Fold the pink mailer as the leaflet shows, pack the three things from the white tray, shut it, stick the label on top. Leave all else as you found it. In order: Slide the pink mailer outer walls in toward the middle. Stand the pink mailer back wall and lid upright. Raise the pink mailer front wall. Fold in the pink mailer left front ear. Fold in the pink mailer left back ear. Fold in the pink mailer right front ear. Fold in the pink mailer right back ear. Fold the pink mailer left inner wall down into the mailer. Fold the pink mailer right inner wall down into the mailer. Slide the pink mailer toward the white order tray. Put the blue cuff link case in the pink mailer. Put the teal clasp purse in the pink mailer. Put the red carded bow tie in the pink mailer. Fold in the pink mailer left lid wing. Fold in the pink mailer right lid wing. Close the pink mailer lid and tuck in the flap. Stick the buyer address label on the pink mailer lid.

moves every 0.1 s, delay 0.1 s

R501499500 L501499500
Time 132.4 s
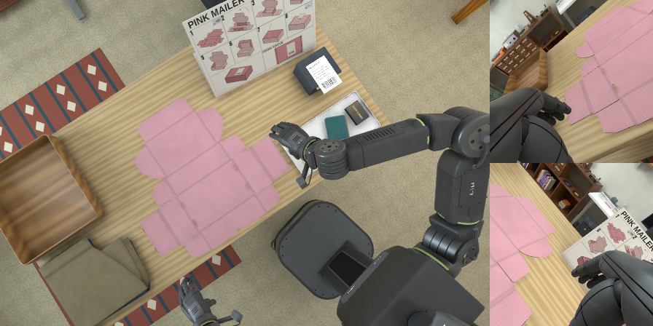C586 R530700278500600500428500570080t513490603i518589604m503590605r489590602l476588586e621651277 L468715173500600500572500430081t513510603i518411604m503410605r489410602l476412586e501686085

R501498500 L501497500
R501493500e499494500 L502493500e499494501
R502487500e500488500 L502487500e499487501
R502480500e500481500 L502480500e499480501
R502475500e500477500 L501474500e499476501
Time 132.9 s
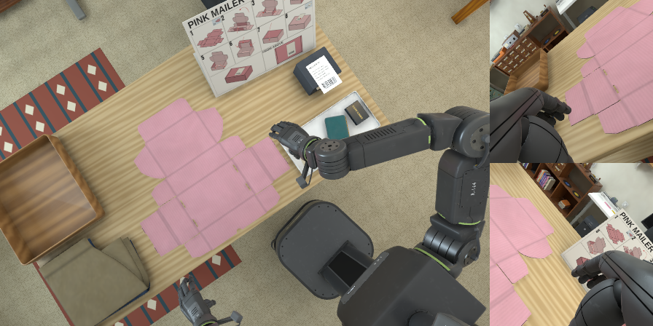C586 R529697278500600500428500570080t513490603i518589604m503590605r489590602l476588586e621647277 L468712173500600500572500430081t513510603i518411604m503410605r489410602l476412586e501682085

R502470500e499475500 L501470500e499474502
R501470500e499474500 L501470500e499474502
R501472500e499475500 L501472500e499474501
R501475500e499475500 L501474500e499474501
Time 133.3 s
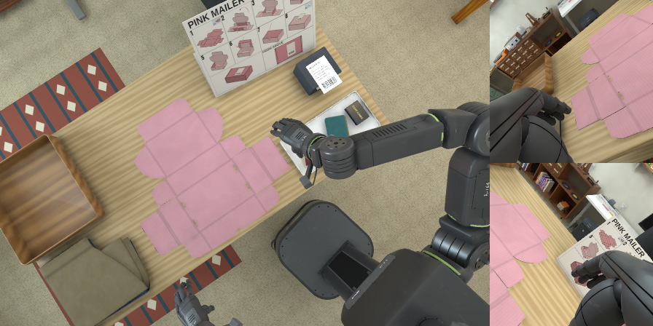C586 R530687278500600500428500570080t513490603i518589604m503590605r489590602l476588586e621638277 L468701173500600500571500430081t513510603i518411604m503410605r489410602l476412586e501673085

R502475499e499475500 L502474500e499474501
R502475499e499475500 L502474500e499474501
R502474500e499475500 L502474500e499474501
R502474500e499475500 L501474499e499474501
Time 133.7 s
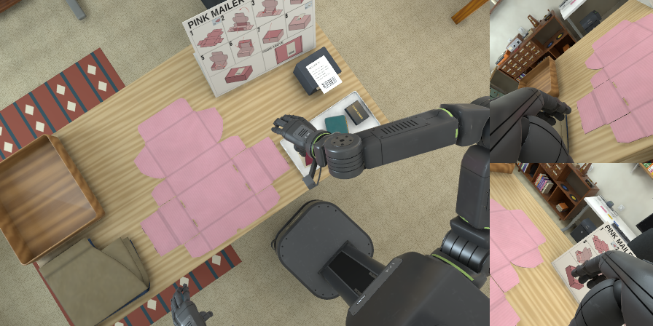C586 R530677278500600500428500570080t513490603i518589604m503590605r489590602l476588586e621629277 L468692173500600500572500430081t513510603i518411604m503410605r489410602l476412586e501664085

R501474500e499475500 L501474500e499474501
R501475500e499476500 L501475500e499475501
R501476500e499477500 L502476500e499475501
R502475500e499476500 L502474500e499475501
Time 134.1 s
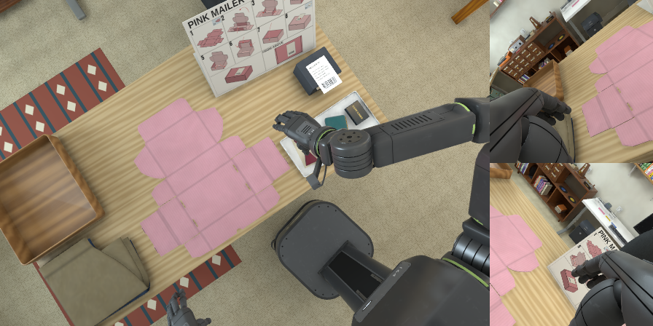C586 R529668278500600500428500570080t513490603i518589604m503590605r489590602l476588586e621620277 L467683173500600500572500430081t513510603i518411604m503410605r489410602l476412586e501655085

R502475500e500476500 L502474500e499475501
R502476500e499476500 L501475500e499475501
R502478500e499477501 L501477500e500476500
R502481500e499478501 L501481500e500476500
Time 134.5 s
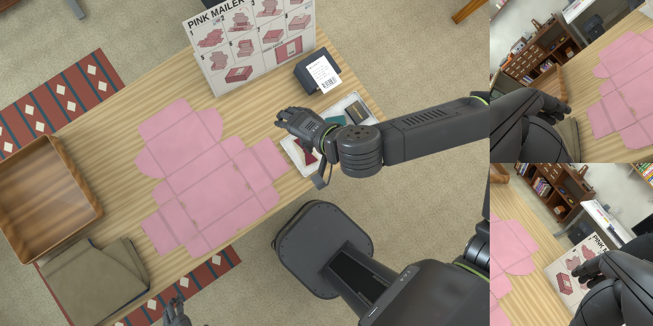C586 R530660278500600500428500570080t513490603i518589604m503590605r489590602l476588586e621611277 L468674173500600500572500430081t513510603i518411604m503410605r489410602l476412586e501646085

R502487500e499484501 L502487500e500482500
hold
L502497500
R501498500
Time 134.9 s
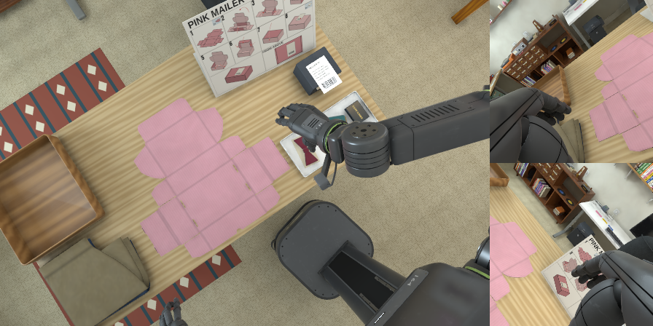C586 R530656278500600500428500570080t513490603i518589604m503590605r489590602l476588586e621607277 L468671173500600500572500430081t513510603i518411604m503410605r489410602l476412586e501641085

hold
hold
hold
B501501499
B503507497
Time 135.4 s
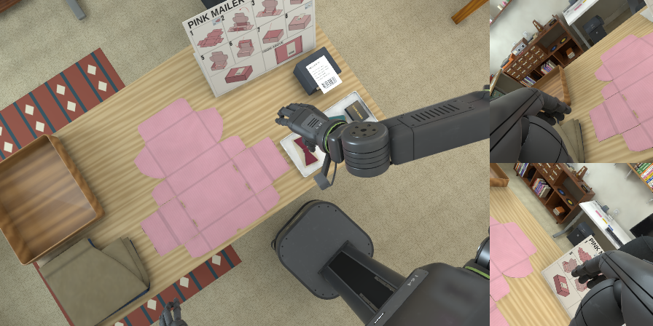C586 R530655278500600500428500570080t513490603i518589604m503590605r489590602l476588586e621607277 L468670173500600500572500430081t513510603i518411604m503410605r489410602l476412586e501641085

B507517492
B512528487
B517537482
B520545479
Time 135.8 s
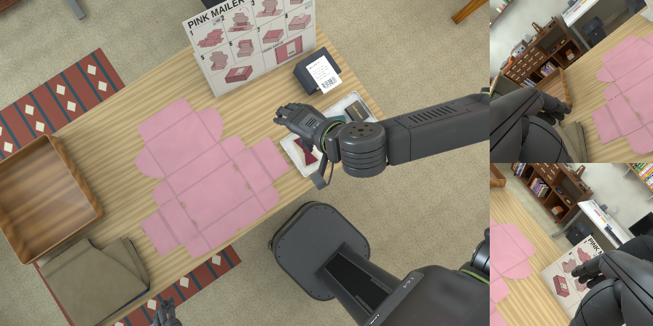C586 R526655277500600500431500572080t513490603i518589604m503590605r489590602l476588586e614607272 L460670175499600500569500428081t513510603i518411604m503410605r489410602l476412586e487641085

B523551476
B525555474
B526557472
B526556472
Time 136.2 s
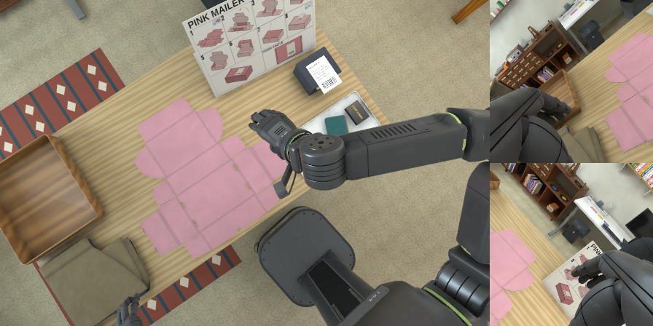C586 R510655274500600500436500577080t513490603i518589604m503590605r489590602l476588586e599607262 L437670176500600500564500423081t513510603i518411604m503410605r489410602l476412586e458641085

B525554474
B523550476
B520545478
B516537482
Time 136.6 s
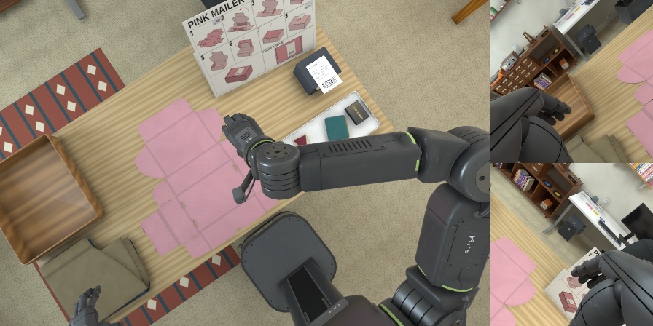C586 R495656273501600500442500582080t513490603i518589604m503590605r489590602l476588586e584607254 L415671181500600500558500418081t513510603i518411604m503410605r489410602l476412586e430641088

B512528487
B508517492
B503507496
hold
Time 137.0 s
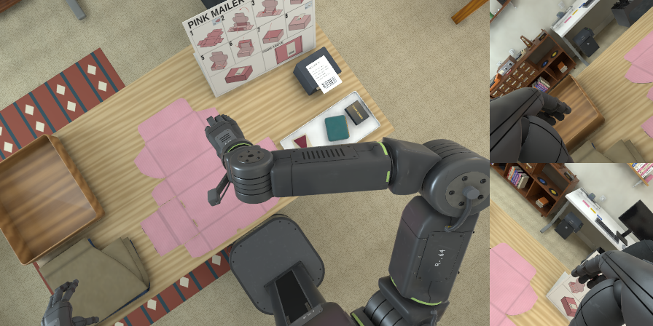C586 R488655272501600500445500584080t513490603i518589604m503590605r489590602l476588586e579607251 L405671184500600500555500416081t513510603i518411604m503410605r489410602l476412586e419641090

hold
hold
hold
hold
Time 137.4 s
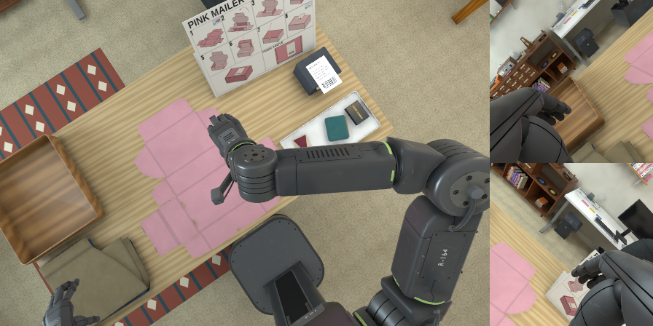C586 R490655272500600500445500584080t513490603i518589604m503590605r489590602l476588586e579607251 L407670184500600500555500416081t513510603i518411604m503410605r489410602l476412586e420641090

hold
hold
hold
hold
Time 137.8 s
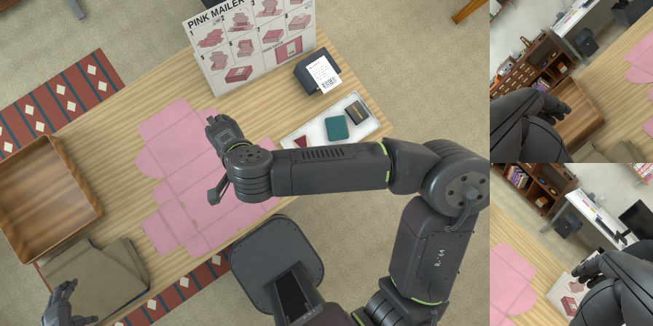C586 R489655272500600500445500584080t513490603i518589604m503590605r489590602l476588586e578607251 L406670184500600500555500416081t513510603i518411604m503410605r489410602l476412586e420641090

Lt515493502i501494498m500497500
Lt540467497i502483491m500486497r499494498l499499499
Lt550442483i503476485m500473490r498483492l497495497
Lt533425466i504474480m500473488r497478488l493490492
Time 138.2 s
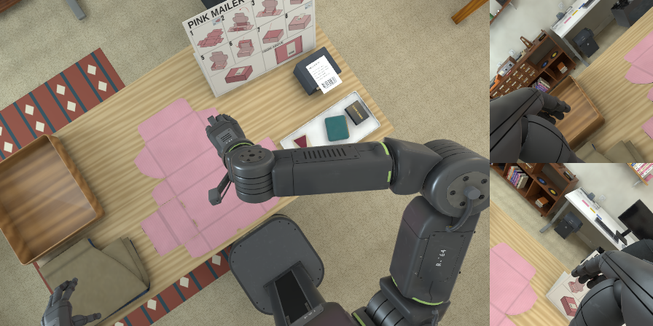C586 R489655272500600500445500584080t513490603i518589604m503590605r489590602l476588586e578607251 L406670184500600500555500416081t529503605i518406602m503406605r489409602l476412586e420641090

Lt501431462m500475484r497477484l492487488
Lt485455473m500487490r498488491l493487487
Lt483478487i501497497r499492493l496495495
Lt491495499i501501501m500504504r499497497l498498498
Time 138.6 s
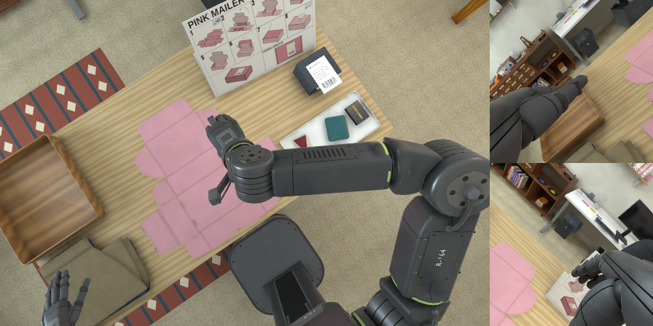C586 R489655272500600500445500584080t513490603i518589604m503590605r489590602l476588586e578607251 L406670184500600500555500416028t555418565i522381584m503373588r486383586l468399575e420641090

Lt494504508i501509509m501545518r501520512l500508506
Lt490512513i502516513m501585499r504566512l505538514
Lt483516513i502521515m501584464r506586480l512565495
Lt481514508i502513508m501549449r505564451l513560468
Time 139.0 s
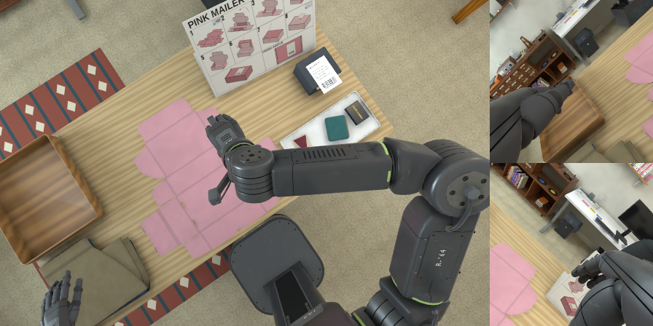C586 R489655272500600500445500584080t513490603i518589604m503590605r489590602l476588586e578607251 L406670184500600500555500416004t546420571i523389591m504418606r487405599l468410583e420641090

Lt488508503i500510505l514532461
Lt494504501i499506503l506505473
Lt499502501i499505502m500500496r500499494l500499491
Lt500502501l499500496
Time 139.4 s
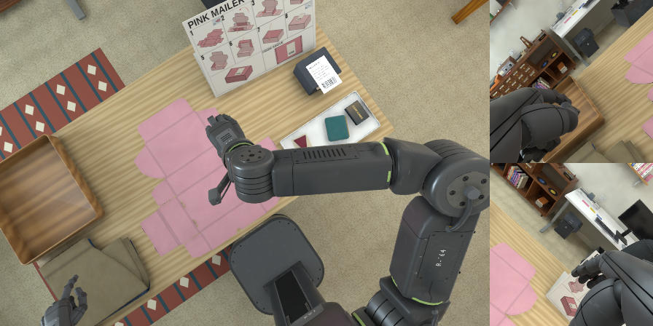C586 R489655272500600500445500584080t513490603i518589604m503590605r489590602l476588586e578607251 L406670184500600500555500416000t528433579i524406601m505467555r492469550l482469549e420641090

Rt515507502i501506498m500503500 Lt500502500l500500498
Rt540533497i502517491m500513497r499506498l499501499 Lt500501500
Rt550558483i503524485m500523493r498518492l497505497
Rt533575466i504526480m500529487r497522488l493510492
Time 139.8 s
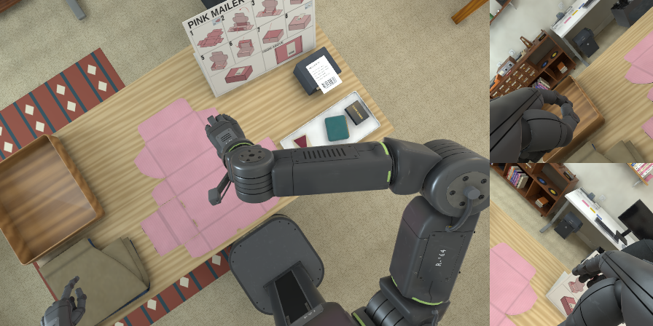C586 R489655272500600500445500584080t529497605i518594602m503594605r489591602l476588586e578607251 L406670184500600500555500416000t528434579i524408602m505467554r492469550l481469546e420641090

Rt501569462m500523487r497523484l492513488
Rt485545473l493513487
Rt483522487i501503497m501507494r499505496l496505495
Rt491505499i501499501m501496503r500498501l498502498
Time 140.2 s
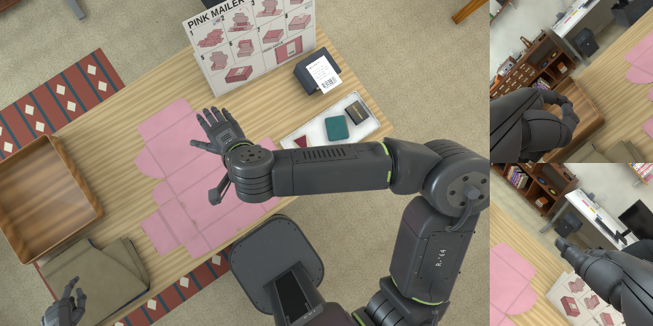C586 R489655272500600500445500584027t555582565i522618584m503624590r486618585l468601575e578607251 L406670184500600500555500416000t528434579i524408602m505467554r492469550l482469546e420641090

Rt494496507i501491508m500456517r501479513l500492506
Rt490488513i502486512m500417500r504435510l505462514
Rt483484514i502481513m501419464r505417477l512435495
Rt483486509m502451451r504438454l513440467
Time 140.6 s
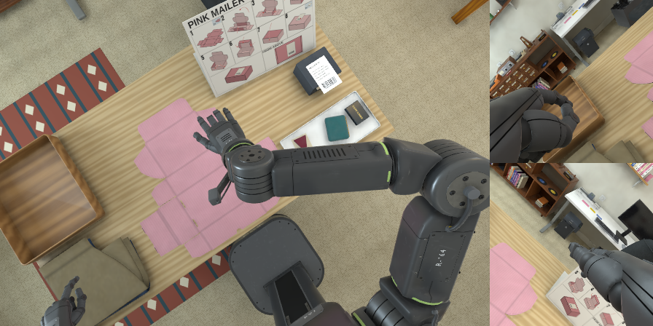C586 R489655272500600500445500584003t546581571i523611591m503582606r487594599l468590583e578607251 L406670184500600500555500416000t528434579i524408602m505467554r492469550l482469546e420641090

Rt487493503i500491505r502475456l514469458
Rt494496500i499493504l506495473
Rt498497501m500500494r500500494l499500491
Ri500496502r500500495l500500497
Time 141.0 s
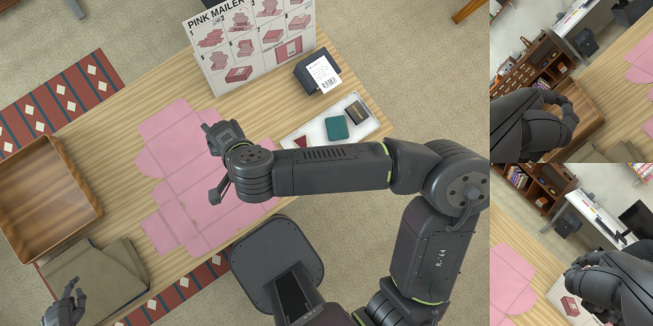C586 R489655272500600500445500584000t528568579i524595601m505533558r492531553l482531547e578607251 L406670184500600500555500416000t528434579i524408602m505467554r492469550l482469546e420641090

R500502497498501501500t500498501
R498507492494502503500t500499500
R495514484487505506500
R492521475478509510500e499521510
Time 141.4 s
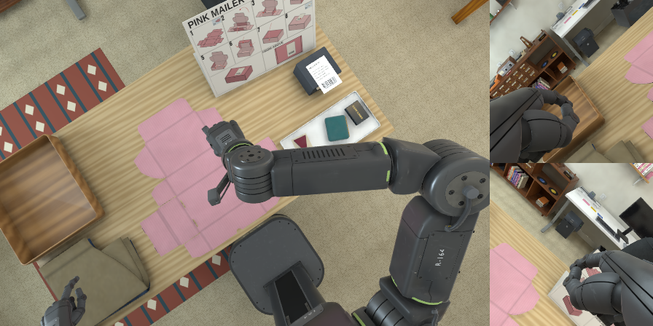C586 R488656271499600497446502584000t528566580i524592602m505534554r491531549l482531545e578607252 L406670184500600500555500416000t528434579i524408602m505467554r492469550l482469546e420641090

R489526465469514512500e499529513
R488529456461518514500e500535514
R488528449453523513500e501540514
R489525444445529511500e505548514
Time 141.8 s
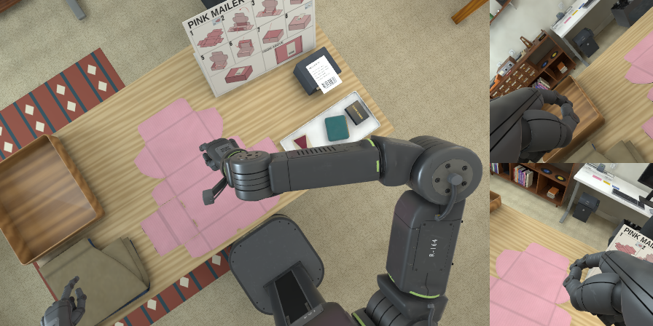C586 R483665259482592466458524587000t528565579i524592602m505534554r492531549l482531545e578616256 L406670184500600500555500416000t528434579i524408602m505467554r492469550l482469546e420641090

R490518443437535508500e506554512
R493511445430539504500e511559509
R494502451423540499500e513562505 Le499500500
R494491459418540495500e514566500
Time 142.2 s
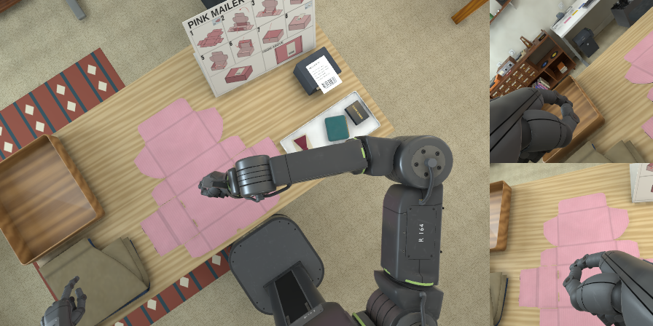C586 R477671235444537426487584552000t528565579i524592602m505534554r492531549l482531545e581639260 L406670184500600500555500416000t528434579i524408602m505467554r492469550l482469546e420641090

R492480471414538494500e516566495
R489469488410537496500e517565490
R488464511408537500500e517566484
R490467537407538502500e517565479
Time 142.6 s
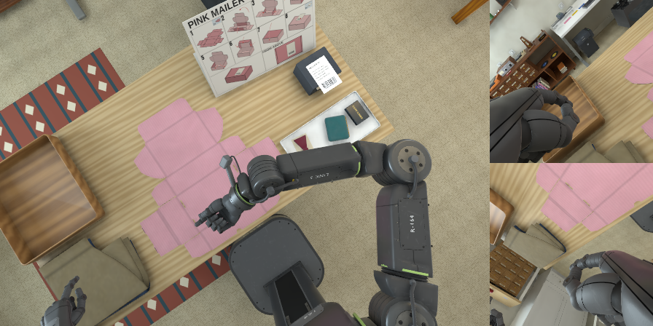C586 R472661227413471459492588454000t528565579i524592602m505534554r492531549l482531545e587661258 L406670184500600500555500416000t528434579i524408602m505467554r492469550l482469546e420641090

R498481562407539502500e519565473
R510505579407540500500
R523532586409539498500
R535557582412538496500
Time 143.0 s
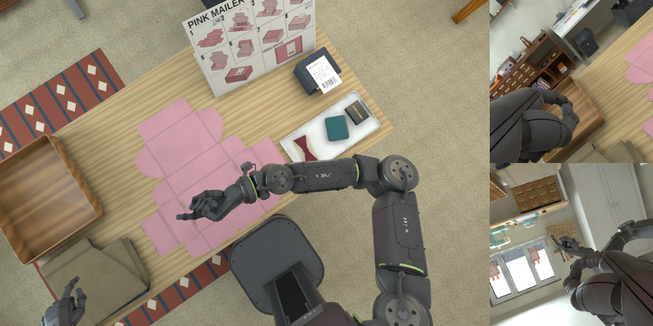C586 R472656252415471545454499411000t528565579i524592602m505534554r492531549l482531545e594682248 L406670184500600500555500416000t528434579i524408602m505467554r492469550l482469546e420642090

R546576570417537495500
R554588552422535494500e526537457
R559592534429533493500e526531457
R561589517436530492500e524524460
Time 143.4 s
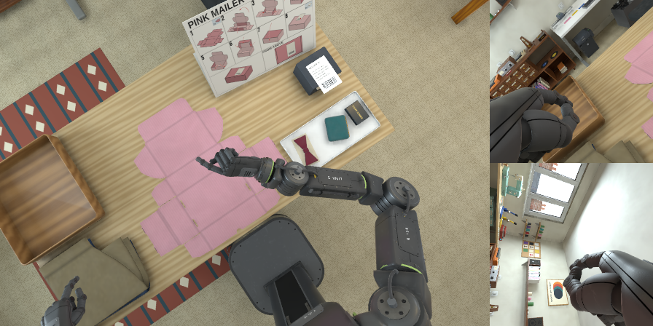C586 R489685277444541571425438477000t528565579i524592602m505534554r492531549l482531545e604695233 L406670184500600500555500416000t528434579i524408602m505467554r492469550l482469546e420641090

R559581503444527492500e522518464
R554571493452524492500e519513469
R547558488461521492500e516509474
R539544486469516493500e512506479
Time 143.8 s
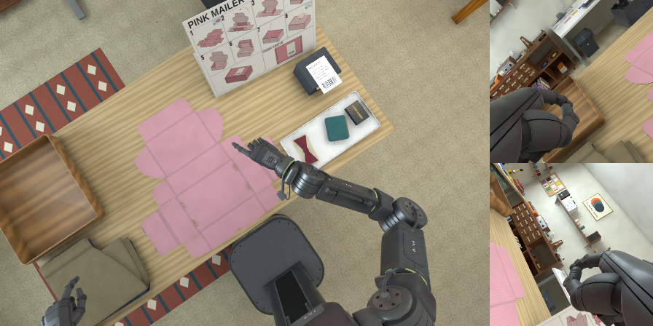C586 R510715277467585541424451542000t528565579i524592602m505534554r492531549l482531545e612700221 L406670184500600500555500416000t528434579i524408602m505467554r492469550l482469546e420641090

R529530487478512495500
R518518491487507497500
R509508495494504498500
hold
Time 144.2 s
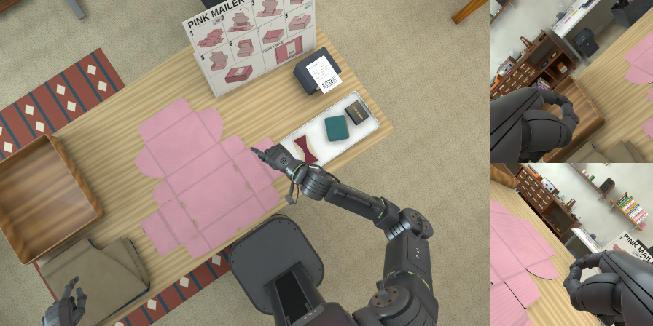C586 R519725272476594522429467562000t528565579i524592602m505534554r492531549l482531545e614701217 L406670184500600500555500416000t528434579i524408602m505467554r492469550l482469546e420641090

hold
hold
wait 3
R502499500
hold
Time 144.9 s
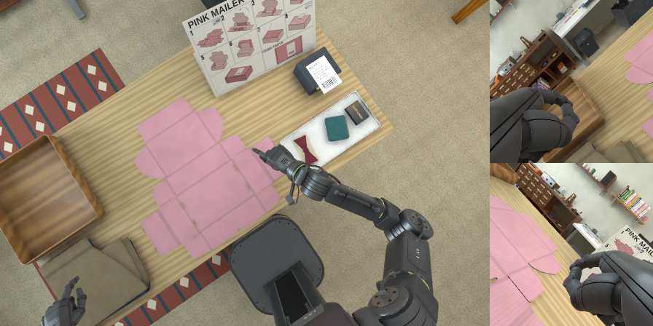C586 R520726272477595521429469563000t528565579i524592602m505534554r492531549l482531545e614701217 L406670184500600500555500416000t528434579i524408602m505467554r492469550l482469546e420641090

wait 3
L501500500
L501500503499502502500
L502501507499504504500
L503501512498506506500
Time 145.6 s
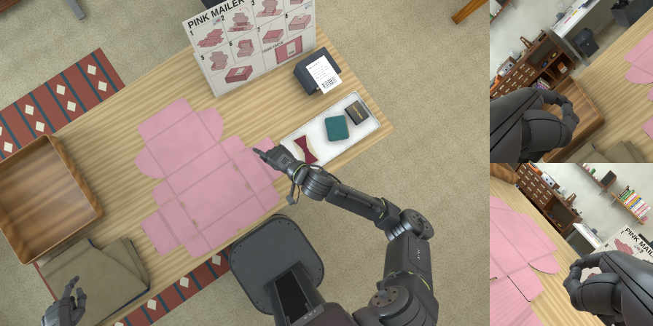C586 R520726272477595521429469563000t528565579i524592602m505534554r492531549l482531545e614701217 L406670184499600499554500416000t528434579i524408602m505467554r492469550l482469546e420641090

L505503518498508507500
L508505524498511508500e489498521
L511508529498514509500e488502526
L516511534499516509500e487507530
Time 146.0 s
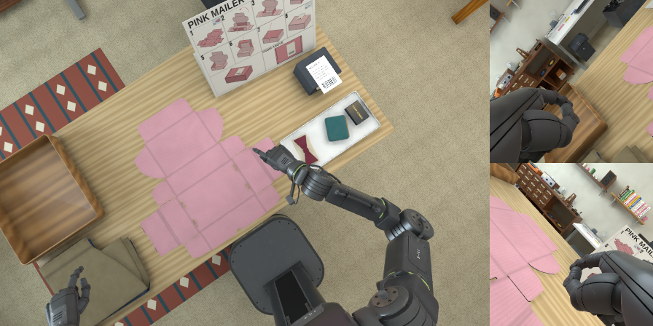C586 R520726272477595521429469563000t528565579i524592602m505534554r492531549l482531545e614701217 L407672191490599497544502410000t528434579i524408602m505467554r492469550l482469546e416640098

Re500498500 L520514539500518509500e488512534
Re500498499 L526517542502519508500e489520537
L532521544504520506500e491527536
L537524544506519504500e495538537
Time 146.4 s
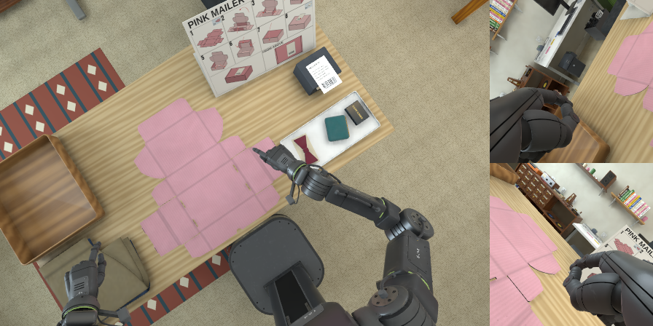C586 R520726272477595521429469563000t528565579i524592602m505534554r492531549l482531545e614701217 L413676204480598500525505403000t528434579i524408602m505467554r492469550l482469546e413643108

L539526542508518501500e500547535
L539527538510516498500e506554529
L537529532511513496500e512560522
L533529525512509495500e519564515
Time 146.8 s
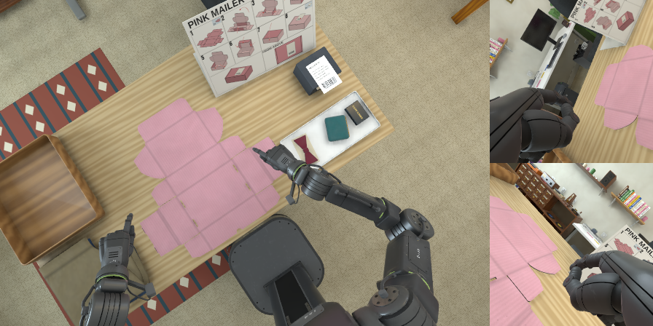C586 R520726272477595521429469563000t528565579i524592602m505534554r492531549l482531545e614701217 L427685220479597513503514401000t528434579i524408602m505467554r492469550l482469546e413658121

L526530518512504494500e527567507
L517531510512499493500e534565498
L508534502510495492500e539562491
L501536494508492492500e543556485
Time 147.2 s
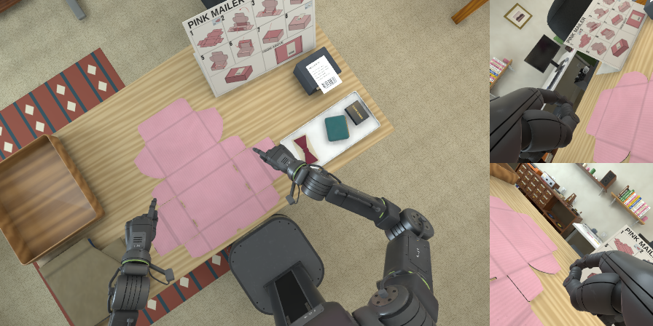C586 R520726272477595521429469563000t528565579i524592602m505534554r492531549l482531545e615701217 L437697228489595530498529404000t528434579i524408602m505467554r492469550l482469546e425687123

L494538487505490493500e545550481
L489539480503488495500e546542478
L487539475501487496500e545534477
L487537472499487497500e541527477
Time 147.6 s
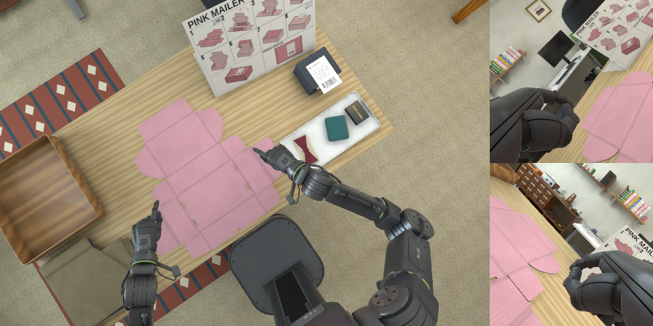C586 R520726272477595521429469563000t528565579i524592602m505534554r492531549l482531545e615701217 L436709225493594534511535407000t528434579i524408602m505467554r492469550l482469546e436700117

L487534472498488498500e536520479
L489529474497490499500e530514483
L492523479497492500500e524509487
L495515485498495500500e516506492
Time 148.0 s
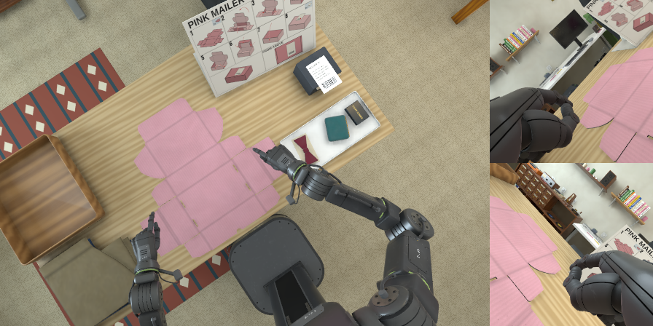C586 R520726272477595521429469563000t528565579i524592602m505534554r492531549l482531545e614701217 L430723214491595531527532409000t528434579i524408602m505467554r492469550l482469546e452709108

L498508491
L499502496499499500500
R500499499
hold
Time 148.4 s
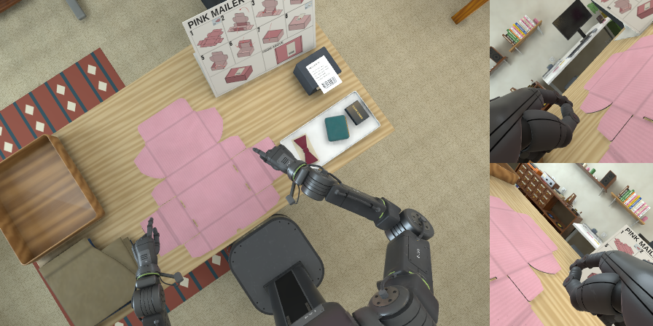C586 R520726272477595521429469563000t528565579i524592602m505534554r492531549l482531545e614701217 L429726211490595530530531410000t528434579i524408602m505467554r492469550l482469546e454710106

hold
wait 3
L501499498
hold
hold
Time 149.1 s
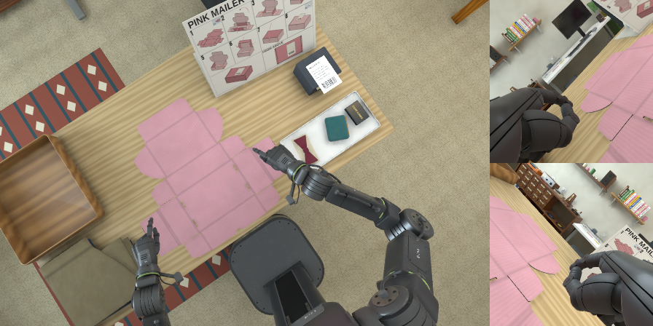C586 R520726272477595521429469563000t528565579i524592602m505534554r492531549l482531545e614701217 L429726211490595529530531410000t528434579i524408602m505467554r492469550l482469546e454709106

hold
R500501500 L500501500
R498509504498500498500 L496509503497500499500
R495520508495500495500 L492520507494500498500
R491534515492500491500 L486533512490500496500
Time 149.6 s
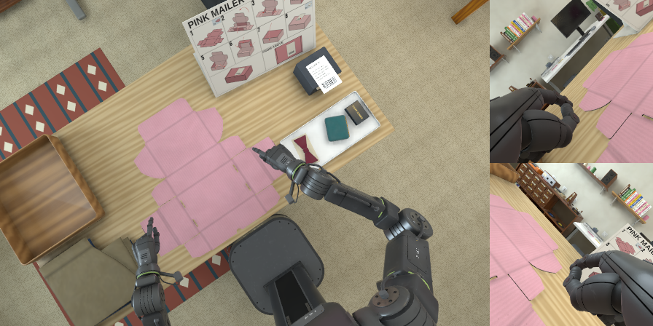C586 R520728273478596520429471564000t528565579i524592602m505534554r492531549l482531545e614701217 L428728212491596527530529409000t528434579i524408602m505467554r492469550l482469546e454710107

R488543520491500489500 L482544515487500495500
R488548520491500489500 L481549516486500495500
R490548517492500490500 L484548514488500496500
R495541510495500493500 L491541508492500498500
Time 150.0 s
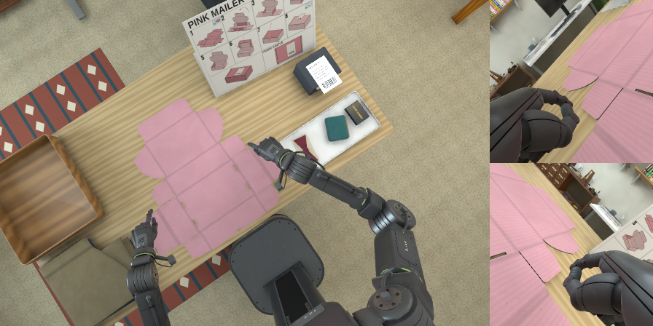C586 R516744279491599508426488566000t528565579i524592602m505534554r492531549l482531545e604703223 L422744217497599512531512406000t528434579i524408602m505467554r492469550l482469546e450710116

R498532504 L497532502
R500523500 L500523499
R501517499 L501517499
R501510499 L500510499
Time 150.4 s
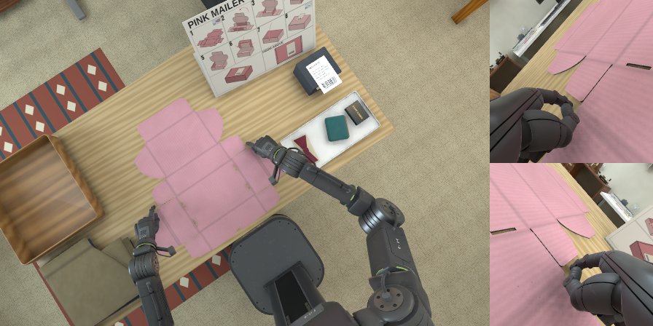C586 R515756281495600505426493566000t528565579i524593602m505534554r492531549l482531545e597705224 L421756218498600507531507405000t528434579i524408602m505467554r492469550l482469546e451711122

hold
L500503500
R499503500
R500503500499500499500i499497501 Li500503501
hold
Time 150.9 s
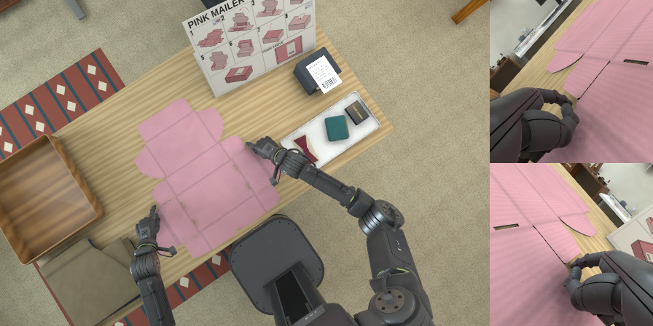C586 R515756281494600506426492566000t528565579i524594601m505534554r492531549l482531545e597706223 L421757218497600508531509405000t528434579i524406601m505467554r492469550l482469546e451711122

hold
R500501497 L503501499
R499500494i499496501 L506500498i500503502
R499499491 L508498497
R500498490i501495501 L509498496
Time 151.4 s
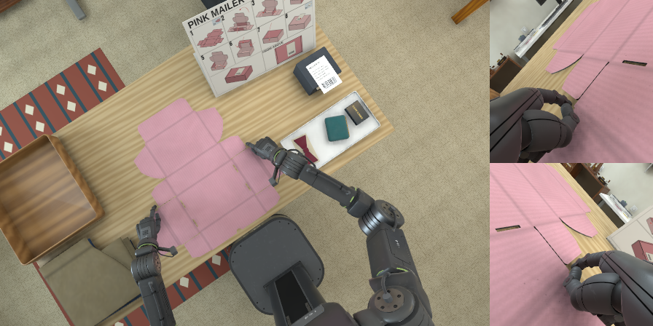C586 R515756280494600505426492566000t528565579i523594601m505534554r492531549l482531545e598706223 L421756218497600508531508405000t528434579i524406601m505467554r492469550l482469546e451711122

R504498488 L509498493i501505502
R507499486i501495501 L510498489
R511499482i501497501 L512499483i500504501
R515500478 L515500479
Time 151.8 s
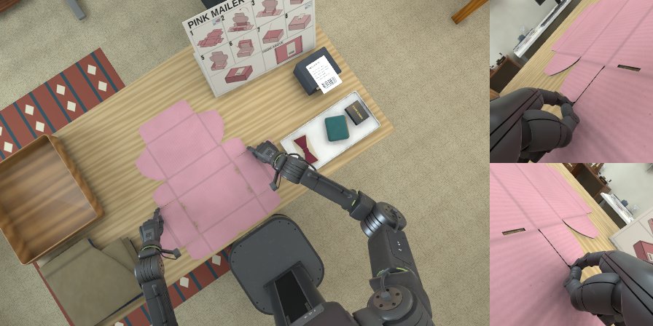C586 R516756275495600505426493567000t528565579i524591602m505534554r492531549l482531545e601706220 L425756215497600507531508405000t528434579i524409603m505467554r492469550l482469546e453711117

R518500474 L518500474
R520500471i501498501 L520500471
R521500469 L521500470i500501500
R521500469 L521500470
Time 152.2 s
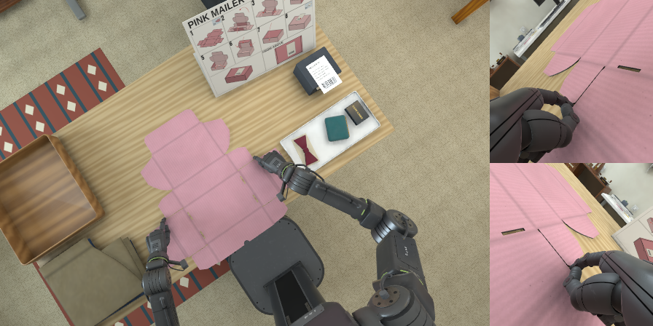C586 R523756266495600505426493567000t528565579i524591602m505534554r492531549l482531545e609706214 L431756205497600507531508405000t528434579i524409602m505467554r492469550l482469546e457711107

R520500470 L520500471
R519500472i500498501 L519500473i501500500
R517500476 L516500477
R514500480 L514500481
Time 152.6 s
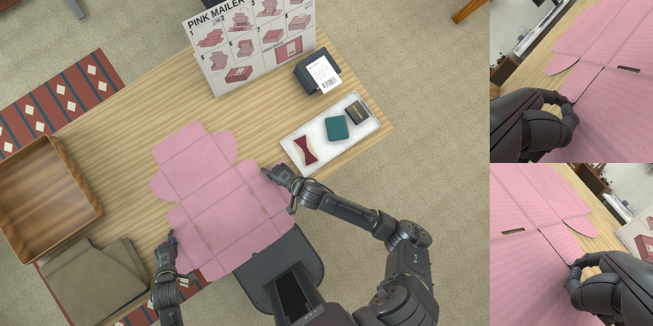C586 R529756257495600505426493567000t528565579i524591602m505534554r492531549l482531545e615704208 L437756196497600507531508405000t528434579i524409602m505467554r492469550l482469546e460710099

R511500484 L510500485i501500500
R508500488i500499501 L508500489
L505500493
hold
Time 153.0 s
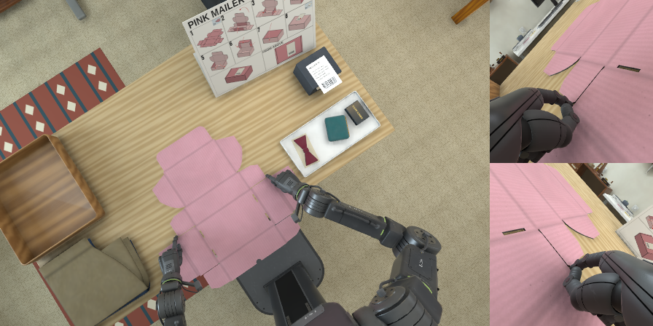C586 R532756251495600505426493567000t528565579i524592602m505534554r492531549l482531545e620703204 L441756191497600507531507405000t528434579i524408602m505467554r492469550l482469546e463708093

Ri501499501
Ri501499500
hold
R500499500i501500500 L500499499
R500494507499498503500i501499500 L498492497500503500500
R500487515497497506500 L497485493500508500500
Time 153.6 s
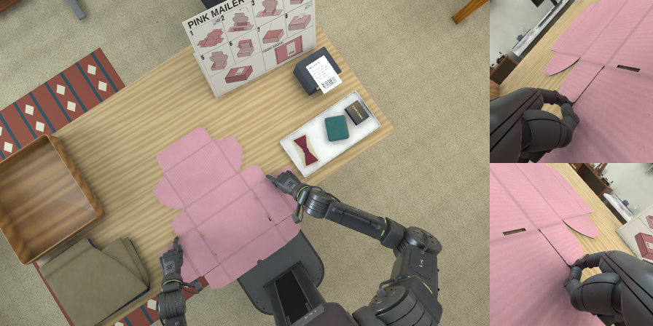C586 R533756251495600505426493567000t528565579i524592602m505534554r492531549l482531545e620703204 L441756191497600507531507405000t528434579i524408602m505467554r492469550l482469546e463708092

R497483522495495511500 L500479490500513500500
R495481525493493515500i500501499 L507479487500518500500i499500500
R492483527491493517500 L515482485500520499500e473472482
R491485527490493517500 L521487483500521499500
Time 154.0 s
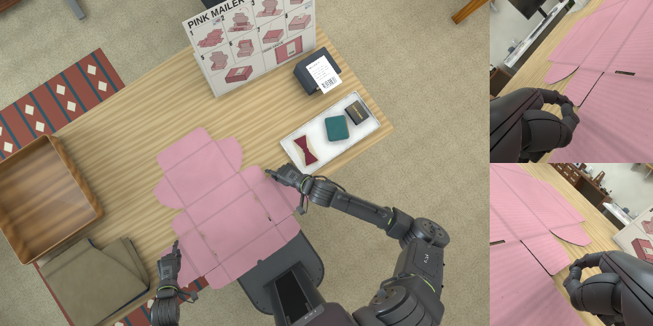C586 R531750259481598497422486562000t528565579i525591602m505534554r492531549l482531545e624694216 L442749187498600507515507401000t528434579i524408602m505467554r492469550l482469546e452699086

R489491526489493517500 L527494481500521499500
R488496527488493515500 L532499479500522500500
R487502528487494514500 L535503478500522500500
R484506527486494513500 L537504478501522499500
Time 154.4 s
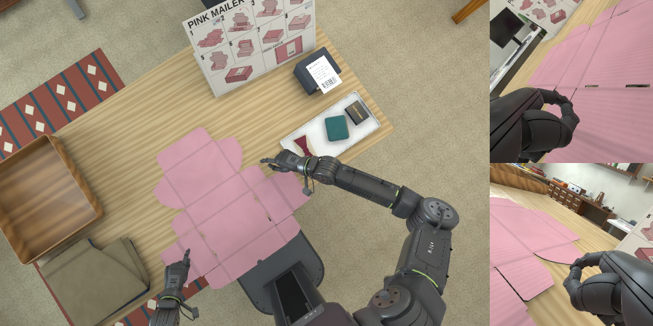C586 R527747266465592483421480557000t528565579i525592602m505534554r492531549l482531545e622688226 L450747181500600507492507401000t528434579i524408602m505467554r492469550l482469546e447692082

R481508523485493514500 L537504478501521499500
R480509521485492514500 L537504478501521499500
R480510521485492513500 L537504478500521499500
R480510521486493512500 L536505479500521499500
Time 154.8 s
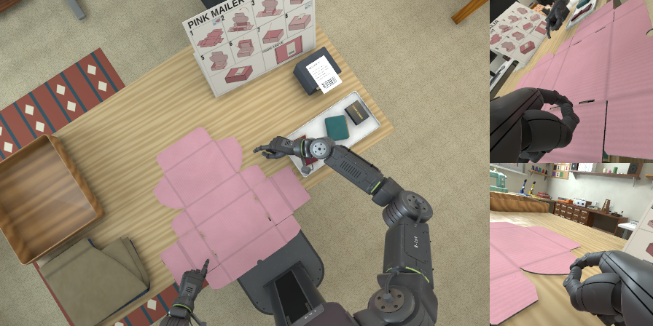C586 R520750276453580464419477554000t528565579i525592602m505534554r492531549l482531545e608696230 L463748173502600508466508406000t528434579i524408602m505467554r492469550l482469546e442684079

R482509518487494511500 L533510481500519499500
R486508514489495509500 L527515484501516500500
R492505508 L518518489500511500500
L509517495
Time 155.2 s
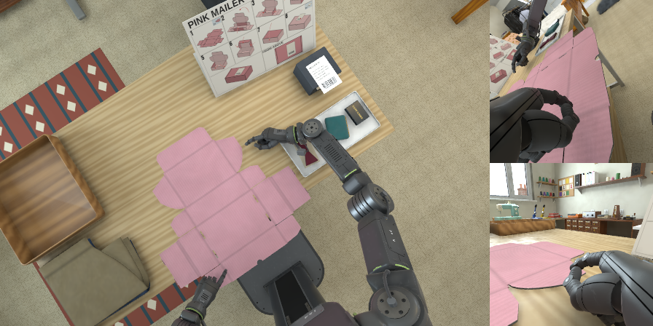C586 R513753283445564446419473551000t528565579i525592602m505534554r492531549l482531545e582699237 L475752166505600507443508418000t528434579i524408602m505467554r492469550l482469546e439681080

L503514498
R501500499500500500500 L501512499
L500511499
L501511500i501500500
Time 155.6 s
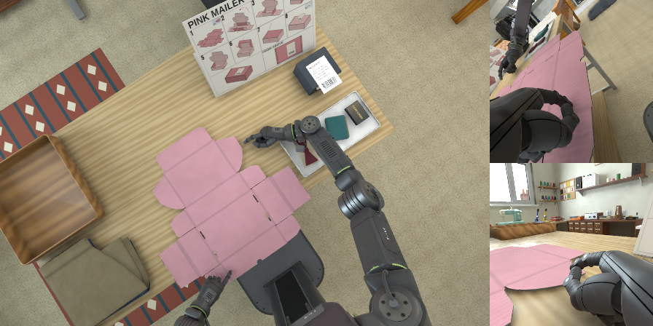C586 R513753283445563445418473551000t528565579i525592602m505534554r492531549l482531545e581698237 L476757165505600507441508420000t528434579i524408602m505467554r492469550l482469546e440683081

L500510500
L501510500
L501510499
L501510499500500500500
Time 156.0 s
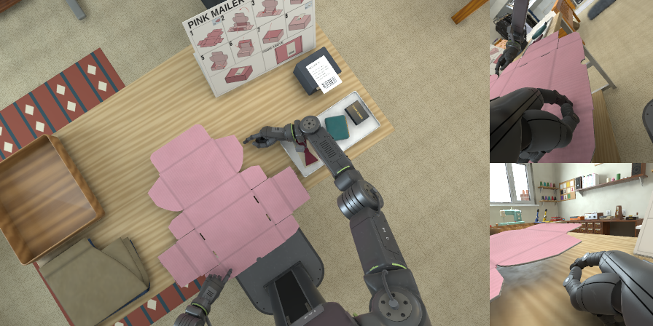C586 R512753283445563445419473551000t528565579i525592602m505534554r492531549l482531545e581698237 L476761165505600507441509420000t528434579i524407602m505467554r492469550l482469546e441685082

hold
hold
hold
hold
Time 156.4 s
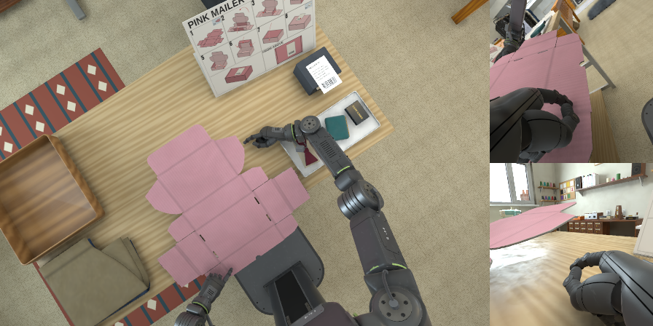C586 R512753283445563445419473551000t528565579i525592602m505534554r492531549l482531545e581698237 L476763165505600507441509420000t528434579i525407601m505467554r492469550l482469546e441686082

R493499495
R486498490 Li499502501
R478498485
R476497483
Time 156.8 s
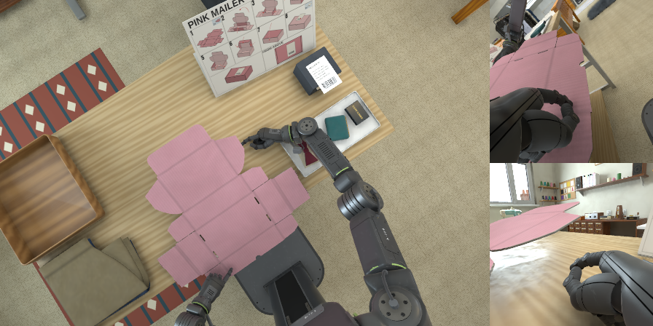C586 R509753281445563445418473551000t528565579i525592602m505534554r492531549l482531545e581699236 L476763165505600507441509420000t528434579i525407602m505467554r492469550l482469546e441686082

R474498481e500505494
R474497482
R473498482
R474498482
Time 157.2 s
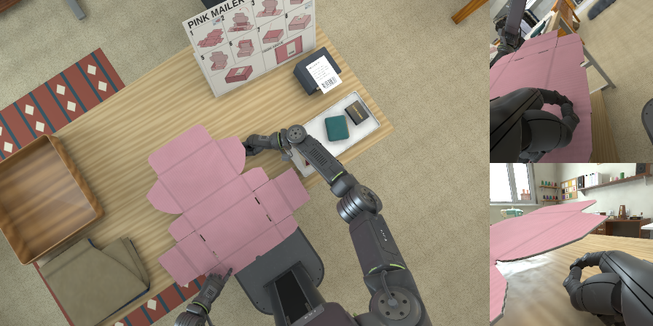C586 R500753275445563445418473551000t528565579i525592602m505534554r492531549l482531545e581701234 L476763165505600507441509420000t528434579i524408602m505467554r492469550l482469546e441686082

R477498484 L500495499
R482498487 L501490500
R489498492 L502485503500498500500e504499495
L505483509501496500500
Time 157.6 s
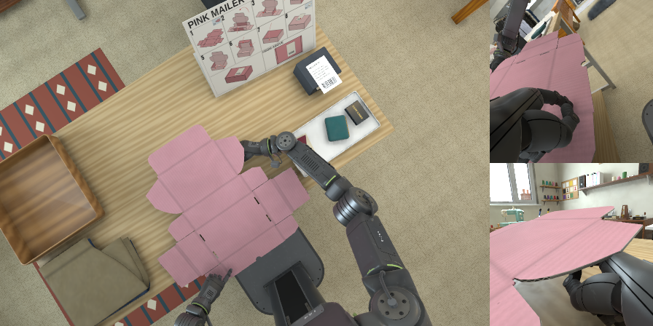C586 R491752270445563445418473551000t528565579i525592602m505534554r492531549l482531545e578703232 L476760166505600507441509420000t528434579i524409602m505467554r492469550l482469546e441685081

L511482521502490500500i500499500
L517481534502485499500
L521480543503481499500
L522479547503480499500
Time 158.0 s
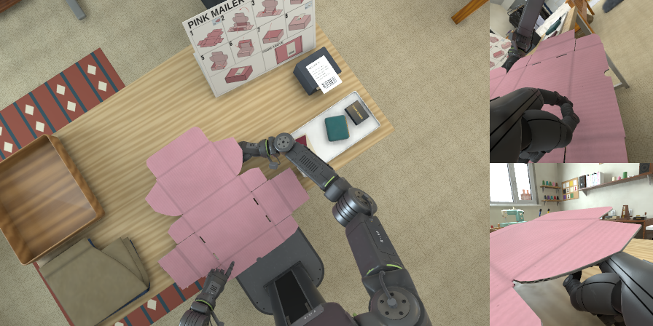C586 R491752269445563445418473551000t528565579i525592602m505534554r492531549l482531545e578703232 L482754176505599510455511412000t528434579i524408602m505467554r492469550l482469546e453696081

L522479549504479499500
L522482549504479499500
L522490548504479499500
L522500548505480500500
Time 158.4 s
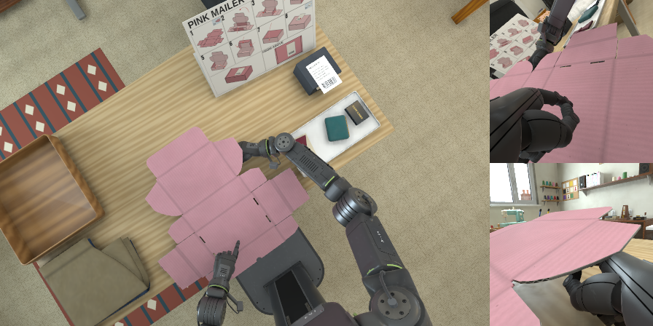C586 R491752270445563445419473551000t528565579i525592602m505534554r492531549l482531545e578703232 L490748194504599515479515403000t528434579i524408602m505467554r492469550l482469546e476711091

L520509546506480500500e557519536
L519515542506482500500e541513533
L514520529504488500500e518507523
L508523515503494500500e499504512
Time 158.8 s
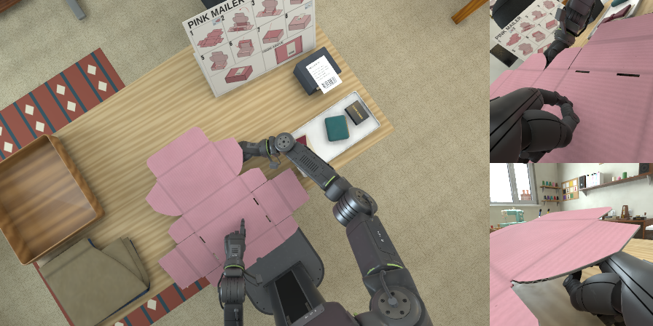C586 R491752270445563445419473551000t528565579i525592602m505534554r492531549l482531545e578703232 L496751208500598521500521402000t528434579i524408602m505467554r492469550l482469546e491716101

L503523502e488501502
L501521495e489500498
L500515495i501502500e493500498
L501510496e497500500
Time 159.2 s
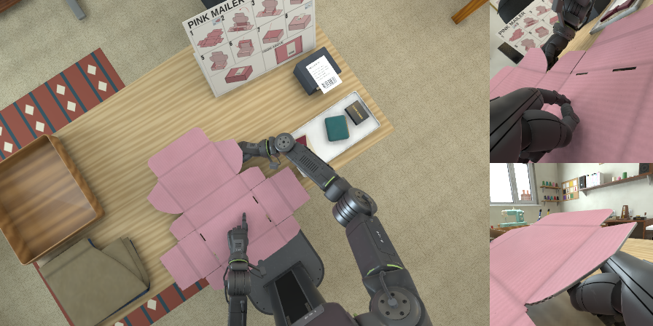C586 R491752269445563445419473551000t528565579i525592602m505534554r492531549l482531545e578703232 L497758210500597524503524403000t528434579i523402600m505467554r492469550l482469546e490717103

Li501507502
Li501509504
Li501510504
R500497498501499500500 Li502511505
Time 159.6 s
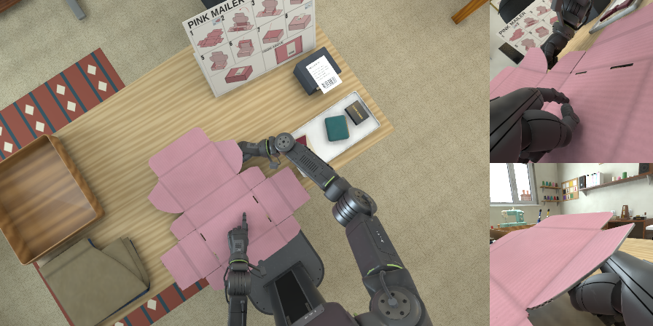C586 R491752270445563445419473551000t528565579i525592602m505534554r492531549l482531545e578703232 L497759210500597525504525403000t528434579i524401598m505467554r492469550l482469546e490716102

R503490493505496501500 Li502512505
R507482486511492502500 Li501513505
R511476481515489504500i500499501 Li501514505
R514476478517487505500i500500501 Li501514505
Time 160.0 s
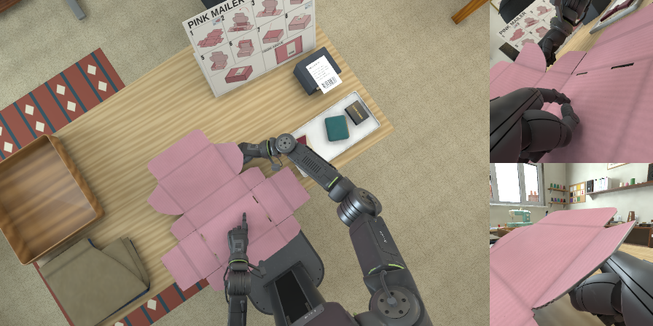C586 R493747266447567448416466542000t527566579i524592602m505534554r492531549l482531545e584703231 L497759210500597525504525403000t528434579i524404600m505467554r492469550l482469546e490716102

R516478478518487505500 Li501511504
R517481479519487504500e529494499 Li501511504
R517485481519487503500t500499501e527492501 Li501511504
R517488483519487501500i500500499 L500505498i500512504
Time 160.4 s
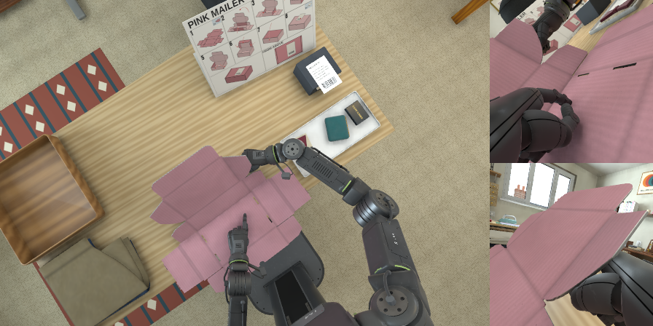C586 R498741260451575455413456522000t527566578i525592602m505534554r492531549l482531545e592702230 L497758210500597525504525403000t528434579i525405601m505467554r492469550l482469546e490716102

R515490484518487500500 Li499513504
R515492485518487499500t501499502
R514493486518487499500
R513493487519487499500t501498502 Li498512504
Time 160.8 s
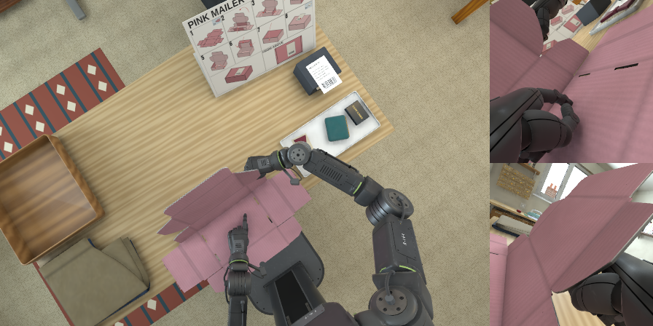C586 R503738255458584467411455497000t527566579i525592602m505534554r492531549l482531545e600699231 L497758210500597525504525403000t528434579i526407601m505467554r492469550l482469546e490716102

R511493487518487499500
R511493487518487498500t502498501 Li498513504
R515494482517488494500
R519497475515491490500
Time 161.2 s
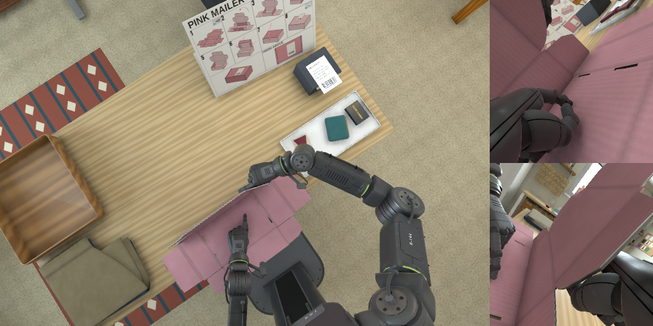C586 R509736250466592483412462471000t527565580i525592601m505534554r492531549l482531545e607694232 L498758210500597525503525403000t528434579i525407602m505467554r492469550l482469546e490716102

R521503471512496485500 Li498513504
R520511471510500483500
R515519476507502485500
R510525482505504488500 Li498513504
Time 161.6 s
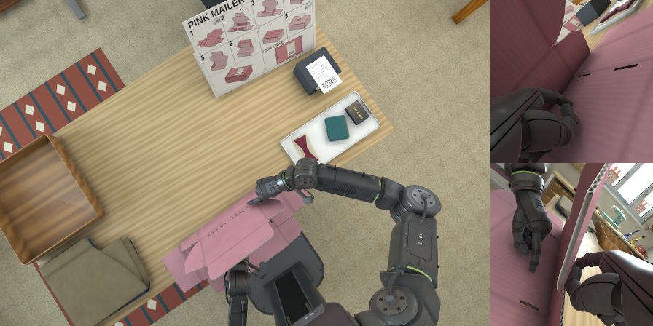C586 R516738242483598494408482465000t528565579i525592601m505534554r492531549l482531545e612689233 L498758210500597525503525403000t528434579i525407602m505467554r492469550l482469546e489716102

R507525487503504491500i500499501
R506522490502504494500t500500501
R504514493501503497500t499501500i500498501
R503509495i502495502 Li498514504
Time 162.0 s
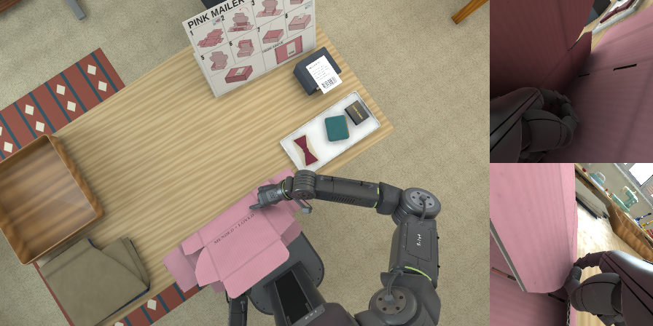C586 R518746238492600497405491469000t528566579i522597600m505534554r492531549l482531545e613690232 L498758210500597525503525403000t528434579i524406601m505467554r492469550l482469546e490716102

Ri502495502
R500504498 Li499515504
R497495502500496500500t501498503i503493503
R494485507499494502500i503492503 Li499516504
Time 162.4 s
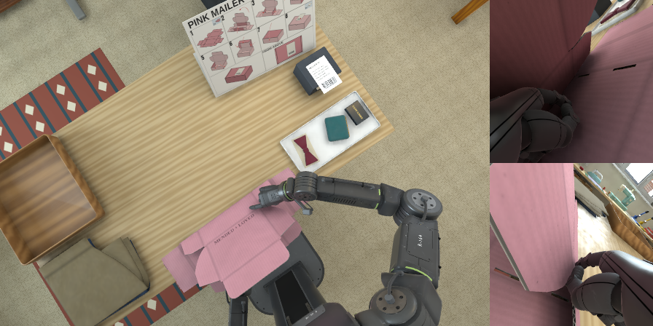C586 R519746237491600497405490470000t527567578i521598600m505534554r492531549l482531545e614690231 L498758210500597526504526403000t528434579i524407602m505467554r492469550l482469546e490716102

R489478515497494508500t501498503i504491503 Ll500500499
R485475522495495514500t500499500i504492503
R481483526492498517500i503495502 Li498515504
R479491528490501517500t500500499i500502500
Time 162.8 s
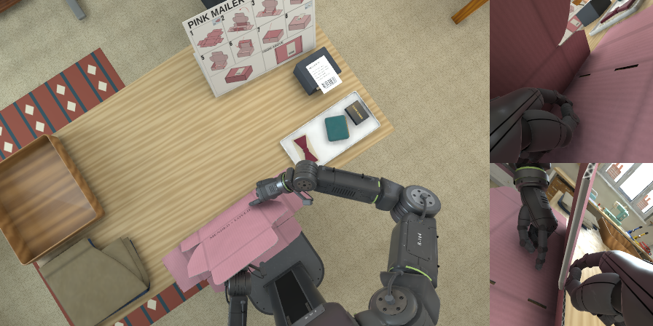C586 R514738244478597490410475465000t527565580i526588604m505534554r492531549l482531545e611690233 L498758210500597525503525403000t528434579i524408602m505467554r492469550l482469545e490717102

R480501525487506513500i498504499 Ll500500501
R483506520485509509500i498504498
R488509514484511505500i499502499
R493510511484512503500
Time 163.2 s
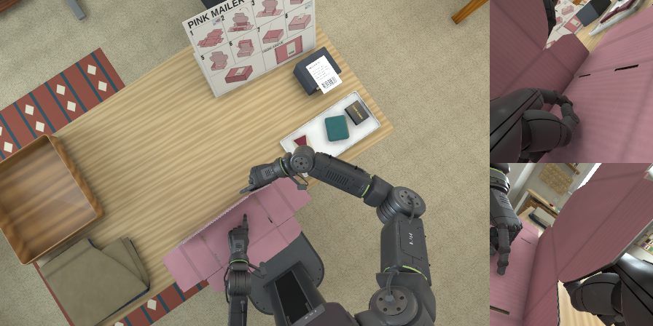C586 R507739252463590476412458479000t527565579i524591602m505534554r492531549l482531545e604696232 L498758210500597525503525403000t528434579i524408602m505467554r492469550l482469546e490717102

R502509513485512502500
R513508518487511501500 Li498514504
R527506526491508500500
R539504532494505500500 L499505497
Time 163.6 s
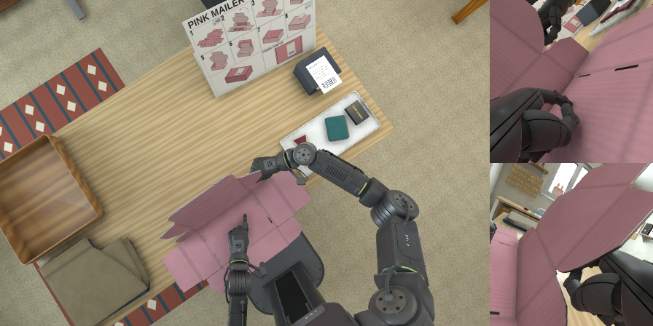C586 R509742256458585467411455497000t527565579i524592602m505534554r492531549l482531545e603698230 L498758210500597525503525403000t528434579i524408602m505467554r492469550l482469546e489717103

R544502534 L499497497
R544502532497502500500e509490506 L499489497
R536501526498501500500e506491507 L499482497
R526500519e502493506 L499480497i498509502
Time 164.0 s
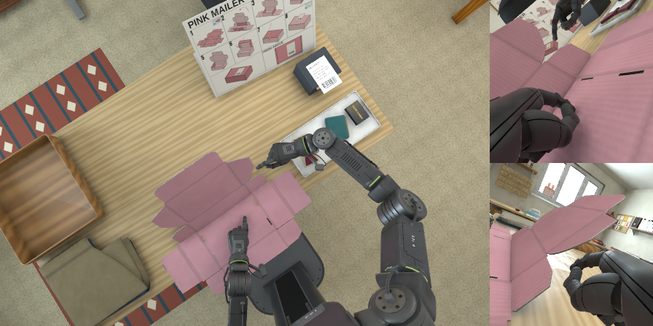C586 R526743269456582464411454503000t527565579i524592602m505534554r492531549l482531545e608695231 L497755210500597523503523403000t528434579i523420606m505467554r492469550l482469546e489717103

R514499510 L500485498i501492498
Li502487496
Li502487496
hold
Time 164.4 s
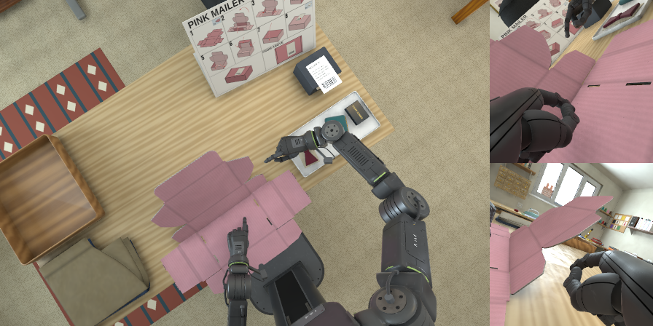C586 R530743272456582464411454503000t527565579i524592602m505534554r492531549l482531545e608694232 L497751210500597522503522403000t528434579i524411603m505467554r492469550l482469546e489717103

Li500497499
hold
hold
R499500498 L499500498
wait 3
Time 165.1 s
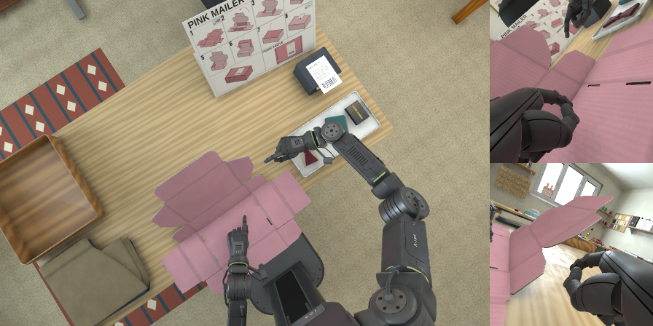C586 R530743272456582464411454503000t527565579i524592602m505534554r492531549l482531545e608694232 L497751209500597522503522403000t528434579i524408602m505467554r492469550l482469546e489716103

B499500500
B491500501
B476501503
L501499497 B461501505
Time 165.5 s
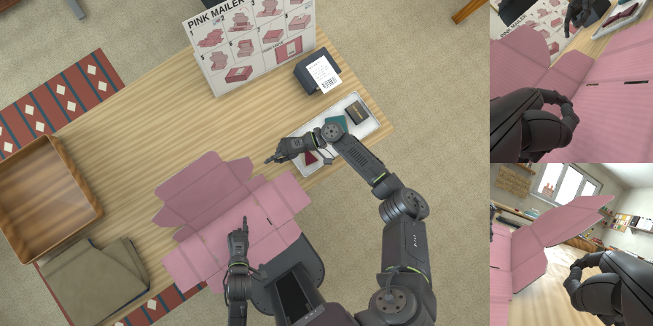C586 R530744270457582463411454503000t527565579i524592602m505534554r492531549l482531545e608694231 L498752208500598522503522402000t528434579i524408602m505467554r492469550l482469546e490716101

B452501506
B450501506
B455501505
B468500504
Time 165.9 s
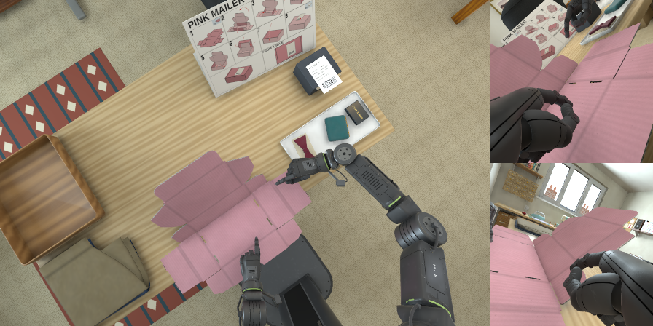C586 R540743251457582463411454501000t527565579i524592602m505534554r492531549l482531545e617694216 L509751188499597523505523403000t528434579i524408602m505467554r492469550l482469546e501716084

B485500502
hold
hold
hold
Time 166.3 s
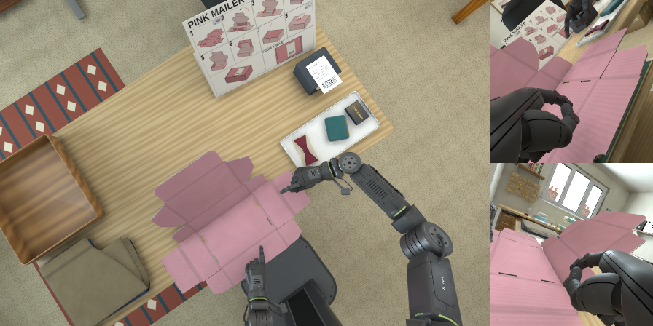C586 R542743247457582463411454501000t527565579i524592602m505534554r492531549l482531545e621694209 L511751184499597522505522403000t528434579i524408602m505467554r492469550l482469546e505717077

R501498497500500500500
hold
hold
hold
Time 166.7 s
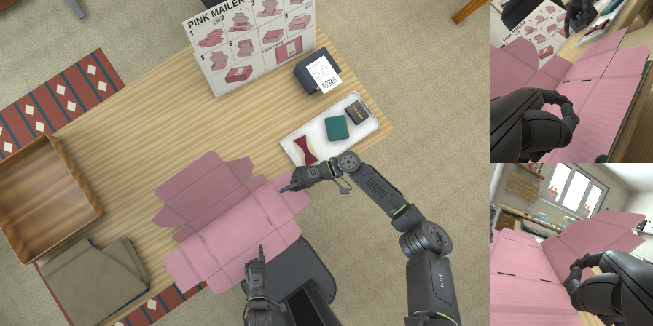C586 R542743247457582463411454501000t527565579i524592602m505534554r492531549l482531545e621694209 L511751184499597522505523403000t528434579i524408602m505467554r492469550l482469546e505716077

hold
hold
hold
R491497492504498497500 L498501488502499500500
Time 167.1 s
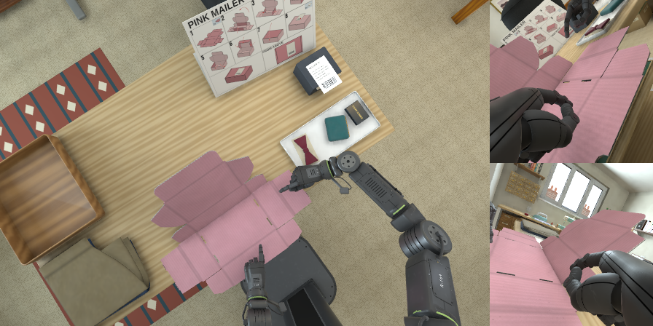C586 R542743247457582463411454501000t527565579i524592602m505534554r492531549l482531545e621694209 L511751184499597522505522403000t528434579i524408602m505467554r492469550l482469546e505717077

R481496485507496494500 L496503478505497501500
R470494477511494491500 L493506463509494502500
R465493472513493489500 L491509453511492502500
R462492470515492488500 L490510446512492502500
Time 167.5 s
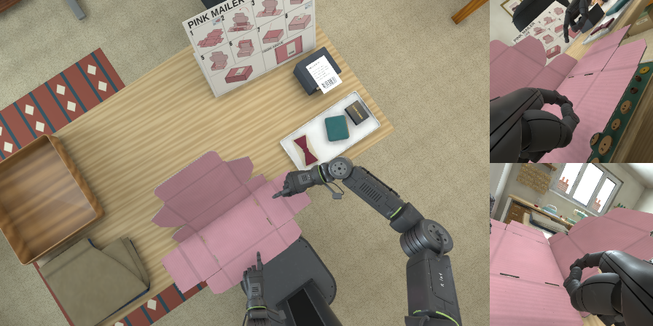C586 R535742242466589468408462492000t527565579i524592602m505534554r492531549l482531545e621693210 L509753176497596529509529405000t528434579i524408602m505467554r492469550l482469546e507713069

R461492470515492488500 L489511444513491503500
R460493471515491488500 L489513444514491503500
R460494471515491488500 L489518448514491503500
R461495470515491488500 L490528460513492503500
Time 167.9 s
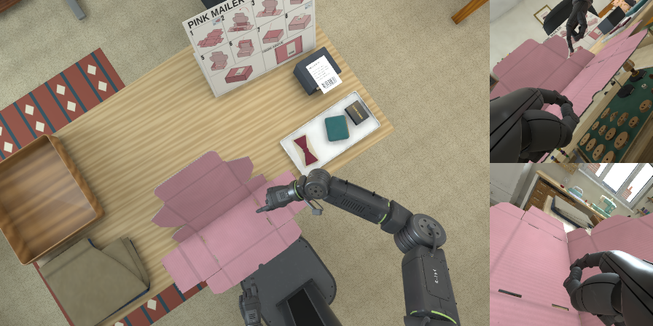C586 R521740232484597483405480477000t527565579i524592602m505534554r492531549l482531545e616692214 L504757157491589544518545412000t528434579i524408602m505467554r492469550l482469546e518700051

R462498471514492489500 L489537476512493504500
R467514477511494491500 L487534496509495503500
R474530484508496494500 L484525510506497502500
R485539491 L484513518
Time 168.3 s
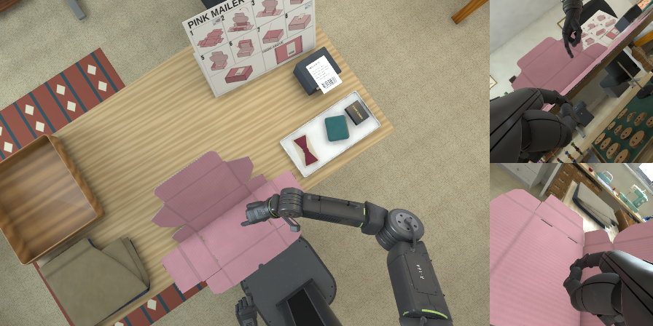C586 R508743224498600497406497466000t527565579i524592602m505534554r492531549l482531545e603693218 L500768150484582555523557421000t528434579i524408602m505467554r492469550l482469546e529698053

R494536496502499499500e488509493 L486505518
R502528500 L492500512
R505520501501500500500 L496497505
R505512501 L499487501
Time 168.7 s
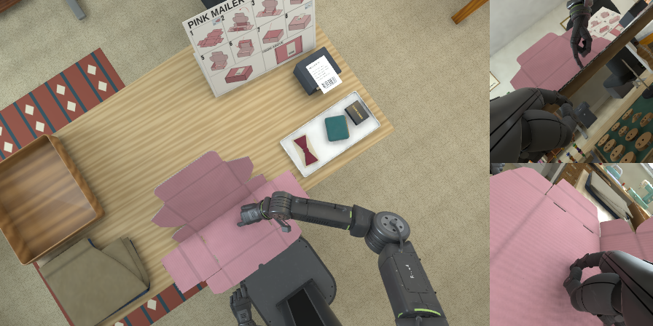C586 R506754223500600499406499465000t527565579i525593602m505534554r492531549l482531545e597697215 L495770156484581556523558422000t528434579i524408602m505467554r492469550l482469546e526703058

L499475501498500500500
L496464503494501498500
Ri500495502 L493456506490502497500
L488454512487503496500
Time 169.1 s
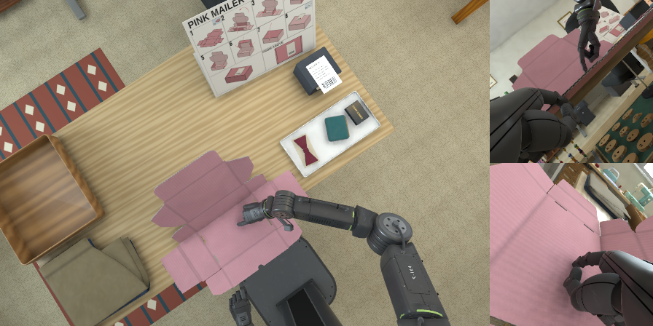C586 R507756223497600499406497465000t527565579i524598599m505534554r492531549l482531545e598697215 L495761157485584552523554419000t528434579i523412603m505467554r492469550l482469546e524701054

Ri501493503 L484456518485504495500
Ri502490504 L481462524483505495500
Ri502489505 L478470527481507495500
Ri502488505 L476481530481508496500i501493498
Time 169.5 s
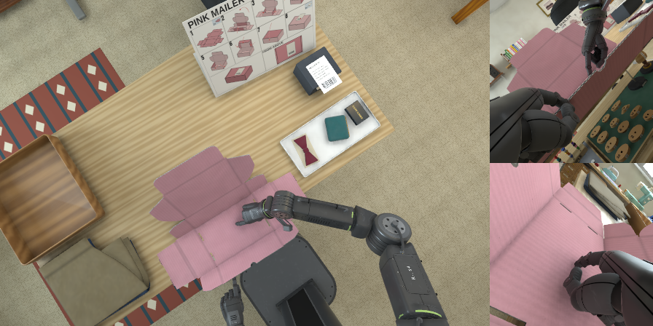C586 R506756223497600499406497466000t527565579i522600598m505534554r492531549l482531545e598697214 L489745164492594533520534408000t528434579i524414604m505467554r492469550l482469546e496704054

Ri503487505 L473491532483508496500i501492497
Ri503486506 L474499531487507497500i500491497
Ri503485506 L477506527490505498500i500490496
Ri503484506 L481511522493503499500i499490496
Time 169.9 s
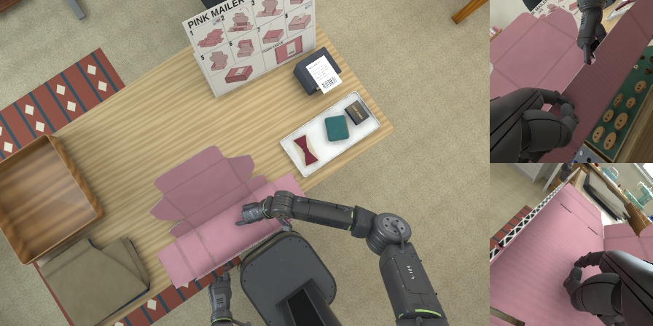C586 R506756223497600499406497466000t527565579i522599599m505534554r492531549l482531545e598697214 L481744174498599516513516402000t528434579i525409602m505467554r492469550l482469546e476708069

L485514518495502499500i499492497
Ri504483506 L491510512497501500500
Ri504482506 L495505506i498495498
Ri504481506 L498502502499500500500
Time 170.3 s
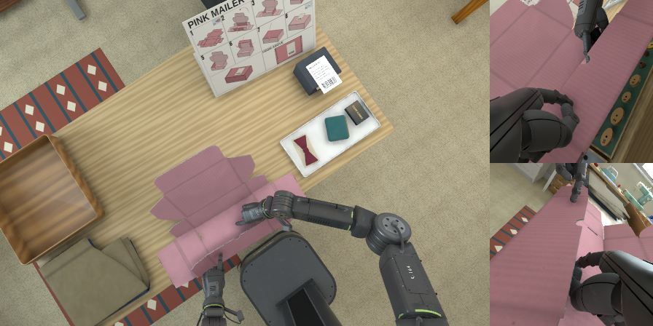C586 R506756223497600499406497466000t527565579i522599599m505534554r492531549l482531545e598697214 L477747178499599512510512401000t528434579i526407602m505467554r492469550l482469546e473709075

Ri504480506 L499501501i497494498
Ri504479506 L504496495501498500500i497495498
Ri504478506 L511491486504496501500
Ri504477506 L521489474509494502500i497496498
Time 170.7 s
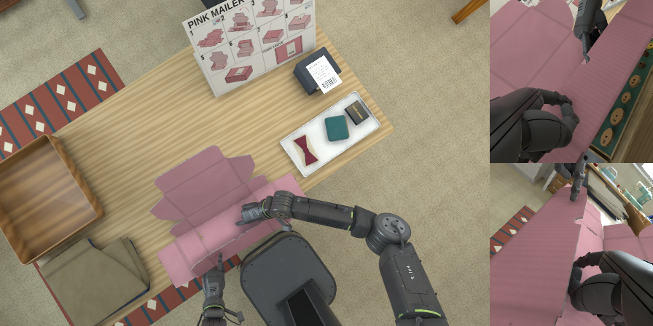C586 R506755223497600499406497466000t527565579i524598600m505534554r492531549l482531545e598697214 L478746177499599513511513401000t528434579i525404601m505467554r492469550l482469546e473709075

Ri503477506 L528492465513493502500i498497498
Ri502476506 L527501462515493503500i499498499
Ri501476506 L519510464514496504500i500500499
Ri500475506 L503514471506504503500i501505502
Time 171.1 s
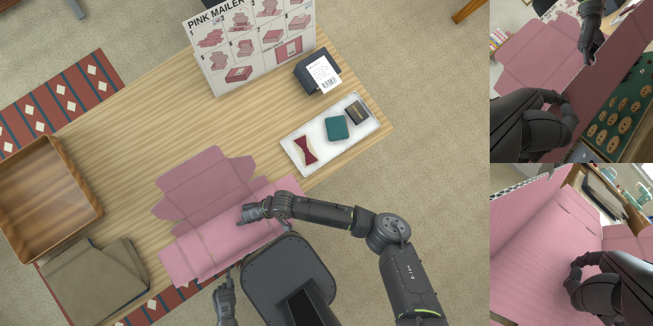C586 R506755223497600499406497466000t527565579i526595600m505534554r492531549l482531545e598697214 L486744165495596528518528406000t528434579i523401599m505467554r492469550l482469546e485705059

Ri499475506 L486514476497511501500i501506502
Ri499474506 L474512481490516500500i501505502
L470511482487517499500
Ri498475505 L470509483487517500500
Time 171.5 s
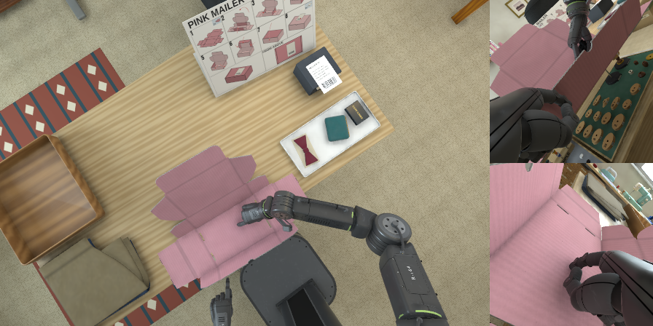C586 R506755223496600499406496466000t527565579i527593602m505534554r492531549l482531545e598697214 L480750156498597524501524403000t528434579i524407601m505467554r492469550l482469546e470693052

L472509483487516500500
L475508485488515500500
L478506487490512499500
Ri497476505 L486503492494508499500
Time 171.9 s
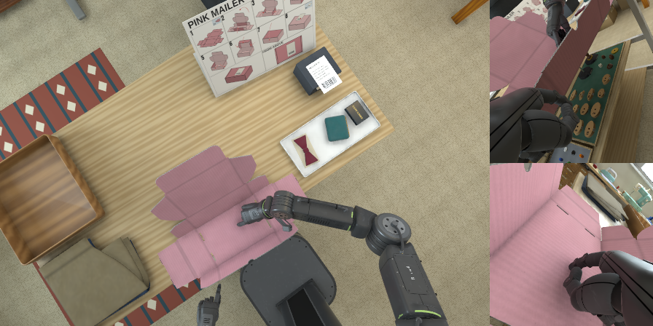C586 R506755223496600499406496466000t527565579i526592602m505534554r492531549l482531545e598697214 L472753150501599511485511402000t528434579i524408602m505467554r492469550l482469546e453682057

L494501496
hold
hold
Ri497477504
hold
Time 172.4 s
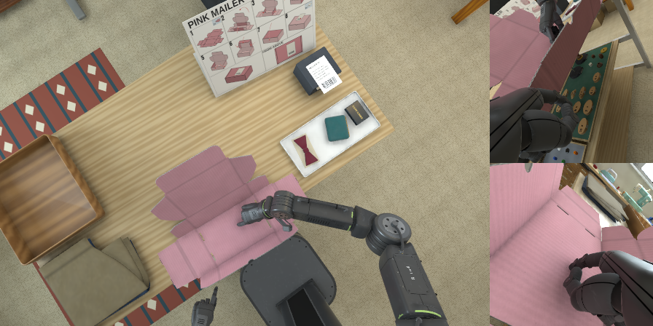C586 R506755223496600498406496466000t527565579i526592602m505534554r492531549l482531545e598697214 L469753149502600507480507402000t528434579i524408602m505467554r492469550l482469546e447676060

Ri496477504
Ri496476504 L502500502
L502499503
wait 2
L501500501
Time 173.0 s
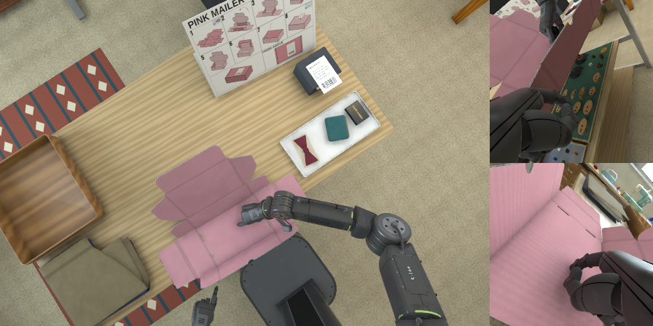C586 R506755223496600498406496465000t527565579i525592602m505534554r492531549l482531545e598697214 L469753149502600507480507402000t528434579i524408602m505467554r492469550l482469546e447677060

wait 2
L493499506500502501500
L484498512500505501500
L476497518500508500500
L473496522499510500500
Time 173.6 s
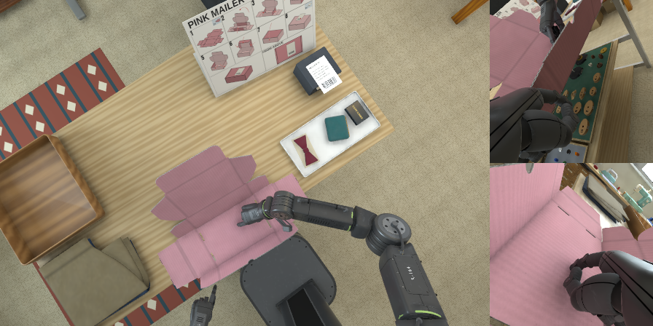C586 R506755223496600499406496465000t527565579i524592602m505534554r492531549l482531545e598697214 L466753152501600507476507403000t528434579i524408602m505467554r492469550l482469546e444675064

L473493525499512500500
Ri496477503 L476491528500515500500
L482490531500517500500
L488490533500519500500
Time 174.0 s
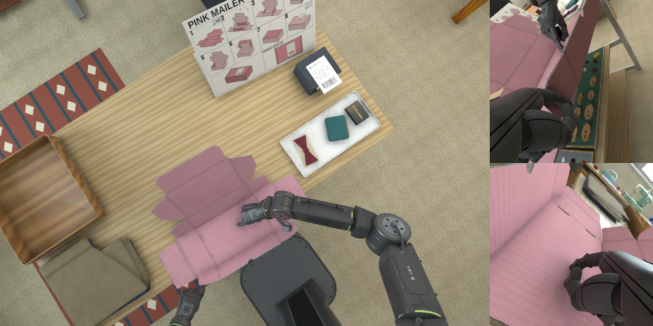C586 R506755223496600498406496465000t527565579i524592602m505534554r492531549l482531545e598697214 L456751161503600506461507408000t528434579i524408602m505467554r492469550l482469546e439675074

Ri496476504 L495490535500520500500
Ri496475504 L501491535501521500500i500499500
L508493535501520500500
L515494533500519500500
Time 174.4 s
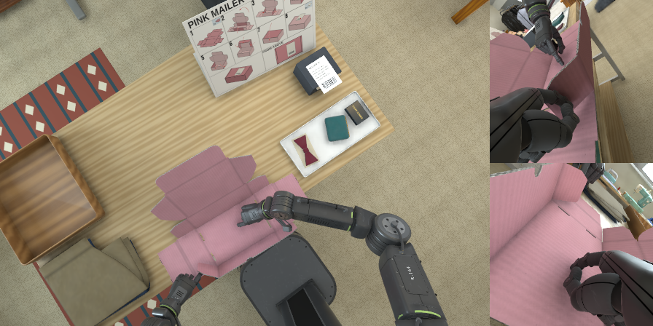C586 R506755222496600498406496465000t527565579i524592601m505534554r492531549l482531545e598697214 L454748171504600505442507419000t528434579i524409602m505467554r492469550l482469546e438680083

L523497528500516500500i500497499
L528499522500514500500
L530502513500510501500
L526503507500507501500i501496499
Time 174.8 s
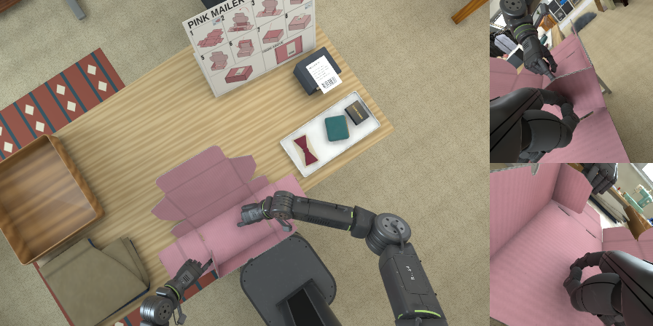C586 R506755223496600498406496465000t527565579i524592601m505534554r492531549l482531545e598697214 L461747181506600505426507433000t528434579i524409603m505467554r492469550l482469546e440686095

L518503503
Ri496474505 L507501501
L492498498500497500500
L477495493500494500500
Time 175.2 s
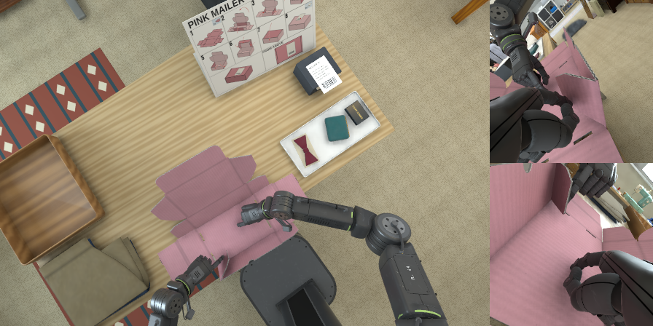C586 R506755223496600498406496465000t527565579i524592602m505534554r492531549l482531545e598697214 L468748183505600505422507438000t528434579i524406602m505467554r492469550l482469546e441687097

Ri497475505 L464496486500493499500i500500499
L455499480501494498500
L447504481504492496500i500501500
L442508488507490494500
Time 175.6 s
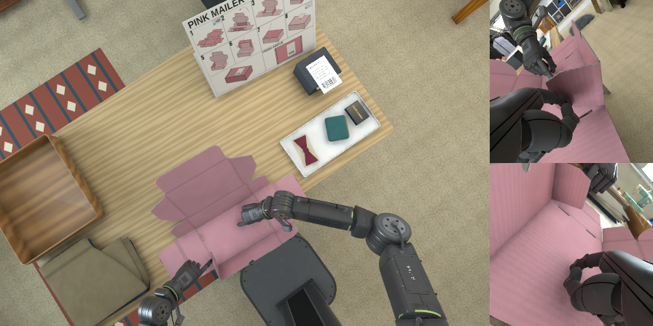C586 R506755223496600498406496465000t527565579i524592602m505534554r492531549l482531545e598697214 L455747178507600506427509432000t528434579i524406601m505467554r492469550l482469546e439684091

Ri496476504 L441509503507487494500i500501501
L444509518505486496500
L452507535503487498500i500501500
L460505546500488501500
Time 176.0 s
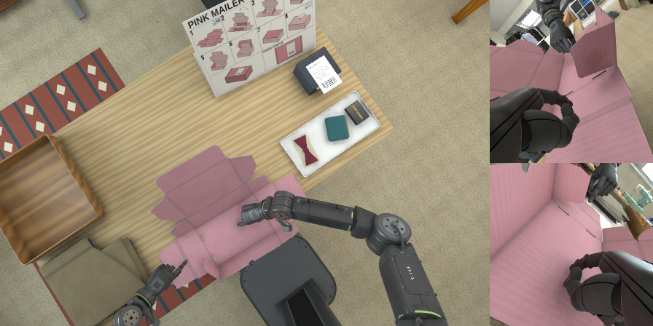C586 R506755223496600498406496465000t527565579i524592602m505534554r492531549l482531545e598697214 L436750179512598514438519424000t528434579i524407602m505467554r492469550l482469546e440686093

L466504553499489502500
L472503555498490502500
L487503551
L504502543
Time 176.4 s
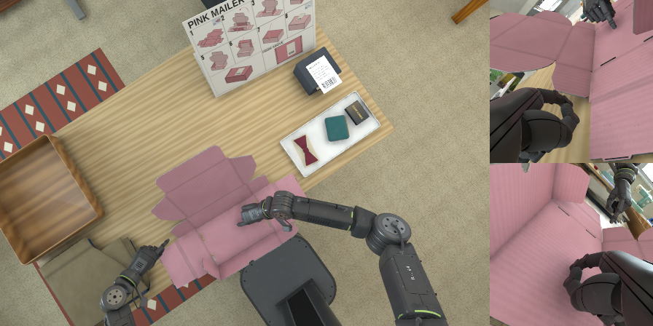C586 R506755223496600498406496465000t527565579i524592602m505534554r492531549l482531545e598697214 L422752196511598516449519416000t528434579i524408602m505467554r492469550l482469546e443688114

L519503526499504502500e506497523
L526503507500509502500e501501501
L526503488500514501500
L523502477500516500500
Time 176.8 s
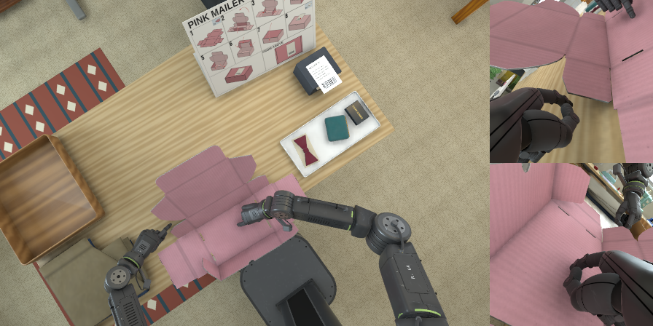C586 R506755223496600498406496465000t527565579i524592602m505534554r492531549l482531545e598697215 L426753206510598515447518417000t528434579i524408602m505467554r492469550l482469546e445687125

L522495473
L525487476500504500500
L530482480500497500500
Ri496477503 L534482486500492500500
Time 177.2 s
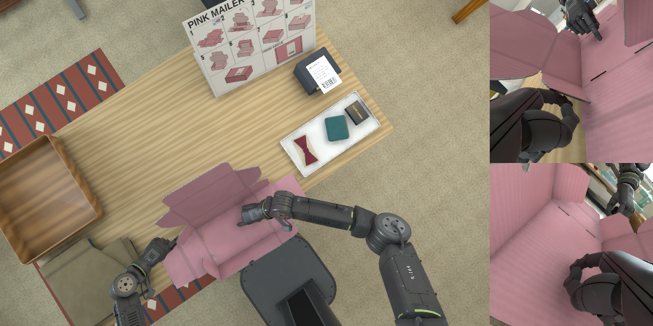C586 R506755223496600498406496465000t527565579i524592602m505534554r492531549l482531545e598697214 L434752198511598513436517425000t528434579i524408602m505467554r492469550l482469546e443688114

L538486495500490499500
L540490503500488499500
Ri497476504 L539495512500488499500
Ri497477504 L536499518500488499500i501499500
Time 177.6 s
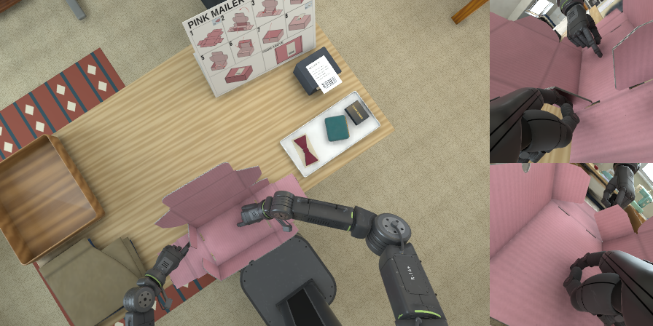C586 R506755222496600498406496465000t527565579i524592602m505534554r492531549l482531545e598697214 L447746194509599514445517418000t528434579i524409602m505467554r492469550l482469546e441687101

L529504522501491499500
L522506521501493500500e505507515
Ri496476505 L513505514i501498500
L505502506i501498499
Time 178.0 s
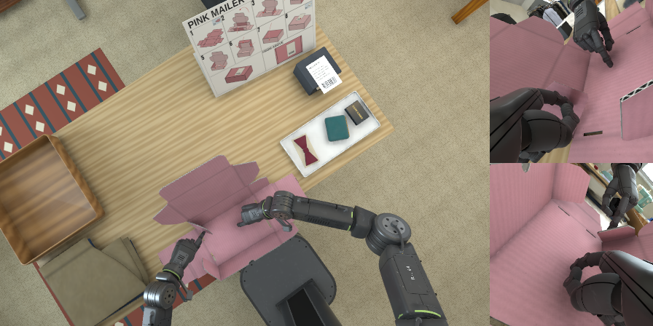C586 R506755223496600498406496465000t527565579i524592601m505534554r492531549l482531545e598697214 L458748202508598516457518412000t528434579i524409602m505467554r492469550l482469546e442690104

Ri496475504 L494497494500501500500
Ri496475505 L484493483500503500500i500497499
L471492474499503500500i500498500
L465492468498503501500
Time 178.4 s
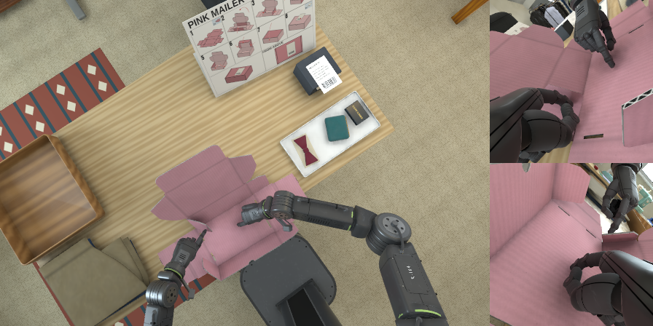C586 R506755223496600498406496465000t527565579i524593602m505534554r492531549l482531545e598697214 L456747200507598516456518412000t528434579i525407602m505467554r492469550l482469546e441688102

L470487460496503502500
L481478455493504503500i499500500
L498465461493503503500
L512456473493502503500
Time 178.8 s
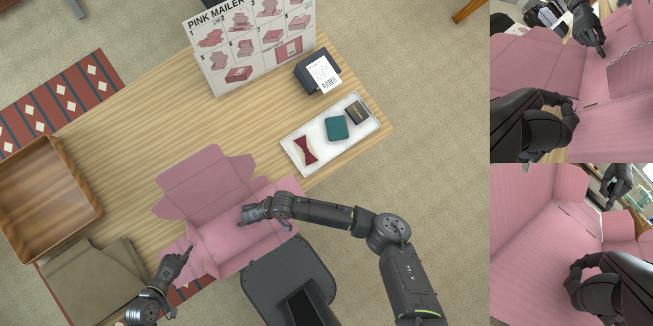C586 R506755223496600498406496465000t527565579i524592602m505534554r492531549l482531545e598697215 L445742186506599512452513413000t528434579i525406602m505467554r492469550l482469546e437682092

Ri497476504 L518459485495501502500
L516468492
L510482496498500501500
hold
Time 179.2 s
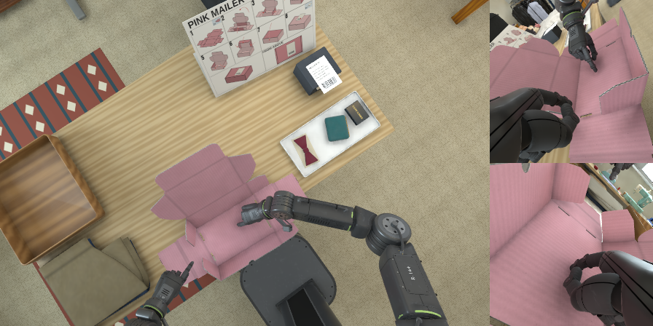C586 R506755223496600498406496465000t527565579i524592602m505534554r492531549l482531545e598697214 L449728178503600506450506413000t528434579i524405602m505467554r492469550l482469546e434672084

L502497500499500500500
hold
hold
R505498501i496477503 L510500507
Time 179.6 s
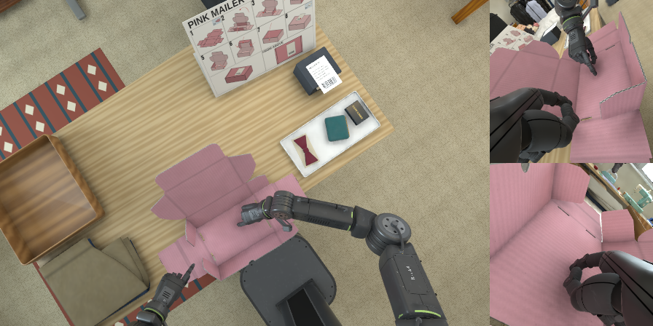C586 R506755223496600498406496465000t527565579i524592602m505534554r492531549l482531545e598697215 L450726177502600505450505413000t528434579i524405602m505467554r492469550l482469546e434671084

R505486501 L519501513499499500500
R505468501 L532502521498498501500
R505454500i500496501 L541504526498497502500
R513448495501503499500i503516498 L546509528498497502500e506522535
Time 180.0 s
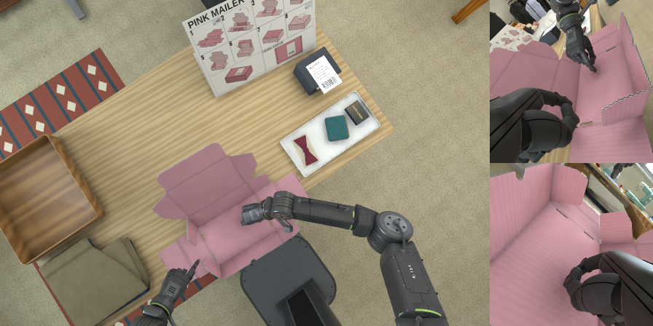C586 R507748223499600500406499465000t527565580i521570605m505534554r492531549l482531545e600694217 L457727183502600503452503412000t528434579i524405602m505467554r492469550l482469546e435676090

R524452490500507500500i503520497 L546518528498497501500
R538466484500512501500i502517496 L542528526499497501500
R549480480499515502500i501508498 L537536523499497501500
R556490478499517502500 L527543517
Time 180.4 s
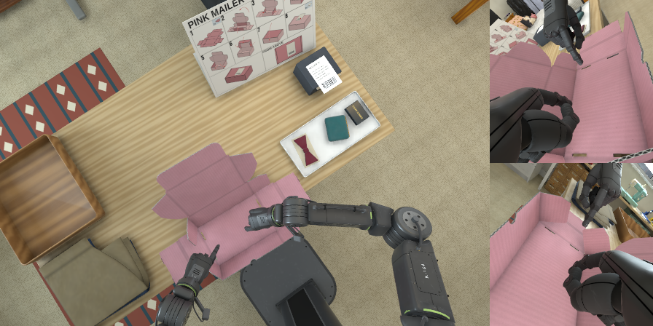C586 R514734220499600501404499472000t527565580i524589603m505534554r492531549l482531545e609690218 L471733191501600500455501411000t528434579i524405602m505467554r492469550l482469546e438683100

R558494477499517502500 L518548511
R558496476499517502500 L508545505
R557497476499517502500 L502538500
R556500476499517502500 L498528497
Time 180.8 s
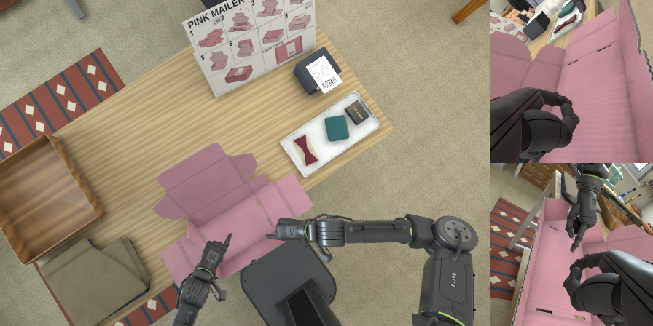C586 R536731211496600501400496496000t527565580i524592602m505534554r492531549l482531545e637678210 L479750197500600500456500410000t528434579i524405602m505467554r492469550l482469546e446694107

R553505478499517502500 L498520494
R541522484499514502500 L498511495i500502500
R527539491500511501500 Li500503501
R514551499500508500500 L499507498
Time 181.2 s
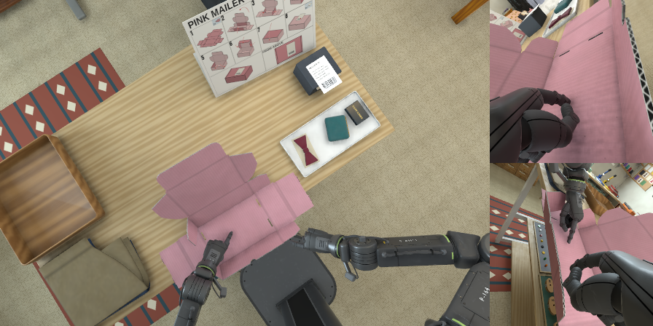C586 R552733204493600501401493515000t527565579i524592602m505534554r492531549l482531545e648666205 L479755196500600501456502410000t528434579i524401600m505467554r492469550l482469546e447694106

R506552503500506500500 Li501506502
R502543504 Li500507503
R501531503500502500500 Li500510504
R500517502 Li499513505
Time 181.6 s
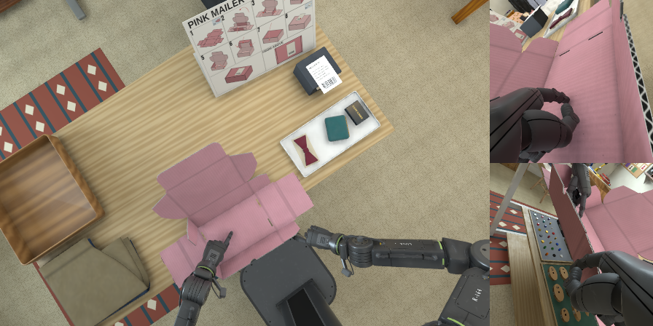C586 R556752205493600502403492523000t527565580i524592602m505534554r492531549l482531545e648677198 L478756196501600502456503410000t528434579i525400598m505467554r492469550l482469546e447695105

Li499514505
Li499515505
Li499515506
Li499516506
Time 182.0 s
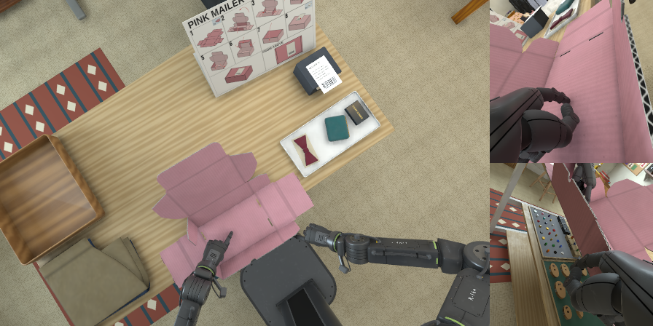C586 R556755205493600502403493523000t527565580i524592602m505534554r492531549l482531545e647678198 L479756196501600503456503410000t528434579i525402599m505467554r492469550l482469546e447695105

Li499517506
hold
Li499518506
R500500500 Li499519506
Li499520506
hold
Li498521506
Li498522506
hold
R497497503 Li498523507
R493493511500498500500
R489489520500494499500 Li498523506
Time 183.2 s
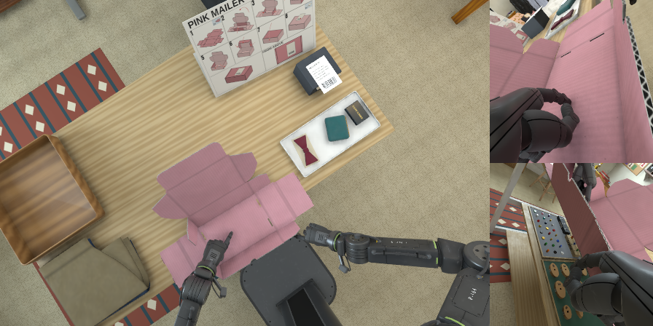C586 R555755206493600502403493523000t527565580i524592602m505534554r492531549l482531545e647678199 L479755196502600503457503410000t528434579i525404600m505467554r492469550l482469546e447695106

R487488526500489499500 Li498523506
R484488528500486500500
R480488528500483500500 Li498524506
R476489526500482500500i500501499
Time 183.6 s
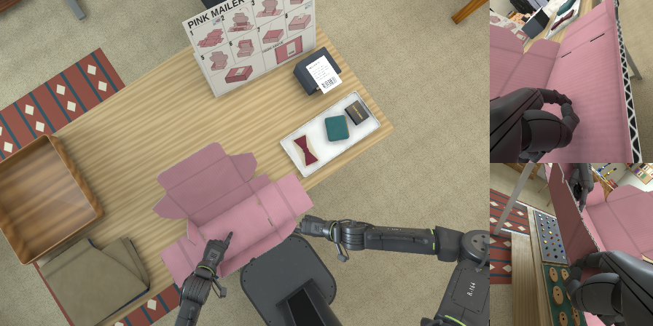C586 R552751214493600501401493512000t527565580i524591602m505534554r492531549l482531545e643675206 L479755196502600503457504410000t528434579i525404601m505467554r492469550l482469546e447695105

R472489521500480500500 Li498525506
R469490514500480501500
R466491506500480501500 Li498525506
R464493498500482500500i499504499
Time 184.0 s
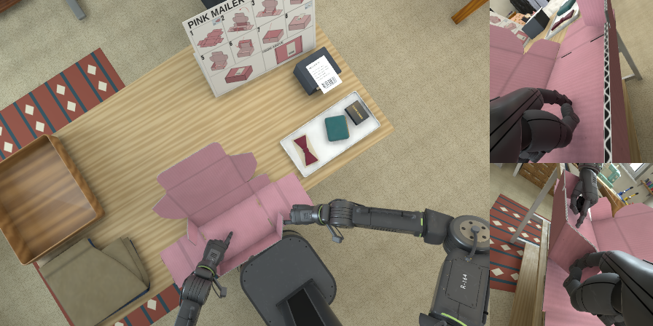C586 R543748223493600499401493488000t527565580i524590602m505534554r492531549l482531545e634675215 L479755196502600503457504410000t528434579i525405601m505467554r492469550l482469546e447695105

R465496490500483500500 Li497527505
R469498482500485500500
R475500474500486500500i500503499
R482502471500486500500 L498508495
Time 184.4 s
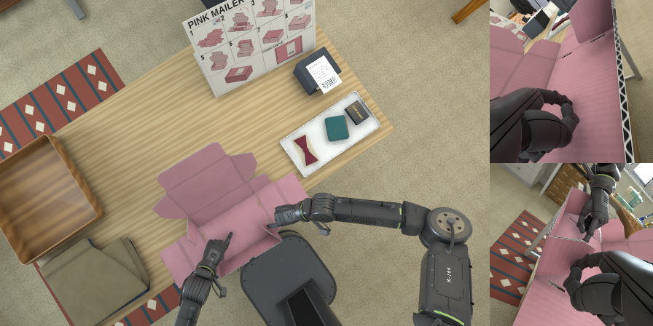C586 R531746221493600498406493467000t527565580i523592602m505534554r492531549l482531545e623680219 L479755196502600503457504410000t528434579i525406602m505467554r492469550l482469546e447695105

R489503471500486500500
R494503478500489500500i501502499 Li497526504
R497501487500493500500
hold
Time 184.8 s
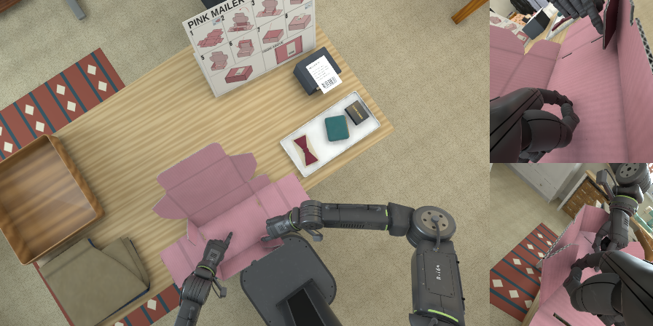C586 R526747212494600497413493452000t527565580i523594601m505534554r492531549l482531545e617684220 L479755197502600504457504410000t528434579i524407602m505467554r492469550l482469546e447695105

Ri502500500 Li497527504
R500500500i502499500
Ri502499501
Ri501498501
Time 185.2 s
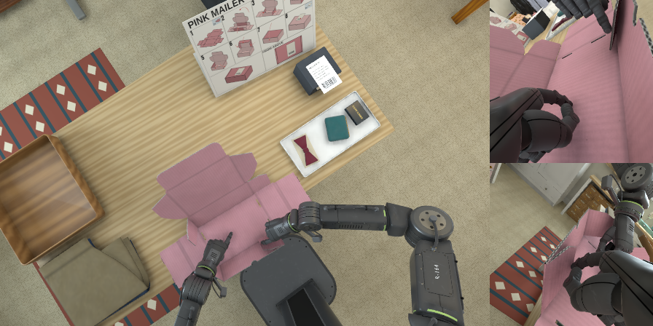C586 R525747210494600496414493450000t527565580i524594601m505534554r492531549l482531545e617684220 L479755197502600504457504410000t528434579i524407602m505467554r492469550l482469546e447695105

hold
Ri500499500
Ri500499500
R501498504500503500500
R503496515500508500500i500499501 Li497527504
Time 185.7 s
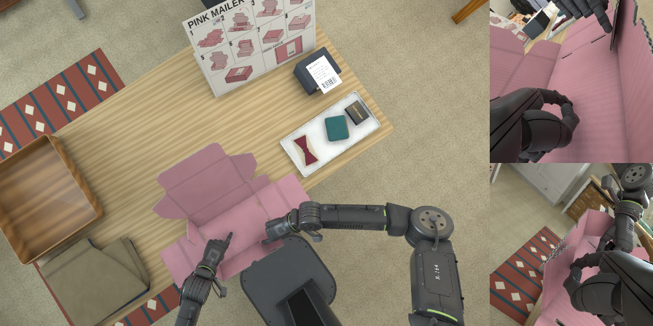C586 R525748211494600496414493450000t527565580i525593602m505534554r492531549l482531545e617684220 L479755197502600504457504410000t528434579i524407602m505467554r492469550l482469546e447695105

R510495525501513500500
R520496531501516500500
R530498534500515501500
R538502535499511502500
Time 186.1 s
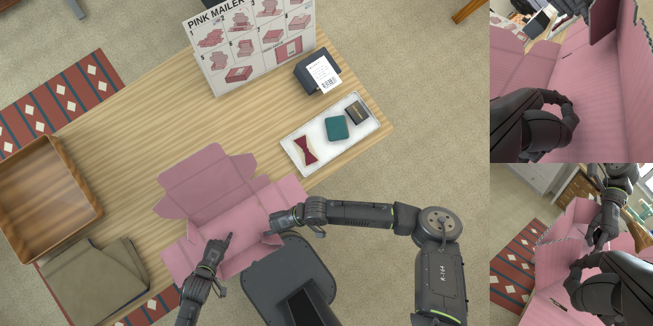C586 R529746218493600498408493462000t527565579i525592602m505534554r492531549l482531545e622681219 L479755197502600504457504410000t528434579i524407602m505467554r492469550l482469546e447695105

R539506539498509505500i499500499
R536509545498510508500 Li497528504
R525510552498512509500e509500494
R508509556499513507500e493508500
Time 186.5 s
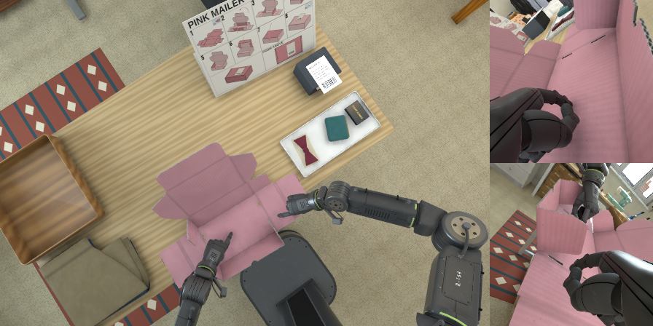C586 R543748232487599496404487475000t527565579i524592602m505534554r492531549l482531545e631676216 L479755197502600504457504410000t528434579i524407602m505467554r492469550l482469546e447695105

R491507558500513503500
R477505556501512500500
R469504553501511498500
R465503549501510498500
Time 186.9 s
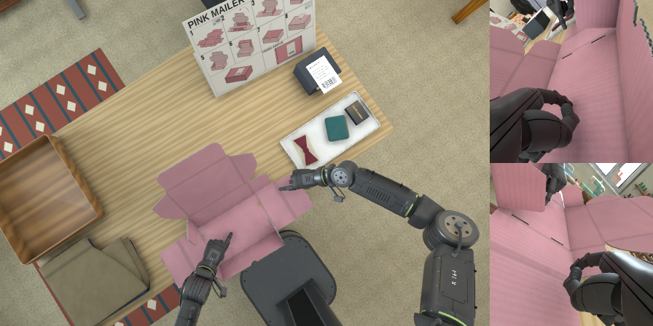C586 R543751253481598498402481490000t527565580i524592602m505534554r492531549l482531545e625680218 L479755197502600504457504410000t528434579i524408602m505467554r492469550l482469546e447695105

R462502537501507498500
R460501518
R466502497501498499500e472503506
R480503481501492500500
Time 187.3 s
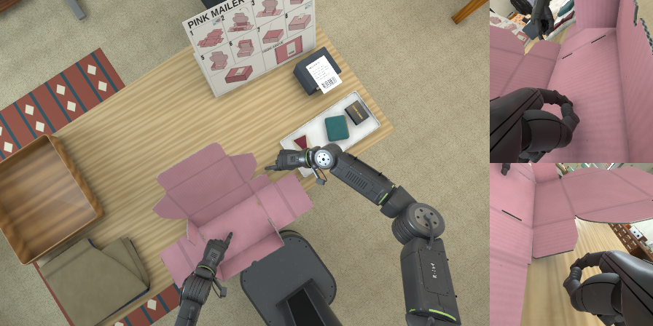C586 R529752268482598499402482499000t527565579i524592602m505534554r492531549l482531545e607685222 L479755197502600504457504410000t528434579i524408602m505467554r492469550l482469546e447695105

R496503472501487500500
R509501468500484500500
R513496467500487500500i501499501
R511488466500494500500 Li497526504
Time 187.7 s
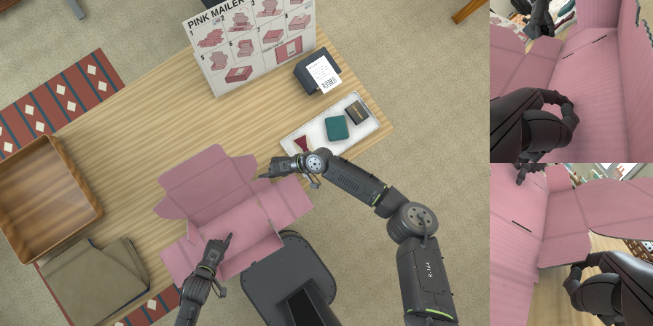C586 R527753260483598498402482487000t527565579i523592601m505534554r492531549l482531545e608686222 L479755196502600504456504410000t528434579i524409602m505467554r492469550l482469546e446695105

R506484466500501500500
R499482464500506500500i501500500
R490485464500510500500 Li497525504
R482488466500512500500i501501499
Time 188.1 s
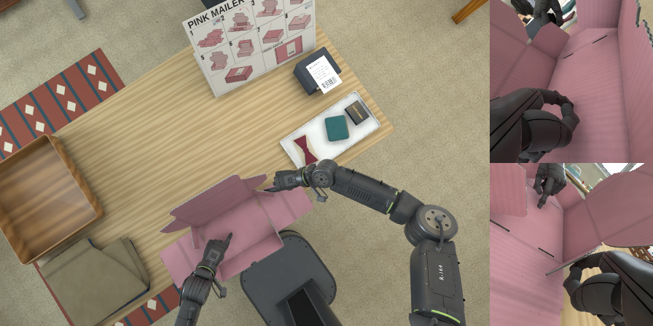C586 R530749248483599498403483484000t527565579i524591603m505534554r492531549l482531545e618682220 L479755197502600504457504410000t528434579i524409602m505467554r492469550l482469546e446695105

R474493470499512500500e495496504
R468497474499512500500i501504499 Li497524504
R464501482499513501500i501503499
R463505490500515501500i501504499
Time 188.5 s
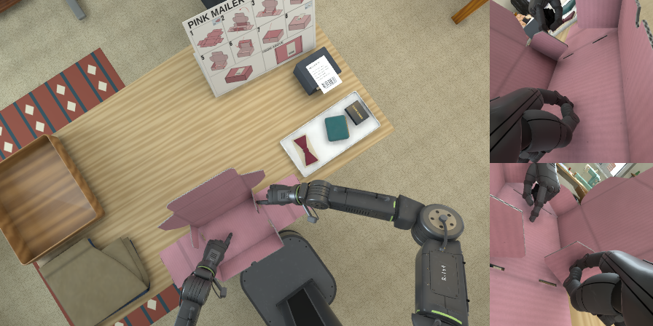C586 R522746238483599500401483499000t527565579i524590603m505534554r492531549l482531545e619680221 L479755196502600504457504410000t528434579i524409603m505467554r492469550l482469546e447694105

R467507496500516501500 Li497523504
R474508500500516500500i501503499
R484506501500513500500
hold
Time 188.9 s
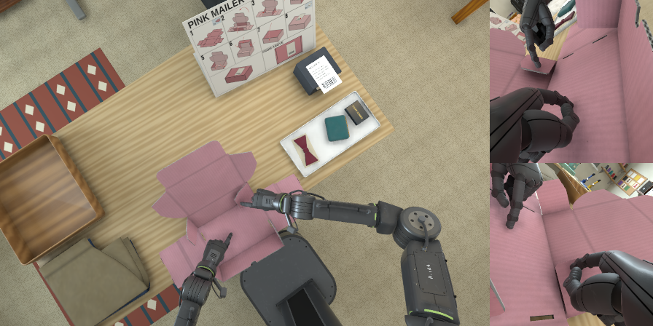C586 R509748235483598503403483519000t527565579i525594602m505534554r492531549l482531545e610691217 L479755196502600504456504410000t528434579i524409602m505467554r492469550l482469546e447694105

Li496523504
hold
R505498499501497500500i499500500 Li496522504
R513494498500491500500 Li497522504
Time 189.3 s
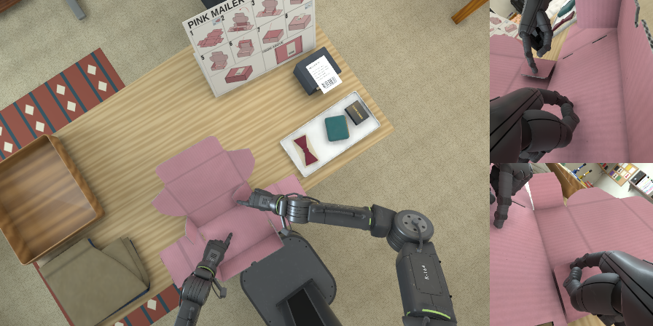C586 R508749236483598504404482523000t527565580i525594601m505534554r492531549l482531545e609692216 L479755196502600504456504410000t528434579i524409602m505467554r492469550l482469546e447694105

R525491500500486500500i499499500
R537490505500484499500
R545491510500487499500
R548493515500492498500i500499500 Li497521504
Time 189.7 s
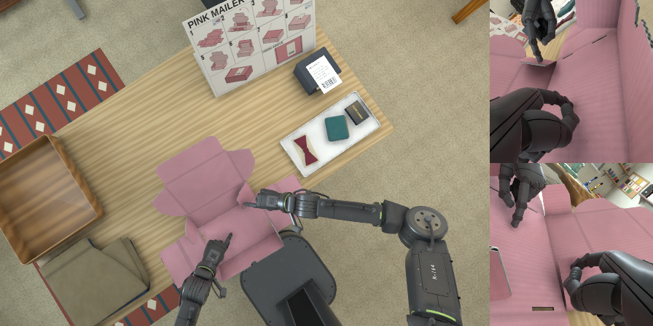C586 R518746236483598502402482507000t527565579i524593601m505534554r492531549l482531545e618681221 L479755196502600504456504410000t528434579i524409602m505467554r492469550l482469546e447694105

R548490510500495496500
R546481499499496493500
R537470486499497492500
R522460479500498493500
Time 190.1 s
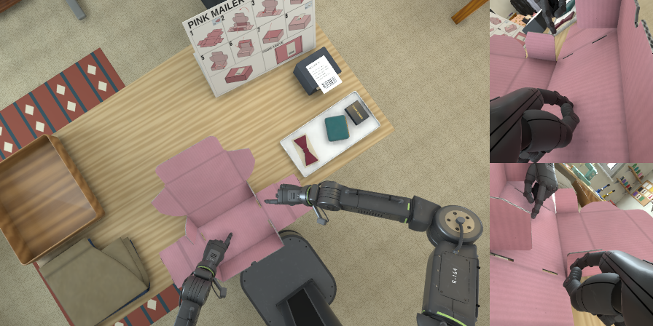C586 R534742238486599501401486501000t527565580i524592602m505534554r492531549l482531545e627673221 L479755196502600504456504410000t528434579i524409602m505467554r492469550l482469546e446694105

R509459478500499494500 Li497520504
R502466482
R500477487
hold
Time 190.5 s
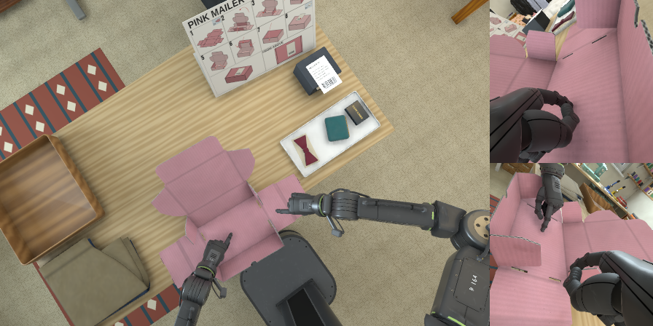C586 R540729231494600501400494500000t527565579i524592601m505534554r492531549l482531545e634664219 L479755196502600504456504410000t528434579i524409602m505467554r492469550l482469546e447694105

R499496497500500499500
R499499499
Li497519503
hold
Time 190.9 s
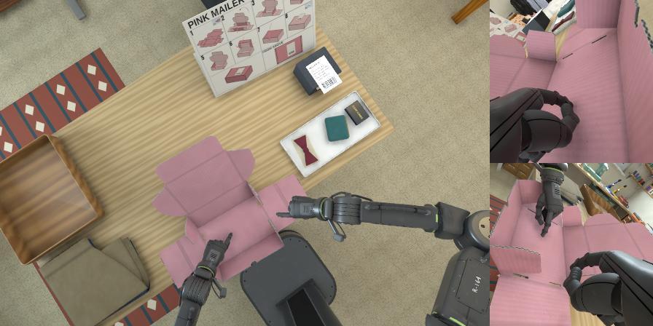C586 R540726230495600501400495500000t527565579i524592601m505534554r492531549l482531545e635663219 L479755196502600504456504410000t528434579i524409602m505467554r492469550l482469546e447694105

Rt500499502i499500501
Rt499488512i498499501m500498509r500499504l500500501
Rt495463525i495496503m499509534r500500524l501497512 Li497520504
Rt490441524i495494503m499535548r498518547l500505534
Rt489438513i496497502m498555540r498554548l496533544
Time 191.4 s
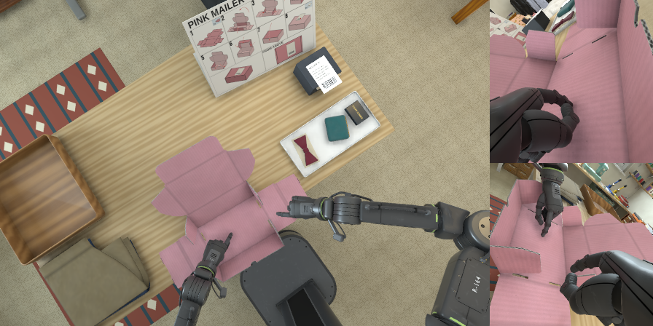C586 R540726230495600500400495500000t527554591i522592603m505531566r492529555l482530548e635663219 L479755196502600504456504410000t528434579i524408602m505467554r492469550l482469546e447694105

Rt490460502i498499500m499548519r498555530l493559528
Rt493477496l497549509
Rt496490497m500511499r500514499l497528495
Rt498494498r500509499l500510495
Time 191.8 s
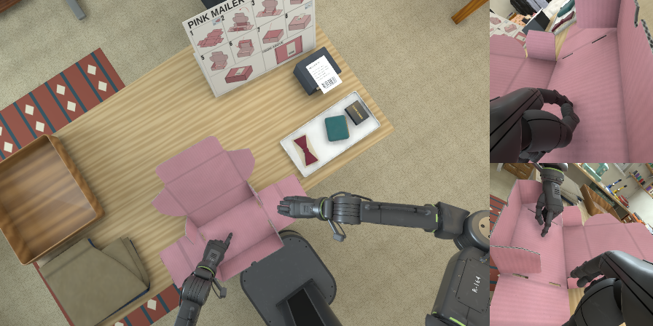C586 R540726230495600500400495500077t515496605i518586605m503585606r490581604l477578590e635663219 L479755196502600504456504410000t528434579i524408602m505467554r492469550l482469546e447694105

Rr500506499
hold
Rt500499500
R497499500500499500500t500508501i500499500m500497500r500498500l499497502
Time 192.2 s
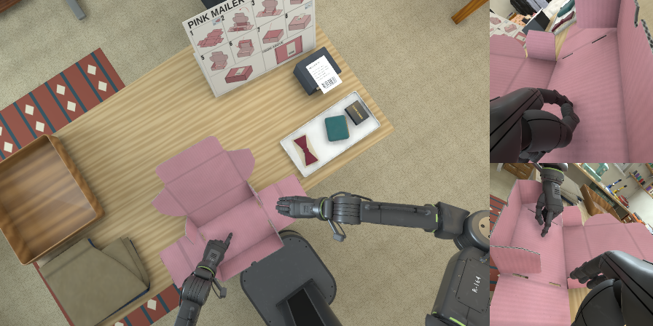C586 R540726230495600500400495500080t513490603i518586605m503590605r489590602l477587586e635663219 L479755196502600504456504410000t528434579i524408602m505467554r492469550l482469546e447694105

R488499502500495500500t500514501i500494500m500491500r500492500l500493504 Li497520505
R476499504500490499500t500516501i500491500m500488500r500488500l500490505
R463498507500485499500t500512500m500488500r500489500l500490504
R453498509500481499500t500513500i500492499m500488500r500489500l500490502
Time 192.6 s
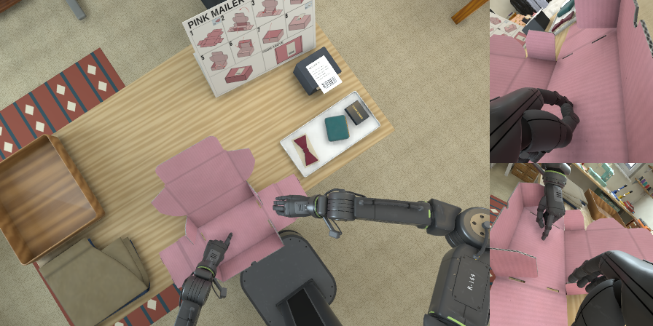C586 R533726231495600500401495489059t513505604i518576606m503578605r490579602l477577591e628667223 L479755196502600504456504410000t528434579i524408602m505467554r492469550l482469546e447694105

R448497510500479499500t500507500i500490499m500488500r500489500l500488501 Li498519504
R448499509501479499500t500508500i500489500m500488500r500489500
R458506507501483500500t500504500i500501500m501500500r500494500l500499498e452511510
R471516504501489500500t500509499i499500500m500501500r500497500l500502499
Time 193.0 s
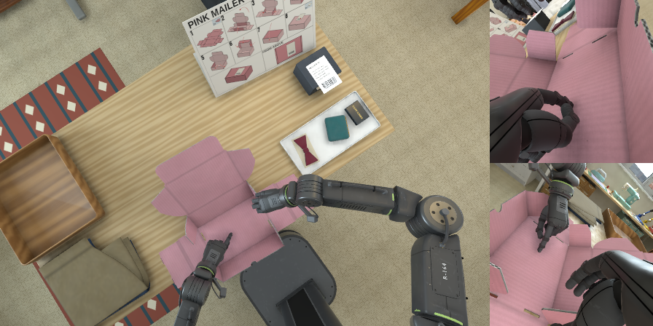C586 R517726235497600499406496467040t513514604i518566605m503566605r490567602l477565593e613672228 L479755196502600504456504410000t528434579i525408602m505467554r492469550l482469546e446694105

R486522502500494500500t500502500i500495500m500496500r500496500l500500499 Li497518504
R495523501t500502500i500495500m500495500r500495500l500495500
R499522500i500495500m500495500r500495500
R500522499t500502500i500495500m500495500r500496500l500496500
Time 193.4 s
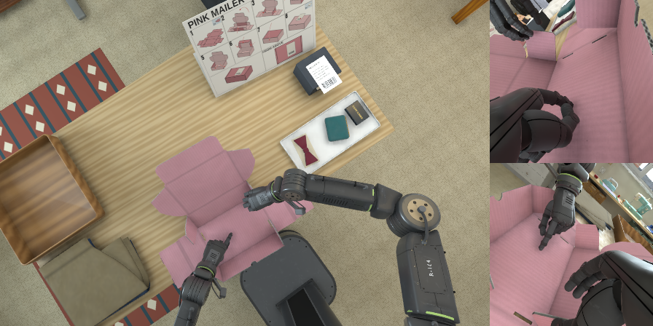C586 R511733236497600498409496460033t512518604i518564605m503564605r490563602l477564592e603676229 L479755196502600504456504410000t528434579i524408602m505467554r492469550l482469546e446695105

R500520499t500501500i500498500m500499500
R500519500t501506499i500496499m500498499 Li497517503
R500512500t500499500i500499500m500499500
Rt500503500i500497500m500498500
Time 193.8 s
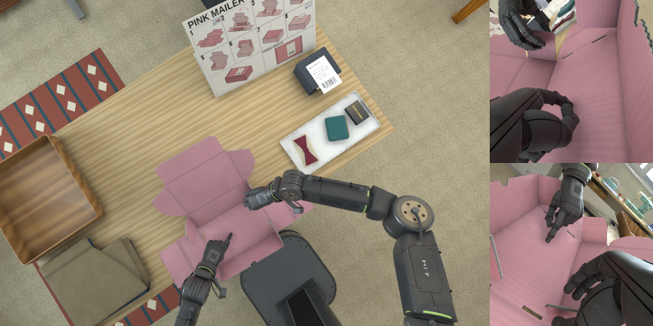C586 R511740236497600498409496460026t513521604i517560605m503561605r490560602l477561592e601679227 L479755196502600504456504410000t528434579i524408602m505467554r492469550l482469546e446695105

Rt500499501i500499501 Li497518504
Rt500502500i500499500r500496500l500496500
Rt500507499i500496499m500498500r500494500l500494500
Rt500504500i500494500m500495500l500496500
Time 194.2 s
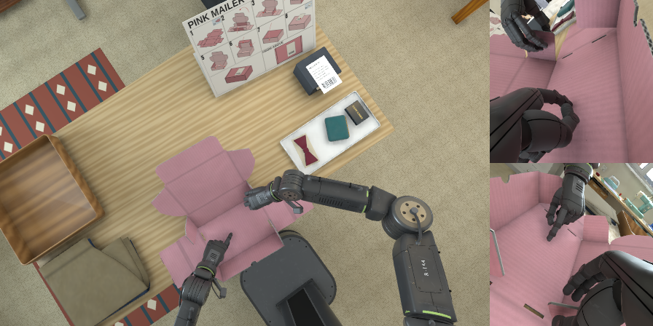C586 R512741236497600499409496460024t513522604i517558606m503559605r490558602l477559592e601680227 L479755196502600504456504410000t528434579i524408602m505467554r492469550l482469546e446695105

Rt500503500r500494500l500495500
Rt500502500i500496500m500495500r500494500l500495500
Rt500503500i500494500m500495500r500494500l500495500
Rt500503500i500494500m500495500r500494500l500495500
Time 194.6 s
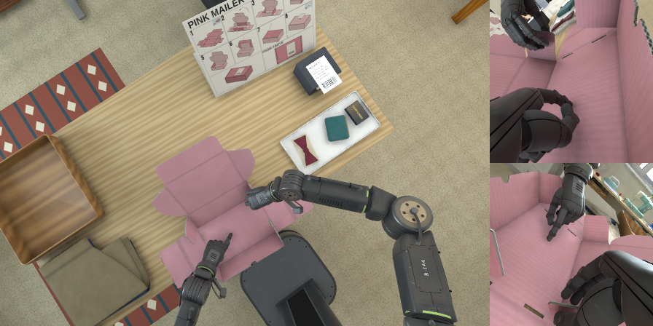C586 R512741236497600499408496460013t513526604i517551605m503553605r490549603l477552592e601680227 L479755196502600504456504410000t528434579i524408602m505467554r492469550l482469546e446695105

Rt500503500i500495500m500495500r500494500l500495500
Rt500504500i500494500m500495500r500494500l500495500
Ri500494500m500495500l500495500
Rt500499500m500495500r500499499
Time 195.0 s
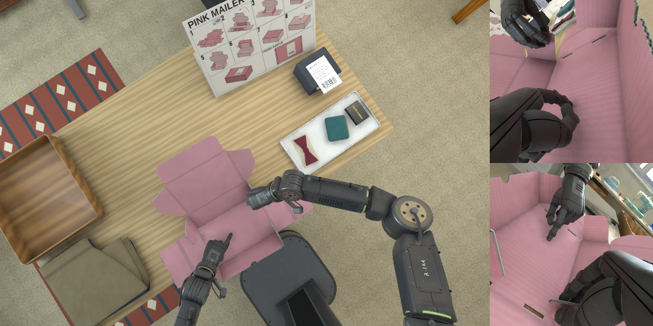C586 R512741236497600499409496460006t513528605i518546606m503548605r489545603l476547592e601680227 L479755196502600504456504410000t528434579i524408602m505467554r492469550l482469546e446695105

Rm500495500l501500500
Rt500505499i500497499m500500499r500497499l501499500 Li497519505
Rt501511497i500497499m500500499r500498499
R500501498t501514496i500496498
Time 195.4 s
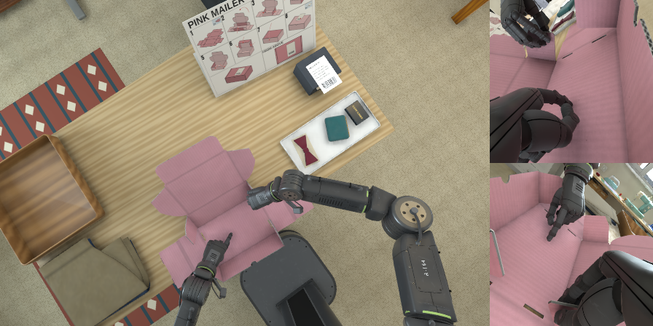C586 R512741236497600499409496460001t513528605i518540605m503544604r489544603l477546592e601680227 L479755196502600504456504410000t528434579i524408602m505467554r492469550l482469546e446695105

R501504494t501512496r501497498l500498499
R504508488i499494498m500499500
R505512485t501511497
R506514485r500498499 Li497518504
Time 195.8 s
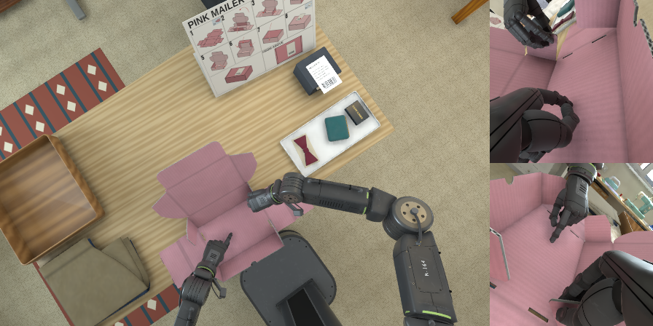C586 R512743233497600499409496459000t512530604i518541605m503544605r489544602l477545592e603681226 L479755196502600504456504410000t528434579i524408602m505467554r492469550l482469546e446694105

R504516487i499493497l500499500
R503518488i499492497m500499499
R502518491t502510497
R502518494
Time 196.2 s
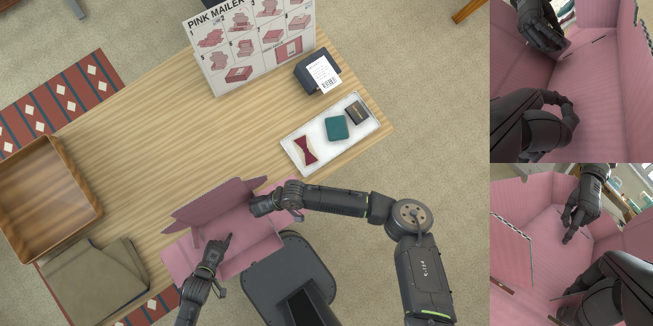C586 R514749229497600499409496460000t512531604i517542605m503543604r489543602l477544592e603683225 L479755196502600504456504410000t528434579i524408602m505467554r492469550l482469546e446695105

R501518497
R500516499t501507498i500493497r501500500
R500511500t500503499i500498499r501500500
Rt499500500i500501500m500501500r500501500l500501500e498500500
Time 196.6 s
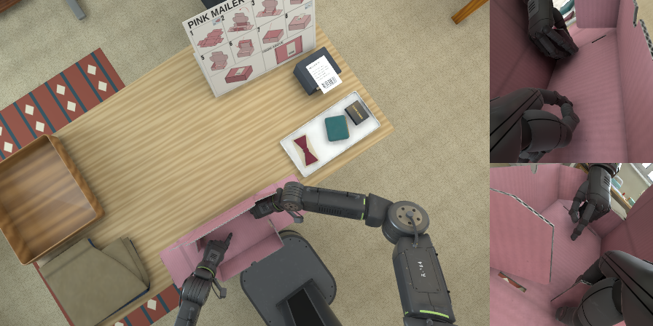C586 R514753228496600499408496460000t513530604i517541605m503543604r490543602l477544592e603685223 L479755196502600504456504410000t528434579i524408602m505467554r492469550l482469546e446695105

Rt499499500i500502501m500502500r499502500l500502500
R500507500t500498500i500503501m500503500r499503500l500503500 Li498519504
Rt500497500i500504501m500503500r499503500l500503500
Rt500493501i499509501m500506501r500507500l500506500
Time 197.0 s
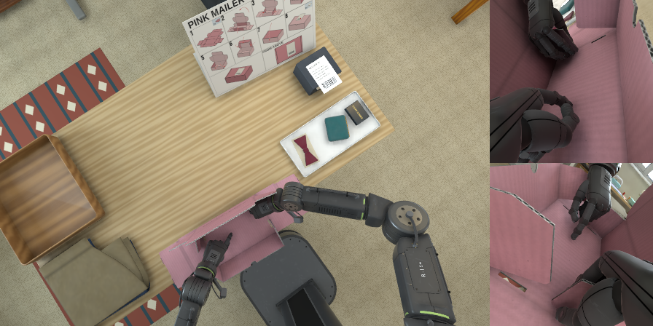C586 R514753228497600499408496460002t513530604i517543606m503545604r489545601l477546592e602684224 L479755196502600504456504410000t528434579i524408602m505467554r492469550l482469546e447694105

Rt499492501i500514500l500506500
Rt499491501i501515499m500504501r501505501l500506500
Rt499491501i501518498
Ri502515498m500502500 Li498519504
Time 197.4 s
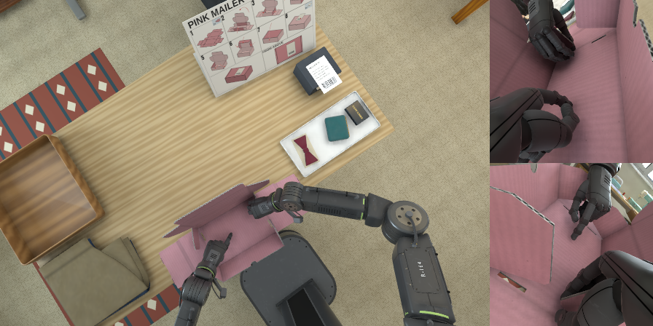C586 R513753228497600499408496460011t513527603i517552605m503551605r489552602l477553592e602685224 L479755196502600504456504410000t528434579i524408602m505467554r492469550l482469546e447694105

Rt499497502i501504500
Rt499499502i500497501
Ri500492502
R501505500500500500500t500499500i500502501r500501500
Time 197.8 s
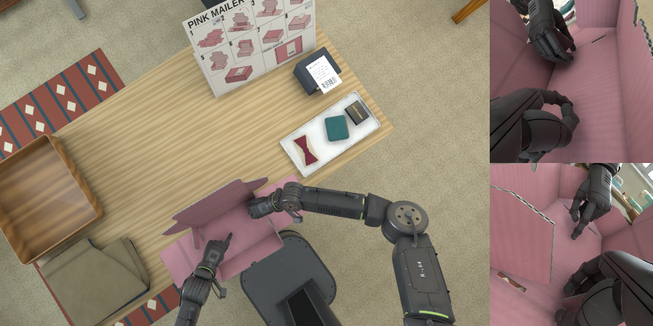C586 R513753228497600499408496460015t513528604i518559605m503552605r490552602l477554592e602685224 L479755196502600504456504410000t528434579i524408602m505467554r492469550l482469546e447694105

R501506500t500504499i500501500m500499500 Li498519503
Rt500507497i500500499m500498500
hold
Li498520504
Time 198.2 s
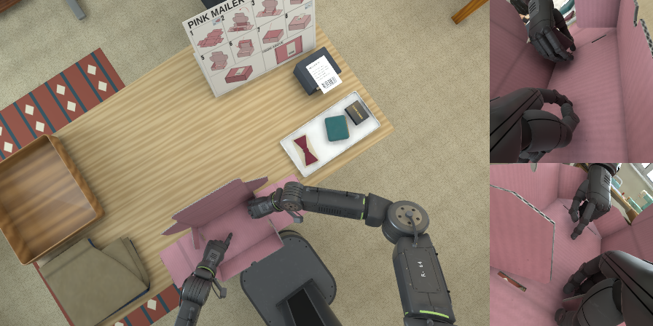C586 R514753228496600499408496460014t513528603i518560605m503551605r490553602l477554592e602685224 L479755196502600504456504410000t528434579i524408601m505467554r492469550l482469546e447694105

hold
L498504496497500502500
L499495495499499501500
L500482494501497500500i498520504
L501465493505495498500i498516503
L501455487509492497500i500497500
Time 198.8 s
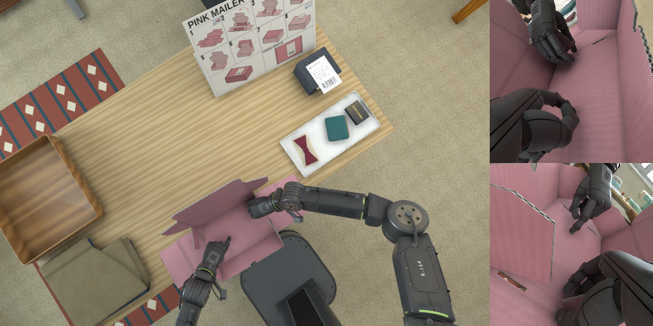C586 R513753228496600499408496460014t513528603i518559605m503551604r490553602l477554592e603685224 L479751195502600505459506409000t528434579i522426605m505467554r492469550l482469546e445693102

L498460472513487496500i501488499
L494470458515482495500i502486498
L490481447515479495500i501490498
L489488443515478495500i501492497
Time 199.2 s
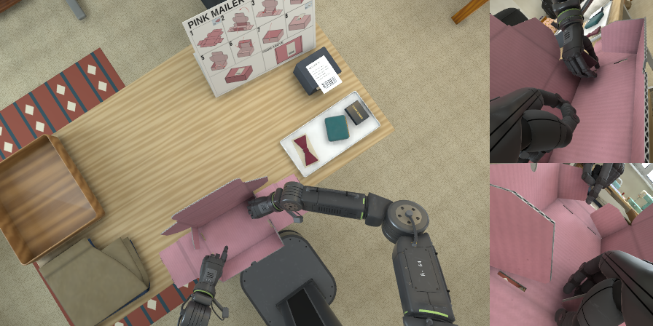C586 R513753228496600499408496460014t513528603i518559605m503550604r490553602l477554592e603685224 L478738185505597522476522406000t528434579i523415604m505467554r492469550l482469546e445689081

L489493443515478495500i501494498
L488498445515478495500
L483507448515478496500
L477518450515478498500
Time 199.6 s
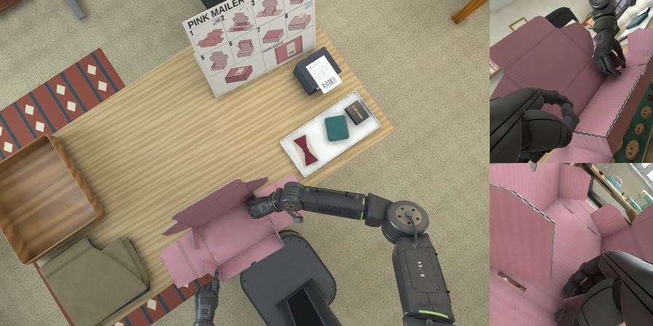C586 R513753228496600499408496460014t513528603i518559605m503550604r490553602l477554592e603685224 L474735168504592538500538408000t528434579i524408602m505467554r492469550l482469546e454686060

L471530455514479499500
L469537460513480500500
L470540466512482501500
L473537470511483501500
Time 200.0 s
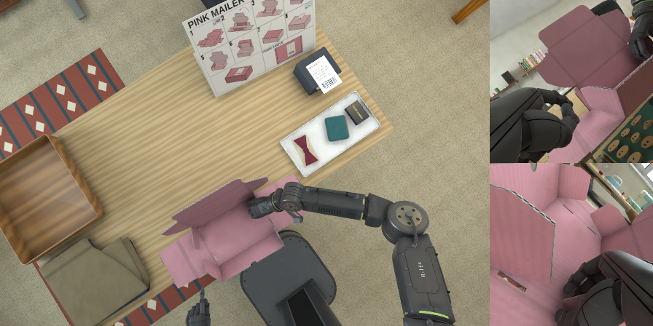C586 R513753228496600499408496460014t513528603i518559605m503550604r490553602l477554592e602685224 L462745152494583556526556421000t528434579i525407602m505467554r492469550l482469546e489693043

L479529477509487500500
L486521484506490500500
L492512491
hold
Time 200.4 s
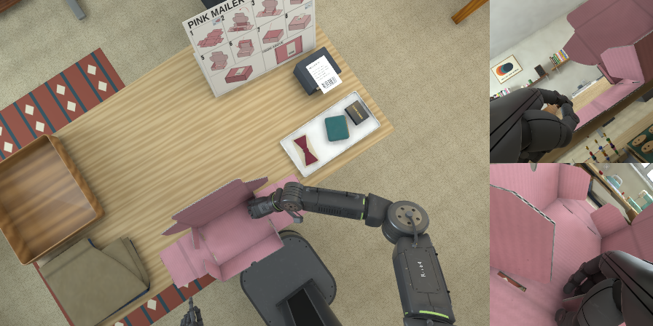C586 R513753228496600499408496460014t513528603i518559605m503550604r490553602l477554592e602685224 L455754145486577563537563431000t528434579i525407602m505467554r492469550l482469546e500698046

hold
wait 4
L499500500
hold
hold
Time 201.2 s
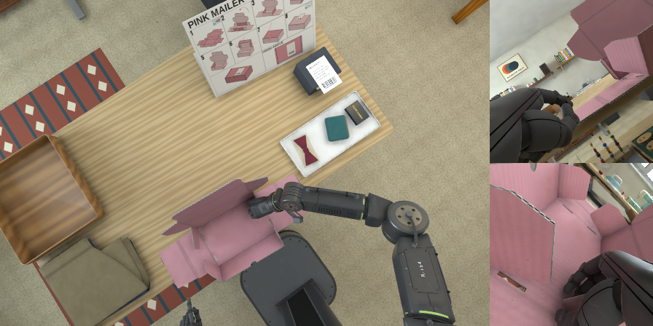C586 R513753228496600499408496460014t513528603i518559605m503550604r490553602l477554592e602685224 L454755144484576563538563433000t528434579i525407602m505467554r492469550l482469546e502698047

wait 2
Lt499508510i498501501m500501506r500500501
Lt496525521i496502501m500496526r500503514l501503506
Lt491555526i494505503m499477545r498487543l501500526
Lt488561517i495505502m499450543r497454551l498477543
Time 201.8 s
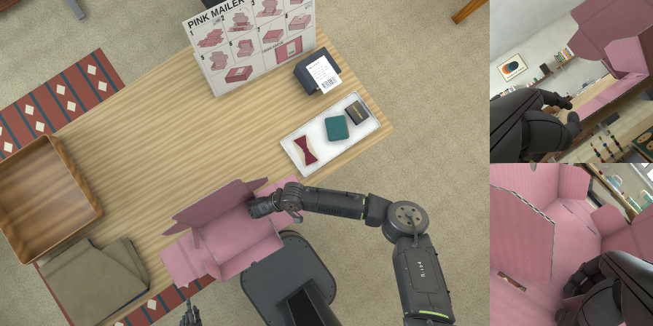C586 R513753228496600499408496460014t513528603i518559605m503550604r490553602l477554592e602685224 L454755144484576563538563433000t526448594i522409603m505468570r492471557l482471549e501698047

Lt488552504i497503501m499453526r497440537l493446534
Lt492529497i499500500r499452512l494445515
Lt496515497m500485500l498467499
Lm500490500r501492498l500488496
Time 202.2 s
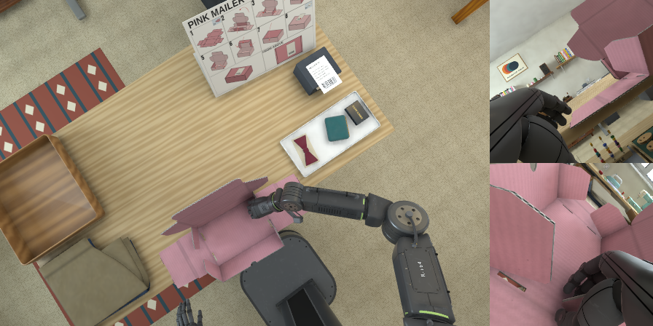C586 R513753228496600499408496460014t513528603i518559605m503550604r490553602l477554592e602685224 L454755144484576563538563433078t514506604i518412604m504419606r489415603l476420590e501698047

Lr500497499l500495497
Ll500495497
L500505503503500501500
L500516507507500503500
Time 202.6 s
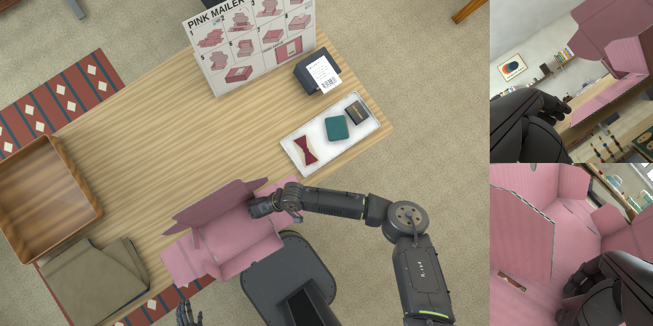C586 R513753228496600499408496460014t513528603i518559605m503550604r490553602l477554592e602685224 L454755144484576563538564433081t513510603i518411604m504410606r489410602l477415587e501698047

L501530510509499504500
L500542511507497503500
L497542513
L492532519501497500500
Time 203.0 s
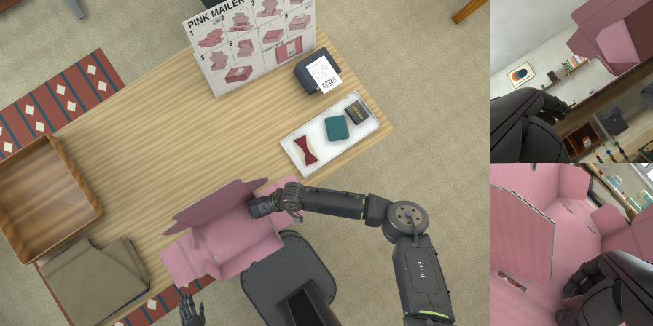C586 R513753228496600499408496460014t513528603i518559605m503550604r490553602l477554592e602685224 L454766147480569570537571440081t513510603i518411604m504410606r489410602l477414587e505706056

L487515523
L486496524
L489479519497500499500
L494465512495500498500
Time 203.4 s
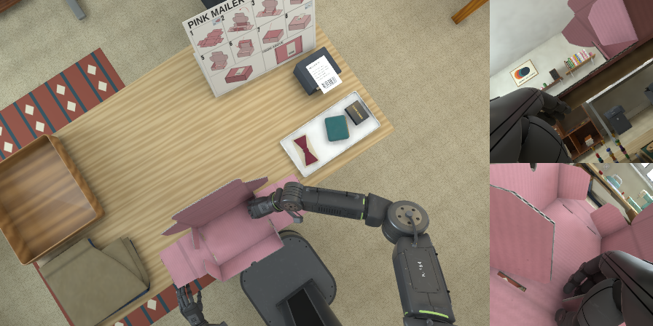C586 R513753228496600499408496460014t513528603i518559605m503550604r490553602l477554592e602685224 L450770155479569570538571441081t513510603i518411604m504410606r489410602l477414587e503712066

L500457508493500497500
L504453508492500496500
L509453510491500496500
L513454512492500496500m500499499
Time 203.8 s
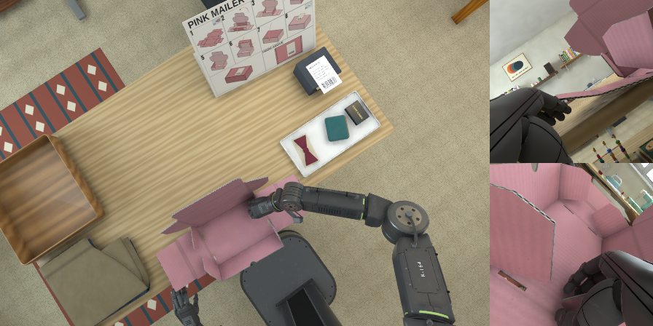C586 R513753228496600499408496460014t513528603i518560605m503550604r490553602l477554592e602685224 L450753159482577562541563434081t513510603i518411604m504411606r489410602l477414587e498705056

L518457514494500497500
L523461516
L528466517i500498499
L533471518502501501500
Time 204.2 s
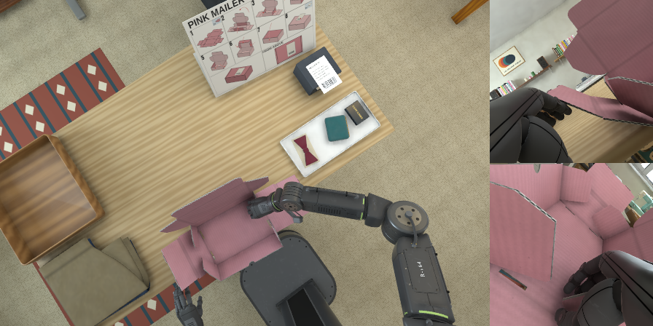C586 R513753228496600499408496460014t513528603i518560605m503550604r490553602l477554592e602685224 L457740163484580557543558431081t513510603i518412605m504410605r489410602l477414587e495703053

L537477517504501502500i500497499
L541483516505500503500
L541490515504499504500
L539497515502496506500i501500500
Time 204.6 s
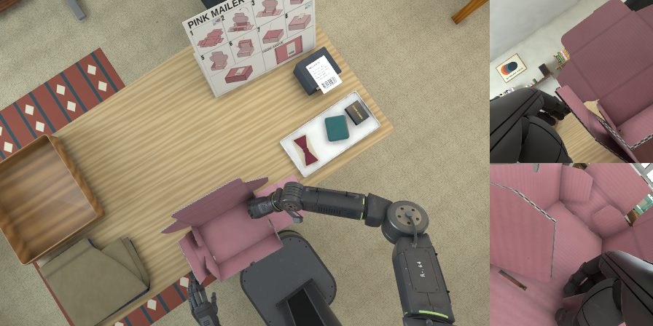C586 R513753228496600499408496460014t513528603i518560605m503550604r490553602l477554592e602685224 L470732169482578561541562433081t513510603i517410604m504410605r489410602l477414587e505705055

L530501518500495507500
L518503521498495508500i501501500
L506504523498497507500i501502500l500498499
L497503524498499506500
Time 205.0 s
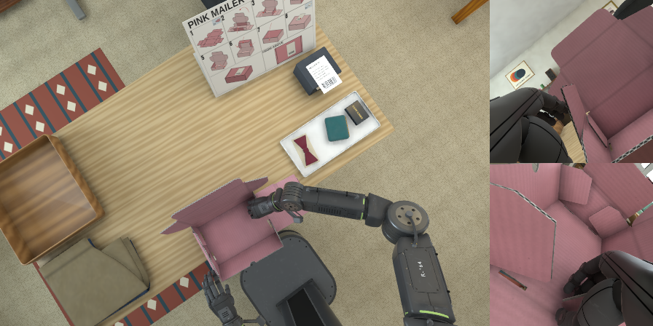C586 R513753228496600499408496460014t513529603i518560605m503551604r490553602l477554592e602685224 L480732176471575559539566435081t513510603i517410604m504410605r489410602l477414587e528708066

L494503522498501504500t500498501i502504502m500503501r500503500l499500500
L495502516i502504502m500503500l500501501
L498502511t500495501i501505502m500505500r500504500l500503502
L501502508i501506501m500501500r500506500l500505503
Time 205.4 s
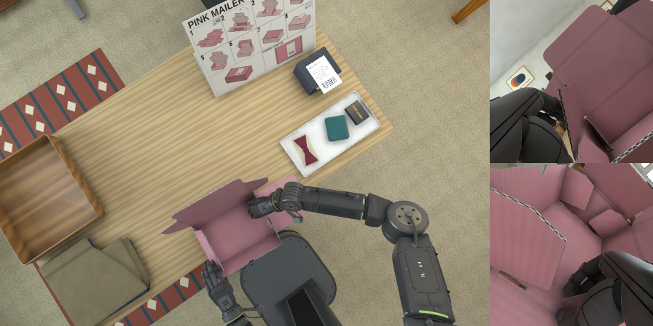C586 R513753228496600499408496460014t513529603i518560605m503551604r490553602l477554592e602685224 L478733182468575558536566434081t512510603i517413605m504413605r489413602l476414587e526711072

L502502507t500491503i501508502m500500501l500504502
L501502506t501486503i501509502m500501501
L501502506
L501502506t502488503i501508501m500504500r500504500l500503501
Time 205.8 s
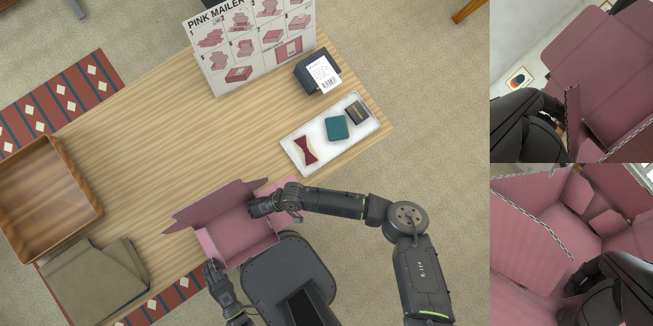C586 R513753228496600499408496460014t513529603i518560605m503551604r490553602l477554592e602685224 L479733184468575558536566434075t510504605i517418606m504414606r489418602l476418589e526711074

L501502506t502497501i501504500m500502500
hold
Li501502500
Lt503496501i501501500
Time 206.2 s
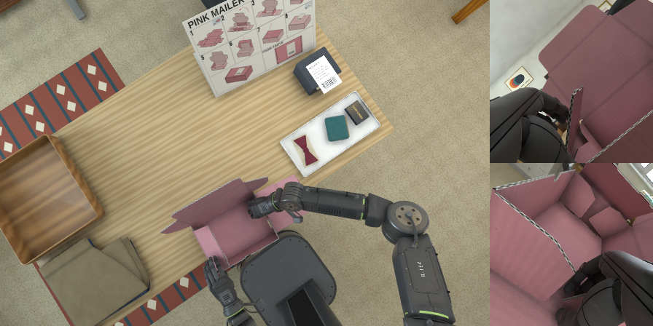C586 R513753228496600499408496461014t513529603i518560605m503551604r490553602l477554592e602685224 L479733186468575558536566434070t510502605i516422606m504417606r489422602l476421590e526712075

hold
hold
R501500500
R501495501500500499500
R500490502 Lt502497501i501502500r500501500
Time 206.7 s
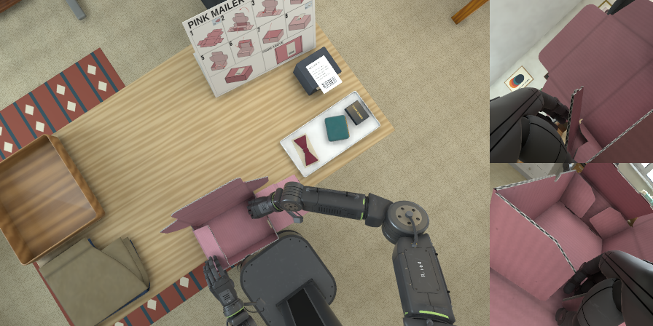C586 R514753228497600499408496460013t513529603i518559605m503550604r490553602l477554592e602685224 L479734186468575558536566434069t511501606i517422606m504417606r489422602l476421590e526712075

R499485503500501500500t501505499i500498500m500498500r500499500l500499500 Lt501498500
R499484502t500504500r500498500 Lt499499500i501504500
R500486501m500501500r500501500l500502500 Lt498499500
R500491501t499491503i500496501m500505501 Lt500498500m500501499l500501501
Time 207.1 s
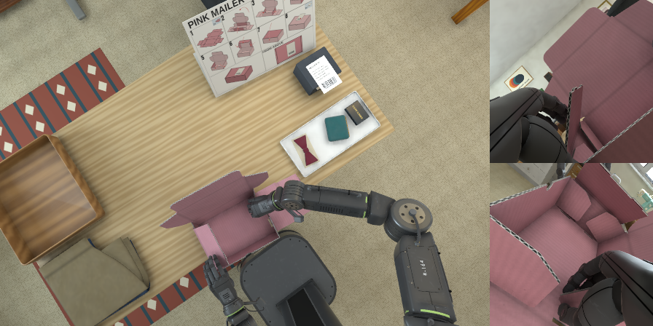C586 R513748229497600499408496461005t513535602i518557605m503549605r490552602l477554592e604682225 L479734186468575558536566434069t512500606i517421605m504417606r490423602l476421590e526712075

Lr500501500
Lm500501500
Rt500502500i500498500m500497500r500496500l500497500 Lt501497500i501505501m500501500r500502500l501502501
Rt500506500i500494500m500495500r500494500l500495500 Lm500502500
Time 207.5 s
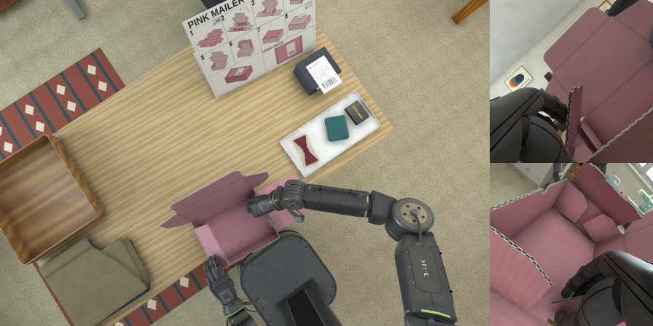C586 R513747230497600499408496461015t512526605i518553606m503554605r490554602l477556592e604682225 L479734186468575558536566434068t512499606i517420605m504418605r490423602l476422591e526712075

Rm500494500 Li500506501
Rt500505500i500494500m500495500r500494500l500495500
Rt500505500i500493500m500494500r500494500l500495500 Lt500497500r500501500
Rt500506500i500494500m500494500r500494500
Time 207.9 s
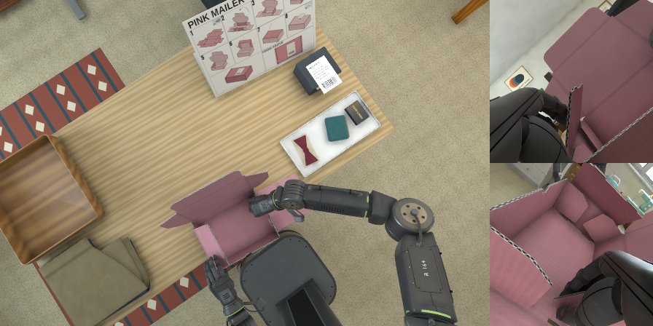C586 R513747230497600499408496461001t512532605i518547606m503546606r490546603l477549592e604682225 L479734186468575558536566434066t513499606i517421605m504419605r490425602l477424591e526712075

R500500498t500503498i500497498m500499499r500495499l500493500 Li501506500m500501500
R500505496t501508496i499497497 Ll500501500
R500510494t502512494i499496497m500500498l500496500 Lt500497500i501507500r500501500
R500514494t502512496m500499499 Lt500496500m500501500l500501500
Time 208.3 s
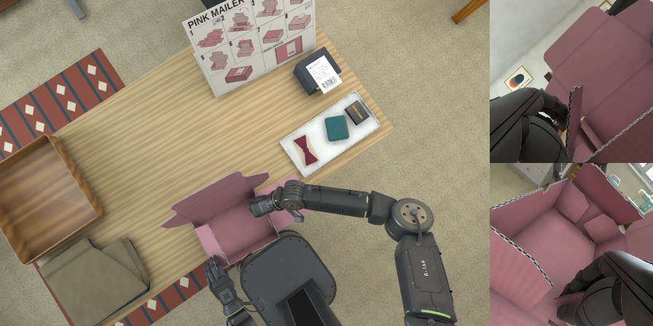C586 R513748229497600499408496461000t512534604i518546605m503545605r489543602l477543592e604683225 L479734186468575558536566434065t513498605i517422605m504420605r490426602l477425591e526712075

R500515495t501510497i500494498m500498499 Lr500502500l500501500
R500514497t501509497 Lt500495500i500507500m500502500
R500513499 Ll500501500
R500509499i499492497 Lt500498500i501506501r500501500
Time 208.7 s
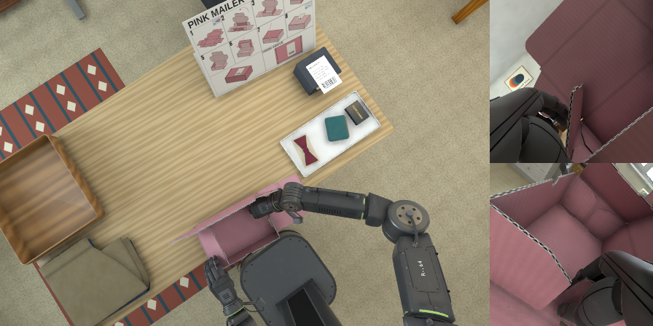C586 R513753228496600499408496461000t513535604i518547605m503545604r489542602l477542592e603684224 L479734186468575558536566434063t513498605i517423605m504421605r490427602l477426591e526712075

Rt500508497i499493498 Lt500499500i501504501
Lt500501500i501503501m500499500
Lt500502500i501503500
hold
L500501500500500501500e498501499
L499502501504501503500t500501500i501501500r500498500l500499500e500500499
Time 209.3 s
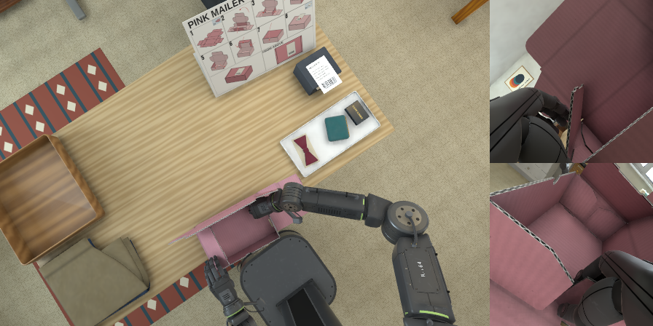C586 R513753228496600499408496461000t513534604i518546606m503545604r489542602l477542592e602685224 L479734186468575558536566434064t513499605i517423605m504421605r490428602l477426591e526712075

L498503501508502505500i501499500r500495500l500496499
L498503501510503505500t500501499i501498500r500493500l500494498
L499503501509503505500i501498500
L499502502506502503500
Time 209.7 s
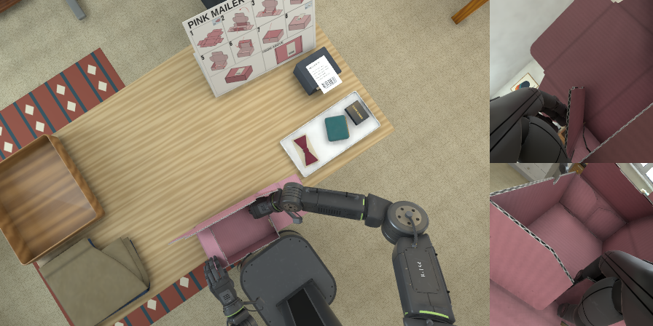C586 R513753228496600499408496461000t513534604i518546606m503545604r489542602l477542592e602685224 L479734186466569564532572439067t513501605i517422605m504421605r490424602l477423591e528712076

hold
Li501500501
Lt500499501
hold
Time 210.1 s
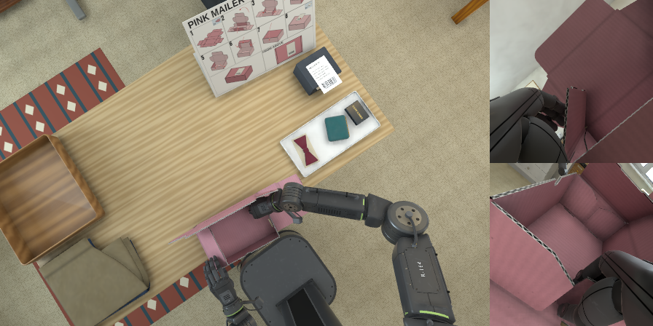C586 R513753228496600499408496461000t513534604i518546606m503545604r489542602l477542592e602685224 L479734186466565568529576442068t513501604i517420605m504421605r490421602l477420589e530711077

L500501501500501500500t500498501
L501503502500506500500i502501500
L501506503500512500500i501500500m500501500r500501500l500501501
L500507504498518500500t501492501i501503501m500502500r500505500l500504502
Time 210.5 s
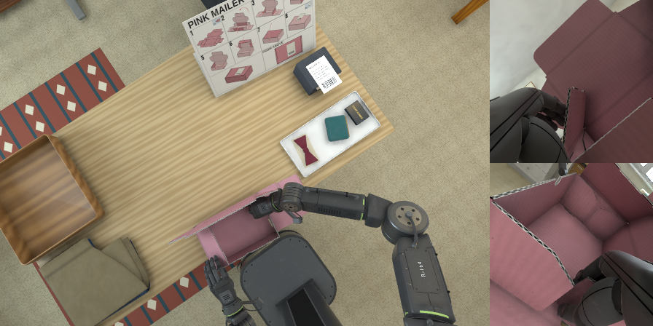C586 R513753228496600499408496461000t513534604i518546606m503545604r489542602l477542592e602685224 L479735187470565570526576441068t512501605i517420605m504421605r490421602l477420590e524712074

L498508503497521499500
L497509503495522499500i501505501
L497511502494522499500t500496500i501505500m500501500
L498514503491521499500i501505500m500501500
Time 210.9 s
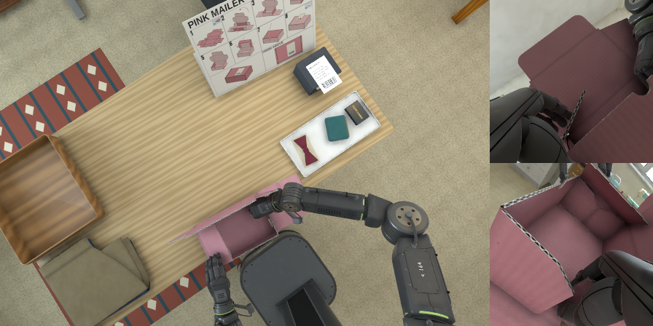C586 R513753228496600499408496461000t513534604i518546606m503544604r489542602l477542592e602685224 L479738188489568572510573433061t513495605i516421606m504423605r490426602l477424591e495712068

L499515503488520499500t499499500i501504500
L498510502485517500500t499500500i500501500
L496504500482513501500t500499500r500501500l500501500
R501507500 L495500499480511502500t499500500i500498500m500501500r500501500l500499500
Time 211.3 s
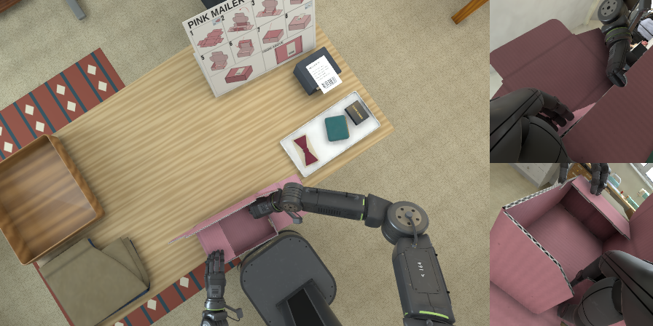C586 R513753228496600499408496461000t513534604i518546606m503544604r489542602l477542592e602685224 L480741188502577564496564423061t514496605i517422606m503422605r490424602l477424591e472706070

L495498498479510503500t499499500i500499500m500502500l499500500
L495497497478510503500t500501500i500498500m500501500r500501500l500499500
L495497496478509503500t500502500i500498500m501500500r500500501l500499500
L495496496478509503500t500504500i500497500m501498500r500498501l500497499
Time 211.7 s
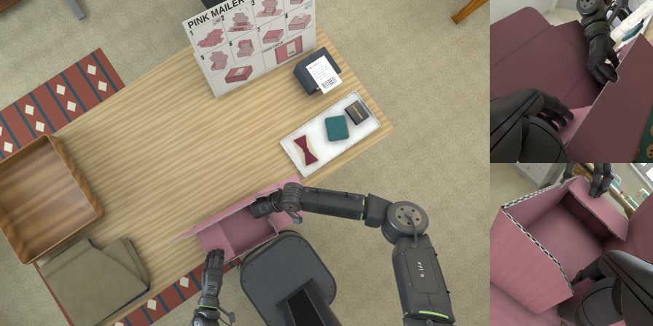C586 R513753228496600499408496461000t513534604i518546606m503544604r489542602l477542592e602685224 L478740187505591540483540410063t513496605i517420606m503421605r490423602l477423591e443688083

L495496496478510503500i500499500
L495497497481513503500i500501500l500498499
L495499498485516503500t500499500i500503500m500502501r500503500l501500500
L495500499489519502500r500505500
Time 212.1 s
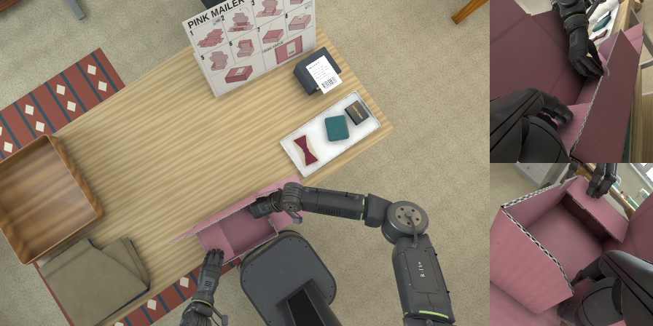C586 R513753228496600499408496461000t513534604i518546606m503544604r489542602l477542592e602685224 L477738185505598521470521407067t513499605i517420606m504418605r489419602l477422591e435678091

L495500500491521502500t500502500i501501500m499503501r500502500l500497499
L496501501494521501500t500497500i501501500r500501500
L496502502497521501500t500489500i501506501m500505500r500502501l499500500
L497502503499519500500t501473498i500513501m500509500
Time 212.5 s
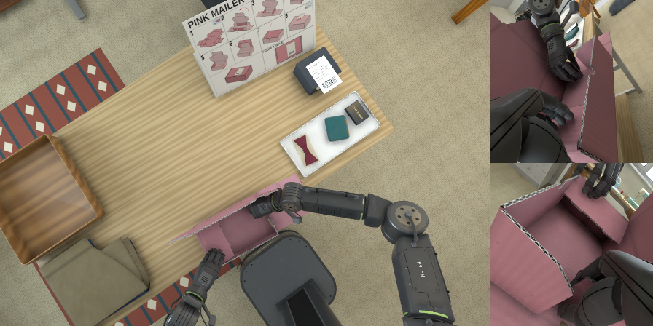C586 R513753228496600499408496461000t513534604i518546606m503544604r489542602l477542592e602685224 L475738185506599511445512418062t513495605i518423606m503419605r489421602l477420590e430665103

L498502503500516500500t501470495i500516499m500511499r500504500l500504501
L499502503500514499500t503466489i499522497m500516499
L499503503500513499500t499515500i500498499m500506500r500505500l500504501
L500504504500512499500t498520500
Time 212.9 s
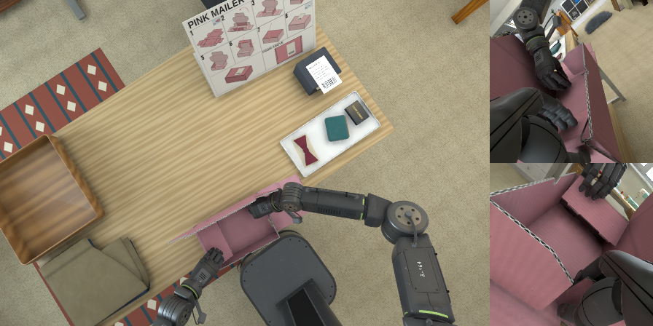C586 R513753228496600499408496461000t513534604i518546605m503544604r489541602l477542592e602685224 L474739186509599510430513429031t514477603i517436605m503431605r489425602l477424591e430664106

L501505505501511499500t498518501i500495500m500505501r500508500l500506501
L501508504500510499500t499508500i500498500m500503501r500504500l500503500
L500510503500510499500t500496500i500502500m500501500r500502500l500503500
L500512502499510501500t501494500i500502500m500501500r500505500l500505500
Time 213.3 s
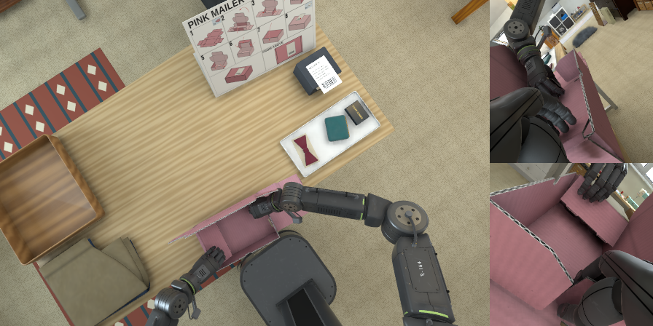C586 R513753228496600499408496461000t513534604i518546606m503544604r489541602l477542592e602685224 L475741188512599509422515439050t512493604i517430605m503431606r489431602l477429592e431668109

L500513502499509502500t501491500i500504500
L501515502497508505500t500493500i500504500m500504500r500501500l500505500
L501517502495507507500t500493500i500505500m500504500r500501500l500504500
L501519502493507510500t500494499i500505499m500505499r500501500l500504500e503496526
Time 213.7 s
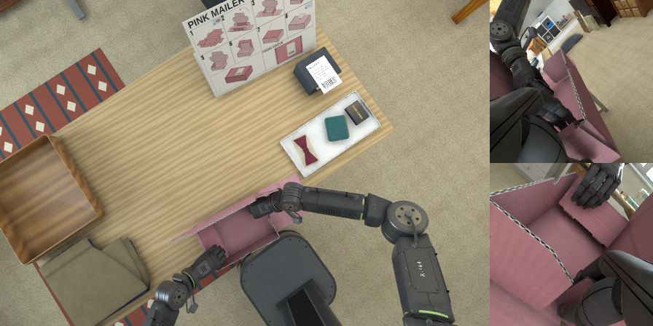C586 R513753228496600499408496461000t513534604i518546606m503544604r489541602l477542592e602685224 L475746188508600505415509447038t513484604i517434605m503433605r489433602l477435592e433670114

L500519502492506512500t500495499i500505499m500505499r500501500l500504500e504495528
L498513501495504508500t500496499i500505499m500505499r500501500l500504500
L497505500499502502500t500495499i500504500m500504500r500501500
L496500498502501496500t500494499i500505500l500503500
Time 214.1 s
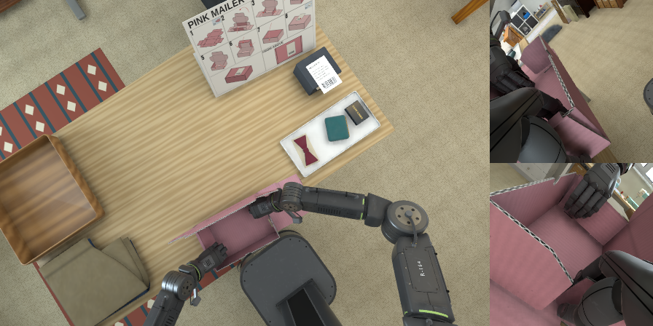C586 R513753228496600499408496461000t513534604i518546606m503544604r489541602l477542592e602685224 L474751189498600499412497452029t513480604i517438605m503438604r489434602l476440592e434669120

L496498497504500493500t500493499i500505500m500504500r500502500
L496498497505500492500t500493499i500506499m500505499l500502500
L496498497505500491500t501493499i500508499m500506499r500502500l500503500
L496498498505500491500t501492498i500508498m500506499r500502500
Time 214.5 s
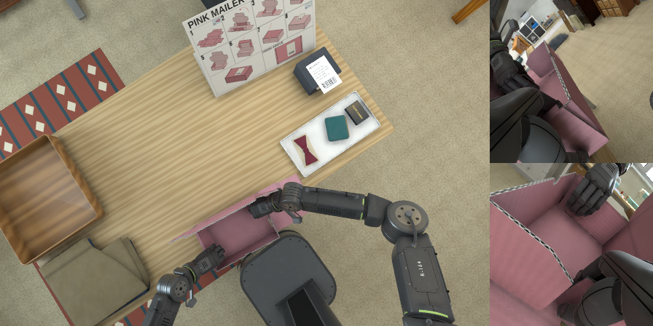C586 R513753228496600499408496461000t513534604i518546606m503544604r489541602l477542592e602685224 L473750188506600503412507453021t513475603i517442605m503441605r489436602l476442592e434671116

L496497498505500491500t501492498i500508498m500506499r500502500l501503500
L496497498506500491500t501491497i500508498m500505499r500502500l501503500
L496497498505500491500t501490497m500505499r500502500
L496498498505499492500t501490497i500508498m500505499r500503499
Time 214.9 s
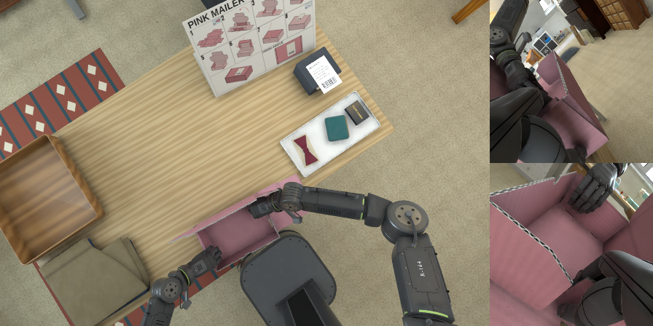C586 R513753228496600499408496461000t513534604i518546606m503544604r489541602l477542592e602685224 L472749188518598509414520454013t513471602i518446604m503445604r489438602l477444592e434675112

L496497498504499493500t501488496i499509498m500505499
L497497498504499494500t501485495m500505499r500503500
L497496498504499494500t502483494i499509497m501505498
L498497498503499495500t502481493i500509497m501506498r500502500
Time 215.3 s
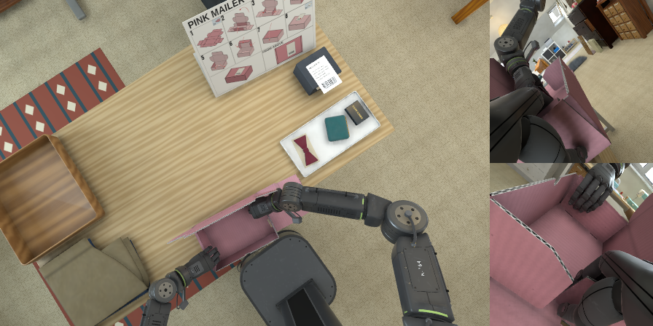C586 R513753228496600498408496461000t513535604i518547606m503545604r489542602l477542592e602685224 L472749187526596514415529455011t513472603i517449604m503448605r489442602l477444592e436678109

Lt503479492i500510497r500503500l500503500
L498498500499498501500t503478491m500506498
L499498500497498505500t503476490i500511496r500502500e495490504
L500499500495498508500t503475489i500512496m500507498r500503499
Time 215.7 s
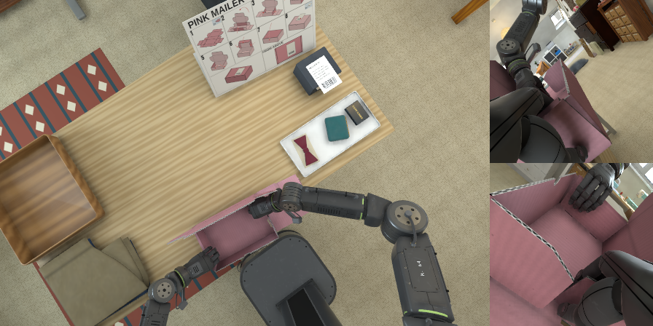C586 R512753228496600498408495461000t513535604i518547606m503545604r489542602l477542592e602685224 L472749187524596513415527455010t513471603i518449605m504448605r489445602l477444592e435677110

L501500500495498509500t503475488i499513495m500508497l500503499
L502500501494499510500t503474487i499515494m500509496r500503499l499503499
L502501501494499511500t503474487i499516494m500510496
L503501502494500510500t504474487
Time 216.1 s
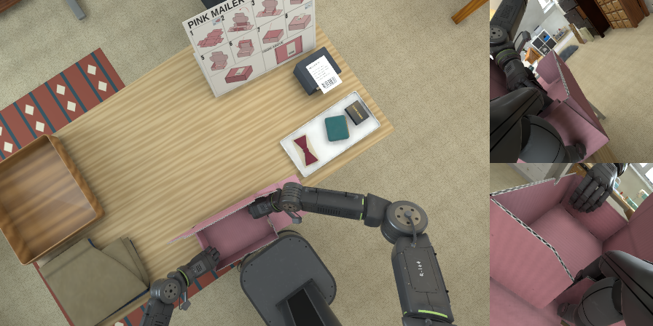C586 R512753228496600498408496461000t513535604i518547606m503545604r489542602l477542592e602685224 L471749187513599507413515453004t513468603i518452604m503451604r489447601l476447591e434674112

L503501501495500509500t504473486r500501500l501501500
Lt504471485i498515494m501508497r500501500
L502501501498500503500t504469483i498515493m501508497
hold
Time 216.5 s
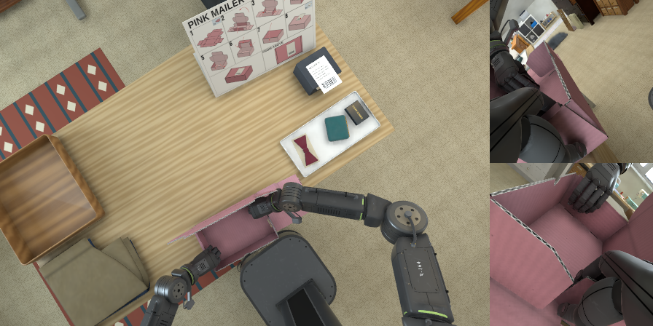C586 R512753228496600498408496461000t513535604i518547606m503545604r489542602l477542592e602685224 L471749187503600502412504452004t513469603i518453604m503452604r489449601l477448591e433670115

Lt505468481i499516492m500509496r500502500
L501501500500500500500t505467480i498517492
Lt505466479m500510496
Rt500507498i500495498m500499500 Lr500502500
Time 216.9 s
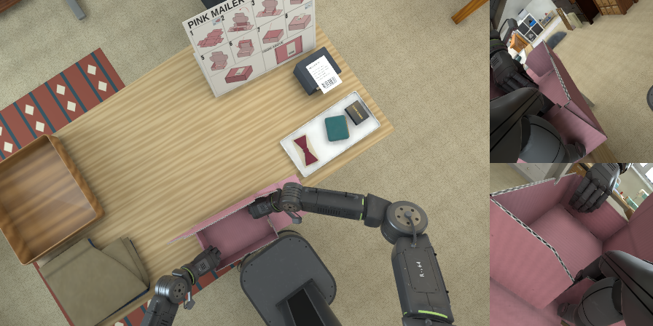C586 R512753228496600499408496461000t513535604i518547606m503545604r489542602l477542592e602685224 L472749187503600502412503452003t513468603i516453604m503452604r489450601l477449591e433670116

R504504501500501499500t500502499i500498499r500499500 L501501501t505470484i499515494m501508497
R505501502t500499500i500501500m500501500r500501500l500501500 Lt504474487i498513495
R505499503501502499500t500498500i500501500m500501500r500501500l500502500 Lt503476489i499511496m501506498
R505496503501502500500t500499500i500499500l500501500 Lt503478490i502510496
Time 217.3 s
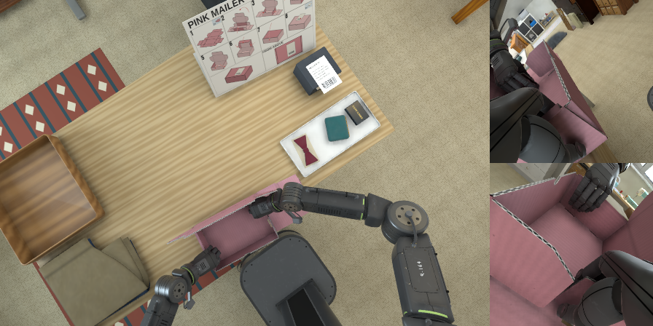C586 R513753228497600498408496462001t513533604i518548606m503546605r489543603l477543592e603685224 L472749187503600502412504452004t513469603i515453604m503452604r489451601l477449591e433670116

R503495503i500501500m500501500r500500499l500501500 Lt503479491i501509496m501505498r500501500
R502495501t500499500i500502500m500502500r500502499l500502500 Lt503480491
R502496500t500492500i500509500m500509500r499513500l500513500 L500502499497500498500t502481492i499508497
R502497500t499496500i500502500m500503500r501507499l500509500 L500502499493500497500i500508497m500504499
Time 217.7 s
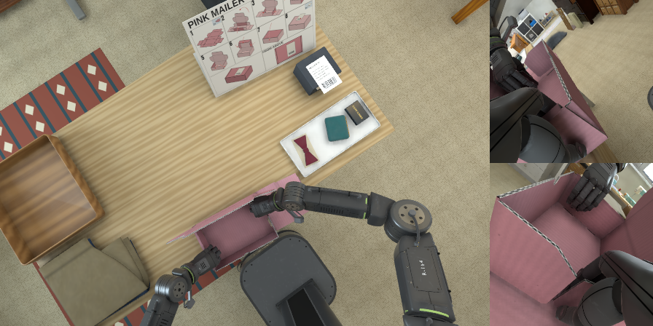C586 R514752229496600499407496463005t513531604i518549606m503547605r489546602l477545592e604684224 L472749188503600502412504452004t513469604i517453604m503452604r489451601l477449591e433670116

R502497500t499492500i500506499m500507500r501510500l500508500 L499502500491501495500
R502497499t500493500i500505499m500506500r501506500l500508500 L499501500490501495500
R505497492500498500500t500494500 L498501500490500494500
R508497485500496500500i500503500 L498501499490500494500t502482493
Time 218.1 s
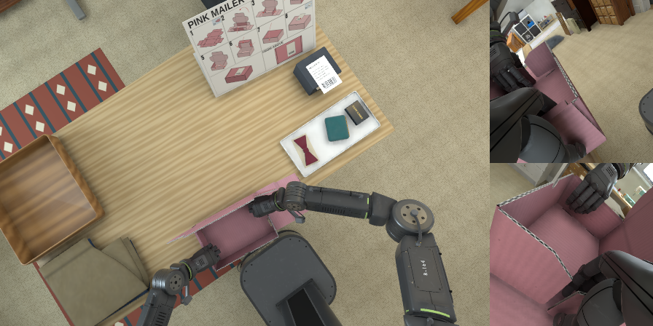C586 R515750229496600499407496463023t513522604i518557605m503557605r490558602l477559592e606683224 L471749188510599489412503453004t513469603i517452605m503451605r489451601l477449591e435671120

R511497479500495500500 L498502499491500495500
R512497476500494500500e510495500 L499502499492501496500
R513497477500494500500
R511497479499495500500
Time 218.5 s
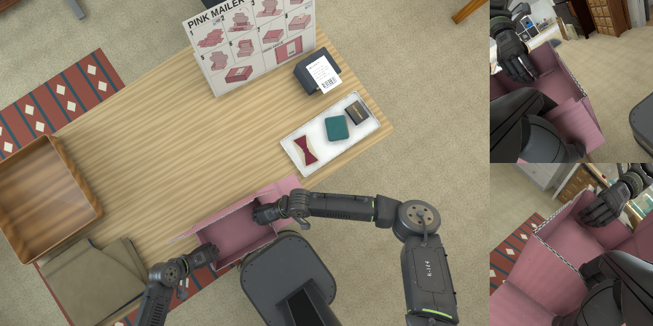C586 R519749221496600499410496457025t513520604i518558605m503558605r490559602l477561592e610682224 L471749188514597480412503453004t513469604i517452605m503451605r489450601l477449591e436672124

R507499486499497499500
hold
hold
R500499499t500502500i500498500m500498500r500497500l500497500
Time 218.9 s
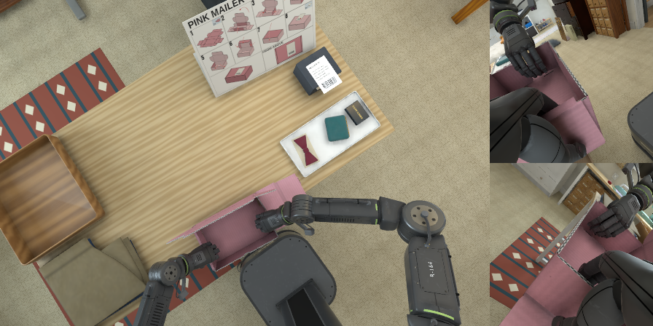C586 R521749217497600498411497454025t513520604i518558605m503558605r490559602l477561592e611682223 L471749188514597480412503453004t513469604i517452605m503451605r489450601l477449591e436672124

Rt500504500i500496500m500496500r500495500l500495500
Rt500504500r500495500
Rt500504500i500496500m500496500r500494500l500495500
Rt500503500i500496500m500496500r500494500l500494500
Rt500503500i500496500m500496500r500494500l500494500
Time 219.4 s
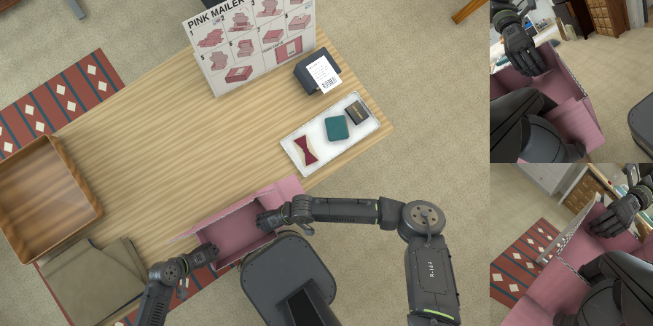C586 R521749217497600498411497454016t513525604i518554605m503553605r490552602l477555592e611682223 L471749188514597480412503453004t513469604i517452605m503451605r489450601l477449591e436672124

Rt500503500i500496500m500496500r500494500l500494500
Rt500504500i500496500m500496500r500494500l500494500
Rt500504500i500496500m500496500r500494500l500494500
Rt500504500i500496500m500496500
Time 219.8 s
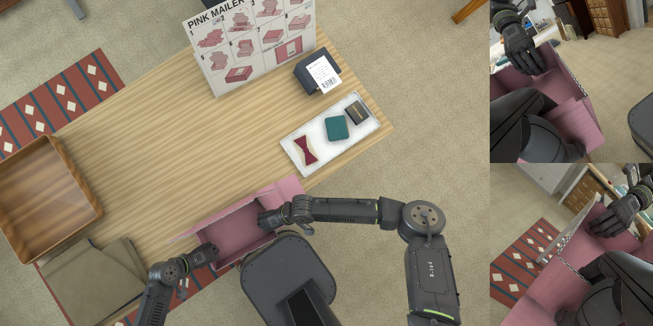C586 R521749217497600498411497454009t513528604i518549605m503549605r490546603l477548592e611682223 L471749188514597480412503453004t513469604i517452605m503451605r489450601l477449591e436672124

Rt500504500i500495500m500495500
Rt500499500i500495500m500495500
Rt500504499i500498500m501500500r500498499l500498500
Rt501512496i499497498m501500499r500497499
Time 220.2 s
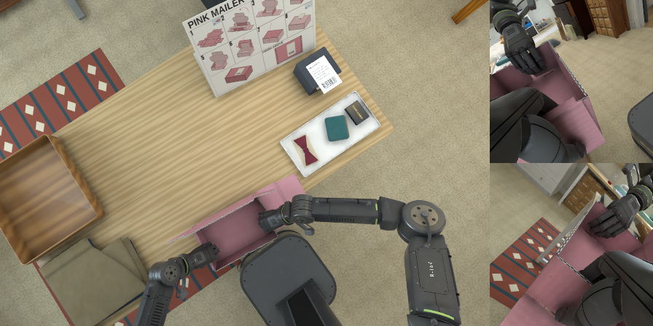C586 R521749217497600498411497454002t513529605i518544605m503543605r489543603l477544592e611682223 L471749188514597480412503453004t513469604i517452605m503451605r489450601l477449591e436672124

Rt502520492i499494496m501498498r500497498
Rt502521491i499492496m500496498r501496498
Rr501495498
R498502499 L500506498
R497505499t502519492 L500509498
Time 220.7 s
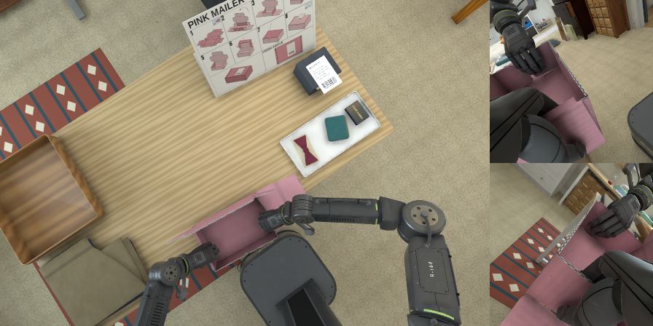C586 R521749217497600498411497454000t513532604i517542604m504543604r489543603l477542592e611682223 L471749188514597480412503453004t513469604i517452605m503451605r489450601l477449591e436672124

R497507499r501494497 L500510498
R497508500
R497507500500500500500
hold
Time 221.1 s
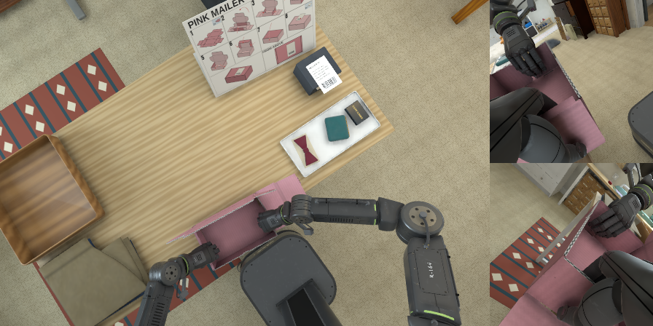C586 R520751217497600498411496454000t512532604i517542604m503543604r488544603l477542592e609683223 L471750188513597481412503453004t513469604i517452604m503452605r489451601l477449591e437673124

hold
L500508498497499498500
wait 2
R499503500i500495498r502492496 L500511498
R499502500 L500514498t501484493e504505505
Rt503518493i500496498 L500517498i500508497
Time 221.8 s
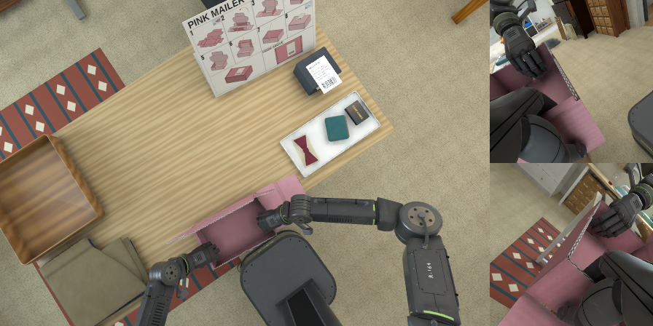C586 R520751217497600499411496454000t512532604i517542604m503543604r488544603l477542592e609683223 L471750188513597481412503453004t514469604i517452604m503452605r489451601l477449591e437673124

R499502500 L499519497l500499500
Lt501484494
Rt503517493
L499517496
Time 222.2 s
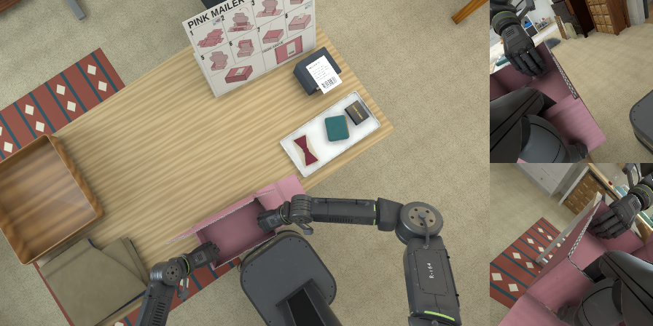C586 R520751217497600499411496454000t512532604i518542604m503543604r488544603l477542592e609683223 L471751188512598483412503453004t514470604i518453604m503453604r489451601l476448591e437672125

hold
hold
L498517498t500487495i499505498m500502499
L497517499495498496500t499489496i499504499
Lt499490497i499503499
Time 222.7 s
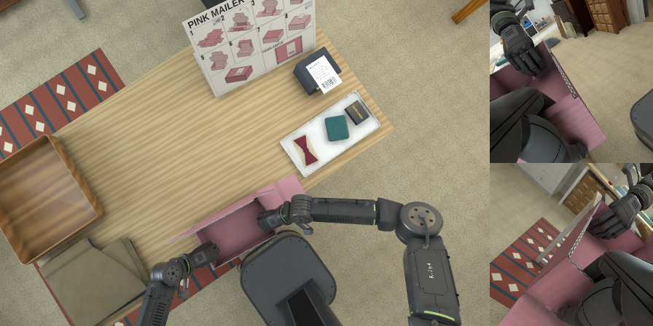C586 R520751217497600499411496454000t512532604i518542604m503543604r488544603l477542592e609683223 L471751189512598483411503454005t515470604i518453604m503453604r489451601l475448591e437673125

L497517498t498491498m500501500r500499501
Lt498491498i500502500l502499501
Lt498492498
Li500501500r500501500
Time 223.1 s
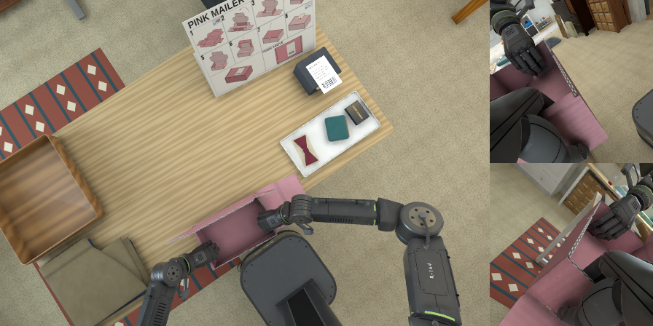C586 R520751217496600499411496454000t512532604i518542604m503543604r488544603l477542592e609683223 L471751189511598485412503453006t515472605i517453605m503453605r489450602l476447592e437673124

Ll501501500
Rt504517494i499497499r502491496
L497515497494499496500t498488496i500503498r500501500
L497512496498498498500t500475489i500510495m501505497r501503499l502502499
L497507496503498501500t503463478i499518491m501509495r501505498l502502499
L498501496507498503500t504461474i499519490m501510494r501505498
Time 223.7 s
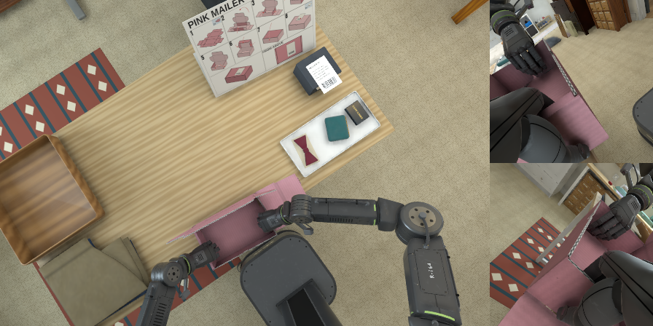C586 R520751217497600499411496454000t512531604i517542604m503543604r488543603l477542592e609683223 L471751189510599486412502453005t516471604i517454604m503453605r489452602l475449592e436673124

L499496497511498504500m500510495
L499493497511498502500t503463476i498520490m500511495
L500492498510499499500
L501494498507499495500
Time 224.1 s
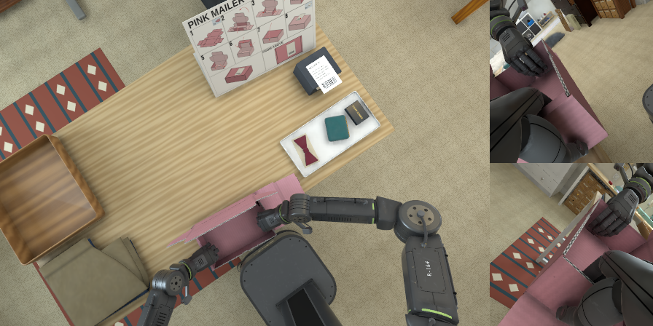C586 R519751218497600498411497454000t513531604i517542604m504543604r489542603l477542592e610683223 L470750189504600500412504453003t515469604i518453604m503453605r490452602l477450591e433671116

L501496499506499493500
Rt503517493 L500498499505499492500
Rr502492496 L500498499505499491500
L499497499505499491500
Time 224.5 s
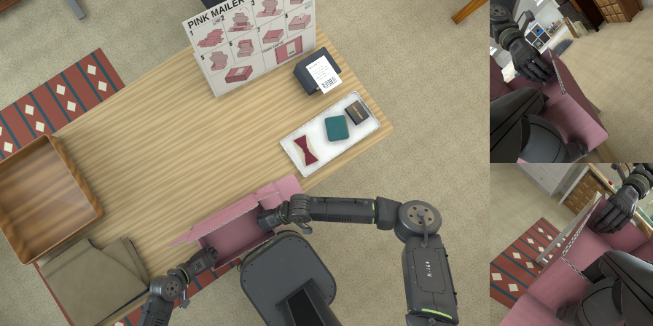C586 R520751218497600499411497454000t513531604i517542604m504543604r489542603l477542592e610683223 L470749188512599506412513454003t515470604i518454604m503453605r490452602l477450591e434674113

L499497499506498491500
Rt502517494 L500497500505498493500t504461474i499518490l500501500e502505495
hold
Rt502516494i500495498 L502497502501498500500t504459474i499516491m501507495r500502499
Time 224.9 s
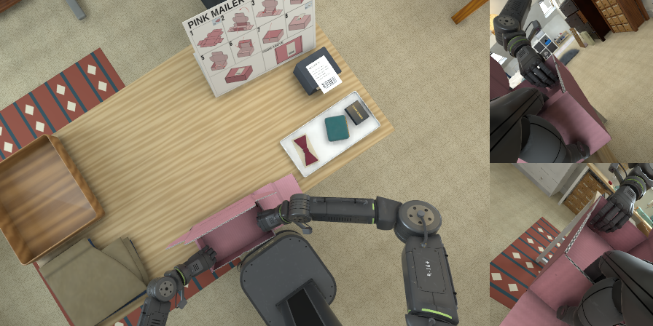C586 R520751218497600499411496454000t513532604i517543604m504543604r488541602l477542592e610683223 L470749188518598509413520455004t516472604i517456604m503455604r490454601l477449591e434675112

L502498502498497504500
L503499502496497508500
Ri500496498 L503500502495497508500
L504501502492499505500
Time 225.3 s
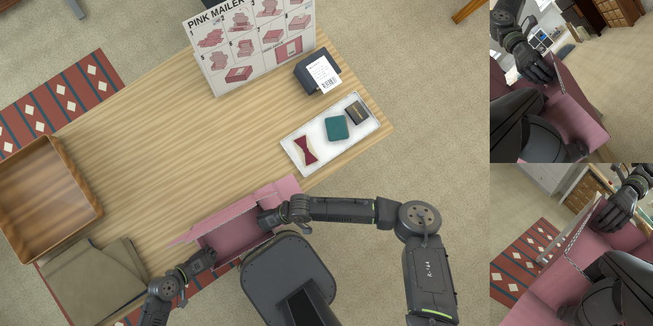C586 R520751218497600499411497454000t512532604i517543604m504543604r488541603l477542592e610683223 L470749188510599505412511454003t516470604i517454604m504454604r490453602l477450591e433671115

L503502502488499501500t504462475i499519490m500510495l500501500
Rt502517493i500497499 L502501502485500496500
L501501502483500492500
L500503502486500492500
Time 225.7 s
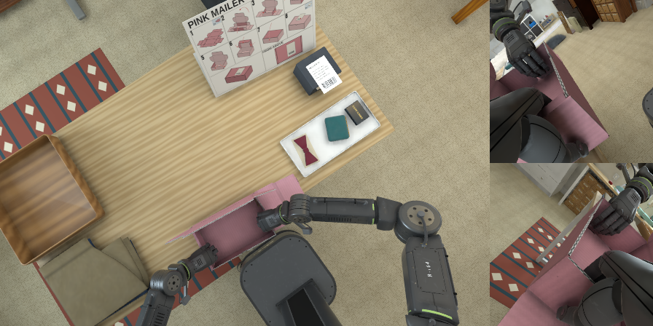C586 R520751218497600498411497454000t512532604i517543604m504543604r488542603l477542592e610683223 L470750189509599490412503452003t515470604i518454604m502454604r490453601l477451591e435671122

L501505501490500494500
L501508500
L501512500
L501515500t505460473i499517490r500502500l501501500
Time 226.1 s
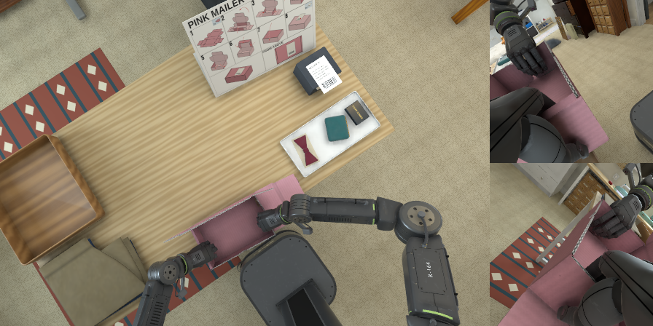C586 R520751218497600499411497454000t512532604i517543604m503543604r488542603l477542592e610683223 L470750189513598482412503453003t515471604i517455604m502455604r490454601l476451591e437673124

L501517499t504460474i499518490r500503499
Rt503516494
L500516499
Le506507509
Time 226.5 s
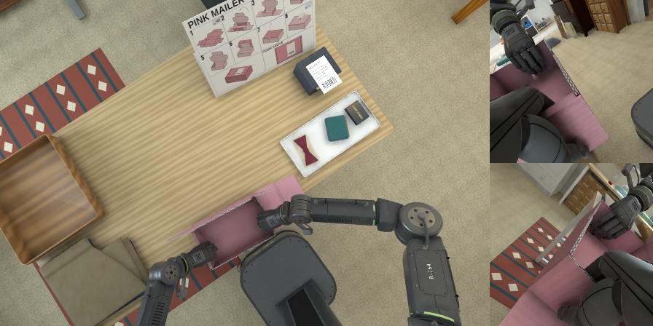C586 R520751217497600499411497454000t512532604i517543604m503543604r488542603l477542592e609683223 L470751189512598484411503454003t515471604i517456604m502455604r490455601l476452591e437673125

Rr503492495
hold
Rr502491495
Rr501493496
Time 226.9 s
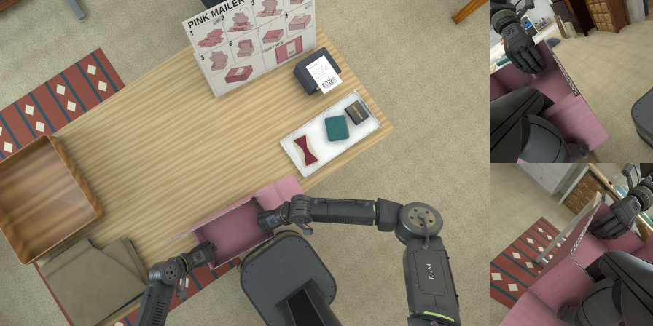C586 R520751217497600499411496454000t512532604i517543604m503543604r490542602l477542592e609683223 L470751189511598484411503454003t516471604i517456604m502455604r490455601l476452591e437672125

Lt503462477i499516491m502507496
Rr503492496 L498516499t502468484i500512494m502505498
Rr502493496 L495516498t500476490i500507497m501503499r500501500
Lt499480493i498505498m500501500l501499500
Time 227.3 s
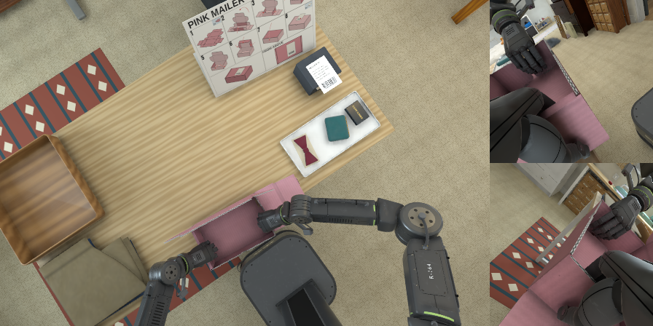C586 R520751217497600499411496454000t512532604i517543604m503543604r489542602l477542592e609683223 L470751189511598484411503454003t516472604i519456604m504455603r490455601l476452591e437673125

Lt498483494i496503498r500500501
Rt504516494 Lt498486496i498503499m500501500
Lt497487496i499502499r500501500
Rm500497498r501494497 Lt497489497m500500499l501499501
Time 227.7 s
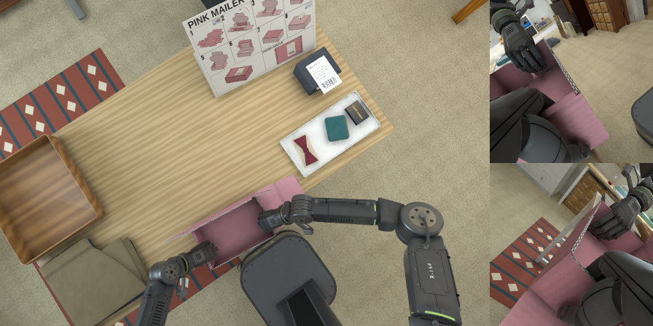C586 R520751217496600499411496454000t512532604i517543604m503543604r489541602l477542592e609683223 L470752189511598484411503454005t517472605i517454604m504454604r489454602l476451591e437673125

Li500501500
Lt497490497m500500499
Ri500495498 Lm500500501l501501500
Rt503516494 L496514497494498496500t498488496i500502499
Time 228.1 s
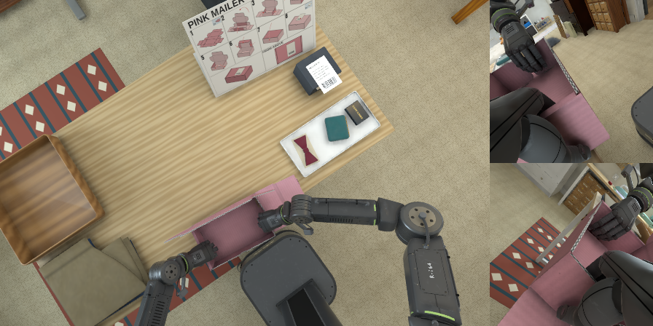C586 R520751217497600499411496454000t513532604i517544605m503543604r489541602l477542592e609683223 L469752189511598484411503454006t516473605i517454604m504454604r489454602l476451592e437673125

L496510497498498498500t499481493i500505497m500502499r500502499
L496505496503498501500t499478491i500507497m500503498l502501500
L497500496508498503500t499478491m500504498
L498494496512498504500r501503499l502501500
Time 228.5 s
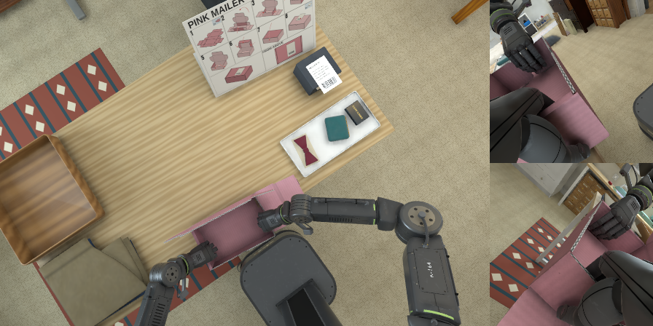C586 R520751218497600498411496454000t513532604i517543605m503543604r489541602l477542592e609683223 L469752189508599489411502454005t516471604i518454604m504453604r489453602l476452592e436672124

L499491496512498502500t499480492i499509496
L501490496510499499500r501505498l500502499
L501493497507499496500m500505497
L500496499506499493500
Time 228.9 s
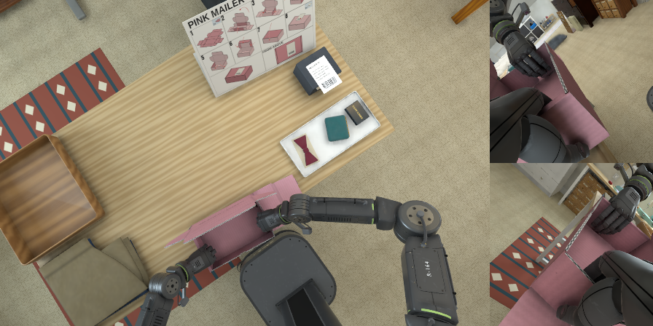C586 R519751218497600498411497454000t513532604i518544605m503543604r489540602l477542592e610683223 L468749189506600502412506454005t516471604i518454604m503453605r489453603l476452592e433671116

L500498499505499492500
L499498499505499491500
L499498499505499491500i499507498m501504499r500503499
R501501498 L499498499505499491500t500477491m501502499l501501500
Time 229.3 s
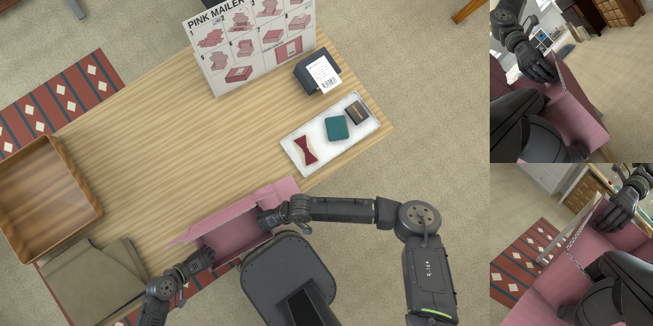C586 R520751218497600498411496454000t513533604i518544605m503543604r489540601l477542592e610683223 L468749188514599507412516454005t515473605i518456604m503455604r490455602l476452592e434673113

Lt501476491i500505498m500501500
Rt501515494i499493497r501497498 Li500504498
L502498500501498501500i500503498l500501500
L502499501499498505500m500502499
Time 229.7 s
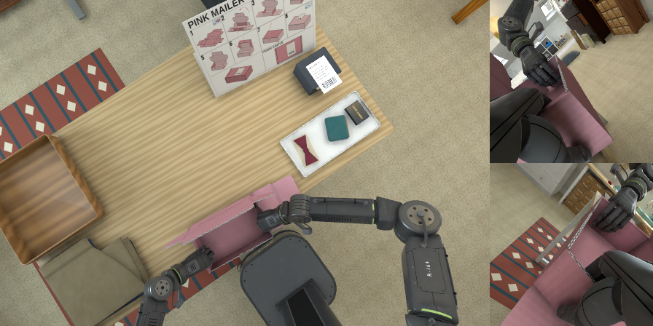C586 R520751218497600499411496454000t513533604i517545605m503543604r490539601l477542592e610683223 L468749188519598509413521455006t515475605i517457604m503456604r489456602l477451592e434675112

L503500501497498508500l499501500e497490508
Rr500498499 L503501501495498508500
L503501501493499507500i500506498l500501500
L503502501491500505500m501504498l500502500
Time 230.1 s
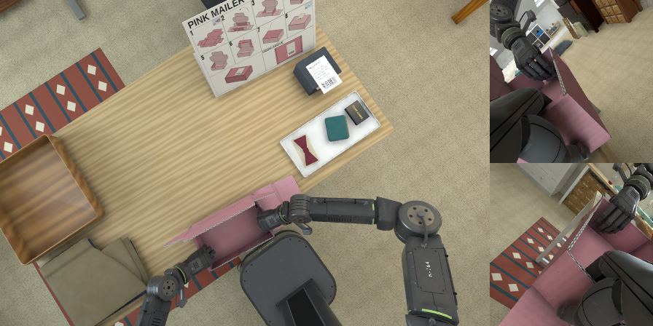C586 R520751218497600498411497454000t513533604i517544605m503543604r489541602l477542592e610683223 L468749189508600503412508453005t515472605i517455604m503454604r489454602l476452592e433671115

L502501501488500500500
L500501501485500495500l501502499
L500501501485500492500l501502499
L500502501486500492500
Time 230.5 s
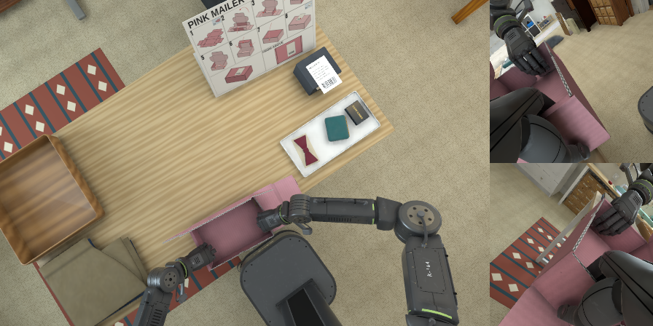C586 R520751218497600498411496454000t512533604i517544605m503543604r489541602l477542592e610683223 L468750189509599489412503453005t515472605i518455604m504455604r489454602l476453592e435671120

L500505500491500495500
L501508500t503477490l500500501e506504512
L501509500
L501512499i499506497
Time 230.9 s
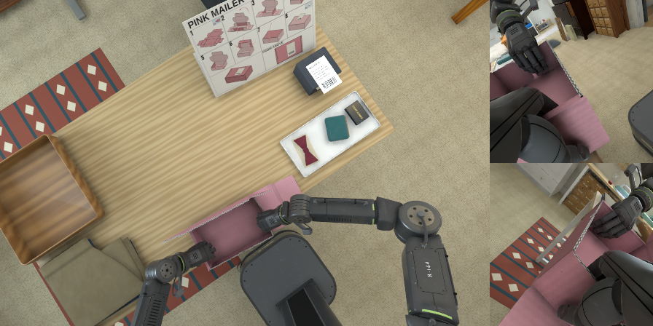C586 R520751217497600499411497454000t512533604i517544605m503543604r489541602l477542592e610683223 L468751189514597481412504454005t515473605i518456604m504455604r489455602l476454592e437672125

L501515499l501502499
L501517499t500477491m500502499r501502499
L500517498
hold
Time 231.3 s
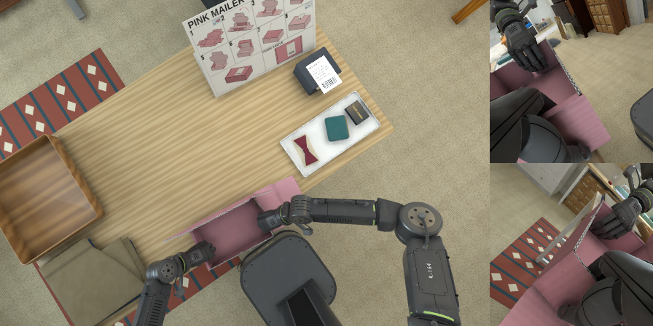C586 R520751217497600499411496454000t512533604i517544605m503543604r489541602l477542592e609683223 L468752189512598483411503454005t516473605i517457603m504456603r490455602l476455591e437673126

hold
R496501500t502511496i500494498r501497499 L500515498496499498500t499482494i500504499m500501500
R493499499t500504499i500498500m500499500r500499500 L500513498498499498500t499494499i500501500r500501500l501500500
R491499498500501500500t500499500i500501500m500501500r500501500l500501500 L499512498500499499500t500501500i500499500m500499500r500499500l500499500
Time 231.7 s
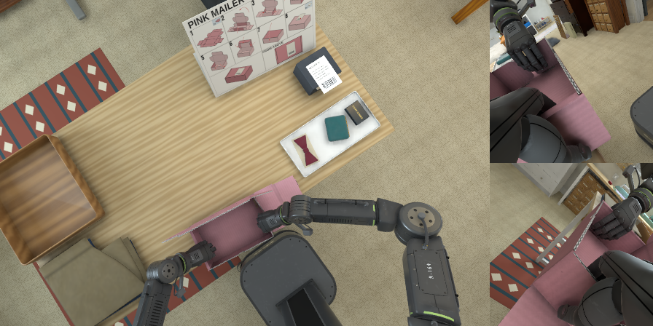C586 R519751217497600499411496454000t512532604i517544605m503543604r489542602l477542592e609683223 L468752190511598484411503454006t517474605i517456604m504455604r490455602l476455591e437673126

R490498498i500501500r500500499 L499510497500499499500i500500499m500500499
R493498500500501500500i500502500r500500499 L499508497500499500500i500499500m500499500
R496498502500501500500i500501500r500499499 L499506496500499500500t499500500i500498500m500498500r500498500l500498500
R499498503t500500499i500503500m500503500r500502499l500503500 Lt499504499i500494500m500494500r500494500l500495500
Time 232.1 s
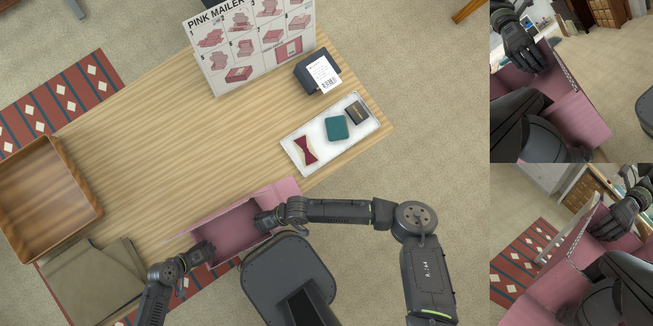C586 R517750217497600498411496455003t513529605i517546605m503544604r489544602l477543592e607684223 L468752190510599489411503454008t517476605i517455604m504455603r490455602l475454591e436673124

R500498503500502500500i500503500m500504500r500503499l500504500 Lt497506499i500490501m500490501r500491500l502490500
R500499504t500494499i500509500m500510500r499512500l500512500 L500506496498500499500t497504500i500490502m500491502r500491500l502489500
R500499504t500497500i500504500m500505501r501509500l500507500 Lt497501500m499493502r500492501l502491500
R499499504500501500500t500492500i501508500m500508501r501510500l499511500 Ll501494500
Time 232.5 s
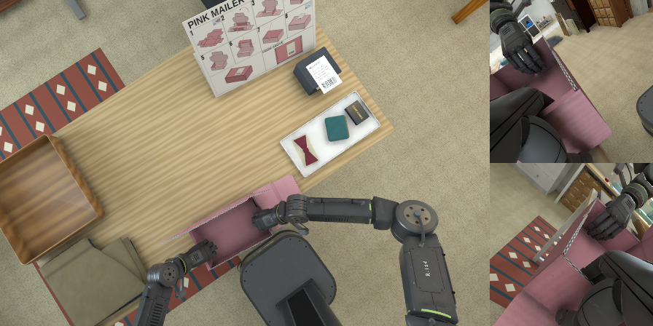C586 R517750219497600498410496457013t512526604i517552605m503552604r488553602l477552592e607683224 L467752190509599489412503453024t514480605i517444605m504444605r490444602l476443591e436673123

R499499504t500496501i501504501m500504501r501504500l500506500 Li500498500
R496499508500501500500t500491501i501509501m500509501r500508501l500510499 Lm500499500
R492499513i500507500m500508500r500507501l500508499
R487499518501501500500
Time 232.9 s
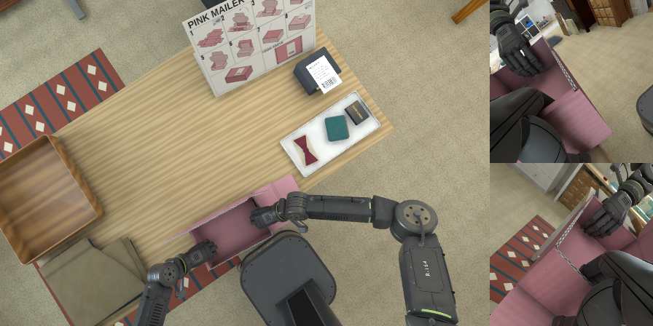C586 R516750222497600498410496458029t512518605i518560606m503560605r489561602l477562592e606683224 L467752190509599489412503453025t513480605i517442605m503442605r490442603l476440591e436673123

R484499519
R481498511
R482497500
R490491494
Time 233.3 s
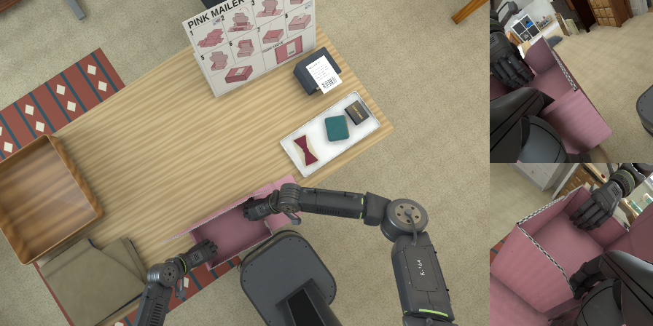C586 R510749226497600499409496458034t512516605i517562605m503563605r489563603l477565591e600684225 L467752190509599489412503453025t513480605i517442605m503442605r490442603l476440591e436672123

R501482492
R509467491
R512457488500501501500e520479509
R512455490499507504500
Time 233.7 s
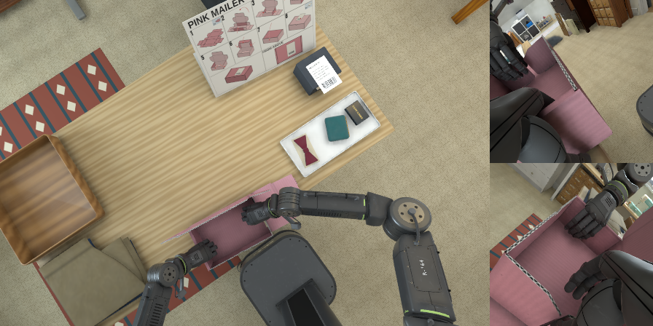C586 R511741224496600499409497458034t512516605i517562605m503563605r489563603l477565591e602682226 L467752190509599489412503453025t513480605i517442605m503442605r490442603l476440591e436672123

R512461494498514507500
R511473500498521511500
R510483505498525513500
R509489508498527515500
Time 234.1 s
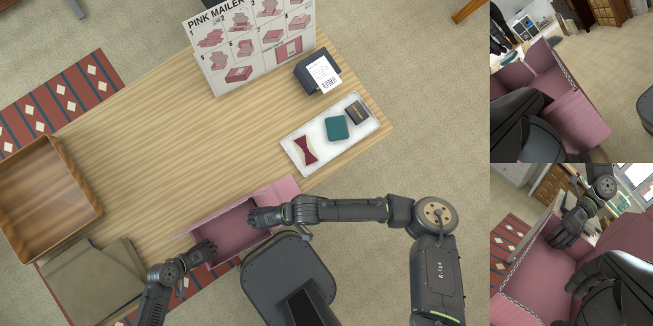C586 R514729222487599500404487476034t512516605i517562605m503563605r489563603l477565591e613675226 L467752190509599489412503453025t513480605i517442605m503442605r490442603l476440591e436673123

R508491508497528515500
R508491508498527516500
R508491507498527515500
R508491508498528515500
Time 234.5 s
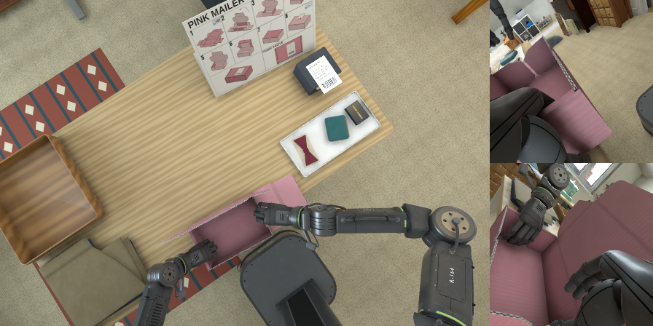C586 R517725226469595505405469509034t512516605i517562605m503563605r489563603l477565591e625678220 L467752190509599489412503453025t513480605i517442605m503442605r490442603l476440591e436673123

R508492508498528515500
R508492509498528516500
R508492509499529515500
R507493511499529515500
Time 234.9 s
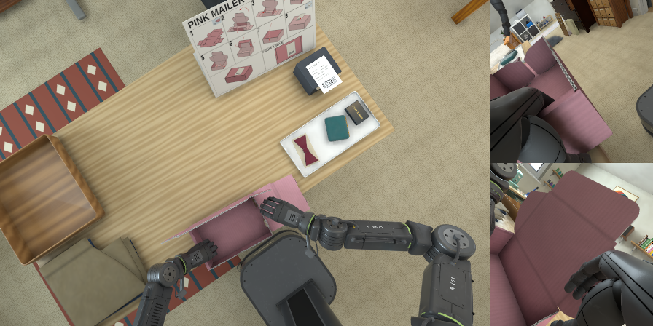C586 R520721229455588516422453540034t512516605i517562605m503563605r489563603l477565591e632688207 L467752190509599489412503453025t513480605i517442605m503442605r490442603l476440591e436673123

R505494514499527514500
R500496522499521510500
R495498529499513506500
R491499530500507503500
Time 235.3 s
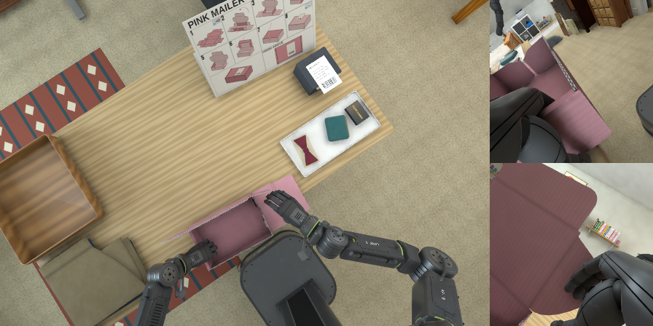C586 R521719236448581529445443561034t512516605i517562605m503563605r489563603l477565591e630703190 L467752190509599489412503453025t513480605i517442605m503442605r490442603l476440591e436673123

R491500527
R493500517500501500500
R497500506
R504500491m500501501
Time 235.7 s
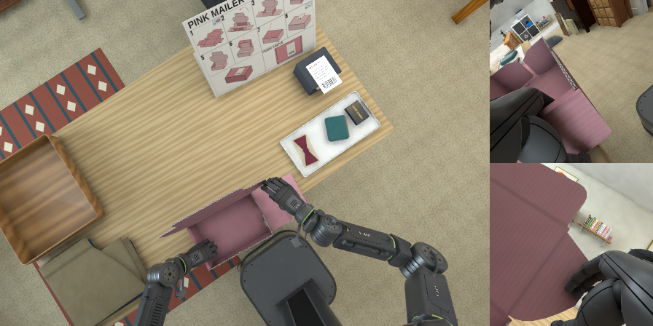C586 R518719245448580531448442563034t512516605i517562605m503562605r489563603l477565591e624704192 L467752190509599489412503454025t513480605i517442605m503442605r490442603l476440591e436673123

R510500479t500498500i500502501m500503501r500502500l500502500
R517503466500499499500t500492499i500508500m500510500r500508500l500506501
R521507458500498497500t500487500i500513500m500513500r500513500l500512500
R524513453499497495500t500483500i500517500m500516500r500516500l500514497
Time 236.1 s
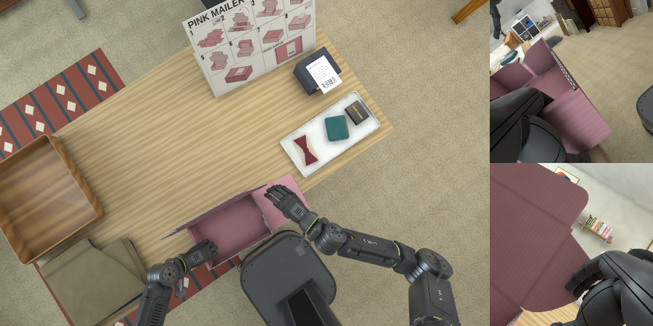C586 R522719237449580530447443563043t512512605i517567606m503568606r489568603l477569592e628705188 L467752190509599490412503453025t513480605i517442605m503442605r490442603l476440591e436673123

R525517451499497493500t500482500i500516500m500516500r500517499l500514495
R526520451499496492500t500485498i500511499m500514499l500511495
R526520451499496492500i500508498r501508500e527485471
R526521452499496492500m500504500r500505500l500503498
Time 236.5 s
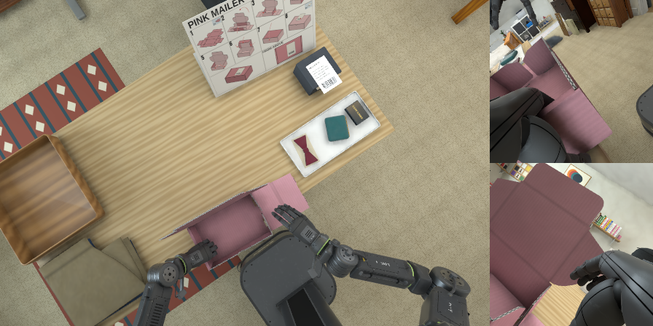C586 R531725219454584528441448561080t512492604i517585605m503587605r489586602l477586587e637702176 L467752190509599489412503453025t513480605i517442605m503442605r490442603l476440591e436673123

R527523455499497493500r500503500
R531528464500501497500
R536532475502506501500
R540536489504511506500
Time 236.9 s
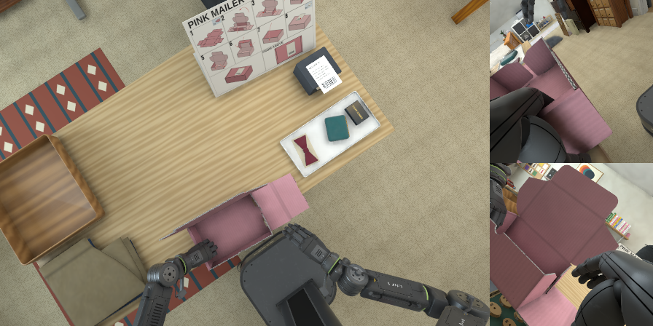C586 R543736204459587528438451561080t512489603i517589604m503589605r489590602l477585587e646696154 L467752190509599489412503453025t513480605i517442605m503442605r490442603l476440591e436673123

R542538500506515508500
R542540505506516509500
R539539505505516508500
R531531504504513507500e431507449 L500506497
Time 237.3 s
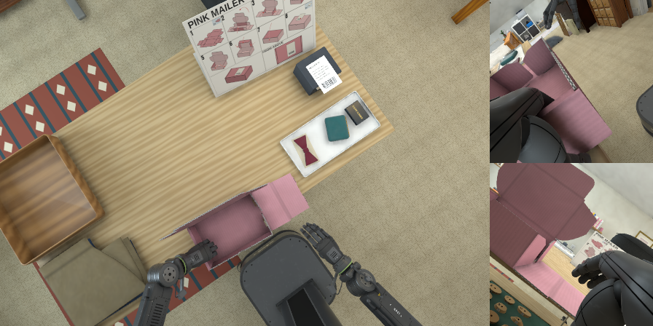C586 R558749205456580541455440567080t512489603i517589604m503589606r489590602l477585587e625696117 L467752190509599489412503453025t513480605i517442605m503442605r490442603l476440591e436673123

R522522503503510506500e457506478
R513511504502506504500e480504493
R506505503e492502498
Re498501500
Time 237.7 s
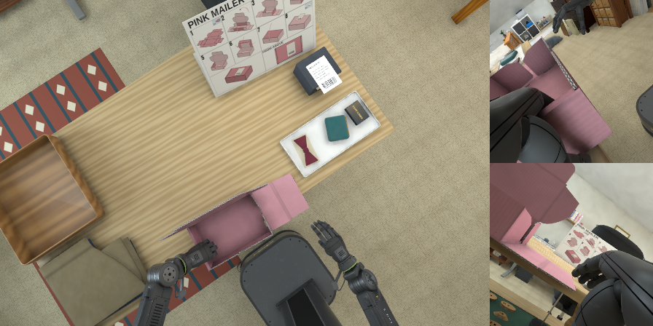C586 R564755206455576548465436569080t512489603i517589604m503589606r489590602l477586587e614698111 L467752190509599489412503453025t513480605i517442605m503442605r490442603l476440591e436673123

R499500500
hold
hold
hold
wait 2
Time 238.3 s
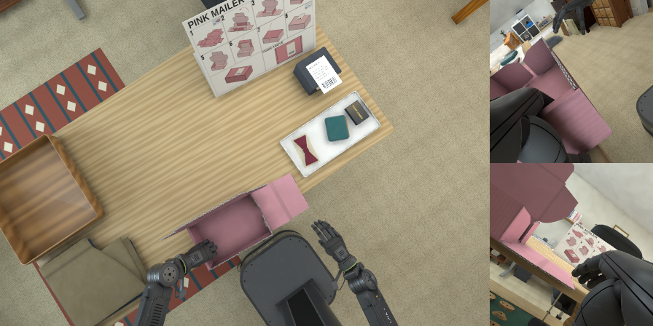C586 R564755206456576548465436569080t512489603i517589604m503589606r489590602l477586587e614698111 L467752190509599490412503453025t513480605i517442605m503442605r490442603l476440591e436673123

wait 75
R495509506504499503500e492510508
R490520512507498505500e484520517
R489534514508499505500e481526525
R490542513505501503500e485525530
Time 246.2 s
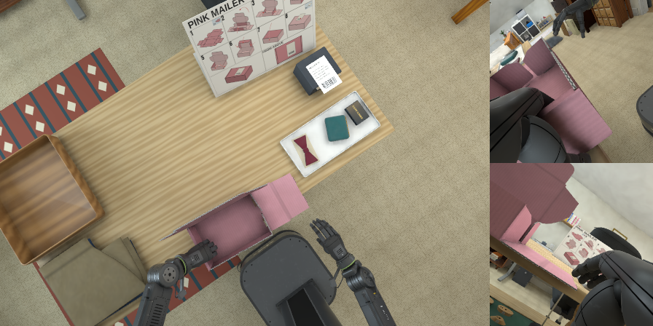C586 R562759208452571551467431564080t512489603i517589604m503589606r489590602l477587586e610703116 L467752190509599490412503453025t513480605i517442605m503442605r490442603l476440591e436673123

R489538516502502502500e491522532
R487526521500502500500
R486508524
R487491523499501499500
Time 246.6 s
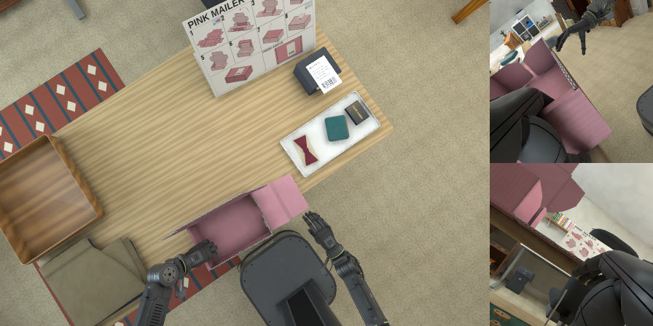C586 R558771214451568554470428563080t512489603i517589604m503589606r489590602l477587586e607709125 L467752190509599490412503453025t513480605i517442605m503442605r490442603l476440591e436673123

R490473516498501498500
R493460508496500497500
R493453502493500495500
R490451499491500494500 L501505497
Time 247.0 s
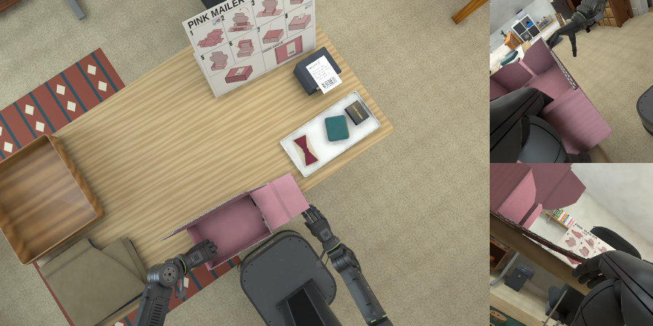C586 R555762220454572552468432566080t512489603i517589604m503589606r489590602l477587586e613708126 L467752190509599490412503453025t513480605i517442605m503442605r490442603l476440591e436673123

R485452496492500494500m501501499
R481455492494500495500
R477459488496500497500m501502499
R473463486i501501500m500501500
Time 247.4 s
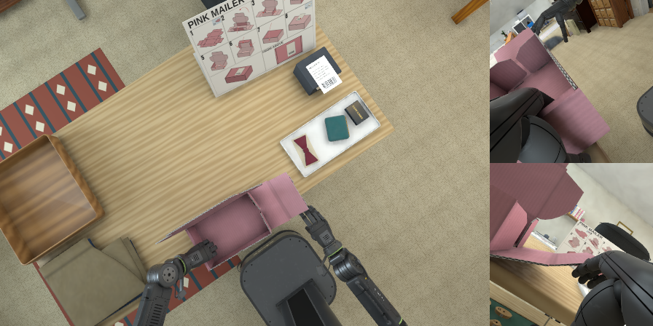C586 R550747219459579545464440571080t512489603i517588604m504589605r489590602l477587586e622705128 L467752190510599490412504453025t513480605i517442605m503443605r490442603l476440591e436673123

R468468484501499501500
R464474483503499502500
R460481485504500503500i502502499m500499500e469507486
R458487487505500503500e466508489
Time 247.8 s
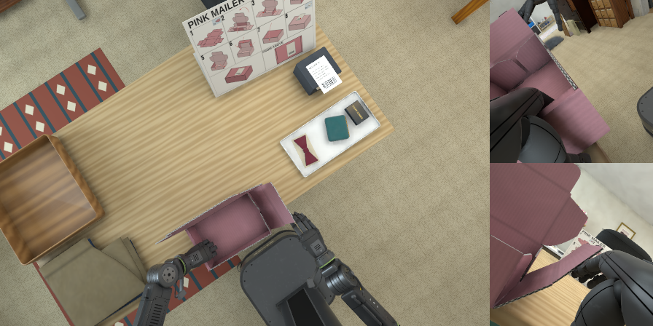C586 R537734213459579545464440571080t512489603i517588604m504590605r489590602l477587586e615706124 L467752190510599490412504453025t513480605i517442605m503443605r490442603l476440591e436673123

R459494488506500500500e466507491
R463499488506499496500e469505493
R469503488503499491500e484508507 Lm500499501
R476504488497498487500i501499500e498513524
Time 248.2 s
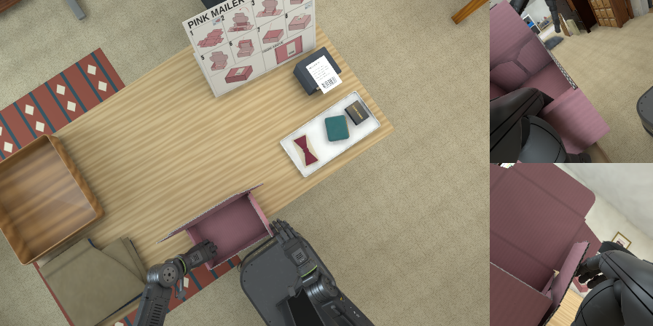C586 R523732209460576551463436567080t512489603i518589604m504590605r489590602l477587586e604708122 L467752190510599490412504453025t513480605i517442605m503442605r490442603l476440591e436673123

R483505490490498485500i501497501e507518541
R487505491485498486500i502496501e506520548
R492506493485499487500i502494502e503517546 Lm500499500
R495505494487499490500i503493502e500513538
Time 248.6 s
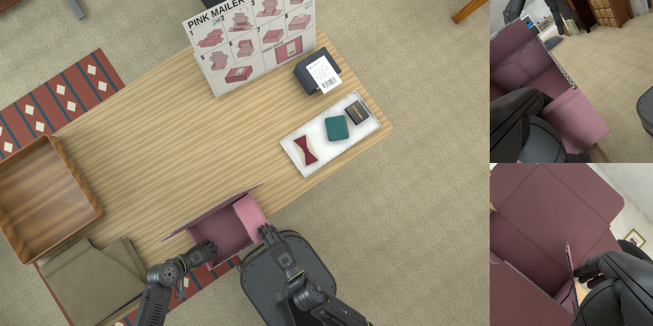C586 R518733206471586543454448572080t512489603i516589604m504590605r489590602l477587586e606713132 L468752190510599489412503453025t513480605i517442605m503442606r490442603l476440591e436673123

R497503496491499493500i503492502e499507524
Ri502492502
R500501499i501492502
Ri501491502
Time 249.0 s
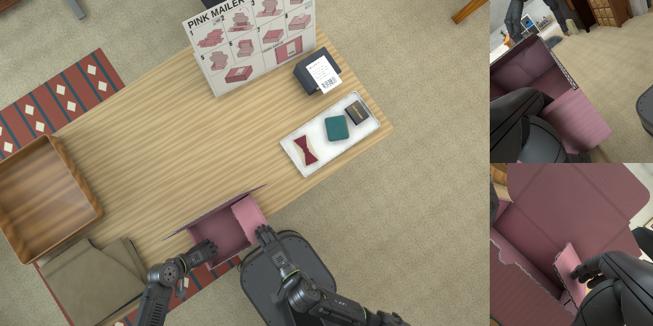C586 R516734204479593532449462577080t512489603i518584605m504590605r489590602l477587586e605716142 L468752190509599489412503453025t513480605i517442605m503442605r490442603l476440591e436673123

hold
hold
Ri500494501
Ri499495501
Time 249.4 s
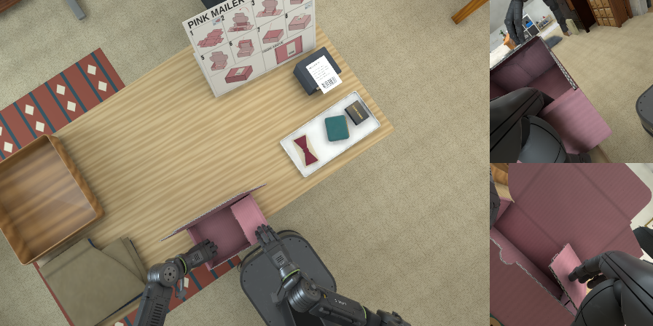C586 R516735204479593532449462577080t512489603i519580606m504590605r489590602l477587586e605716142 L468752190509599489412503454025t513480605i517442605m503442605r490442603l476440591e436673123

hold
Ri499495501
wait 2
Ri499496500
hold
Ri499497500
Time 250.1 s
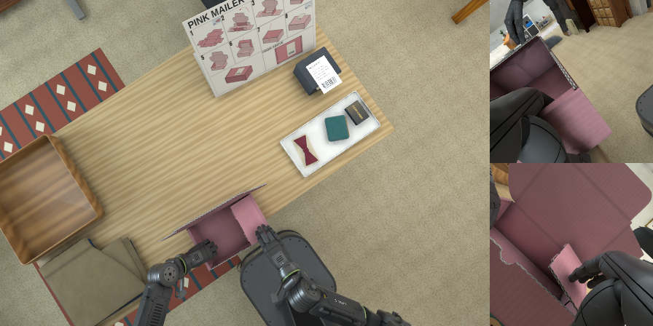C586 R516735204479593532449462577080t512489603i517580606m504590605r489590602l477587586e605716142 L468752190509599489411503454025t513480605i517442605m503442605r490442603l476440591e436673123

Ri499496501
Ri499495501
hold
Ri500496500
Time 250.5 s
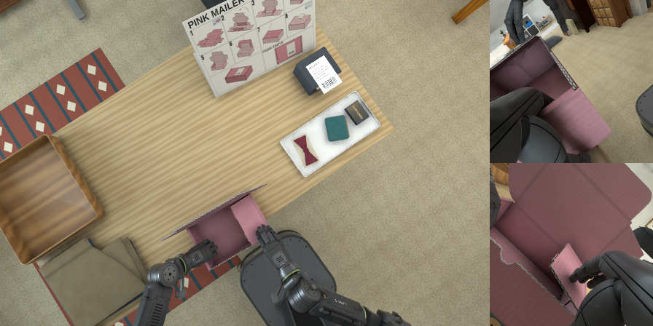C586 R516735204479593532449462577080t512489603i517580606m504590605r489590602l477587586e605716142 L468752190509599489411503454025t513480605i517442605m503442605r490442603l476440591e436673123

hold
Ri500497501
hold
hold
Ri501497500
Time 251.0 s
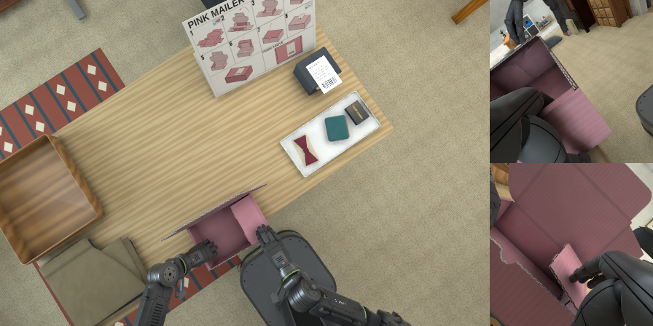C586 R516735204479593532449462577080t512489603i517580607m504590605r489590602l477587586e605716142 L468752190509599489411503454025t513480605i517442605m503442605r490442603l476440591e436673123

hold
Ri501498500
hold
Ri500497501
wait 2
Ri500498500
hold
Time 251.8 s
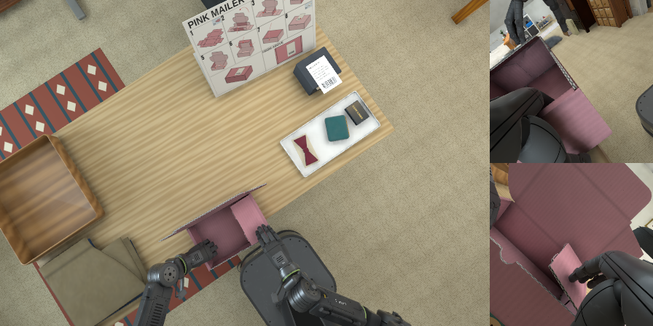C586 R516735204479593532449462577080t512489603i518580606m504590605r489590602l477587586e605716142 L468752190509599489411503454025t513480605i517442605m503442605r490442603l476440591e436673123

Ri500499500
hold
hold
Ri499498500
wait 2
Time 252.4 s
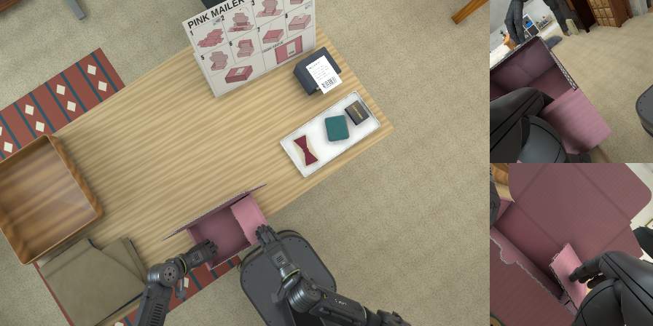C586 R516735204479593532449462577080t512489603i517580606m504590605r489590602l477587586e605716142 L468752190509599489411503454025t513480605i517442605m503442605r490442603l476440591e436673123

hold
Ri500498501
hold
Ri500497501
hold
Ri501498500
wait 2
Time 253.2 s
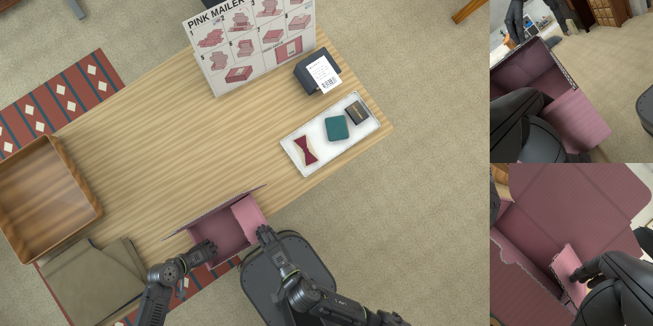C586 R517735204479593532449462577080t512489603i518580606m504590605r489590602l477587586e605716142 L468752190509599489411503454025t513480605i517442605m503442605r490442603l476440591e436673123

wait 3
Ri500497501
hold
hold
Ri500498500
Ri500499500
hold
hold
Ri499499500
hold
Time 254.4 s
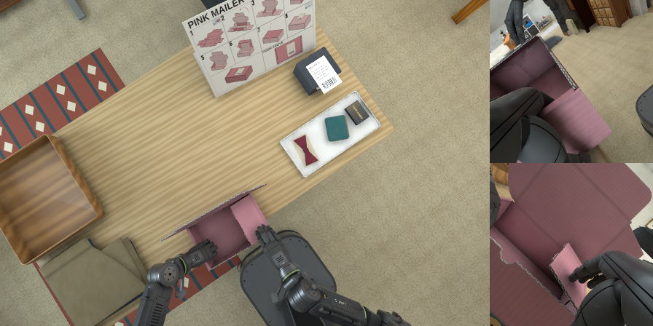C586 R516735204479593532449462577080t512489603i518581606m504590605r489590602l477587586e605716142 L468752190509599489411503454025t513480605i517442605m503442605r490442603l476440591e436673123

hold
Ri500499500
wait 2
Ri500498501
Ri500497501
hold
Ri501498500
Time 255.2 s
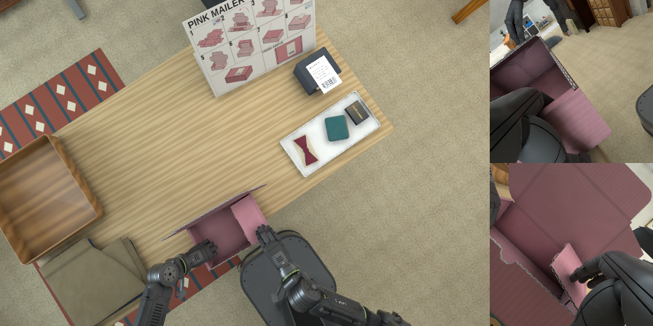C586 R516735204479593532449462577080t512489603i517581606m504590605r489590602l477587586e605716142 L468752190509599489411503454025t513480605i517442605m503442605r490442603l476440591e436673123

Ri501499500
hold
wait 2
R499503499495499497500e498504513
R498505499490498493500e495507525
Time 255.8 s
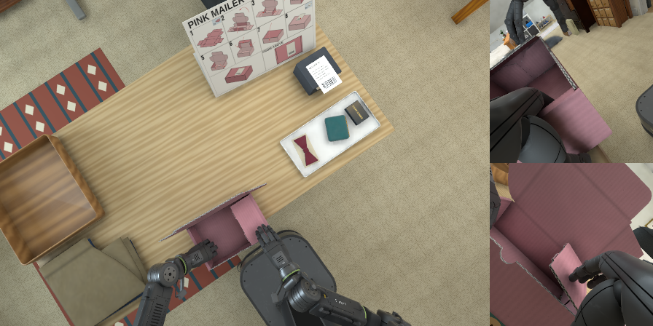C586 R516735204480593530449464578080t512489603i518581606m504590605r489590602l477587586e605717143 L468752190509599489412503454025t513480605i517442605m503442605r490442603l476440591e436673123

R498507500487495491500e493507531
R500508501488492491500t500502501i500497501m500499501r500498500l499500500
R503506502492486494500t500501500m500500501r501500500l499501499
R506503503497481497500t500502501i500496501m500499500r500499500l500501500
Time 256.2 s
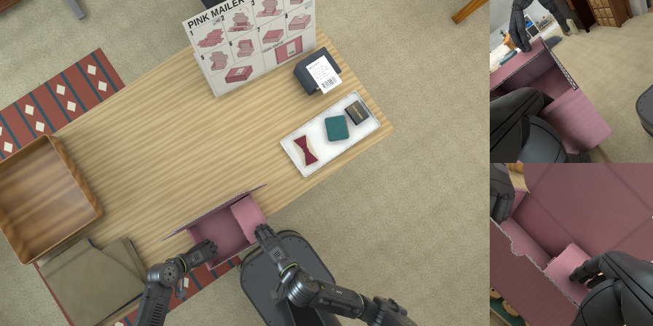C586 R517738204487598516439480576080t512490603i518580606m503590605r489589602l477586587e605718153 L468752190509599489412503454025t513480605i517442605m503442605r490442603l476440591e436673123

R508501505500478500500t501500500i500498500m500499500r500501500l500502499 L500505497
R508501506501478501500m500497500r500499500l500501499
R507501506501478501500
R506501506501478501500t500502501i500497501m500496500r500498500l500499501
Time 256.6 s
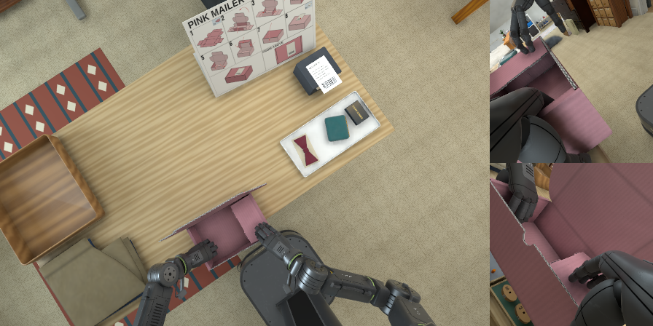C586 R519738205484598513422479559080t513490603i518580606m503589605r490589602l477587586e613717163 L468752190509599489411503454025t513480605i517442605m503442605r490442603l476440591e436673123

R504502506500477502500m500496500
R503502507500477502500t499503501i499496501m500495500r500497500l500498501
R502502507500477502500m500495501r500498500
R501502507500477501500t500504500i500499500m500495500r500498500l499500500
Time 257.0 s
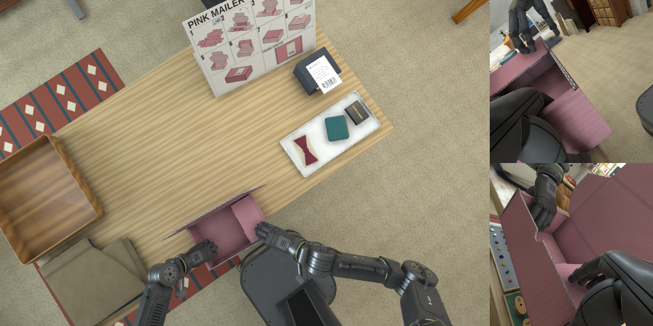C586 R520738208478597508408477531076t513493604i517579607m503584605r490586602l477585587e624709182 L468752190509599489412503453025t513480605i517442605m503442605r490442603l476440591e436673123

R500502506500478501500t500509502m500497500r500497500l500498501
R499501507500479501500t501521502i500494500m500495500r500495500l500496502
R498502506500481501500t501535499i500485500m500491500
R497502506499482500500t502536495i500483500m500490500r500495500l500496502
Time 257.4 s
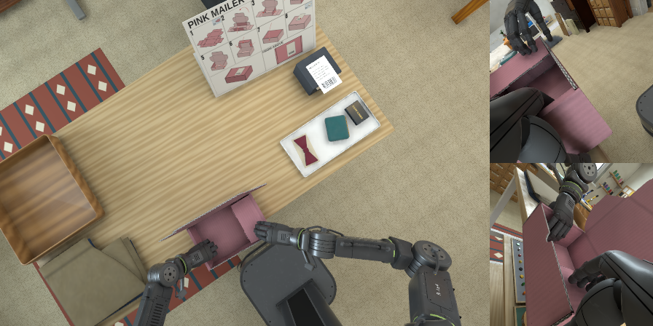C586 R520739210475597502403475506051t513513607i517575607m503579605r490581602l477582589e626700197 L468752190509599489412503453025t513480605i517442605m503442605r490442603l476440591e436673123

R497502504499484500500t502531492i500483499m500490500r500495500l500496502
R495501504500485500500t502530489i500484498m500491499l500496502
R495502504500485500500t499510496i500492499m500496500r500497500
R496503504500486499500t497492501i501496499m500494500r500490500l500491502
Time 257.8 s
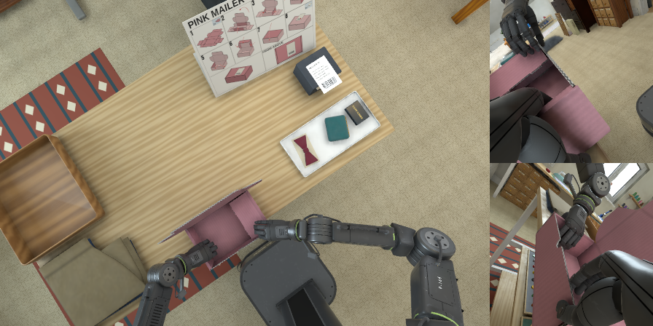C586 R519739212475597497404475487015t518538601i516563606m503568605r490577602l477578591e624695206 L467752190509599489412503453025t513480605i517442605m503442605r490442603l476440591e436673123

R496503504500487498500t495474504i501504499m500500501r500492500l500493501
R496505503501488498500t494478503i501500499m500495500r500489500l500490500
R496507503501488497500t493474502i501506500m500501501r500499500l500499499
R496509502502489495500t493484500i501502500m500498501r500498500l500499500
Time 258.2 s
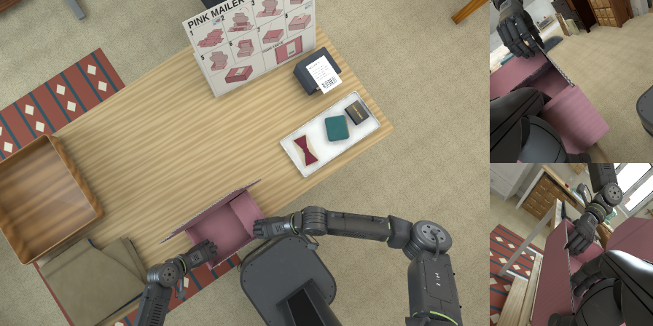C586 R517740213478597494407477472037t517516604i517565605m503566605r490566602l477567592e620694210 L467752190509599489412503453025t513480605i517442605m503442605r490442603l476440591e436673123

R497511502502490493500t492486500i501504500m500500501r500502500l500502500
R497512501503490492500t497497500i501501500r500497500l500497500
R497513500504491491500t501512499i500496499m500498499r500495500l500494500
R497515500505492490500t503514499l500495500
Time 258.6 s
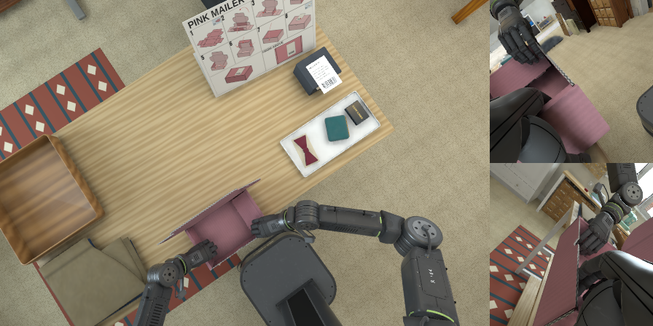C586 R517744214487599495409486460048t511507605i518567605m503567606r490565602l477566592e614694213 L467752190509599490412503453025t513480605i517442605m503442605r490442603l476440591e436673123

R497518500506493488500t502512499r500499500
R498520500506494487500t501508500i500496500m500498500r500499500l500498500
R499516500505496491500t501508499i500496500m500497500r500499500l500498500
R501509500502497497500t501509499i500496500m500497500r500498500l500498500
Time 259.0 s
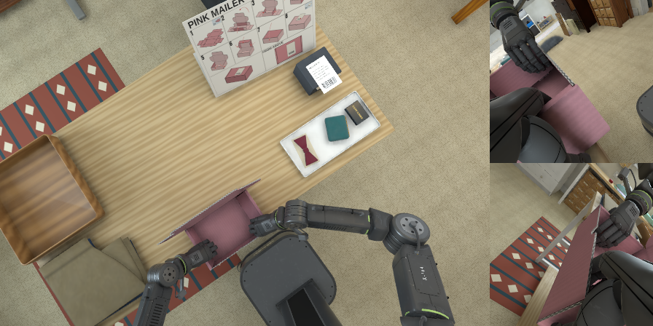C586 R516749214500600500411500454037t512515604i517563605m503565605r490564602l477563592e609695214 L467752190509599490412503453025t513480605i517442605m503442605r490442603l476440591e436673123

R503503500499499503500t501510499i500496500m500497500r500498500l500498500
R504502501497499506500t500510499i500496500m500497500
R505500501496500508500t500511498i500494499m500496499r500498500l500498500
R505499501495500509500t500512498i500492499m500495499l500497500
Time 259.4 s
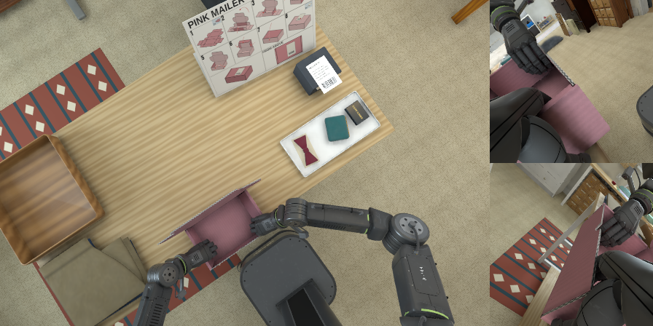C586 R517750215497600498412497452030t513519604i517561605m503563605r490563602l477561592e608695214 L467752190509599490412503453025t513480605i517442605m503442605r490442603l476440591e436673123

R505498501495500510500t500512498i500491499m500494499r500498500l500497500
R504497502495500510500t500512497r500498500
R504497502495500510500t500513497i500491498m500494499r500498500l500497500
R504497502495500510500t500514496i500489497m500493498r500498500l500499500
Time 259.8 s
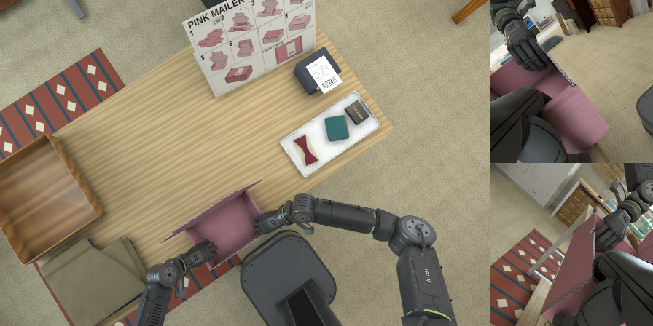C586 R518749215486599492413484453023t513523603i517558605m503560605r490561602l477559592e613695212 L467752190509599490412503453025t513480605i517442605m503442605r490442603l476440591e436673123

R504498502496500509500t500514496i500488497m500492498r500497499l500498500
R503497502497500508500t500516495i500487496
R503497502497500507500t500517495i500486496m501492498r500497499
R502497502497500507500t500518494m501491497
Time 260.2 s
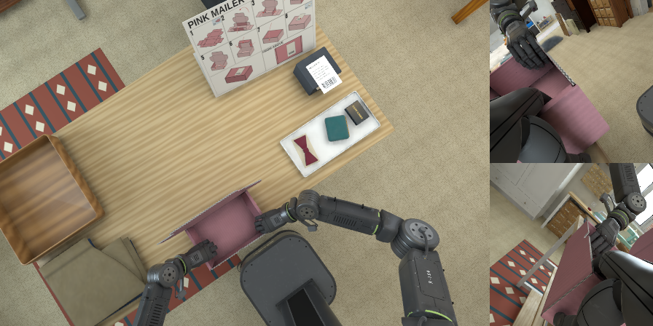C586 R519749215476596487416473454021t513524603i517557605m503558605r490560602l477560592e615696210 L467752190509599490412503453025t513480605i517442605m503442605r490442603l476440591e436673123

Lm500501500
Rt500521493i500486496m500492497r500498500l501496499
R501499500501501498500
R500499499503501494500t500523491i500485495m500492497r500498500
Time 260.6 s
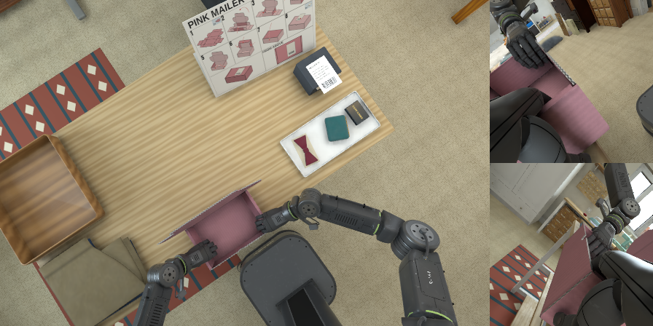C586 R519749216473595485417469454018t513525604i518555605m504556605r490558602l477559592e616697209 L467752190509599490412503453025t513480605i517442605m503443605r490442603l476440591e436673123

R499500499505501492500t500525490i499484494m500490497r500497500
R499501499506500491500t500526490i499483494
R498501499507500490500t501527489r500497499
R498501499507500489500t501528487i500482493m500489496r500496499l500498500
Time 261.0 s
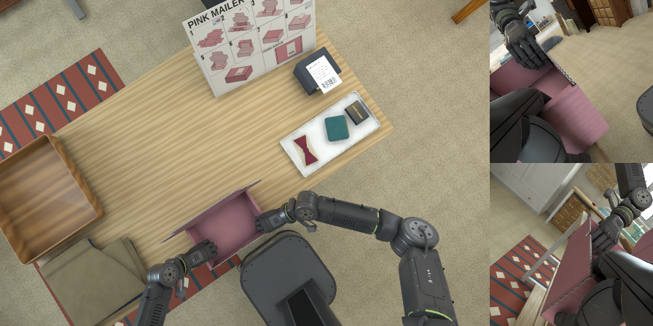C586 R519749216483598491414481453017t513525604i517554605m503556605r490557602l477557591e614695211 L468752190509599489412503453025t513480605i517442605m503443605r490442603l476440591e436673123

R498501499506501490500t502530486i500481493l500498500
R499501499505500491500t501528487i499483493r500498500
R499502499504500494500t502531485i498482493
R500502499t502534483i498482493r500498500
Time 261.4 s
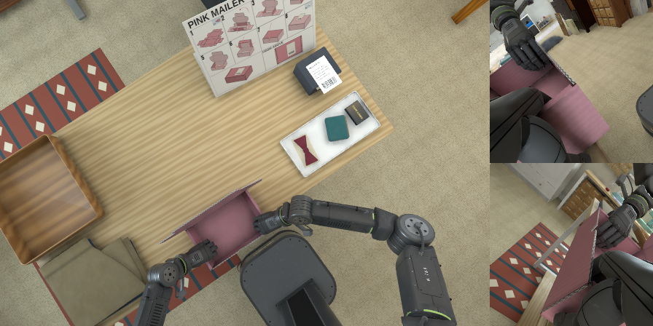C586 R519749216494600497412494452016t512524604i518553604m503554604r490556602l477555591e611694214 L468752190509599489412503453025t513480605i517442605m503443605r490442603l476440591e436673123

Rt503535482i500481493r500497500
Rt503536481i501481492m501490496l500499500
Rt504537480r501497499
Rt504537479i499481491m501490496r501496499
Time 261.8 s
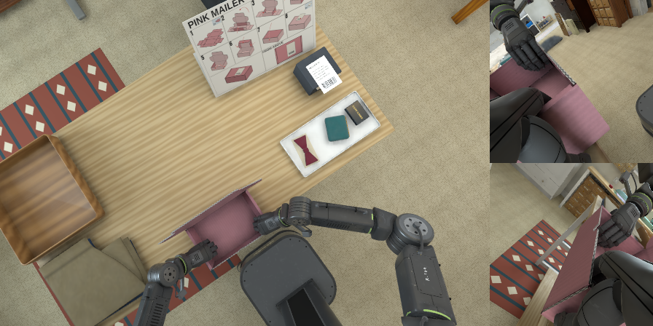C586 R519749216496600498412496452015t512525604i518551604m503553604r489555602l478555591e611694214 L468752190509599489412503453025t513480605i517442605m503443605r490442603l476440591e436673123

R500501499500500499500t504538478i498482492m501491497l500499500
hold
Rt505538477i501482492m500492498r500498500
R498499499t504534479i499483493m500493498r500497499
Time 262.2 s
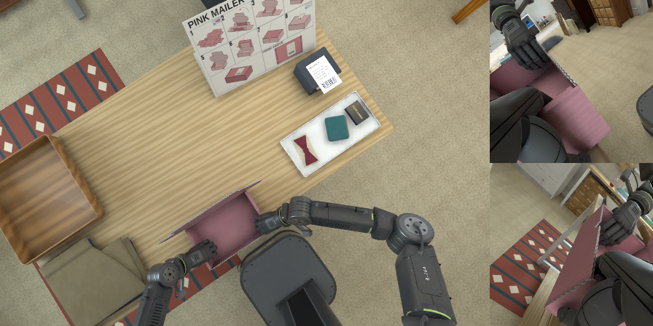C586 R519750216497600498412497453004t513531602i518547602m504549603r490551601l478554591e611694214 L467753190509599489412503453025t513480605i517442605m503443605r490442603l476440591e436673123

Rt503533481i498484493l500499500
R496500499501499499500t501517493i500492497m500497499r500499500
R493501500502498498500t500502499i501499499m500499499l500499500
R491502500503497497500t500501499i500500499m500500499r500501500l500501500
R490502500503497496500t499503499i500499500m500499500r500499500l500499500
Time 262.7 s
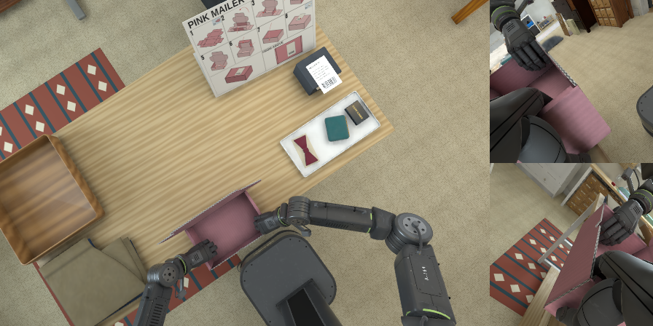C586 R519750216498600499412498452005t513529603i519546603m504548603r490550601l478553591e609694214 L467752190510599489412503453025t513480605i517442605m503443605r490442603l476440591e436673123

R490502501502497497500t499504499i500501500m500501500r500501500l500501500
R491502501501497498500t499505498i500502500m500502500r500502500l500502500
R494501501500498500500t499502498i500506500m500506500r500507500l500506500
R497499501498499503500t498507497i500502500m500503500r500503500l500503500
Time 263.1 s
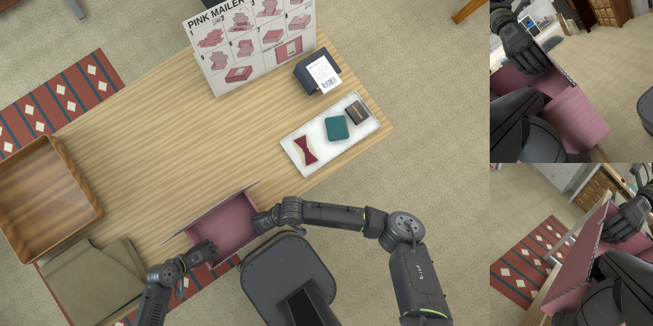C586 R516751217503600502414503449012t514523604i519547603m504548602r490551601l478554591e605695215 L467752190510599489412504453025t513480605i517442605m503443605r490442603l476440591e436673123

R500498501497499506500r500502500l500502500
R502497501495499508500t497509498i500502501m500504502r499502501l499500500
R503496501495500509500t498502501i499507503m499505503r499498501l499497500
R503496502494500509500t500511498i499502501m500502501r499497501l499496500
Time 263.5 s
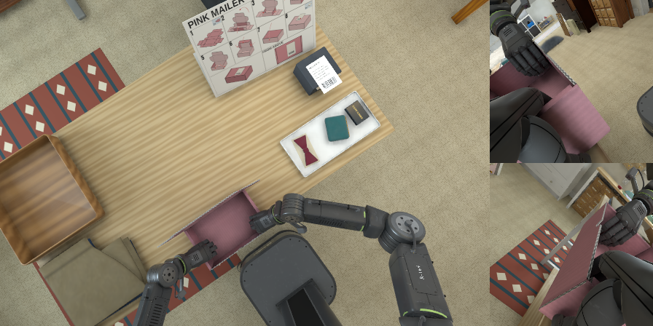C586 R516751217498600499415497448016t514522603i519549603m504552603r490555601l478557591e606695215 L467753190510599490412504453025t513480605i517442605m503443605r490442603l476440591e436673123

R503497502494500509500t502522493i499494498m500496499
R503497502494500509500t504534484i499484494m500491497r500498500
R503498501494500509500t503529486i499488496m500493498
R501497501495500509500t504531481i499487494m500494497l501498500 Lm500499500
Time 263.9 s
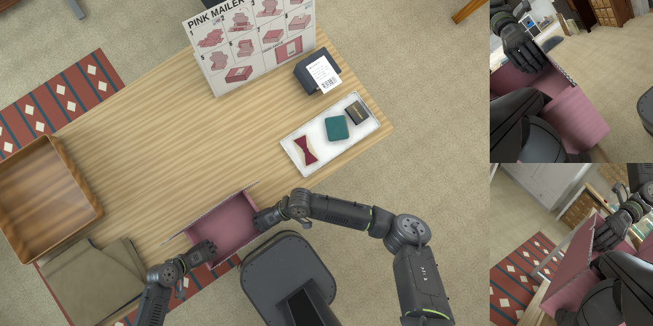C586 R517750218486599491416483448005t514531602i517548603m504550603r489552602l476554591e610696213 L467753190510599490412504453024t513480605i517442605m503443605r490442603l476440591e436673123

R501496502495501509500t504531481m500496498
R502496502495501508500t504535479i500484493m500493498r500496500e505501497
R502496502495502508500t504535478
R501495502495503509500
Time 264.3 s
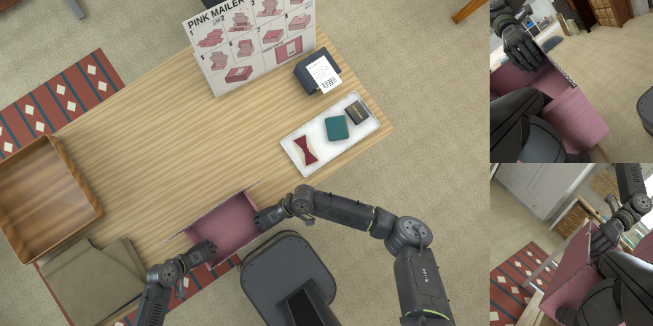C586 R518749218479597487419475447005t514530603i516546603m503548602r489551602l477555591e611696212 L467753190510599489412504453025t513480605i517442605m503442605r490442603l476440591e436673123

R501496502495503508500t504537477m501496498
R501496501l500496500
R500497501498503502500i500487493
R500497500501503498500
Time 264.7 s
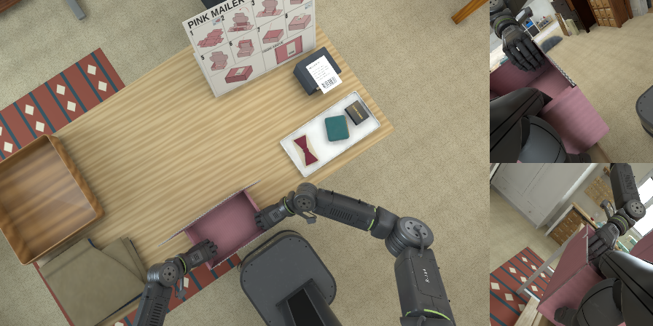C586 R518749218475596484420470448005t514528603i517545603m504546603r489548602l477556592e612696211 L467753190509599489412503453025t513480605i517442605m503442605r490442603l476440591e436673123

R499498499503503495500t504538476
R498499499504503493500
R498500498505503492500t504536477i498485492r501494497l500496499
R497500498505502491500r501493497
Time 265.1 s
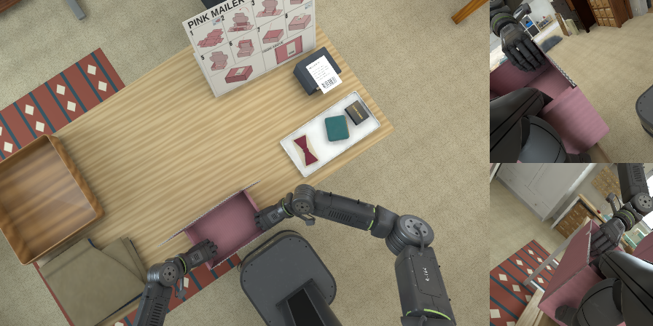C586 R518749219482598489418479447004t514530603i518546604m504548603r489549602l477554592e611695213 L467753190509599489412503453025t513480605i517442605m503442605r490442603l476440591e436673123

R497501497505502491500m500494498l500498500
R497501497505501491500m500494498r501494498
R498501497504501493500
R499500498
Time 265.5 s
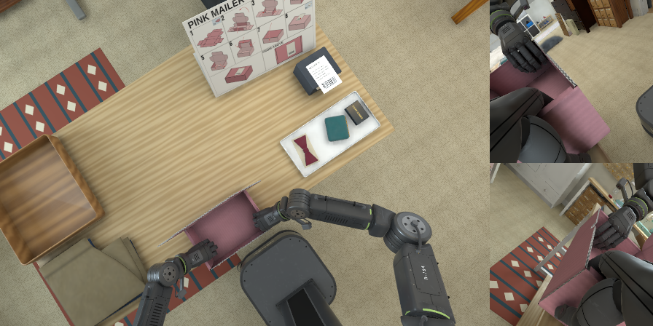C586 R517750218494600497415494448003t515530603i522546603m504547603r490547602l477551591e608694215 L467753190509599489412503453025t513480605i517442605m503442605r490442603l476440591e436673123

R499500499501500498500l500498500
hold
hold
R499500500495500497500t502533480i495486493m500496498r500496499l500499500
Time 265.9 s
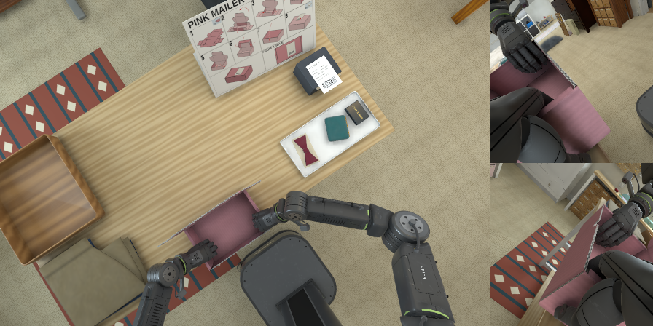C586 R517750218497600498415496447003t515530603i522545603m504547603r490547602l477549591e607694216 L467753190509599489412503453025t513480605i517442605m503442605r490442603l476440591e436673123

R499500500491499494500t501527486i495490495m499498499r500497499
R498500501486499491500t500522490i496492497m499500500r500498499
R498501501485499489500t500519492i498494497m500501500
R498503501487499491500t500516493i500495498
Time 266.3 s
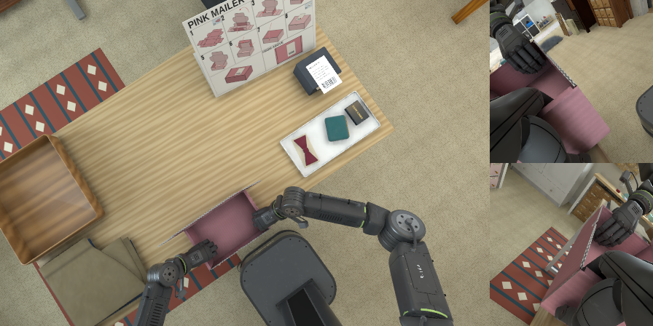C586 R517750218502599489415496447004t514530603i517546603m503548603r490548602l477549591e604694217 L467753190509599489412503453025t513480605i517442605m503442605r490442603l476440591e436673123

R498505500491499494500t500514494i500496498r500499500
R499508500t500513495i500497499m500501501
R499512500i500498499m500500501
R500515500t501512496i500499500
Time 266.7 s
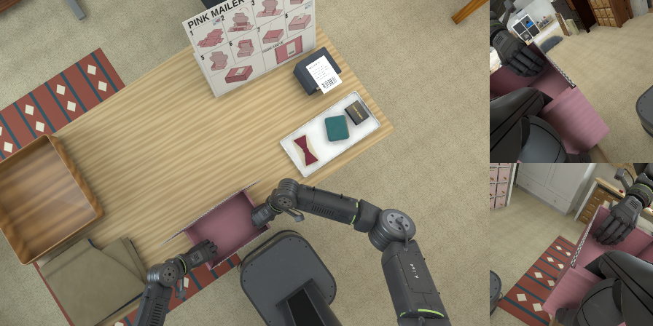C586 R517750218509597478416496446006t513529603i517546603m504549603r489547602l477549591e598694217 L467752190509599489412503453025t513480605i517442605m503442605r490442603l476440591e436673123

R500518500
Rt500511497
R501516499r500499500
R499501501499500500500 L499501501500500500500
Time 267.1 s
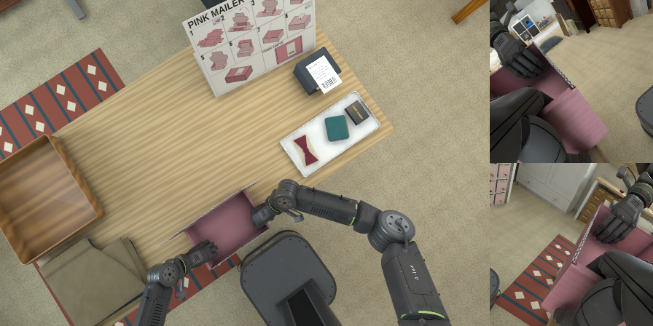C586 R517751219508598481416497446007t515528604i517546603m504549604r490547602l476548591e598694217 L468752189510599489412503453025t513480605i517442605m503442605r490442603l476440591e437673124

hold
hold
hold
Rt498511496
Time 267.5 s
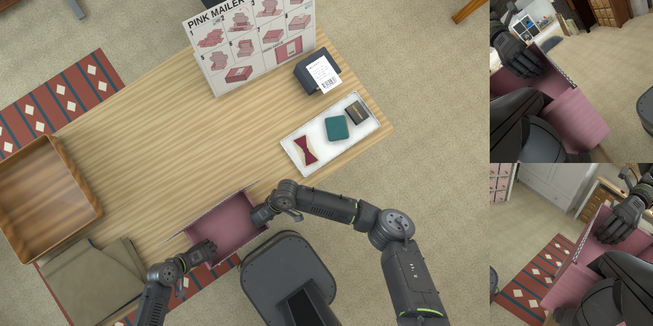C586 R516751219508598482417497445007t516528604i517547604m504549604r489547602l476549591e598694217 L467752190510599489412503453025t513480605i517442605m503442605r490442603l476440591e436673123

R501502499498501499500
R500502500t499514495i500497499r500499499 L500502499t500499500r500502500l501502500
R499502502500501500500t500517493i500496498m500499499r500498499 L498501500501498501500t500493499i500503500m500501500
R497502504501501502500i500495498 L496501502503496502500t500497500m500503500r500503500l500503500
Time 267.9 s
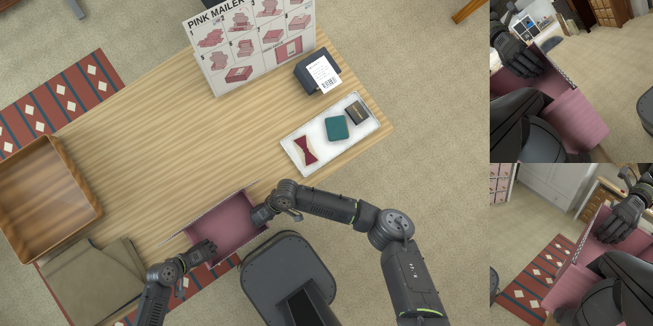C586 R516751219508598482416497445006t515529604i517547604m504548604r489547602l476549591e598694217 L467752190510599489412503453023t513478604i517443605m503442605r490443603l477441592e436673123

R496502505502501503500t500519493i500494498m500497499 L495501503504495503500t500496500m500501500
R497502506503501503500i499493498 L495500503505495503500t501492498i500504499m500502499r500505500l500505500
R497502506503502503500r501497499 L495500503505495503500t501485495i500507498m500503499
R498502506504502503500 L495499503505495503500t501487496i500506498
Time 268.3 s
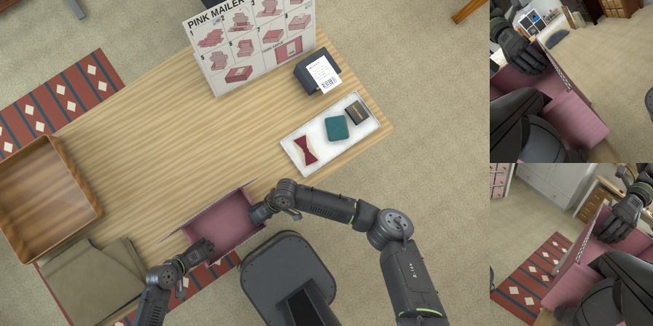C586 R515751221505599486417497445005t516530604i517547604m504548604r489547602l476549591e598694217 L465752192507600495415503448016t513474604i517447605m503444605r490447603l476445592e435672121

R497503506504501503500t499517493 L496499503505495503500t501486495i500505498m500503499
R497503505504501503500i500493497 L496498504504496503500t501486495i500503499m500502499
L498499502503497502500t501485494i500506498m500504499r500502500l500502500
L499499501
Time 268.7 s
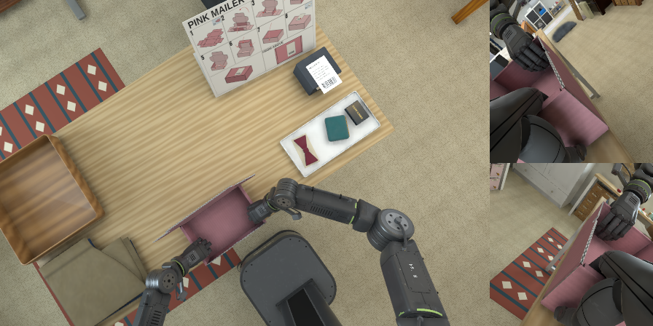C586 R513751224502600490416496446005t515530604i517547604m504548604r490548602l477549592e598694217 L463752193503600500417503444007t513469603i517451603m503448603r490449602l477447591e435672119

Lr500502500l500502500
R501502500 Lt501485494i499506498m500502500r500502500l500502500
Li499507498
R500502501t499516494 L501499500m500502500r500504498
R499503502502500501500t499514495i500494498 L501497500t502484494m500503499l501501500
R498503504503501502500t499509497i500496498m500499499r500497499 L500496500i500507498l501502500
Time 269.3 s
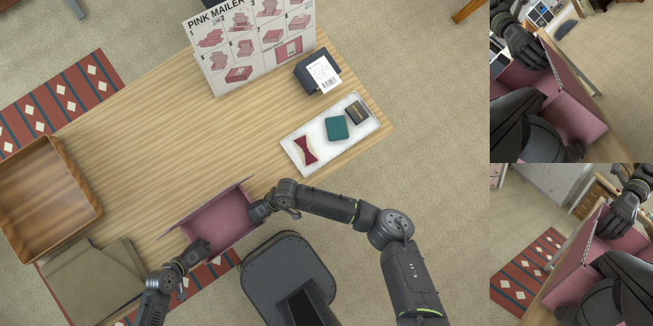C586 R513751224501600491416496446005t515530604i517547604m504548604r490548602l477549592e598694217 L463752193503600501418503443005t513469603i517452604m503451604r490451602l476450592e434671119

R498503505504501503500t500503499i500499500m500499500r500499500 L497496499t502483494r500502499
R498503505504501503500t500501500i499500500m500499500r500499500 L496496499i500508497
R499503504t500501500i500499500m500499500r500499500 L496497499i500509497m500503499
Ri500499500m500499500l500499500 Li500510497m501504499
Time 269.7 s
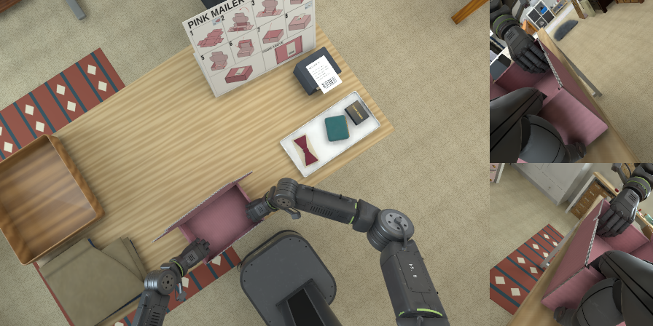C586 R511752226498600495416496446007t515529604i517548604m504549604r489549603l476550592e598695217 L462751194503600501418503443005t513468603i517451604m503450604r489451602l477451592e434671118

Lt501484493i500511496
Rt498503499i500501500m499501500r500497499 Lm500505498
Rt499510497i500497499m500498499r500496498
Rt500517493i500493497m500496498r501495498l501497499
Rt501518493i500491497m500495498r501494498
R502501500m500495498 L499500499
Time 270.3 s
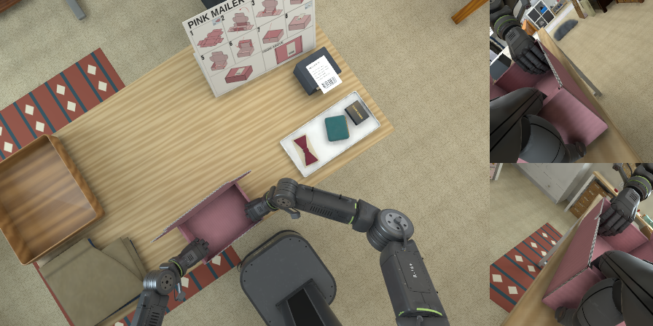C586 R511752226498600496416496446005t514531603i518548604m503549604r489550603l476550592e598695217 L462751194503600501418503443004t513468603i518451605m503451604r489451602l477451592e434671118

R499498500 L496500498
R495496500 L494500498
R491496501 L492499498500499499500
R490498500500500500500 L493499498
R493499500
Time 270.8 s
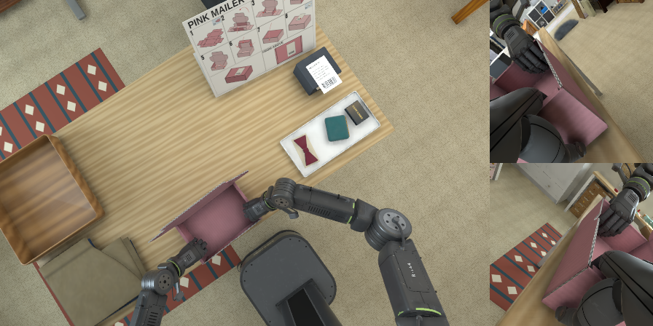C586 R509751226498600496416496446005t514531604i518547604m503549604r489549603l476550592e596694217 L460751194503600501418503443004t513468603i518451605m503451604r489451602l477451592e434671118

hold
hold
hold
hold
Rt503518493
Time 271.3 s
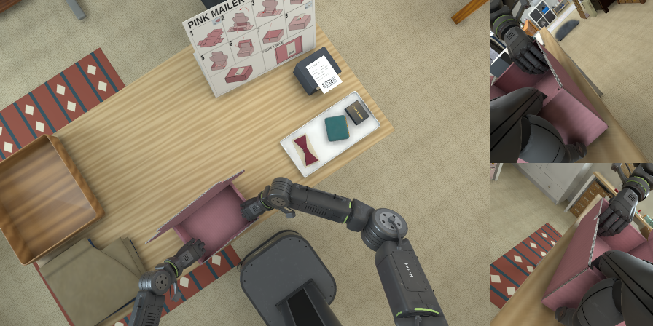C586 R507751227498600496416496446005t514530604i518547604m503548604r490549603l476550592e594695217 L459751193504600501418504442004t513468603i518452605m503451604r489451602l477451592e434671117

L502499498t501482493i499511496m501505498r500501500l499501500
R501499499
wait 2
R501499500
Ll501502500
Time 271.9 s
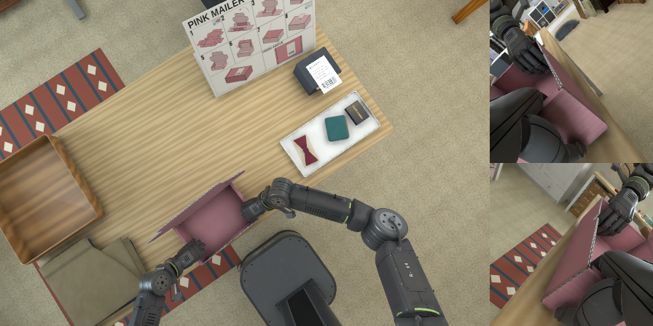C586 R507751227498600496416496446005t514530604i518547604m503548604r490549603l477550592e594695217 L459751193504600501418504442004t513468604i517452605m504451604r489451602l476452592e434671117

hold
B502496500
B506485499
B511470498
B516458497
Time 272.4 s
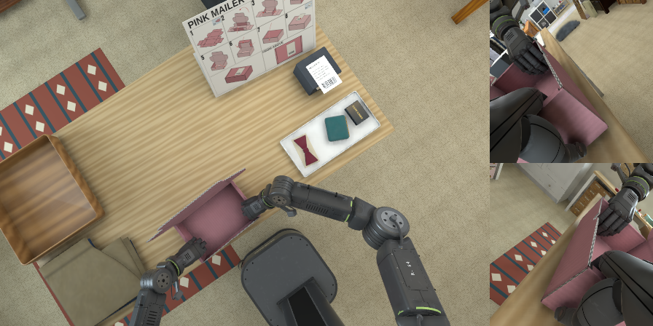C586 R511751231498600496416497446005t514530604i518547604m503548604r490549603l477550592e598694223 L462751198504600502418504443004t513468604i517452605m504451604r489451602l476452592e438671123

B519450496
L503499501500500501500 B520448496
B518451497
L499499496 B515459497
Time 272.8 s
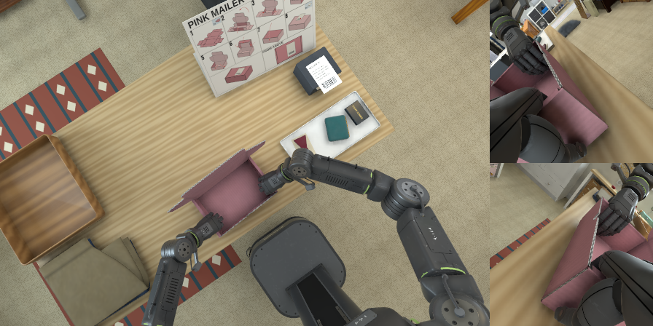C586 R525751250498600495416496447005t514530604i518547604m503548604r490549603l477550592e609694237 L476751218503600501418503444004t513468604i517452605m504451604r489451602l476452592e448671139

R499498496 B511471498
R499498496501501500500 B506486499
hold
hold
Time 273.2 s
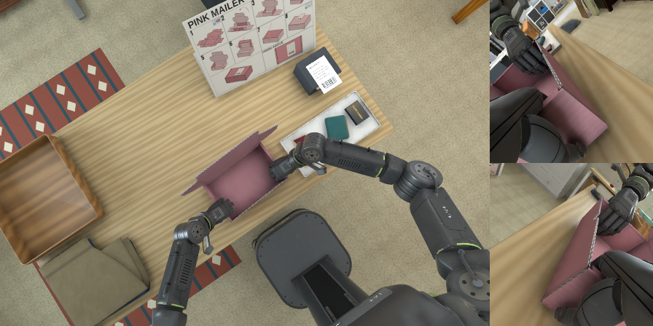C586 R532751259498600496415496447005t514530604i518547604m503548604r490549603l477550592e618695248 L483751227503600501417503444004t513468604i517452605m504451604r489451602l476452592e456671151

hold
Rt504518493i499493497
hold
hold
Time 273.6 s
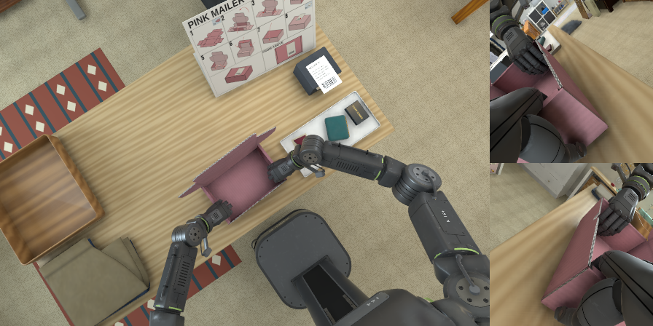C586 R531751258498600496415496447005t515530604i517547604m503548604r490549603l477550592e618695248 L482751226503600501417503444004t513468604i517452605m504451604r489451602l476452592e456671151

hold
R500499499
hold
Lt500482492i499512495l501501499
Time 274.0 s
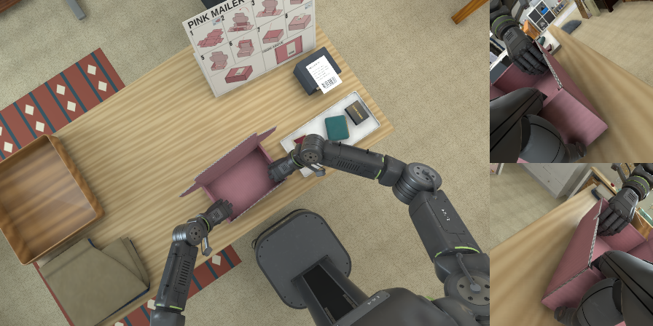C586 R531751259498600496415496447005t515530604i517547604m503548604r490549603l477550592e618694248 L482751226503600501417503444004t513468604i517452605m504451604r489451602l476452592e456671151

hold
hold
R501501499 L501501499
R501504499 L501504499
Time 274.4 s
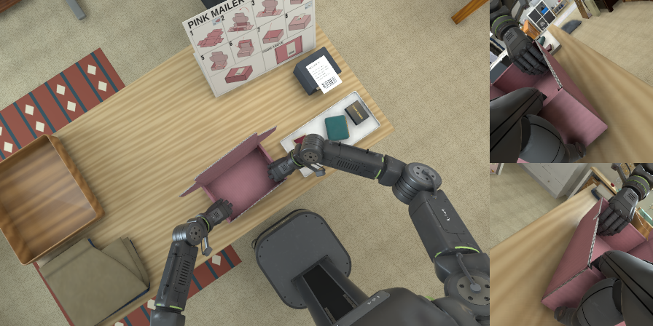C586 R531751259498600496415496447005t515530604i517547604m503548604r490549603l477550592e618695248 L482751226503600501417503444004t513468604i516452605m504451604r489451602l476452592e456671151

R501505499 L501505499
R501503499500500500500t503516494r500495498l500498500 Lt501484494i501511496r501500500l501501500
R501501499t501508498i500497499m500499500r500498499l500499500 Lt500493497i501505498m500502499r501500500l501500500
Rt500499500i500501500m500501500r500501500l500501500 L501498500t500501500i499500500m500499500r499500500l500499500
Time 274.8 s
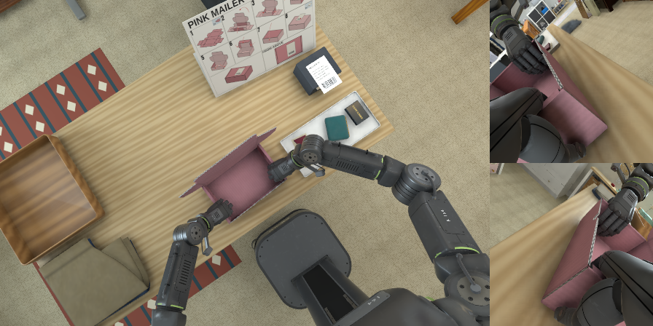C586 R531752259498600496416496447005t515529604i517547604m503548604r489549603l476550592e618695248 L482752226503600501417503444005t513469604i517451605m504451604r490451602l477452592e456672151

R501501500 Li499499500r499499500
R501500500t500499500i500502500m500502500r500502500l500502500 Lt500501500i499498500m500498500r499498500l500498500
Rt500499500i500502500m500502500r500502500l500502500 Lt500501500i500498500m500497500r500497500l500497500
Rt500499500m500502500l500502500 Li500498500m500498500
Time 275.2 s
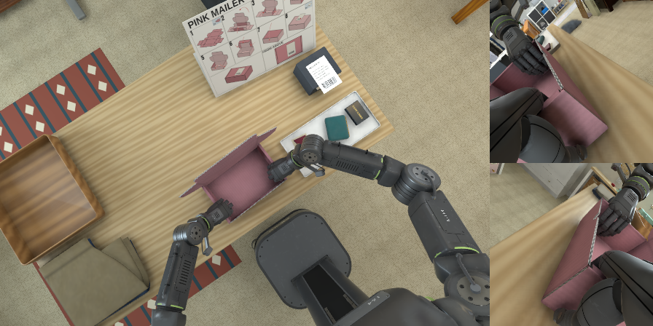C586 R531752259498600496415496447009t514528604i517549604m503550604r489551603l477552592e618695248 L482752226503600501417503444010t513471604i516449605m504449604r489449602l477450592e456672151

hold
Rr500501500 Lm500501500
Rt500497500i500503500m500503500r500504500l500504500 L500499499t500505500i501497500m500497500r500495500l500493500
Rt499496500i500505501m500504501r500505499l500505500
Lt500505500i501497500m500496501r500497500
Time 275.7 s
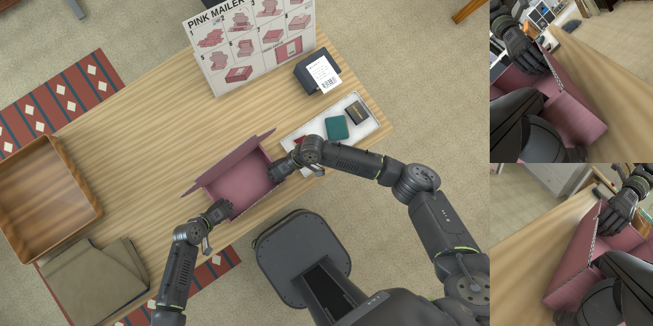C586 R531752259498600496415496447015t514525604i517552604m503554605r489555603l477556592e618695248 L482752226503600501417503444016t513475604i517446605m503446604r489445602l476444592e456672151

L501499499m500498501
Rt499496500i500504500m500504500r500503500l500503500 Lt500504501i501496501m500496501r500497500l500497500
R501499499 L501498500t500503500
Ri500503500
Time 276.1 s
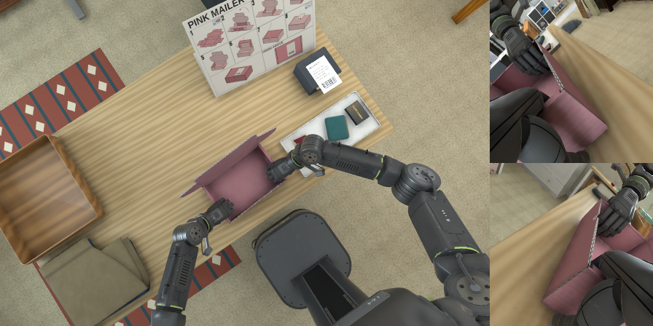C586 R531752259498600496415496447022t513522604i517556605m503557605r489558602l477559592e618695248 L482752226503600501417503444022t512478604i517443605m503443605r489443602l476441592e456672151

Li500500499m500500499r501500500l501500500
R501495500t500499500i500502500m500501500r500501500l500501500 L501495499t500502500i500499500m500499500r500499500l501499500
R501488500 L501490499
R500473500l500501500 L501476499l500499500
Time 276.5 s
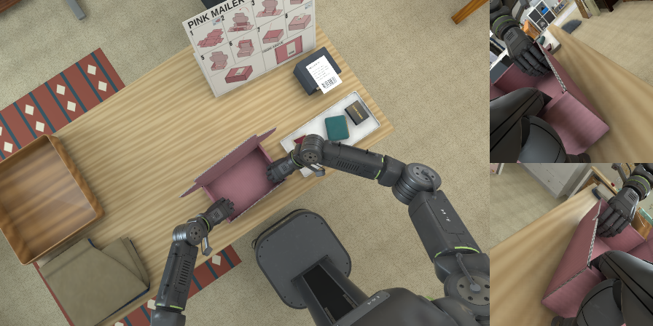C586 R531750259498600496415496447027t513520604i517559605m503559605r489560602l477561592e618694248 L482750226503600501417503444027t512480604i518441606m503441605r489440603l477439592e456671150

R500458500t500498500i500502500m500502500r500502500l500502500 L501462499i500499500m500499500r500499500l500499500
R506450505499504500500t500493500i500507500m500507500r500507500l500507500 L499450496499497499500t500503500i500497500m500497500r500497500l500497500e489473488
R515451511498509500500t500487500i500512500m500512500r500512500l500512500 L497447491498493498500m500497500l500497500e488469482
R529465521496517500500t500483500i500516500m500516500r500516500l501513499 L493456483497486496500
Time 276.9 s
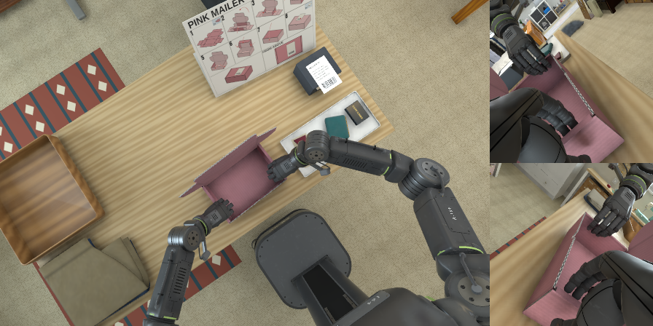C586 R533735261498600496413496451039t513514604i517566605m503566605r489566603l477568592e623689252 L482735225504600501419503441031t512483604i518439606m503439605r489438603l477436592e452662146

R541482530494524500500t500482500i500517500m500518500r500517500l501513497 L489470476495478494500
R548495535493529500500t500482499i500517500m500518500r500518499l500511496 L485482470494473493500
R551501537493530500500t500487499m500513500r500511499l499510495 L484487469494471492500
R551504538494531500500i500507499r500508499l499508496 L483488473495471491500
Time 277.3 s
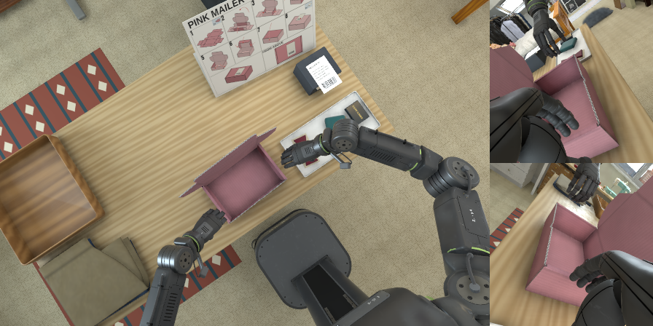C586 R546730270495599490403493478078t513494604i517585605m503585606r489585602l477582589e635686251 L477727217510599497437504422033t512483604i518438606m503438605r489437603l477436592e449657136

R550506539494531500500 L483489480496471490500
R550508539493531500500e534483491 L482489490497471489500
R550509539493531500500 L481488500498471489500
R550510539494531499500 L481488507500471488500
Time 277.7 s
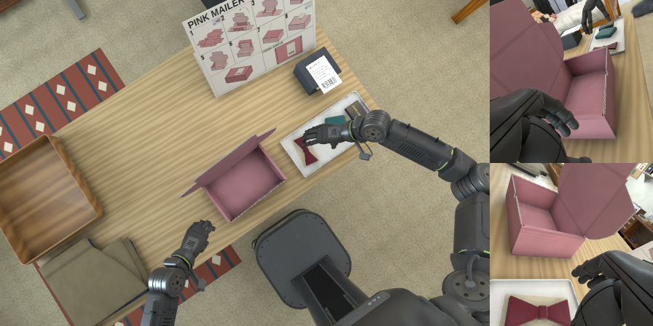C586 R565733284490598484402492517080t513490603i517589604m503589605r489590602l476588586e650681247 L471722211524597498470506405033t512483604i518438606m503438605r489437603l477436592e450653123

R550510539494531499500 L481488512501471488500
R550510538494530500500 L481488513502472488500e500495497
R550510538494530500500 L481487514502472488500e499493501
R550510537494530500500 L481487515502471488500
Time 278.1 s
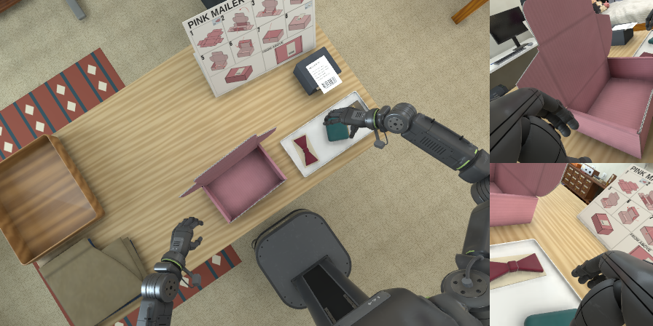C586 R583736298483597481415496553080t513490603i517589604m503589605r489590602l476588586e659675244 L465718216537592510507508401033t512483604i518438606m503438605r489437603l477436592e450652120

R548510536494530499500 L482488515502471488500
R541508531495525499500 L482487515502471487500
R532506524496520500500 L482487514502472487500
R519504514498512500500 L482488517502472488500
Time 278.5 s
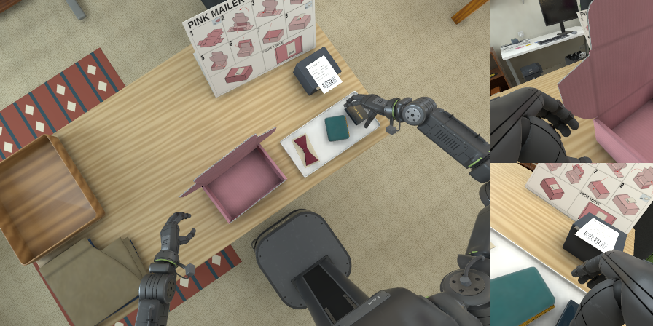C586 R600740311476595481441501580080t513490603i517589604m503589605r489590602l476588586e662673242 L457713223545585528546505412033t512483604i518438606m503438605r489437603l477436592e449649120

R509502505 L482489523502473489500
L484492526501480491500
L488495527501489495500
L493497520
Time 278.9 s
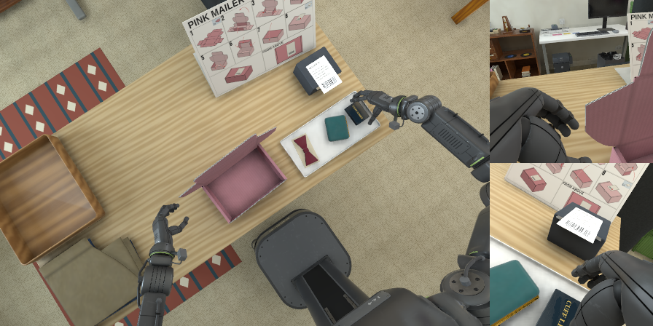C586 R602740313475595481445502583080t513490603i517589604m503589605r489590602l476588586e662673242 L452710231546579540567499426033t512483604i518438606m503438605r489437603l477436592e449650124

R500499499 L498499511
hold
hold
hold
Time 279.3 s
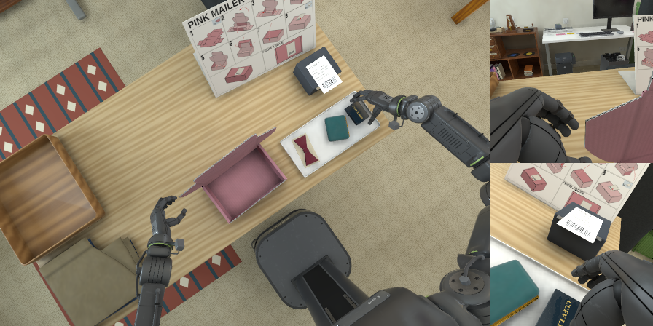C586 R602740313475595481445502583080t513490603i517589604m503589605r489590602l476588586e662672242 L451710236545579541568499427033t512483604i518438606m503438605r489437603l477436592e449651129

hold
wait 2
L499500498
hold
hold
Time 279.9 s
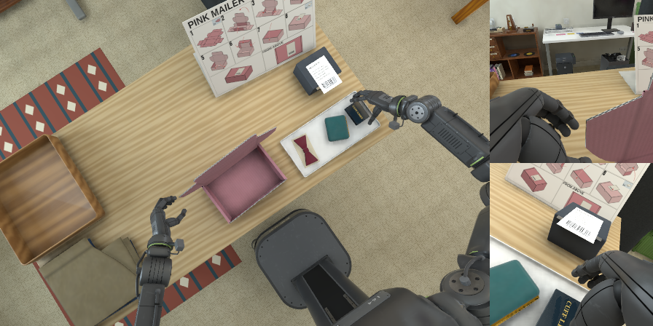C586 R602740313475595481445502583080t513490603i517589604m503589605r489590602l476588586e662673242 L451710235545579541568499427033t512483604i518438606m503438605r489437603l477436592e449651129

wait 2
Rt500498499i500502499m500501499
Rt500493497i500509496m500506497r500502499l500501500
Rt499486492i500517490m500513493r500509496l499505497
Rt500482488i500518489m500516490r500516490l499510493
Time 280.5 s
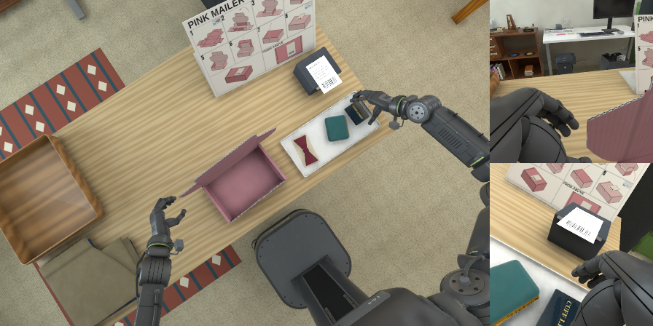C586 R602740313475595481444502583080t513488603i517590604m503591604r489591602l476588586e662673242 L451710235545579541568499427033t512483604i518438606m503438605r489437603l477436592e449651129

Rt499486490i500514489m500515489r500517488l499513489
Rt501492493i500507493m500510491l499513488
Rt500497496i500506493r500507494
Rm500502498l499504495
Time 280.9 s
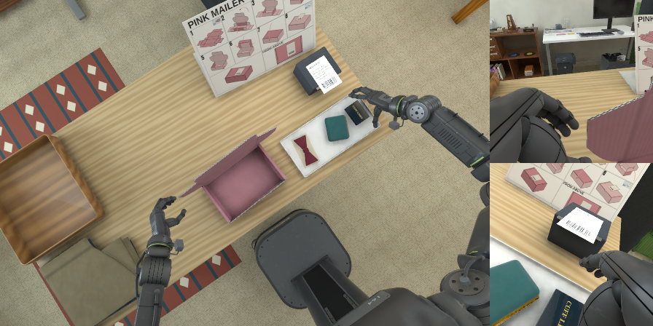C586 R602740313475595481444502583080t512470591i517608594m503608593r489608590l475600576e662673242 L451710235545579541568499427033t512483604i518438606m503438605r489437603l477436592e449651129

Rt500501500i500499499m500498502r500499501
R500501499t500502501
R500503499t500501501i500499501m500500501r501499501l500501499
R500505499t500502503m500501500r500497503l501498503
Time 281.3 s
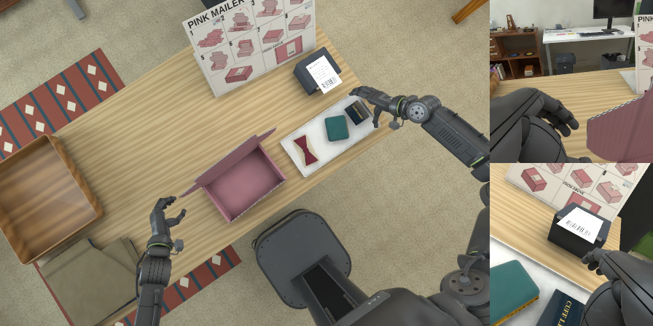C586 R602741313475595481445502583080t513470590i517608591m503609592r489609589l475604571e662673242 L451710235545579541568499427033t512483604i518438606m503438605r489437603l477436592e449651129

R501506499t500503502i500500501m500499500r500495504l501496505
R501506499t500502502i500497503m500496503r500497503l500499501
R501505499500501500500t500503502i500495504m500494504r500495503l501497504
R500505499t500502502i501493505r500496503l501497503
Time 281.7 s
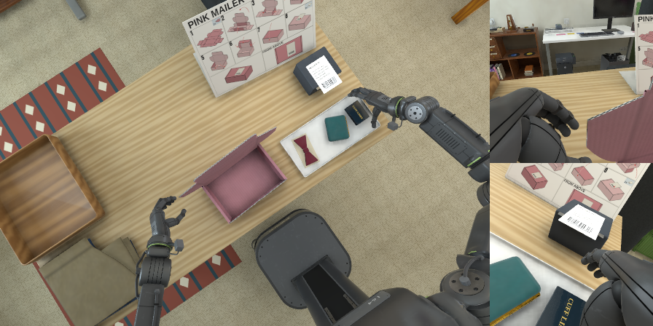C586 R602743313475595481445502583080t513473592i517607593m503607594r489605593l475601575e661674242 L451710235545579541568499427033t512483604i518438606m503438605r489437603l477436592e449651129

R500506498t500503503i501494505m500495504r500495503l501496504
R500506498i500494504m500496503r500495503l500496504
R500507499t500503502i500494503m500496503r500496503l500496503
R500508499t500505503i500495503m500495503r500496503l500496503
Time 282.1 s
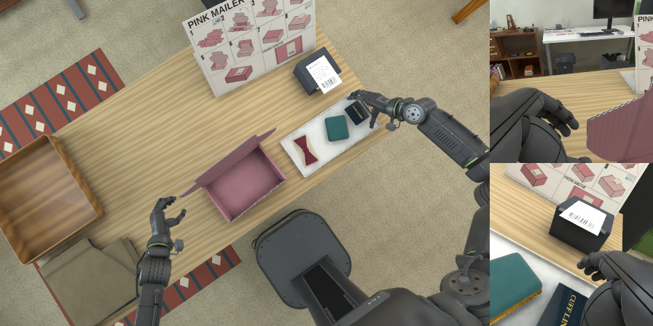C586 R602745312475595481445502584080t513476595i518600598m503602598r489600596l476597578e661675242 L451710235545579541568499427033t512483604i518438606m503438605r489437603l477436592e449651129

R500511499t500503502m500495503r500497502
R500514499t500503502
R501517499t500504502
R501514499t500502501i500498501
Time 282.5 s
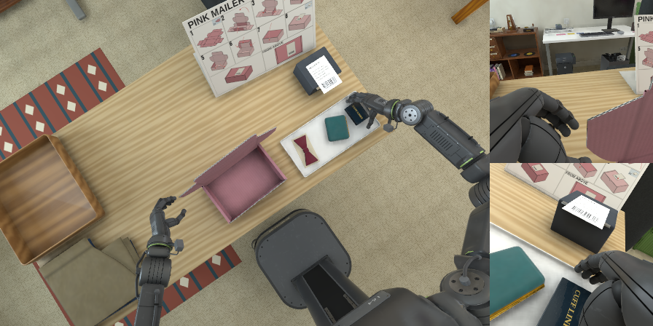C586 R602750313475595481445502584080t513481599i518596601m503596601r489596599l476594581e658679241 L451710235545579541568499427033t512483604i518438606m503438605r489437603l477436592e449651129

Rt500499499i500499500
Rt500501500i500499500
Rt500500501i500499501r499499501l500499501
Rt500503502i500496503m500496503r499495503l500495504
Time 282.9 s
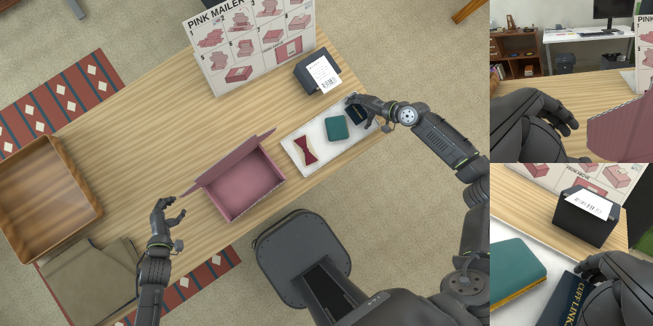C586 R603753312475595482445501584080t513482599i518594601m503596602r490597599l476594581e658681241 L451710235545579541568499427033t512483604i518438606m503438605r489437603l477436592e449651129

Rt500504502
Rt500507503i500493503m500495503r499494503
Rt500506503i500494502m500494502r500493502l500495503
Ri500495502m500493502r500493502
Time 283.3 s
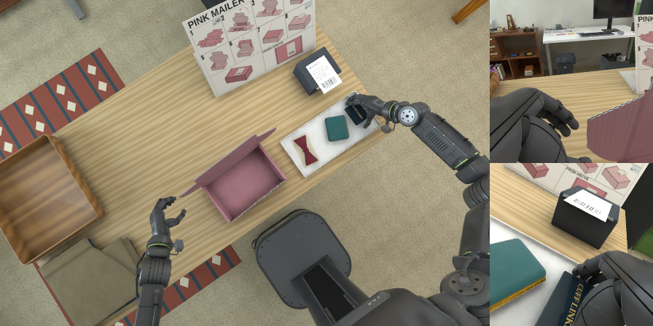C586 R602752313474595483445501584080t513487602i518589604m503594604r490594600l476589585e658680241 L451710235545579541568499427033t512483604i518438606m503438605r489437603l477436592e449651129

Rt500504502i500495501
Rt500504501i500495500
Rt500504501m500494501
Rt500504501i500497500
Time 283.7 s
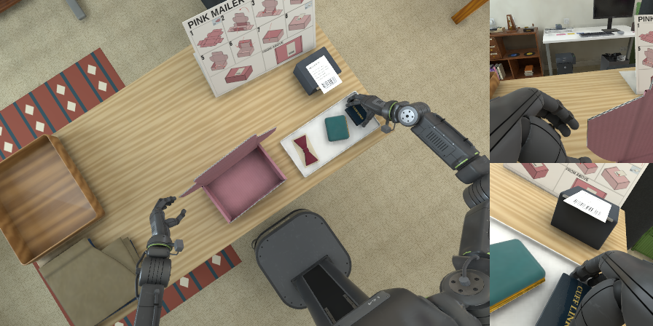C586 R602752313474595483445500584080t513492604i518582606m504593604r490592601l476585587e658680241 L451710235545579541568499427033t512483604i518438606m503438605r489437603l477436592e449651129

Rt500507500i500495500
Rm499499500r499500500l500503498
Rt500504501i500498500
Rt500508502i500496501m499497501r499498501l500503498
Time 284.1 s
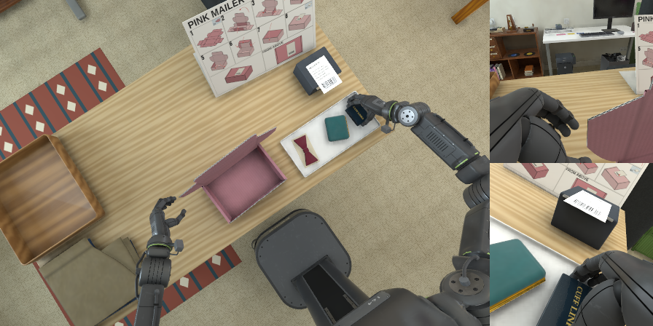C586 R602752313474595483445500584077t513496604i518580605m504592604r490593601l476586586e658680241 L451710235545579541568499427033t512483604i518438606m503438605r489437603l477436592e449651129

Rt501514502i500492501m499494501l500502499
R500497498t501515502r500496501l500502499
R500490498i499489501m500493501r500496501
R500480499i499488501m500496501r500496501l500499501
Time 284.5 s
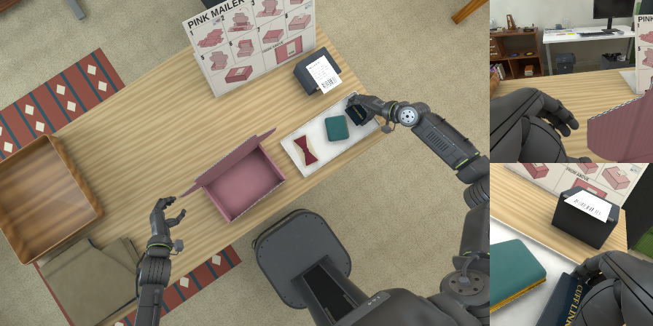C586 R602752312475595482445501584073t513499605i518582605m503588604r490591601l476590585e658680241 L451710235545579541568499427033t512483604i518438606m503438605r489437603l477436592e449651129

R501472500t500512500i499486501m500498501r500496501l500498501
R500471499e509480504
R500476499r500497501
R500484499t501513501l500501499
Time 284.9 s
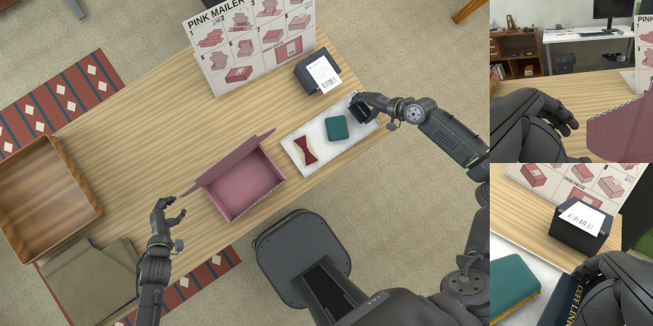C586 R602742313475595481445502584071t512499605i518581605m503585605r490586602l476588586e662673242 L451710235545579541568499427033t512483604i518438606m503438605r489437603l477436592e449651129

hold
hold
hold
R491497493500499500500
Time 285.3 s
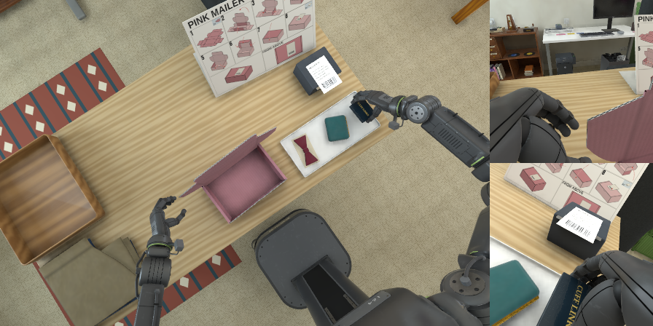C586 R602740313475595481445502584071t512499605i518581605m503585605r490586603l476589585e663672242 L451710235545579541568499427033t512483604i518438606m503438605r489437603l477436592e449651129

R479495486
R465492477500498500500
R456490471500497500500
R450489467500497500500
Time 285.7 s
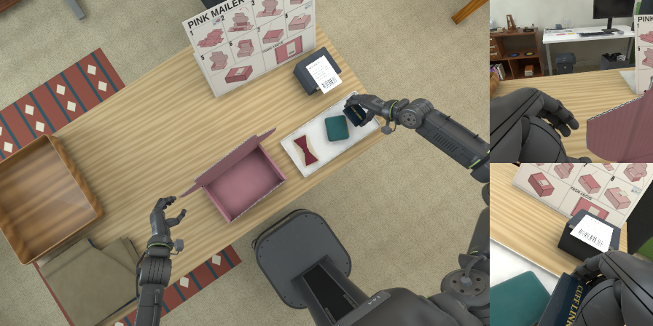C586 R594739308475595481444502583071t512499605i518581605m503585605r490586603l476589585e662671243 L451710235545579541568499427033t512483604i518438606m503438605r489437603l477436592e449651129

R447488465500497500500
R446488465500497501500
R446487465500497501500
R447488465500497501500t502512501l500501499
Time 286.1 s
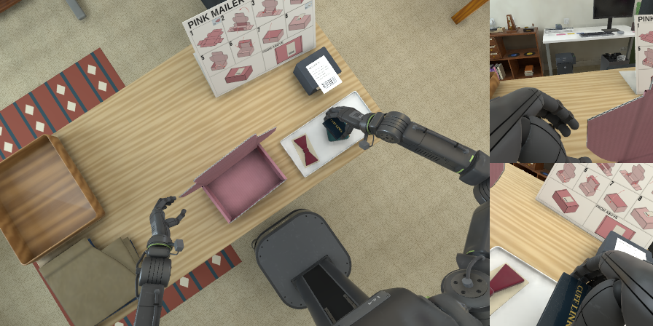C586 R572734295476595480440502580071t512499605i518581605m503585605r490586603l476589585e658676244 L451710235545579541568499427033t512483604i518438606m503438605r489437603l477436592e449651129

R447488465500497500500
R447489465499496501500
R447491465499496501500
R446493465500496501500
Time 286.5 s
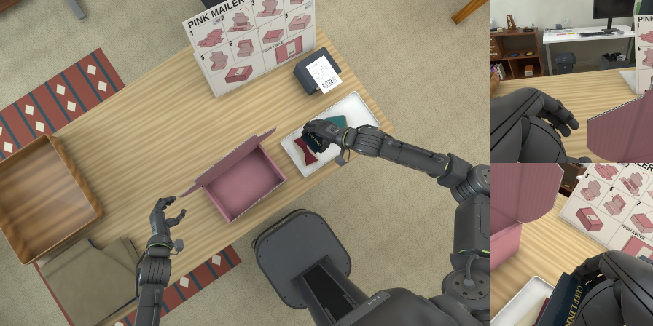C586 R555731284477595479437502578071t513499605i518581605m503585605r490586603l476590584e651682245 L451710235545579541568499427033t512483604i518438606m503438605r489437603l477436592e449651129

R446495465500497500500
R446497465500497500500
R447498465500497500500e452520501
R447499465500497501500e451517499
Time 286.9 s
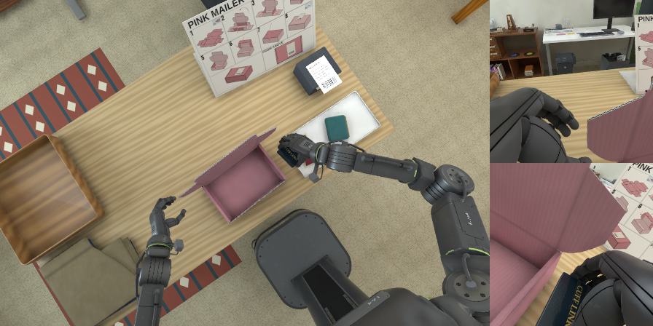C586 R532730270478595477434502575071t513499605i518581605m503585605r490586603l476590584e632693246 L451710235545579541568499427033t512483604i518438606m503438605r489437603l477436592e449651129

R447499465500497501500
R448501466500497501500
R451507468500497500500
R464522477
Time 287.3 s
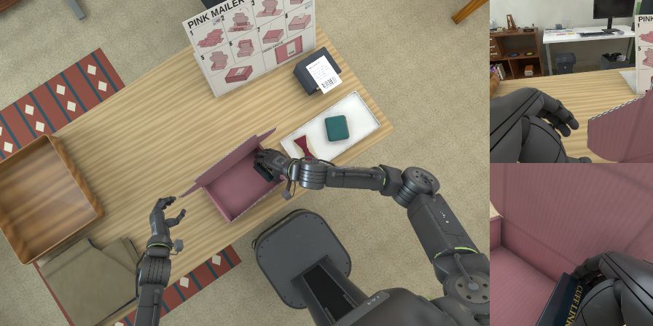C586 R515730260478595476431502573071t513499605i518581605m503585605r490586603l476590584e618697246 L451710235545579541568499427033t512483604i518438606m503438605r489437603l477436592e449651129

R479537488
R491545497501499501500
R498546501
R501538502
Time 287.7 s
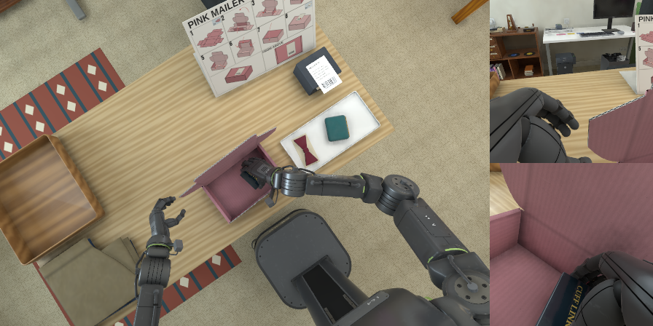C586 R506745256479595476430502571071t513499605i518581605m503585605r490586603l476590584e608703240 L451710235545579541568499427033t512483604i518438606m503438605r489437603l477436592e449651129

R502528501t500509501i499490501
R502515501500501500500t500503500i500497500
R502506501t500499500i500501500m500501500r500501500
Rt500499500i500501500m500502500r500502500l500502499
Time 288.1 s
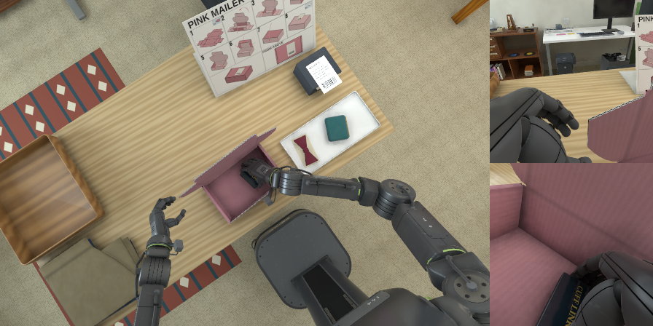C586 R506752256478595477430501572072t513498605i518582605m503585605r491585603l476590584e607704238 L451710235545579541568499427033t512483604i518438606m503438605r489437603l477436592e449651129

Rt500498500i500502500m500503500r499503500l500503498
R502502500t500498500i500502500m500503500r499504500l500503498
Rt500494499i500505500m500506498r498508497l500505496
Rt500493498i500507498m500506497r498512495l500505496
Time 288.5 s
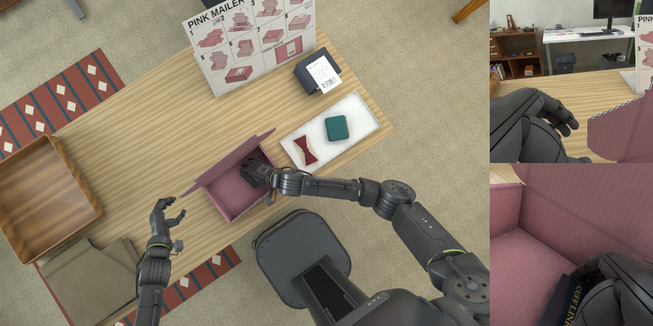C586 R507752256478595478431501572080t513494604i518586605m503589605r491588602l476593581e607704237 L451710235545579541568499427033t512483604i518438606m503438605r489437603l477436592e449651129

Rt500494498m500504498r497512494l500503498
Rr499506497l500500501
Rt500498499r500499501l500497502
Rr501495503l500496503
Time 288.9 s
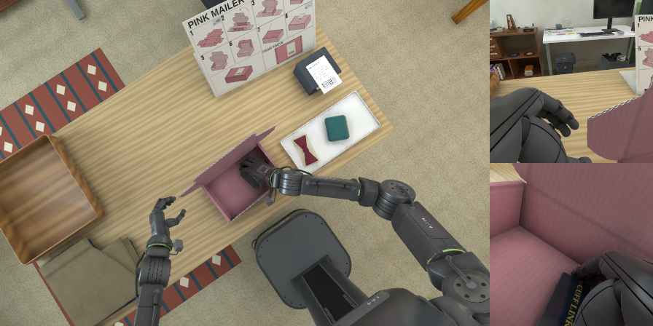C586 R507752256478595477431502572080t513489603i518588605m504593603r489599597l476597579e607704237 L451710235545579541568499427033t512483604i518438606m503438605r489437603l477436592e449651129

Rt500499500m499501501r500494503l500496503
Rr500495502l500498502
hold
Rm499500500r500497501l500499500
hold
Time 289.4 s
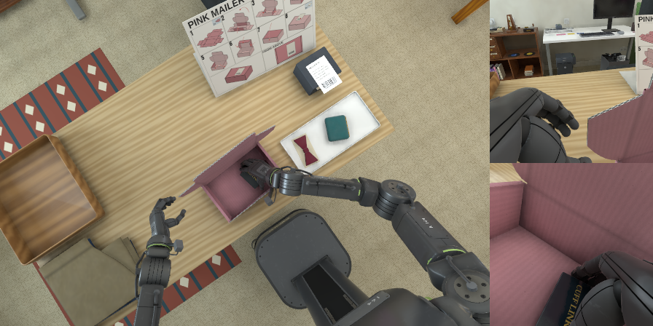C586 R507752256478595477431502572080t513487602i518588605m503593604r489593600l477590584e607704237 L451710235545579541568499427033t512483604i518438606m503438605r489437603l477436592e449651129

Rr500497501
R501499500
R502490499l500500501
R502477498m500499500r500498501e502493509
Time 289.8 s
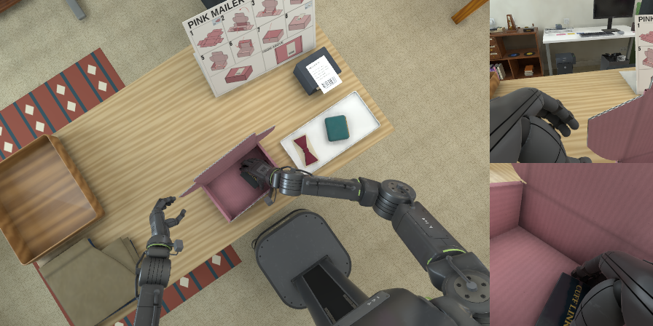C586 R507752257478595477431501572080t513488603i518588605m503593604r490592601l477589584e607704237 L451710235545579541568499427033t512483604i518438606m503438605r489437603l477436592e449651129

R503460498m501498501r500500501l499500500
R505450499r500501500
R515451504500502500500
R526458512500505500500t500498499i500504498m500501499r500502499l500502499
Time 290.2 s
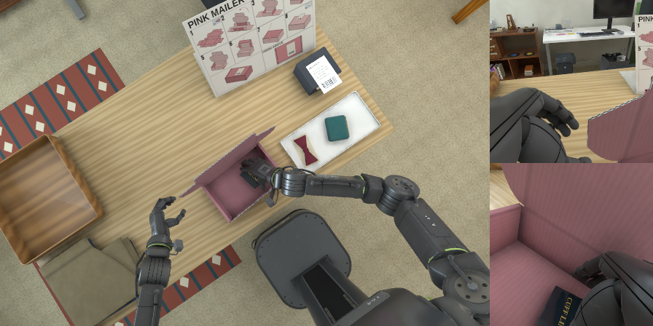C586 R508738256478595477431502572080t513488603i518588605m503592605r490591602l476589585e610701242 L451710235545579541568499427033t512483604i518438606m503438605r489437603l477436592e449651129

R539474521500509500500t500493496i500510495m500507496r500508495l500507495
R548488527499511500500t500490494i500514492m500510493r500510493l500509493
R553498530500512499500i500513493r500508495l500506495
R555501531500512499500t498496497i500510494l500503497e546488503
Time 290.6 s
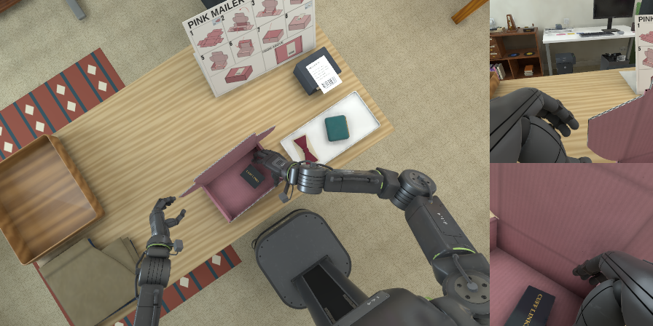C586 R521730263476595479439502579080t513480599i517596601m504599600r490599596l476597579e624698244 L451710235545579541568499427033t512483604i518438606m503438605r489437603l477436592e449651129

R554502531500513499500t500499498m500502499r500502499e545485502
R554502532500513500500t500499499l500501499
R553504532500512500500
R554506531500512500500
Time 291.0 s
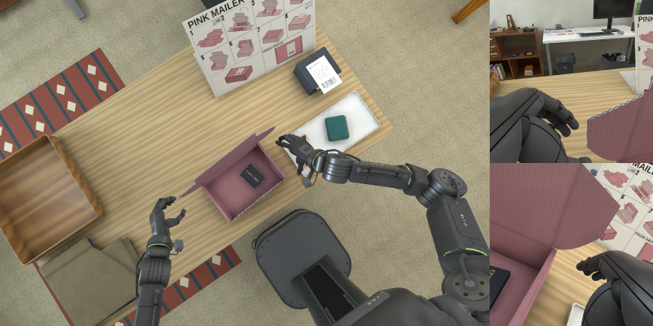C586 R541730275473595483453502588080t512478596i517600599m503602598r489602595l476599577e640692244 L451710235545579541568499427033t512483604i518438606m503438605r489437603l477436592e449651129

R553508530500512499500
R553511530500513499500
R552513530500513499500
R552514530501512499500
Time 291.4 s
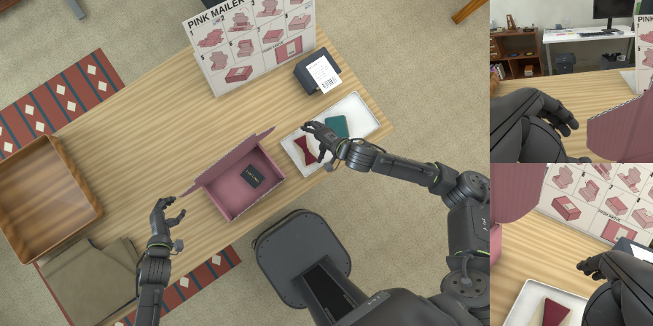C586 R558733285471595487465502594080t512477596i517601599m503602598r489602595l476599577e650688242 L451710235545579541568499427033t512483604i518438606m503438605r489437603l477436592e449651129

R550514529501512499500
R547513527501511500500i501503497
R538510521500509500500
R528507515500507500500
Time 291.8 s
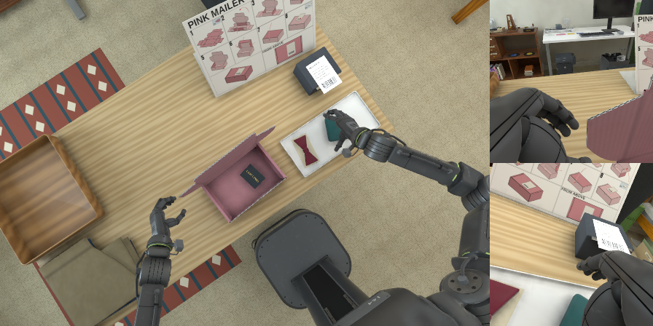C586 R578739296470595492480502598080t512477596i518601599m503602598r489602595l476599577e660681238 L451710235545579541568499427033t512483604i518438606m503438605r489437603l477436592e449651129

R515504508i500503497
Ri500503497
Ri500503497
Ri500503497
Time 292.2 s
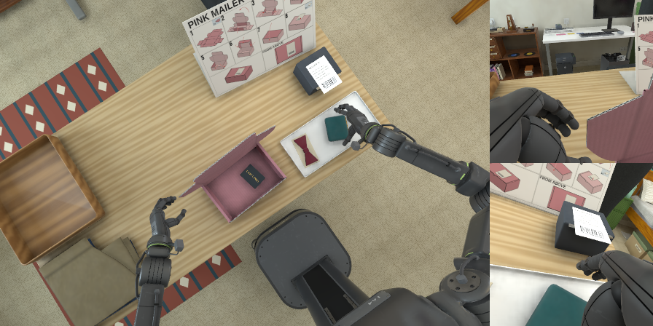C586 R583740299470595493485502599080t512477596i518601599m503602598r489602595l476599577e661680238 L451710235545579541568499427033t512483604i518438606m503438605r489437603l477436592e449651129

Ri500503497
Ri500503497
Ri500503497
R500504499i500503497
R500512499i500503497
R500520499i500503497e493509499
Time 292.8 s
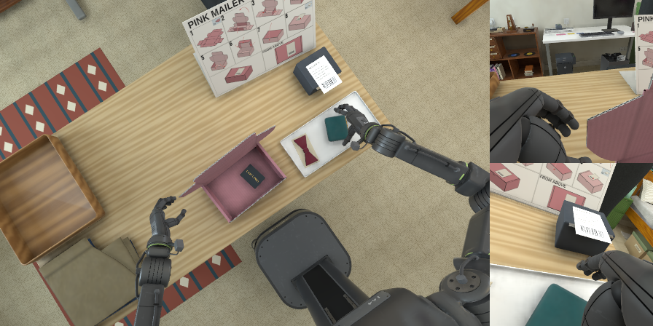C586 R583741299470595493485502599080t512477596i517601599m503602598r489602595l476599577e661680238 L451710235545579541568499427033t512483604i518438606m503438605r489437603l477436592e449651129

R500524498i500503497
R500524499i501503497
R501522498i501503497
R501515499i501503497
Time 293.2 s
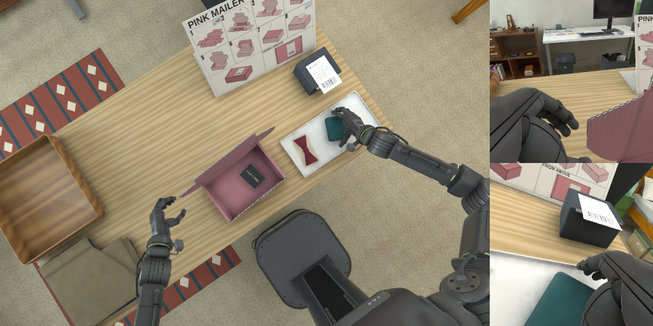C586 R583751299470595493485502599080t512477596i518601598m503602598r489602595l476599577e658685237 L451710235545579541568499427033t512483604i518438606m503438605r489437603l477436592e449651129

Ri500503497
R500502499i500503497
Ri500503497
Rt500504503i500484507m500495503r500495503l500496504
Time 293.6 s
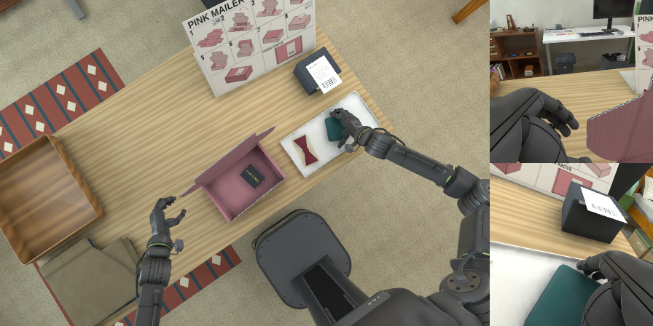C586 R583753299470595493485502599080t512477596i518601598m503602598r489602595l476599577e658686236 L451710235545579541568499427033t512483604i518438606m503438605r489437603l477436592e449651129

Rt500505503
Ri500491504m500495503r500495503l500496504
R501500499m500496503r500496503l500496503
Rt500498499m500496503r500496503l500496503
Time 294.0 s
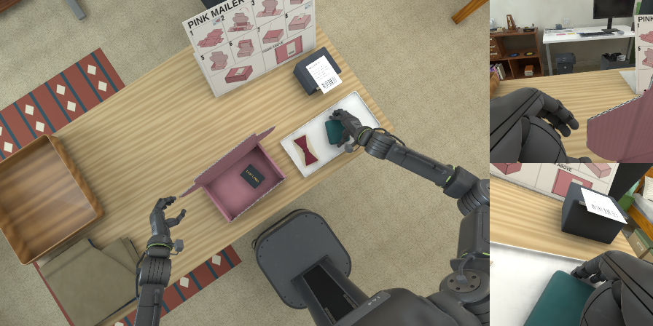C586 R583753299470595494485502599080t512480598i518588605m504597601r490598598l476594582e658686236 L451710235545579541568499427033t512483604i518438606m503438605r489437603l477436592e449651129

Rm500495503r500495503l500493505
Rm500494503r500493503l500496503
Rm500493503r500493503l501495503
Rm500493502r500493502l501496502
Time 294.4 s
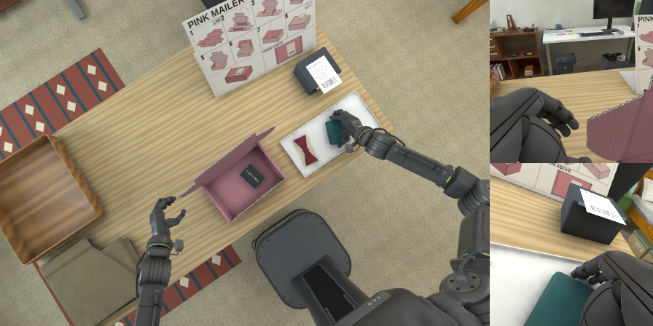C586 R583752299470595494485501599080t512478597i518587605m504595603r490594600l476588586e658686236 L451710235545579541568499427033t512483604i518438606m503438605r489437603l477436592e449651129

Rm499492502
Rr499494502l500499500
Rr499496501l500501500
hold
Rm499494501
Rl500499501
Rl500497502
Rt501504502i500498501m499499501r500493501l500498501
Rt500507503i500496501m500498500
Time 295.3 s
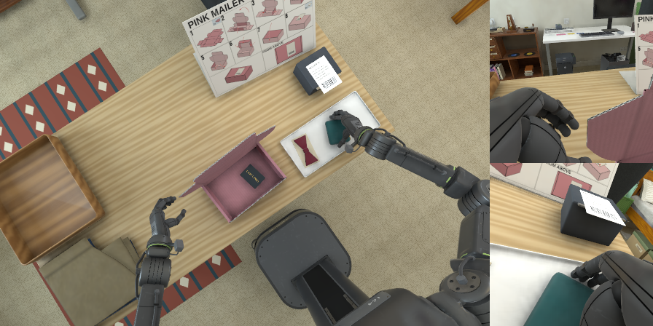C586 R583752299470595495485501599080t513478597i518587605m504591604r490591601l477584588e658686236 L451710235545579541568499427033t512483604i518438606m503438605r489437603l477436592e449651129

R501498498t500507503l500501500
R501491499l500503498
R500482500r499496501l500499500
R500473500t499502501i500498501l500498501
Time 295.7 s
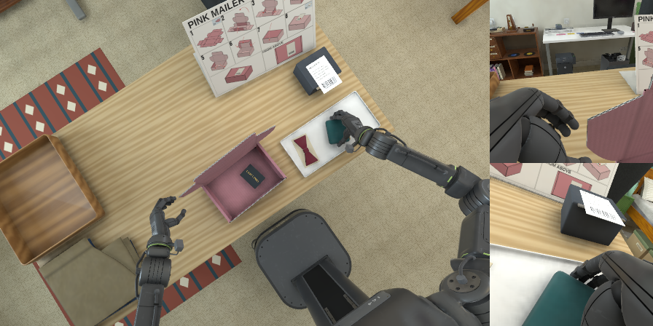C586 R583750299470595494485502599080t513482599i518585605m504589604r490585602l477585587e659685237 L451710235545579541568499427033t512483604i518438606m503438605r489437603l477436592e449651129

R500472499t500502501
R500476499i500497501
R500483499t501502501
hold
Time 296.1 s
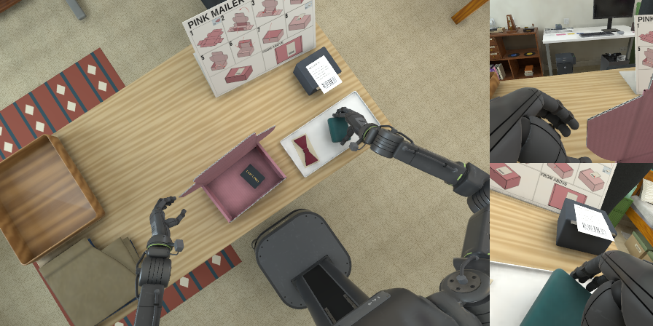C586 R583741299470595493485502599080t512482599i518585606m504589604r490584602l477582589e661680238 L451710235545579541568499427033t512483604i518438606m503438605r489437603l477436592e449651129

hold
hold
R501499499
hold
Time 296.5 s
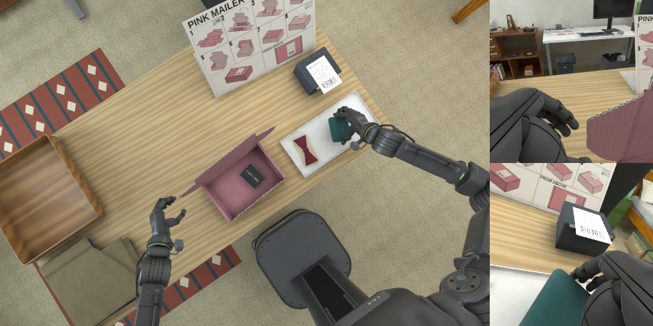C586 R583740299470595493485502599080t513481599i518584606m504589604r490584602l477582589e661680238 L451710235545579541568499427033t512483604i518438606m503438605r489437603l477436592e449651129

R496497496
R487493491500498500500
R476489484500496500500
R466484478501494500500
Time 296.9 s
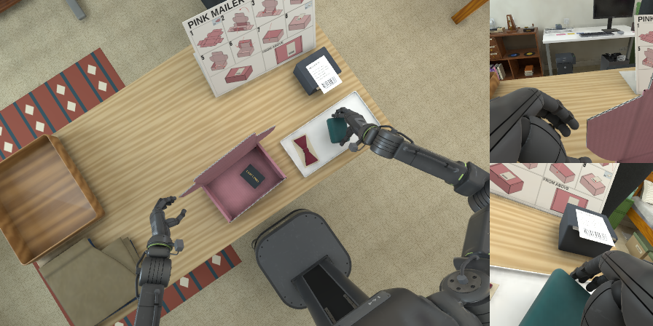C586 R579739297470595493483502599080t513481599i518584606m504589604r490584602l477583589e660681238 L451710235545579541568499427033t512483604i518438606m503438605r489437603l477436592e449651129

R459482473501492500500t501502501
R456480471500492500500
R455481470500491500500e475514509
R455481471500491500500
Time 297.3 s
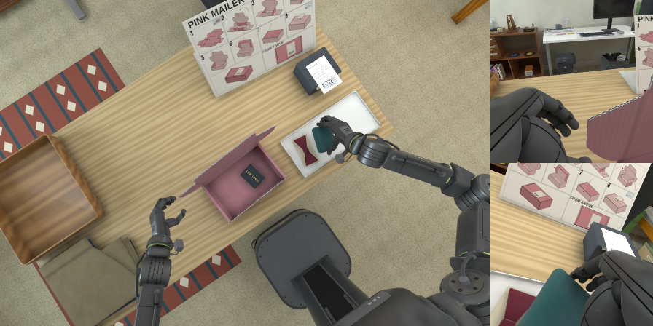C586 R565733289471595491475502597080t513481599i518584606m504589604r490584602l477583589e655685240 L451710235545579541568499427033t512483604i518438606m503438605r489437603l477436592e449651129

R454484470500491501500
R454486470500492501500
R453490469500492501500
R453493469500491501500
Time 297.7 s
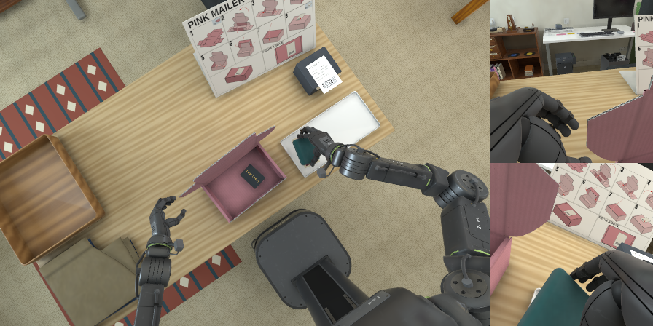C586 R548727278472595488465501594080t513481599i518584606m504589604r490584602l477583589e644691242 L451710235545579541568499427033t512483604i518438606m503438605r489437603l477436592e449651129

R452496469500491501500
R453498469500491500500
R453500469501491500500t499504501m499499501e456511500
R453500469500491500500t499493496i500503499m499501501r500497500l500498501e456509499
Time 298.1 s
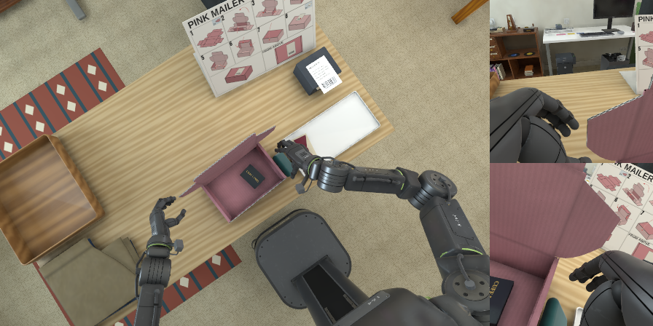C586 R528727266474595485454501589080t514484600i518582606m504589604r490584602l477583589e626698243 L451710235545579541568499427033t512483604i518438606m503438605r489437603l477436592e449651129

R453500469500491501500t499495498i500500499m500496501r500494500l500495502e456507497
R453500469500491501500t500495497i500500499m500494500e456506495
R453500469501491501500t500498499i500500499m500495500r500494500e455504494
R453500469501492501500i500502499m500495500r500494500l500496501
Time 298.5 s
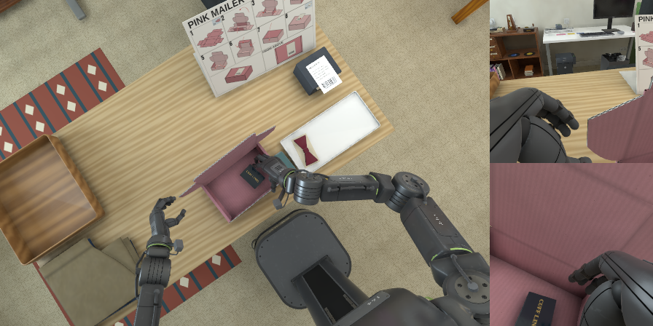C586 R513727257475595483445501583080t513479597i517580607m503585605r490579602l477578590e614700242 L451710235545579541568499427033t512483604i518438606m503438605r489437603l477436592e449651129

R454500470500492501500i500503498m500494500r500494500l500492501
R454502470500492501500t500495496i500508498r500494500l500492501e457497491
R466503477500493501500m500495500r500495500l500494500e468494496
R482502487m500495500r500495500l500495500
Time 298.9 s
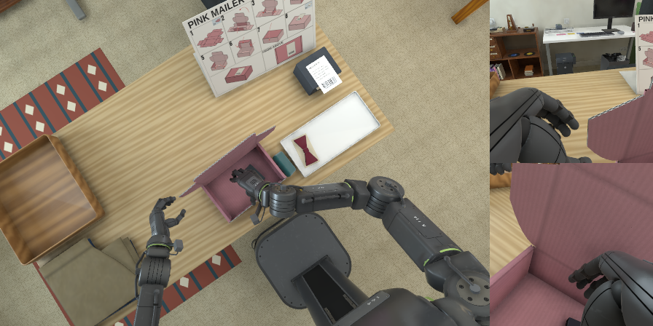C586 R494728245477595480436500577080t513474594i517584606m503578605r490571602l477569592e594700239 L450710235545579541568499427033t512483604i518438606m503438605r489437603l477436592e449651129

Rt500497498m500495500r500495500l500495500
Rt500497498m500495500r500495500l500494500
R502499500500500500500m500495500r500495500l500495500
Rt500498498m500495500r500495500l500495500
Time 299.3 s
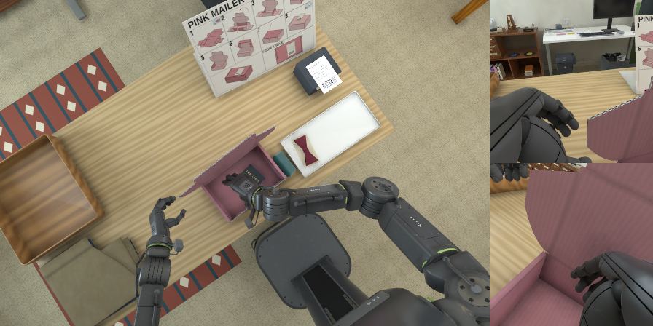C586 R493728244477595480435500576080t513471591i517587605m503572605r490565602l477563592e593700239 L451710235545579541568499427033t512483604i518438606m503438605r489437603l477436592e449651129

Rt500498498m500495500r500495500l500495500
Rm500495500r500496500l500495500
Rm500495500r500495500l500495500
Rm500495500r500496500l500495500
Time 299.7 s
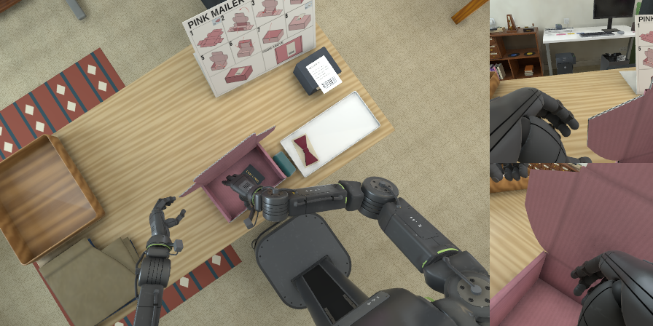C586 R492728244477595480435500576080t513469590i517587605m503566605r490559602l477557592e593700239 L450710235545579541568499427033t512483604i518438606m503438605r489437603l477436592e449651129

Rm500495500r500496500l500495500
Rm500495500r500496500l500495500
Rm500495500r500496500l500495500
Rm500495500r500496500l500495500
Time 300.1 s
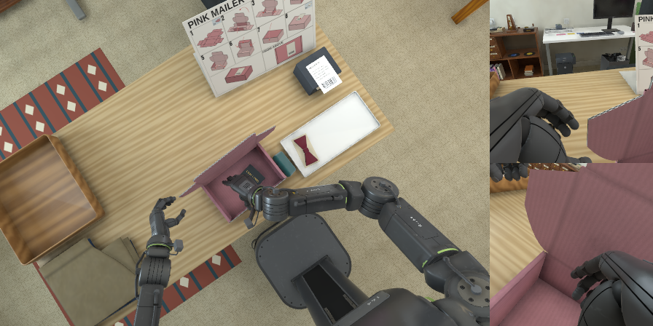C586 R492728244477595480435500576080t513469590i517587605m503561605r490555602l477551592e593700239 L451710235545579541568499427033t512483604i518438606m503438605r489437603l477436592e449651129

Rm500495500r500496500l500495500
Rm500495500r500496500l500495500
Rm500495500r500496500
Rm500495500r500496500
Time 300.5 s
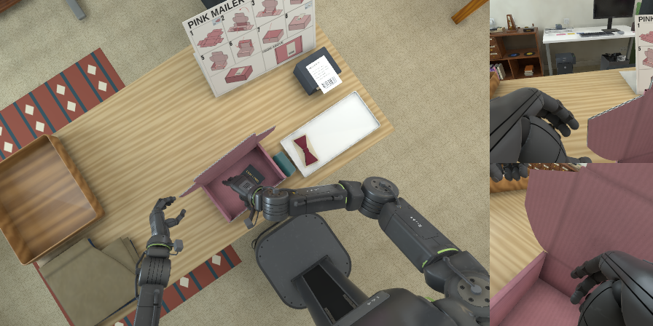C586 R492728244477595480435500576080t513469589i517587605m504555605r490550602l477545592e593700239 L451710235545579541568499427033t512483604i518438606m503438605r489437603l477436592e449651129

Rm500495500r500496500
Rm500495500r500495500
Rm500495500r500495500
Rm500495500
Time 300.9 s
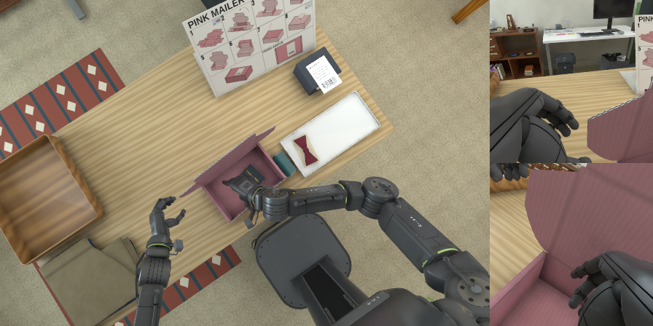C586 R492728244477595480435500576080t513469589i517587605m504549605r490545602l477544592e593700239 L451710235545579541568499427033t512483604i518438606m503438605r489437603l477436592e449651129

Rm500495500
Rm500497500r500502500l499501500
Rt500504503i500497501m500499499r500519500l500519500
Rt500501500i500499500m500499500r499514501l499515501
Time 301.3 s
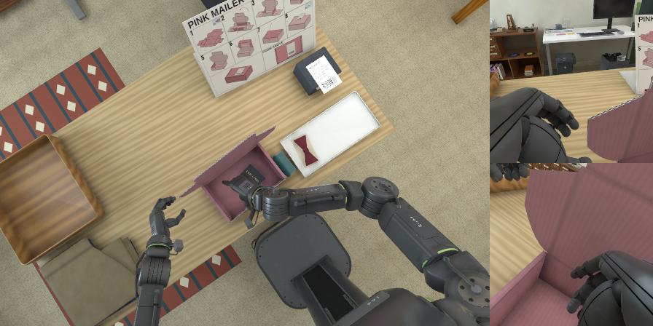C586 R492728244477595480435500576080t513470590i517586605m504544605r490547602l476548592e593700239 L451710235545579541568499427033t512483604i518438606m503438605r489437603l477436592e449651129

Rt500504503i500496500m500498500r500495500l501496500
Ri500498500r500494500l501493499
Ri500500499r501493499l501492499
Rr500494499l501495499
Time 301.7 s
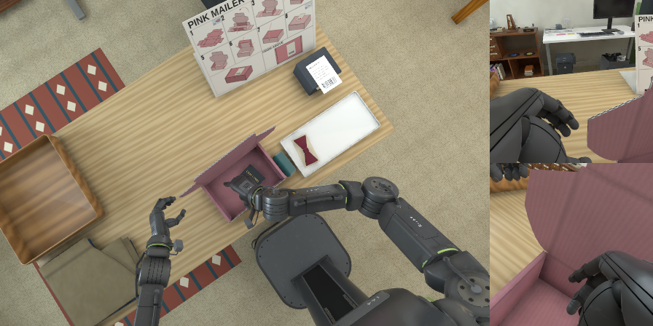C586 R492728244477595480435500576075t513473592i517580607m504542605r489547603l477549592e593700239 L451710235545579541568499427033t512483604i518438606m503438605r489437603l477436592e449651129

Rl500495500
Rt500499499i500506498r500500501l499499500
Rt500500499i500504499m500499499r500516500l500515500
Rt500504502i500501500m500497498l500516500
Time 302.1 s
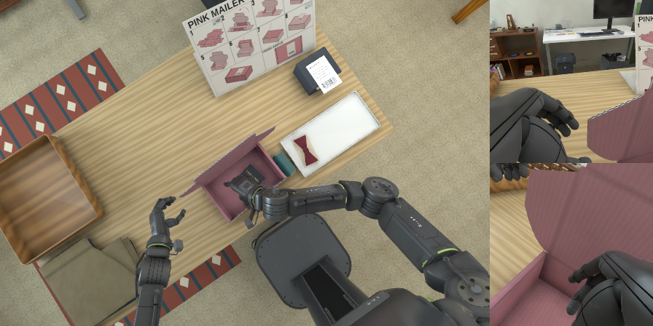C586 R492728244477595480435500576075t513473593i517580607m504542605r489544603l476546592e593700239 L451710235545579541568499427033t512483604i518438606m503438605r489437603l477436592e449651129

Rt500507504i500498500m500496498
Rt500506504
Rm500499500
Rt500494497i501504498m500503502r500495500l500496500
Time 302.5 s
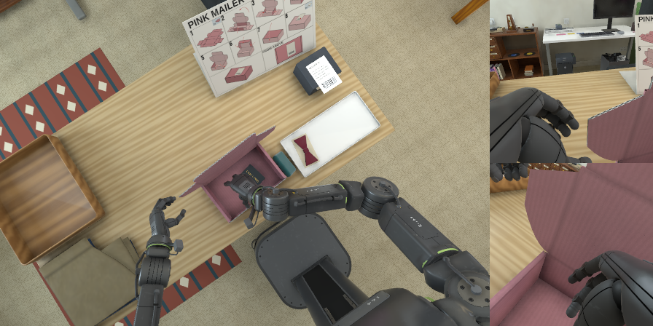C586 R492728244477595480435500576067t513479596i517579607m504538603r489559602l477561592e593700239 L451710235545579541568499427033t512483604i518438606m503438605r489437603l477436592e449651129

Rt500494497i501501498l500495500
Ri500500499r500494500l500495500
Ri500496500r500494500l500494500
Ri500494500m500501500r500494500l500494500
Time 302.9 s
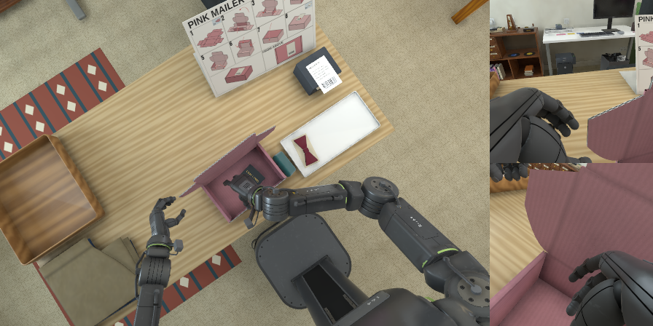C586 R492728244477595480435500576074t512474593i518579605m504541605r489554602l477556592e593700239 L451710235545579541568499427033t512483604i518438606m503438605r489437603l477436592e449651129

Ri500495500r500494500l500494500
Rt500495496i500495500r500494500l500494500
Ri500495500r500494500l500494500
Ri500495500r501495500l500495500
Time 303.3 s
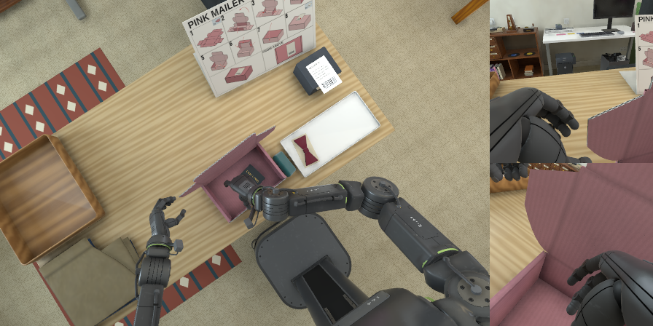C586 R492728244477595480435500576073t513471592i518573605m504542605r489546603l476548592e593700239 L451710235545579541568499427033t512483604i518438606m503438605r489437603l477436592e449651129

Ri500495500
Ri500495500
Ri500495500
Ri500495500
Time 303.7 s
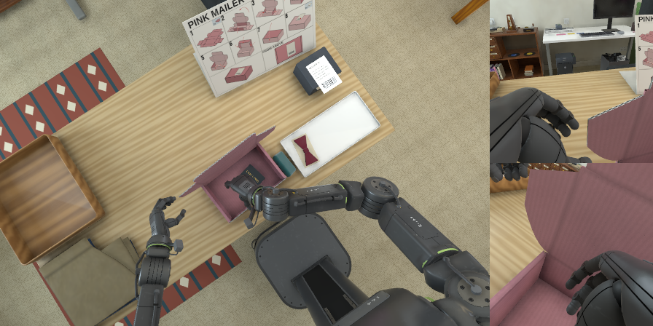C586 R492728244477595480435500576072t513469590i518566605m504542605r490542602l477544592e593700239 L451710235545579541568499427033t512483604i518438606m503438605r489437603l477436592e449651129

Ri500495500
Ri500495500
Ri500495500
Ri500495500
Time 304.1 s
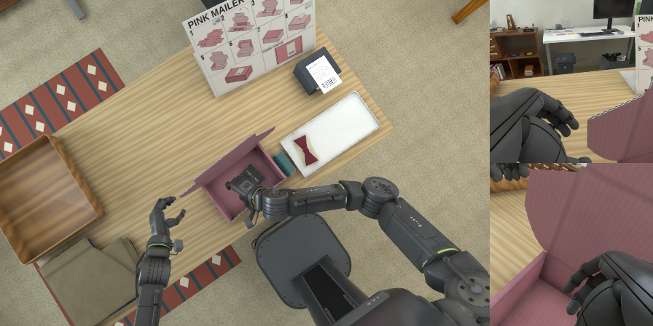C586 R492728244477595480435500576070t513469590i518561605m504542605r490542602l477544592e593700239 L451710235545579541568499427033t512483604i518438606m503438605r489437603l477436592e449651129

Ri500495500
Ri500495500
Ri500495500
Ri500495500
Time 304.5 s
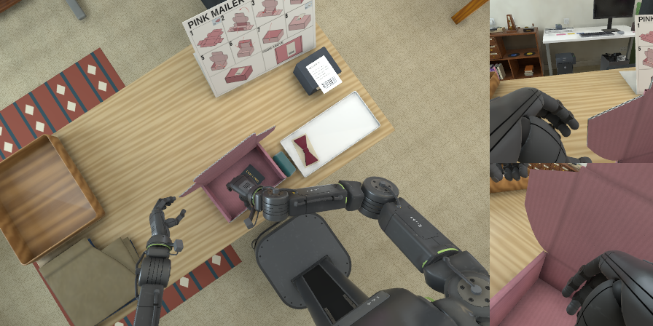C586 R492728244477595480435500576067t513469590i518555605m504542605r490542602l477544592e593700239 L451710235545579541568499427033t512483604i518438606m503438605r489437603l477436592e449651129

Ri500495500
Ri500495500
Ri500494500
Ri500494500
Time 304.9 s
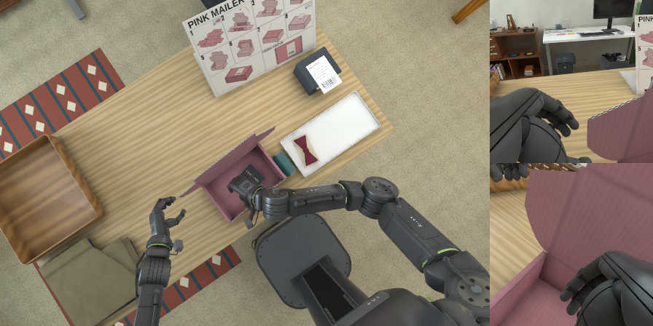C586 R492728244477595480435500576063t513469590i518548606m504542605r490542602l477544592e593700239 L451710235545579541568499427033t512483604i518438606m503438605r489437603l477436592e449651129

Ri500494500
Rt500503502i500498499m500499500
Rt500507505i500496498m500497499
Rt500504503i500498499m500500501
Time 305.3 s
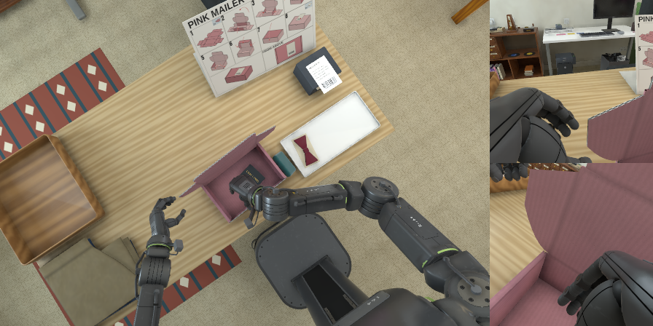C586 R492728244477595480435500576057t513471591i517541605m503541605r490542602l477544592e593700239 L451710235545579541568499427033t512483604i518438606m503438605r489437603l477436592e449651129

Rt500502502m500501500
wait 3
Rt500499499
Ri500501500m500499499
Rt500498498i500504501m500500501
R502499500t500508506i501513503m499510502r499510502l498509502
R510499505498500503500t500521512i501540504m500538502r499541500l500537497
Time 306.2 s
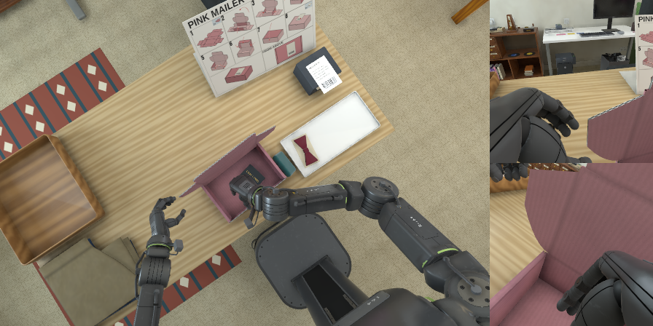C586 R492728244477595480435500576055t513472592i517537604m503542605r490542603l477544592e593700239 L451710235545579541568499427033t512483604i518438606m503438605r489437603l477436592e449651129

R521498511495501507500t500516510i500545502m500544500r499545500l500541494
R536498520491501511500t500505503i500544495m501538497r501537496l502532491
R547497526487501515500t500491495i500533489m500527492r501525491l499523487
R554497531485501517500t500487492i500524489m500519491r501517491l501514490
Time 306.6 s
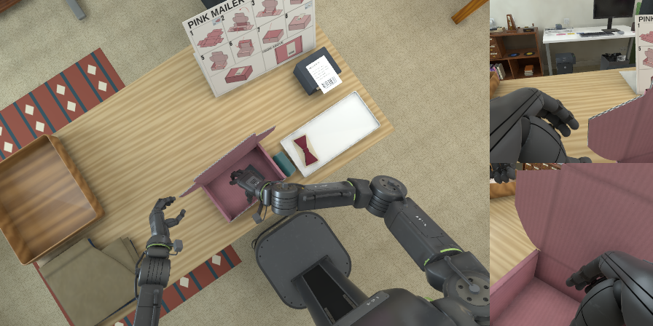C586 R500728249468591474436500576080t513487602i517583606m503587606r489588602l476586587e608701241 L450710235545579541568499427033t512483604i518438606m503438605r489437603l477436592e449651129

R556498532485502518500t499490493i500515491m500513492
R556501532485502518500t499495496i500509493r500507496e569484505
R556505531485502518500t500498499m500503498l500503497
R553513529485501517500i500502498l499503497
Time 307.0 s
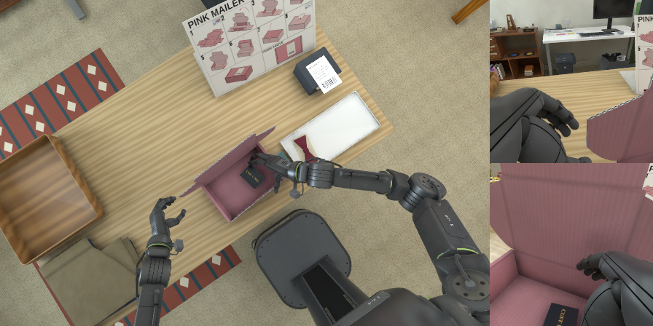C586 R519727259449575459437499578080t512476595i517602597m503603597r490603594l477598578e633697242 L451710235545579541568499427033t512483604i518438606m503438605r489437603l477436592e449651129

R548520528486502515500
R538521524489502512500
R528517518492503509500
R515510509
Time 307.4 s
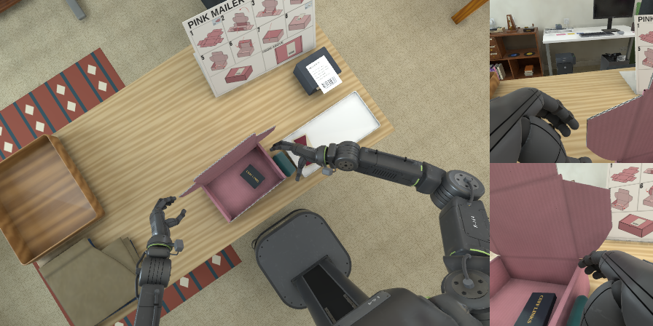C586 R534732267437560450438500578080t512475595i518603595m503603597r490604594l476600576e644691242 L451710235545579541568499427033t512483604i518438606m503438605r489437603l477436592e449651129

R507504503
R502500499500500501500
hold
hold
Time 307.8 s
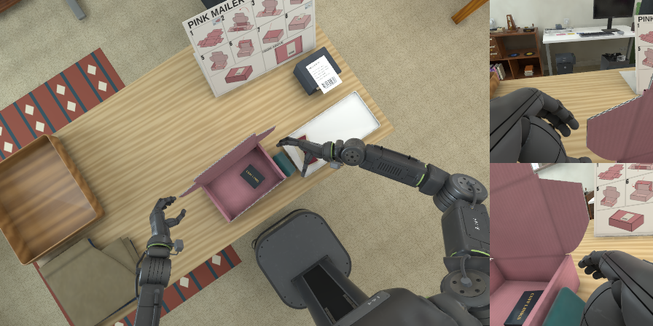C586 R538735270434555449439500579080t512475595i518603595m503603597r490604594l476600576e645693240 L451710235545579541568499427033t512483604i518438606m503438605r489437603l477436592e449651129

R498507498
R496515496
R494521494
R494521494
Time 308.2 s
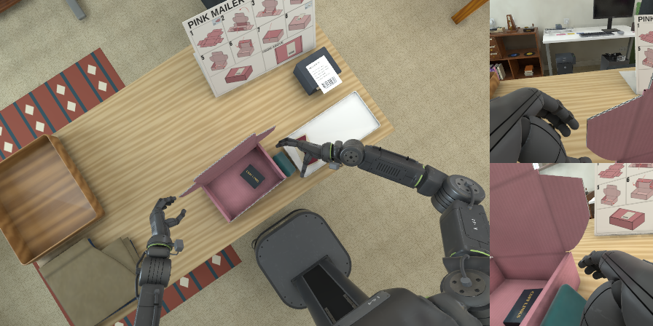C586 R537738269434555449439500579080t512475595i518603596m503603597r490604594l476600576e643696238 L451710235545579541568499427033t512483604i518438606m503438605r489437603l477436592e449651129

R495519494
R496515495
R498509497
hold
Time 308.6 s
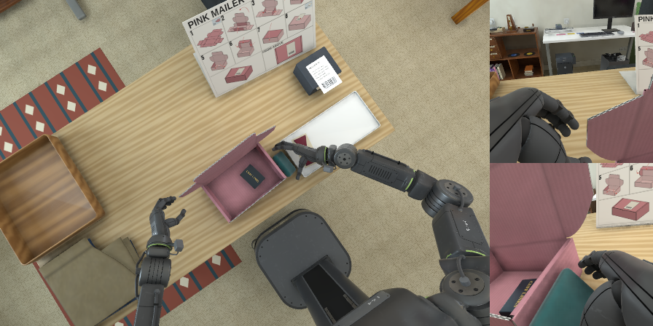C586 R535745267434554449439500579080t512475595i518603596m503603597r490604594l476600576e640699236 L451710235545579541568499427033t512483604i518438606m503438605r489437603l477436592e449651129

hold
Rt500503501i500497502m500498502r500496502l500497503
Rt500505503i500495504m500495504r500494504l500495505
Ri500495504r500494504
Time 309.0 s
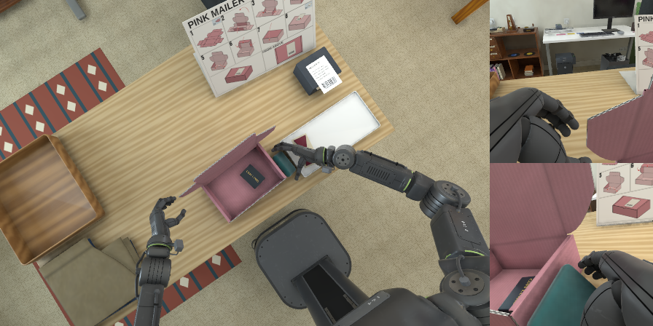C586 R535745267434555449439500579080t512477596i517601597m503602598r490601595l476597579e640700236 L451710235545579541568499427033t512483604i518438606m503438605r489437603l477436592e449651129

Ri500494503m500494503r500495503l500495504
Rt500502501i500492504m500494503r500494503
Ri500493504m500495503r500495503l500494504
Rt500503502i500496503m500496503r500495503
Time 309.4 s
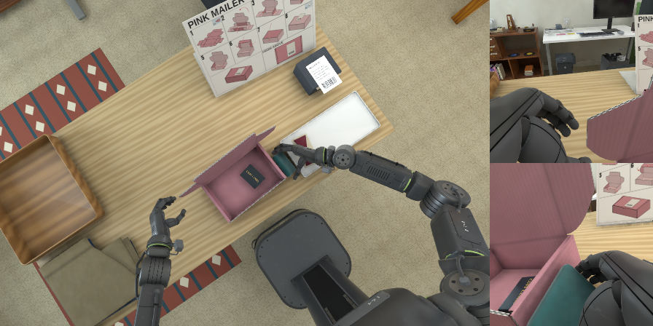C586 R535745267434555449439500579080t512481599i517594601m503595602r490595599l476592583e640700236 L451710235545579541568499427033t512483604i518438606m503438605r489437603l477436592e449651129

Rt500503502i500501499m500496503r500496503l500496503
Rt500504502m500495502r500495502l501497502
Rt500505503m500494501r500494501
Rt500505502m500494500r500495500l500497502
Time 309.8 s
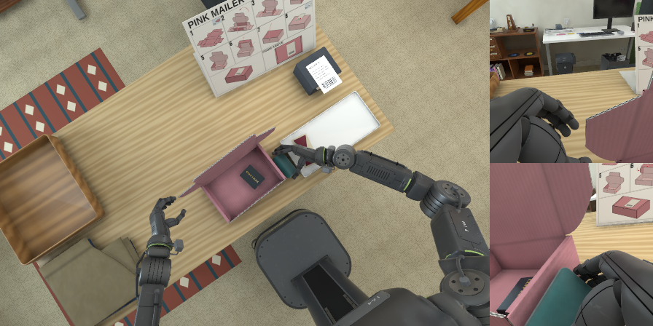C586 R535745267434555449439500579080t512484601i518593603m503590605r490590602l476587586e640699236 L451710235545579541568499427033t512483604i518438606m503438605r489437603l477436592e449651129

Rt500501500m500495500r500496500l500498501
Rm500495500r500501500
Rt500512505i500493503m500499501r500499500l500497502
Rt500520507i500490504m500498501r500498500
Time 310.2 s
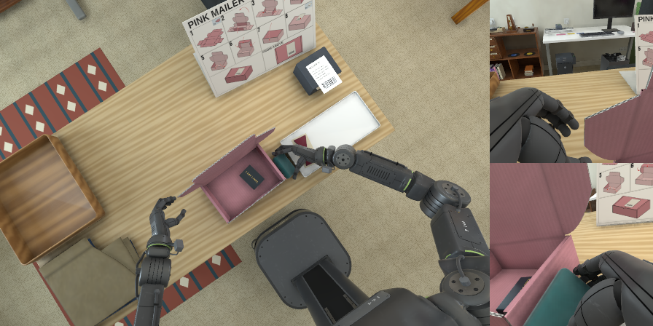C586 R535745267434555449439500579080t513482600i517593603m503586605r490587602l477584588e640699236 L451710235545579541568499427033t512483604i518438606m503438605r489437603l477436592e449651129

Rt500526507i500489504m500496501
R501498499t499517505i500494502m500496500l500499500
R502490501t498510503i500496501m500497500l500499500
R504480502r500497501l500501500
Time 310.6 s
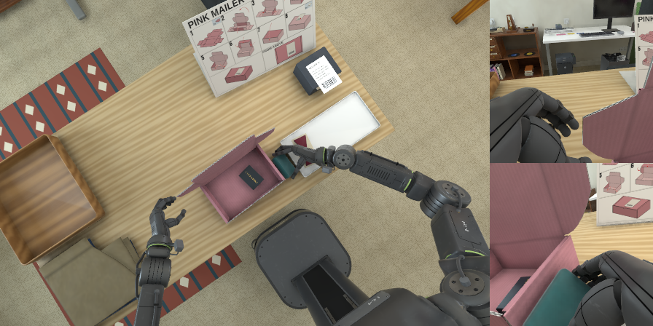C586 R535745267434555449439500579080t513488603i518590604m503586605r490586602l477584588e640699236 L451710235545579541568499427033t512483604i518438606m503438605r489437603l477436592e449651129

R505470503i500497501l500505497
R504464502
R503466502
R502472501t501510503r500499500l500502499
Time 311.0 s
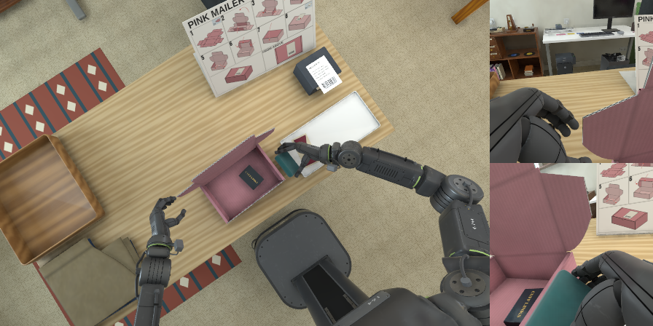C586 R536733268434555449439500579080t512487602i518589604m503585605r490585602l477589585e645692241 L451710235545579541568499427033t512483604i518438606m503438605r489437603l477436592e449651129

R502483500
R501491499
hold
Rm501498500l500498501
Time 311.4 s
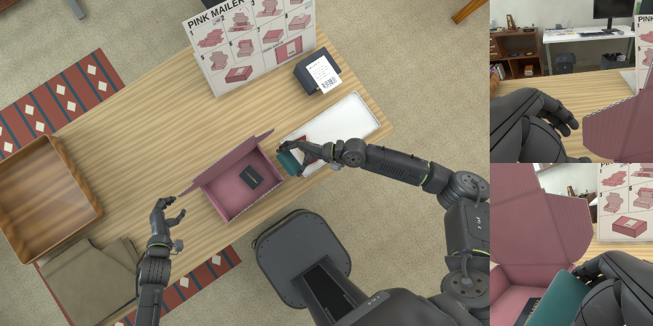C586 R536729268434555449439500579080t512487602i518589604m503586605r489585602l477590584e646690242 L451710235545579541568499427033t512483604i518438606m503438605r489437603l477436592e449651129

hold
R500498499
R496493497504499496500i499498501r500498500l500502499e497489511
R491486494508498491500
R485481491511498486500
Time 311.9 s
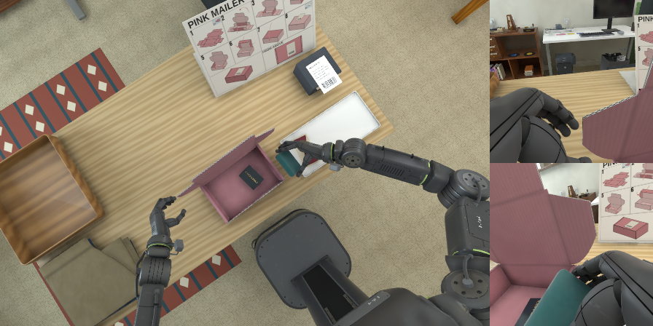C586 R536728268436558450438500579080t512487602i517590604m504586605r489586602l477589585e646689243 L451710235545579541568499427033t512483604i518438606m503438605r489437603l477436592e449651129

R479480488513499485500t500510503i500496501m500496500r500496501l500499501
R470486484513500485500t500511503l500498501
R462493479512500487500t499513504i500495502m500495501r501496501
R456498475510500489500
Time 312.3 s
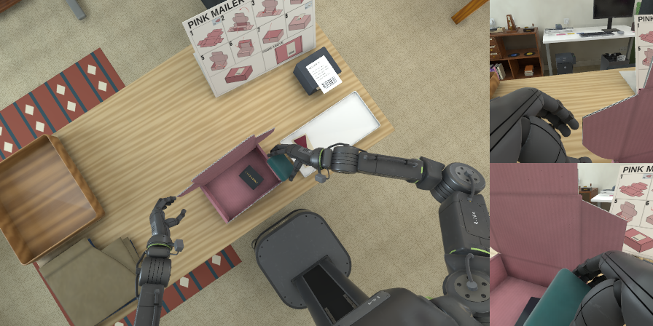C586 R525723263450577460437500578080t513488603i517589604m503586605r489586602l477588585e636690248 L451710235545579541568499427033t512483604i518438606m503438605r489437603l477436592e449651129

R454501473509499490500t499515504i500495502m500494501l500501499
R453503473508499491500
R453504472508499491500t499516504i500494502l500502499e441510496
R454504472508499491500e440506494
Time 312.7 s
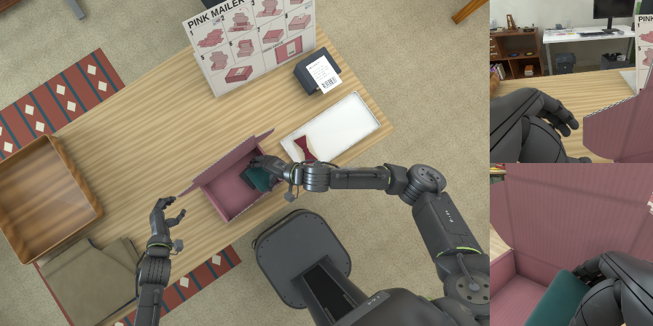C586 R508724254461586468436500577080t512488603i517589604m503586606r490586602l477589584e616696247 L451710235545579541568499427033t512483604i518438606m503438605r489437603l477436592e449651129

R455505472509499490500e440503492
R457508473509499490500e441501488
R460513476509500490500r500495501l500498501e445499485
R472523483509500490500e458499485
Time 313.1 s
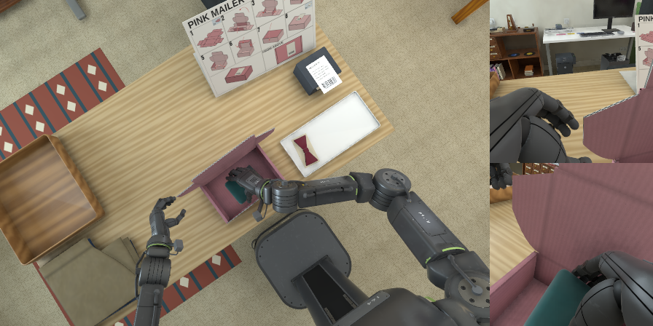C586 R494727246471593475436500576080t512488603i518589604m503586606r490586602l477590584e600697245 L451710235545579541568499427033t512483604i518438606m503438605r489437603l477436592e449651129

R485533491509500490500
R495539497509500490500l499501499
R499540499509500491500t499517504i499493502m501493500
R500535500507500493500
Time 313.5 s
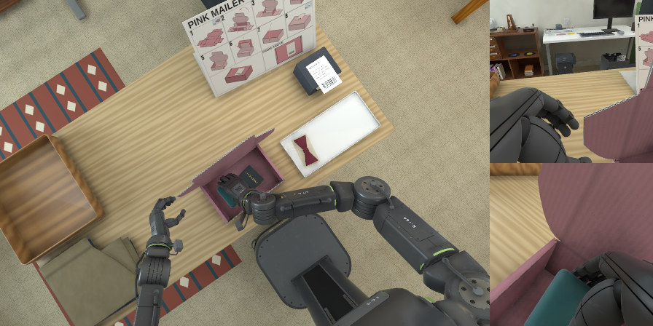C586 R488739243484598486436501577080t512488603i518589604m503586606r489585602l477589585e587697240 L451710235545579541568499427033t512483604i518438606m503438605r489437603l477436592e449651129

R501530499505500496500
R501523499502500498500
R502518500t499513503i500496501m500495500r500496501
R501511500t500504501i500499500m500498500r500499500
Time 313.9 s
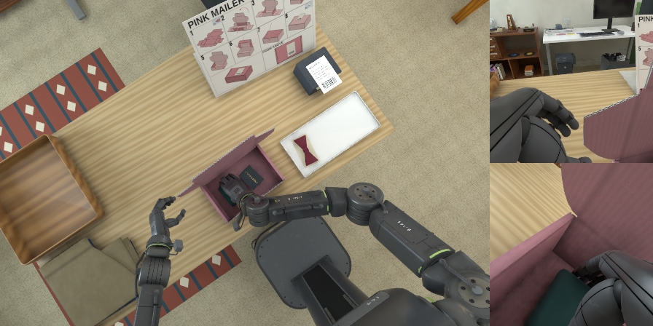C586 R488751243490599491436500577080t512489603i517588604m503585605r489585602l476590584e584699235 L450710235545579541568499427033t512483604i518438606m503438605r489437603l477436592e449651129

Rt500499500i500501500m500501500r500501500
Rt500499499i500502499r500502500l500502499
Rt500499500i500502499m500502501r500502500l500503498
R502500500t500498499i500502498m500502500r500502500l500503498
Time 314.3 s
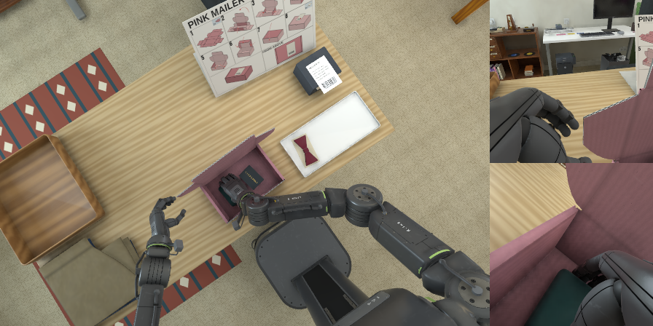C586 R488752243489599491436500576080t513486602i517590604m503587605r489587602l476591583e583700234 L451710235545579541568499427033t512483604i518438606m503438605r489437603l477436592e449651129

Rt500495497i500506496m500507497r500507498l500505496
Rt499493495i500509495m500512494r500511495l500507494
Rt500495497i500506497m500511494l500505496
Rm500506497l500502499
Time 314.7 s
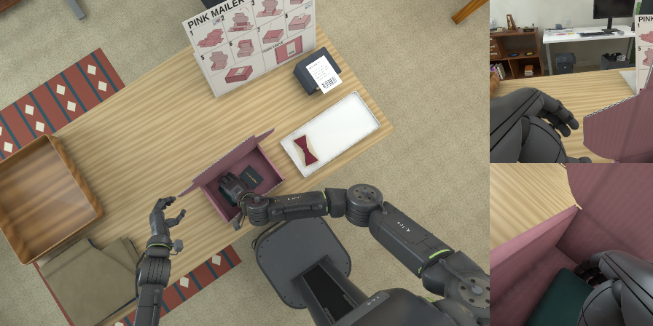C586 R488752244489599491436500577080t512481599i517597599m503596602r489595599l476597578e584700234 L451710235545579541568499427033t512483604i518438606m503438605r489437603l477436592e449651129

Rm500501499l500498502
Rt500501500
hold
hold
hold
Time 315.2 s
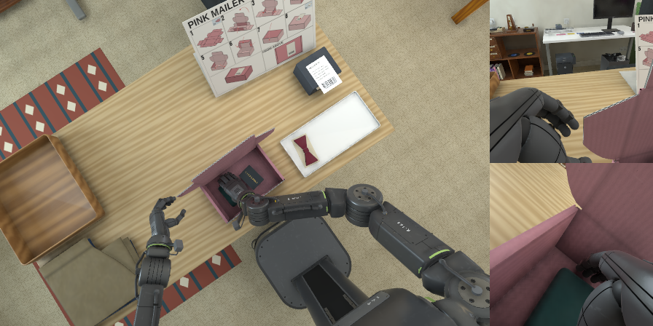C586 R488752244489599491436500577080t513481598i517598599m503599600r489599597l476596580e584700234 L451710235545579541568499427033t512483604i518438606m503438605r489437603l477436592e449651129

R502487499
R502473498e501493510
R503456496e501489514
R506447497501498500500e502486517
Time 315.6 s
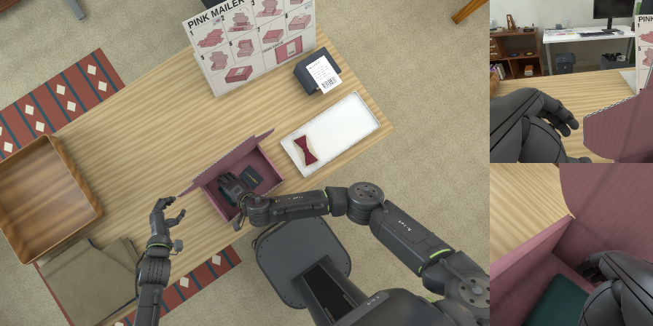C586 R488747243489599491436500577080t513481598i517598599m503599600r489599597l476596580e584699236 L451710235545579541568499427033t512483604i518438606m503438605r489437603l477436592e449651129

R517448504502492500500e514480528
R530459513504485499500e529475538
R544476522506477498500e545475541
R551489528507472498500t500502502i500498502m500497502r500497502l500497502e556477536
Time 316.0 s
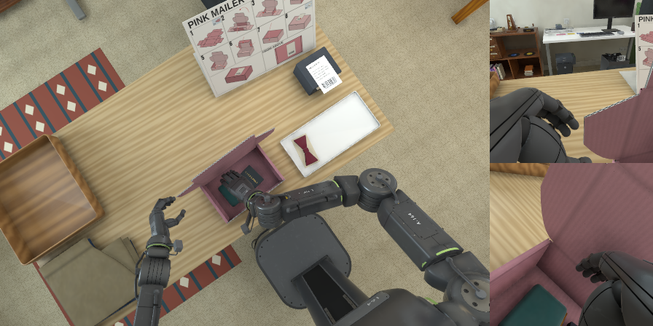C586 R495730245490599494427497569080t513481598i517598599m503599600r489599597l476596580e589693245 L450710235545579541568499427033t512483604i518438606m503438605r489437603l477436592e449651129

R555497530508470498500t500507505i500492505m500492505r500491505l500492506e561477530
R556499531508469498500t500511505i500488506m500488505r500487504l500490507
R556501531508469498500t500510504i500484504m500488503r500487503l501490506
R556500532508469498500t500511502i500487502m500488501r500489501l501491505
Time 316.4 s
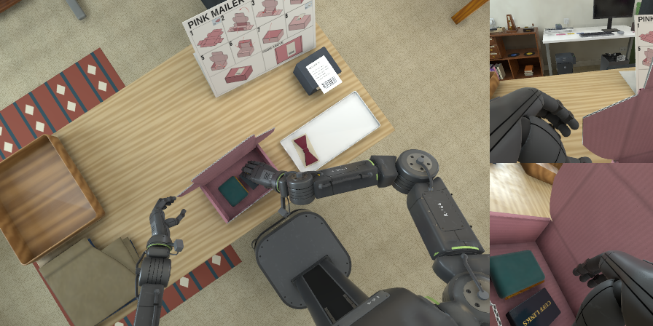C586 R514729256494600501407494537080t512488603i517589604m503590604r489588602l476588586e611684256 L451710235545579541568499427033t512483604i518438606m503438605r489437603l477436592e449651129

R556501532508470498500t500509501i501491500m500489500r500488500
R556500532508470498500i501490500m500487501r500488500
R556501532507469498500t500502500i500489500m500487500r500488500l500495502
R555503532507470498500t500504500i500494500m500495500r500495500l500491502
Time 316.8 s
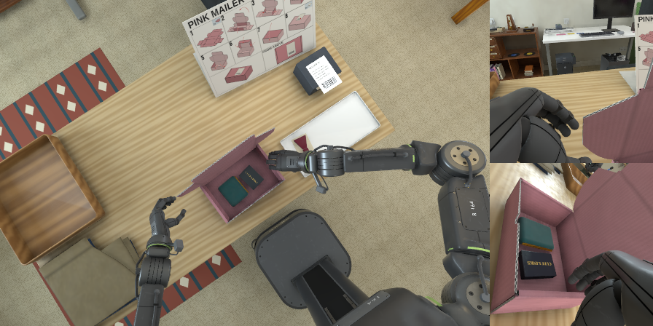C586 R536729268495599510400496494061t512499604i518572605m503573605r489572602l477580590e634670260 L451710235545579541568499427033t512483604i518438606m503438605r489437603l477436592e449651129

R551513530507472499500t500509500i500495500m500495500r500496500l500490502
R546523526507475499500t500503500i500499500m500499500
R535528519505481499500t500508501i500495500m500496500
R523525513504487499500t500504500i500499500m500498500
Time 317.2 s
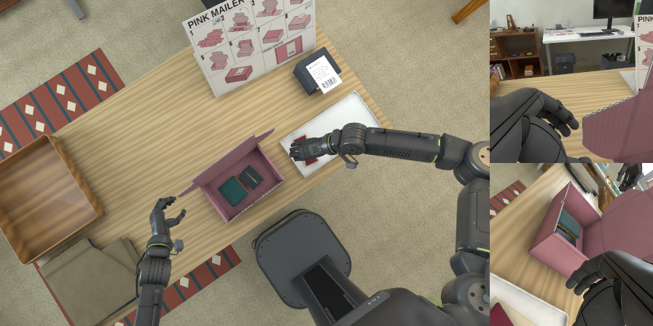C586 R553736278492598516407499463051t512504604i518568605m503569605r489568602l477570592e642667258 L451710235545579541568499427033t512483604i518438606m503438605r489437603l477436592e449651129

R512516506t500505500m500499500
Rt500504500
R502501500t500505500i500498500m500499500
R501499500500500500500t500502500i500501500m501500500
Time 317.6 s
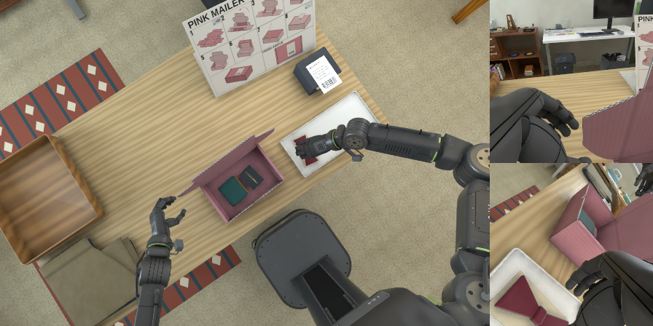C586 R556740279492598517409500458045t512510605i518567605m503568605r489568602l477570592e643669257 L451710235545579541568499427033t512483604i518438606m503438605r489437603l477436592e449651129

Ri500501500m500501500
Rm500501500
R501501499
R501508499
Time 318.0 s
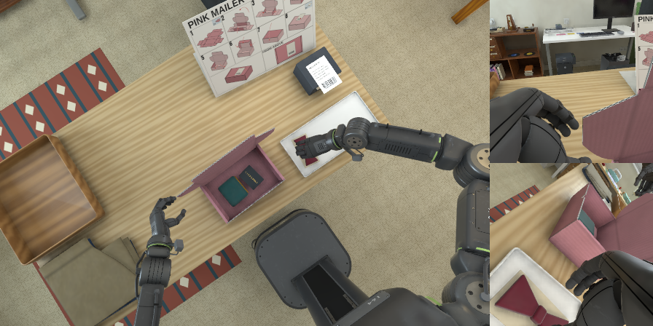C586 R556740280492598517409500458044t512511605i518568605m503568605r489568602l477570592e643669257 L451710235545579541568499427033t512483604i518438606m503438605r489437603l477436592e449651129

R501517499
R501523499
R501525499e491510499
R501522499
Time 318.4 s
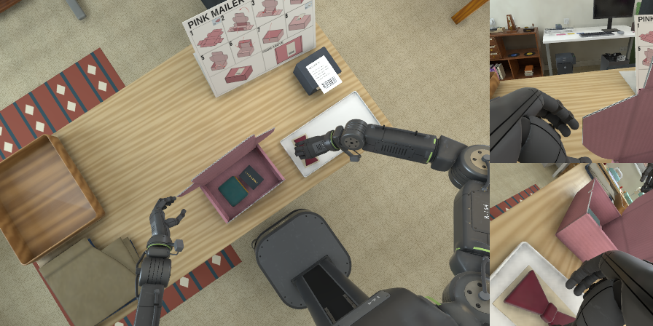C586 R556747280492598517409500458044t512511605i518568605m503568605r489568602l477570592e641672257 L451710235545579541568499427033t512483604i518438606m503438605r489437603l477436592e449651129

R501518499
R501512498
R501505499
hold
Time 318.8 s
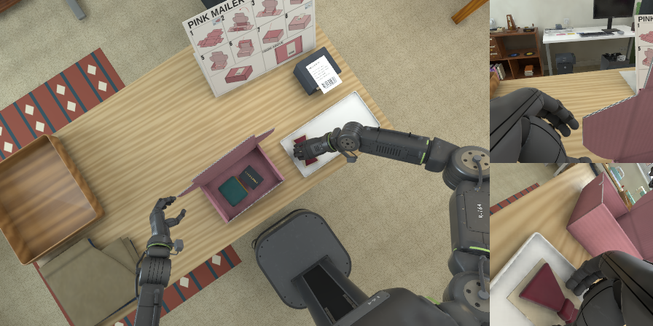C586 R556752279492598517409500458044t512511605i518568605m503568605r489568602l477570592e639674256 L451710235545579541568499427033t512483604i518438606m503438605r489437603l477436592e449651129

Rt500503500i500497500m500497500r500497500l500497500
Rt500505500i500495500m500495500r500495500l500495500
Rt500501500r500495500
Ri500495500m500495500r500495500l500495500
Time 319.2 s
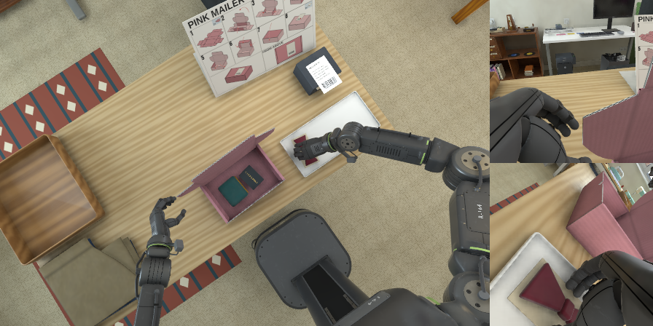C586 R556752279492598517409500458041t512511605i518567605m503564605r489564602l477566592e639674256 L451710235545579541568499427033t512483604i518438606m503438605r489437603l477436592e449651129

Ri501500500m500495500r500495500l500495500
Rm500495500r500495500l500495500
Rt500501500i500501500m500495500r500495500l500495500
Rm500495500r500495500l500495500
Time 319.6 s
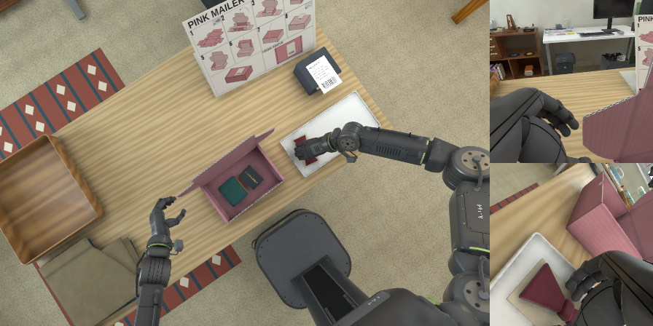C586 R556752279492598517409500458039t512511605i518567605m503559605r489559602l477561592e639674256 L451710235545579541568499427033t512483604i518438606m503438605r489437603l477436592e449651129

Rm500495500r500495500l500495500
Rm500495500r500495500l500495500
Rm500495500r500495500l500495500
Rm500495500r500495500l500495500
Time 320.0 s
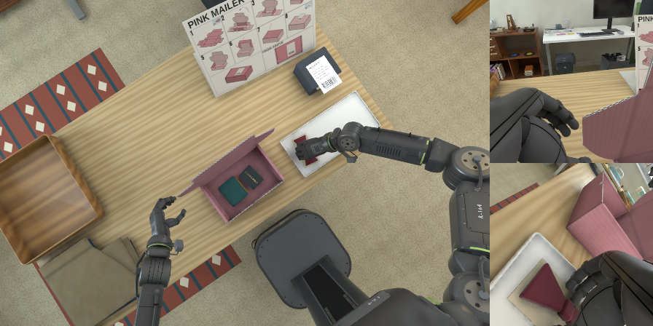C586 R556752279492598517409500458036t512511605i517567605m503553605r489553603l477554592e639674256 L451710235545579541568499427033t512483604i518438606m503438605r489437603l477436592e449651129

Rt501506499i500498500m500499499r500501500l500502500
Rt501512499i500496500m500499499
Rt501518497i500493499m500498498
hold
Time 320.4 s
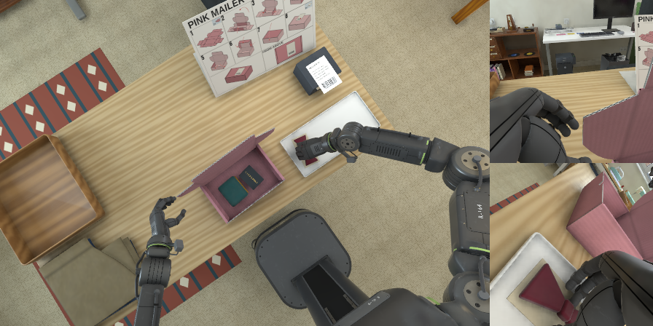C586 R556752279492598517409500458035t512512604i517566605m503553605r489554603l477555592e639674256 L451710235545579541568499427033t512483604i518438606m503438605r489437603l477436592e449651129

R501500499t502514497
R501493499t502511498i500491499m500495499r500497499l500499500
R501485499l500497500
R501476500t501510498i500490499m500495499
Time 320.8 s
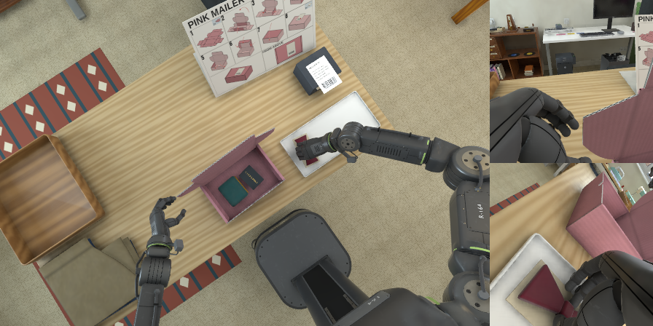C586 R556751279492598517409500458022t513522603i517564605m503550605r489553602l477555592e639674256 L451710235545579541568499427033t512483604i518438606m503438605r489437603l477436592e449651129

R501471499t501511498m500495499l500497500
R500473499m500494499l500497500
R500479499t501512497i500491498r500499500
R500488499t501513497i500490498m501494498l500498500
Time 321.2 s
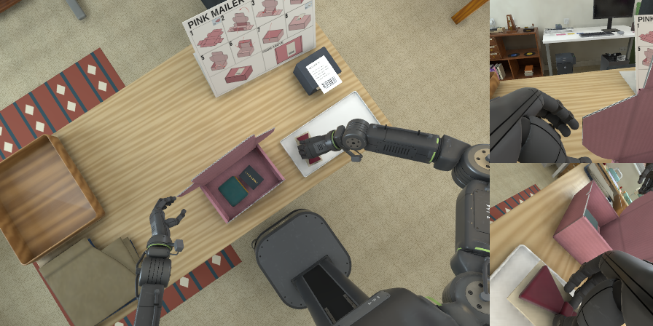C586 R556742279492598517409500458021t513522604i518562605m503549606r489551602l477552592e642670257 L451710235545579541568499427033t512483604i518438606m503438605r489437603l477436592e449651129

hold
R501498500
hold
hold
R501488499
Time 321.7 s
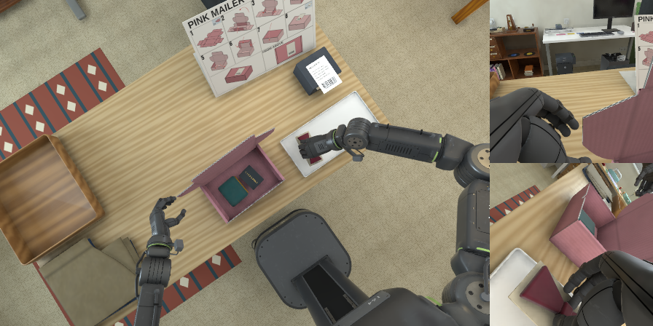C586 R556740279492598517409500458019t513522604i518561605m504548606r489550602l477550592e643668257 L451710235545579541568499427033t512483604i518438606m503438605r489437603l477436592e449651129

R499477498500499500500
R488470493500498500500t501514496m500494497r500499500l500499500
R476471486500497500500e486491509
R462480478500496500500
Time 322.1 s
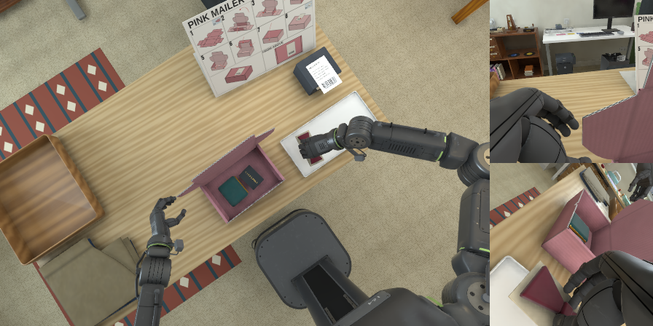C586 R552731278492598517410500456019t513523604i518561605m504548605r489550602l477549592e642665259 L451710235545579541568499427033t512483604i518438606m503438605r489437603l477436592e449651129

R453489474500495500500
R449497471500494500500
R448499471500494500500
R448501470500494501500
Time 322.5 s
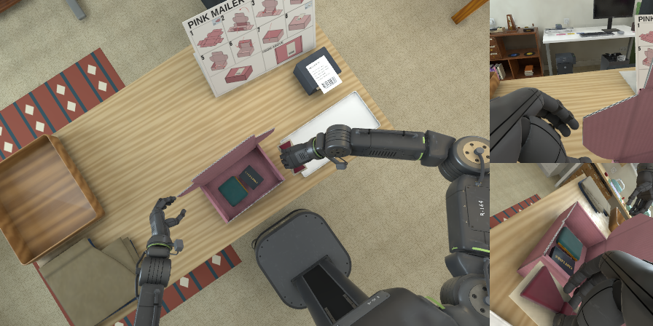C586 R537729270491598517413500451019t513523604i518560605m504548605r489550602l477549592e632667262 L451710235545579541568499427033t512483604i518438606m503438605r489437603l477436592e449651129

R448501470500494501500e449509502
R449501470500494501500e448506500
R450503472500494500500
R459514478501495500500
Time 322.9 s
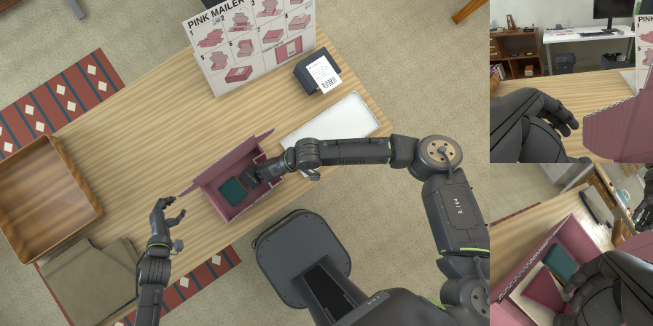C586 R517730260490598515417500445019t513523604i518560605m504548605r489549602l477549592e615670263 L451710235545579541568499427033t512483604i518438606m503438605r489437603l477436592e449651129

R470527486501496501500
R484537495
R493539500
R499533502
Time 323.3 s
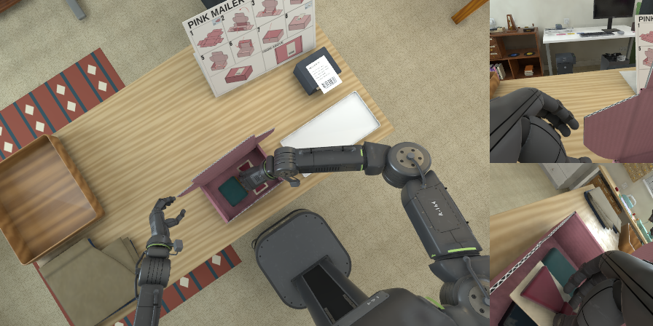C586 R506739255489598515419500441019t513523604i518560605m504548605r489549602l477549592e601675260 L450710235545579541568499427033t512483604i518438606m503438605r489437603l477436592e449651129

R501524502t501510498i500494499m500495498
R502514500t500503499i500498499m500498499
R502506500t500499500i500501500m500501500r500501500l500501500
Rt500499500i500502500r500502500l500502500
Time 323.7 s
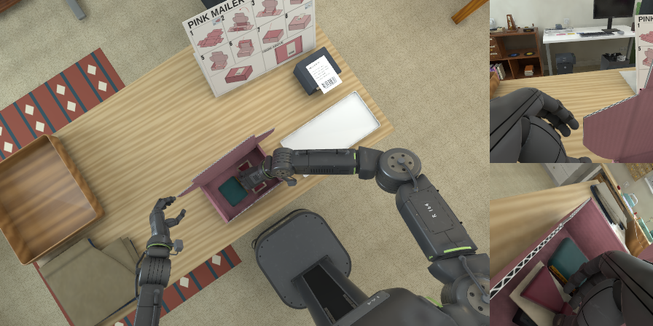C586 R506748256489598515419500441020t513522604i518560605m504548606r489550602l477549592e598681257 L451710235545579541568499427033t512483604i518438606m503438605r489437603l477436592e449651129

Rt500498500i500502500m500502500r500503500l500503500
Rt500498500i500503500m500502500r500503500l500503500
Rt500495500i500506500m500507500r500507500l500507500
Rt500495500m500513499r500511500l500509500
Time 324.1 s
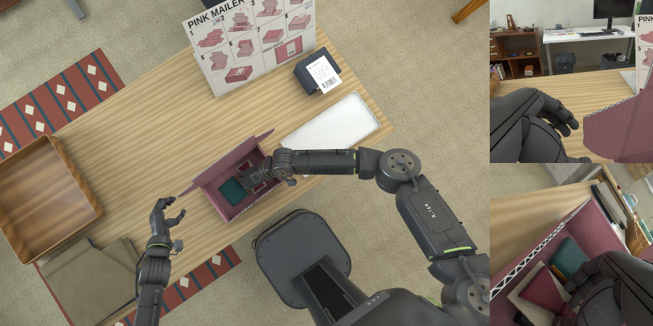C586 R506748256488598516419500441026t512519604i518564605m504552606r489554602l477553592e598681257 L451710235545579541568499427033t512483604i518438606m503438605r489437603l477436592e449651129

Ri500502500l500510500
Ri500498500m500507500l500509500
Ri500496500
hold
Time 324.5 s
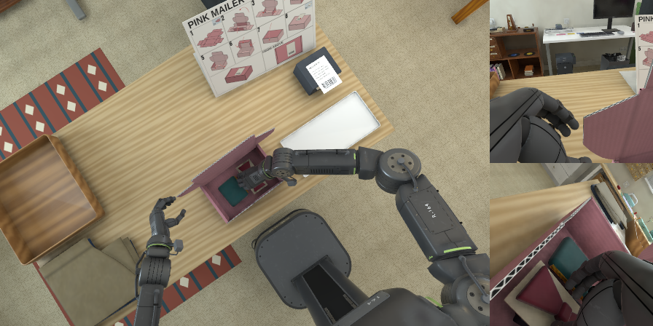C586 R506748256488598516419500441036t512515604i518566605m504563605r489563602l477564592e598681257 L451710235545579541568499427033t512483604i518438606m503438605r489437603l477436592e449651129

hold
Le500504502
Rr500501501 L502499500e502514497
Le503520497
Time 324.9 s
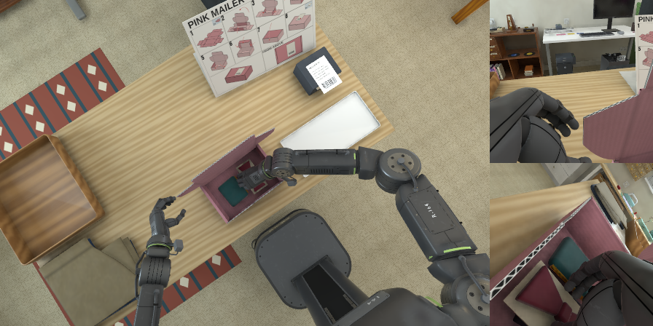C586 R506748256488598516419500441036t512515604i518563605m504563605r489563602l477566592e598681257 L451710235545579541568499427033t512483604i518438606m503438605r489437603l477436592e449651129

Le504523496
Le505525496
Le506526496
Le507527497
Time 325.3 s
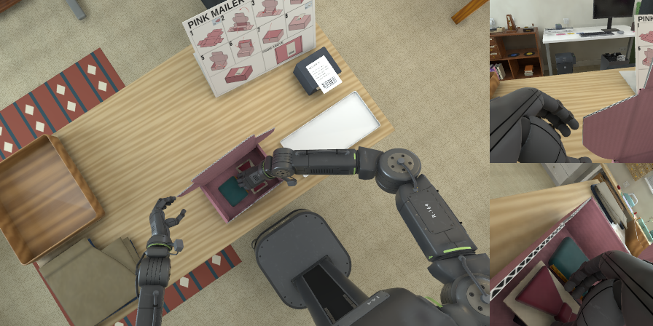C586 R506748256488598516419500441036t512515604i518563605m504563605r489564603l477566592e599681257 L451710235545579541568499427033t512483604i518438606m503438605r489437603l477436592e450661126

Le508527498
Le510529499
Le511530500
Le511528501
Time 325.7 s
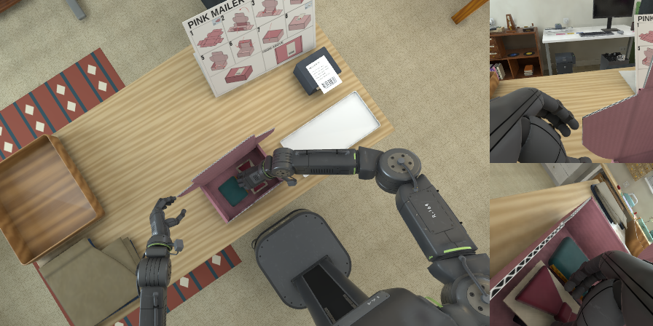C586 R506748256488598516419500441036t512515604i518563605m504563605r489564603l477566592e598681257 L451710235545579541568499427033t512483604i518438606m503438605r489437603l477436592e454671125

hold
hold
hold
hold
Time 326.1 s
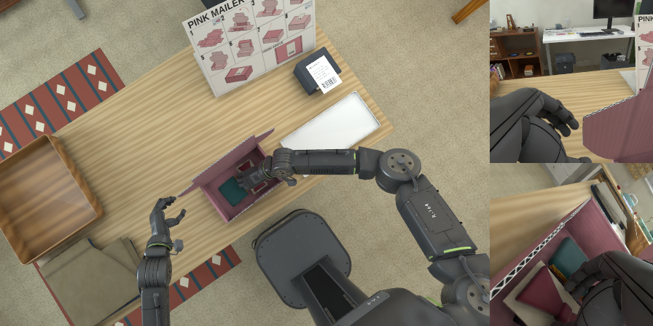C586 R506748256488598516419500441036t512515604i518563605m504563605r489564603l477566592e598681257 L451710235545579541568499427033t512483604i518438606m503438605r489437603l477436592e455675125

R503488498t500498500i500502500m500502500r500502500l500502500 L495498503500498500500
R504476496 L489497505500497500500
R506460494m500502500e509479513 L486496507501496501500
R509452494498500500500e513476514 L488497507501496501500
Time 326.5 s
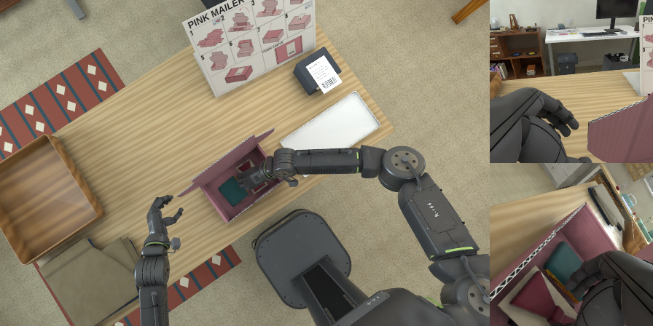C586 R507743255488598516419500441039t512514604i518565605m504565605r489566603l477567592e600679258 L448709237545579542570499428033t512483604i518438606m503438605r489437603l477436592e455675126

R521457500492499503500e527482512 L493498504
R534469509485499508500
R545485518479498512500 L501498500
R550496523476498514500
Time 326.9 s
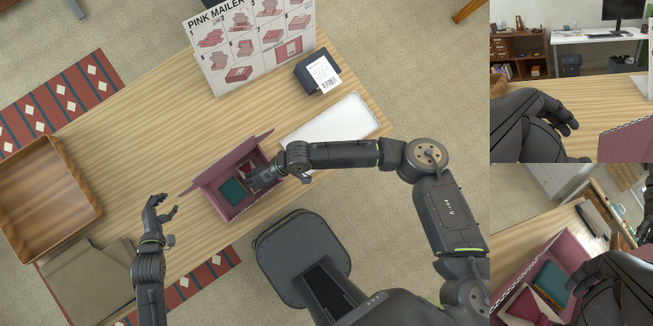C586 R516729256481598502420485441039t512513604i518565605m504565605r489566603l477568592e614674262 L445709238543579544572500430033t512483604i518438606m503438605r489437603l477436592e455675127

R551505525475497514500
R546509523477498513500
R532514516483499510500
R518517508
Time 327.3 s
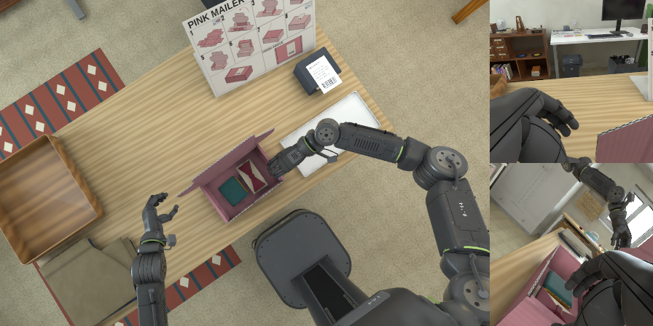C586 R532731263466590475427457447039t512513604i518565605m504565605r489566603l477568592e626682256 L445709238543579544572500430033t512483604i518438606m503438605r489437603l477436592e455675128

R507518502
R502516500499500500500
R501515499
R501514499
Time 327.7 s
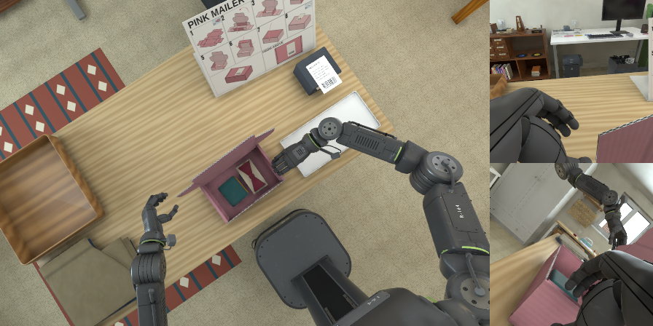C586 R533736264464589472427455448039t512513604i518565605m504565605r489566603l477568592e625685254 L445709238543579544572500430033t512483604i518438606m503438605r489437603l477436592e455675128

R501509500
hold
R501507499i499498500
Rm500496500r500499499
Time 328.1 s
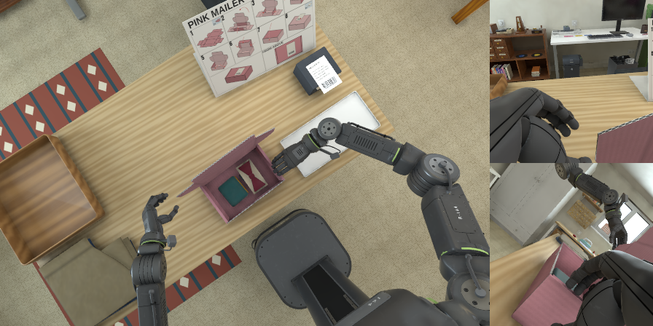C586 R534738264463589472428453449042t512513604i518568605m504568605r489567603l477568592e624686254 L445709238543579544572500430033t512483604i518438606m503438605r489437603l477436592e455675128

Ri499497500r501498499
Ri500496500m500495500
Rm500494501
Ri500495500r500498500 L500499501
Rm500493501
Ri500495500r500498500 L501499501
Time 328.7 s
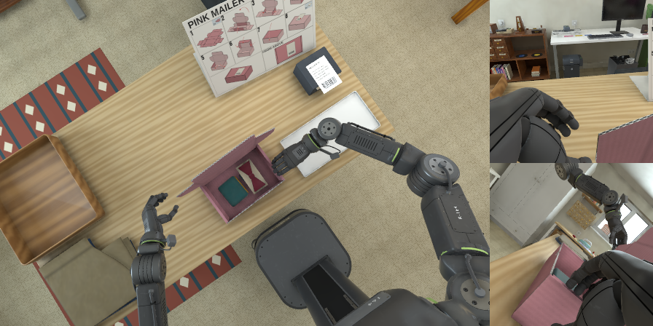C586 R534738264463588471428453449042t512513604i518567605m503568605r490567602l477568592e624686254 L445709238543579544572500430033t512483604i518438606m503438605r489437603l477436592e455675128

Ri500495500
Rm500493501
Ri500494501m500492501
hold
Ri500494500 L503501503t500499500i500501500m500501500r500501500l500501500
Rm500492500r500501500 L509502507
L514504510t501498500i500503500r500503500l500503500
Rm500491499 L517504512500499500500t501491499i500506499m500502499
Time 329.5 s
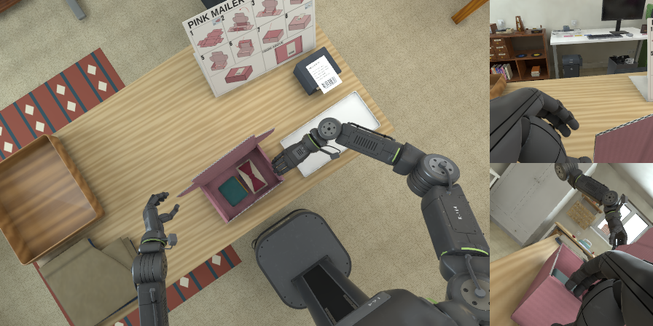C586 R533738264463588471428453449041t512513604i518566606m503567606r490565602l477568592e624686254 L447709240543579544572500430032t512483604i518439606m503438605r489438603l477437592e456677130

Ri499495499 L518504512t500496500i500503500m500504500r500503500l500503500
L517504511t500495499i500504499m500502499
L512503508t500501500i500499500m500501500
R501507500501500498500i500495499 L507502505t500502501m500501500
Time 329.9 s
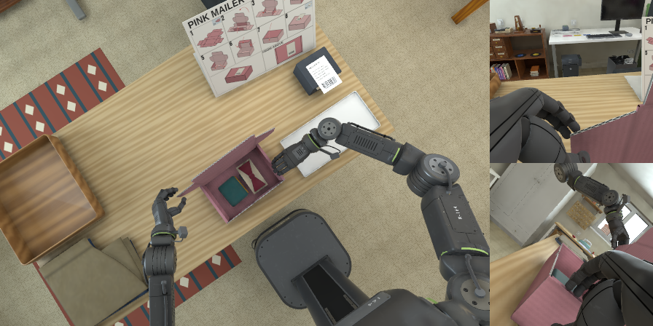C586 R533738264463588471428453449040t512513604i517565605m503566605r490566602l477568592e624686254 L453711243542579545572500431022t513477604i518443605m503441605r489441603l477440592e457680133

Lt500502501
hold
Ri500496500 Lt500496500i500504500m500504500r500506500l500505500
Lt500495500m500504500
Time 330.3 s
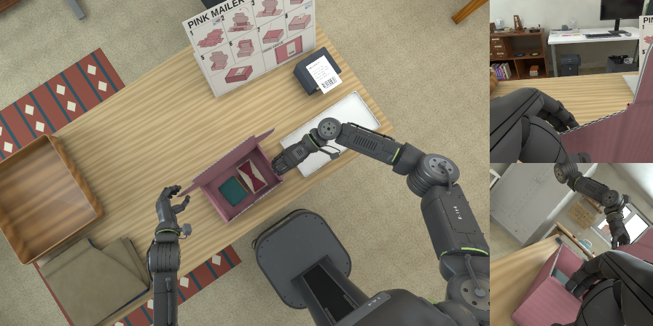C586 R533738264463588472428453448040t512513604i517565605m503566605r490566602l477568592e624686254 L454711244542579545572500431024t513479605i518442605m503442605r489441603l477440592e458680133

Lt500495500i500505500m500504500r500506500l500505500
Lt500495500i500505500m500504500r500506500l500505500
Lt500496500i500505500m500504500r500506500l500505500
Rm499491500 Lt500496500i500505500m500505500r500506499l500505500
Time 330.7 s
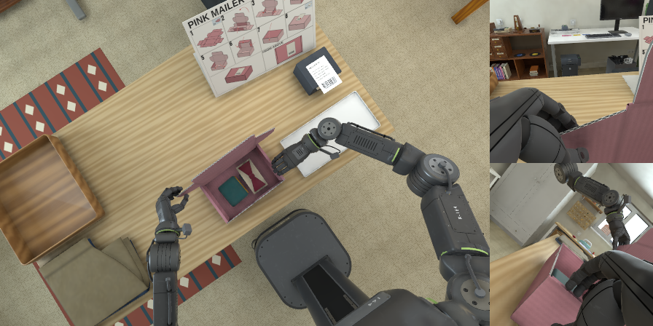C586 R533738264463588472428453448040t512513604i518565605m503566605r490566602l477568592e624686254 L454711244542579545572500431013t513473605i518448605m503447605r489449603l477447592e458680133

Ri500496500 Lt500495500i500505500m500505500r500507499l500506500
Lt500495500i500505500m500505500l500506500
Rm500491499 Lt500498500i500505500m500505500r501500500l500506500
Lt500500499i500505500m500505500
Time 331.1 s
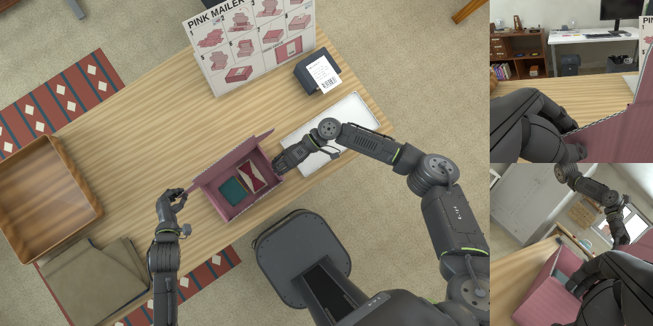C586 R533738264463588472428453448040t512513604i518565605m503566605r490566602l477568592e624686254 L454711244542579545572500431003t513470605i518455606m503454605r489454603l476455592e458680133

Lt500494498i500502499m500500499r501502499l501503500
Lt501486496i499505498m500501499r500502499
Lt501482494i499506496m500502498
Lr500502499
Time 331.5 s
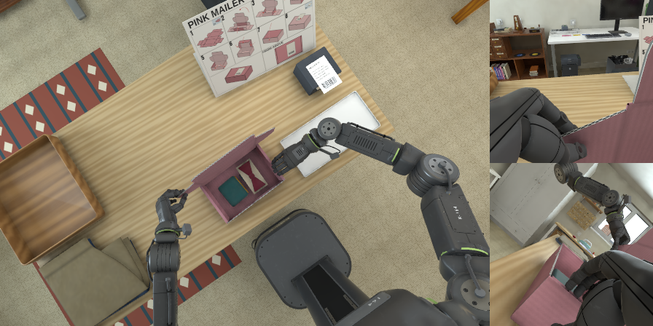C586 R533738264463588471428453448040t512513604i518565605m503566605r490566602l477568592e624686254 L454711244542579545572500431000t513468605i517457606m503455605r489454602l477457592e458680133

Ri500497500 L504500496500497500500t502483494i500507496m500504498l500502500
L511500490501492499500t502483494i500509496m500505498r501504498
L518500486502486498500t502481493i499511496m501506498
L523500486503483497500t502484494i499510496
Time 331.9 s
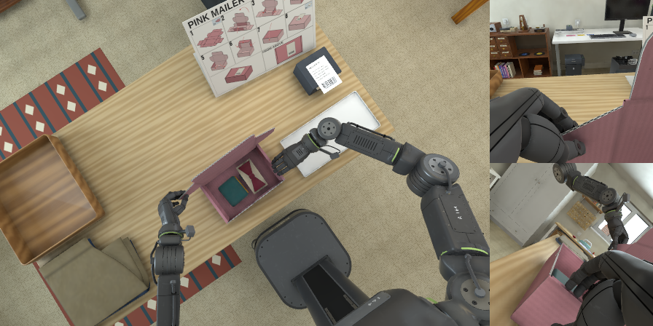C586 R533738264463588471428453448040t512513604i518565605m503566605r490566602l477568592e624686254 L456711242540578548576500435000t513466604i518456605m503455605r489454602l477459592e458681131

Rm500491499 L525500490503482497500t502482492i499511495m501506497
L524500495503484498500t502480491i499513494m500507497r500503499
L521501498503488498500t501489496i499506497m500503498r500501500
L517503498502493499500t499500500i500501500m500500501r500499501
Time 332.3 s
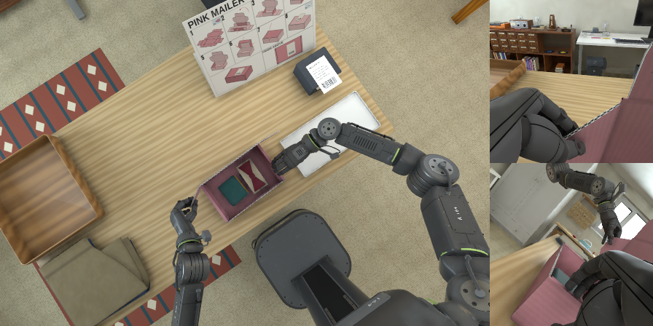C586 R533738264463588472428453448039t512513604i518565605m503565605r490566602l477568592e624686254 L463711238531575558588500453000t513466604i516455605m504456605r490456601l477459592e462686127

Ri500498500 L513504496502497499500t500502500i501500500m500498501r500497501l500498500
L512505495502499499500t500502500i501499500m500497501r500496500l500497500
L512505496502499499500i500501499m500499500r500498500l500499500
Rm500492500 L513504497502499499500t500501500i501501499m500498500r500498500l500499500
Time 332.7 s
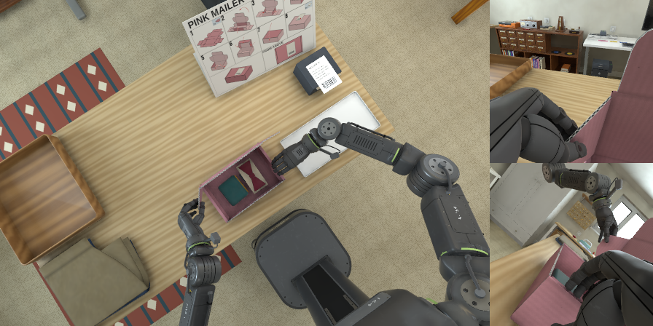C586 R533738264463588471428453448039t512513604i518565605m503565605r490566602l477568592e624686254 L467712236529573562590501457004t513468605i517451606m504453606r490452602l477457592e465690125

Ri500499500 L515504499502499498500t500505500i500498499m500495500r500495500l500494500
Rm501493500 L516505502503499498500t500510500i500493499m500490500r500491500l500485500
L517505504503500498500t499506500i500498499m500495500r500495500l500491500
L517505506503500498500t500507500i501494499m500493500r500492500l499489500
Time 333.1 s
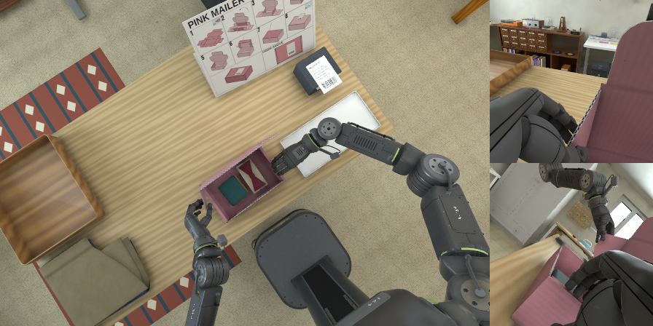C586 R533738264463588472428453448040t512513604i518565605m504566605r490566602l477568592e624686254 L471713236529571565591500459016t513475605i517445606m504447605r490446602l477449592e467693124

L517506508503499498500t500502500i501498499m500497500r500496500l500495500
L517506510504499498500t500506500i501494499m500493500r500493500l500492500e510512507
Rm500493500 L517506512505499498500t500503500i500498499m500497500r500497500
L517506514505499498500t500506500i500496499m500495500r500495500l500493500
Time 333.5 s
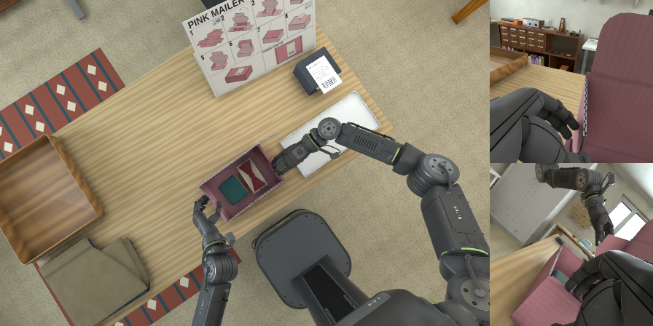C586 R533738264463588472428453448040t512513604i518565605m504566605r490566602l477568592e624686254 L477715239530566569592500460029t513480605i518437605m504440606r490439602l477439592e471698126

L516505518505499498500
Ri499499500 L513504522506499497500t500505500i501496500m500495500r500496500l500495500
Rm499493500 L508503526506498497500t500504500r500497500
L501502528506498498500
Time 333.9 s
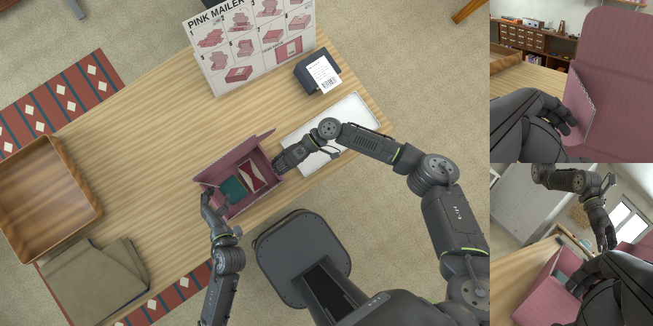C586 R533738264463588472428453448040t512513604i518566605m504566605r490566602l477568592e624686254 L482716245531561573592500461038t512485605i518433604m504436606r490435602l476434592e476702130

L495502527505499499500i500500501
Ri500498500 L491501524503499499500e501500520
L492501518i500500501
R500507499 L495500510i500500501
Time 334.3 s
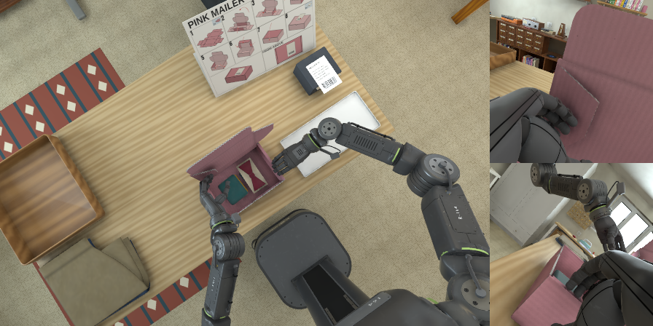C586 R534738264463588472428453448040t512513604i517566605m503566605r490566602l477568592e624686254 L480716254530556577593500463040t512487605i518434605m504434606r490434602l476433592e479705137

hold
Rm501492500
L502500496500501500500
L506500488499501501500
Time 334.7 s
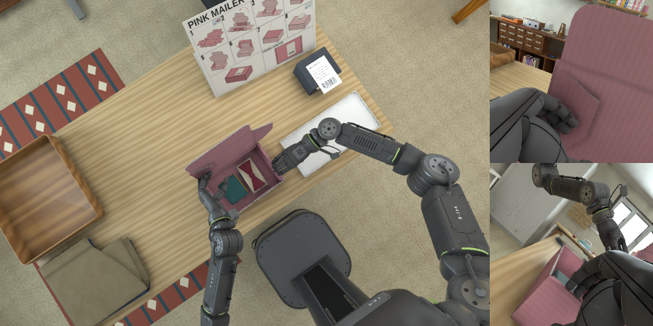C586 R534738264463588472428453448040t512513604i517566605m503566605r490566602l477568592e624686254 L479716256530556577593500463040t512487605i518435606m504434606r490434602l476433592e479704140

L511501477497502501500
Ri500498500 L517501467496503502500
L520501461495504502500e494494468
L521501459495504502500
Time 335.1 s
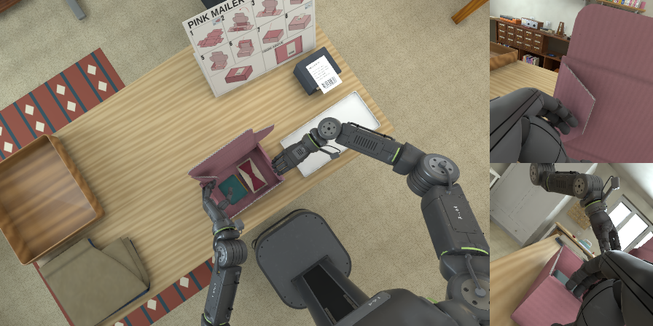C586 R533738264463588472428453448040t512513604i518566605m504566605r490566602l477568592e624686254 L484717247531559574592501461040t512487605i518434606m504434606r490434602l476433592e478704133

L518501464495504502500
L514501472496503501500
L509501482
L505501491
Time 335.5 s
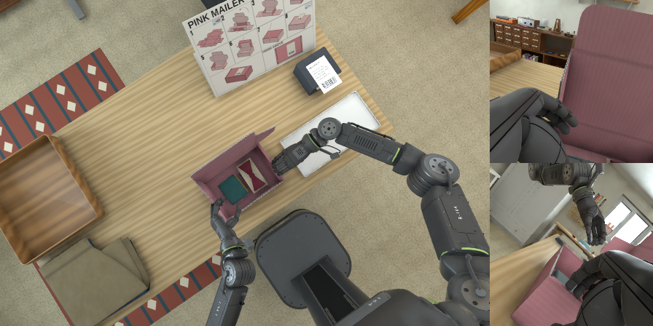C586 R533738264463588472428453449040t512513604i518566605m504566605r490566602l477568592e624686254 L490717234533564570590500457040t512487605i518434606m504434606r490434602l476433592e476702122

Rm500492500
Ri500497500 Li500501500
hold
hold
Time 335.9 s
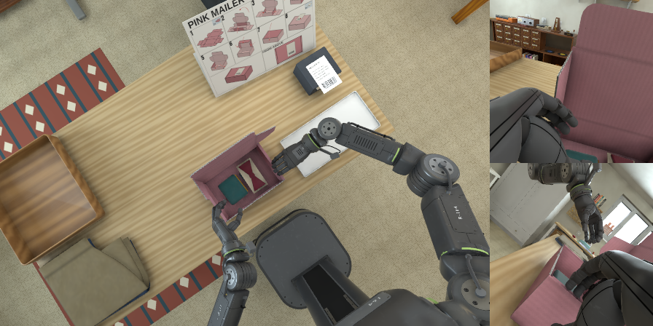C586 R533738264463588472428453448040t512513604i518566605m503566605r490566602l477568592e624686254 L490717233533564569590500457040t512487605i518434606m504434606r490434602l476433592e476701121

R503497500500503496500t500501500i500499500m500497500r500496500l500496500e506492504 L498500498499506503500
R506487501500507494500t501507500i500496500r500494500l500494500 L496501495498512506500
R512480504499515490500t501508500 L494502493496519509500
R517476505498521487500t501508499i500496499r499500500l500501500 L493501490495523512500
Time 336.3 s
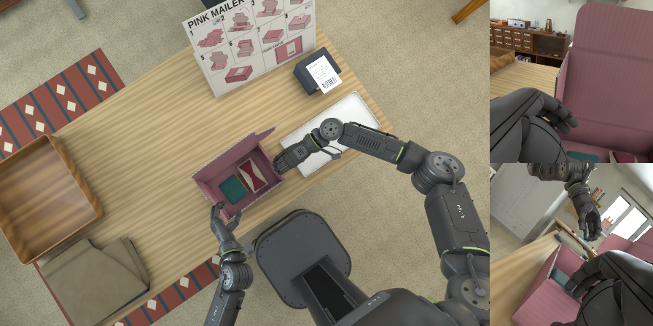C586 R534735264465590473424456453035t513516604i518563605m503564605r490562602l477563592e626684255 L489718233536567565586503449040t512487605i518435606m504434606r490434602l476433592e474699120

R520476506497525485500t500498500i500500501r500502500l500502500 L492501488495526513500
R518477507496527486500i500501500 L491502488495527514500
R514479510494528488500 L490503489495527513500
R509480513491528491500 L490503489495527513500
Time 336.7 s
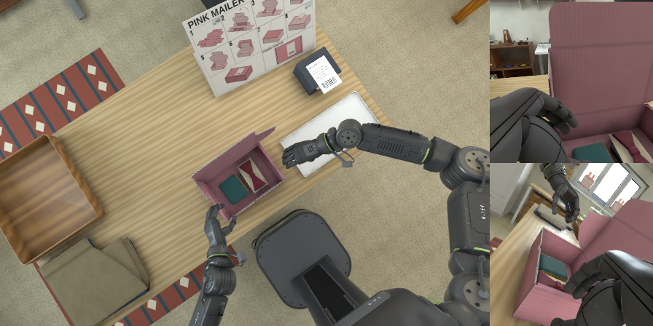C586 R541727267474594479406470481033t513517604i518562605m503563605r490563602l477564592e638674256 L487719228542577548564512424040t512487605i518435606m504434606r490434602l476433592e463686117

R503482516489528495500e511479504 L490502489495527513500
R499484517487528498500 L491502489495527514500
R496486518486528500500 L491502489495527514500
R494486518486528500500 L492502489495527514500
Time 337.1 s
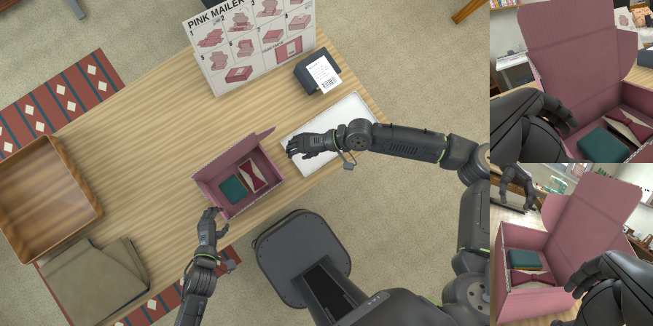C586 R542721273472593475405476518034t513516604i518563605m503563605r490563602l477564592e644666258 L483721224541586529533515407040t512487605i518435606m504434606r490434602l476433592e456673118

R493486519486528501500 L492502489494527514500
R493486519486528501500 L492503489494527514500
R493487518486528502500 L493503489495528513500
R493487518486528501500 L495503490497529512500
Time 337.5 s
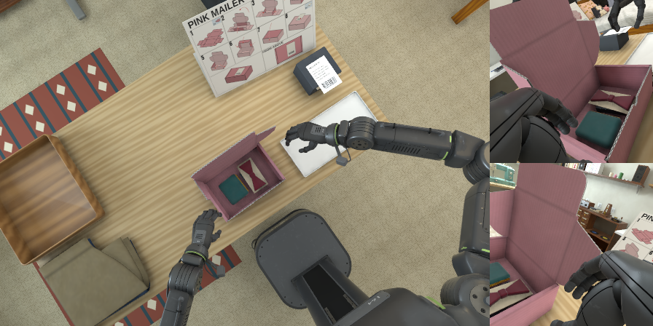C586 R540716280462588471418482554034t513516604i518563605m503563605r490563602l477564592e644662259 L479722220532594510498511401040t512487605i518435606m504434606r490434602l476433592e452665121

R493487518486528501500 L495504492501529510500
R492487518486528501500 L496506495506528508500
R488487521487528502500 L496508499512527504500
R484488523488526502500 L497509502516525500500
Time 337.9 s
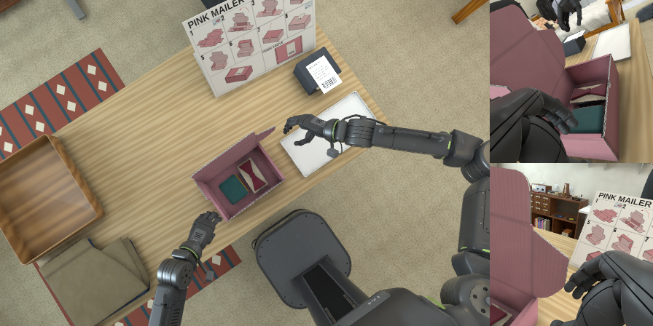C586 R536711288449581472445494583034t513516604i518563605m503563605r490563602l477564592e642663259 L477724218522597504459514410040t512487605i518435606m504434606r490434602l476433592e452666124

R479492520492518501500 L497510504519524497500
R479495516e475503507 L497510505520524496500e507523512
R485498509 L498510505520523495500
R493499504 L498511505519521495500
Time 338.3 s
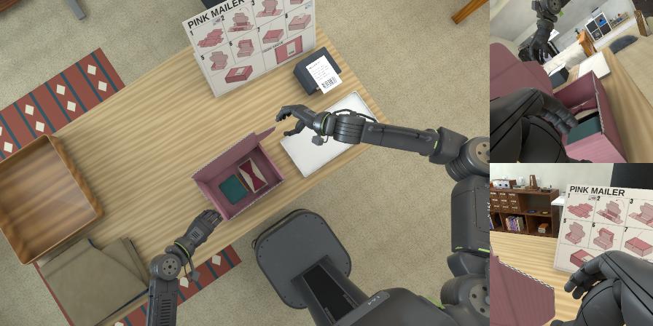C586 R528709295444579474458500591034t513516604i518563605m503563605r490563602l477564592e635665262 L476728220531593519436535432040t512487605i518435606m504434606r490434602l476433592e455674128

R499500500500500500500 L500516503514515497500
L500519502508509499500
L501519500
L501516500
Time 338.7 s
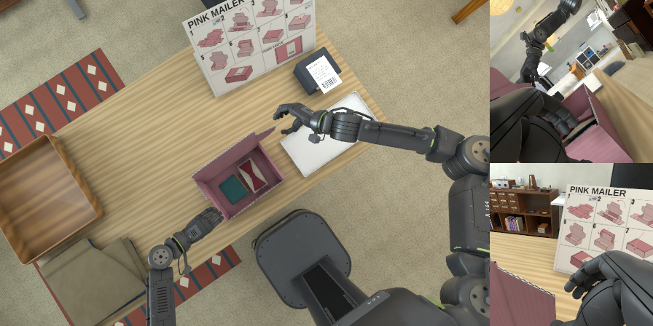C586 R528709295444579474458500591034t513516604i518563605m503563605r490563602l477564592e634665262 L476733221537589525429545446040t512487605i518435606m504434606r490434602l476433592e457680132

L501515499
L500513499
L500510499
hold
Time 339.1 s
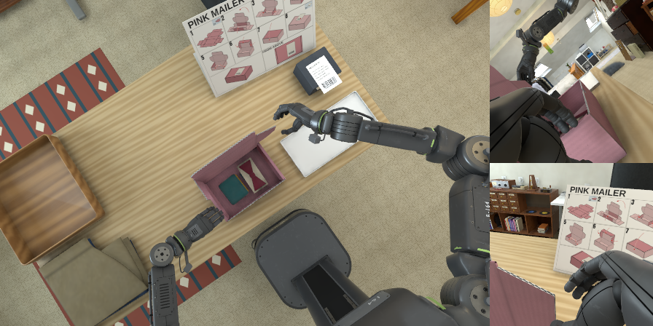C586 R528709295444579474458500591034t513516604i518563605m503563605r490563602l477564592e634665262 L475737221538589526429546447042t512487605i518433606m504432605r490434602l476433592e459683134

Lm499503500
Li500502499m499504500
L502507500m499505501
Li499503500m499506501
Lm499506501
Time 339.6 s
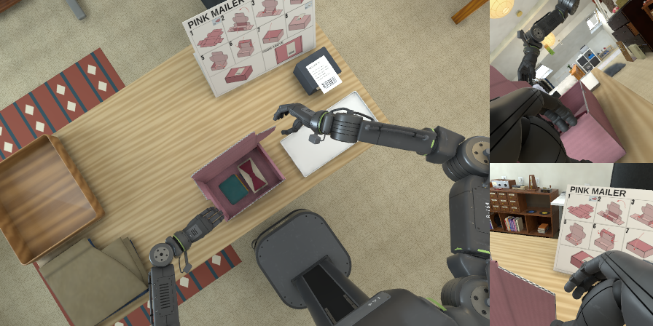C586 R528709295444579474458500591034t513516604i518563605m503563605r490563602l477564592e634665262 L475738221539588527429547447042t512487605i518433605m504431604r490434602l476433592e459683134

Li499503500m499507502
R500500501 Li500503500
Li500504500
Lm500508501
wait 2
R494501498t500501500r500499500l500499500
R489503495500501500500t500507500i500497500m500498500r500497500l500497500 Lm499508501
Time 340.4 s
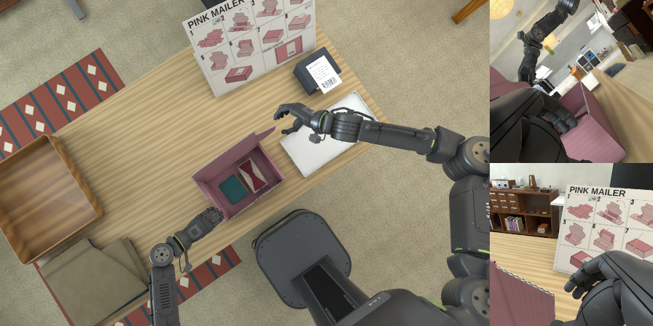C586 R528709295444579474458500591034t513516604i518563605m503563605r490563602l477564592e633665262 L476737221539588527429547448041t512487605i518435606m504433605r490434602l476433592e459683134

R484505492t500503500m500496500
R483505491t500505500m500498500r500496500l500496500 Lm499508501
R484505492500501500500t500500501m500498500r500499500l500499500 Li500502499
R486504493t500502500i500499500r500498500l500498500 Lm500509501
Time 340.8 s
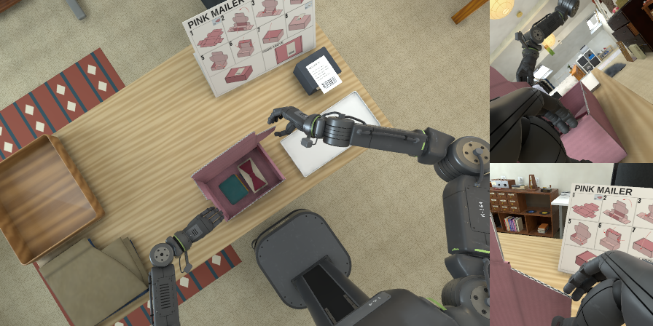C586 R522711292444579475459500591026t513521604i518560605m503560605r490559602l477560592e629668262 L476737221539588527429547448041t512487605i517435605m503433605r490434602l476433592e459683134

Rt500510498i500495499m500497499l500499500
R496501498t500502500i500500501m500499500 Li500499500
Rt500507498i500497499m500498499
Rt500498501i500500501m500499501r500498500l500498500 Li500498501m499510500
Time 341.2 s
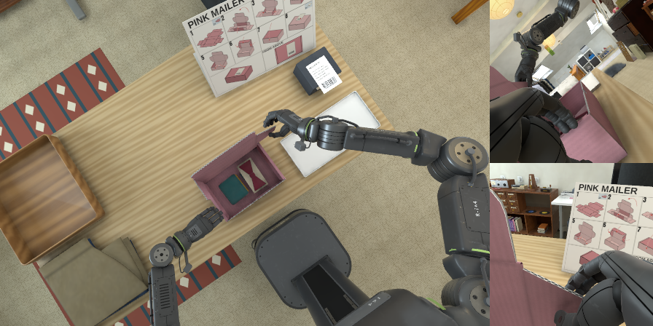C586 R520711291443579475460500592020t513526604i518558605m504558605r490558602l477560592e627669262 L476737221539588527429547448040t512487605i517436605m504433606r490434602l476433592e459683134

Rt500501501i500495500m500496501r500496500l500495500
Lm499511500
Rt500503500i500495500m500495500r500496500l500495500
Rt500505500i500495500m500494500r500496500l500494500
Ri500495500m500494500r500496500
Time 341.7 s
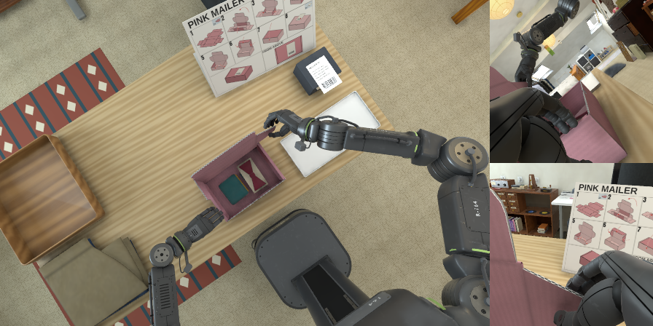C586 R520711291443579475460500592014t513527605i518553605m504554606r490554602l477555592e627669262 L476737221539588527429547448041t512487605i517434606m503433605r490434602l476433592e459683134

Rt500504500i500494500m500494500r500496500l500494500
Rt500504500i500494500m500494500r500496500l500494500 Lm500511500
Rt500505500i500494500m500494500r500496500l500494500 Lm500511499
Rt500503500i500495500m500495500r500496500 Lm500512499
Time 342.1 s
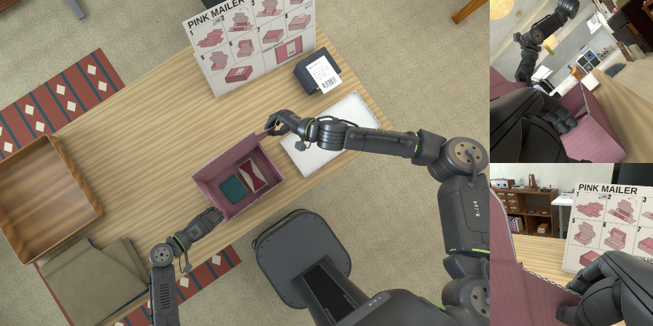C586 R520711291443579475460500592002t513532605i518546606m504546606r490548602l477547592e627669262 L476737221539588527429547448041t512487605i517434606m503433605r490434602l476433592e459683134

Rt500507497i500496498m500498498r500492500l500496500
Rt501516493i499493496m500497497
R500500499500501500500t502522489i499491495m500496496r500496499
R502501493499505501500r500497498
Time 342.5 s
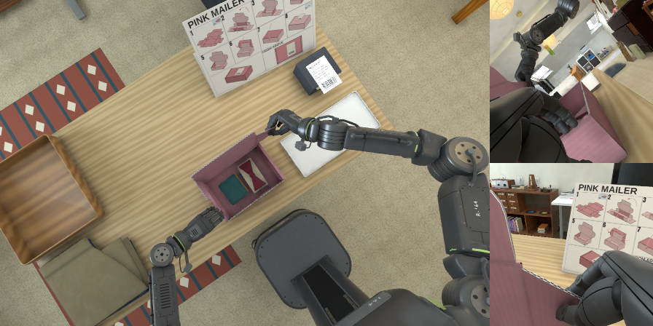C586 R520711291443579475460500592000t513532605i518543606m503544605r489543603l477542592e627669262 L476737221539588527429547448040t512487605i517434606m504434605r490434602l476433592e459683134

R505500487499510502500t502522490i499489495m500495498r501496498l500498500
R505500480499514503500t502520491r501497498
R503500477499517504500
R500500477499516504500m501495498
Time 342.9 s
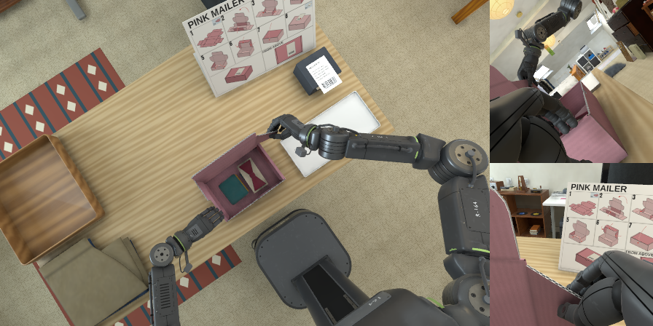C586 R521711288440577481469500595000t513534604i517545605m503544605r490543602l477541592e629672260 L476737221538588527429547448040t512487605i517434606m504434605r490434602l476433592e459683134

R497500479499513503500t502515494i500491496m501496498r500499500 Lm499511500
R497501483499508503500t500505499i500497499m500499500e497509496
R498503486499504502500t500499500i500500499m500501500r500501501l500501500
R500505487499502502500t500499500i500501500m499502501r500503500l500502500
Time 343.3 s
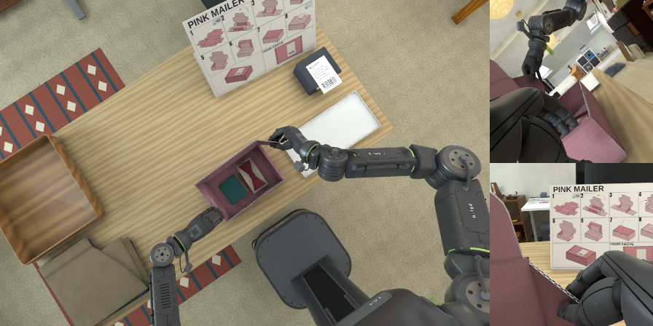C586 R522711281434575491486499599000t513533604i517546606m503544604r490542602l477540592e629678258 L476737221538588527429547448039t512487605i517434606m503436605r490434602l476433592e459683134

R501506487499501502500t500501499i500499499m500501500r500501500l500501500 Lm500509501
R500506487499501502500t500500499i500499500m500501500r500501500l500501500
R498505487499501502500t499498500i500500499m500503500r500503500l500503500 Lm500508501
R495505486499500503500t499491500i500507499m500510500r500508500l500511500
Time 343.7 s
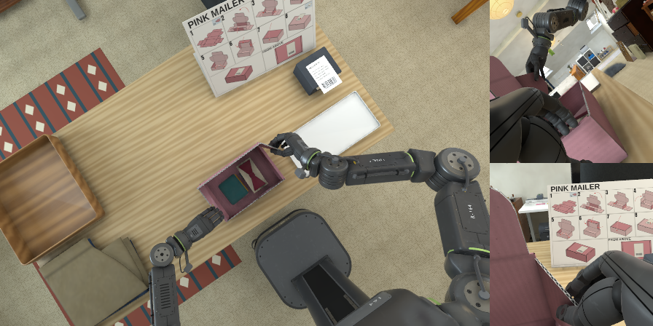C586 R522712277432573492488500599002t513532604i517549606m503546605r490544602l477541592e630680256 L476737221538588527429547448039t512487605i517434606m503435605r490434602l476433592e459683134

R492505484499500504500t499495500i500502499m500505500r500506500l500508500
R490506484500500504500t499490500i501506499m500507500r500509500l500513500
R488506485500501504500t500496500i501502499m501503500r500505500l500508500
R486507485499501504500t500491500i502506499m501508500r500509500l500508500 Lm499508500
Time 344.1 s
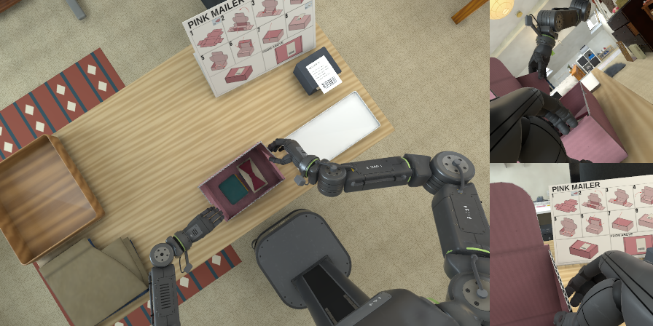C586 R520713272428569493490499599021t512523604i517558605m503554605r490553602l477553592e629684254 L476737221538588527429547448040t512487605i517434606m503434605r490434602l476433592e459683134

R484506487499501504500t500495500i501502499m501504500r500505500l500505499
R482506488499500505500t500492500i501505499m500507500r500508500l500508500
R480506490499500505500t500498500i501502499m500504500r500504500l500506500e484511495
R477505493499501506500t500497500i501504500m500506500r500506500l500507500e481511494 Lm500509500
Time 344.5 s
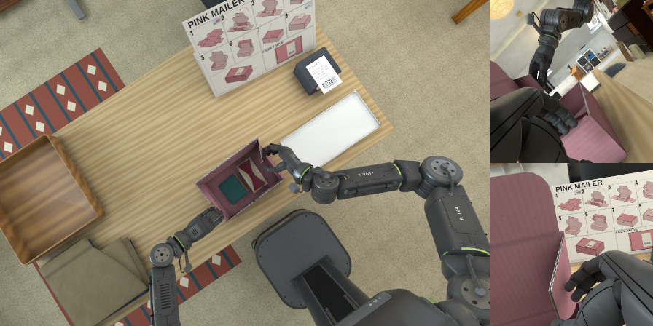C586 R516715268425565494491500600033t512516604i518564604m504559605r490560602l477560592e626688252 L476737221538588527429547448040t512487605i517434606m503434605r490434602l476433592e459683134

R474504497499502507500e479511494
R473503504499502507500i500502501
R474503510500501506500
R478502514500501504500
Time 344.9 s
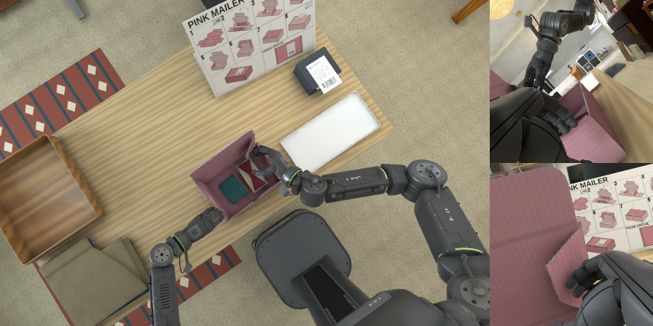C586 R507716267419559494493500600040t512514604i518567604m504565605r490565602l477567592e619692250 L476737221538588527429547448040t512487605i517434606m503434605r490434602l476433592e459683134

R482502515i500500501
R489501511 Lm500510500
hold
Ri500501500
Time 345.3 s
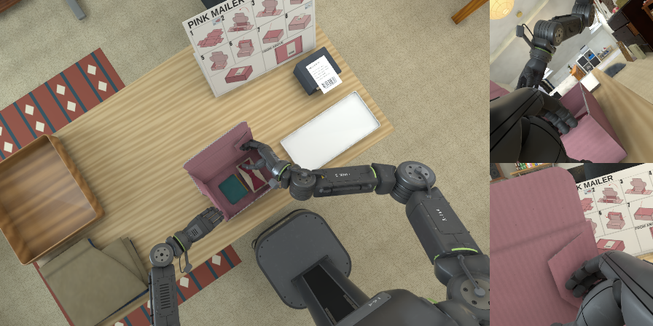C586 R500717272417556495494500600040t512513604i518566605m504565605r490566602l477567592e613693250 L476737221538588527429547448040t512487605i517434606m503433605r490434602l476433592e459683134

R500500499
R506500494500499499500
R514500487500498498500
R524501479500497496500e522497501
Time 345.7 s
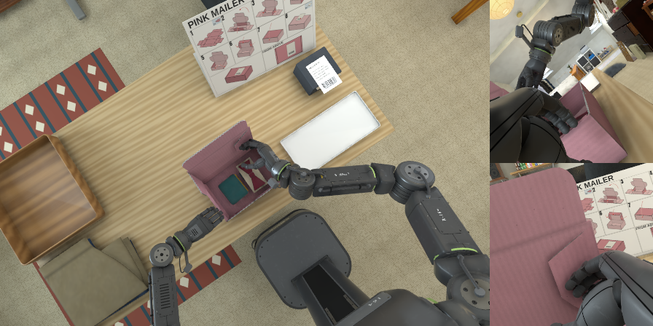C586 R500717272417556495494500600039t512513604i518566605m504565605r490566602l477567592e613693250 L476737221539588527429547448040t512487605i517434606m504433605r490434602l476433592e459683134

R531502472500497495500e527496501
R533502469500496495500e529496500 Lm500511499
R532501470501496495500e527497499
R527501475501497495500e522497499
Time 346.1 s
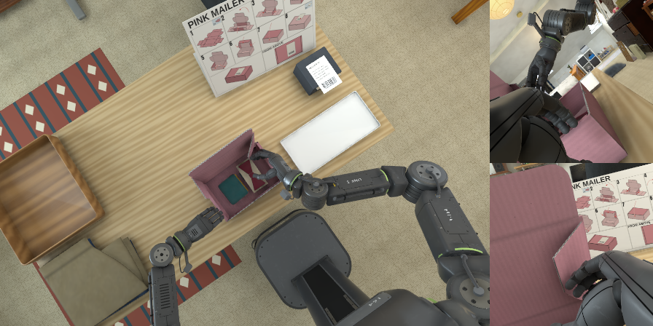C586 R512717261421561492490500599040t512513604i518567605m504565605r490566602l477567592e624692249 L476737221539588527429547448040t512487605i517434606m504434605r490434602l476433592e459683134

R520501481500498496500i500499500
R511501489
hold
R501500499 Lm499509500
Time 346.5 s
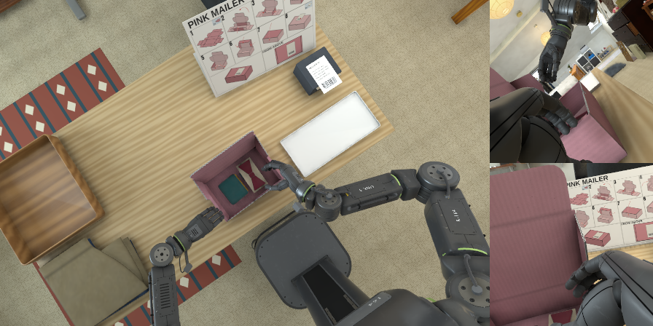C586 R518717255424564491488500599040t512513604i518566605m504565605r490566602l477567592e628691249 L476737221538588527429547448040t512487605i517434606m504435605r490434602l476433592e459683134

hold
hold
hold
R496492501505496499500t500497500i500503500m500503500r500503500l500503500
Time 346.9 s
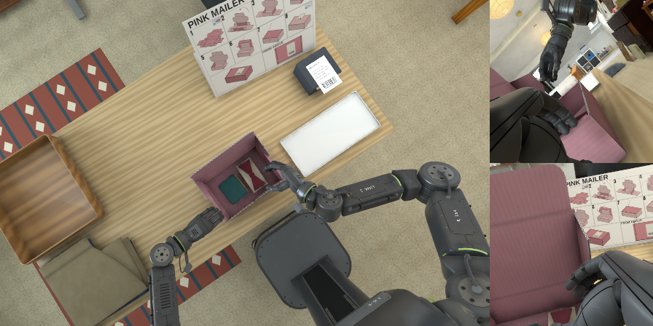C586 R518717255424564490487500599040t512513604i518566605m504565605r490566602l477567592e628691249 L476737221538588527429547448040t512487605i517434606m503435605r490434602l476433592e459683134

R491484503510492498500 Lm500508500
R486477504515489497500t500497500i500502500m500503500r500503500l500503500 Li501501499
R484474504517487496500
R483473504517487496500
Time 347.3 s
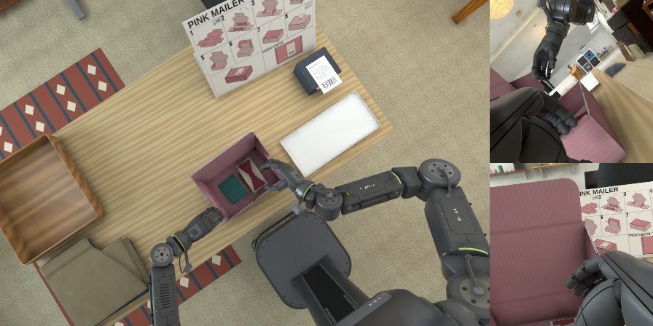C586 R515712256427568492478488597045t512511604i518568605m504568605r490569602l477571592e625688253 L476737221538588527429547448040t512487605i518434605m503435605r490434602l476433592e459683134

R483472504517486496500e487479516
R484472505518487496500e487477516
R484472505518486496500
R484472505518487496500 Li500501501m499507501
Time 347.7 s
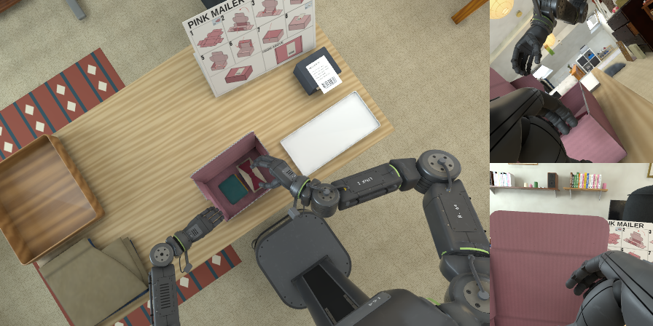C586 R510703257432573495463472588046t512510604i518568605m504569605r490569602l477571592e622682257 L476737221538588527429547448040t512487605i518434605m504435605r490434602l476433592e459683134

R483472504517486496500
R483472504517487496500 Li499501501
R481471505517487496500
R475468508516487495500
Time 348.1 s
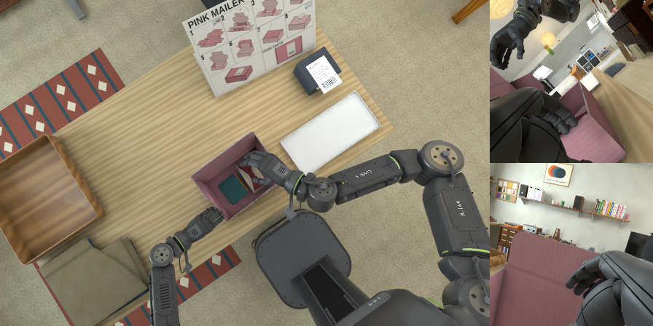C586 R503692259437578501445455570046t512510604i518568605m504569605r490569602l477571592e616672262 L476737221538588527429547448040t512487605i518434606m503434606r490434602l476433592e459683134

R467465511513489495500e471461512
R458463515507492495500e462459509 Lm500508500
R455467517501496495500t500504500i500497500m500498500r500497500l500498500
R464483516498499496500t500506500i500495500m500492500r500495500l500492500 Li500501499
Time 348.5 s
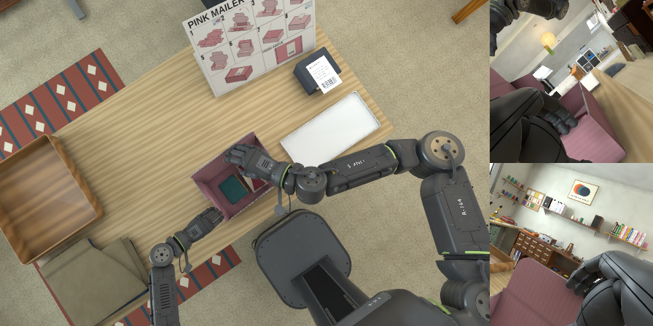C586 R493682263441581504435450556046t512510604i518568605m504569605r490569602l477571592e607661266 L476737221538588527429547448040t512487605i518434606m503434606r490434602l476433592e459683134

R477501513i500495500m500490500l500490500 Lm500507499
R490515508t500504500i500495500m500495500r500495500l500496500 Li500502499
R497520503t500504500i500495500m500496500r500495500l500497500
R501521500i500495500r500495500
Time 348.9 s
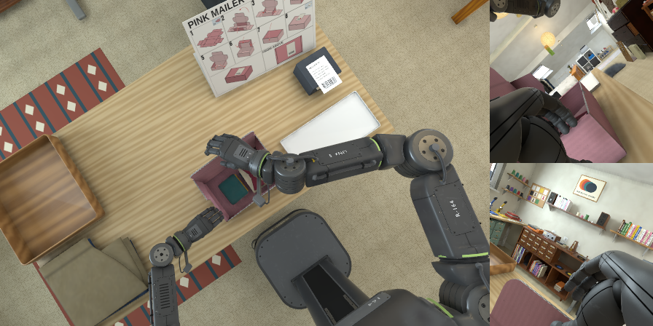C586 R483679268444583502432453557033t512516604i518563605m504560605r490564602l477562592e598657265 L475737221539588527429547448040t512487605i518434605m504434605r490434602l476433592e459683134

R502520499t501500500i500499500m499500500l500498500
R501514499t501506499i500497500m500498500
Rt500501500i500499500m500499500
Rt500506499i500496499
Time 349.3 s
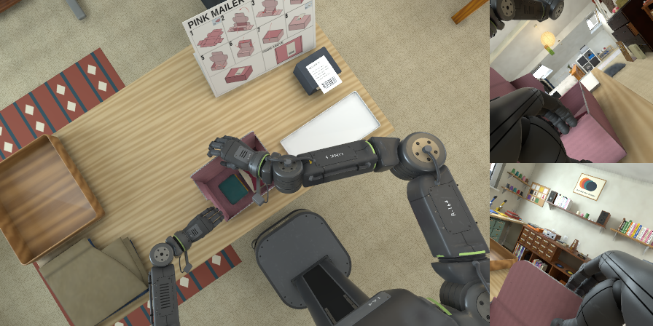C586 R483686268444583502432453557028t513518604i518559605m503559605r490559602l477561592e598662264 L476737221538588527429547448040t512487605i518434605m504434605r490434602l476433592e459683134

Rt500511497i500493498m500496499r500493500l500493500 Li500502501
Rt500503500i500496500m500495500r500496500l500495500
Rt500501501i500498501r500495500l500495500
Rt500498502i500499501m500496501r500495500l500495500 Li500503500m499508500
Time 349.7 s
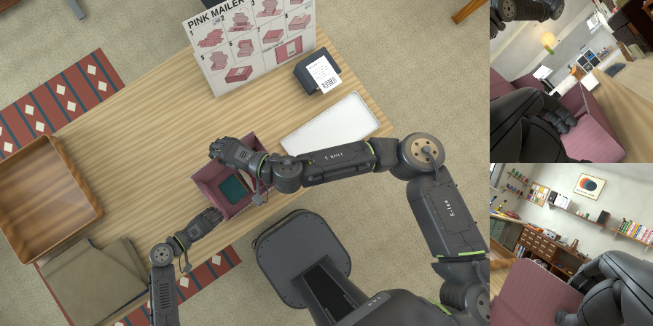C586 R483686268444583502432453557015t513526603i518553605m503554605r490555602l477556592e598662264 L475737221539588527429547448041t512487605i518434605m503434605r490434602l476433592e459683134

Rt500501501i500496500m500496500l500494500
Rt500503500i500495500m500495500r500495500l500494500
Rt500504500i500496500m500495500r500495500l500494500
Rt500504500i500495500m500495500r500495500l500494500 Li500503500
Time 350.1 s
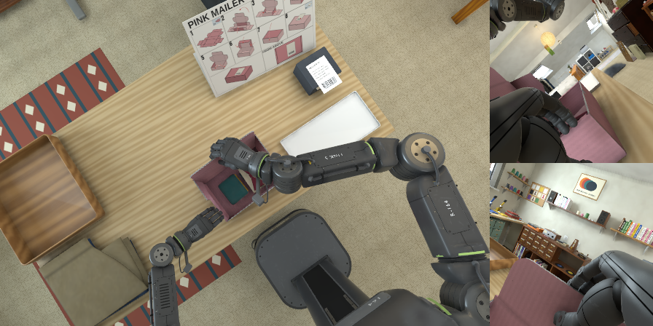C586 R483686268444583502432453557010t513527604i518550605m503549605r490549602l477550592e598662264 L476737221539588527429547448040t512487605i517434605m503434605r490434602l476433592e459683134

Rt500504500i500495500m500495500r500495500l500495500
Rt500504500i500495500m500495500r500495500
Rt500504499i500498499m500499500r500496500l500497500
Rt501513495i499494497m500498498
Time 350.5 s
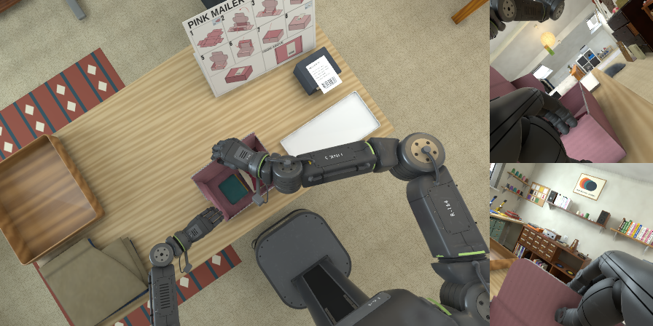C586 R483686268444583502432453557003t513529605i518547606m503543606r490543602l477544592e598662264 L476737221539588527429547448040t512487605i517434605m503434605r490434602l476433592e459683134

Rt502521491i499490495m500497497 Li500504500
Rt502521491i499489495
Ri499487495m500496499r500499500l500499500 Li501504500
Rt501518492
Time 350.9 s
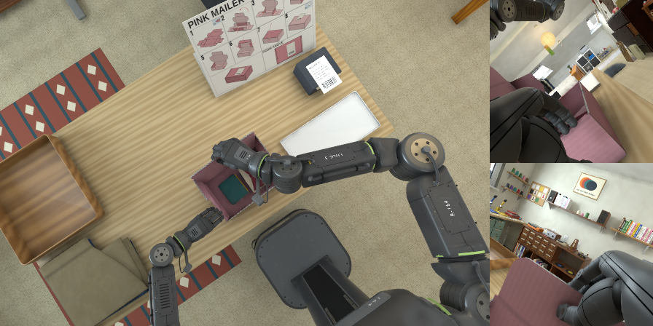C586 R483687268444583502432453557000t514533604i517546605m503542604r490541602l477542592e598662264 L476737221539588527429547448040t512487605i517434606m503434605r490434602l476433592e459683134

Rt501518492i499486494r500498500
Rt501519492m501496498l500499500
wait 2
R505501496503499505500
R509502491507498509500 Li501504499
R512503486510498513500 Lm500508499
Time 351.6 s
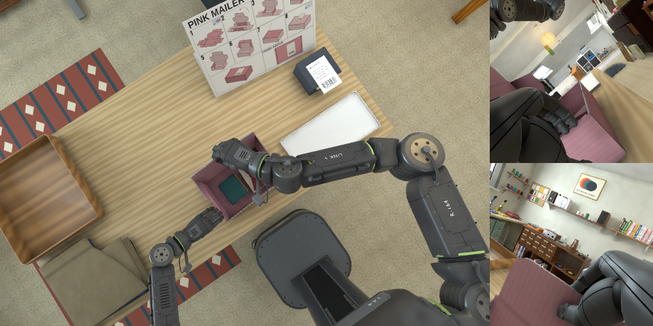C586 R483687267442581504433450555000t513533604i515546605m504542604r490539602l477541592e600665264 L476737221539588527429547448040t512487605i518434606m503434605r490434602l476433592e459683134

R513505486512498516500e521536490
R513508486513497517500e521542485
R512511487513497518500e520547479 Li500504500
R511514488512497518500t499518492i502485494m500495497
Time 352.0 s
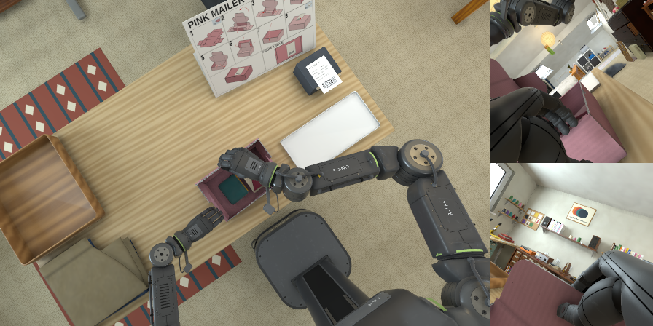C586 R487687262428568513443431544000t514534603i514546605m504542604r490539602l477541592e607679259 L476737221539588527429547448040t512487605i518435605m504435605r490434602l476433592e459683134

R510516489512497518500
R508518490512497519500t498516493
R507519492512497518500e509562443 Lm500506500
R505520495511498516500t498514494m501493496e503555440 Li499503500
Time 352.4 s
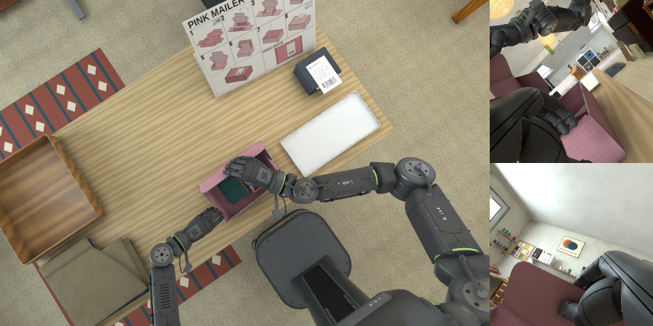C586 R490690258414547519459414530000t514537603i516548606m503543605r490539602l477541592e612698245 L476737221538588527429547447039t512487605i518435605m503435605r490434602l476433592e459683134

R503524498509499512500t497513494i500482492r500499500
R501524499508499511500t497511495i500481492m501491495r501496498e498513483
R501524499508498513500t496511495i499482492r501494497 Lm500506500
R501521499510496515500t497515493i496488495r502492496l501499499
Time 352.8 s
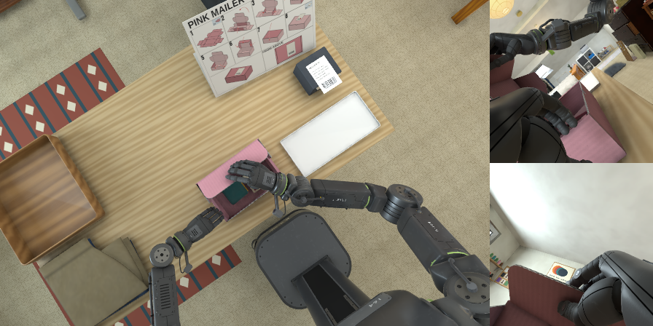C586 R492696256407530523474405518000t514534604i520545605m503544605r489542603l476541592e612705236 L476737221538588527429547447040t512487605i517434605m503435605r490434602l476433592e459683134

R501520500509496515500
R501518500508496512500t499514495i501492497m501494497r502493497 Li500503500
R500515499504498508500t500506498i500498499m500498499r500497499l500499500
R499512497501500503500t501501499i499502500m500501500r500499500l500499500
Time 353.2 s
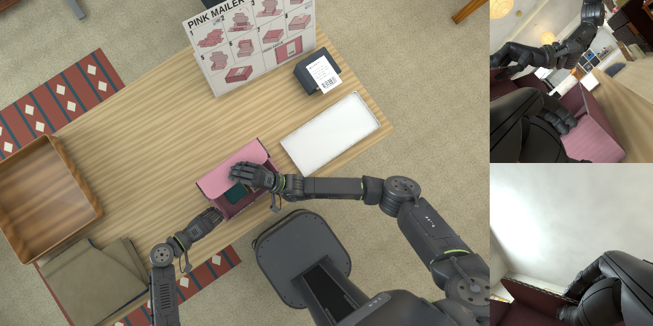C586 R492700256403511522490401505000t512531604i517542604m504543605r489544604l476543592e608701241 L476737221538588527429547448040t512487605i518434605m503435605r490434602l476433592e459683134

R499511496499502500500t501501499i499503500r500500499l500499500
R499511494498502499500t501503499i499501500r500497499
R498511494498502499500t501502499i499502500r500497499l500498499 Li500503501
R497512495498502499500t502500499i499504500m500502499r501499499l501499499 Lm501505501
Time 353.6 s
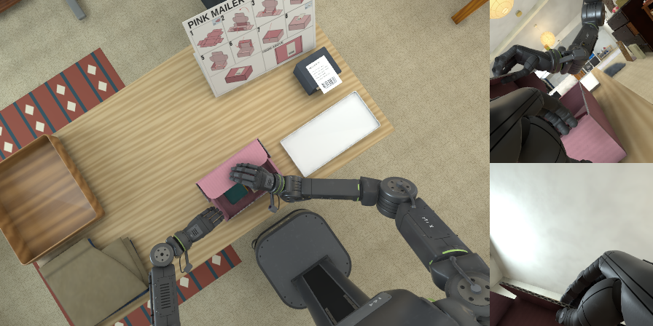C586 R493703255403509524492400504003t511529604i515544604m503546605r488549605l475547594e608703239 L476737221538588527429547448040t512487605i518435605m503435605r490434602l476433592e459683134

R496513496497502498500t502493500i500510501m500510499r501506498l503507498
R496513497496502497500t502497500i501505501m500506499r503504496l504503497 Li500503500
R497513499496502495500t501492500i502508501m500510500r502504495l504509497 Lm500505500
R498513501496503494500t500497500m500504500r502502496l503507497 Li499503499
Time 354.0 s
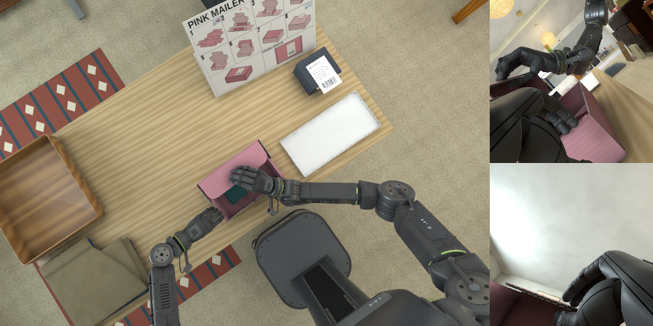C586 R492706253404511527490401506015t513525604i515551605m503553605r488557604l476554593e607705237 L476737221539588527429547447040t512487605i518434606m504434606r490434602l476433592e459683134

R498513503495503493500t500494500i501508500m500507500r502505496l503510498
R497513504493503492500t500498500i501504500m500502500r501500497l503506498 Lm500505499
R496513504492504490500t500494500i501507500m501504499r501502498l499505501
R496513505491504488500t500496500i501504500m501500499r501498499l497501502
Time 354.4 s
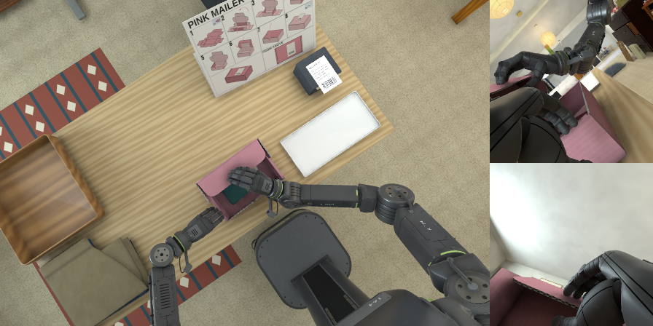C586 R491710254407521530482402512030t513520604i517558605m503565606r491566600l480565589e608707234 L476737221538588527429547447040t512487605i518434605m503434605r490434602l476433592e459683134

R496512505490504487500t500494500i500506500m500502499r500499499l497500502
R496510506489504487500r500497500l499501501 Li499505500m500506500
R496508506490504487500t500496500i500505500m500502500r500498501l500503500
R497507506491503489500i500503500m500501500r500497501l500503500
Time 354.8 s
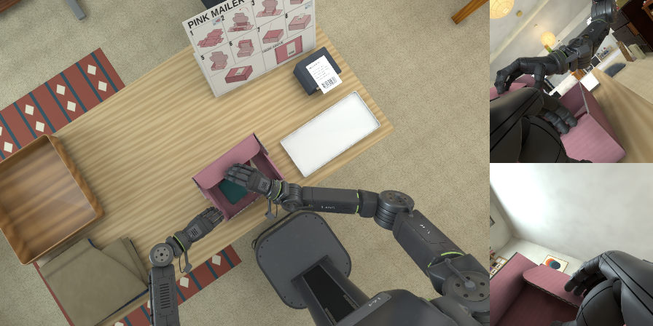C586 R490714256413538531469408525040t513514604i517565605m504568605r492569599l477567592e608711227 L476737221539588527429547448041t512487605i518433605m503434605r490434602l476433592e459683134

R498505504494501493500m500500501r498497502
Rm500499500 Li499505499
Rr498496502
Lm501507500
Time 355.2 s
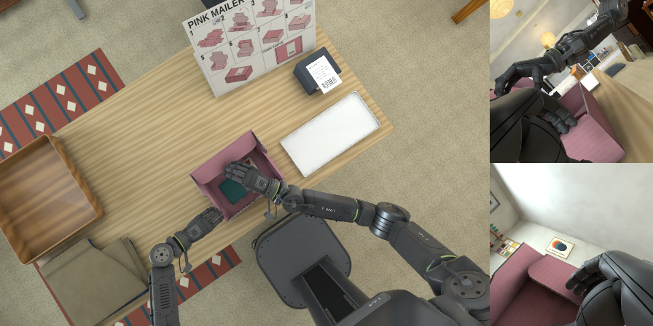C586 R489716257417547529462413531043t513512604i518567605m504568605r491570601l477569591e607713222 L476737221539588527429547448041t512487605i518434605m503434605r490434602l476433592e459683134

Rr498495501 Li500506500
hold
Rr499495500
hold
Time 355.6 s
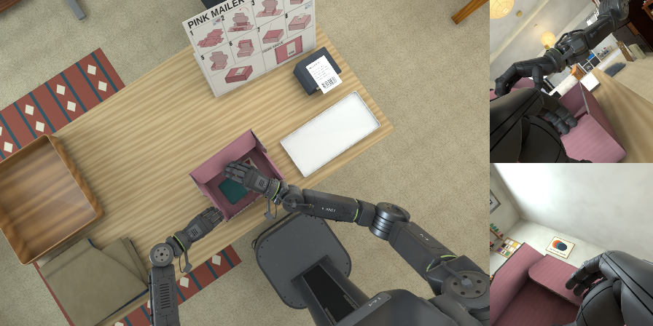C586 R489716257417547529462413531042t513512604i518567605m504568605r489568603l477569591e607714222 L476737221538588527429547448040t512487605i518434605m504434605r490434602l476433592e459683134

R502501500t500497500i500503500m500503500r500499500l500503500 Li499506499
R507498493497500498500t500496500i500504500r499501500l500502500e506505489
R514493484496500497500i500503500r499502500l500502500
R522486472494499496500r499502500l500501500 Lm500506500
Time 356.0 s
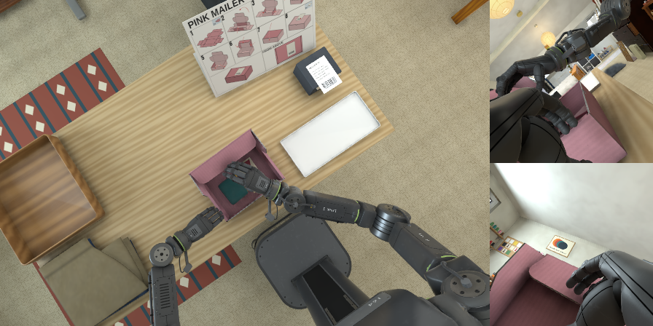C586 R491715255418549528460414533048t513509604i518570605m504570605r489569603l477571591e610715219 L476737221539588527429547448040t512487605i518434605m504435605r490434602l476433592e459683134

R528480465493498494500r500501499
R526469468490498490500l500501500
R520459476488498487500r501500499
R509450490487499484500e492459560
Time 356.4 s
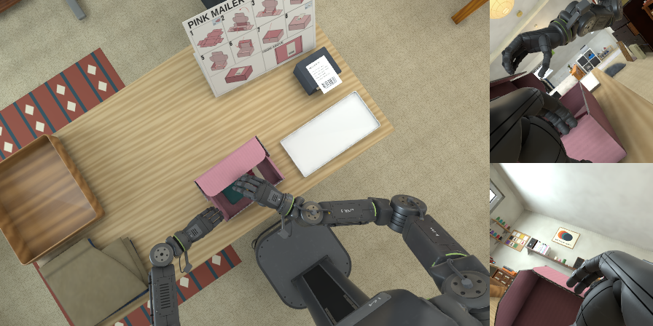C586 R499706244421557523454421540049t513508604i518570605m504570605r489571602l477573591e618711227 L476737221538588527429547447040t512487605i518435605m504435605r490434602l476433592e459683134

R499446503487499482500e477453559
R489452522487500480500e467447555
R482462536486500479500r500500501e464445547 Lm500505501
R476475545487500480500e464449536
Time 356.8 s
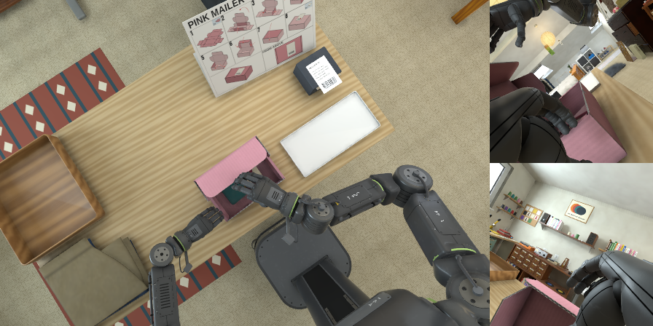C586 R499690247436576512439440552049t513508604i518570605m504570605r489571602l477573591e613695247 L476737221539588527429547448040t512487605i518435605m504435605r490434602l476433592e459683134

R474484546488500483500e466455525
R477492538491501488500
R482498527493501492500 Li500505500
R489501515 Lm499505500
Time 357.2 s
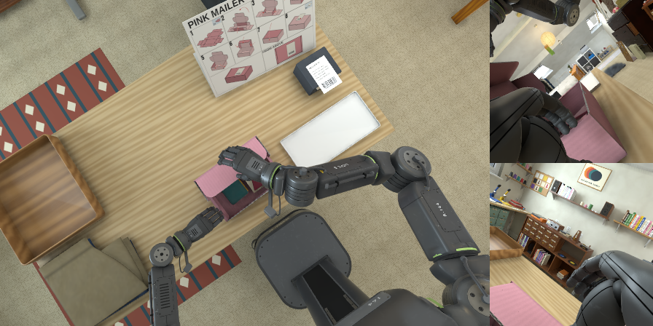C586 R490685263453588499429462560049t513508604i518570605m504570605r489571603l477573591e599678258 L476737221539588527429547448040t512487605i518434605m504435605r490434602l476433592e459683134

hold
Lm499505500
hold
hold
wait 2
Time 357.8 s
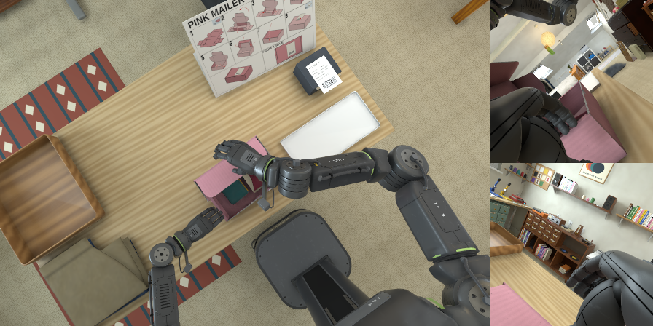C586 R489685264454589499429464560049t513508604i518570605m504570605r489571603l477573591e598677259 L476737221539588527429547448040t512487605i517434605m503434605r490434602l476433592e459683134

R500501500 Li500506500
hold
hold
R501501501
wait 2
R500511501
R499522502t500501500i500499500m500499500l500499500
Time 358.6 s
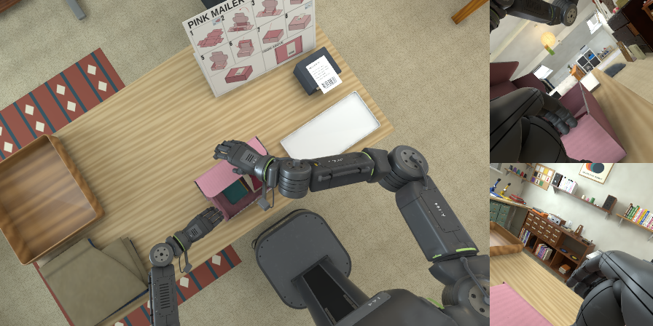C586 R489685264454589499429464560049t513508604i518570605m504570605r489571603l477573591e598677258 L476737221539588527429547448040t512487605i517434606m503434605r490434602l476433592e459683134

R499530501 Li501506499
R500531501t500503500i500497500m500498500r500497500l500497500
R501529501t500505500m500499500
R501527500t500511500i500495500m500498500r500495500l500496500
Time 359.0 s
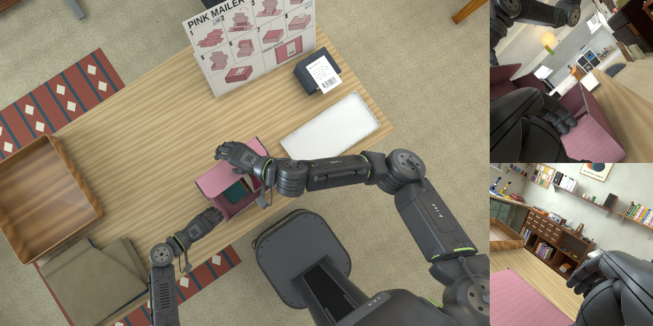C586 R489694265454589498429464560047t513509604i518569605m504570605r489570603l477571592e599681256 L476737221539588527429547448040t512487605i517434605m503434605r490434602l476433592e459683134

R503522498t500517498i500491499m500495500 Li501506499
R505517494499500499500t501516497i500491499m500494499l500497500
R510514487498500497500t501513497i500491499r500495500l500495500
R515512480497500495500m500497500e509504499 Li500506500
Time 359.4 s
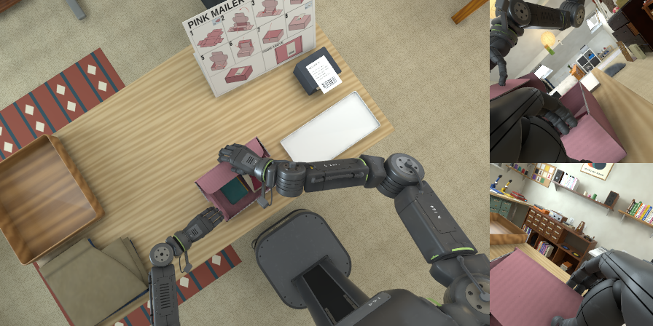C586 R490703264454589498429465561029t514523603i518565605m504564604r490566603l477567591e601686254 L476737221539588527429547447040t512487605i518435605m503435605r490434602l476433592e459683134

R520513474498500498500t499503500i500495500m500499501r500498500l500498500e515509496
R522517471501500502500t499494502i500499500m500501501r500502500l500502500e522516491 Lm500504501
R523523470505500506500t498488502i500502500m500503500r500504500l500504500
R522528472508500509500t498488501i500501500m500502500r500502500l500502500
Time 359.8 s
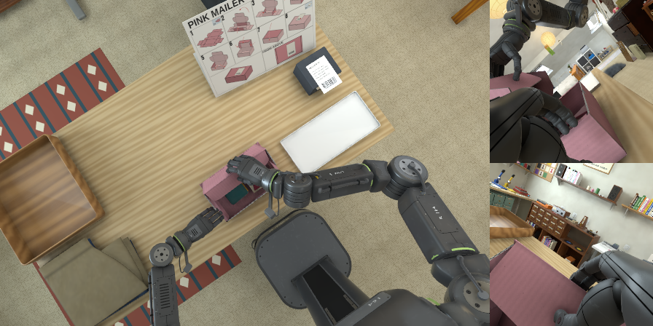C586 R497707254455589498429466561028t514523603i518564605m504563605r489563603l477565592e608691251 L476737221539588527429547448040t512487605i518434605m503434605r490434602l476433592e459683134

R520532475510500512500t498489500i500501500m500502500r500502500l500502500
R518533479511500514500t499491500m499502500r500502500l499502500 L501507499
R515533482511500513500t499493500 L499501498
R512531486509499511500t499495500i499500500m499502500r500502500l500502500 L495494496
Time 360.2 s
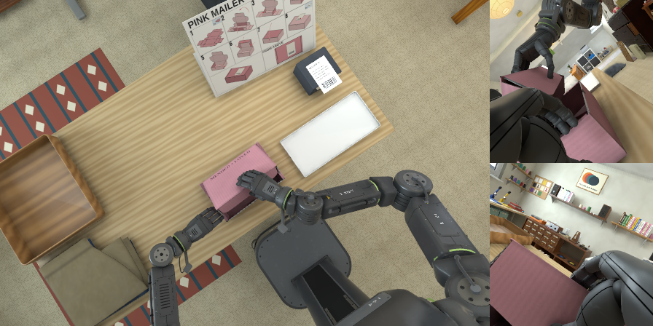C586 R503718246442581508435448556045t513510604i518568605m503567605r489566603l477568592e619703239 L475737221539588527429547447040t512487605i518434605m503434605r490434602l476433592e459683134

R508527489 L486487493497498504500
R506522491500500500500t499497500i500502500m500503500r500503500l500503500 L477480491495496506500i500497500m500502499
R504514491496501494500t499499500i500502500 L473473496493492509500i500495500m500497499e487474490
R502508491493501490500t499498500i500505500m501505500r500505499l500502501 L474469503491490511500e486470495
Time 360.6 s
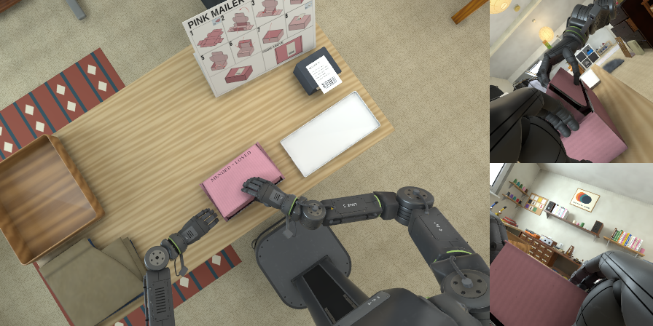C586 R505727242438578512438442553052t513505604i517569605m503570605r489569603l477571592e622708232 L469733219533591524429541443036t512487605i518438605m503438606r490434602l476433592e456677130

R500503490491500487500t500500501i500504500m501504501r500504499e486490517 L479470508491489511500i500497500m500497500
R499502490490500486500i500505500m501505501r500505499l500504500e483489518 L484475508493491510500
R500503489490500485500i501504500r501504500e481489516 L491485505
R500506488491501485500i500501500l500503499 L496493501498498503500
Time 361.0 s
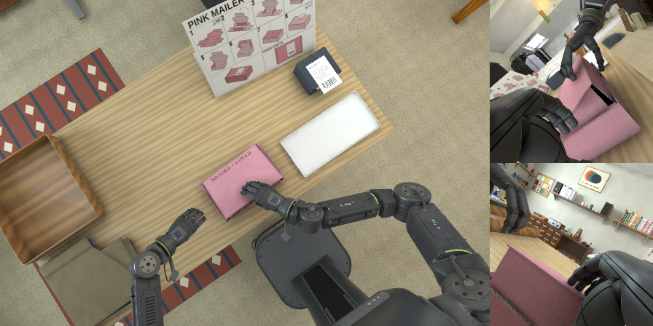C586 R505728239449586505432456558058t512504605i517574605m503576606r489575602l477573592e619705236 L462724221519596518432527432040t512487605i518435605m503435605r490434602l476433592e453670130

R501510490493500489500i500499500
R502516493495500493500m500496500r500499500
R504518496496500495500t500500499r500498500
R504518496m500494499
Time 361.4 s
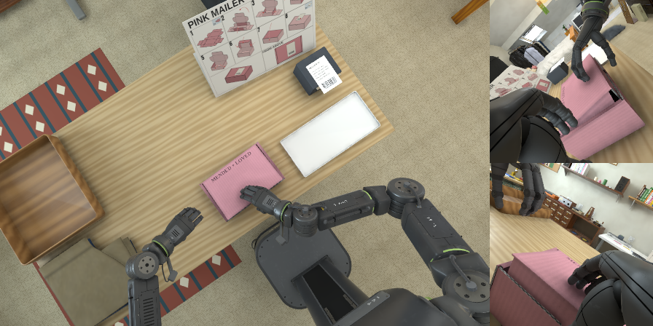C586 R506733236462592496427473562060t512505605i517575605m504579606r490577602l477575592e614704238 L460722221517597517432524431040t512487605i518434605m503435605r490434602l476433592e452668130

R503512498498500498500m500494499r500498500
Rm500494499
R502503499m500495500r499498501
Rm499494500r499497501
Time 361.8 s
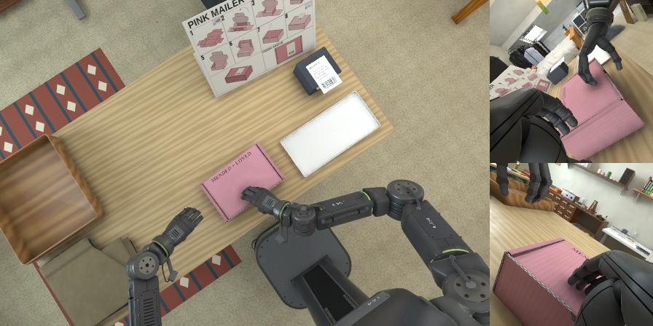C586 R506736235464593495426475563058t512505604i517575605m504577605r490577601l477575592e614705237 L460722221517597517432524431040t512487605i518434605m503435605r490434602l476433592e452668130

hold
Rr499496501
Rr499495501
Rm499494500
Rm500494501
Rr499494501 L502499500
hold
R501504500499500499500r499494500 L502500500
hold
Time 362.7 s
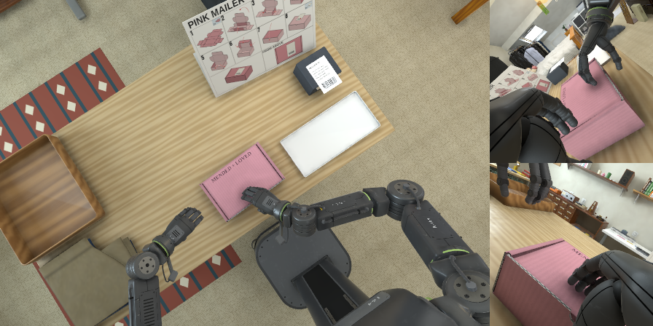C586 R506736235464593495426474562057t512505604i517575605m503574605r490576603l477575592e614705237 L461722221517597517432524431040t512487605i518434605m503435605r490434602l476433592e452668130

Rr499494500
R502504499
Rm499496500
R502498499 Lt500495500i500505500m500505500r500505500l500503500
R502488499m499496500 L502499499500499500500
R506477504500501500500t500507500i500494500m500493500r500494500l500495500 Lt500498499i499500500m500501500l500504500
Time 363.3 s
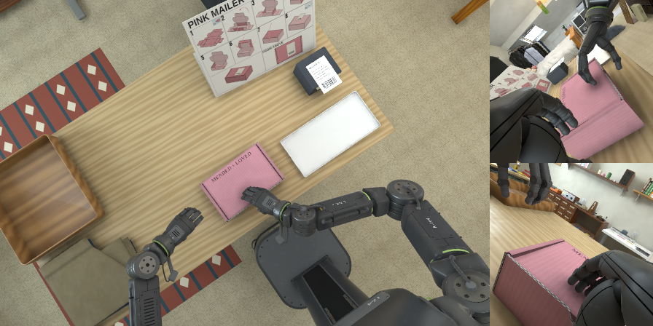C586 R506736235464593495426475562056t512505604i517575605m503572605r489574602l477575592e614705237 L461723221517597517432524431036t512485605i518437605m503437605r490436602l476434592e453668130

R513469512503502502500t500512500i500488500m501495500r501495500l500490500e508489513 Lt501493499i500503500m500501500
R523472522506504503500i500488500m501495500r501495500l500490500e521488513 Lt500499500i500501500
R533483532509506504500t500504500i500495500m500495500r500495500e534488509
R540493540511508505500t500503500i500497500m500495500r500495500l499501499e543489504
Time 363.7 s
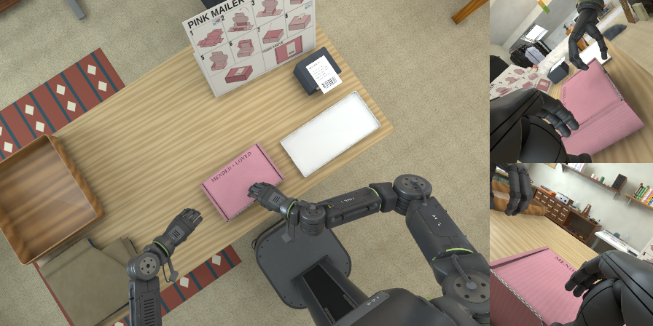C586 R511726240462593500429471564037t512515604i517563605m504566605r490567603l478564592e618702241 L461722221517597517433524430029t513481604i518439605m503439605r490439602l476437592e452668129

R543497543512509506500t500504500i500497500m500499500l499500500e546489500
R543498543513509506500t500501500i500498500m500498500e545489497
R543498543513509506500t500503500i500497500m500498500l500499500e543487495
R543499543513509506500t500499500i500501500m500499500e541486494
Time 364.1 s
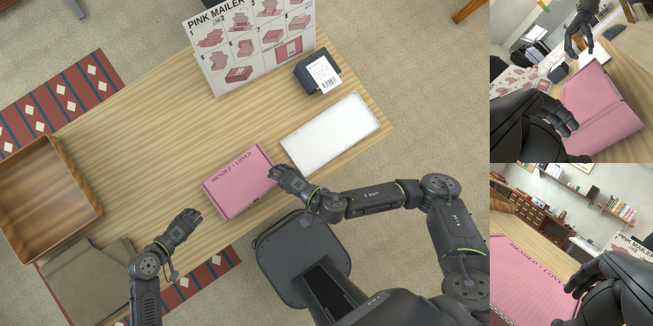C586 R527725256457588518438456565032t512517604i517561605m503562605r490563603l477564592e634698241 L461722221517597517433524430030t513482605i518439605m503439605r490439602l476437592e452668129

R543499543513509506500i500501500
R543499543513509505500t500499500
R543499543513508505500
R542499543513508505500
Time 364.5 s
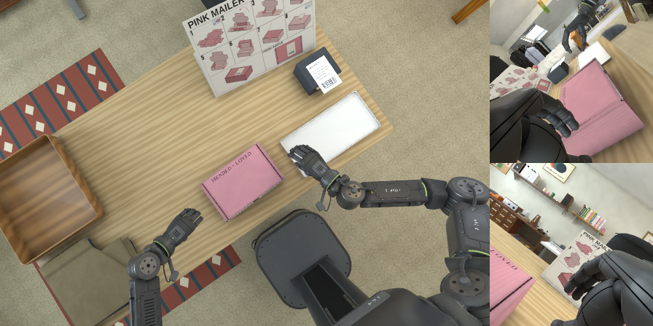C586 R544724274454580539450441563032t512517604i517562605m503562605r490563603l477564592e651691237 L461722221517597517433524430030t513482605i518439605m503439605r490439602l476437592e453668129

R542499542513509506500e523490490
R542500542513509506500
R542499543513509506500
R542499543513509506500
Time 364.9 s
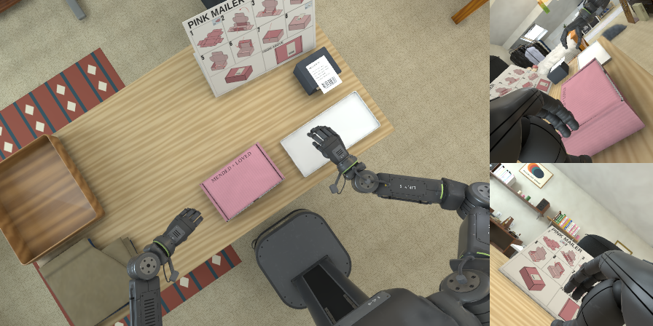C586 R557724288454571554459429558032t512517604i517562605m503562605r490563603l477564592e657688234 L461722221517597517433524430030t513482605i518439605m503439605r490439602l476437592e453668129

R542499543512509506500e508497495
R542499543513509506500e504498498
R542499544513509506500
R537504542512509505500
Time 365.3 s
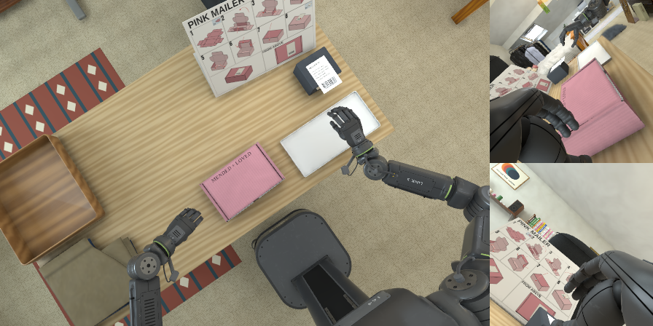C586 R573723304456558568470418550032t512517604i517562605m503562605r490563603l477564592e661687232 L461722221517597517433524430030t513482605i518439605m503439605r490439602l476437592e453668129

R529513540510508504500
R517520533507505503500
R505523523
R498518513 L500500499
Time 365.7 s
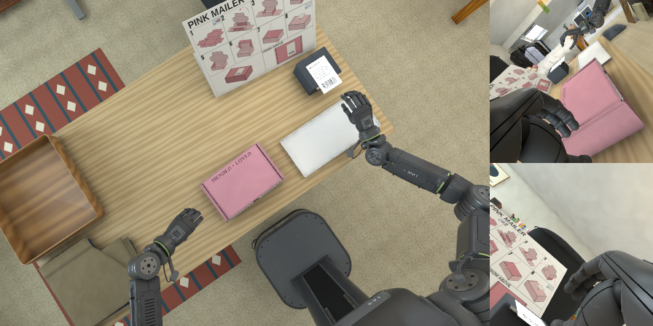C586 R583729319459547578478412541032t512517604i517562605m503562605r490563603l477564592e655692233 L461722221516597517433524430030t513482605i518439605m503439605r490439602l476437592e452668129

R497510504500501500500
hold
hold
hold
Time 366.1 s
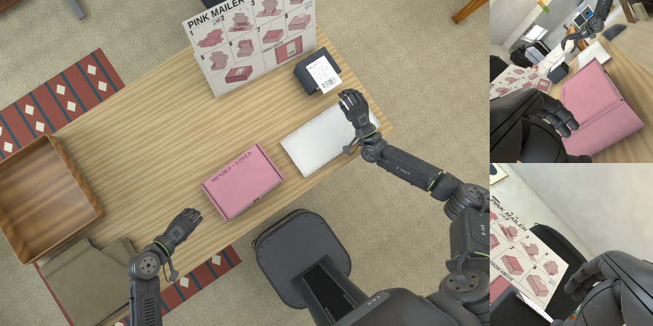C586 R582731320459547578478412542032t512517604i517562605m503562605r490563603l477564592e653693233 L461723221517597517433524430030t513482605i518439605m503439605r490439602l476437592e452668129

hold
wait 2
R501498499 L500499498
hold
hold
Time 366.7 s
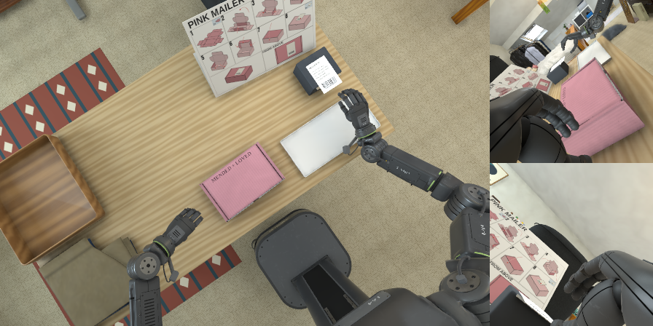C586 R582731320459547578478412542032t512517604i517562605m503562605r490563603l477564592e653693233 L461723221517597517433524430030t513482605i518439605m503439605r490439602l476437592e453668129

hold
R498505505
R494511511
R491514516
R489513518
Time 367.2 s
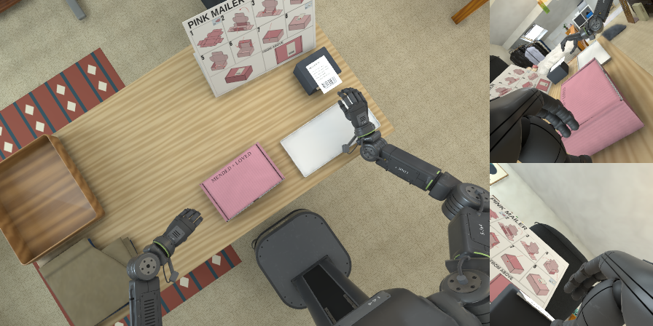C586 R581733322459547578478412542032t512517604i517562605m503562605r490563603l477564592e651694234 L461722221516597517433524430030t513482605i518439605m503439605r490439602l476437592e452668129

R490509519
R490504519
R491500517
R492499515
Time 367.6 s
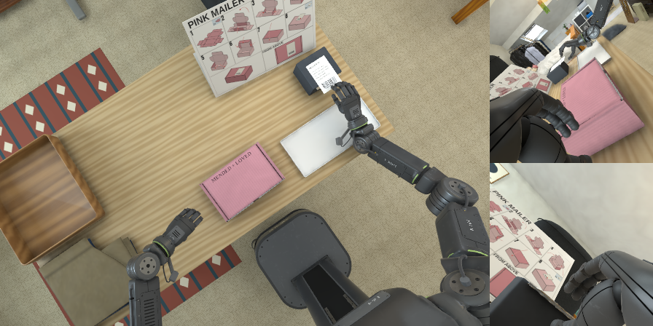C586 R578737329459547578478412542032t512517604i517562605m503562605r490563603l477564592e642697238 L461723221516597517433524430030t513482605i518439605m503439605r490439602l476437592e452668129

R495499510
hold
hold
Rt500502500i500497500m500497500r500496500l500498500
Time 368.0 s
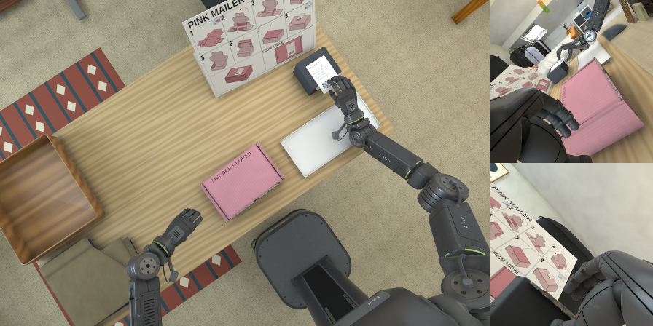C586 R575737334459547578478412542032t512517604i517562605m503562605r490563603l477564592e637697241 L461723221517597517433524430030t513482605i518439605m503439605r490439602l476437592e452668129

Rt500505500i500495500m500495500r500494500l500496500
Ri500495500m500495500l500496500
Rt500504500i500495500m500495500r500494500l500496500
Rt500504500i500495500m500495500r500494500l500495500
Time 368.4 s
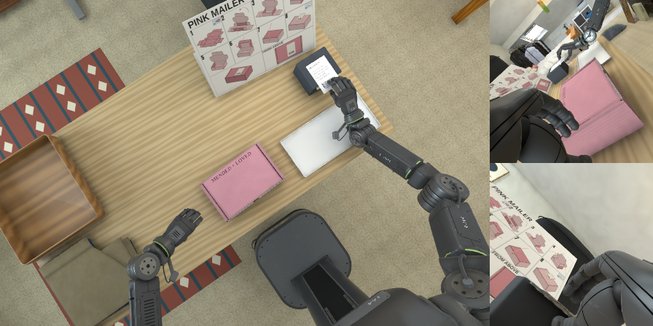C586 R575737334459547578478412542022t513521604i517556605m503556605r490556603l477560592e637697241 L461723221517597517433524430030t513482605i518439605m503439605r490439602l476437592e452668129

Ri500495500m500495500r500494500l500495500
Rt500504500i500495500m500495500r500494499l500495500
Rt500504500i500495500m500494500r500494499l500495500
Rt500504500i500495500m500494500r500494500l500494500
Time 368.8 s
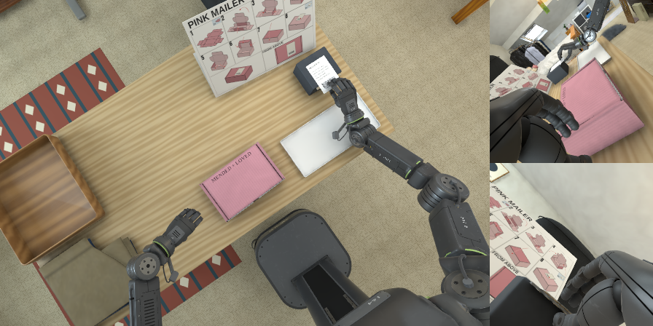C586 R575737334459547578478412542012t513525604i517550606m503550606r489549602l477554592e637697241 L461722221517597517433524430030t513482605i518439605m503439605r490439602l476437592e452668129

Rt500504500i500494500m500494500r500495500l500494500
Rt500504500i500494500m500494500r500495500l500494500
Rt500504500i500494499l500494500
Rt500504500i500496499
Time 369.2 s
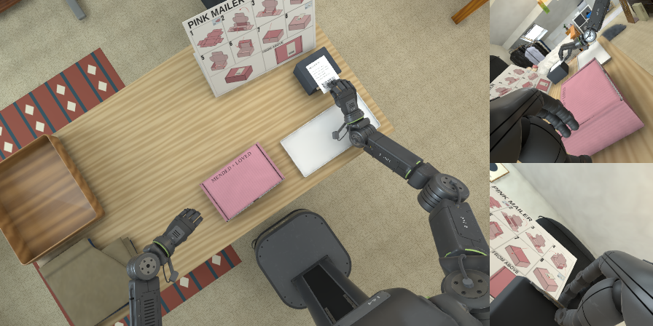C586 R575737334459547578478412542003t513529604i517545606m503544606r489543602l477547592e637697241 L461723221517597517433524430030t513482605i518439605m503439605r490439602l476437592e452668129

Rt500503499m500498499r500497500l500495500
Rt501509497i500495499m500496498r500496500l500495500
Rt502515494i499492497m500494497
R500498499t502517493i499490496m501494496r501497499
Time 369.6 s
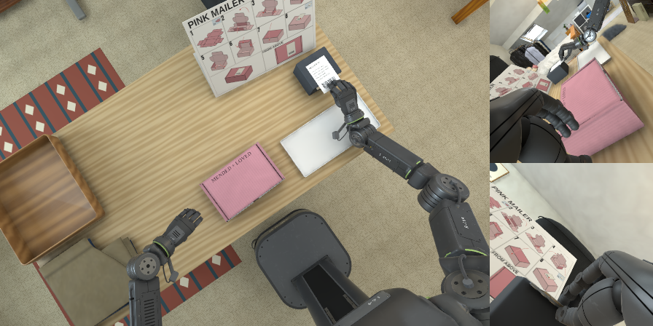C586 R575737334459547579478412541000t513531604i518543606m503543606r489541603l477541592e637697241 L461722221517597517433524430030t513482605i518439605m503439605r490439602l476437592e453668129

R500491499t502517493i499490496m501493496r501496498
R500483500t502516494r501495498
R500472500m500494498
R500464500m500495498
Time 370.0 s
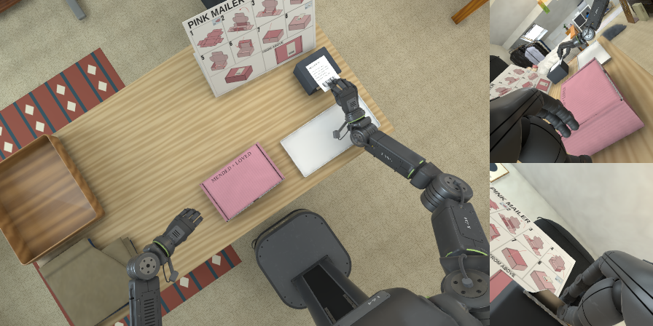C586 R575733334460547578478412542000t513533604i517541605m504542605r489540603l477540592e639696240 L461723221517597517433524430030t513482605i518439605m503439605r490439602l476437592e453668129

R500458499
R500456498
R501455497
R502455495
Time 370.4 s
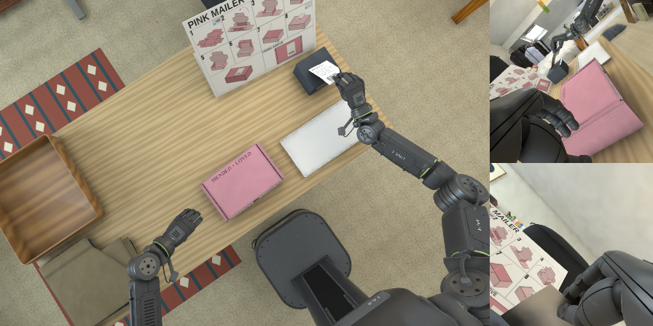C586 R575718334460547578478412542000t513533604i518542605m503541605r490537602l477540592e646692240 L461722221517597517433524430030t513482605i518439605m503439605r490439602l476437592e452668129

R503461495
R503470495
R502483497
R501492498
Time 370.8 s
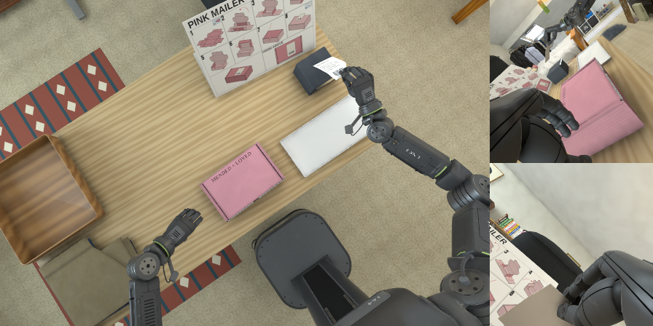C586 R576706333460547578478412542000t513533604i518542605m503541605r490537602l477540592e652688239 L461722221517597517433524430030t513482605i518439605m503439605r490439602l476437592e452668129

hold
hold
hold
R493499491 L507500508498497501500
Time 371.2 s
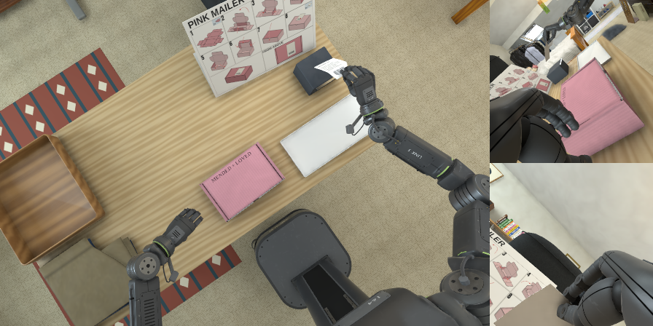C586 R576705332459547578478412542000t513533604i518542605m503541605r490537602l477540592e653687239 L461723221517597517433524430030t513482605i518439605m503439605r490439602l476437592e452668129

R485499482 L513501518496495503500
R474499471500499500500 L522502530493491505500
R467499463e493510496 L527502539491489507500
R462498458e490512496 L530503543490487508500
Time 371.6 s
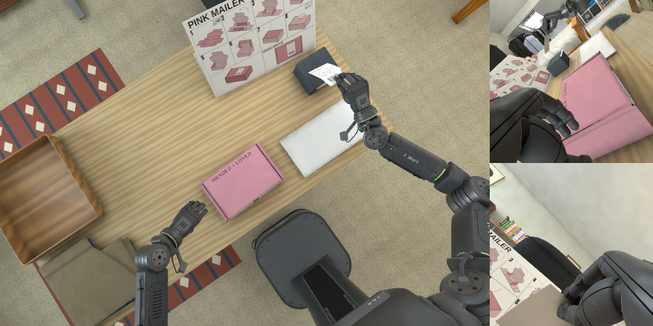C586 R569705326459547578478412542000t513533604i518542605m503541605r490537602l477540592e652689238 L466723228511599512437517424030t513482605i518439605m503439605r490439602l476437592e452668134

R461497456500499500500e486515495 L530502542491488508500
R460498455t500514494i499490495e483518494 L525501534493490507500
R460498454500498501500e480520493 L518501524495492505500
R459498454e476521492 L510500513497495503500
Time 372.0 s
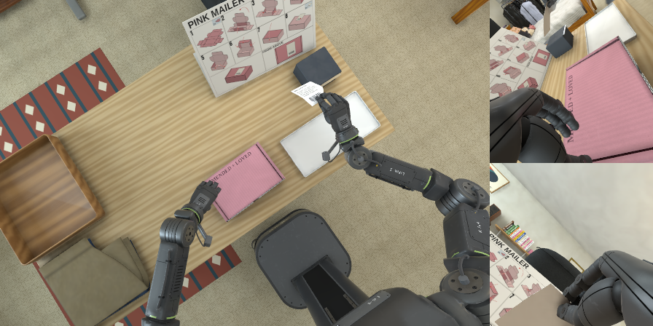C586 R553704308459547578478412542000t513534603i518542605m503541605r490537602l477540592e646696236 L476725243501600501449501414030t513482605i518439605m503439605r490439602l476437592e454667151

R459498454e473521491
R459500454500498500500
R459501454
R460502454
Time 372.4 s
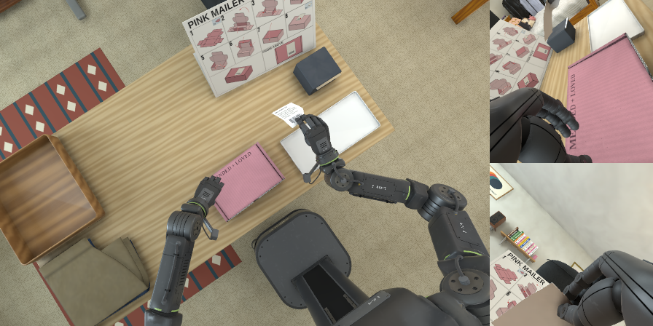C586 R540704294457547577477412541000t513534603i518542605m503541605r490537602l477540592e639702233 L477725244499600500450500413030t513482605i518439605m503439605r490439602l476437592e455667153

R460503454500499500500e465520485
R460504455e464517485
R460504455500498500500
R460504455
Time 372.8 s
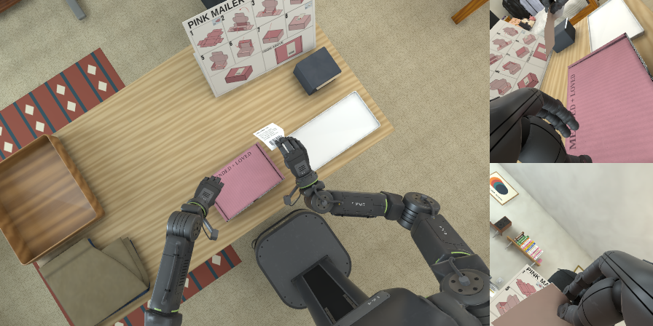C586 R522706277457547577477412541000t513534603i518542605m503541605r490537602l477540592e623711226 L477725244499600500450500413030t513482605i518439605m503439605r490439602l476437592e455666153

R460505455500498500500
R462504456
R465504460
R472503468500499500500e472504486
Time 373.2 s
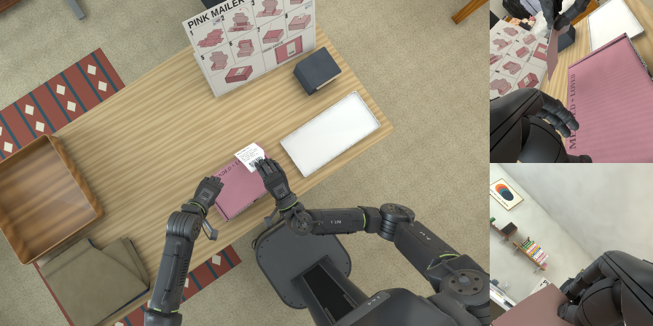C586 R508707261456547576476412541000t513534603i518542605m503541605r490537602l477540592e609715218 L477725244500600500450500413030t513482605i518439605m503439605r490439602l476437592e455667153

R480502477
R490501487 L502499500
R497500494r501498499
hold
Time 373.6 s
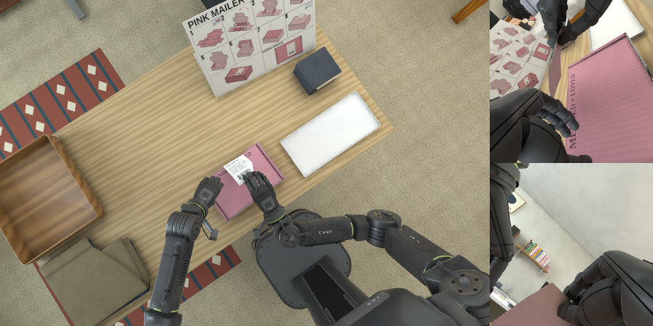C586 R502708255455547576476412540000t513534603i518542605m503541605r490537602l477540592e604715216 L477725244500600500450500413030t513482605i518439605m503439605r490439602l476437592e455667153

hold
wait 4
R502500500
hold
L502499500
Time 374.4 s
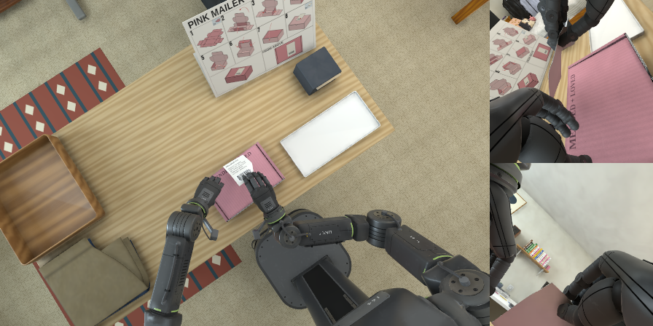C586 R502708255455547576476412540000t513534603i518542605m503541605r490537602l477540592e604715216 L477725244500600500450500413030t513482605i518439605m503439605r490439602l476437592e455667153

hold
Rt499513495
hold
R502504499
R502514498
R505522495
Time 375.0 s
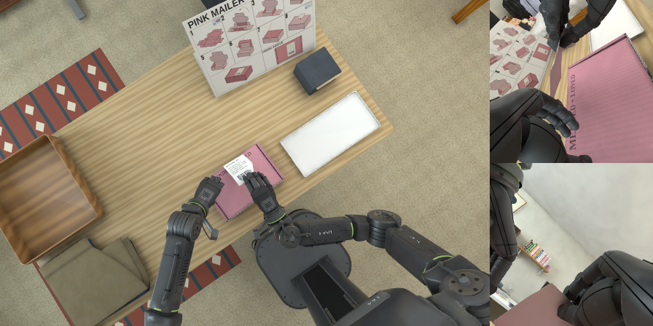C586 R502709255455547576476412540000t513534604i518542605m503541605r490537602l477540592e604716216 L477725244500600500450500413030t513482605i518439605m503439605r490439602l476437592e455667153

R508526489
R511527485 L506500502
R513527482 L513502508
R512527483 L523504516
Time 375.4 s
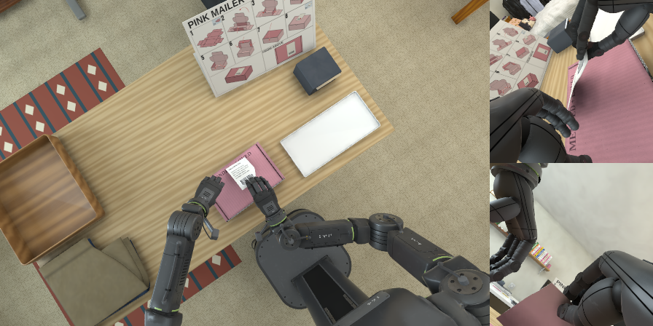C586 R505719251455547576476412540000t513534604i518542605m503541605r490537602l477540592e606717213 L478725245500600500450500413030t513482605i518439605m503439605r490439602l476437592e455667153

R511528486 L532506524
R509526489 L540507529
R507523492 L543507532500500500500
R505517494 L539508529e519505534
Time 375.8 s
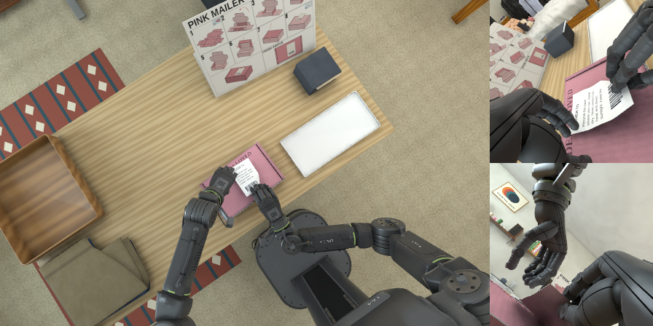C586 R508728246455547576476412540000t513534603i518542605m503542605r490537602l477540592e609718210 L489727253500600500450500413030t513482605i518439605m503439605r490439602l476437592e459669162

R503510497 L529512522
Rt498509497i499492497m501498499 L518515513
L509517505
R500499500t499505499i499496499m500499500r500499499 L504513501
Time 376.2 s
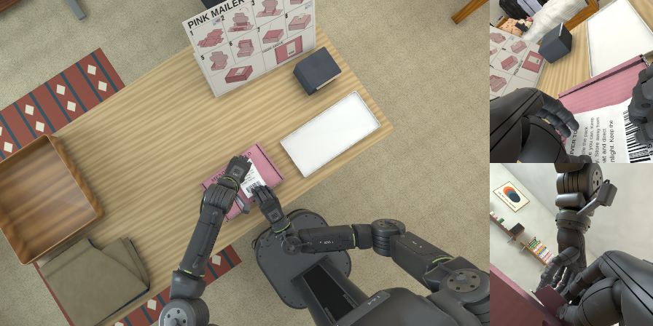C586 R509732245455547576476412540000t513533604i518542605m503541605r490538602l477540592e609718209 L499732261500600499450499413030t513482605i518439605m503439605r490439602l476437592e465671172

R500498500t500501500i500501500m499500500r500501500 L501508499
R500497501t500500499m499501500l500501500
R500496501t500500499i501503500m500502499r500501500l500502500
R500496501t500503499i500501500m500499500r500498500l500499500
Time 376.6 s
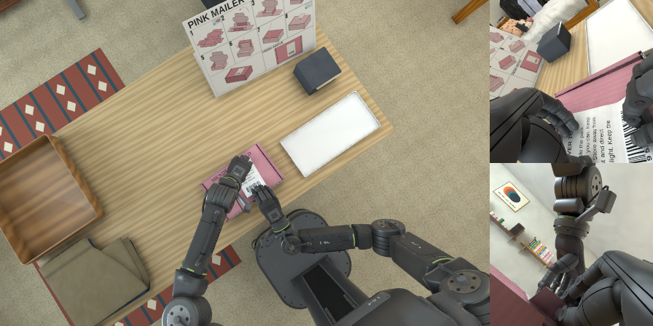C586 R509732245455547576476412540000t513530605i517540605m503541605r490540602l477540592e609718209 L500734261500600500450500413031t513482605i518439605m503439605r490439602l476437592e466673173

R500495501t500503499i500503500m500499500r500499500l499500500
R500496501t500498499i501510501m500504500r500504500l500504500
R500496501t500491499i501515498m500515500r500518501l500515500
R500496500t500498499i501510499m500508500r500510499l500509500
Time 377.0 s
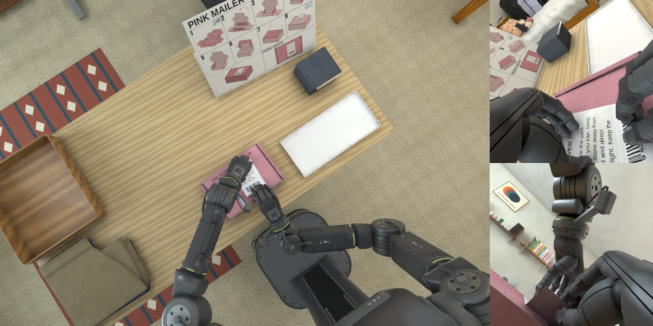C586 R508730246455547576476412540008t513526604i518547605m503546605r490545603l477545592e609718209 L500734261500600500450500413031t513483605i518439605m503440605r490439602l476437592e466673173

R500496500t500494500i500509500m500510501r501509499l500512500 Lt500499499
R500496501t499496500r500505499
R500496501t499490500i499508501m500510500r500510500l500510500 Lm500499501
R500496501i500505501m500506500r500507500 L500503498t500498500
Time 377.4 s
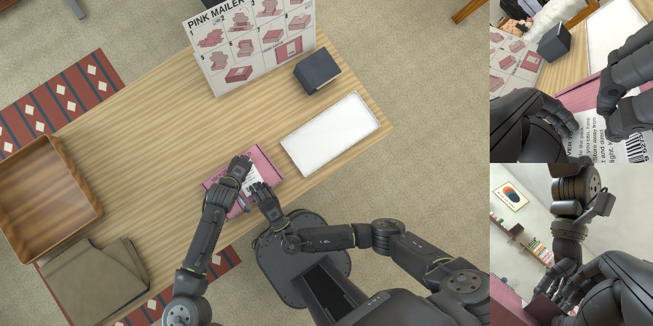C586 R508729246455547576476412540025t513519604i518556605m503556605r490556602l477557592e609718209 L500734261500600501450500413030t513482604i518440605m503440605r490439602l476437592e466673173

R500496501t499489499i500507500m501507500r500508500l500508499 Lt500493499i500503500m500501500
R504497504i500505500 Lt501488498i500506499m500502500
R512498509t500494500e511498510 Lt501486497i500507499m500503500
R519500514l500502500 Lt500506502i500499501m500499501
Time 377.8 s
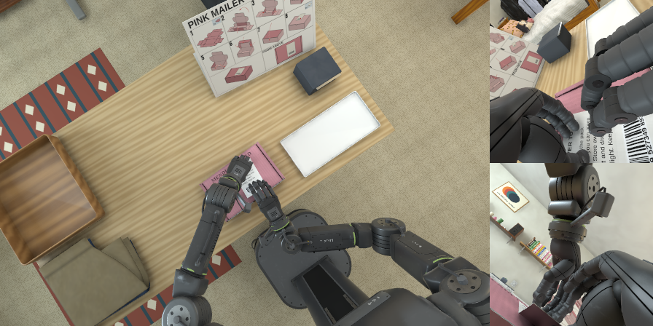C586 R509728248455547576476412541042t515509604i518563605m504563605r490564602l477565591e610718210 L500734261500600501450501413017t514472602i518444604m503441604r490439602l476437592e466673172

R524500518t497499500 Lt499510502i500495501
R526501520t495501500
R527501521t494502500 Lm500499501
R524503518t493503500 L502504495t499504500m500500501
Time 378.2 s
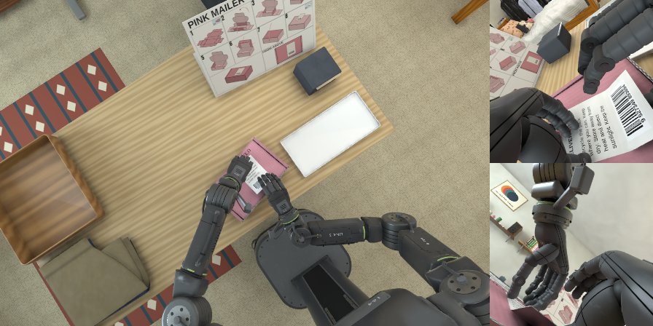C586 R517728254455547576476412541043t516508604i518564605m504563606r490564602l477566592e618716215 L500734261500600501450501413030t513481604i518438605m504438605r490439602l476437592e466673172

R518506513t492504500 L506504489t500501500
R511507507t497504500 L510504483
R505506503 L513504479m500501501
L515503478
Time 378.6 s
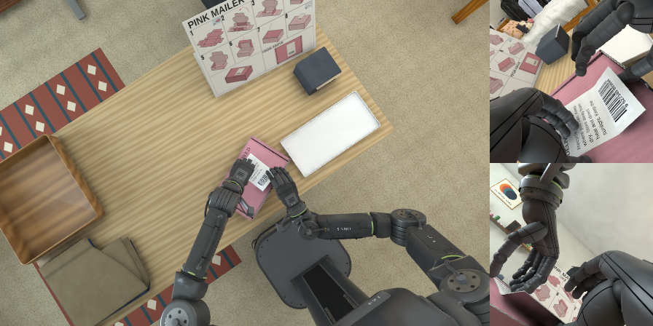C586 R522730257455547576476412541035t512515604i518564605m504563606r490564602l477566592e622715216 L502734258500600501450501413031t513482604i518438605m503439605r490439602l476437592e465673171

L516503478i500501500
R501502501t499495501 L516503479
Rt499493501 L515503480
L515503480m501499501
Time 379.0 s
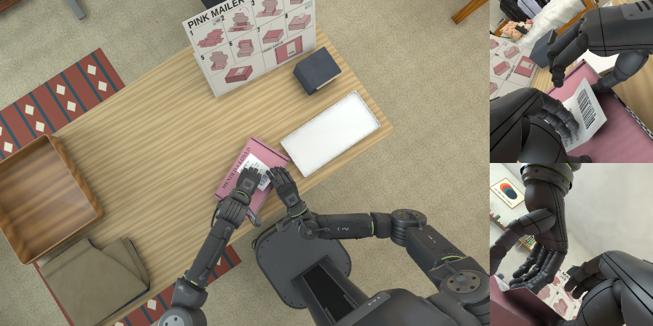C586 R522730257455547576476412541034t512517605i518564605m504563606r490564602l477566592e622715216 L508734250500600501451501413030t513482604i517439605m503440605r490439602l476437592e463675165

Rt499492500 L515503480
Rt500492500 L513504483i501502500
Lm500500499
Rt501492500 L505506493i503504500
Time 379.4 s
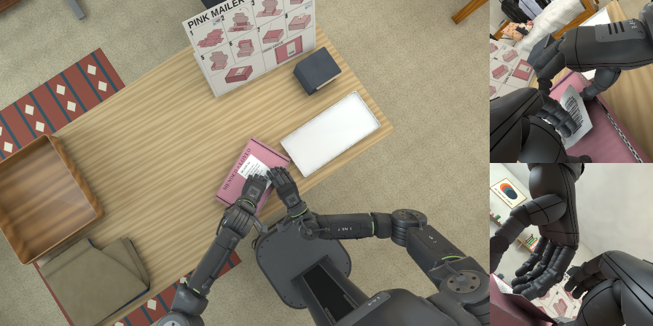C586 R523730257455547576476412541036t511515604i518564605m504563606r490564602l477566592e623715216 L511733246500600502451502413032t513482604i515437605m504439606r490439602l476437592e462675163

Rt501491500 Li503505500
Rt502491500
Rt502491500 Li504505501
R502501500t502491500 Li504506501
R506499499t502490500
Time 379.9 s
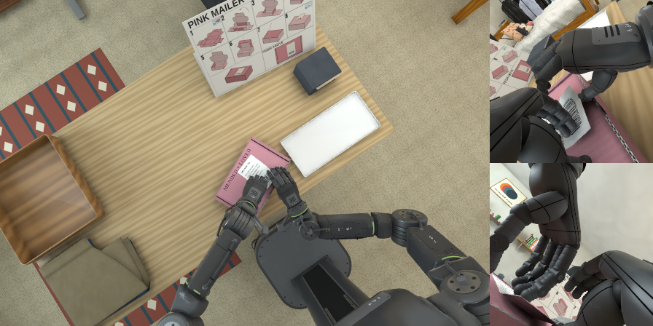C586 R523730257455548576476412541036t512514604i518564605m504563606r490564602l477566592e623715216 L511733245500600502451502413031t513482604i516438606m504439605r490439602l476437592e462675162

R511498497t502490500 Li503506500
R515499497t501491500 Li503505500
R517499496
R517499496t496493500
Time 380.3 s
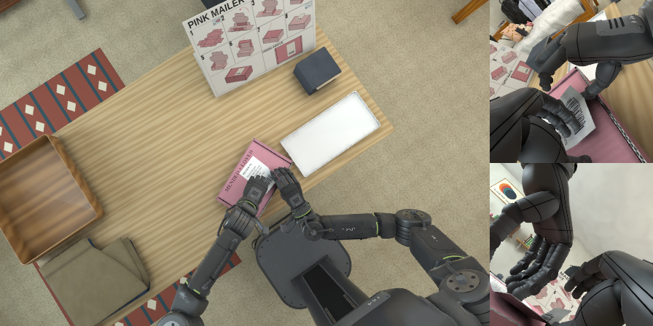C586 R527729256455547576476412541040t519511605i518564605m504563606r490564602l477566592e627715216 L512733245501600502451502413030t513482604i521440606m504439605r490439602l476437592e462676162

R514500496t493494500
R509501498t493495500 Li499502499
hold
Rt495496500 Li499500499
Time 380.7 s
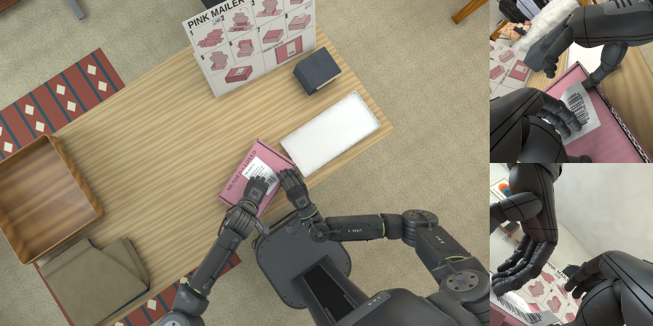C586 R530729255455547576476412541040t514511605i518564605m504563606r490564602l477566592e630714216 L512734244500600501450501413028t513482604i520443605m504440605r490439602l476437592e462676162

hold
Rt495496499 Li499499500
R504500500t496497499 Li498497500m499500501
R509499500 Li498497501
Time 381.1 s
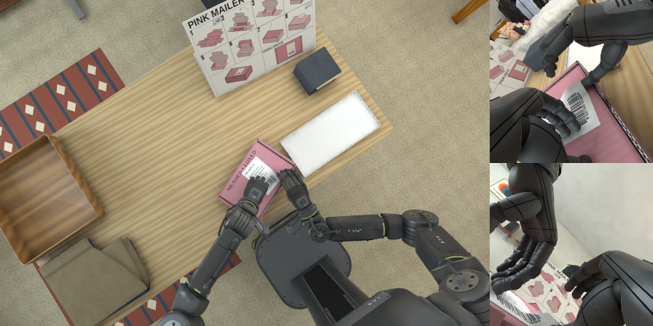C586 R530729255455547576476412541039t511511604i518564605m504563606r490564602l477566592e630714216 L512734244500600500450500413028t513482604i519442605m504439604r490439602l476437592e462676162

R514498500 Lm499500502
R516496500t499497500 Li500498501
R514492500
R509488499t502501501 Li500498500m500499501
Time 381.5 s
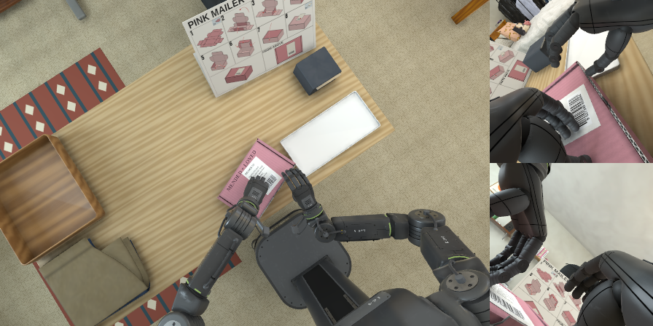C586 R535728256455547576476412541042t510509604i518564605m504563606r490564602l477566592e634713216 L512734244500600501450501413029t513482604i518440606m503440605r490439602l476437592e462676162

R505488499t503505501
Rt503506500 Li500498500
Lm500498501
hold
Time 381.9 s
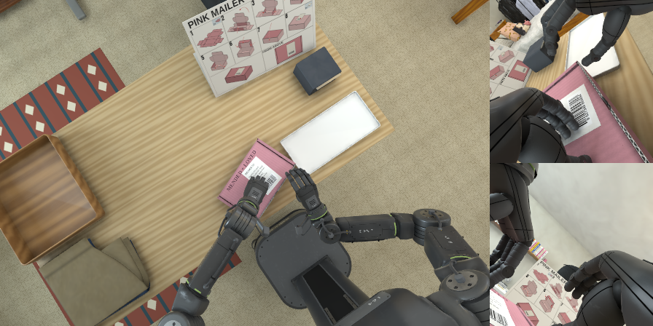C586 R537724255455547576476412541036t513515604i518564605m504563606r490564602l477566592e637712216 L512734245500600501450501413030t513482604i518439605m503440605r490439602l476437592e462676162

R500499500
hold
R496500500
R488501500 Lm500498501
R480503500e480505502
R475504500
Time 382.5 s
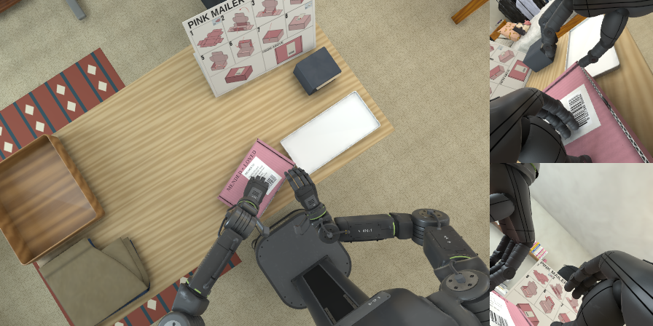C586 R535724256455547576476412540036t513515604i518564605m504563606r490564602l477566592e635712216 L512734245500600501450501413030t513482604i518439605m503440605r490439602l476437592e462676162

R477506500 Lm500497501
R484510500 Li500500499
R492512500
R498513500 Li500501500m500497502
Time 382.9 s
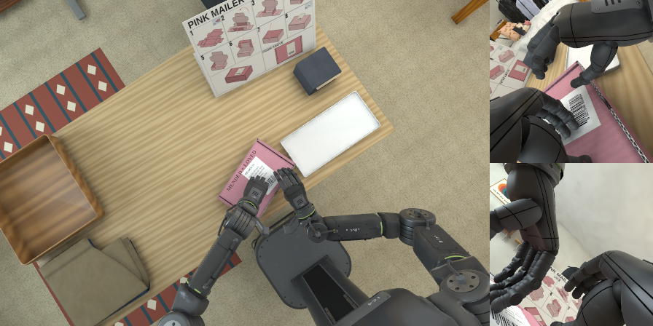C586 R527727256455547576476412540036t513515604i518564605m504563606r490564602l477566592e627714216 L512734244500600501450501413030t513482604i518439605m504439605r490439602l476437592e462676162

R500510500
hold
hold
hold
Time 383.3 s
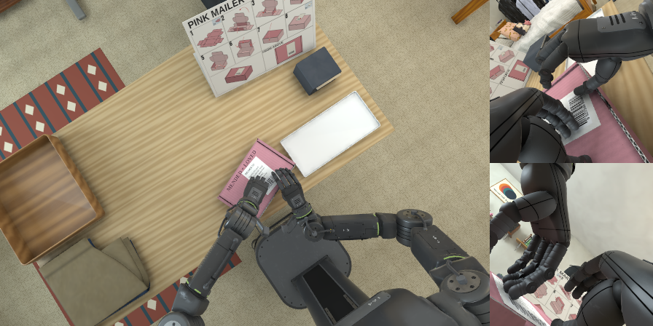C586 R526730256455547576476412540033t513518604i518564605m504563606r490564602l477566592e626715216 L512734244500600501450501413030t513482604i518439605m503439605r490439602l476437592e462676162

R500501500t500496501
Rt500495501
Rt500494501
Rt500493501
R501496500t500488501i500504500m500505500r500505500l500504500 L499497499t500506500i500494500m500490501r500494500l501494500
R501487500t500480500i500510500m500510500r500510500l500510500 L499487499t500512500i500489500m500483501r500489500l501489500e496491501
R506477504t501476499i500511500m500512500r500511500l500510499 L498477491t500514500i500486500m500479500r500486500l501489499e491485495
R516471511t501479498 L495470476m500490499
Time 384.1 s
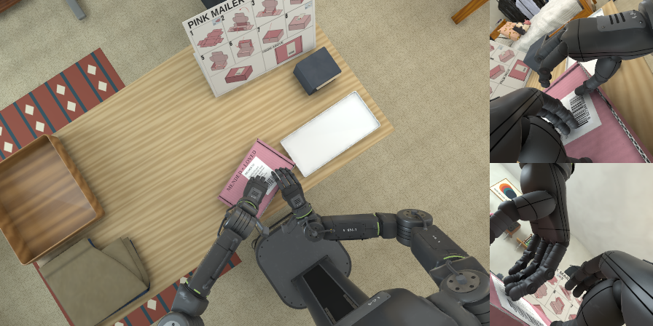C586 R526728256455547576476412541049t513508605i518570606m504570606r490571602l476574592e627714217 L511732244500600500450500413047t513489604i518432605m503428606r490431602l477428592e460673162

R527469518t500492499 L492469461m500499499l500496499
R535471523t500505500l500502499 L489471452m500504499
R539473527t499509501 L487474448t500501500m500503500
R540474529e539473522 L486476447
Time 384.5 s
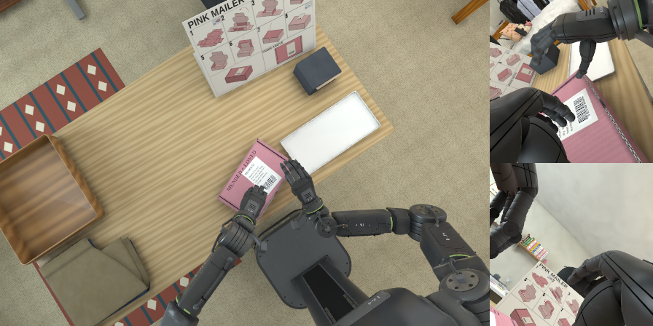C586 R534719262455548576476412541067t513496604i518575606m504576606r490576602l477574592e636711220 L509723233500600501450500413060t513496604i518425605m503423605r490424602l477425592e455669152

R539475529 L486477447
R537477527 L487478449
R532481522t500501500 L489480456
R525485517 L492484466
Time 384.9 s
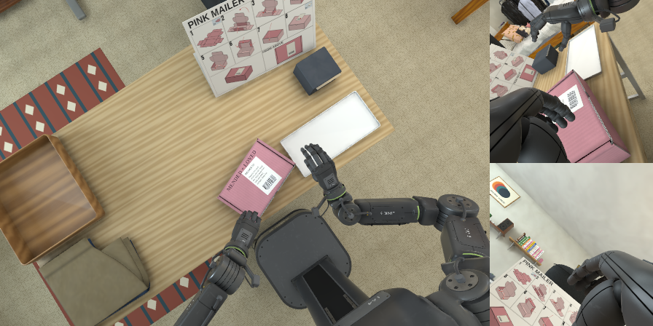C586 R548710272455547575476412541061t512502605i518575606m504576606r490576602l478574592e650700227 L503714215499600501450500413060t513497604i518425605m503424605r490424602l477423591e450662133

R516490511 L495490478
R508495506 L498495488
hold
hold
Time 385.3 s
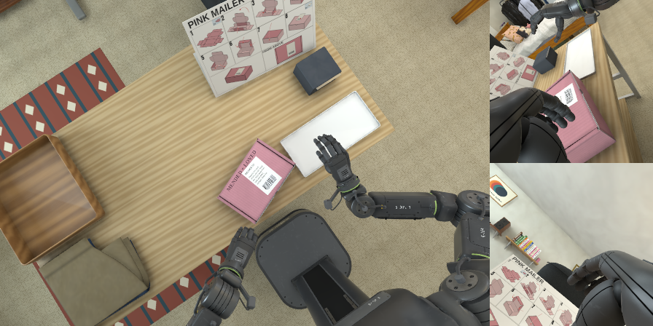C586 R555706277455547576476412541060t513503605i518575606m504576606r490576602l478574592e656694229 L501710206500600500450500413060t513497604i518425605m503424605r490424602l477423591e450657123

L500500499
hold
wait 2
R500500498 L500500499
hold
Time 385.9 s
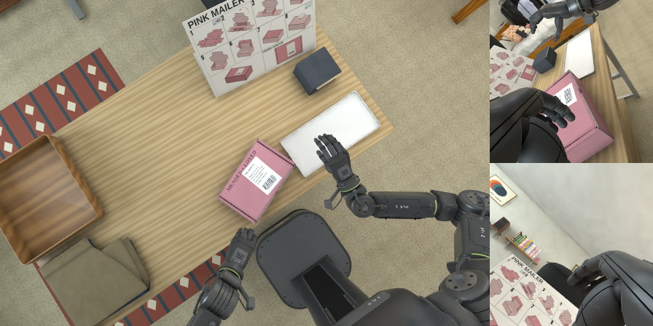C586 R555706277455547576476412541060t513503605i518575606m504576606r490576602l478574592e656694229 L500710206500600500450500413060t513497604i518425605m503424605r490424602l477423591e450657123

hold
hold
L505503508t500496500i500503500m500503500r500503500l500503501
L510507518t500491500i500508500m500508500r500509500l500508501
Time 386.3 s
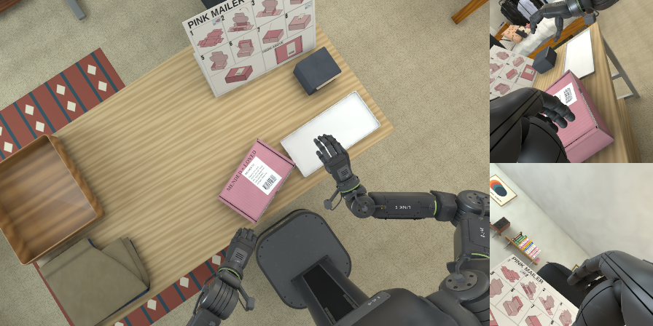C586 R555706277455547576476412540060t513503605i518575606m504576606r490576602l478574592e656694229 L500710206500600500450500413060t513497604i518425605m503424605r490424602l477423591e450657122

L517512530t500487500i500512500m500512500r500512500l500512500
L522516539t500488500i500512500m500512500r500512500
L526519544t500495500i500502500m500501500r500505500l500503498e507521555
L527519547t500501500i500501500m500502500l499494499
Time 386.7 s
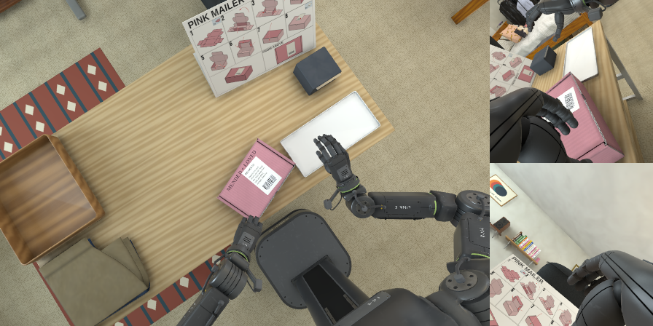C586 R555706277455547576476412541060t513503605i518575606m504576606r490576602l478574592e656694229 L507716219500600499450499413034t513484604i518437605m504437606r490437602l477436592e451664140

L528519548t500501500i500501500r500502500l499500500
L528519548t500493499i500506499m500505499r500502500l500503500
L527520548t500498500i500502500m500502500l500502500
L526519547t500496500i500502500m500502500l500502500
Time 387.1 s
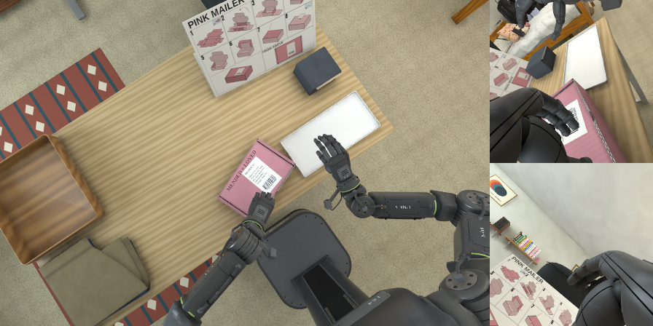C586 R555706277455547576476412541060t513503605i518575606m504576606r490576602l478574592e656694229 L516722234500600499450499413031t513482604i518440605m504438605r490439602l477436592e456670155

L524520541t501490498i500506499m500504499l500501500
L520520533t500501500i499500500m500501500
L512519521t500503500i500499500
L506517510
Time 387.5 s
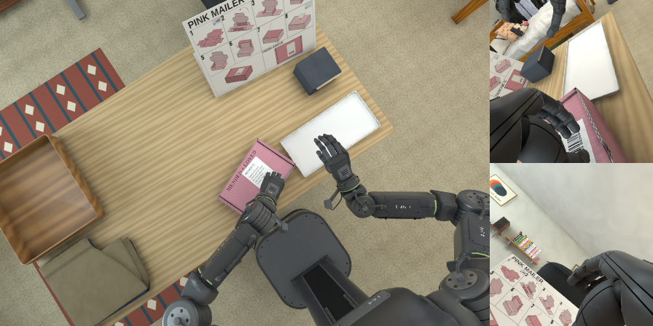C586 R555706277455547576476412541060t513503605i518575606m504576606r490576602l478574592e656694229 L525730248500600499450499413024t513478604i517442605m504441605r490439602l477437592e466676169

L501515502
L500513499i500499500
L499509499e501501501
hold
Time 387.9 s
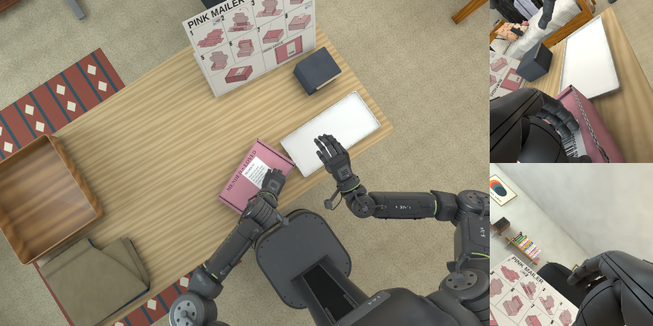C586 R555706277455547576476412541060t513503605i518575606m504576606r490576602l478574592e656694229 L526735250500600500450500413030t513482604i518440605m504440605r490439602l477437592e469679171

hold
Lt500500501
Li500499501m500498501
Lt500496500i500501500m500500501
Lt501491498i500504499m500501500
L499503499i500504499
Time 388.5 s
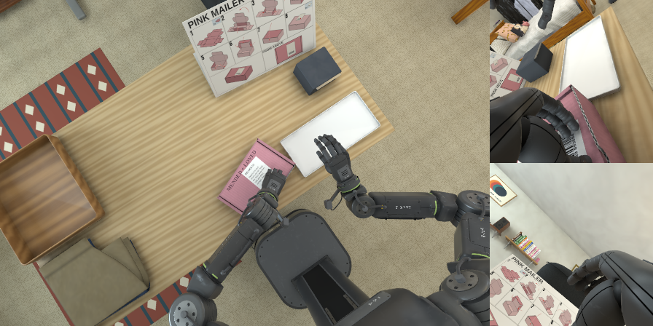C586 R555706277455547576476412540060t513503605i518575606m504576606r490576602l478574592e656695229 L526735250500600500450500413029t513482605i518440605m504440605r490439602l477437592e469678172

L499495498t500494499i500502500
L498484496t500500501i500499501m500500501
L495473486t499507502i500496501m500498501
L491468474
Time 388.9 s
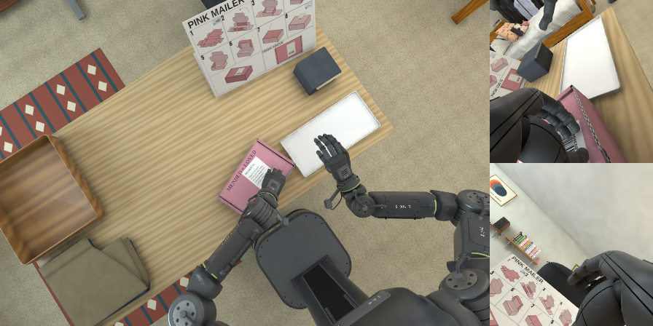C586 R555706277455547576476412541060t513503605i518575606m504576606r490576602l478574592e656695229 L525733250500600500450500413021t513475603i518443605m504441605r490439602l477437592e468677172

L486470462
L483473456
L481474453
L481475452
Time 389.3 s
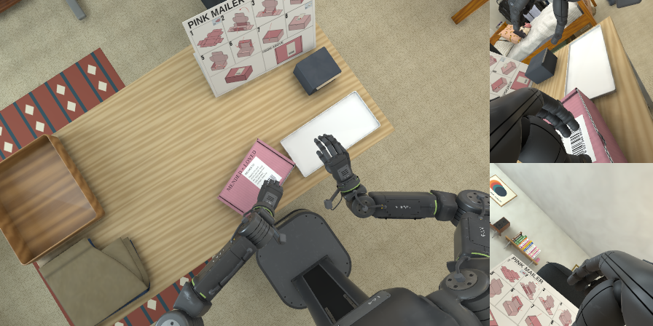C586 R555706277455547576476412540060t513503605i518575606m504576606r490576602l478574592e656694229 L521722239499600501450500413029t512481605i518439605m504439605r490439602l477437592e460672162

L483476454
L485479458
L488483467
L491488476
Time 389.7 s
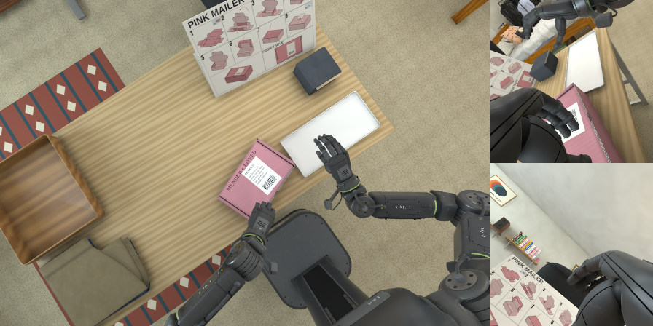C586 R555706277455547576476412540060t513503605i518575606m504576606r490576602l478574592e656694229 L514713222500600501451500413029t512481605i518439605m504439605r490439602l477437592e452665144

L495493486
hold
hold
hold
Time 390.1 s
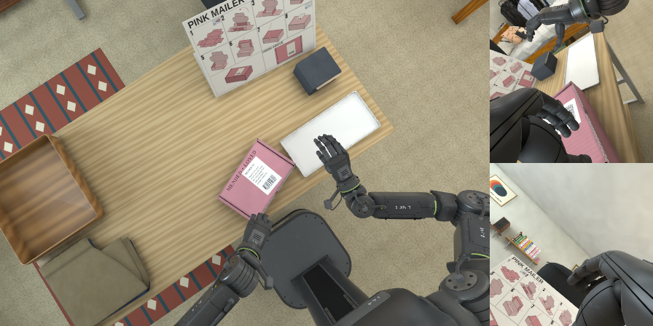C586 R555706277455547576476412540060t513503605i518575606m504576606r490576602l478574592e656694229 L512711217500600500450500413029t512481605i518439605m504439605r490439602l477437592e451664140

hold
hold
hold
hold
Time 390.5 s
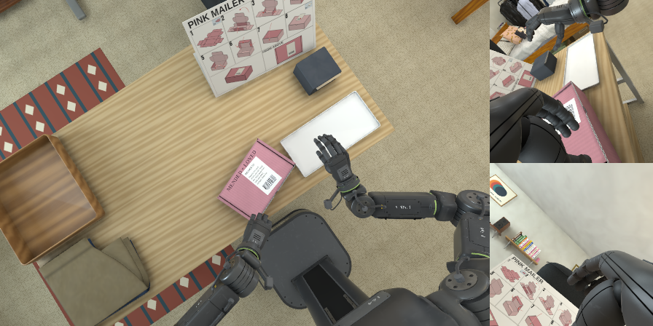C586 R555706277455547576476412541060t513503605i518575606m504576606r490576602l478574592e656694229 L512711217500600500450500413029t512481605i518439605m504439605r490439602l477437592e451664140

hold
hold
hold
hold
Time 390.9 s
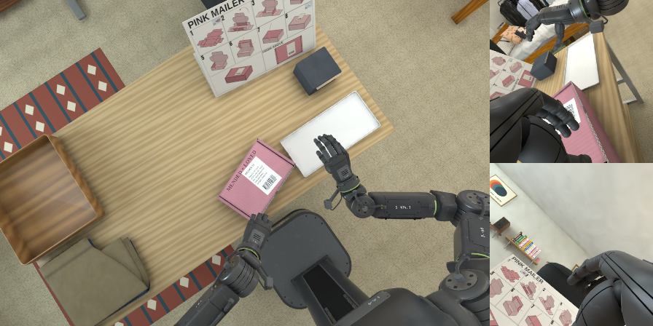C586 R555706277455547576476412541060t513503605i518575606m504576606r490576602l478574592e656694229 L512711217500600500450500413029t512481605i518439605m504439605r490439602l477437592e451664140

done
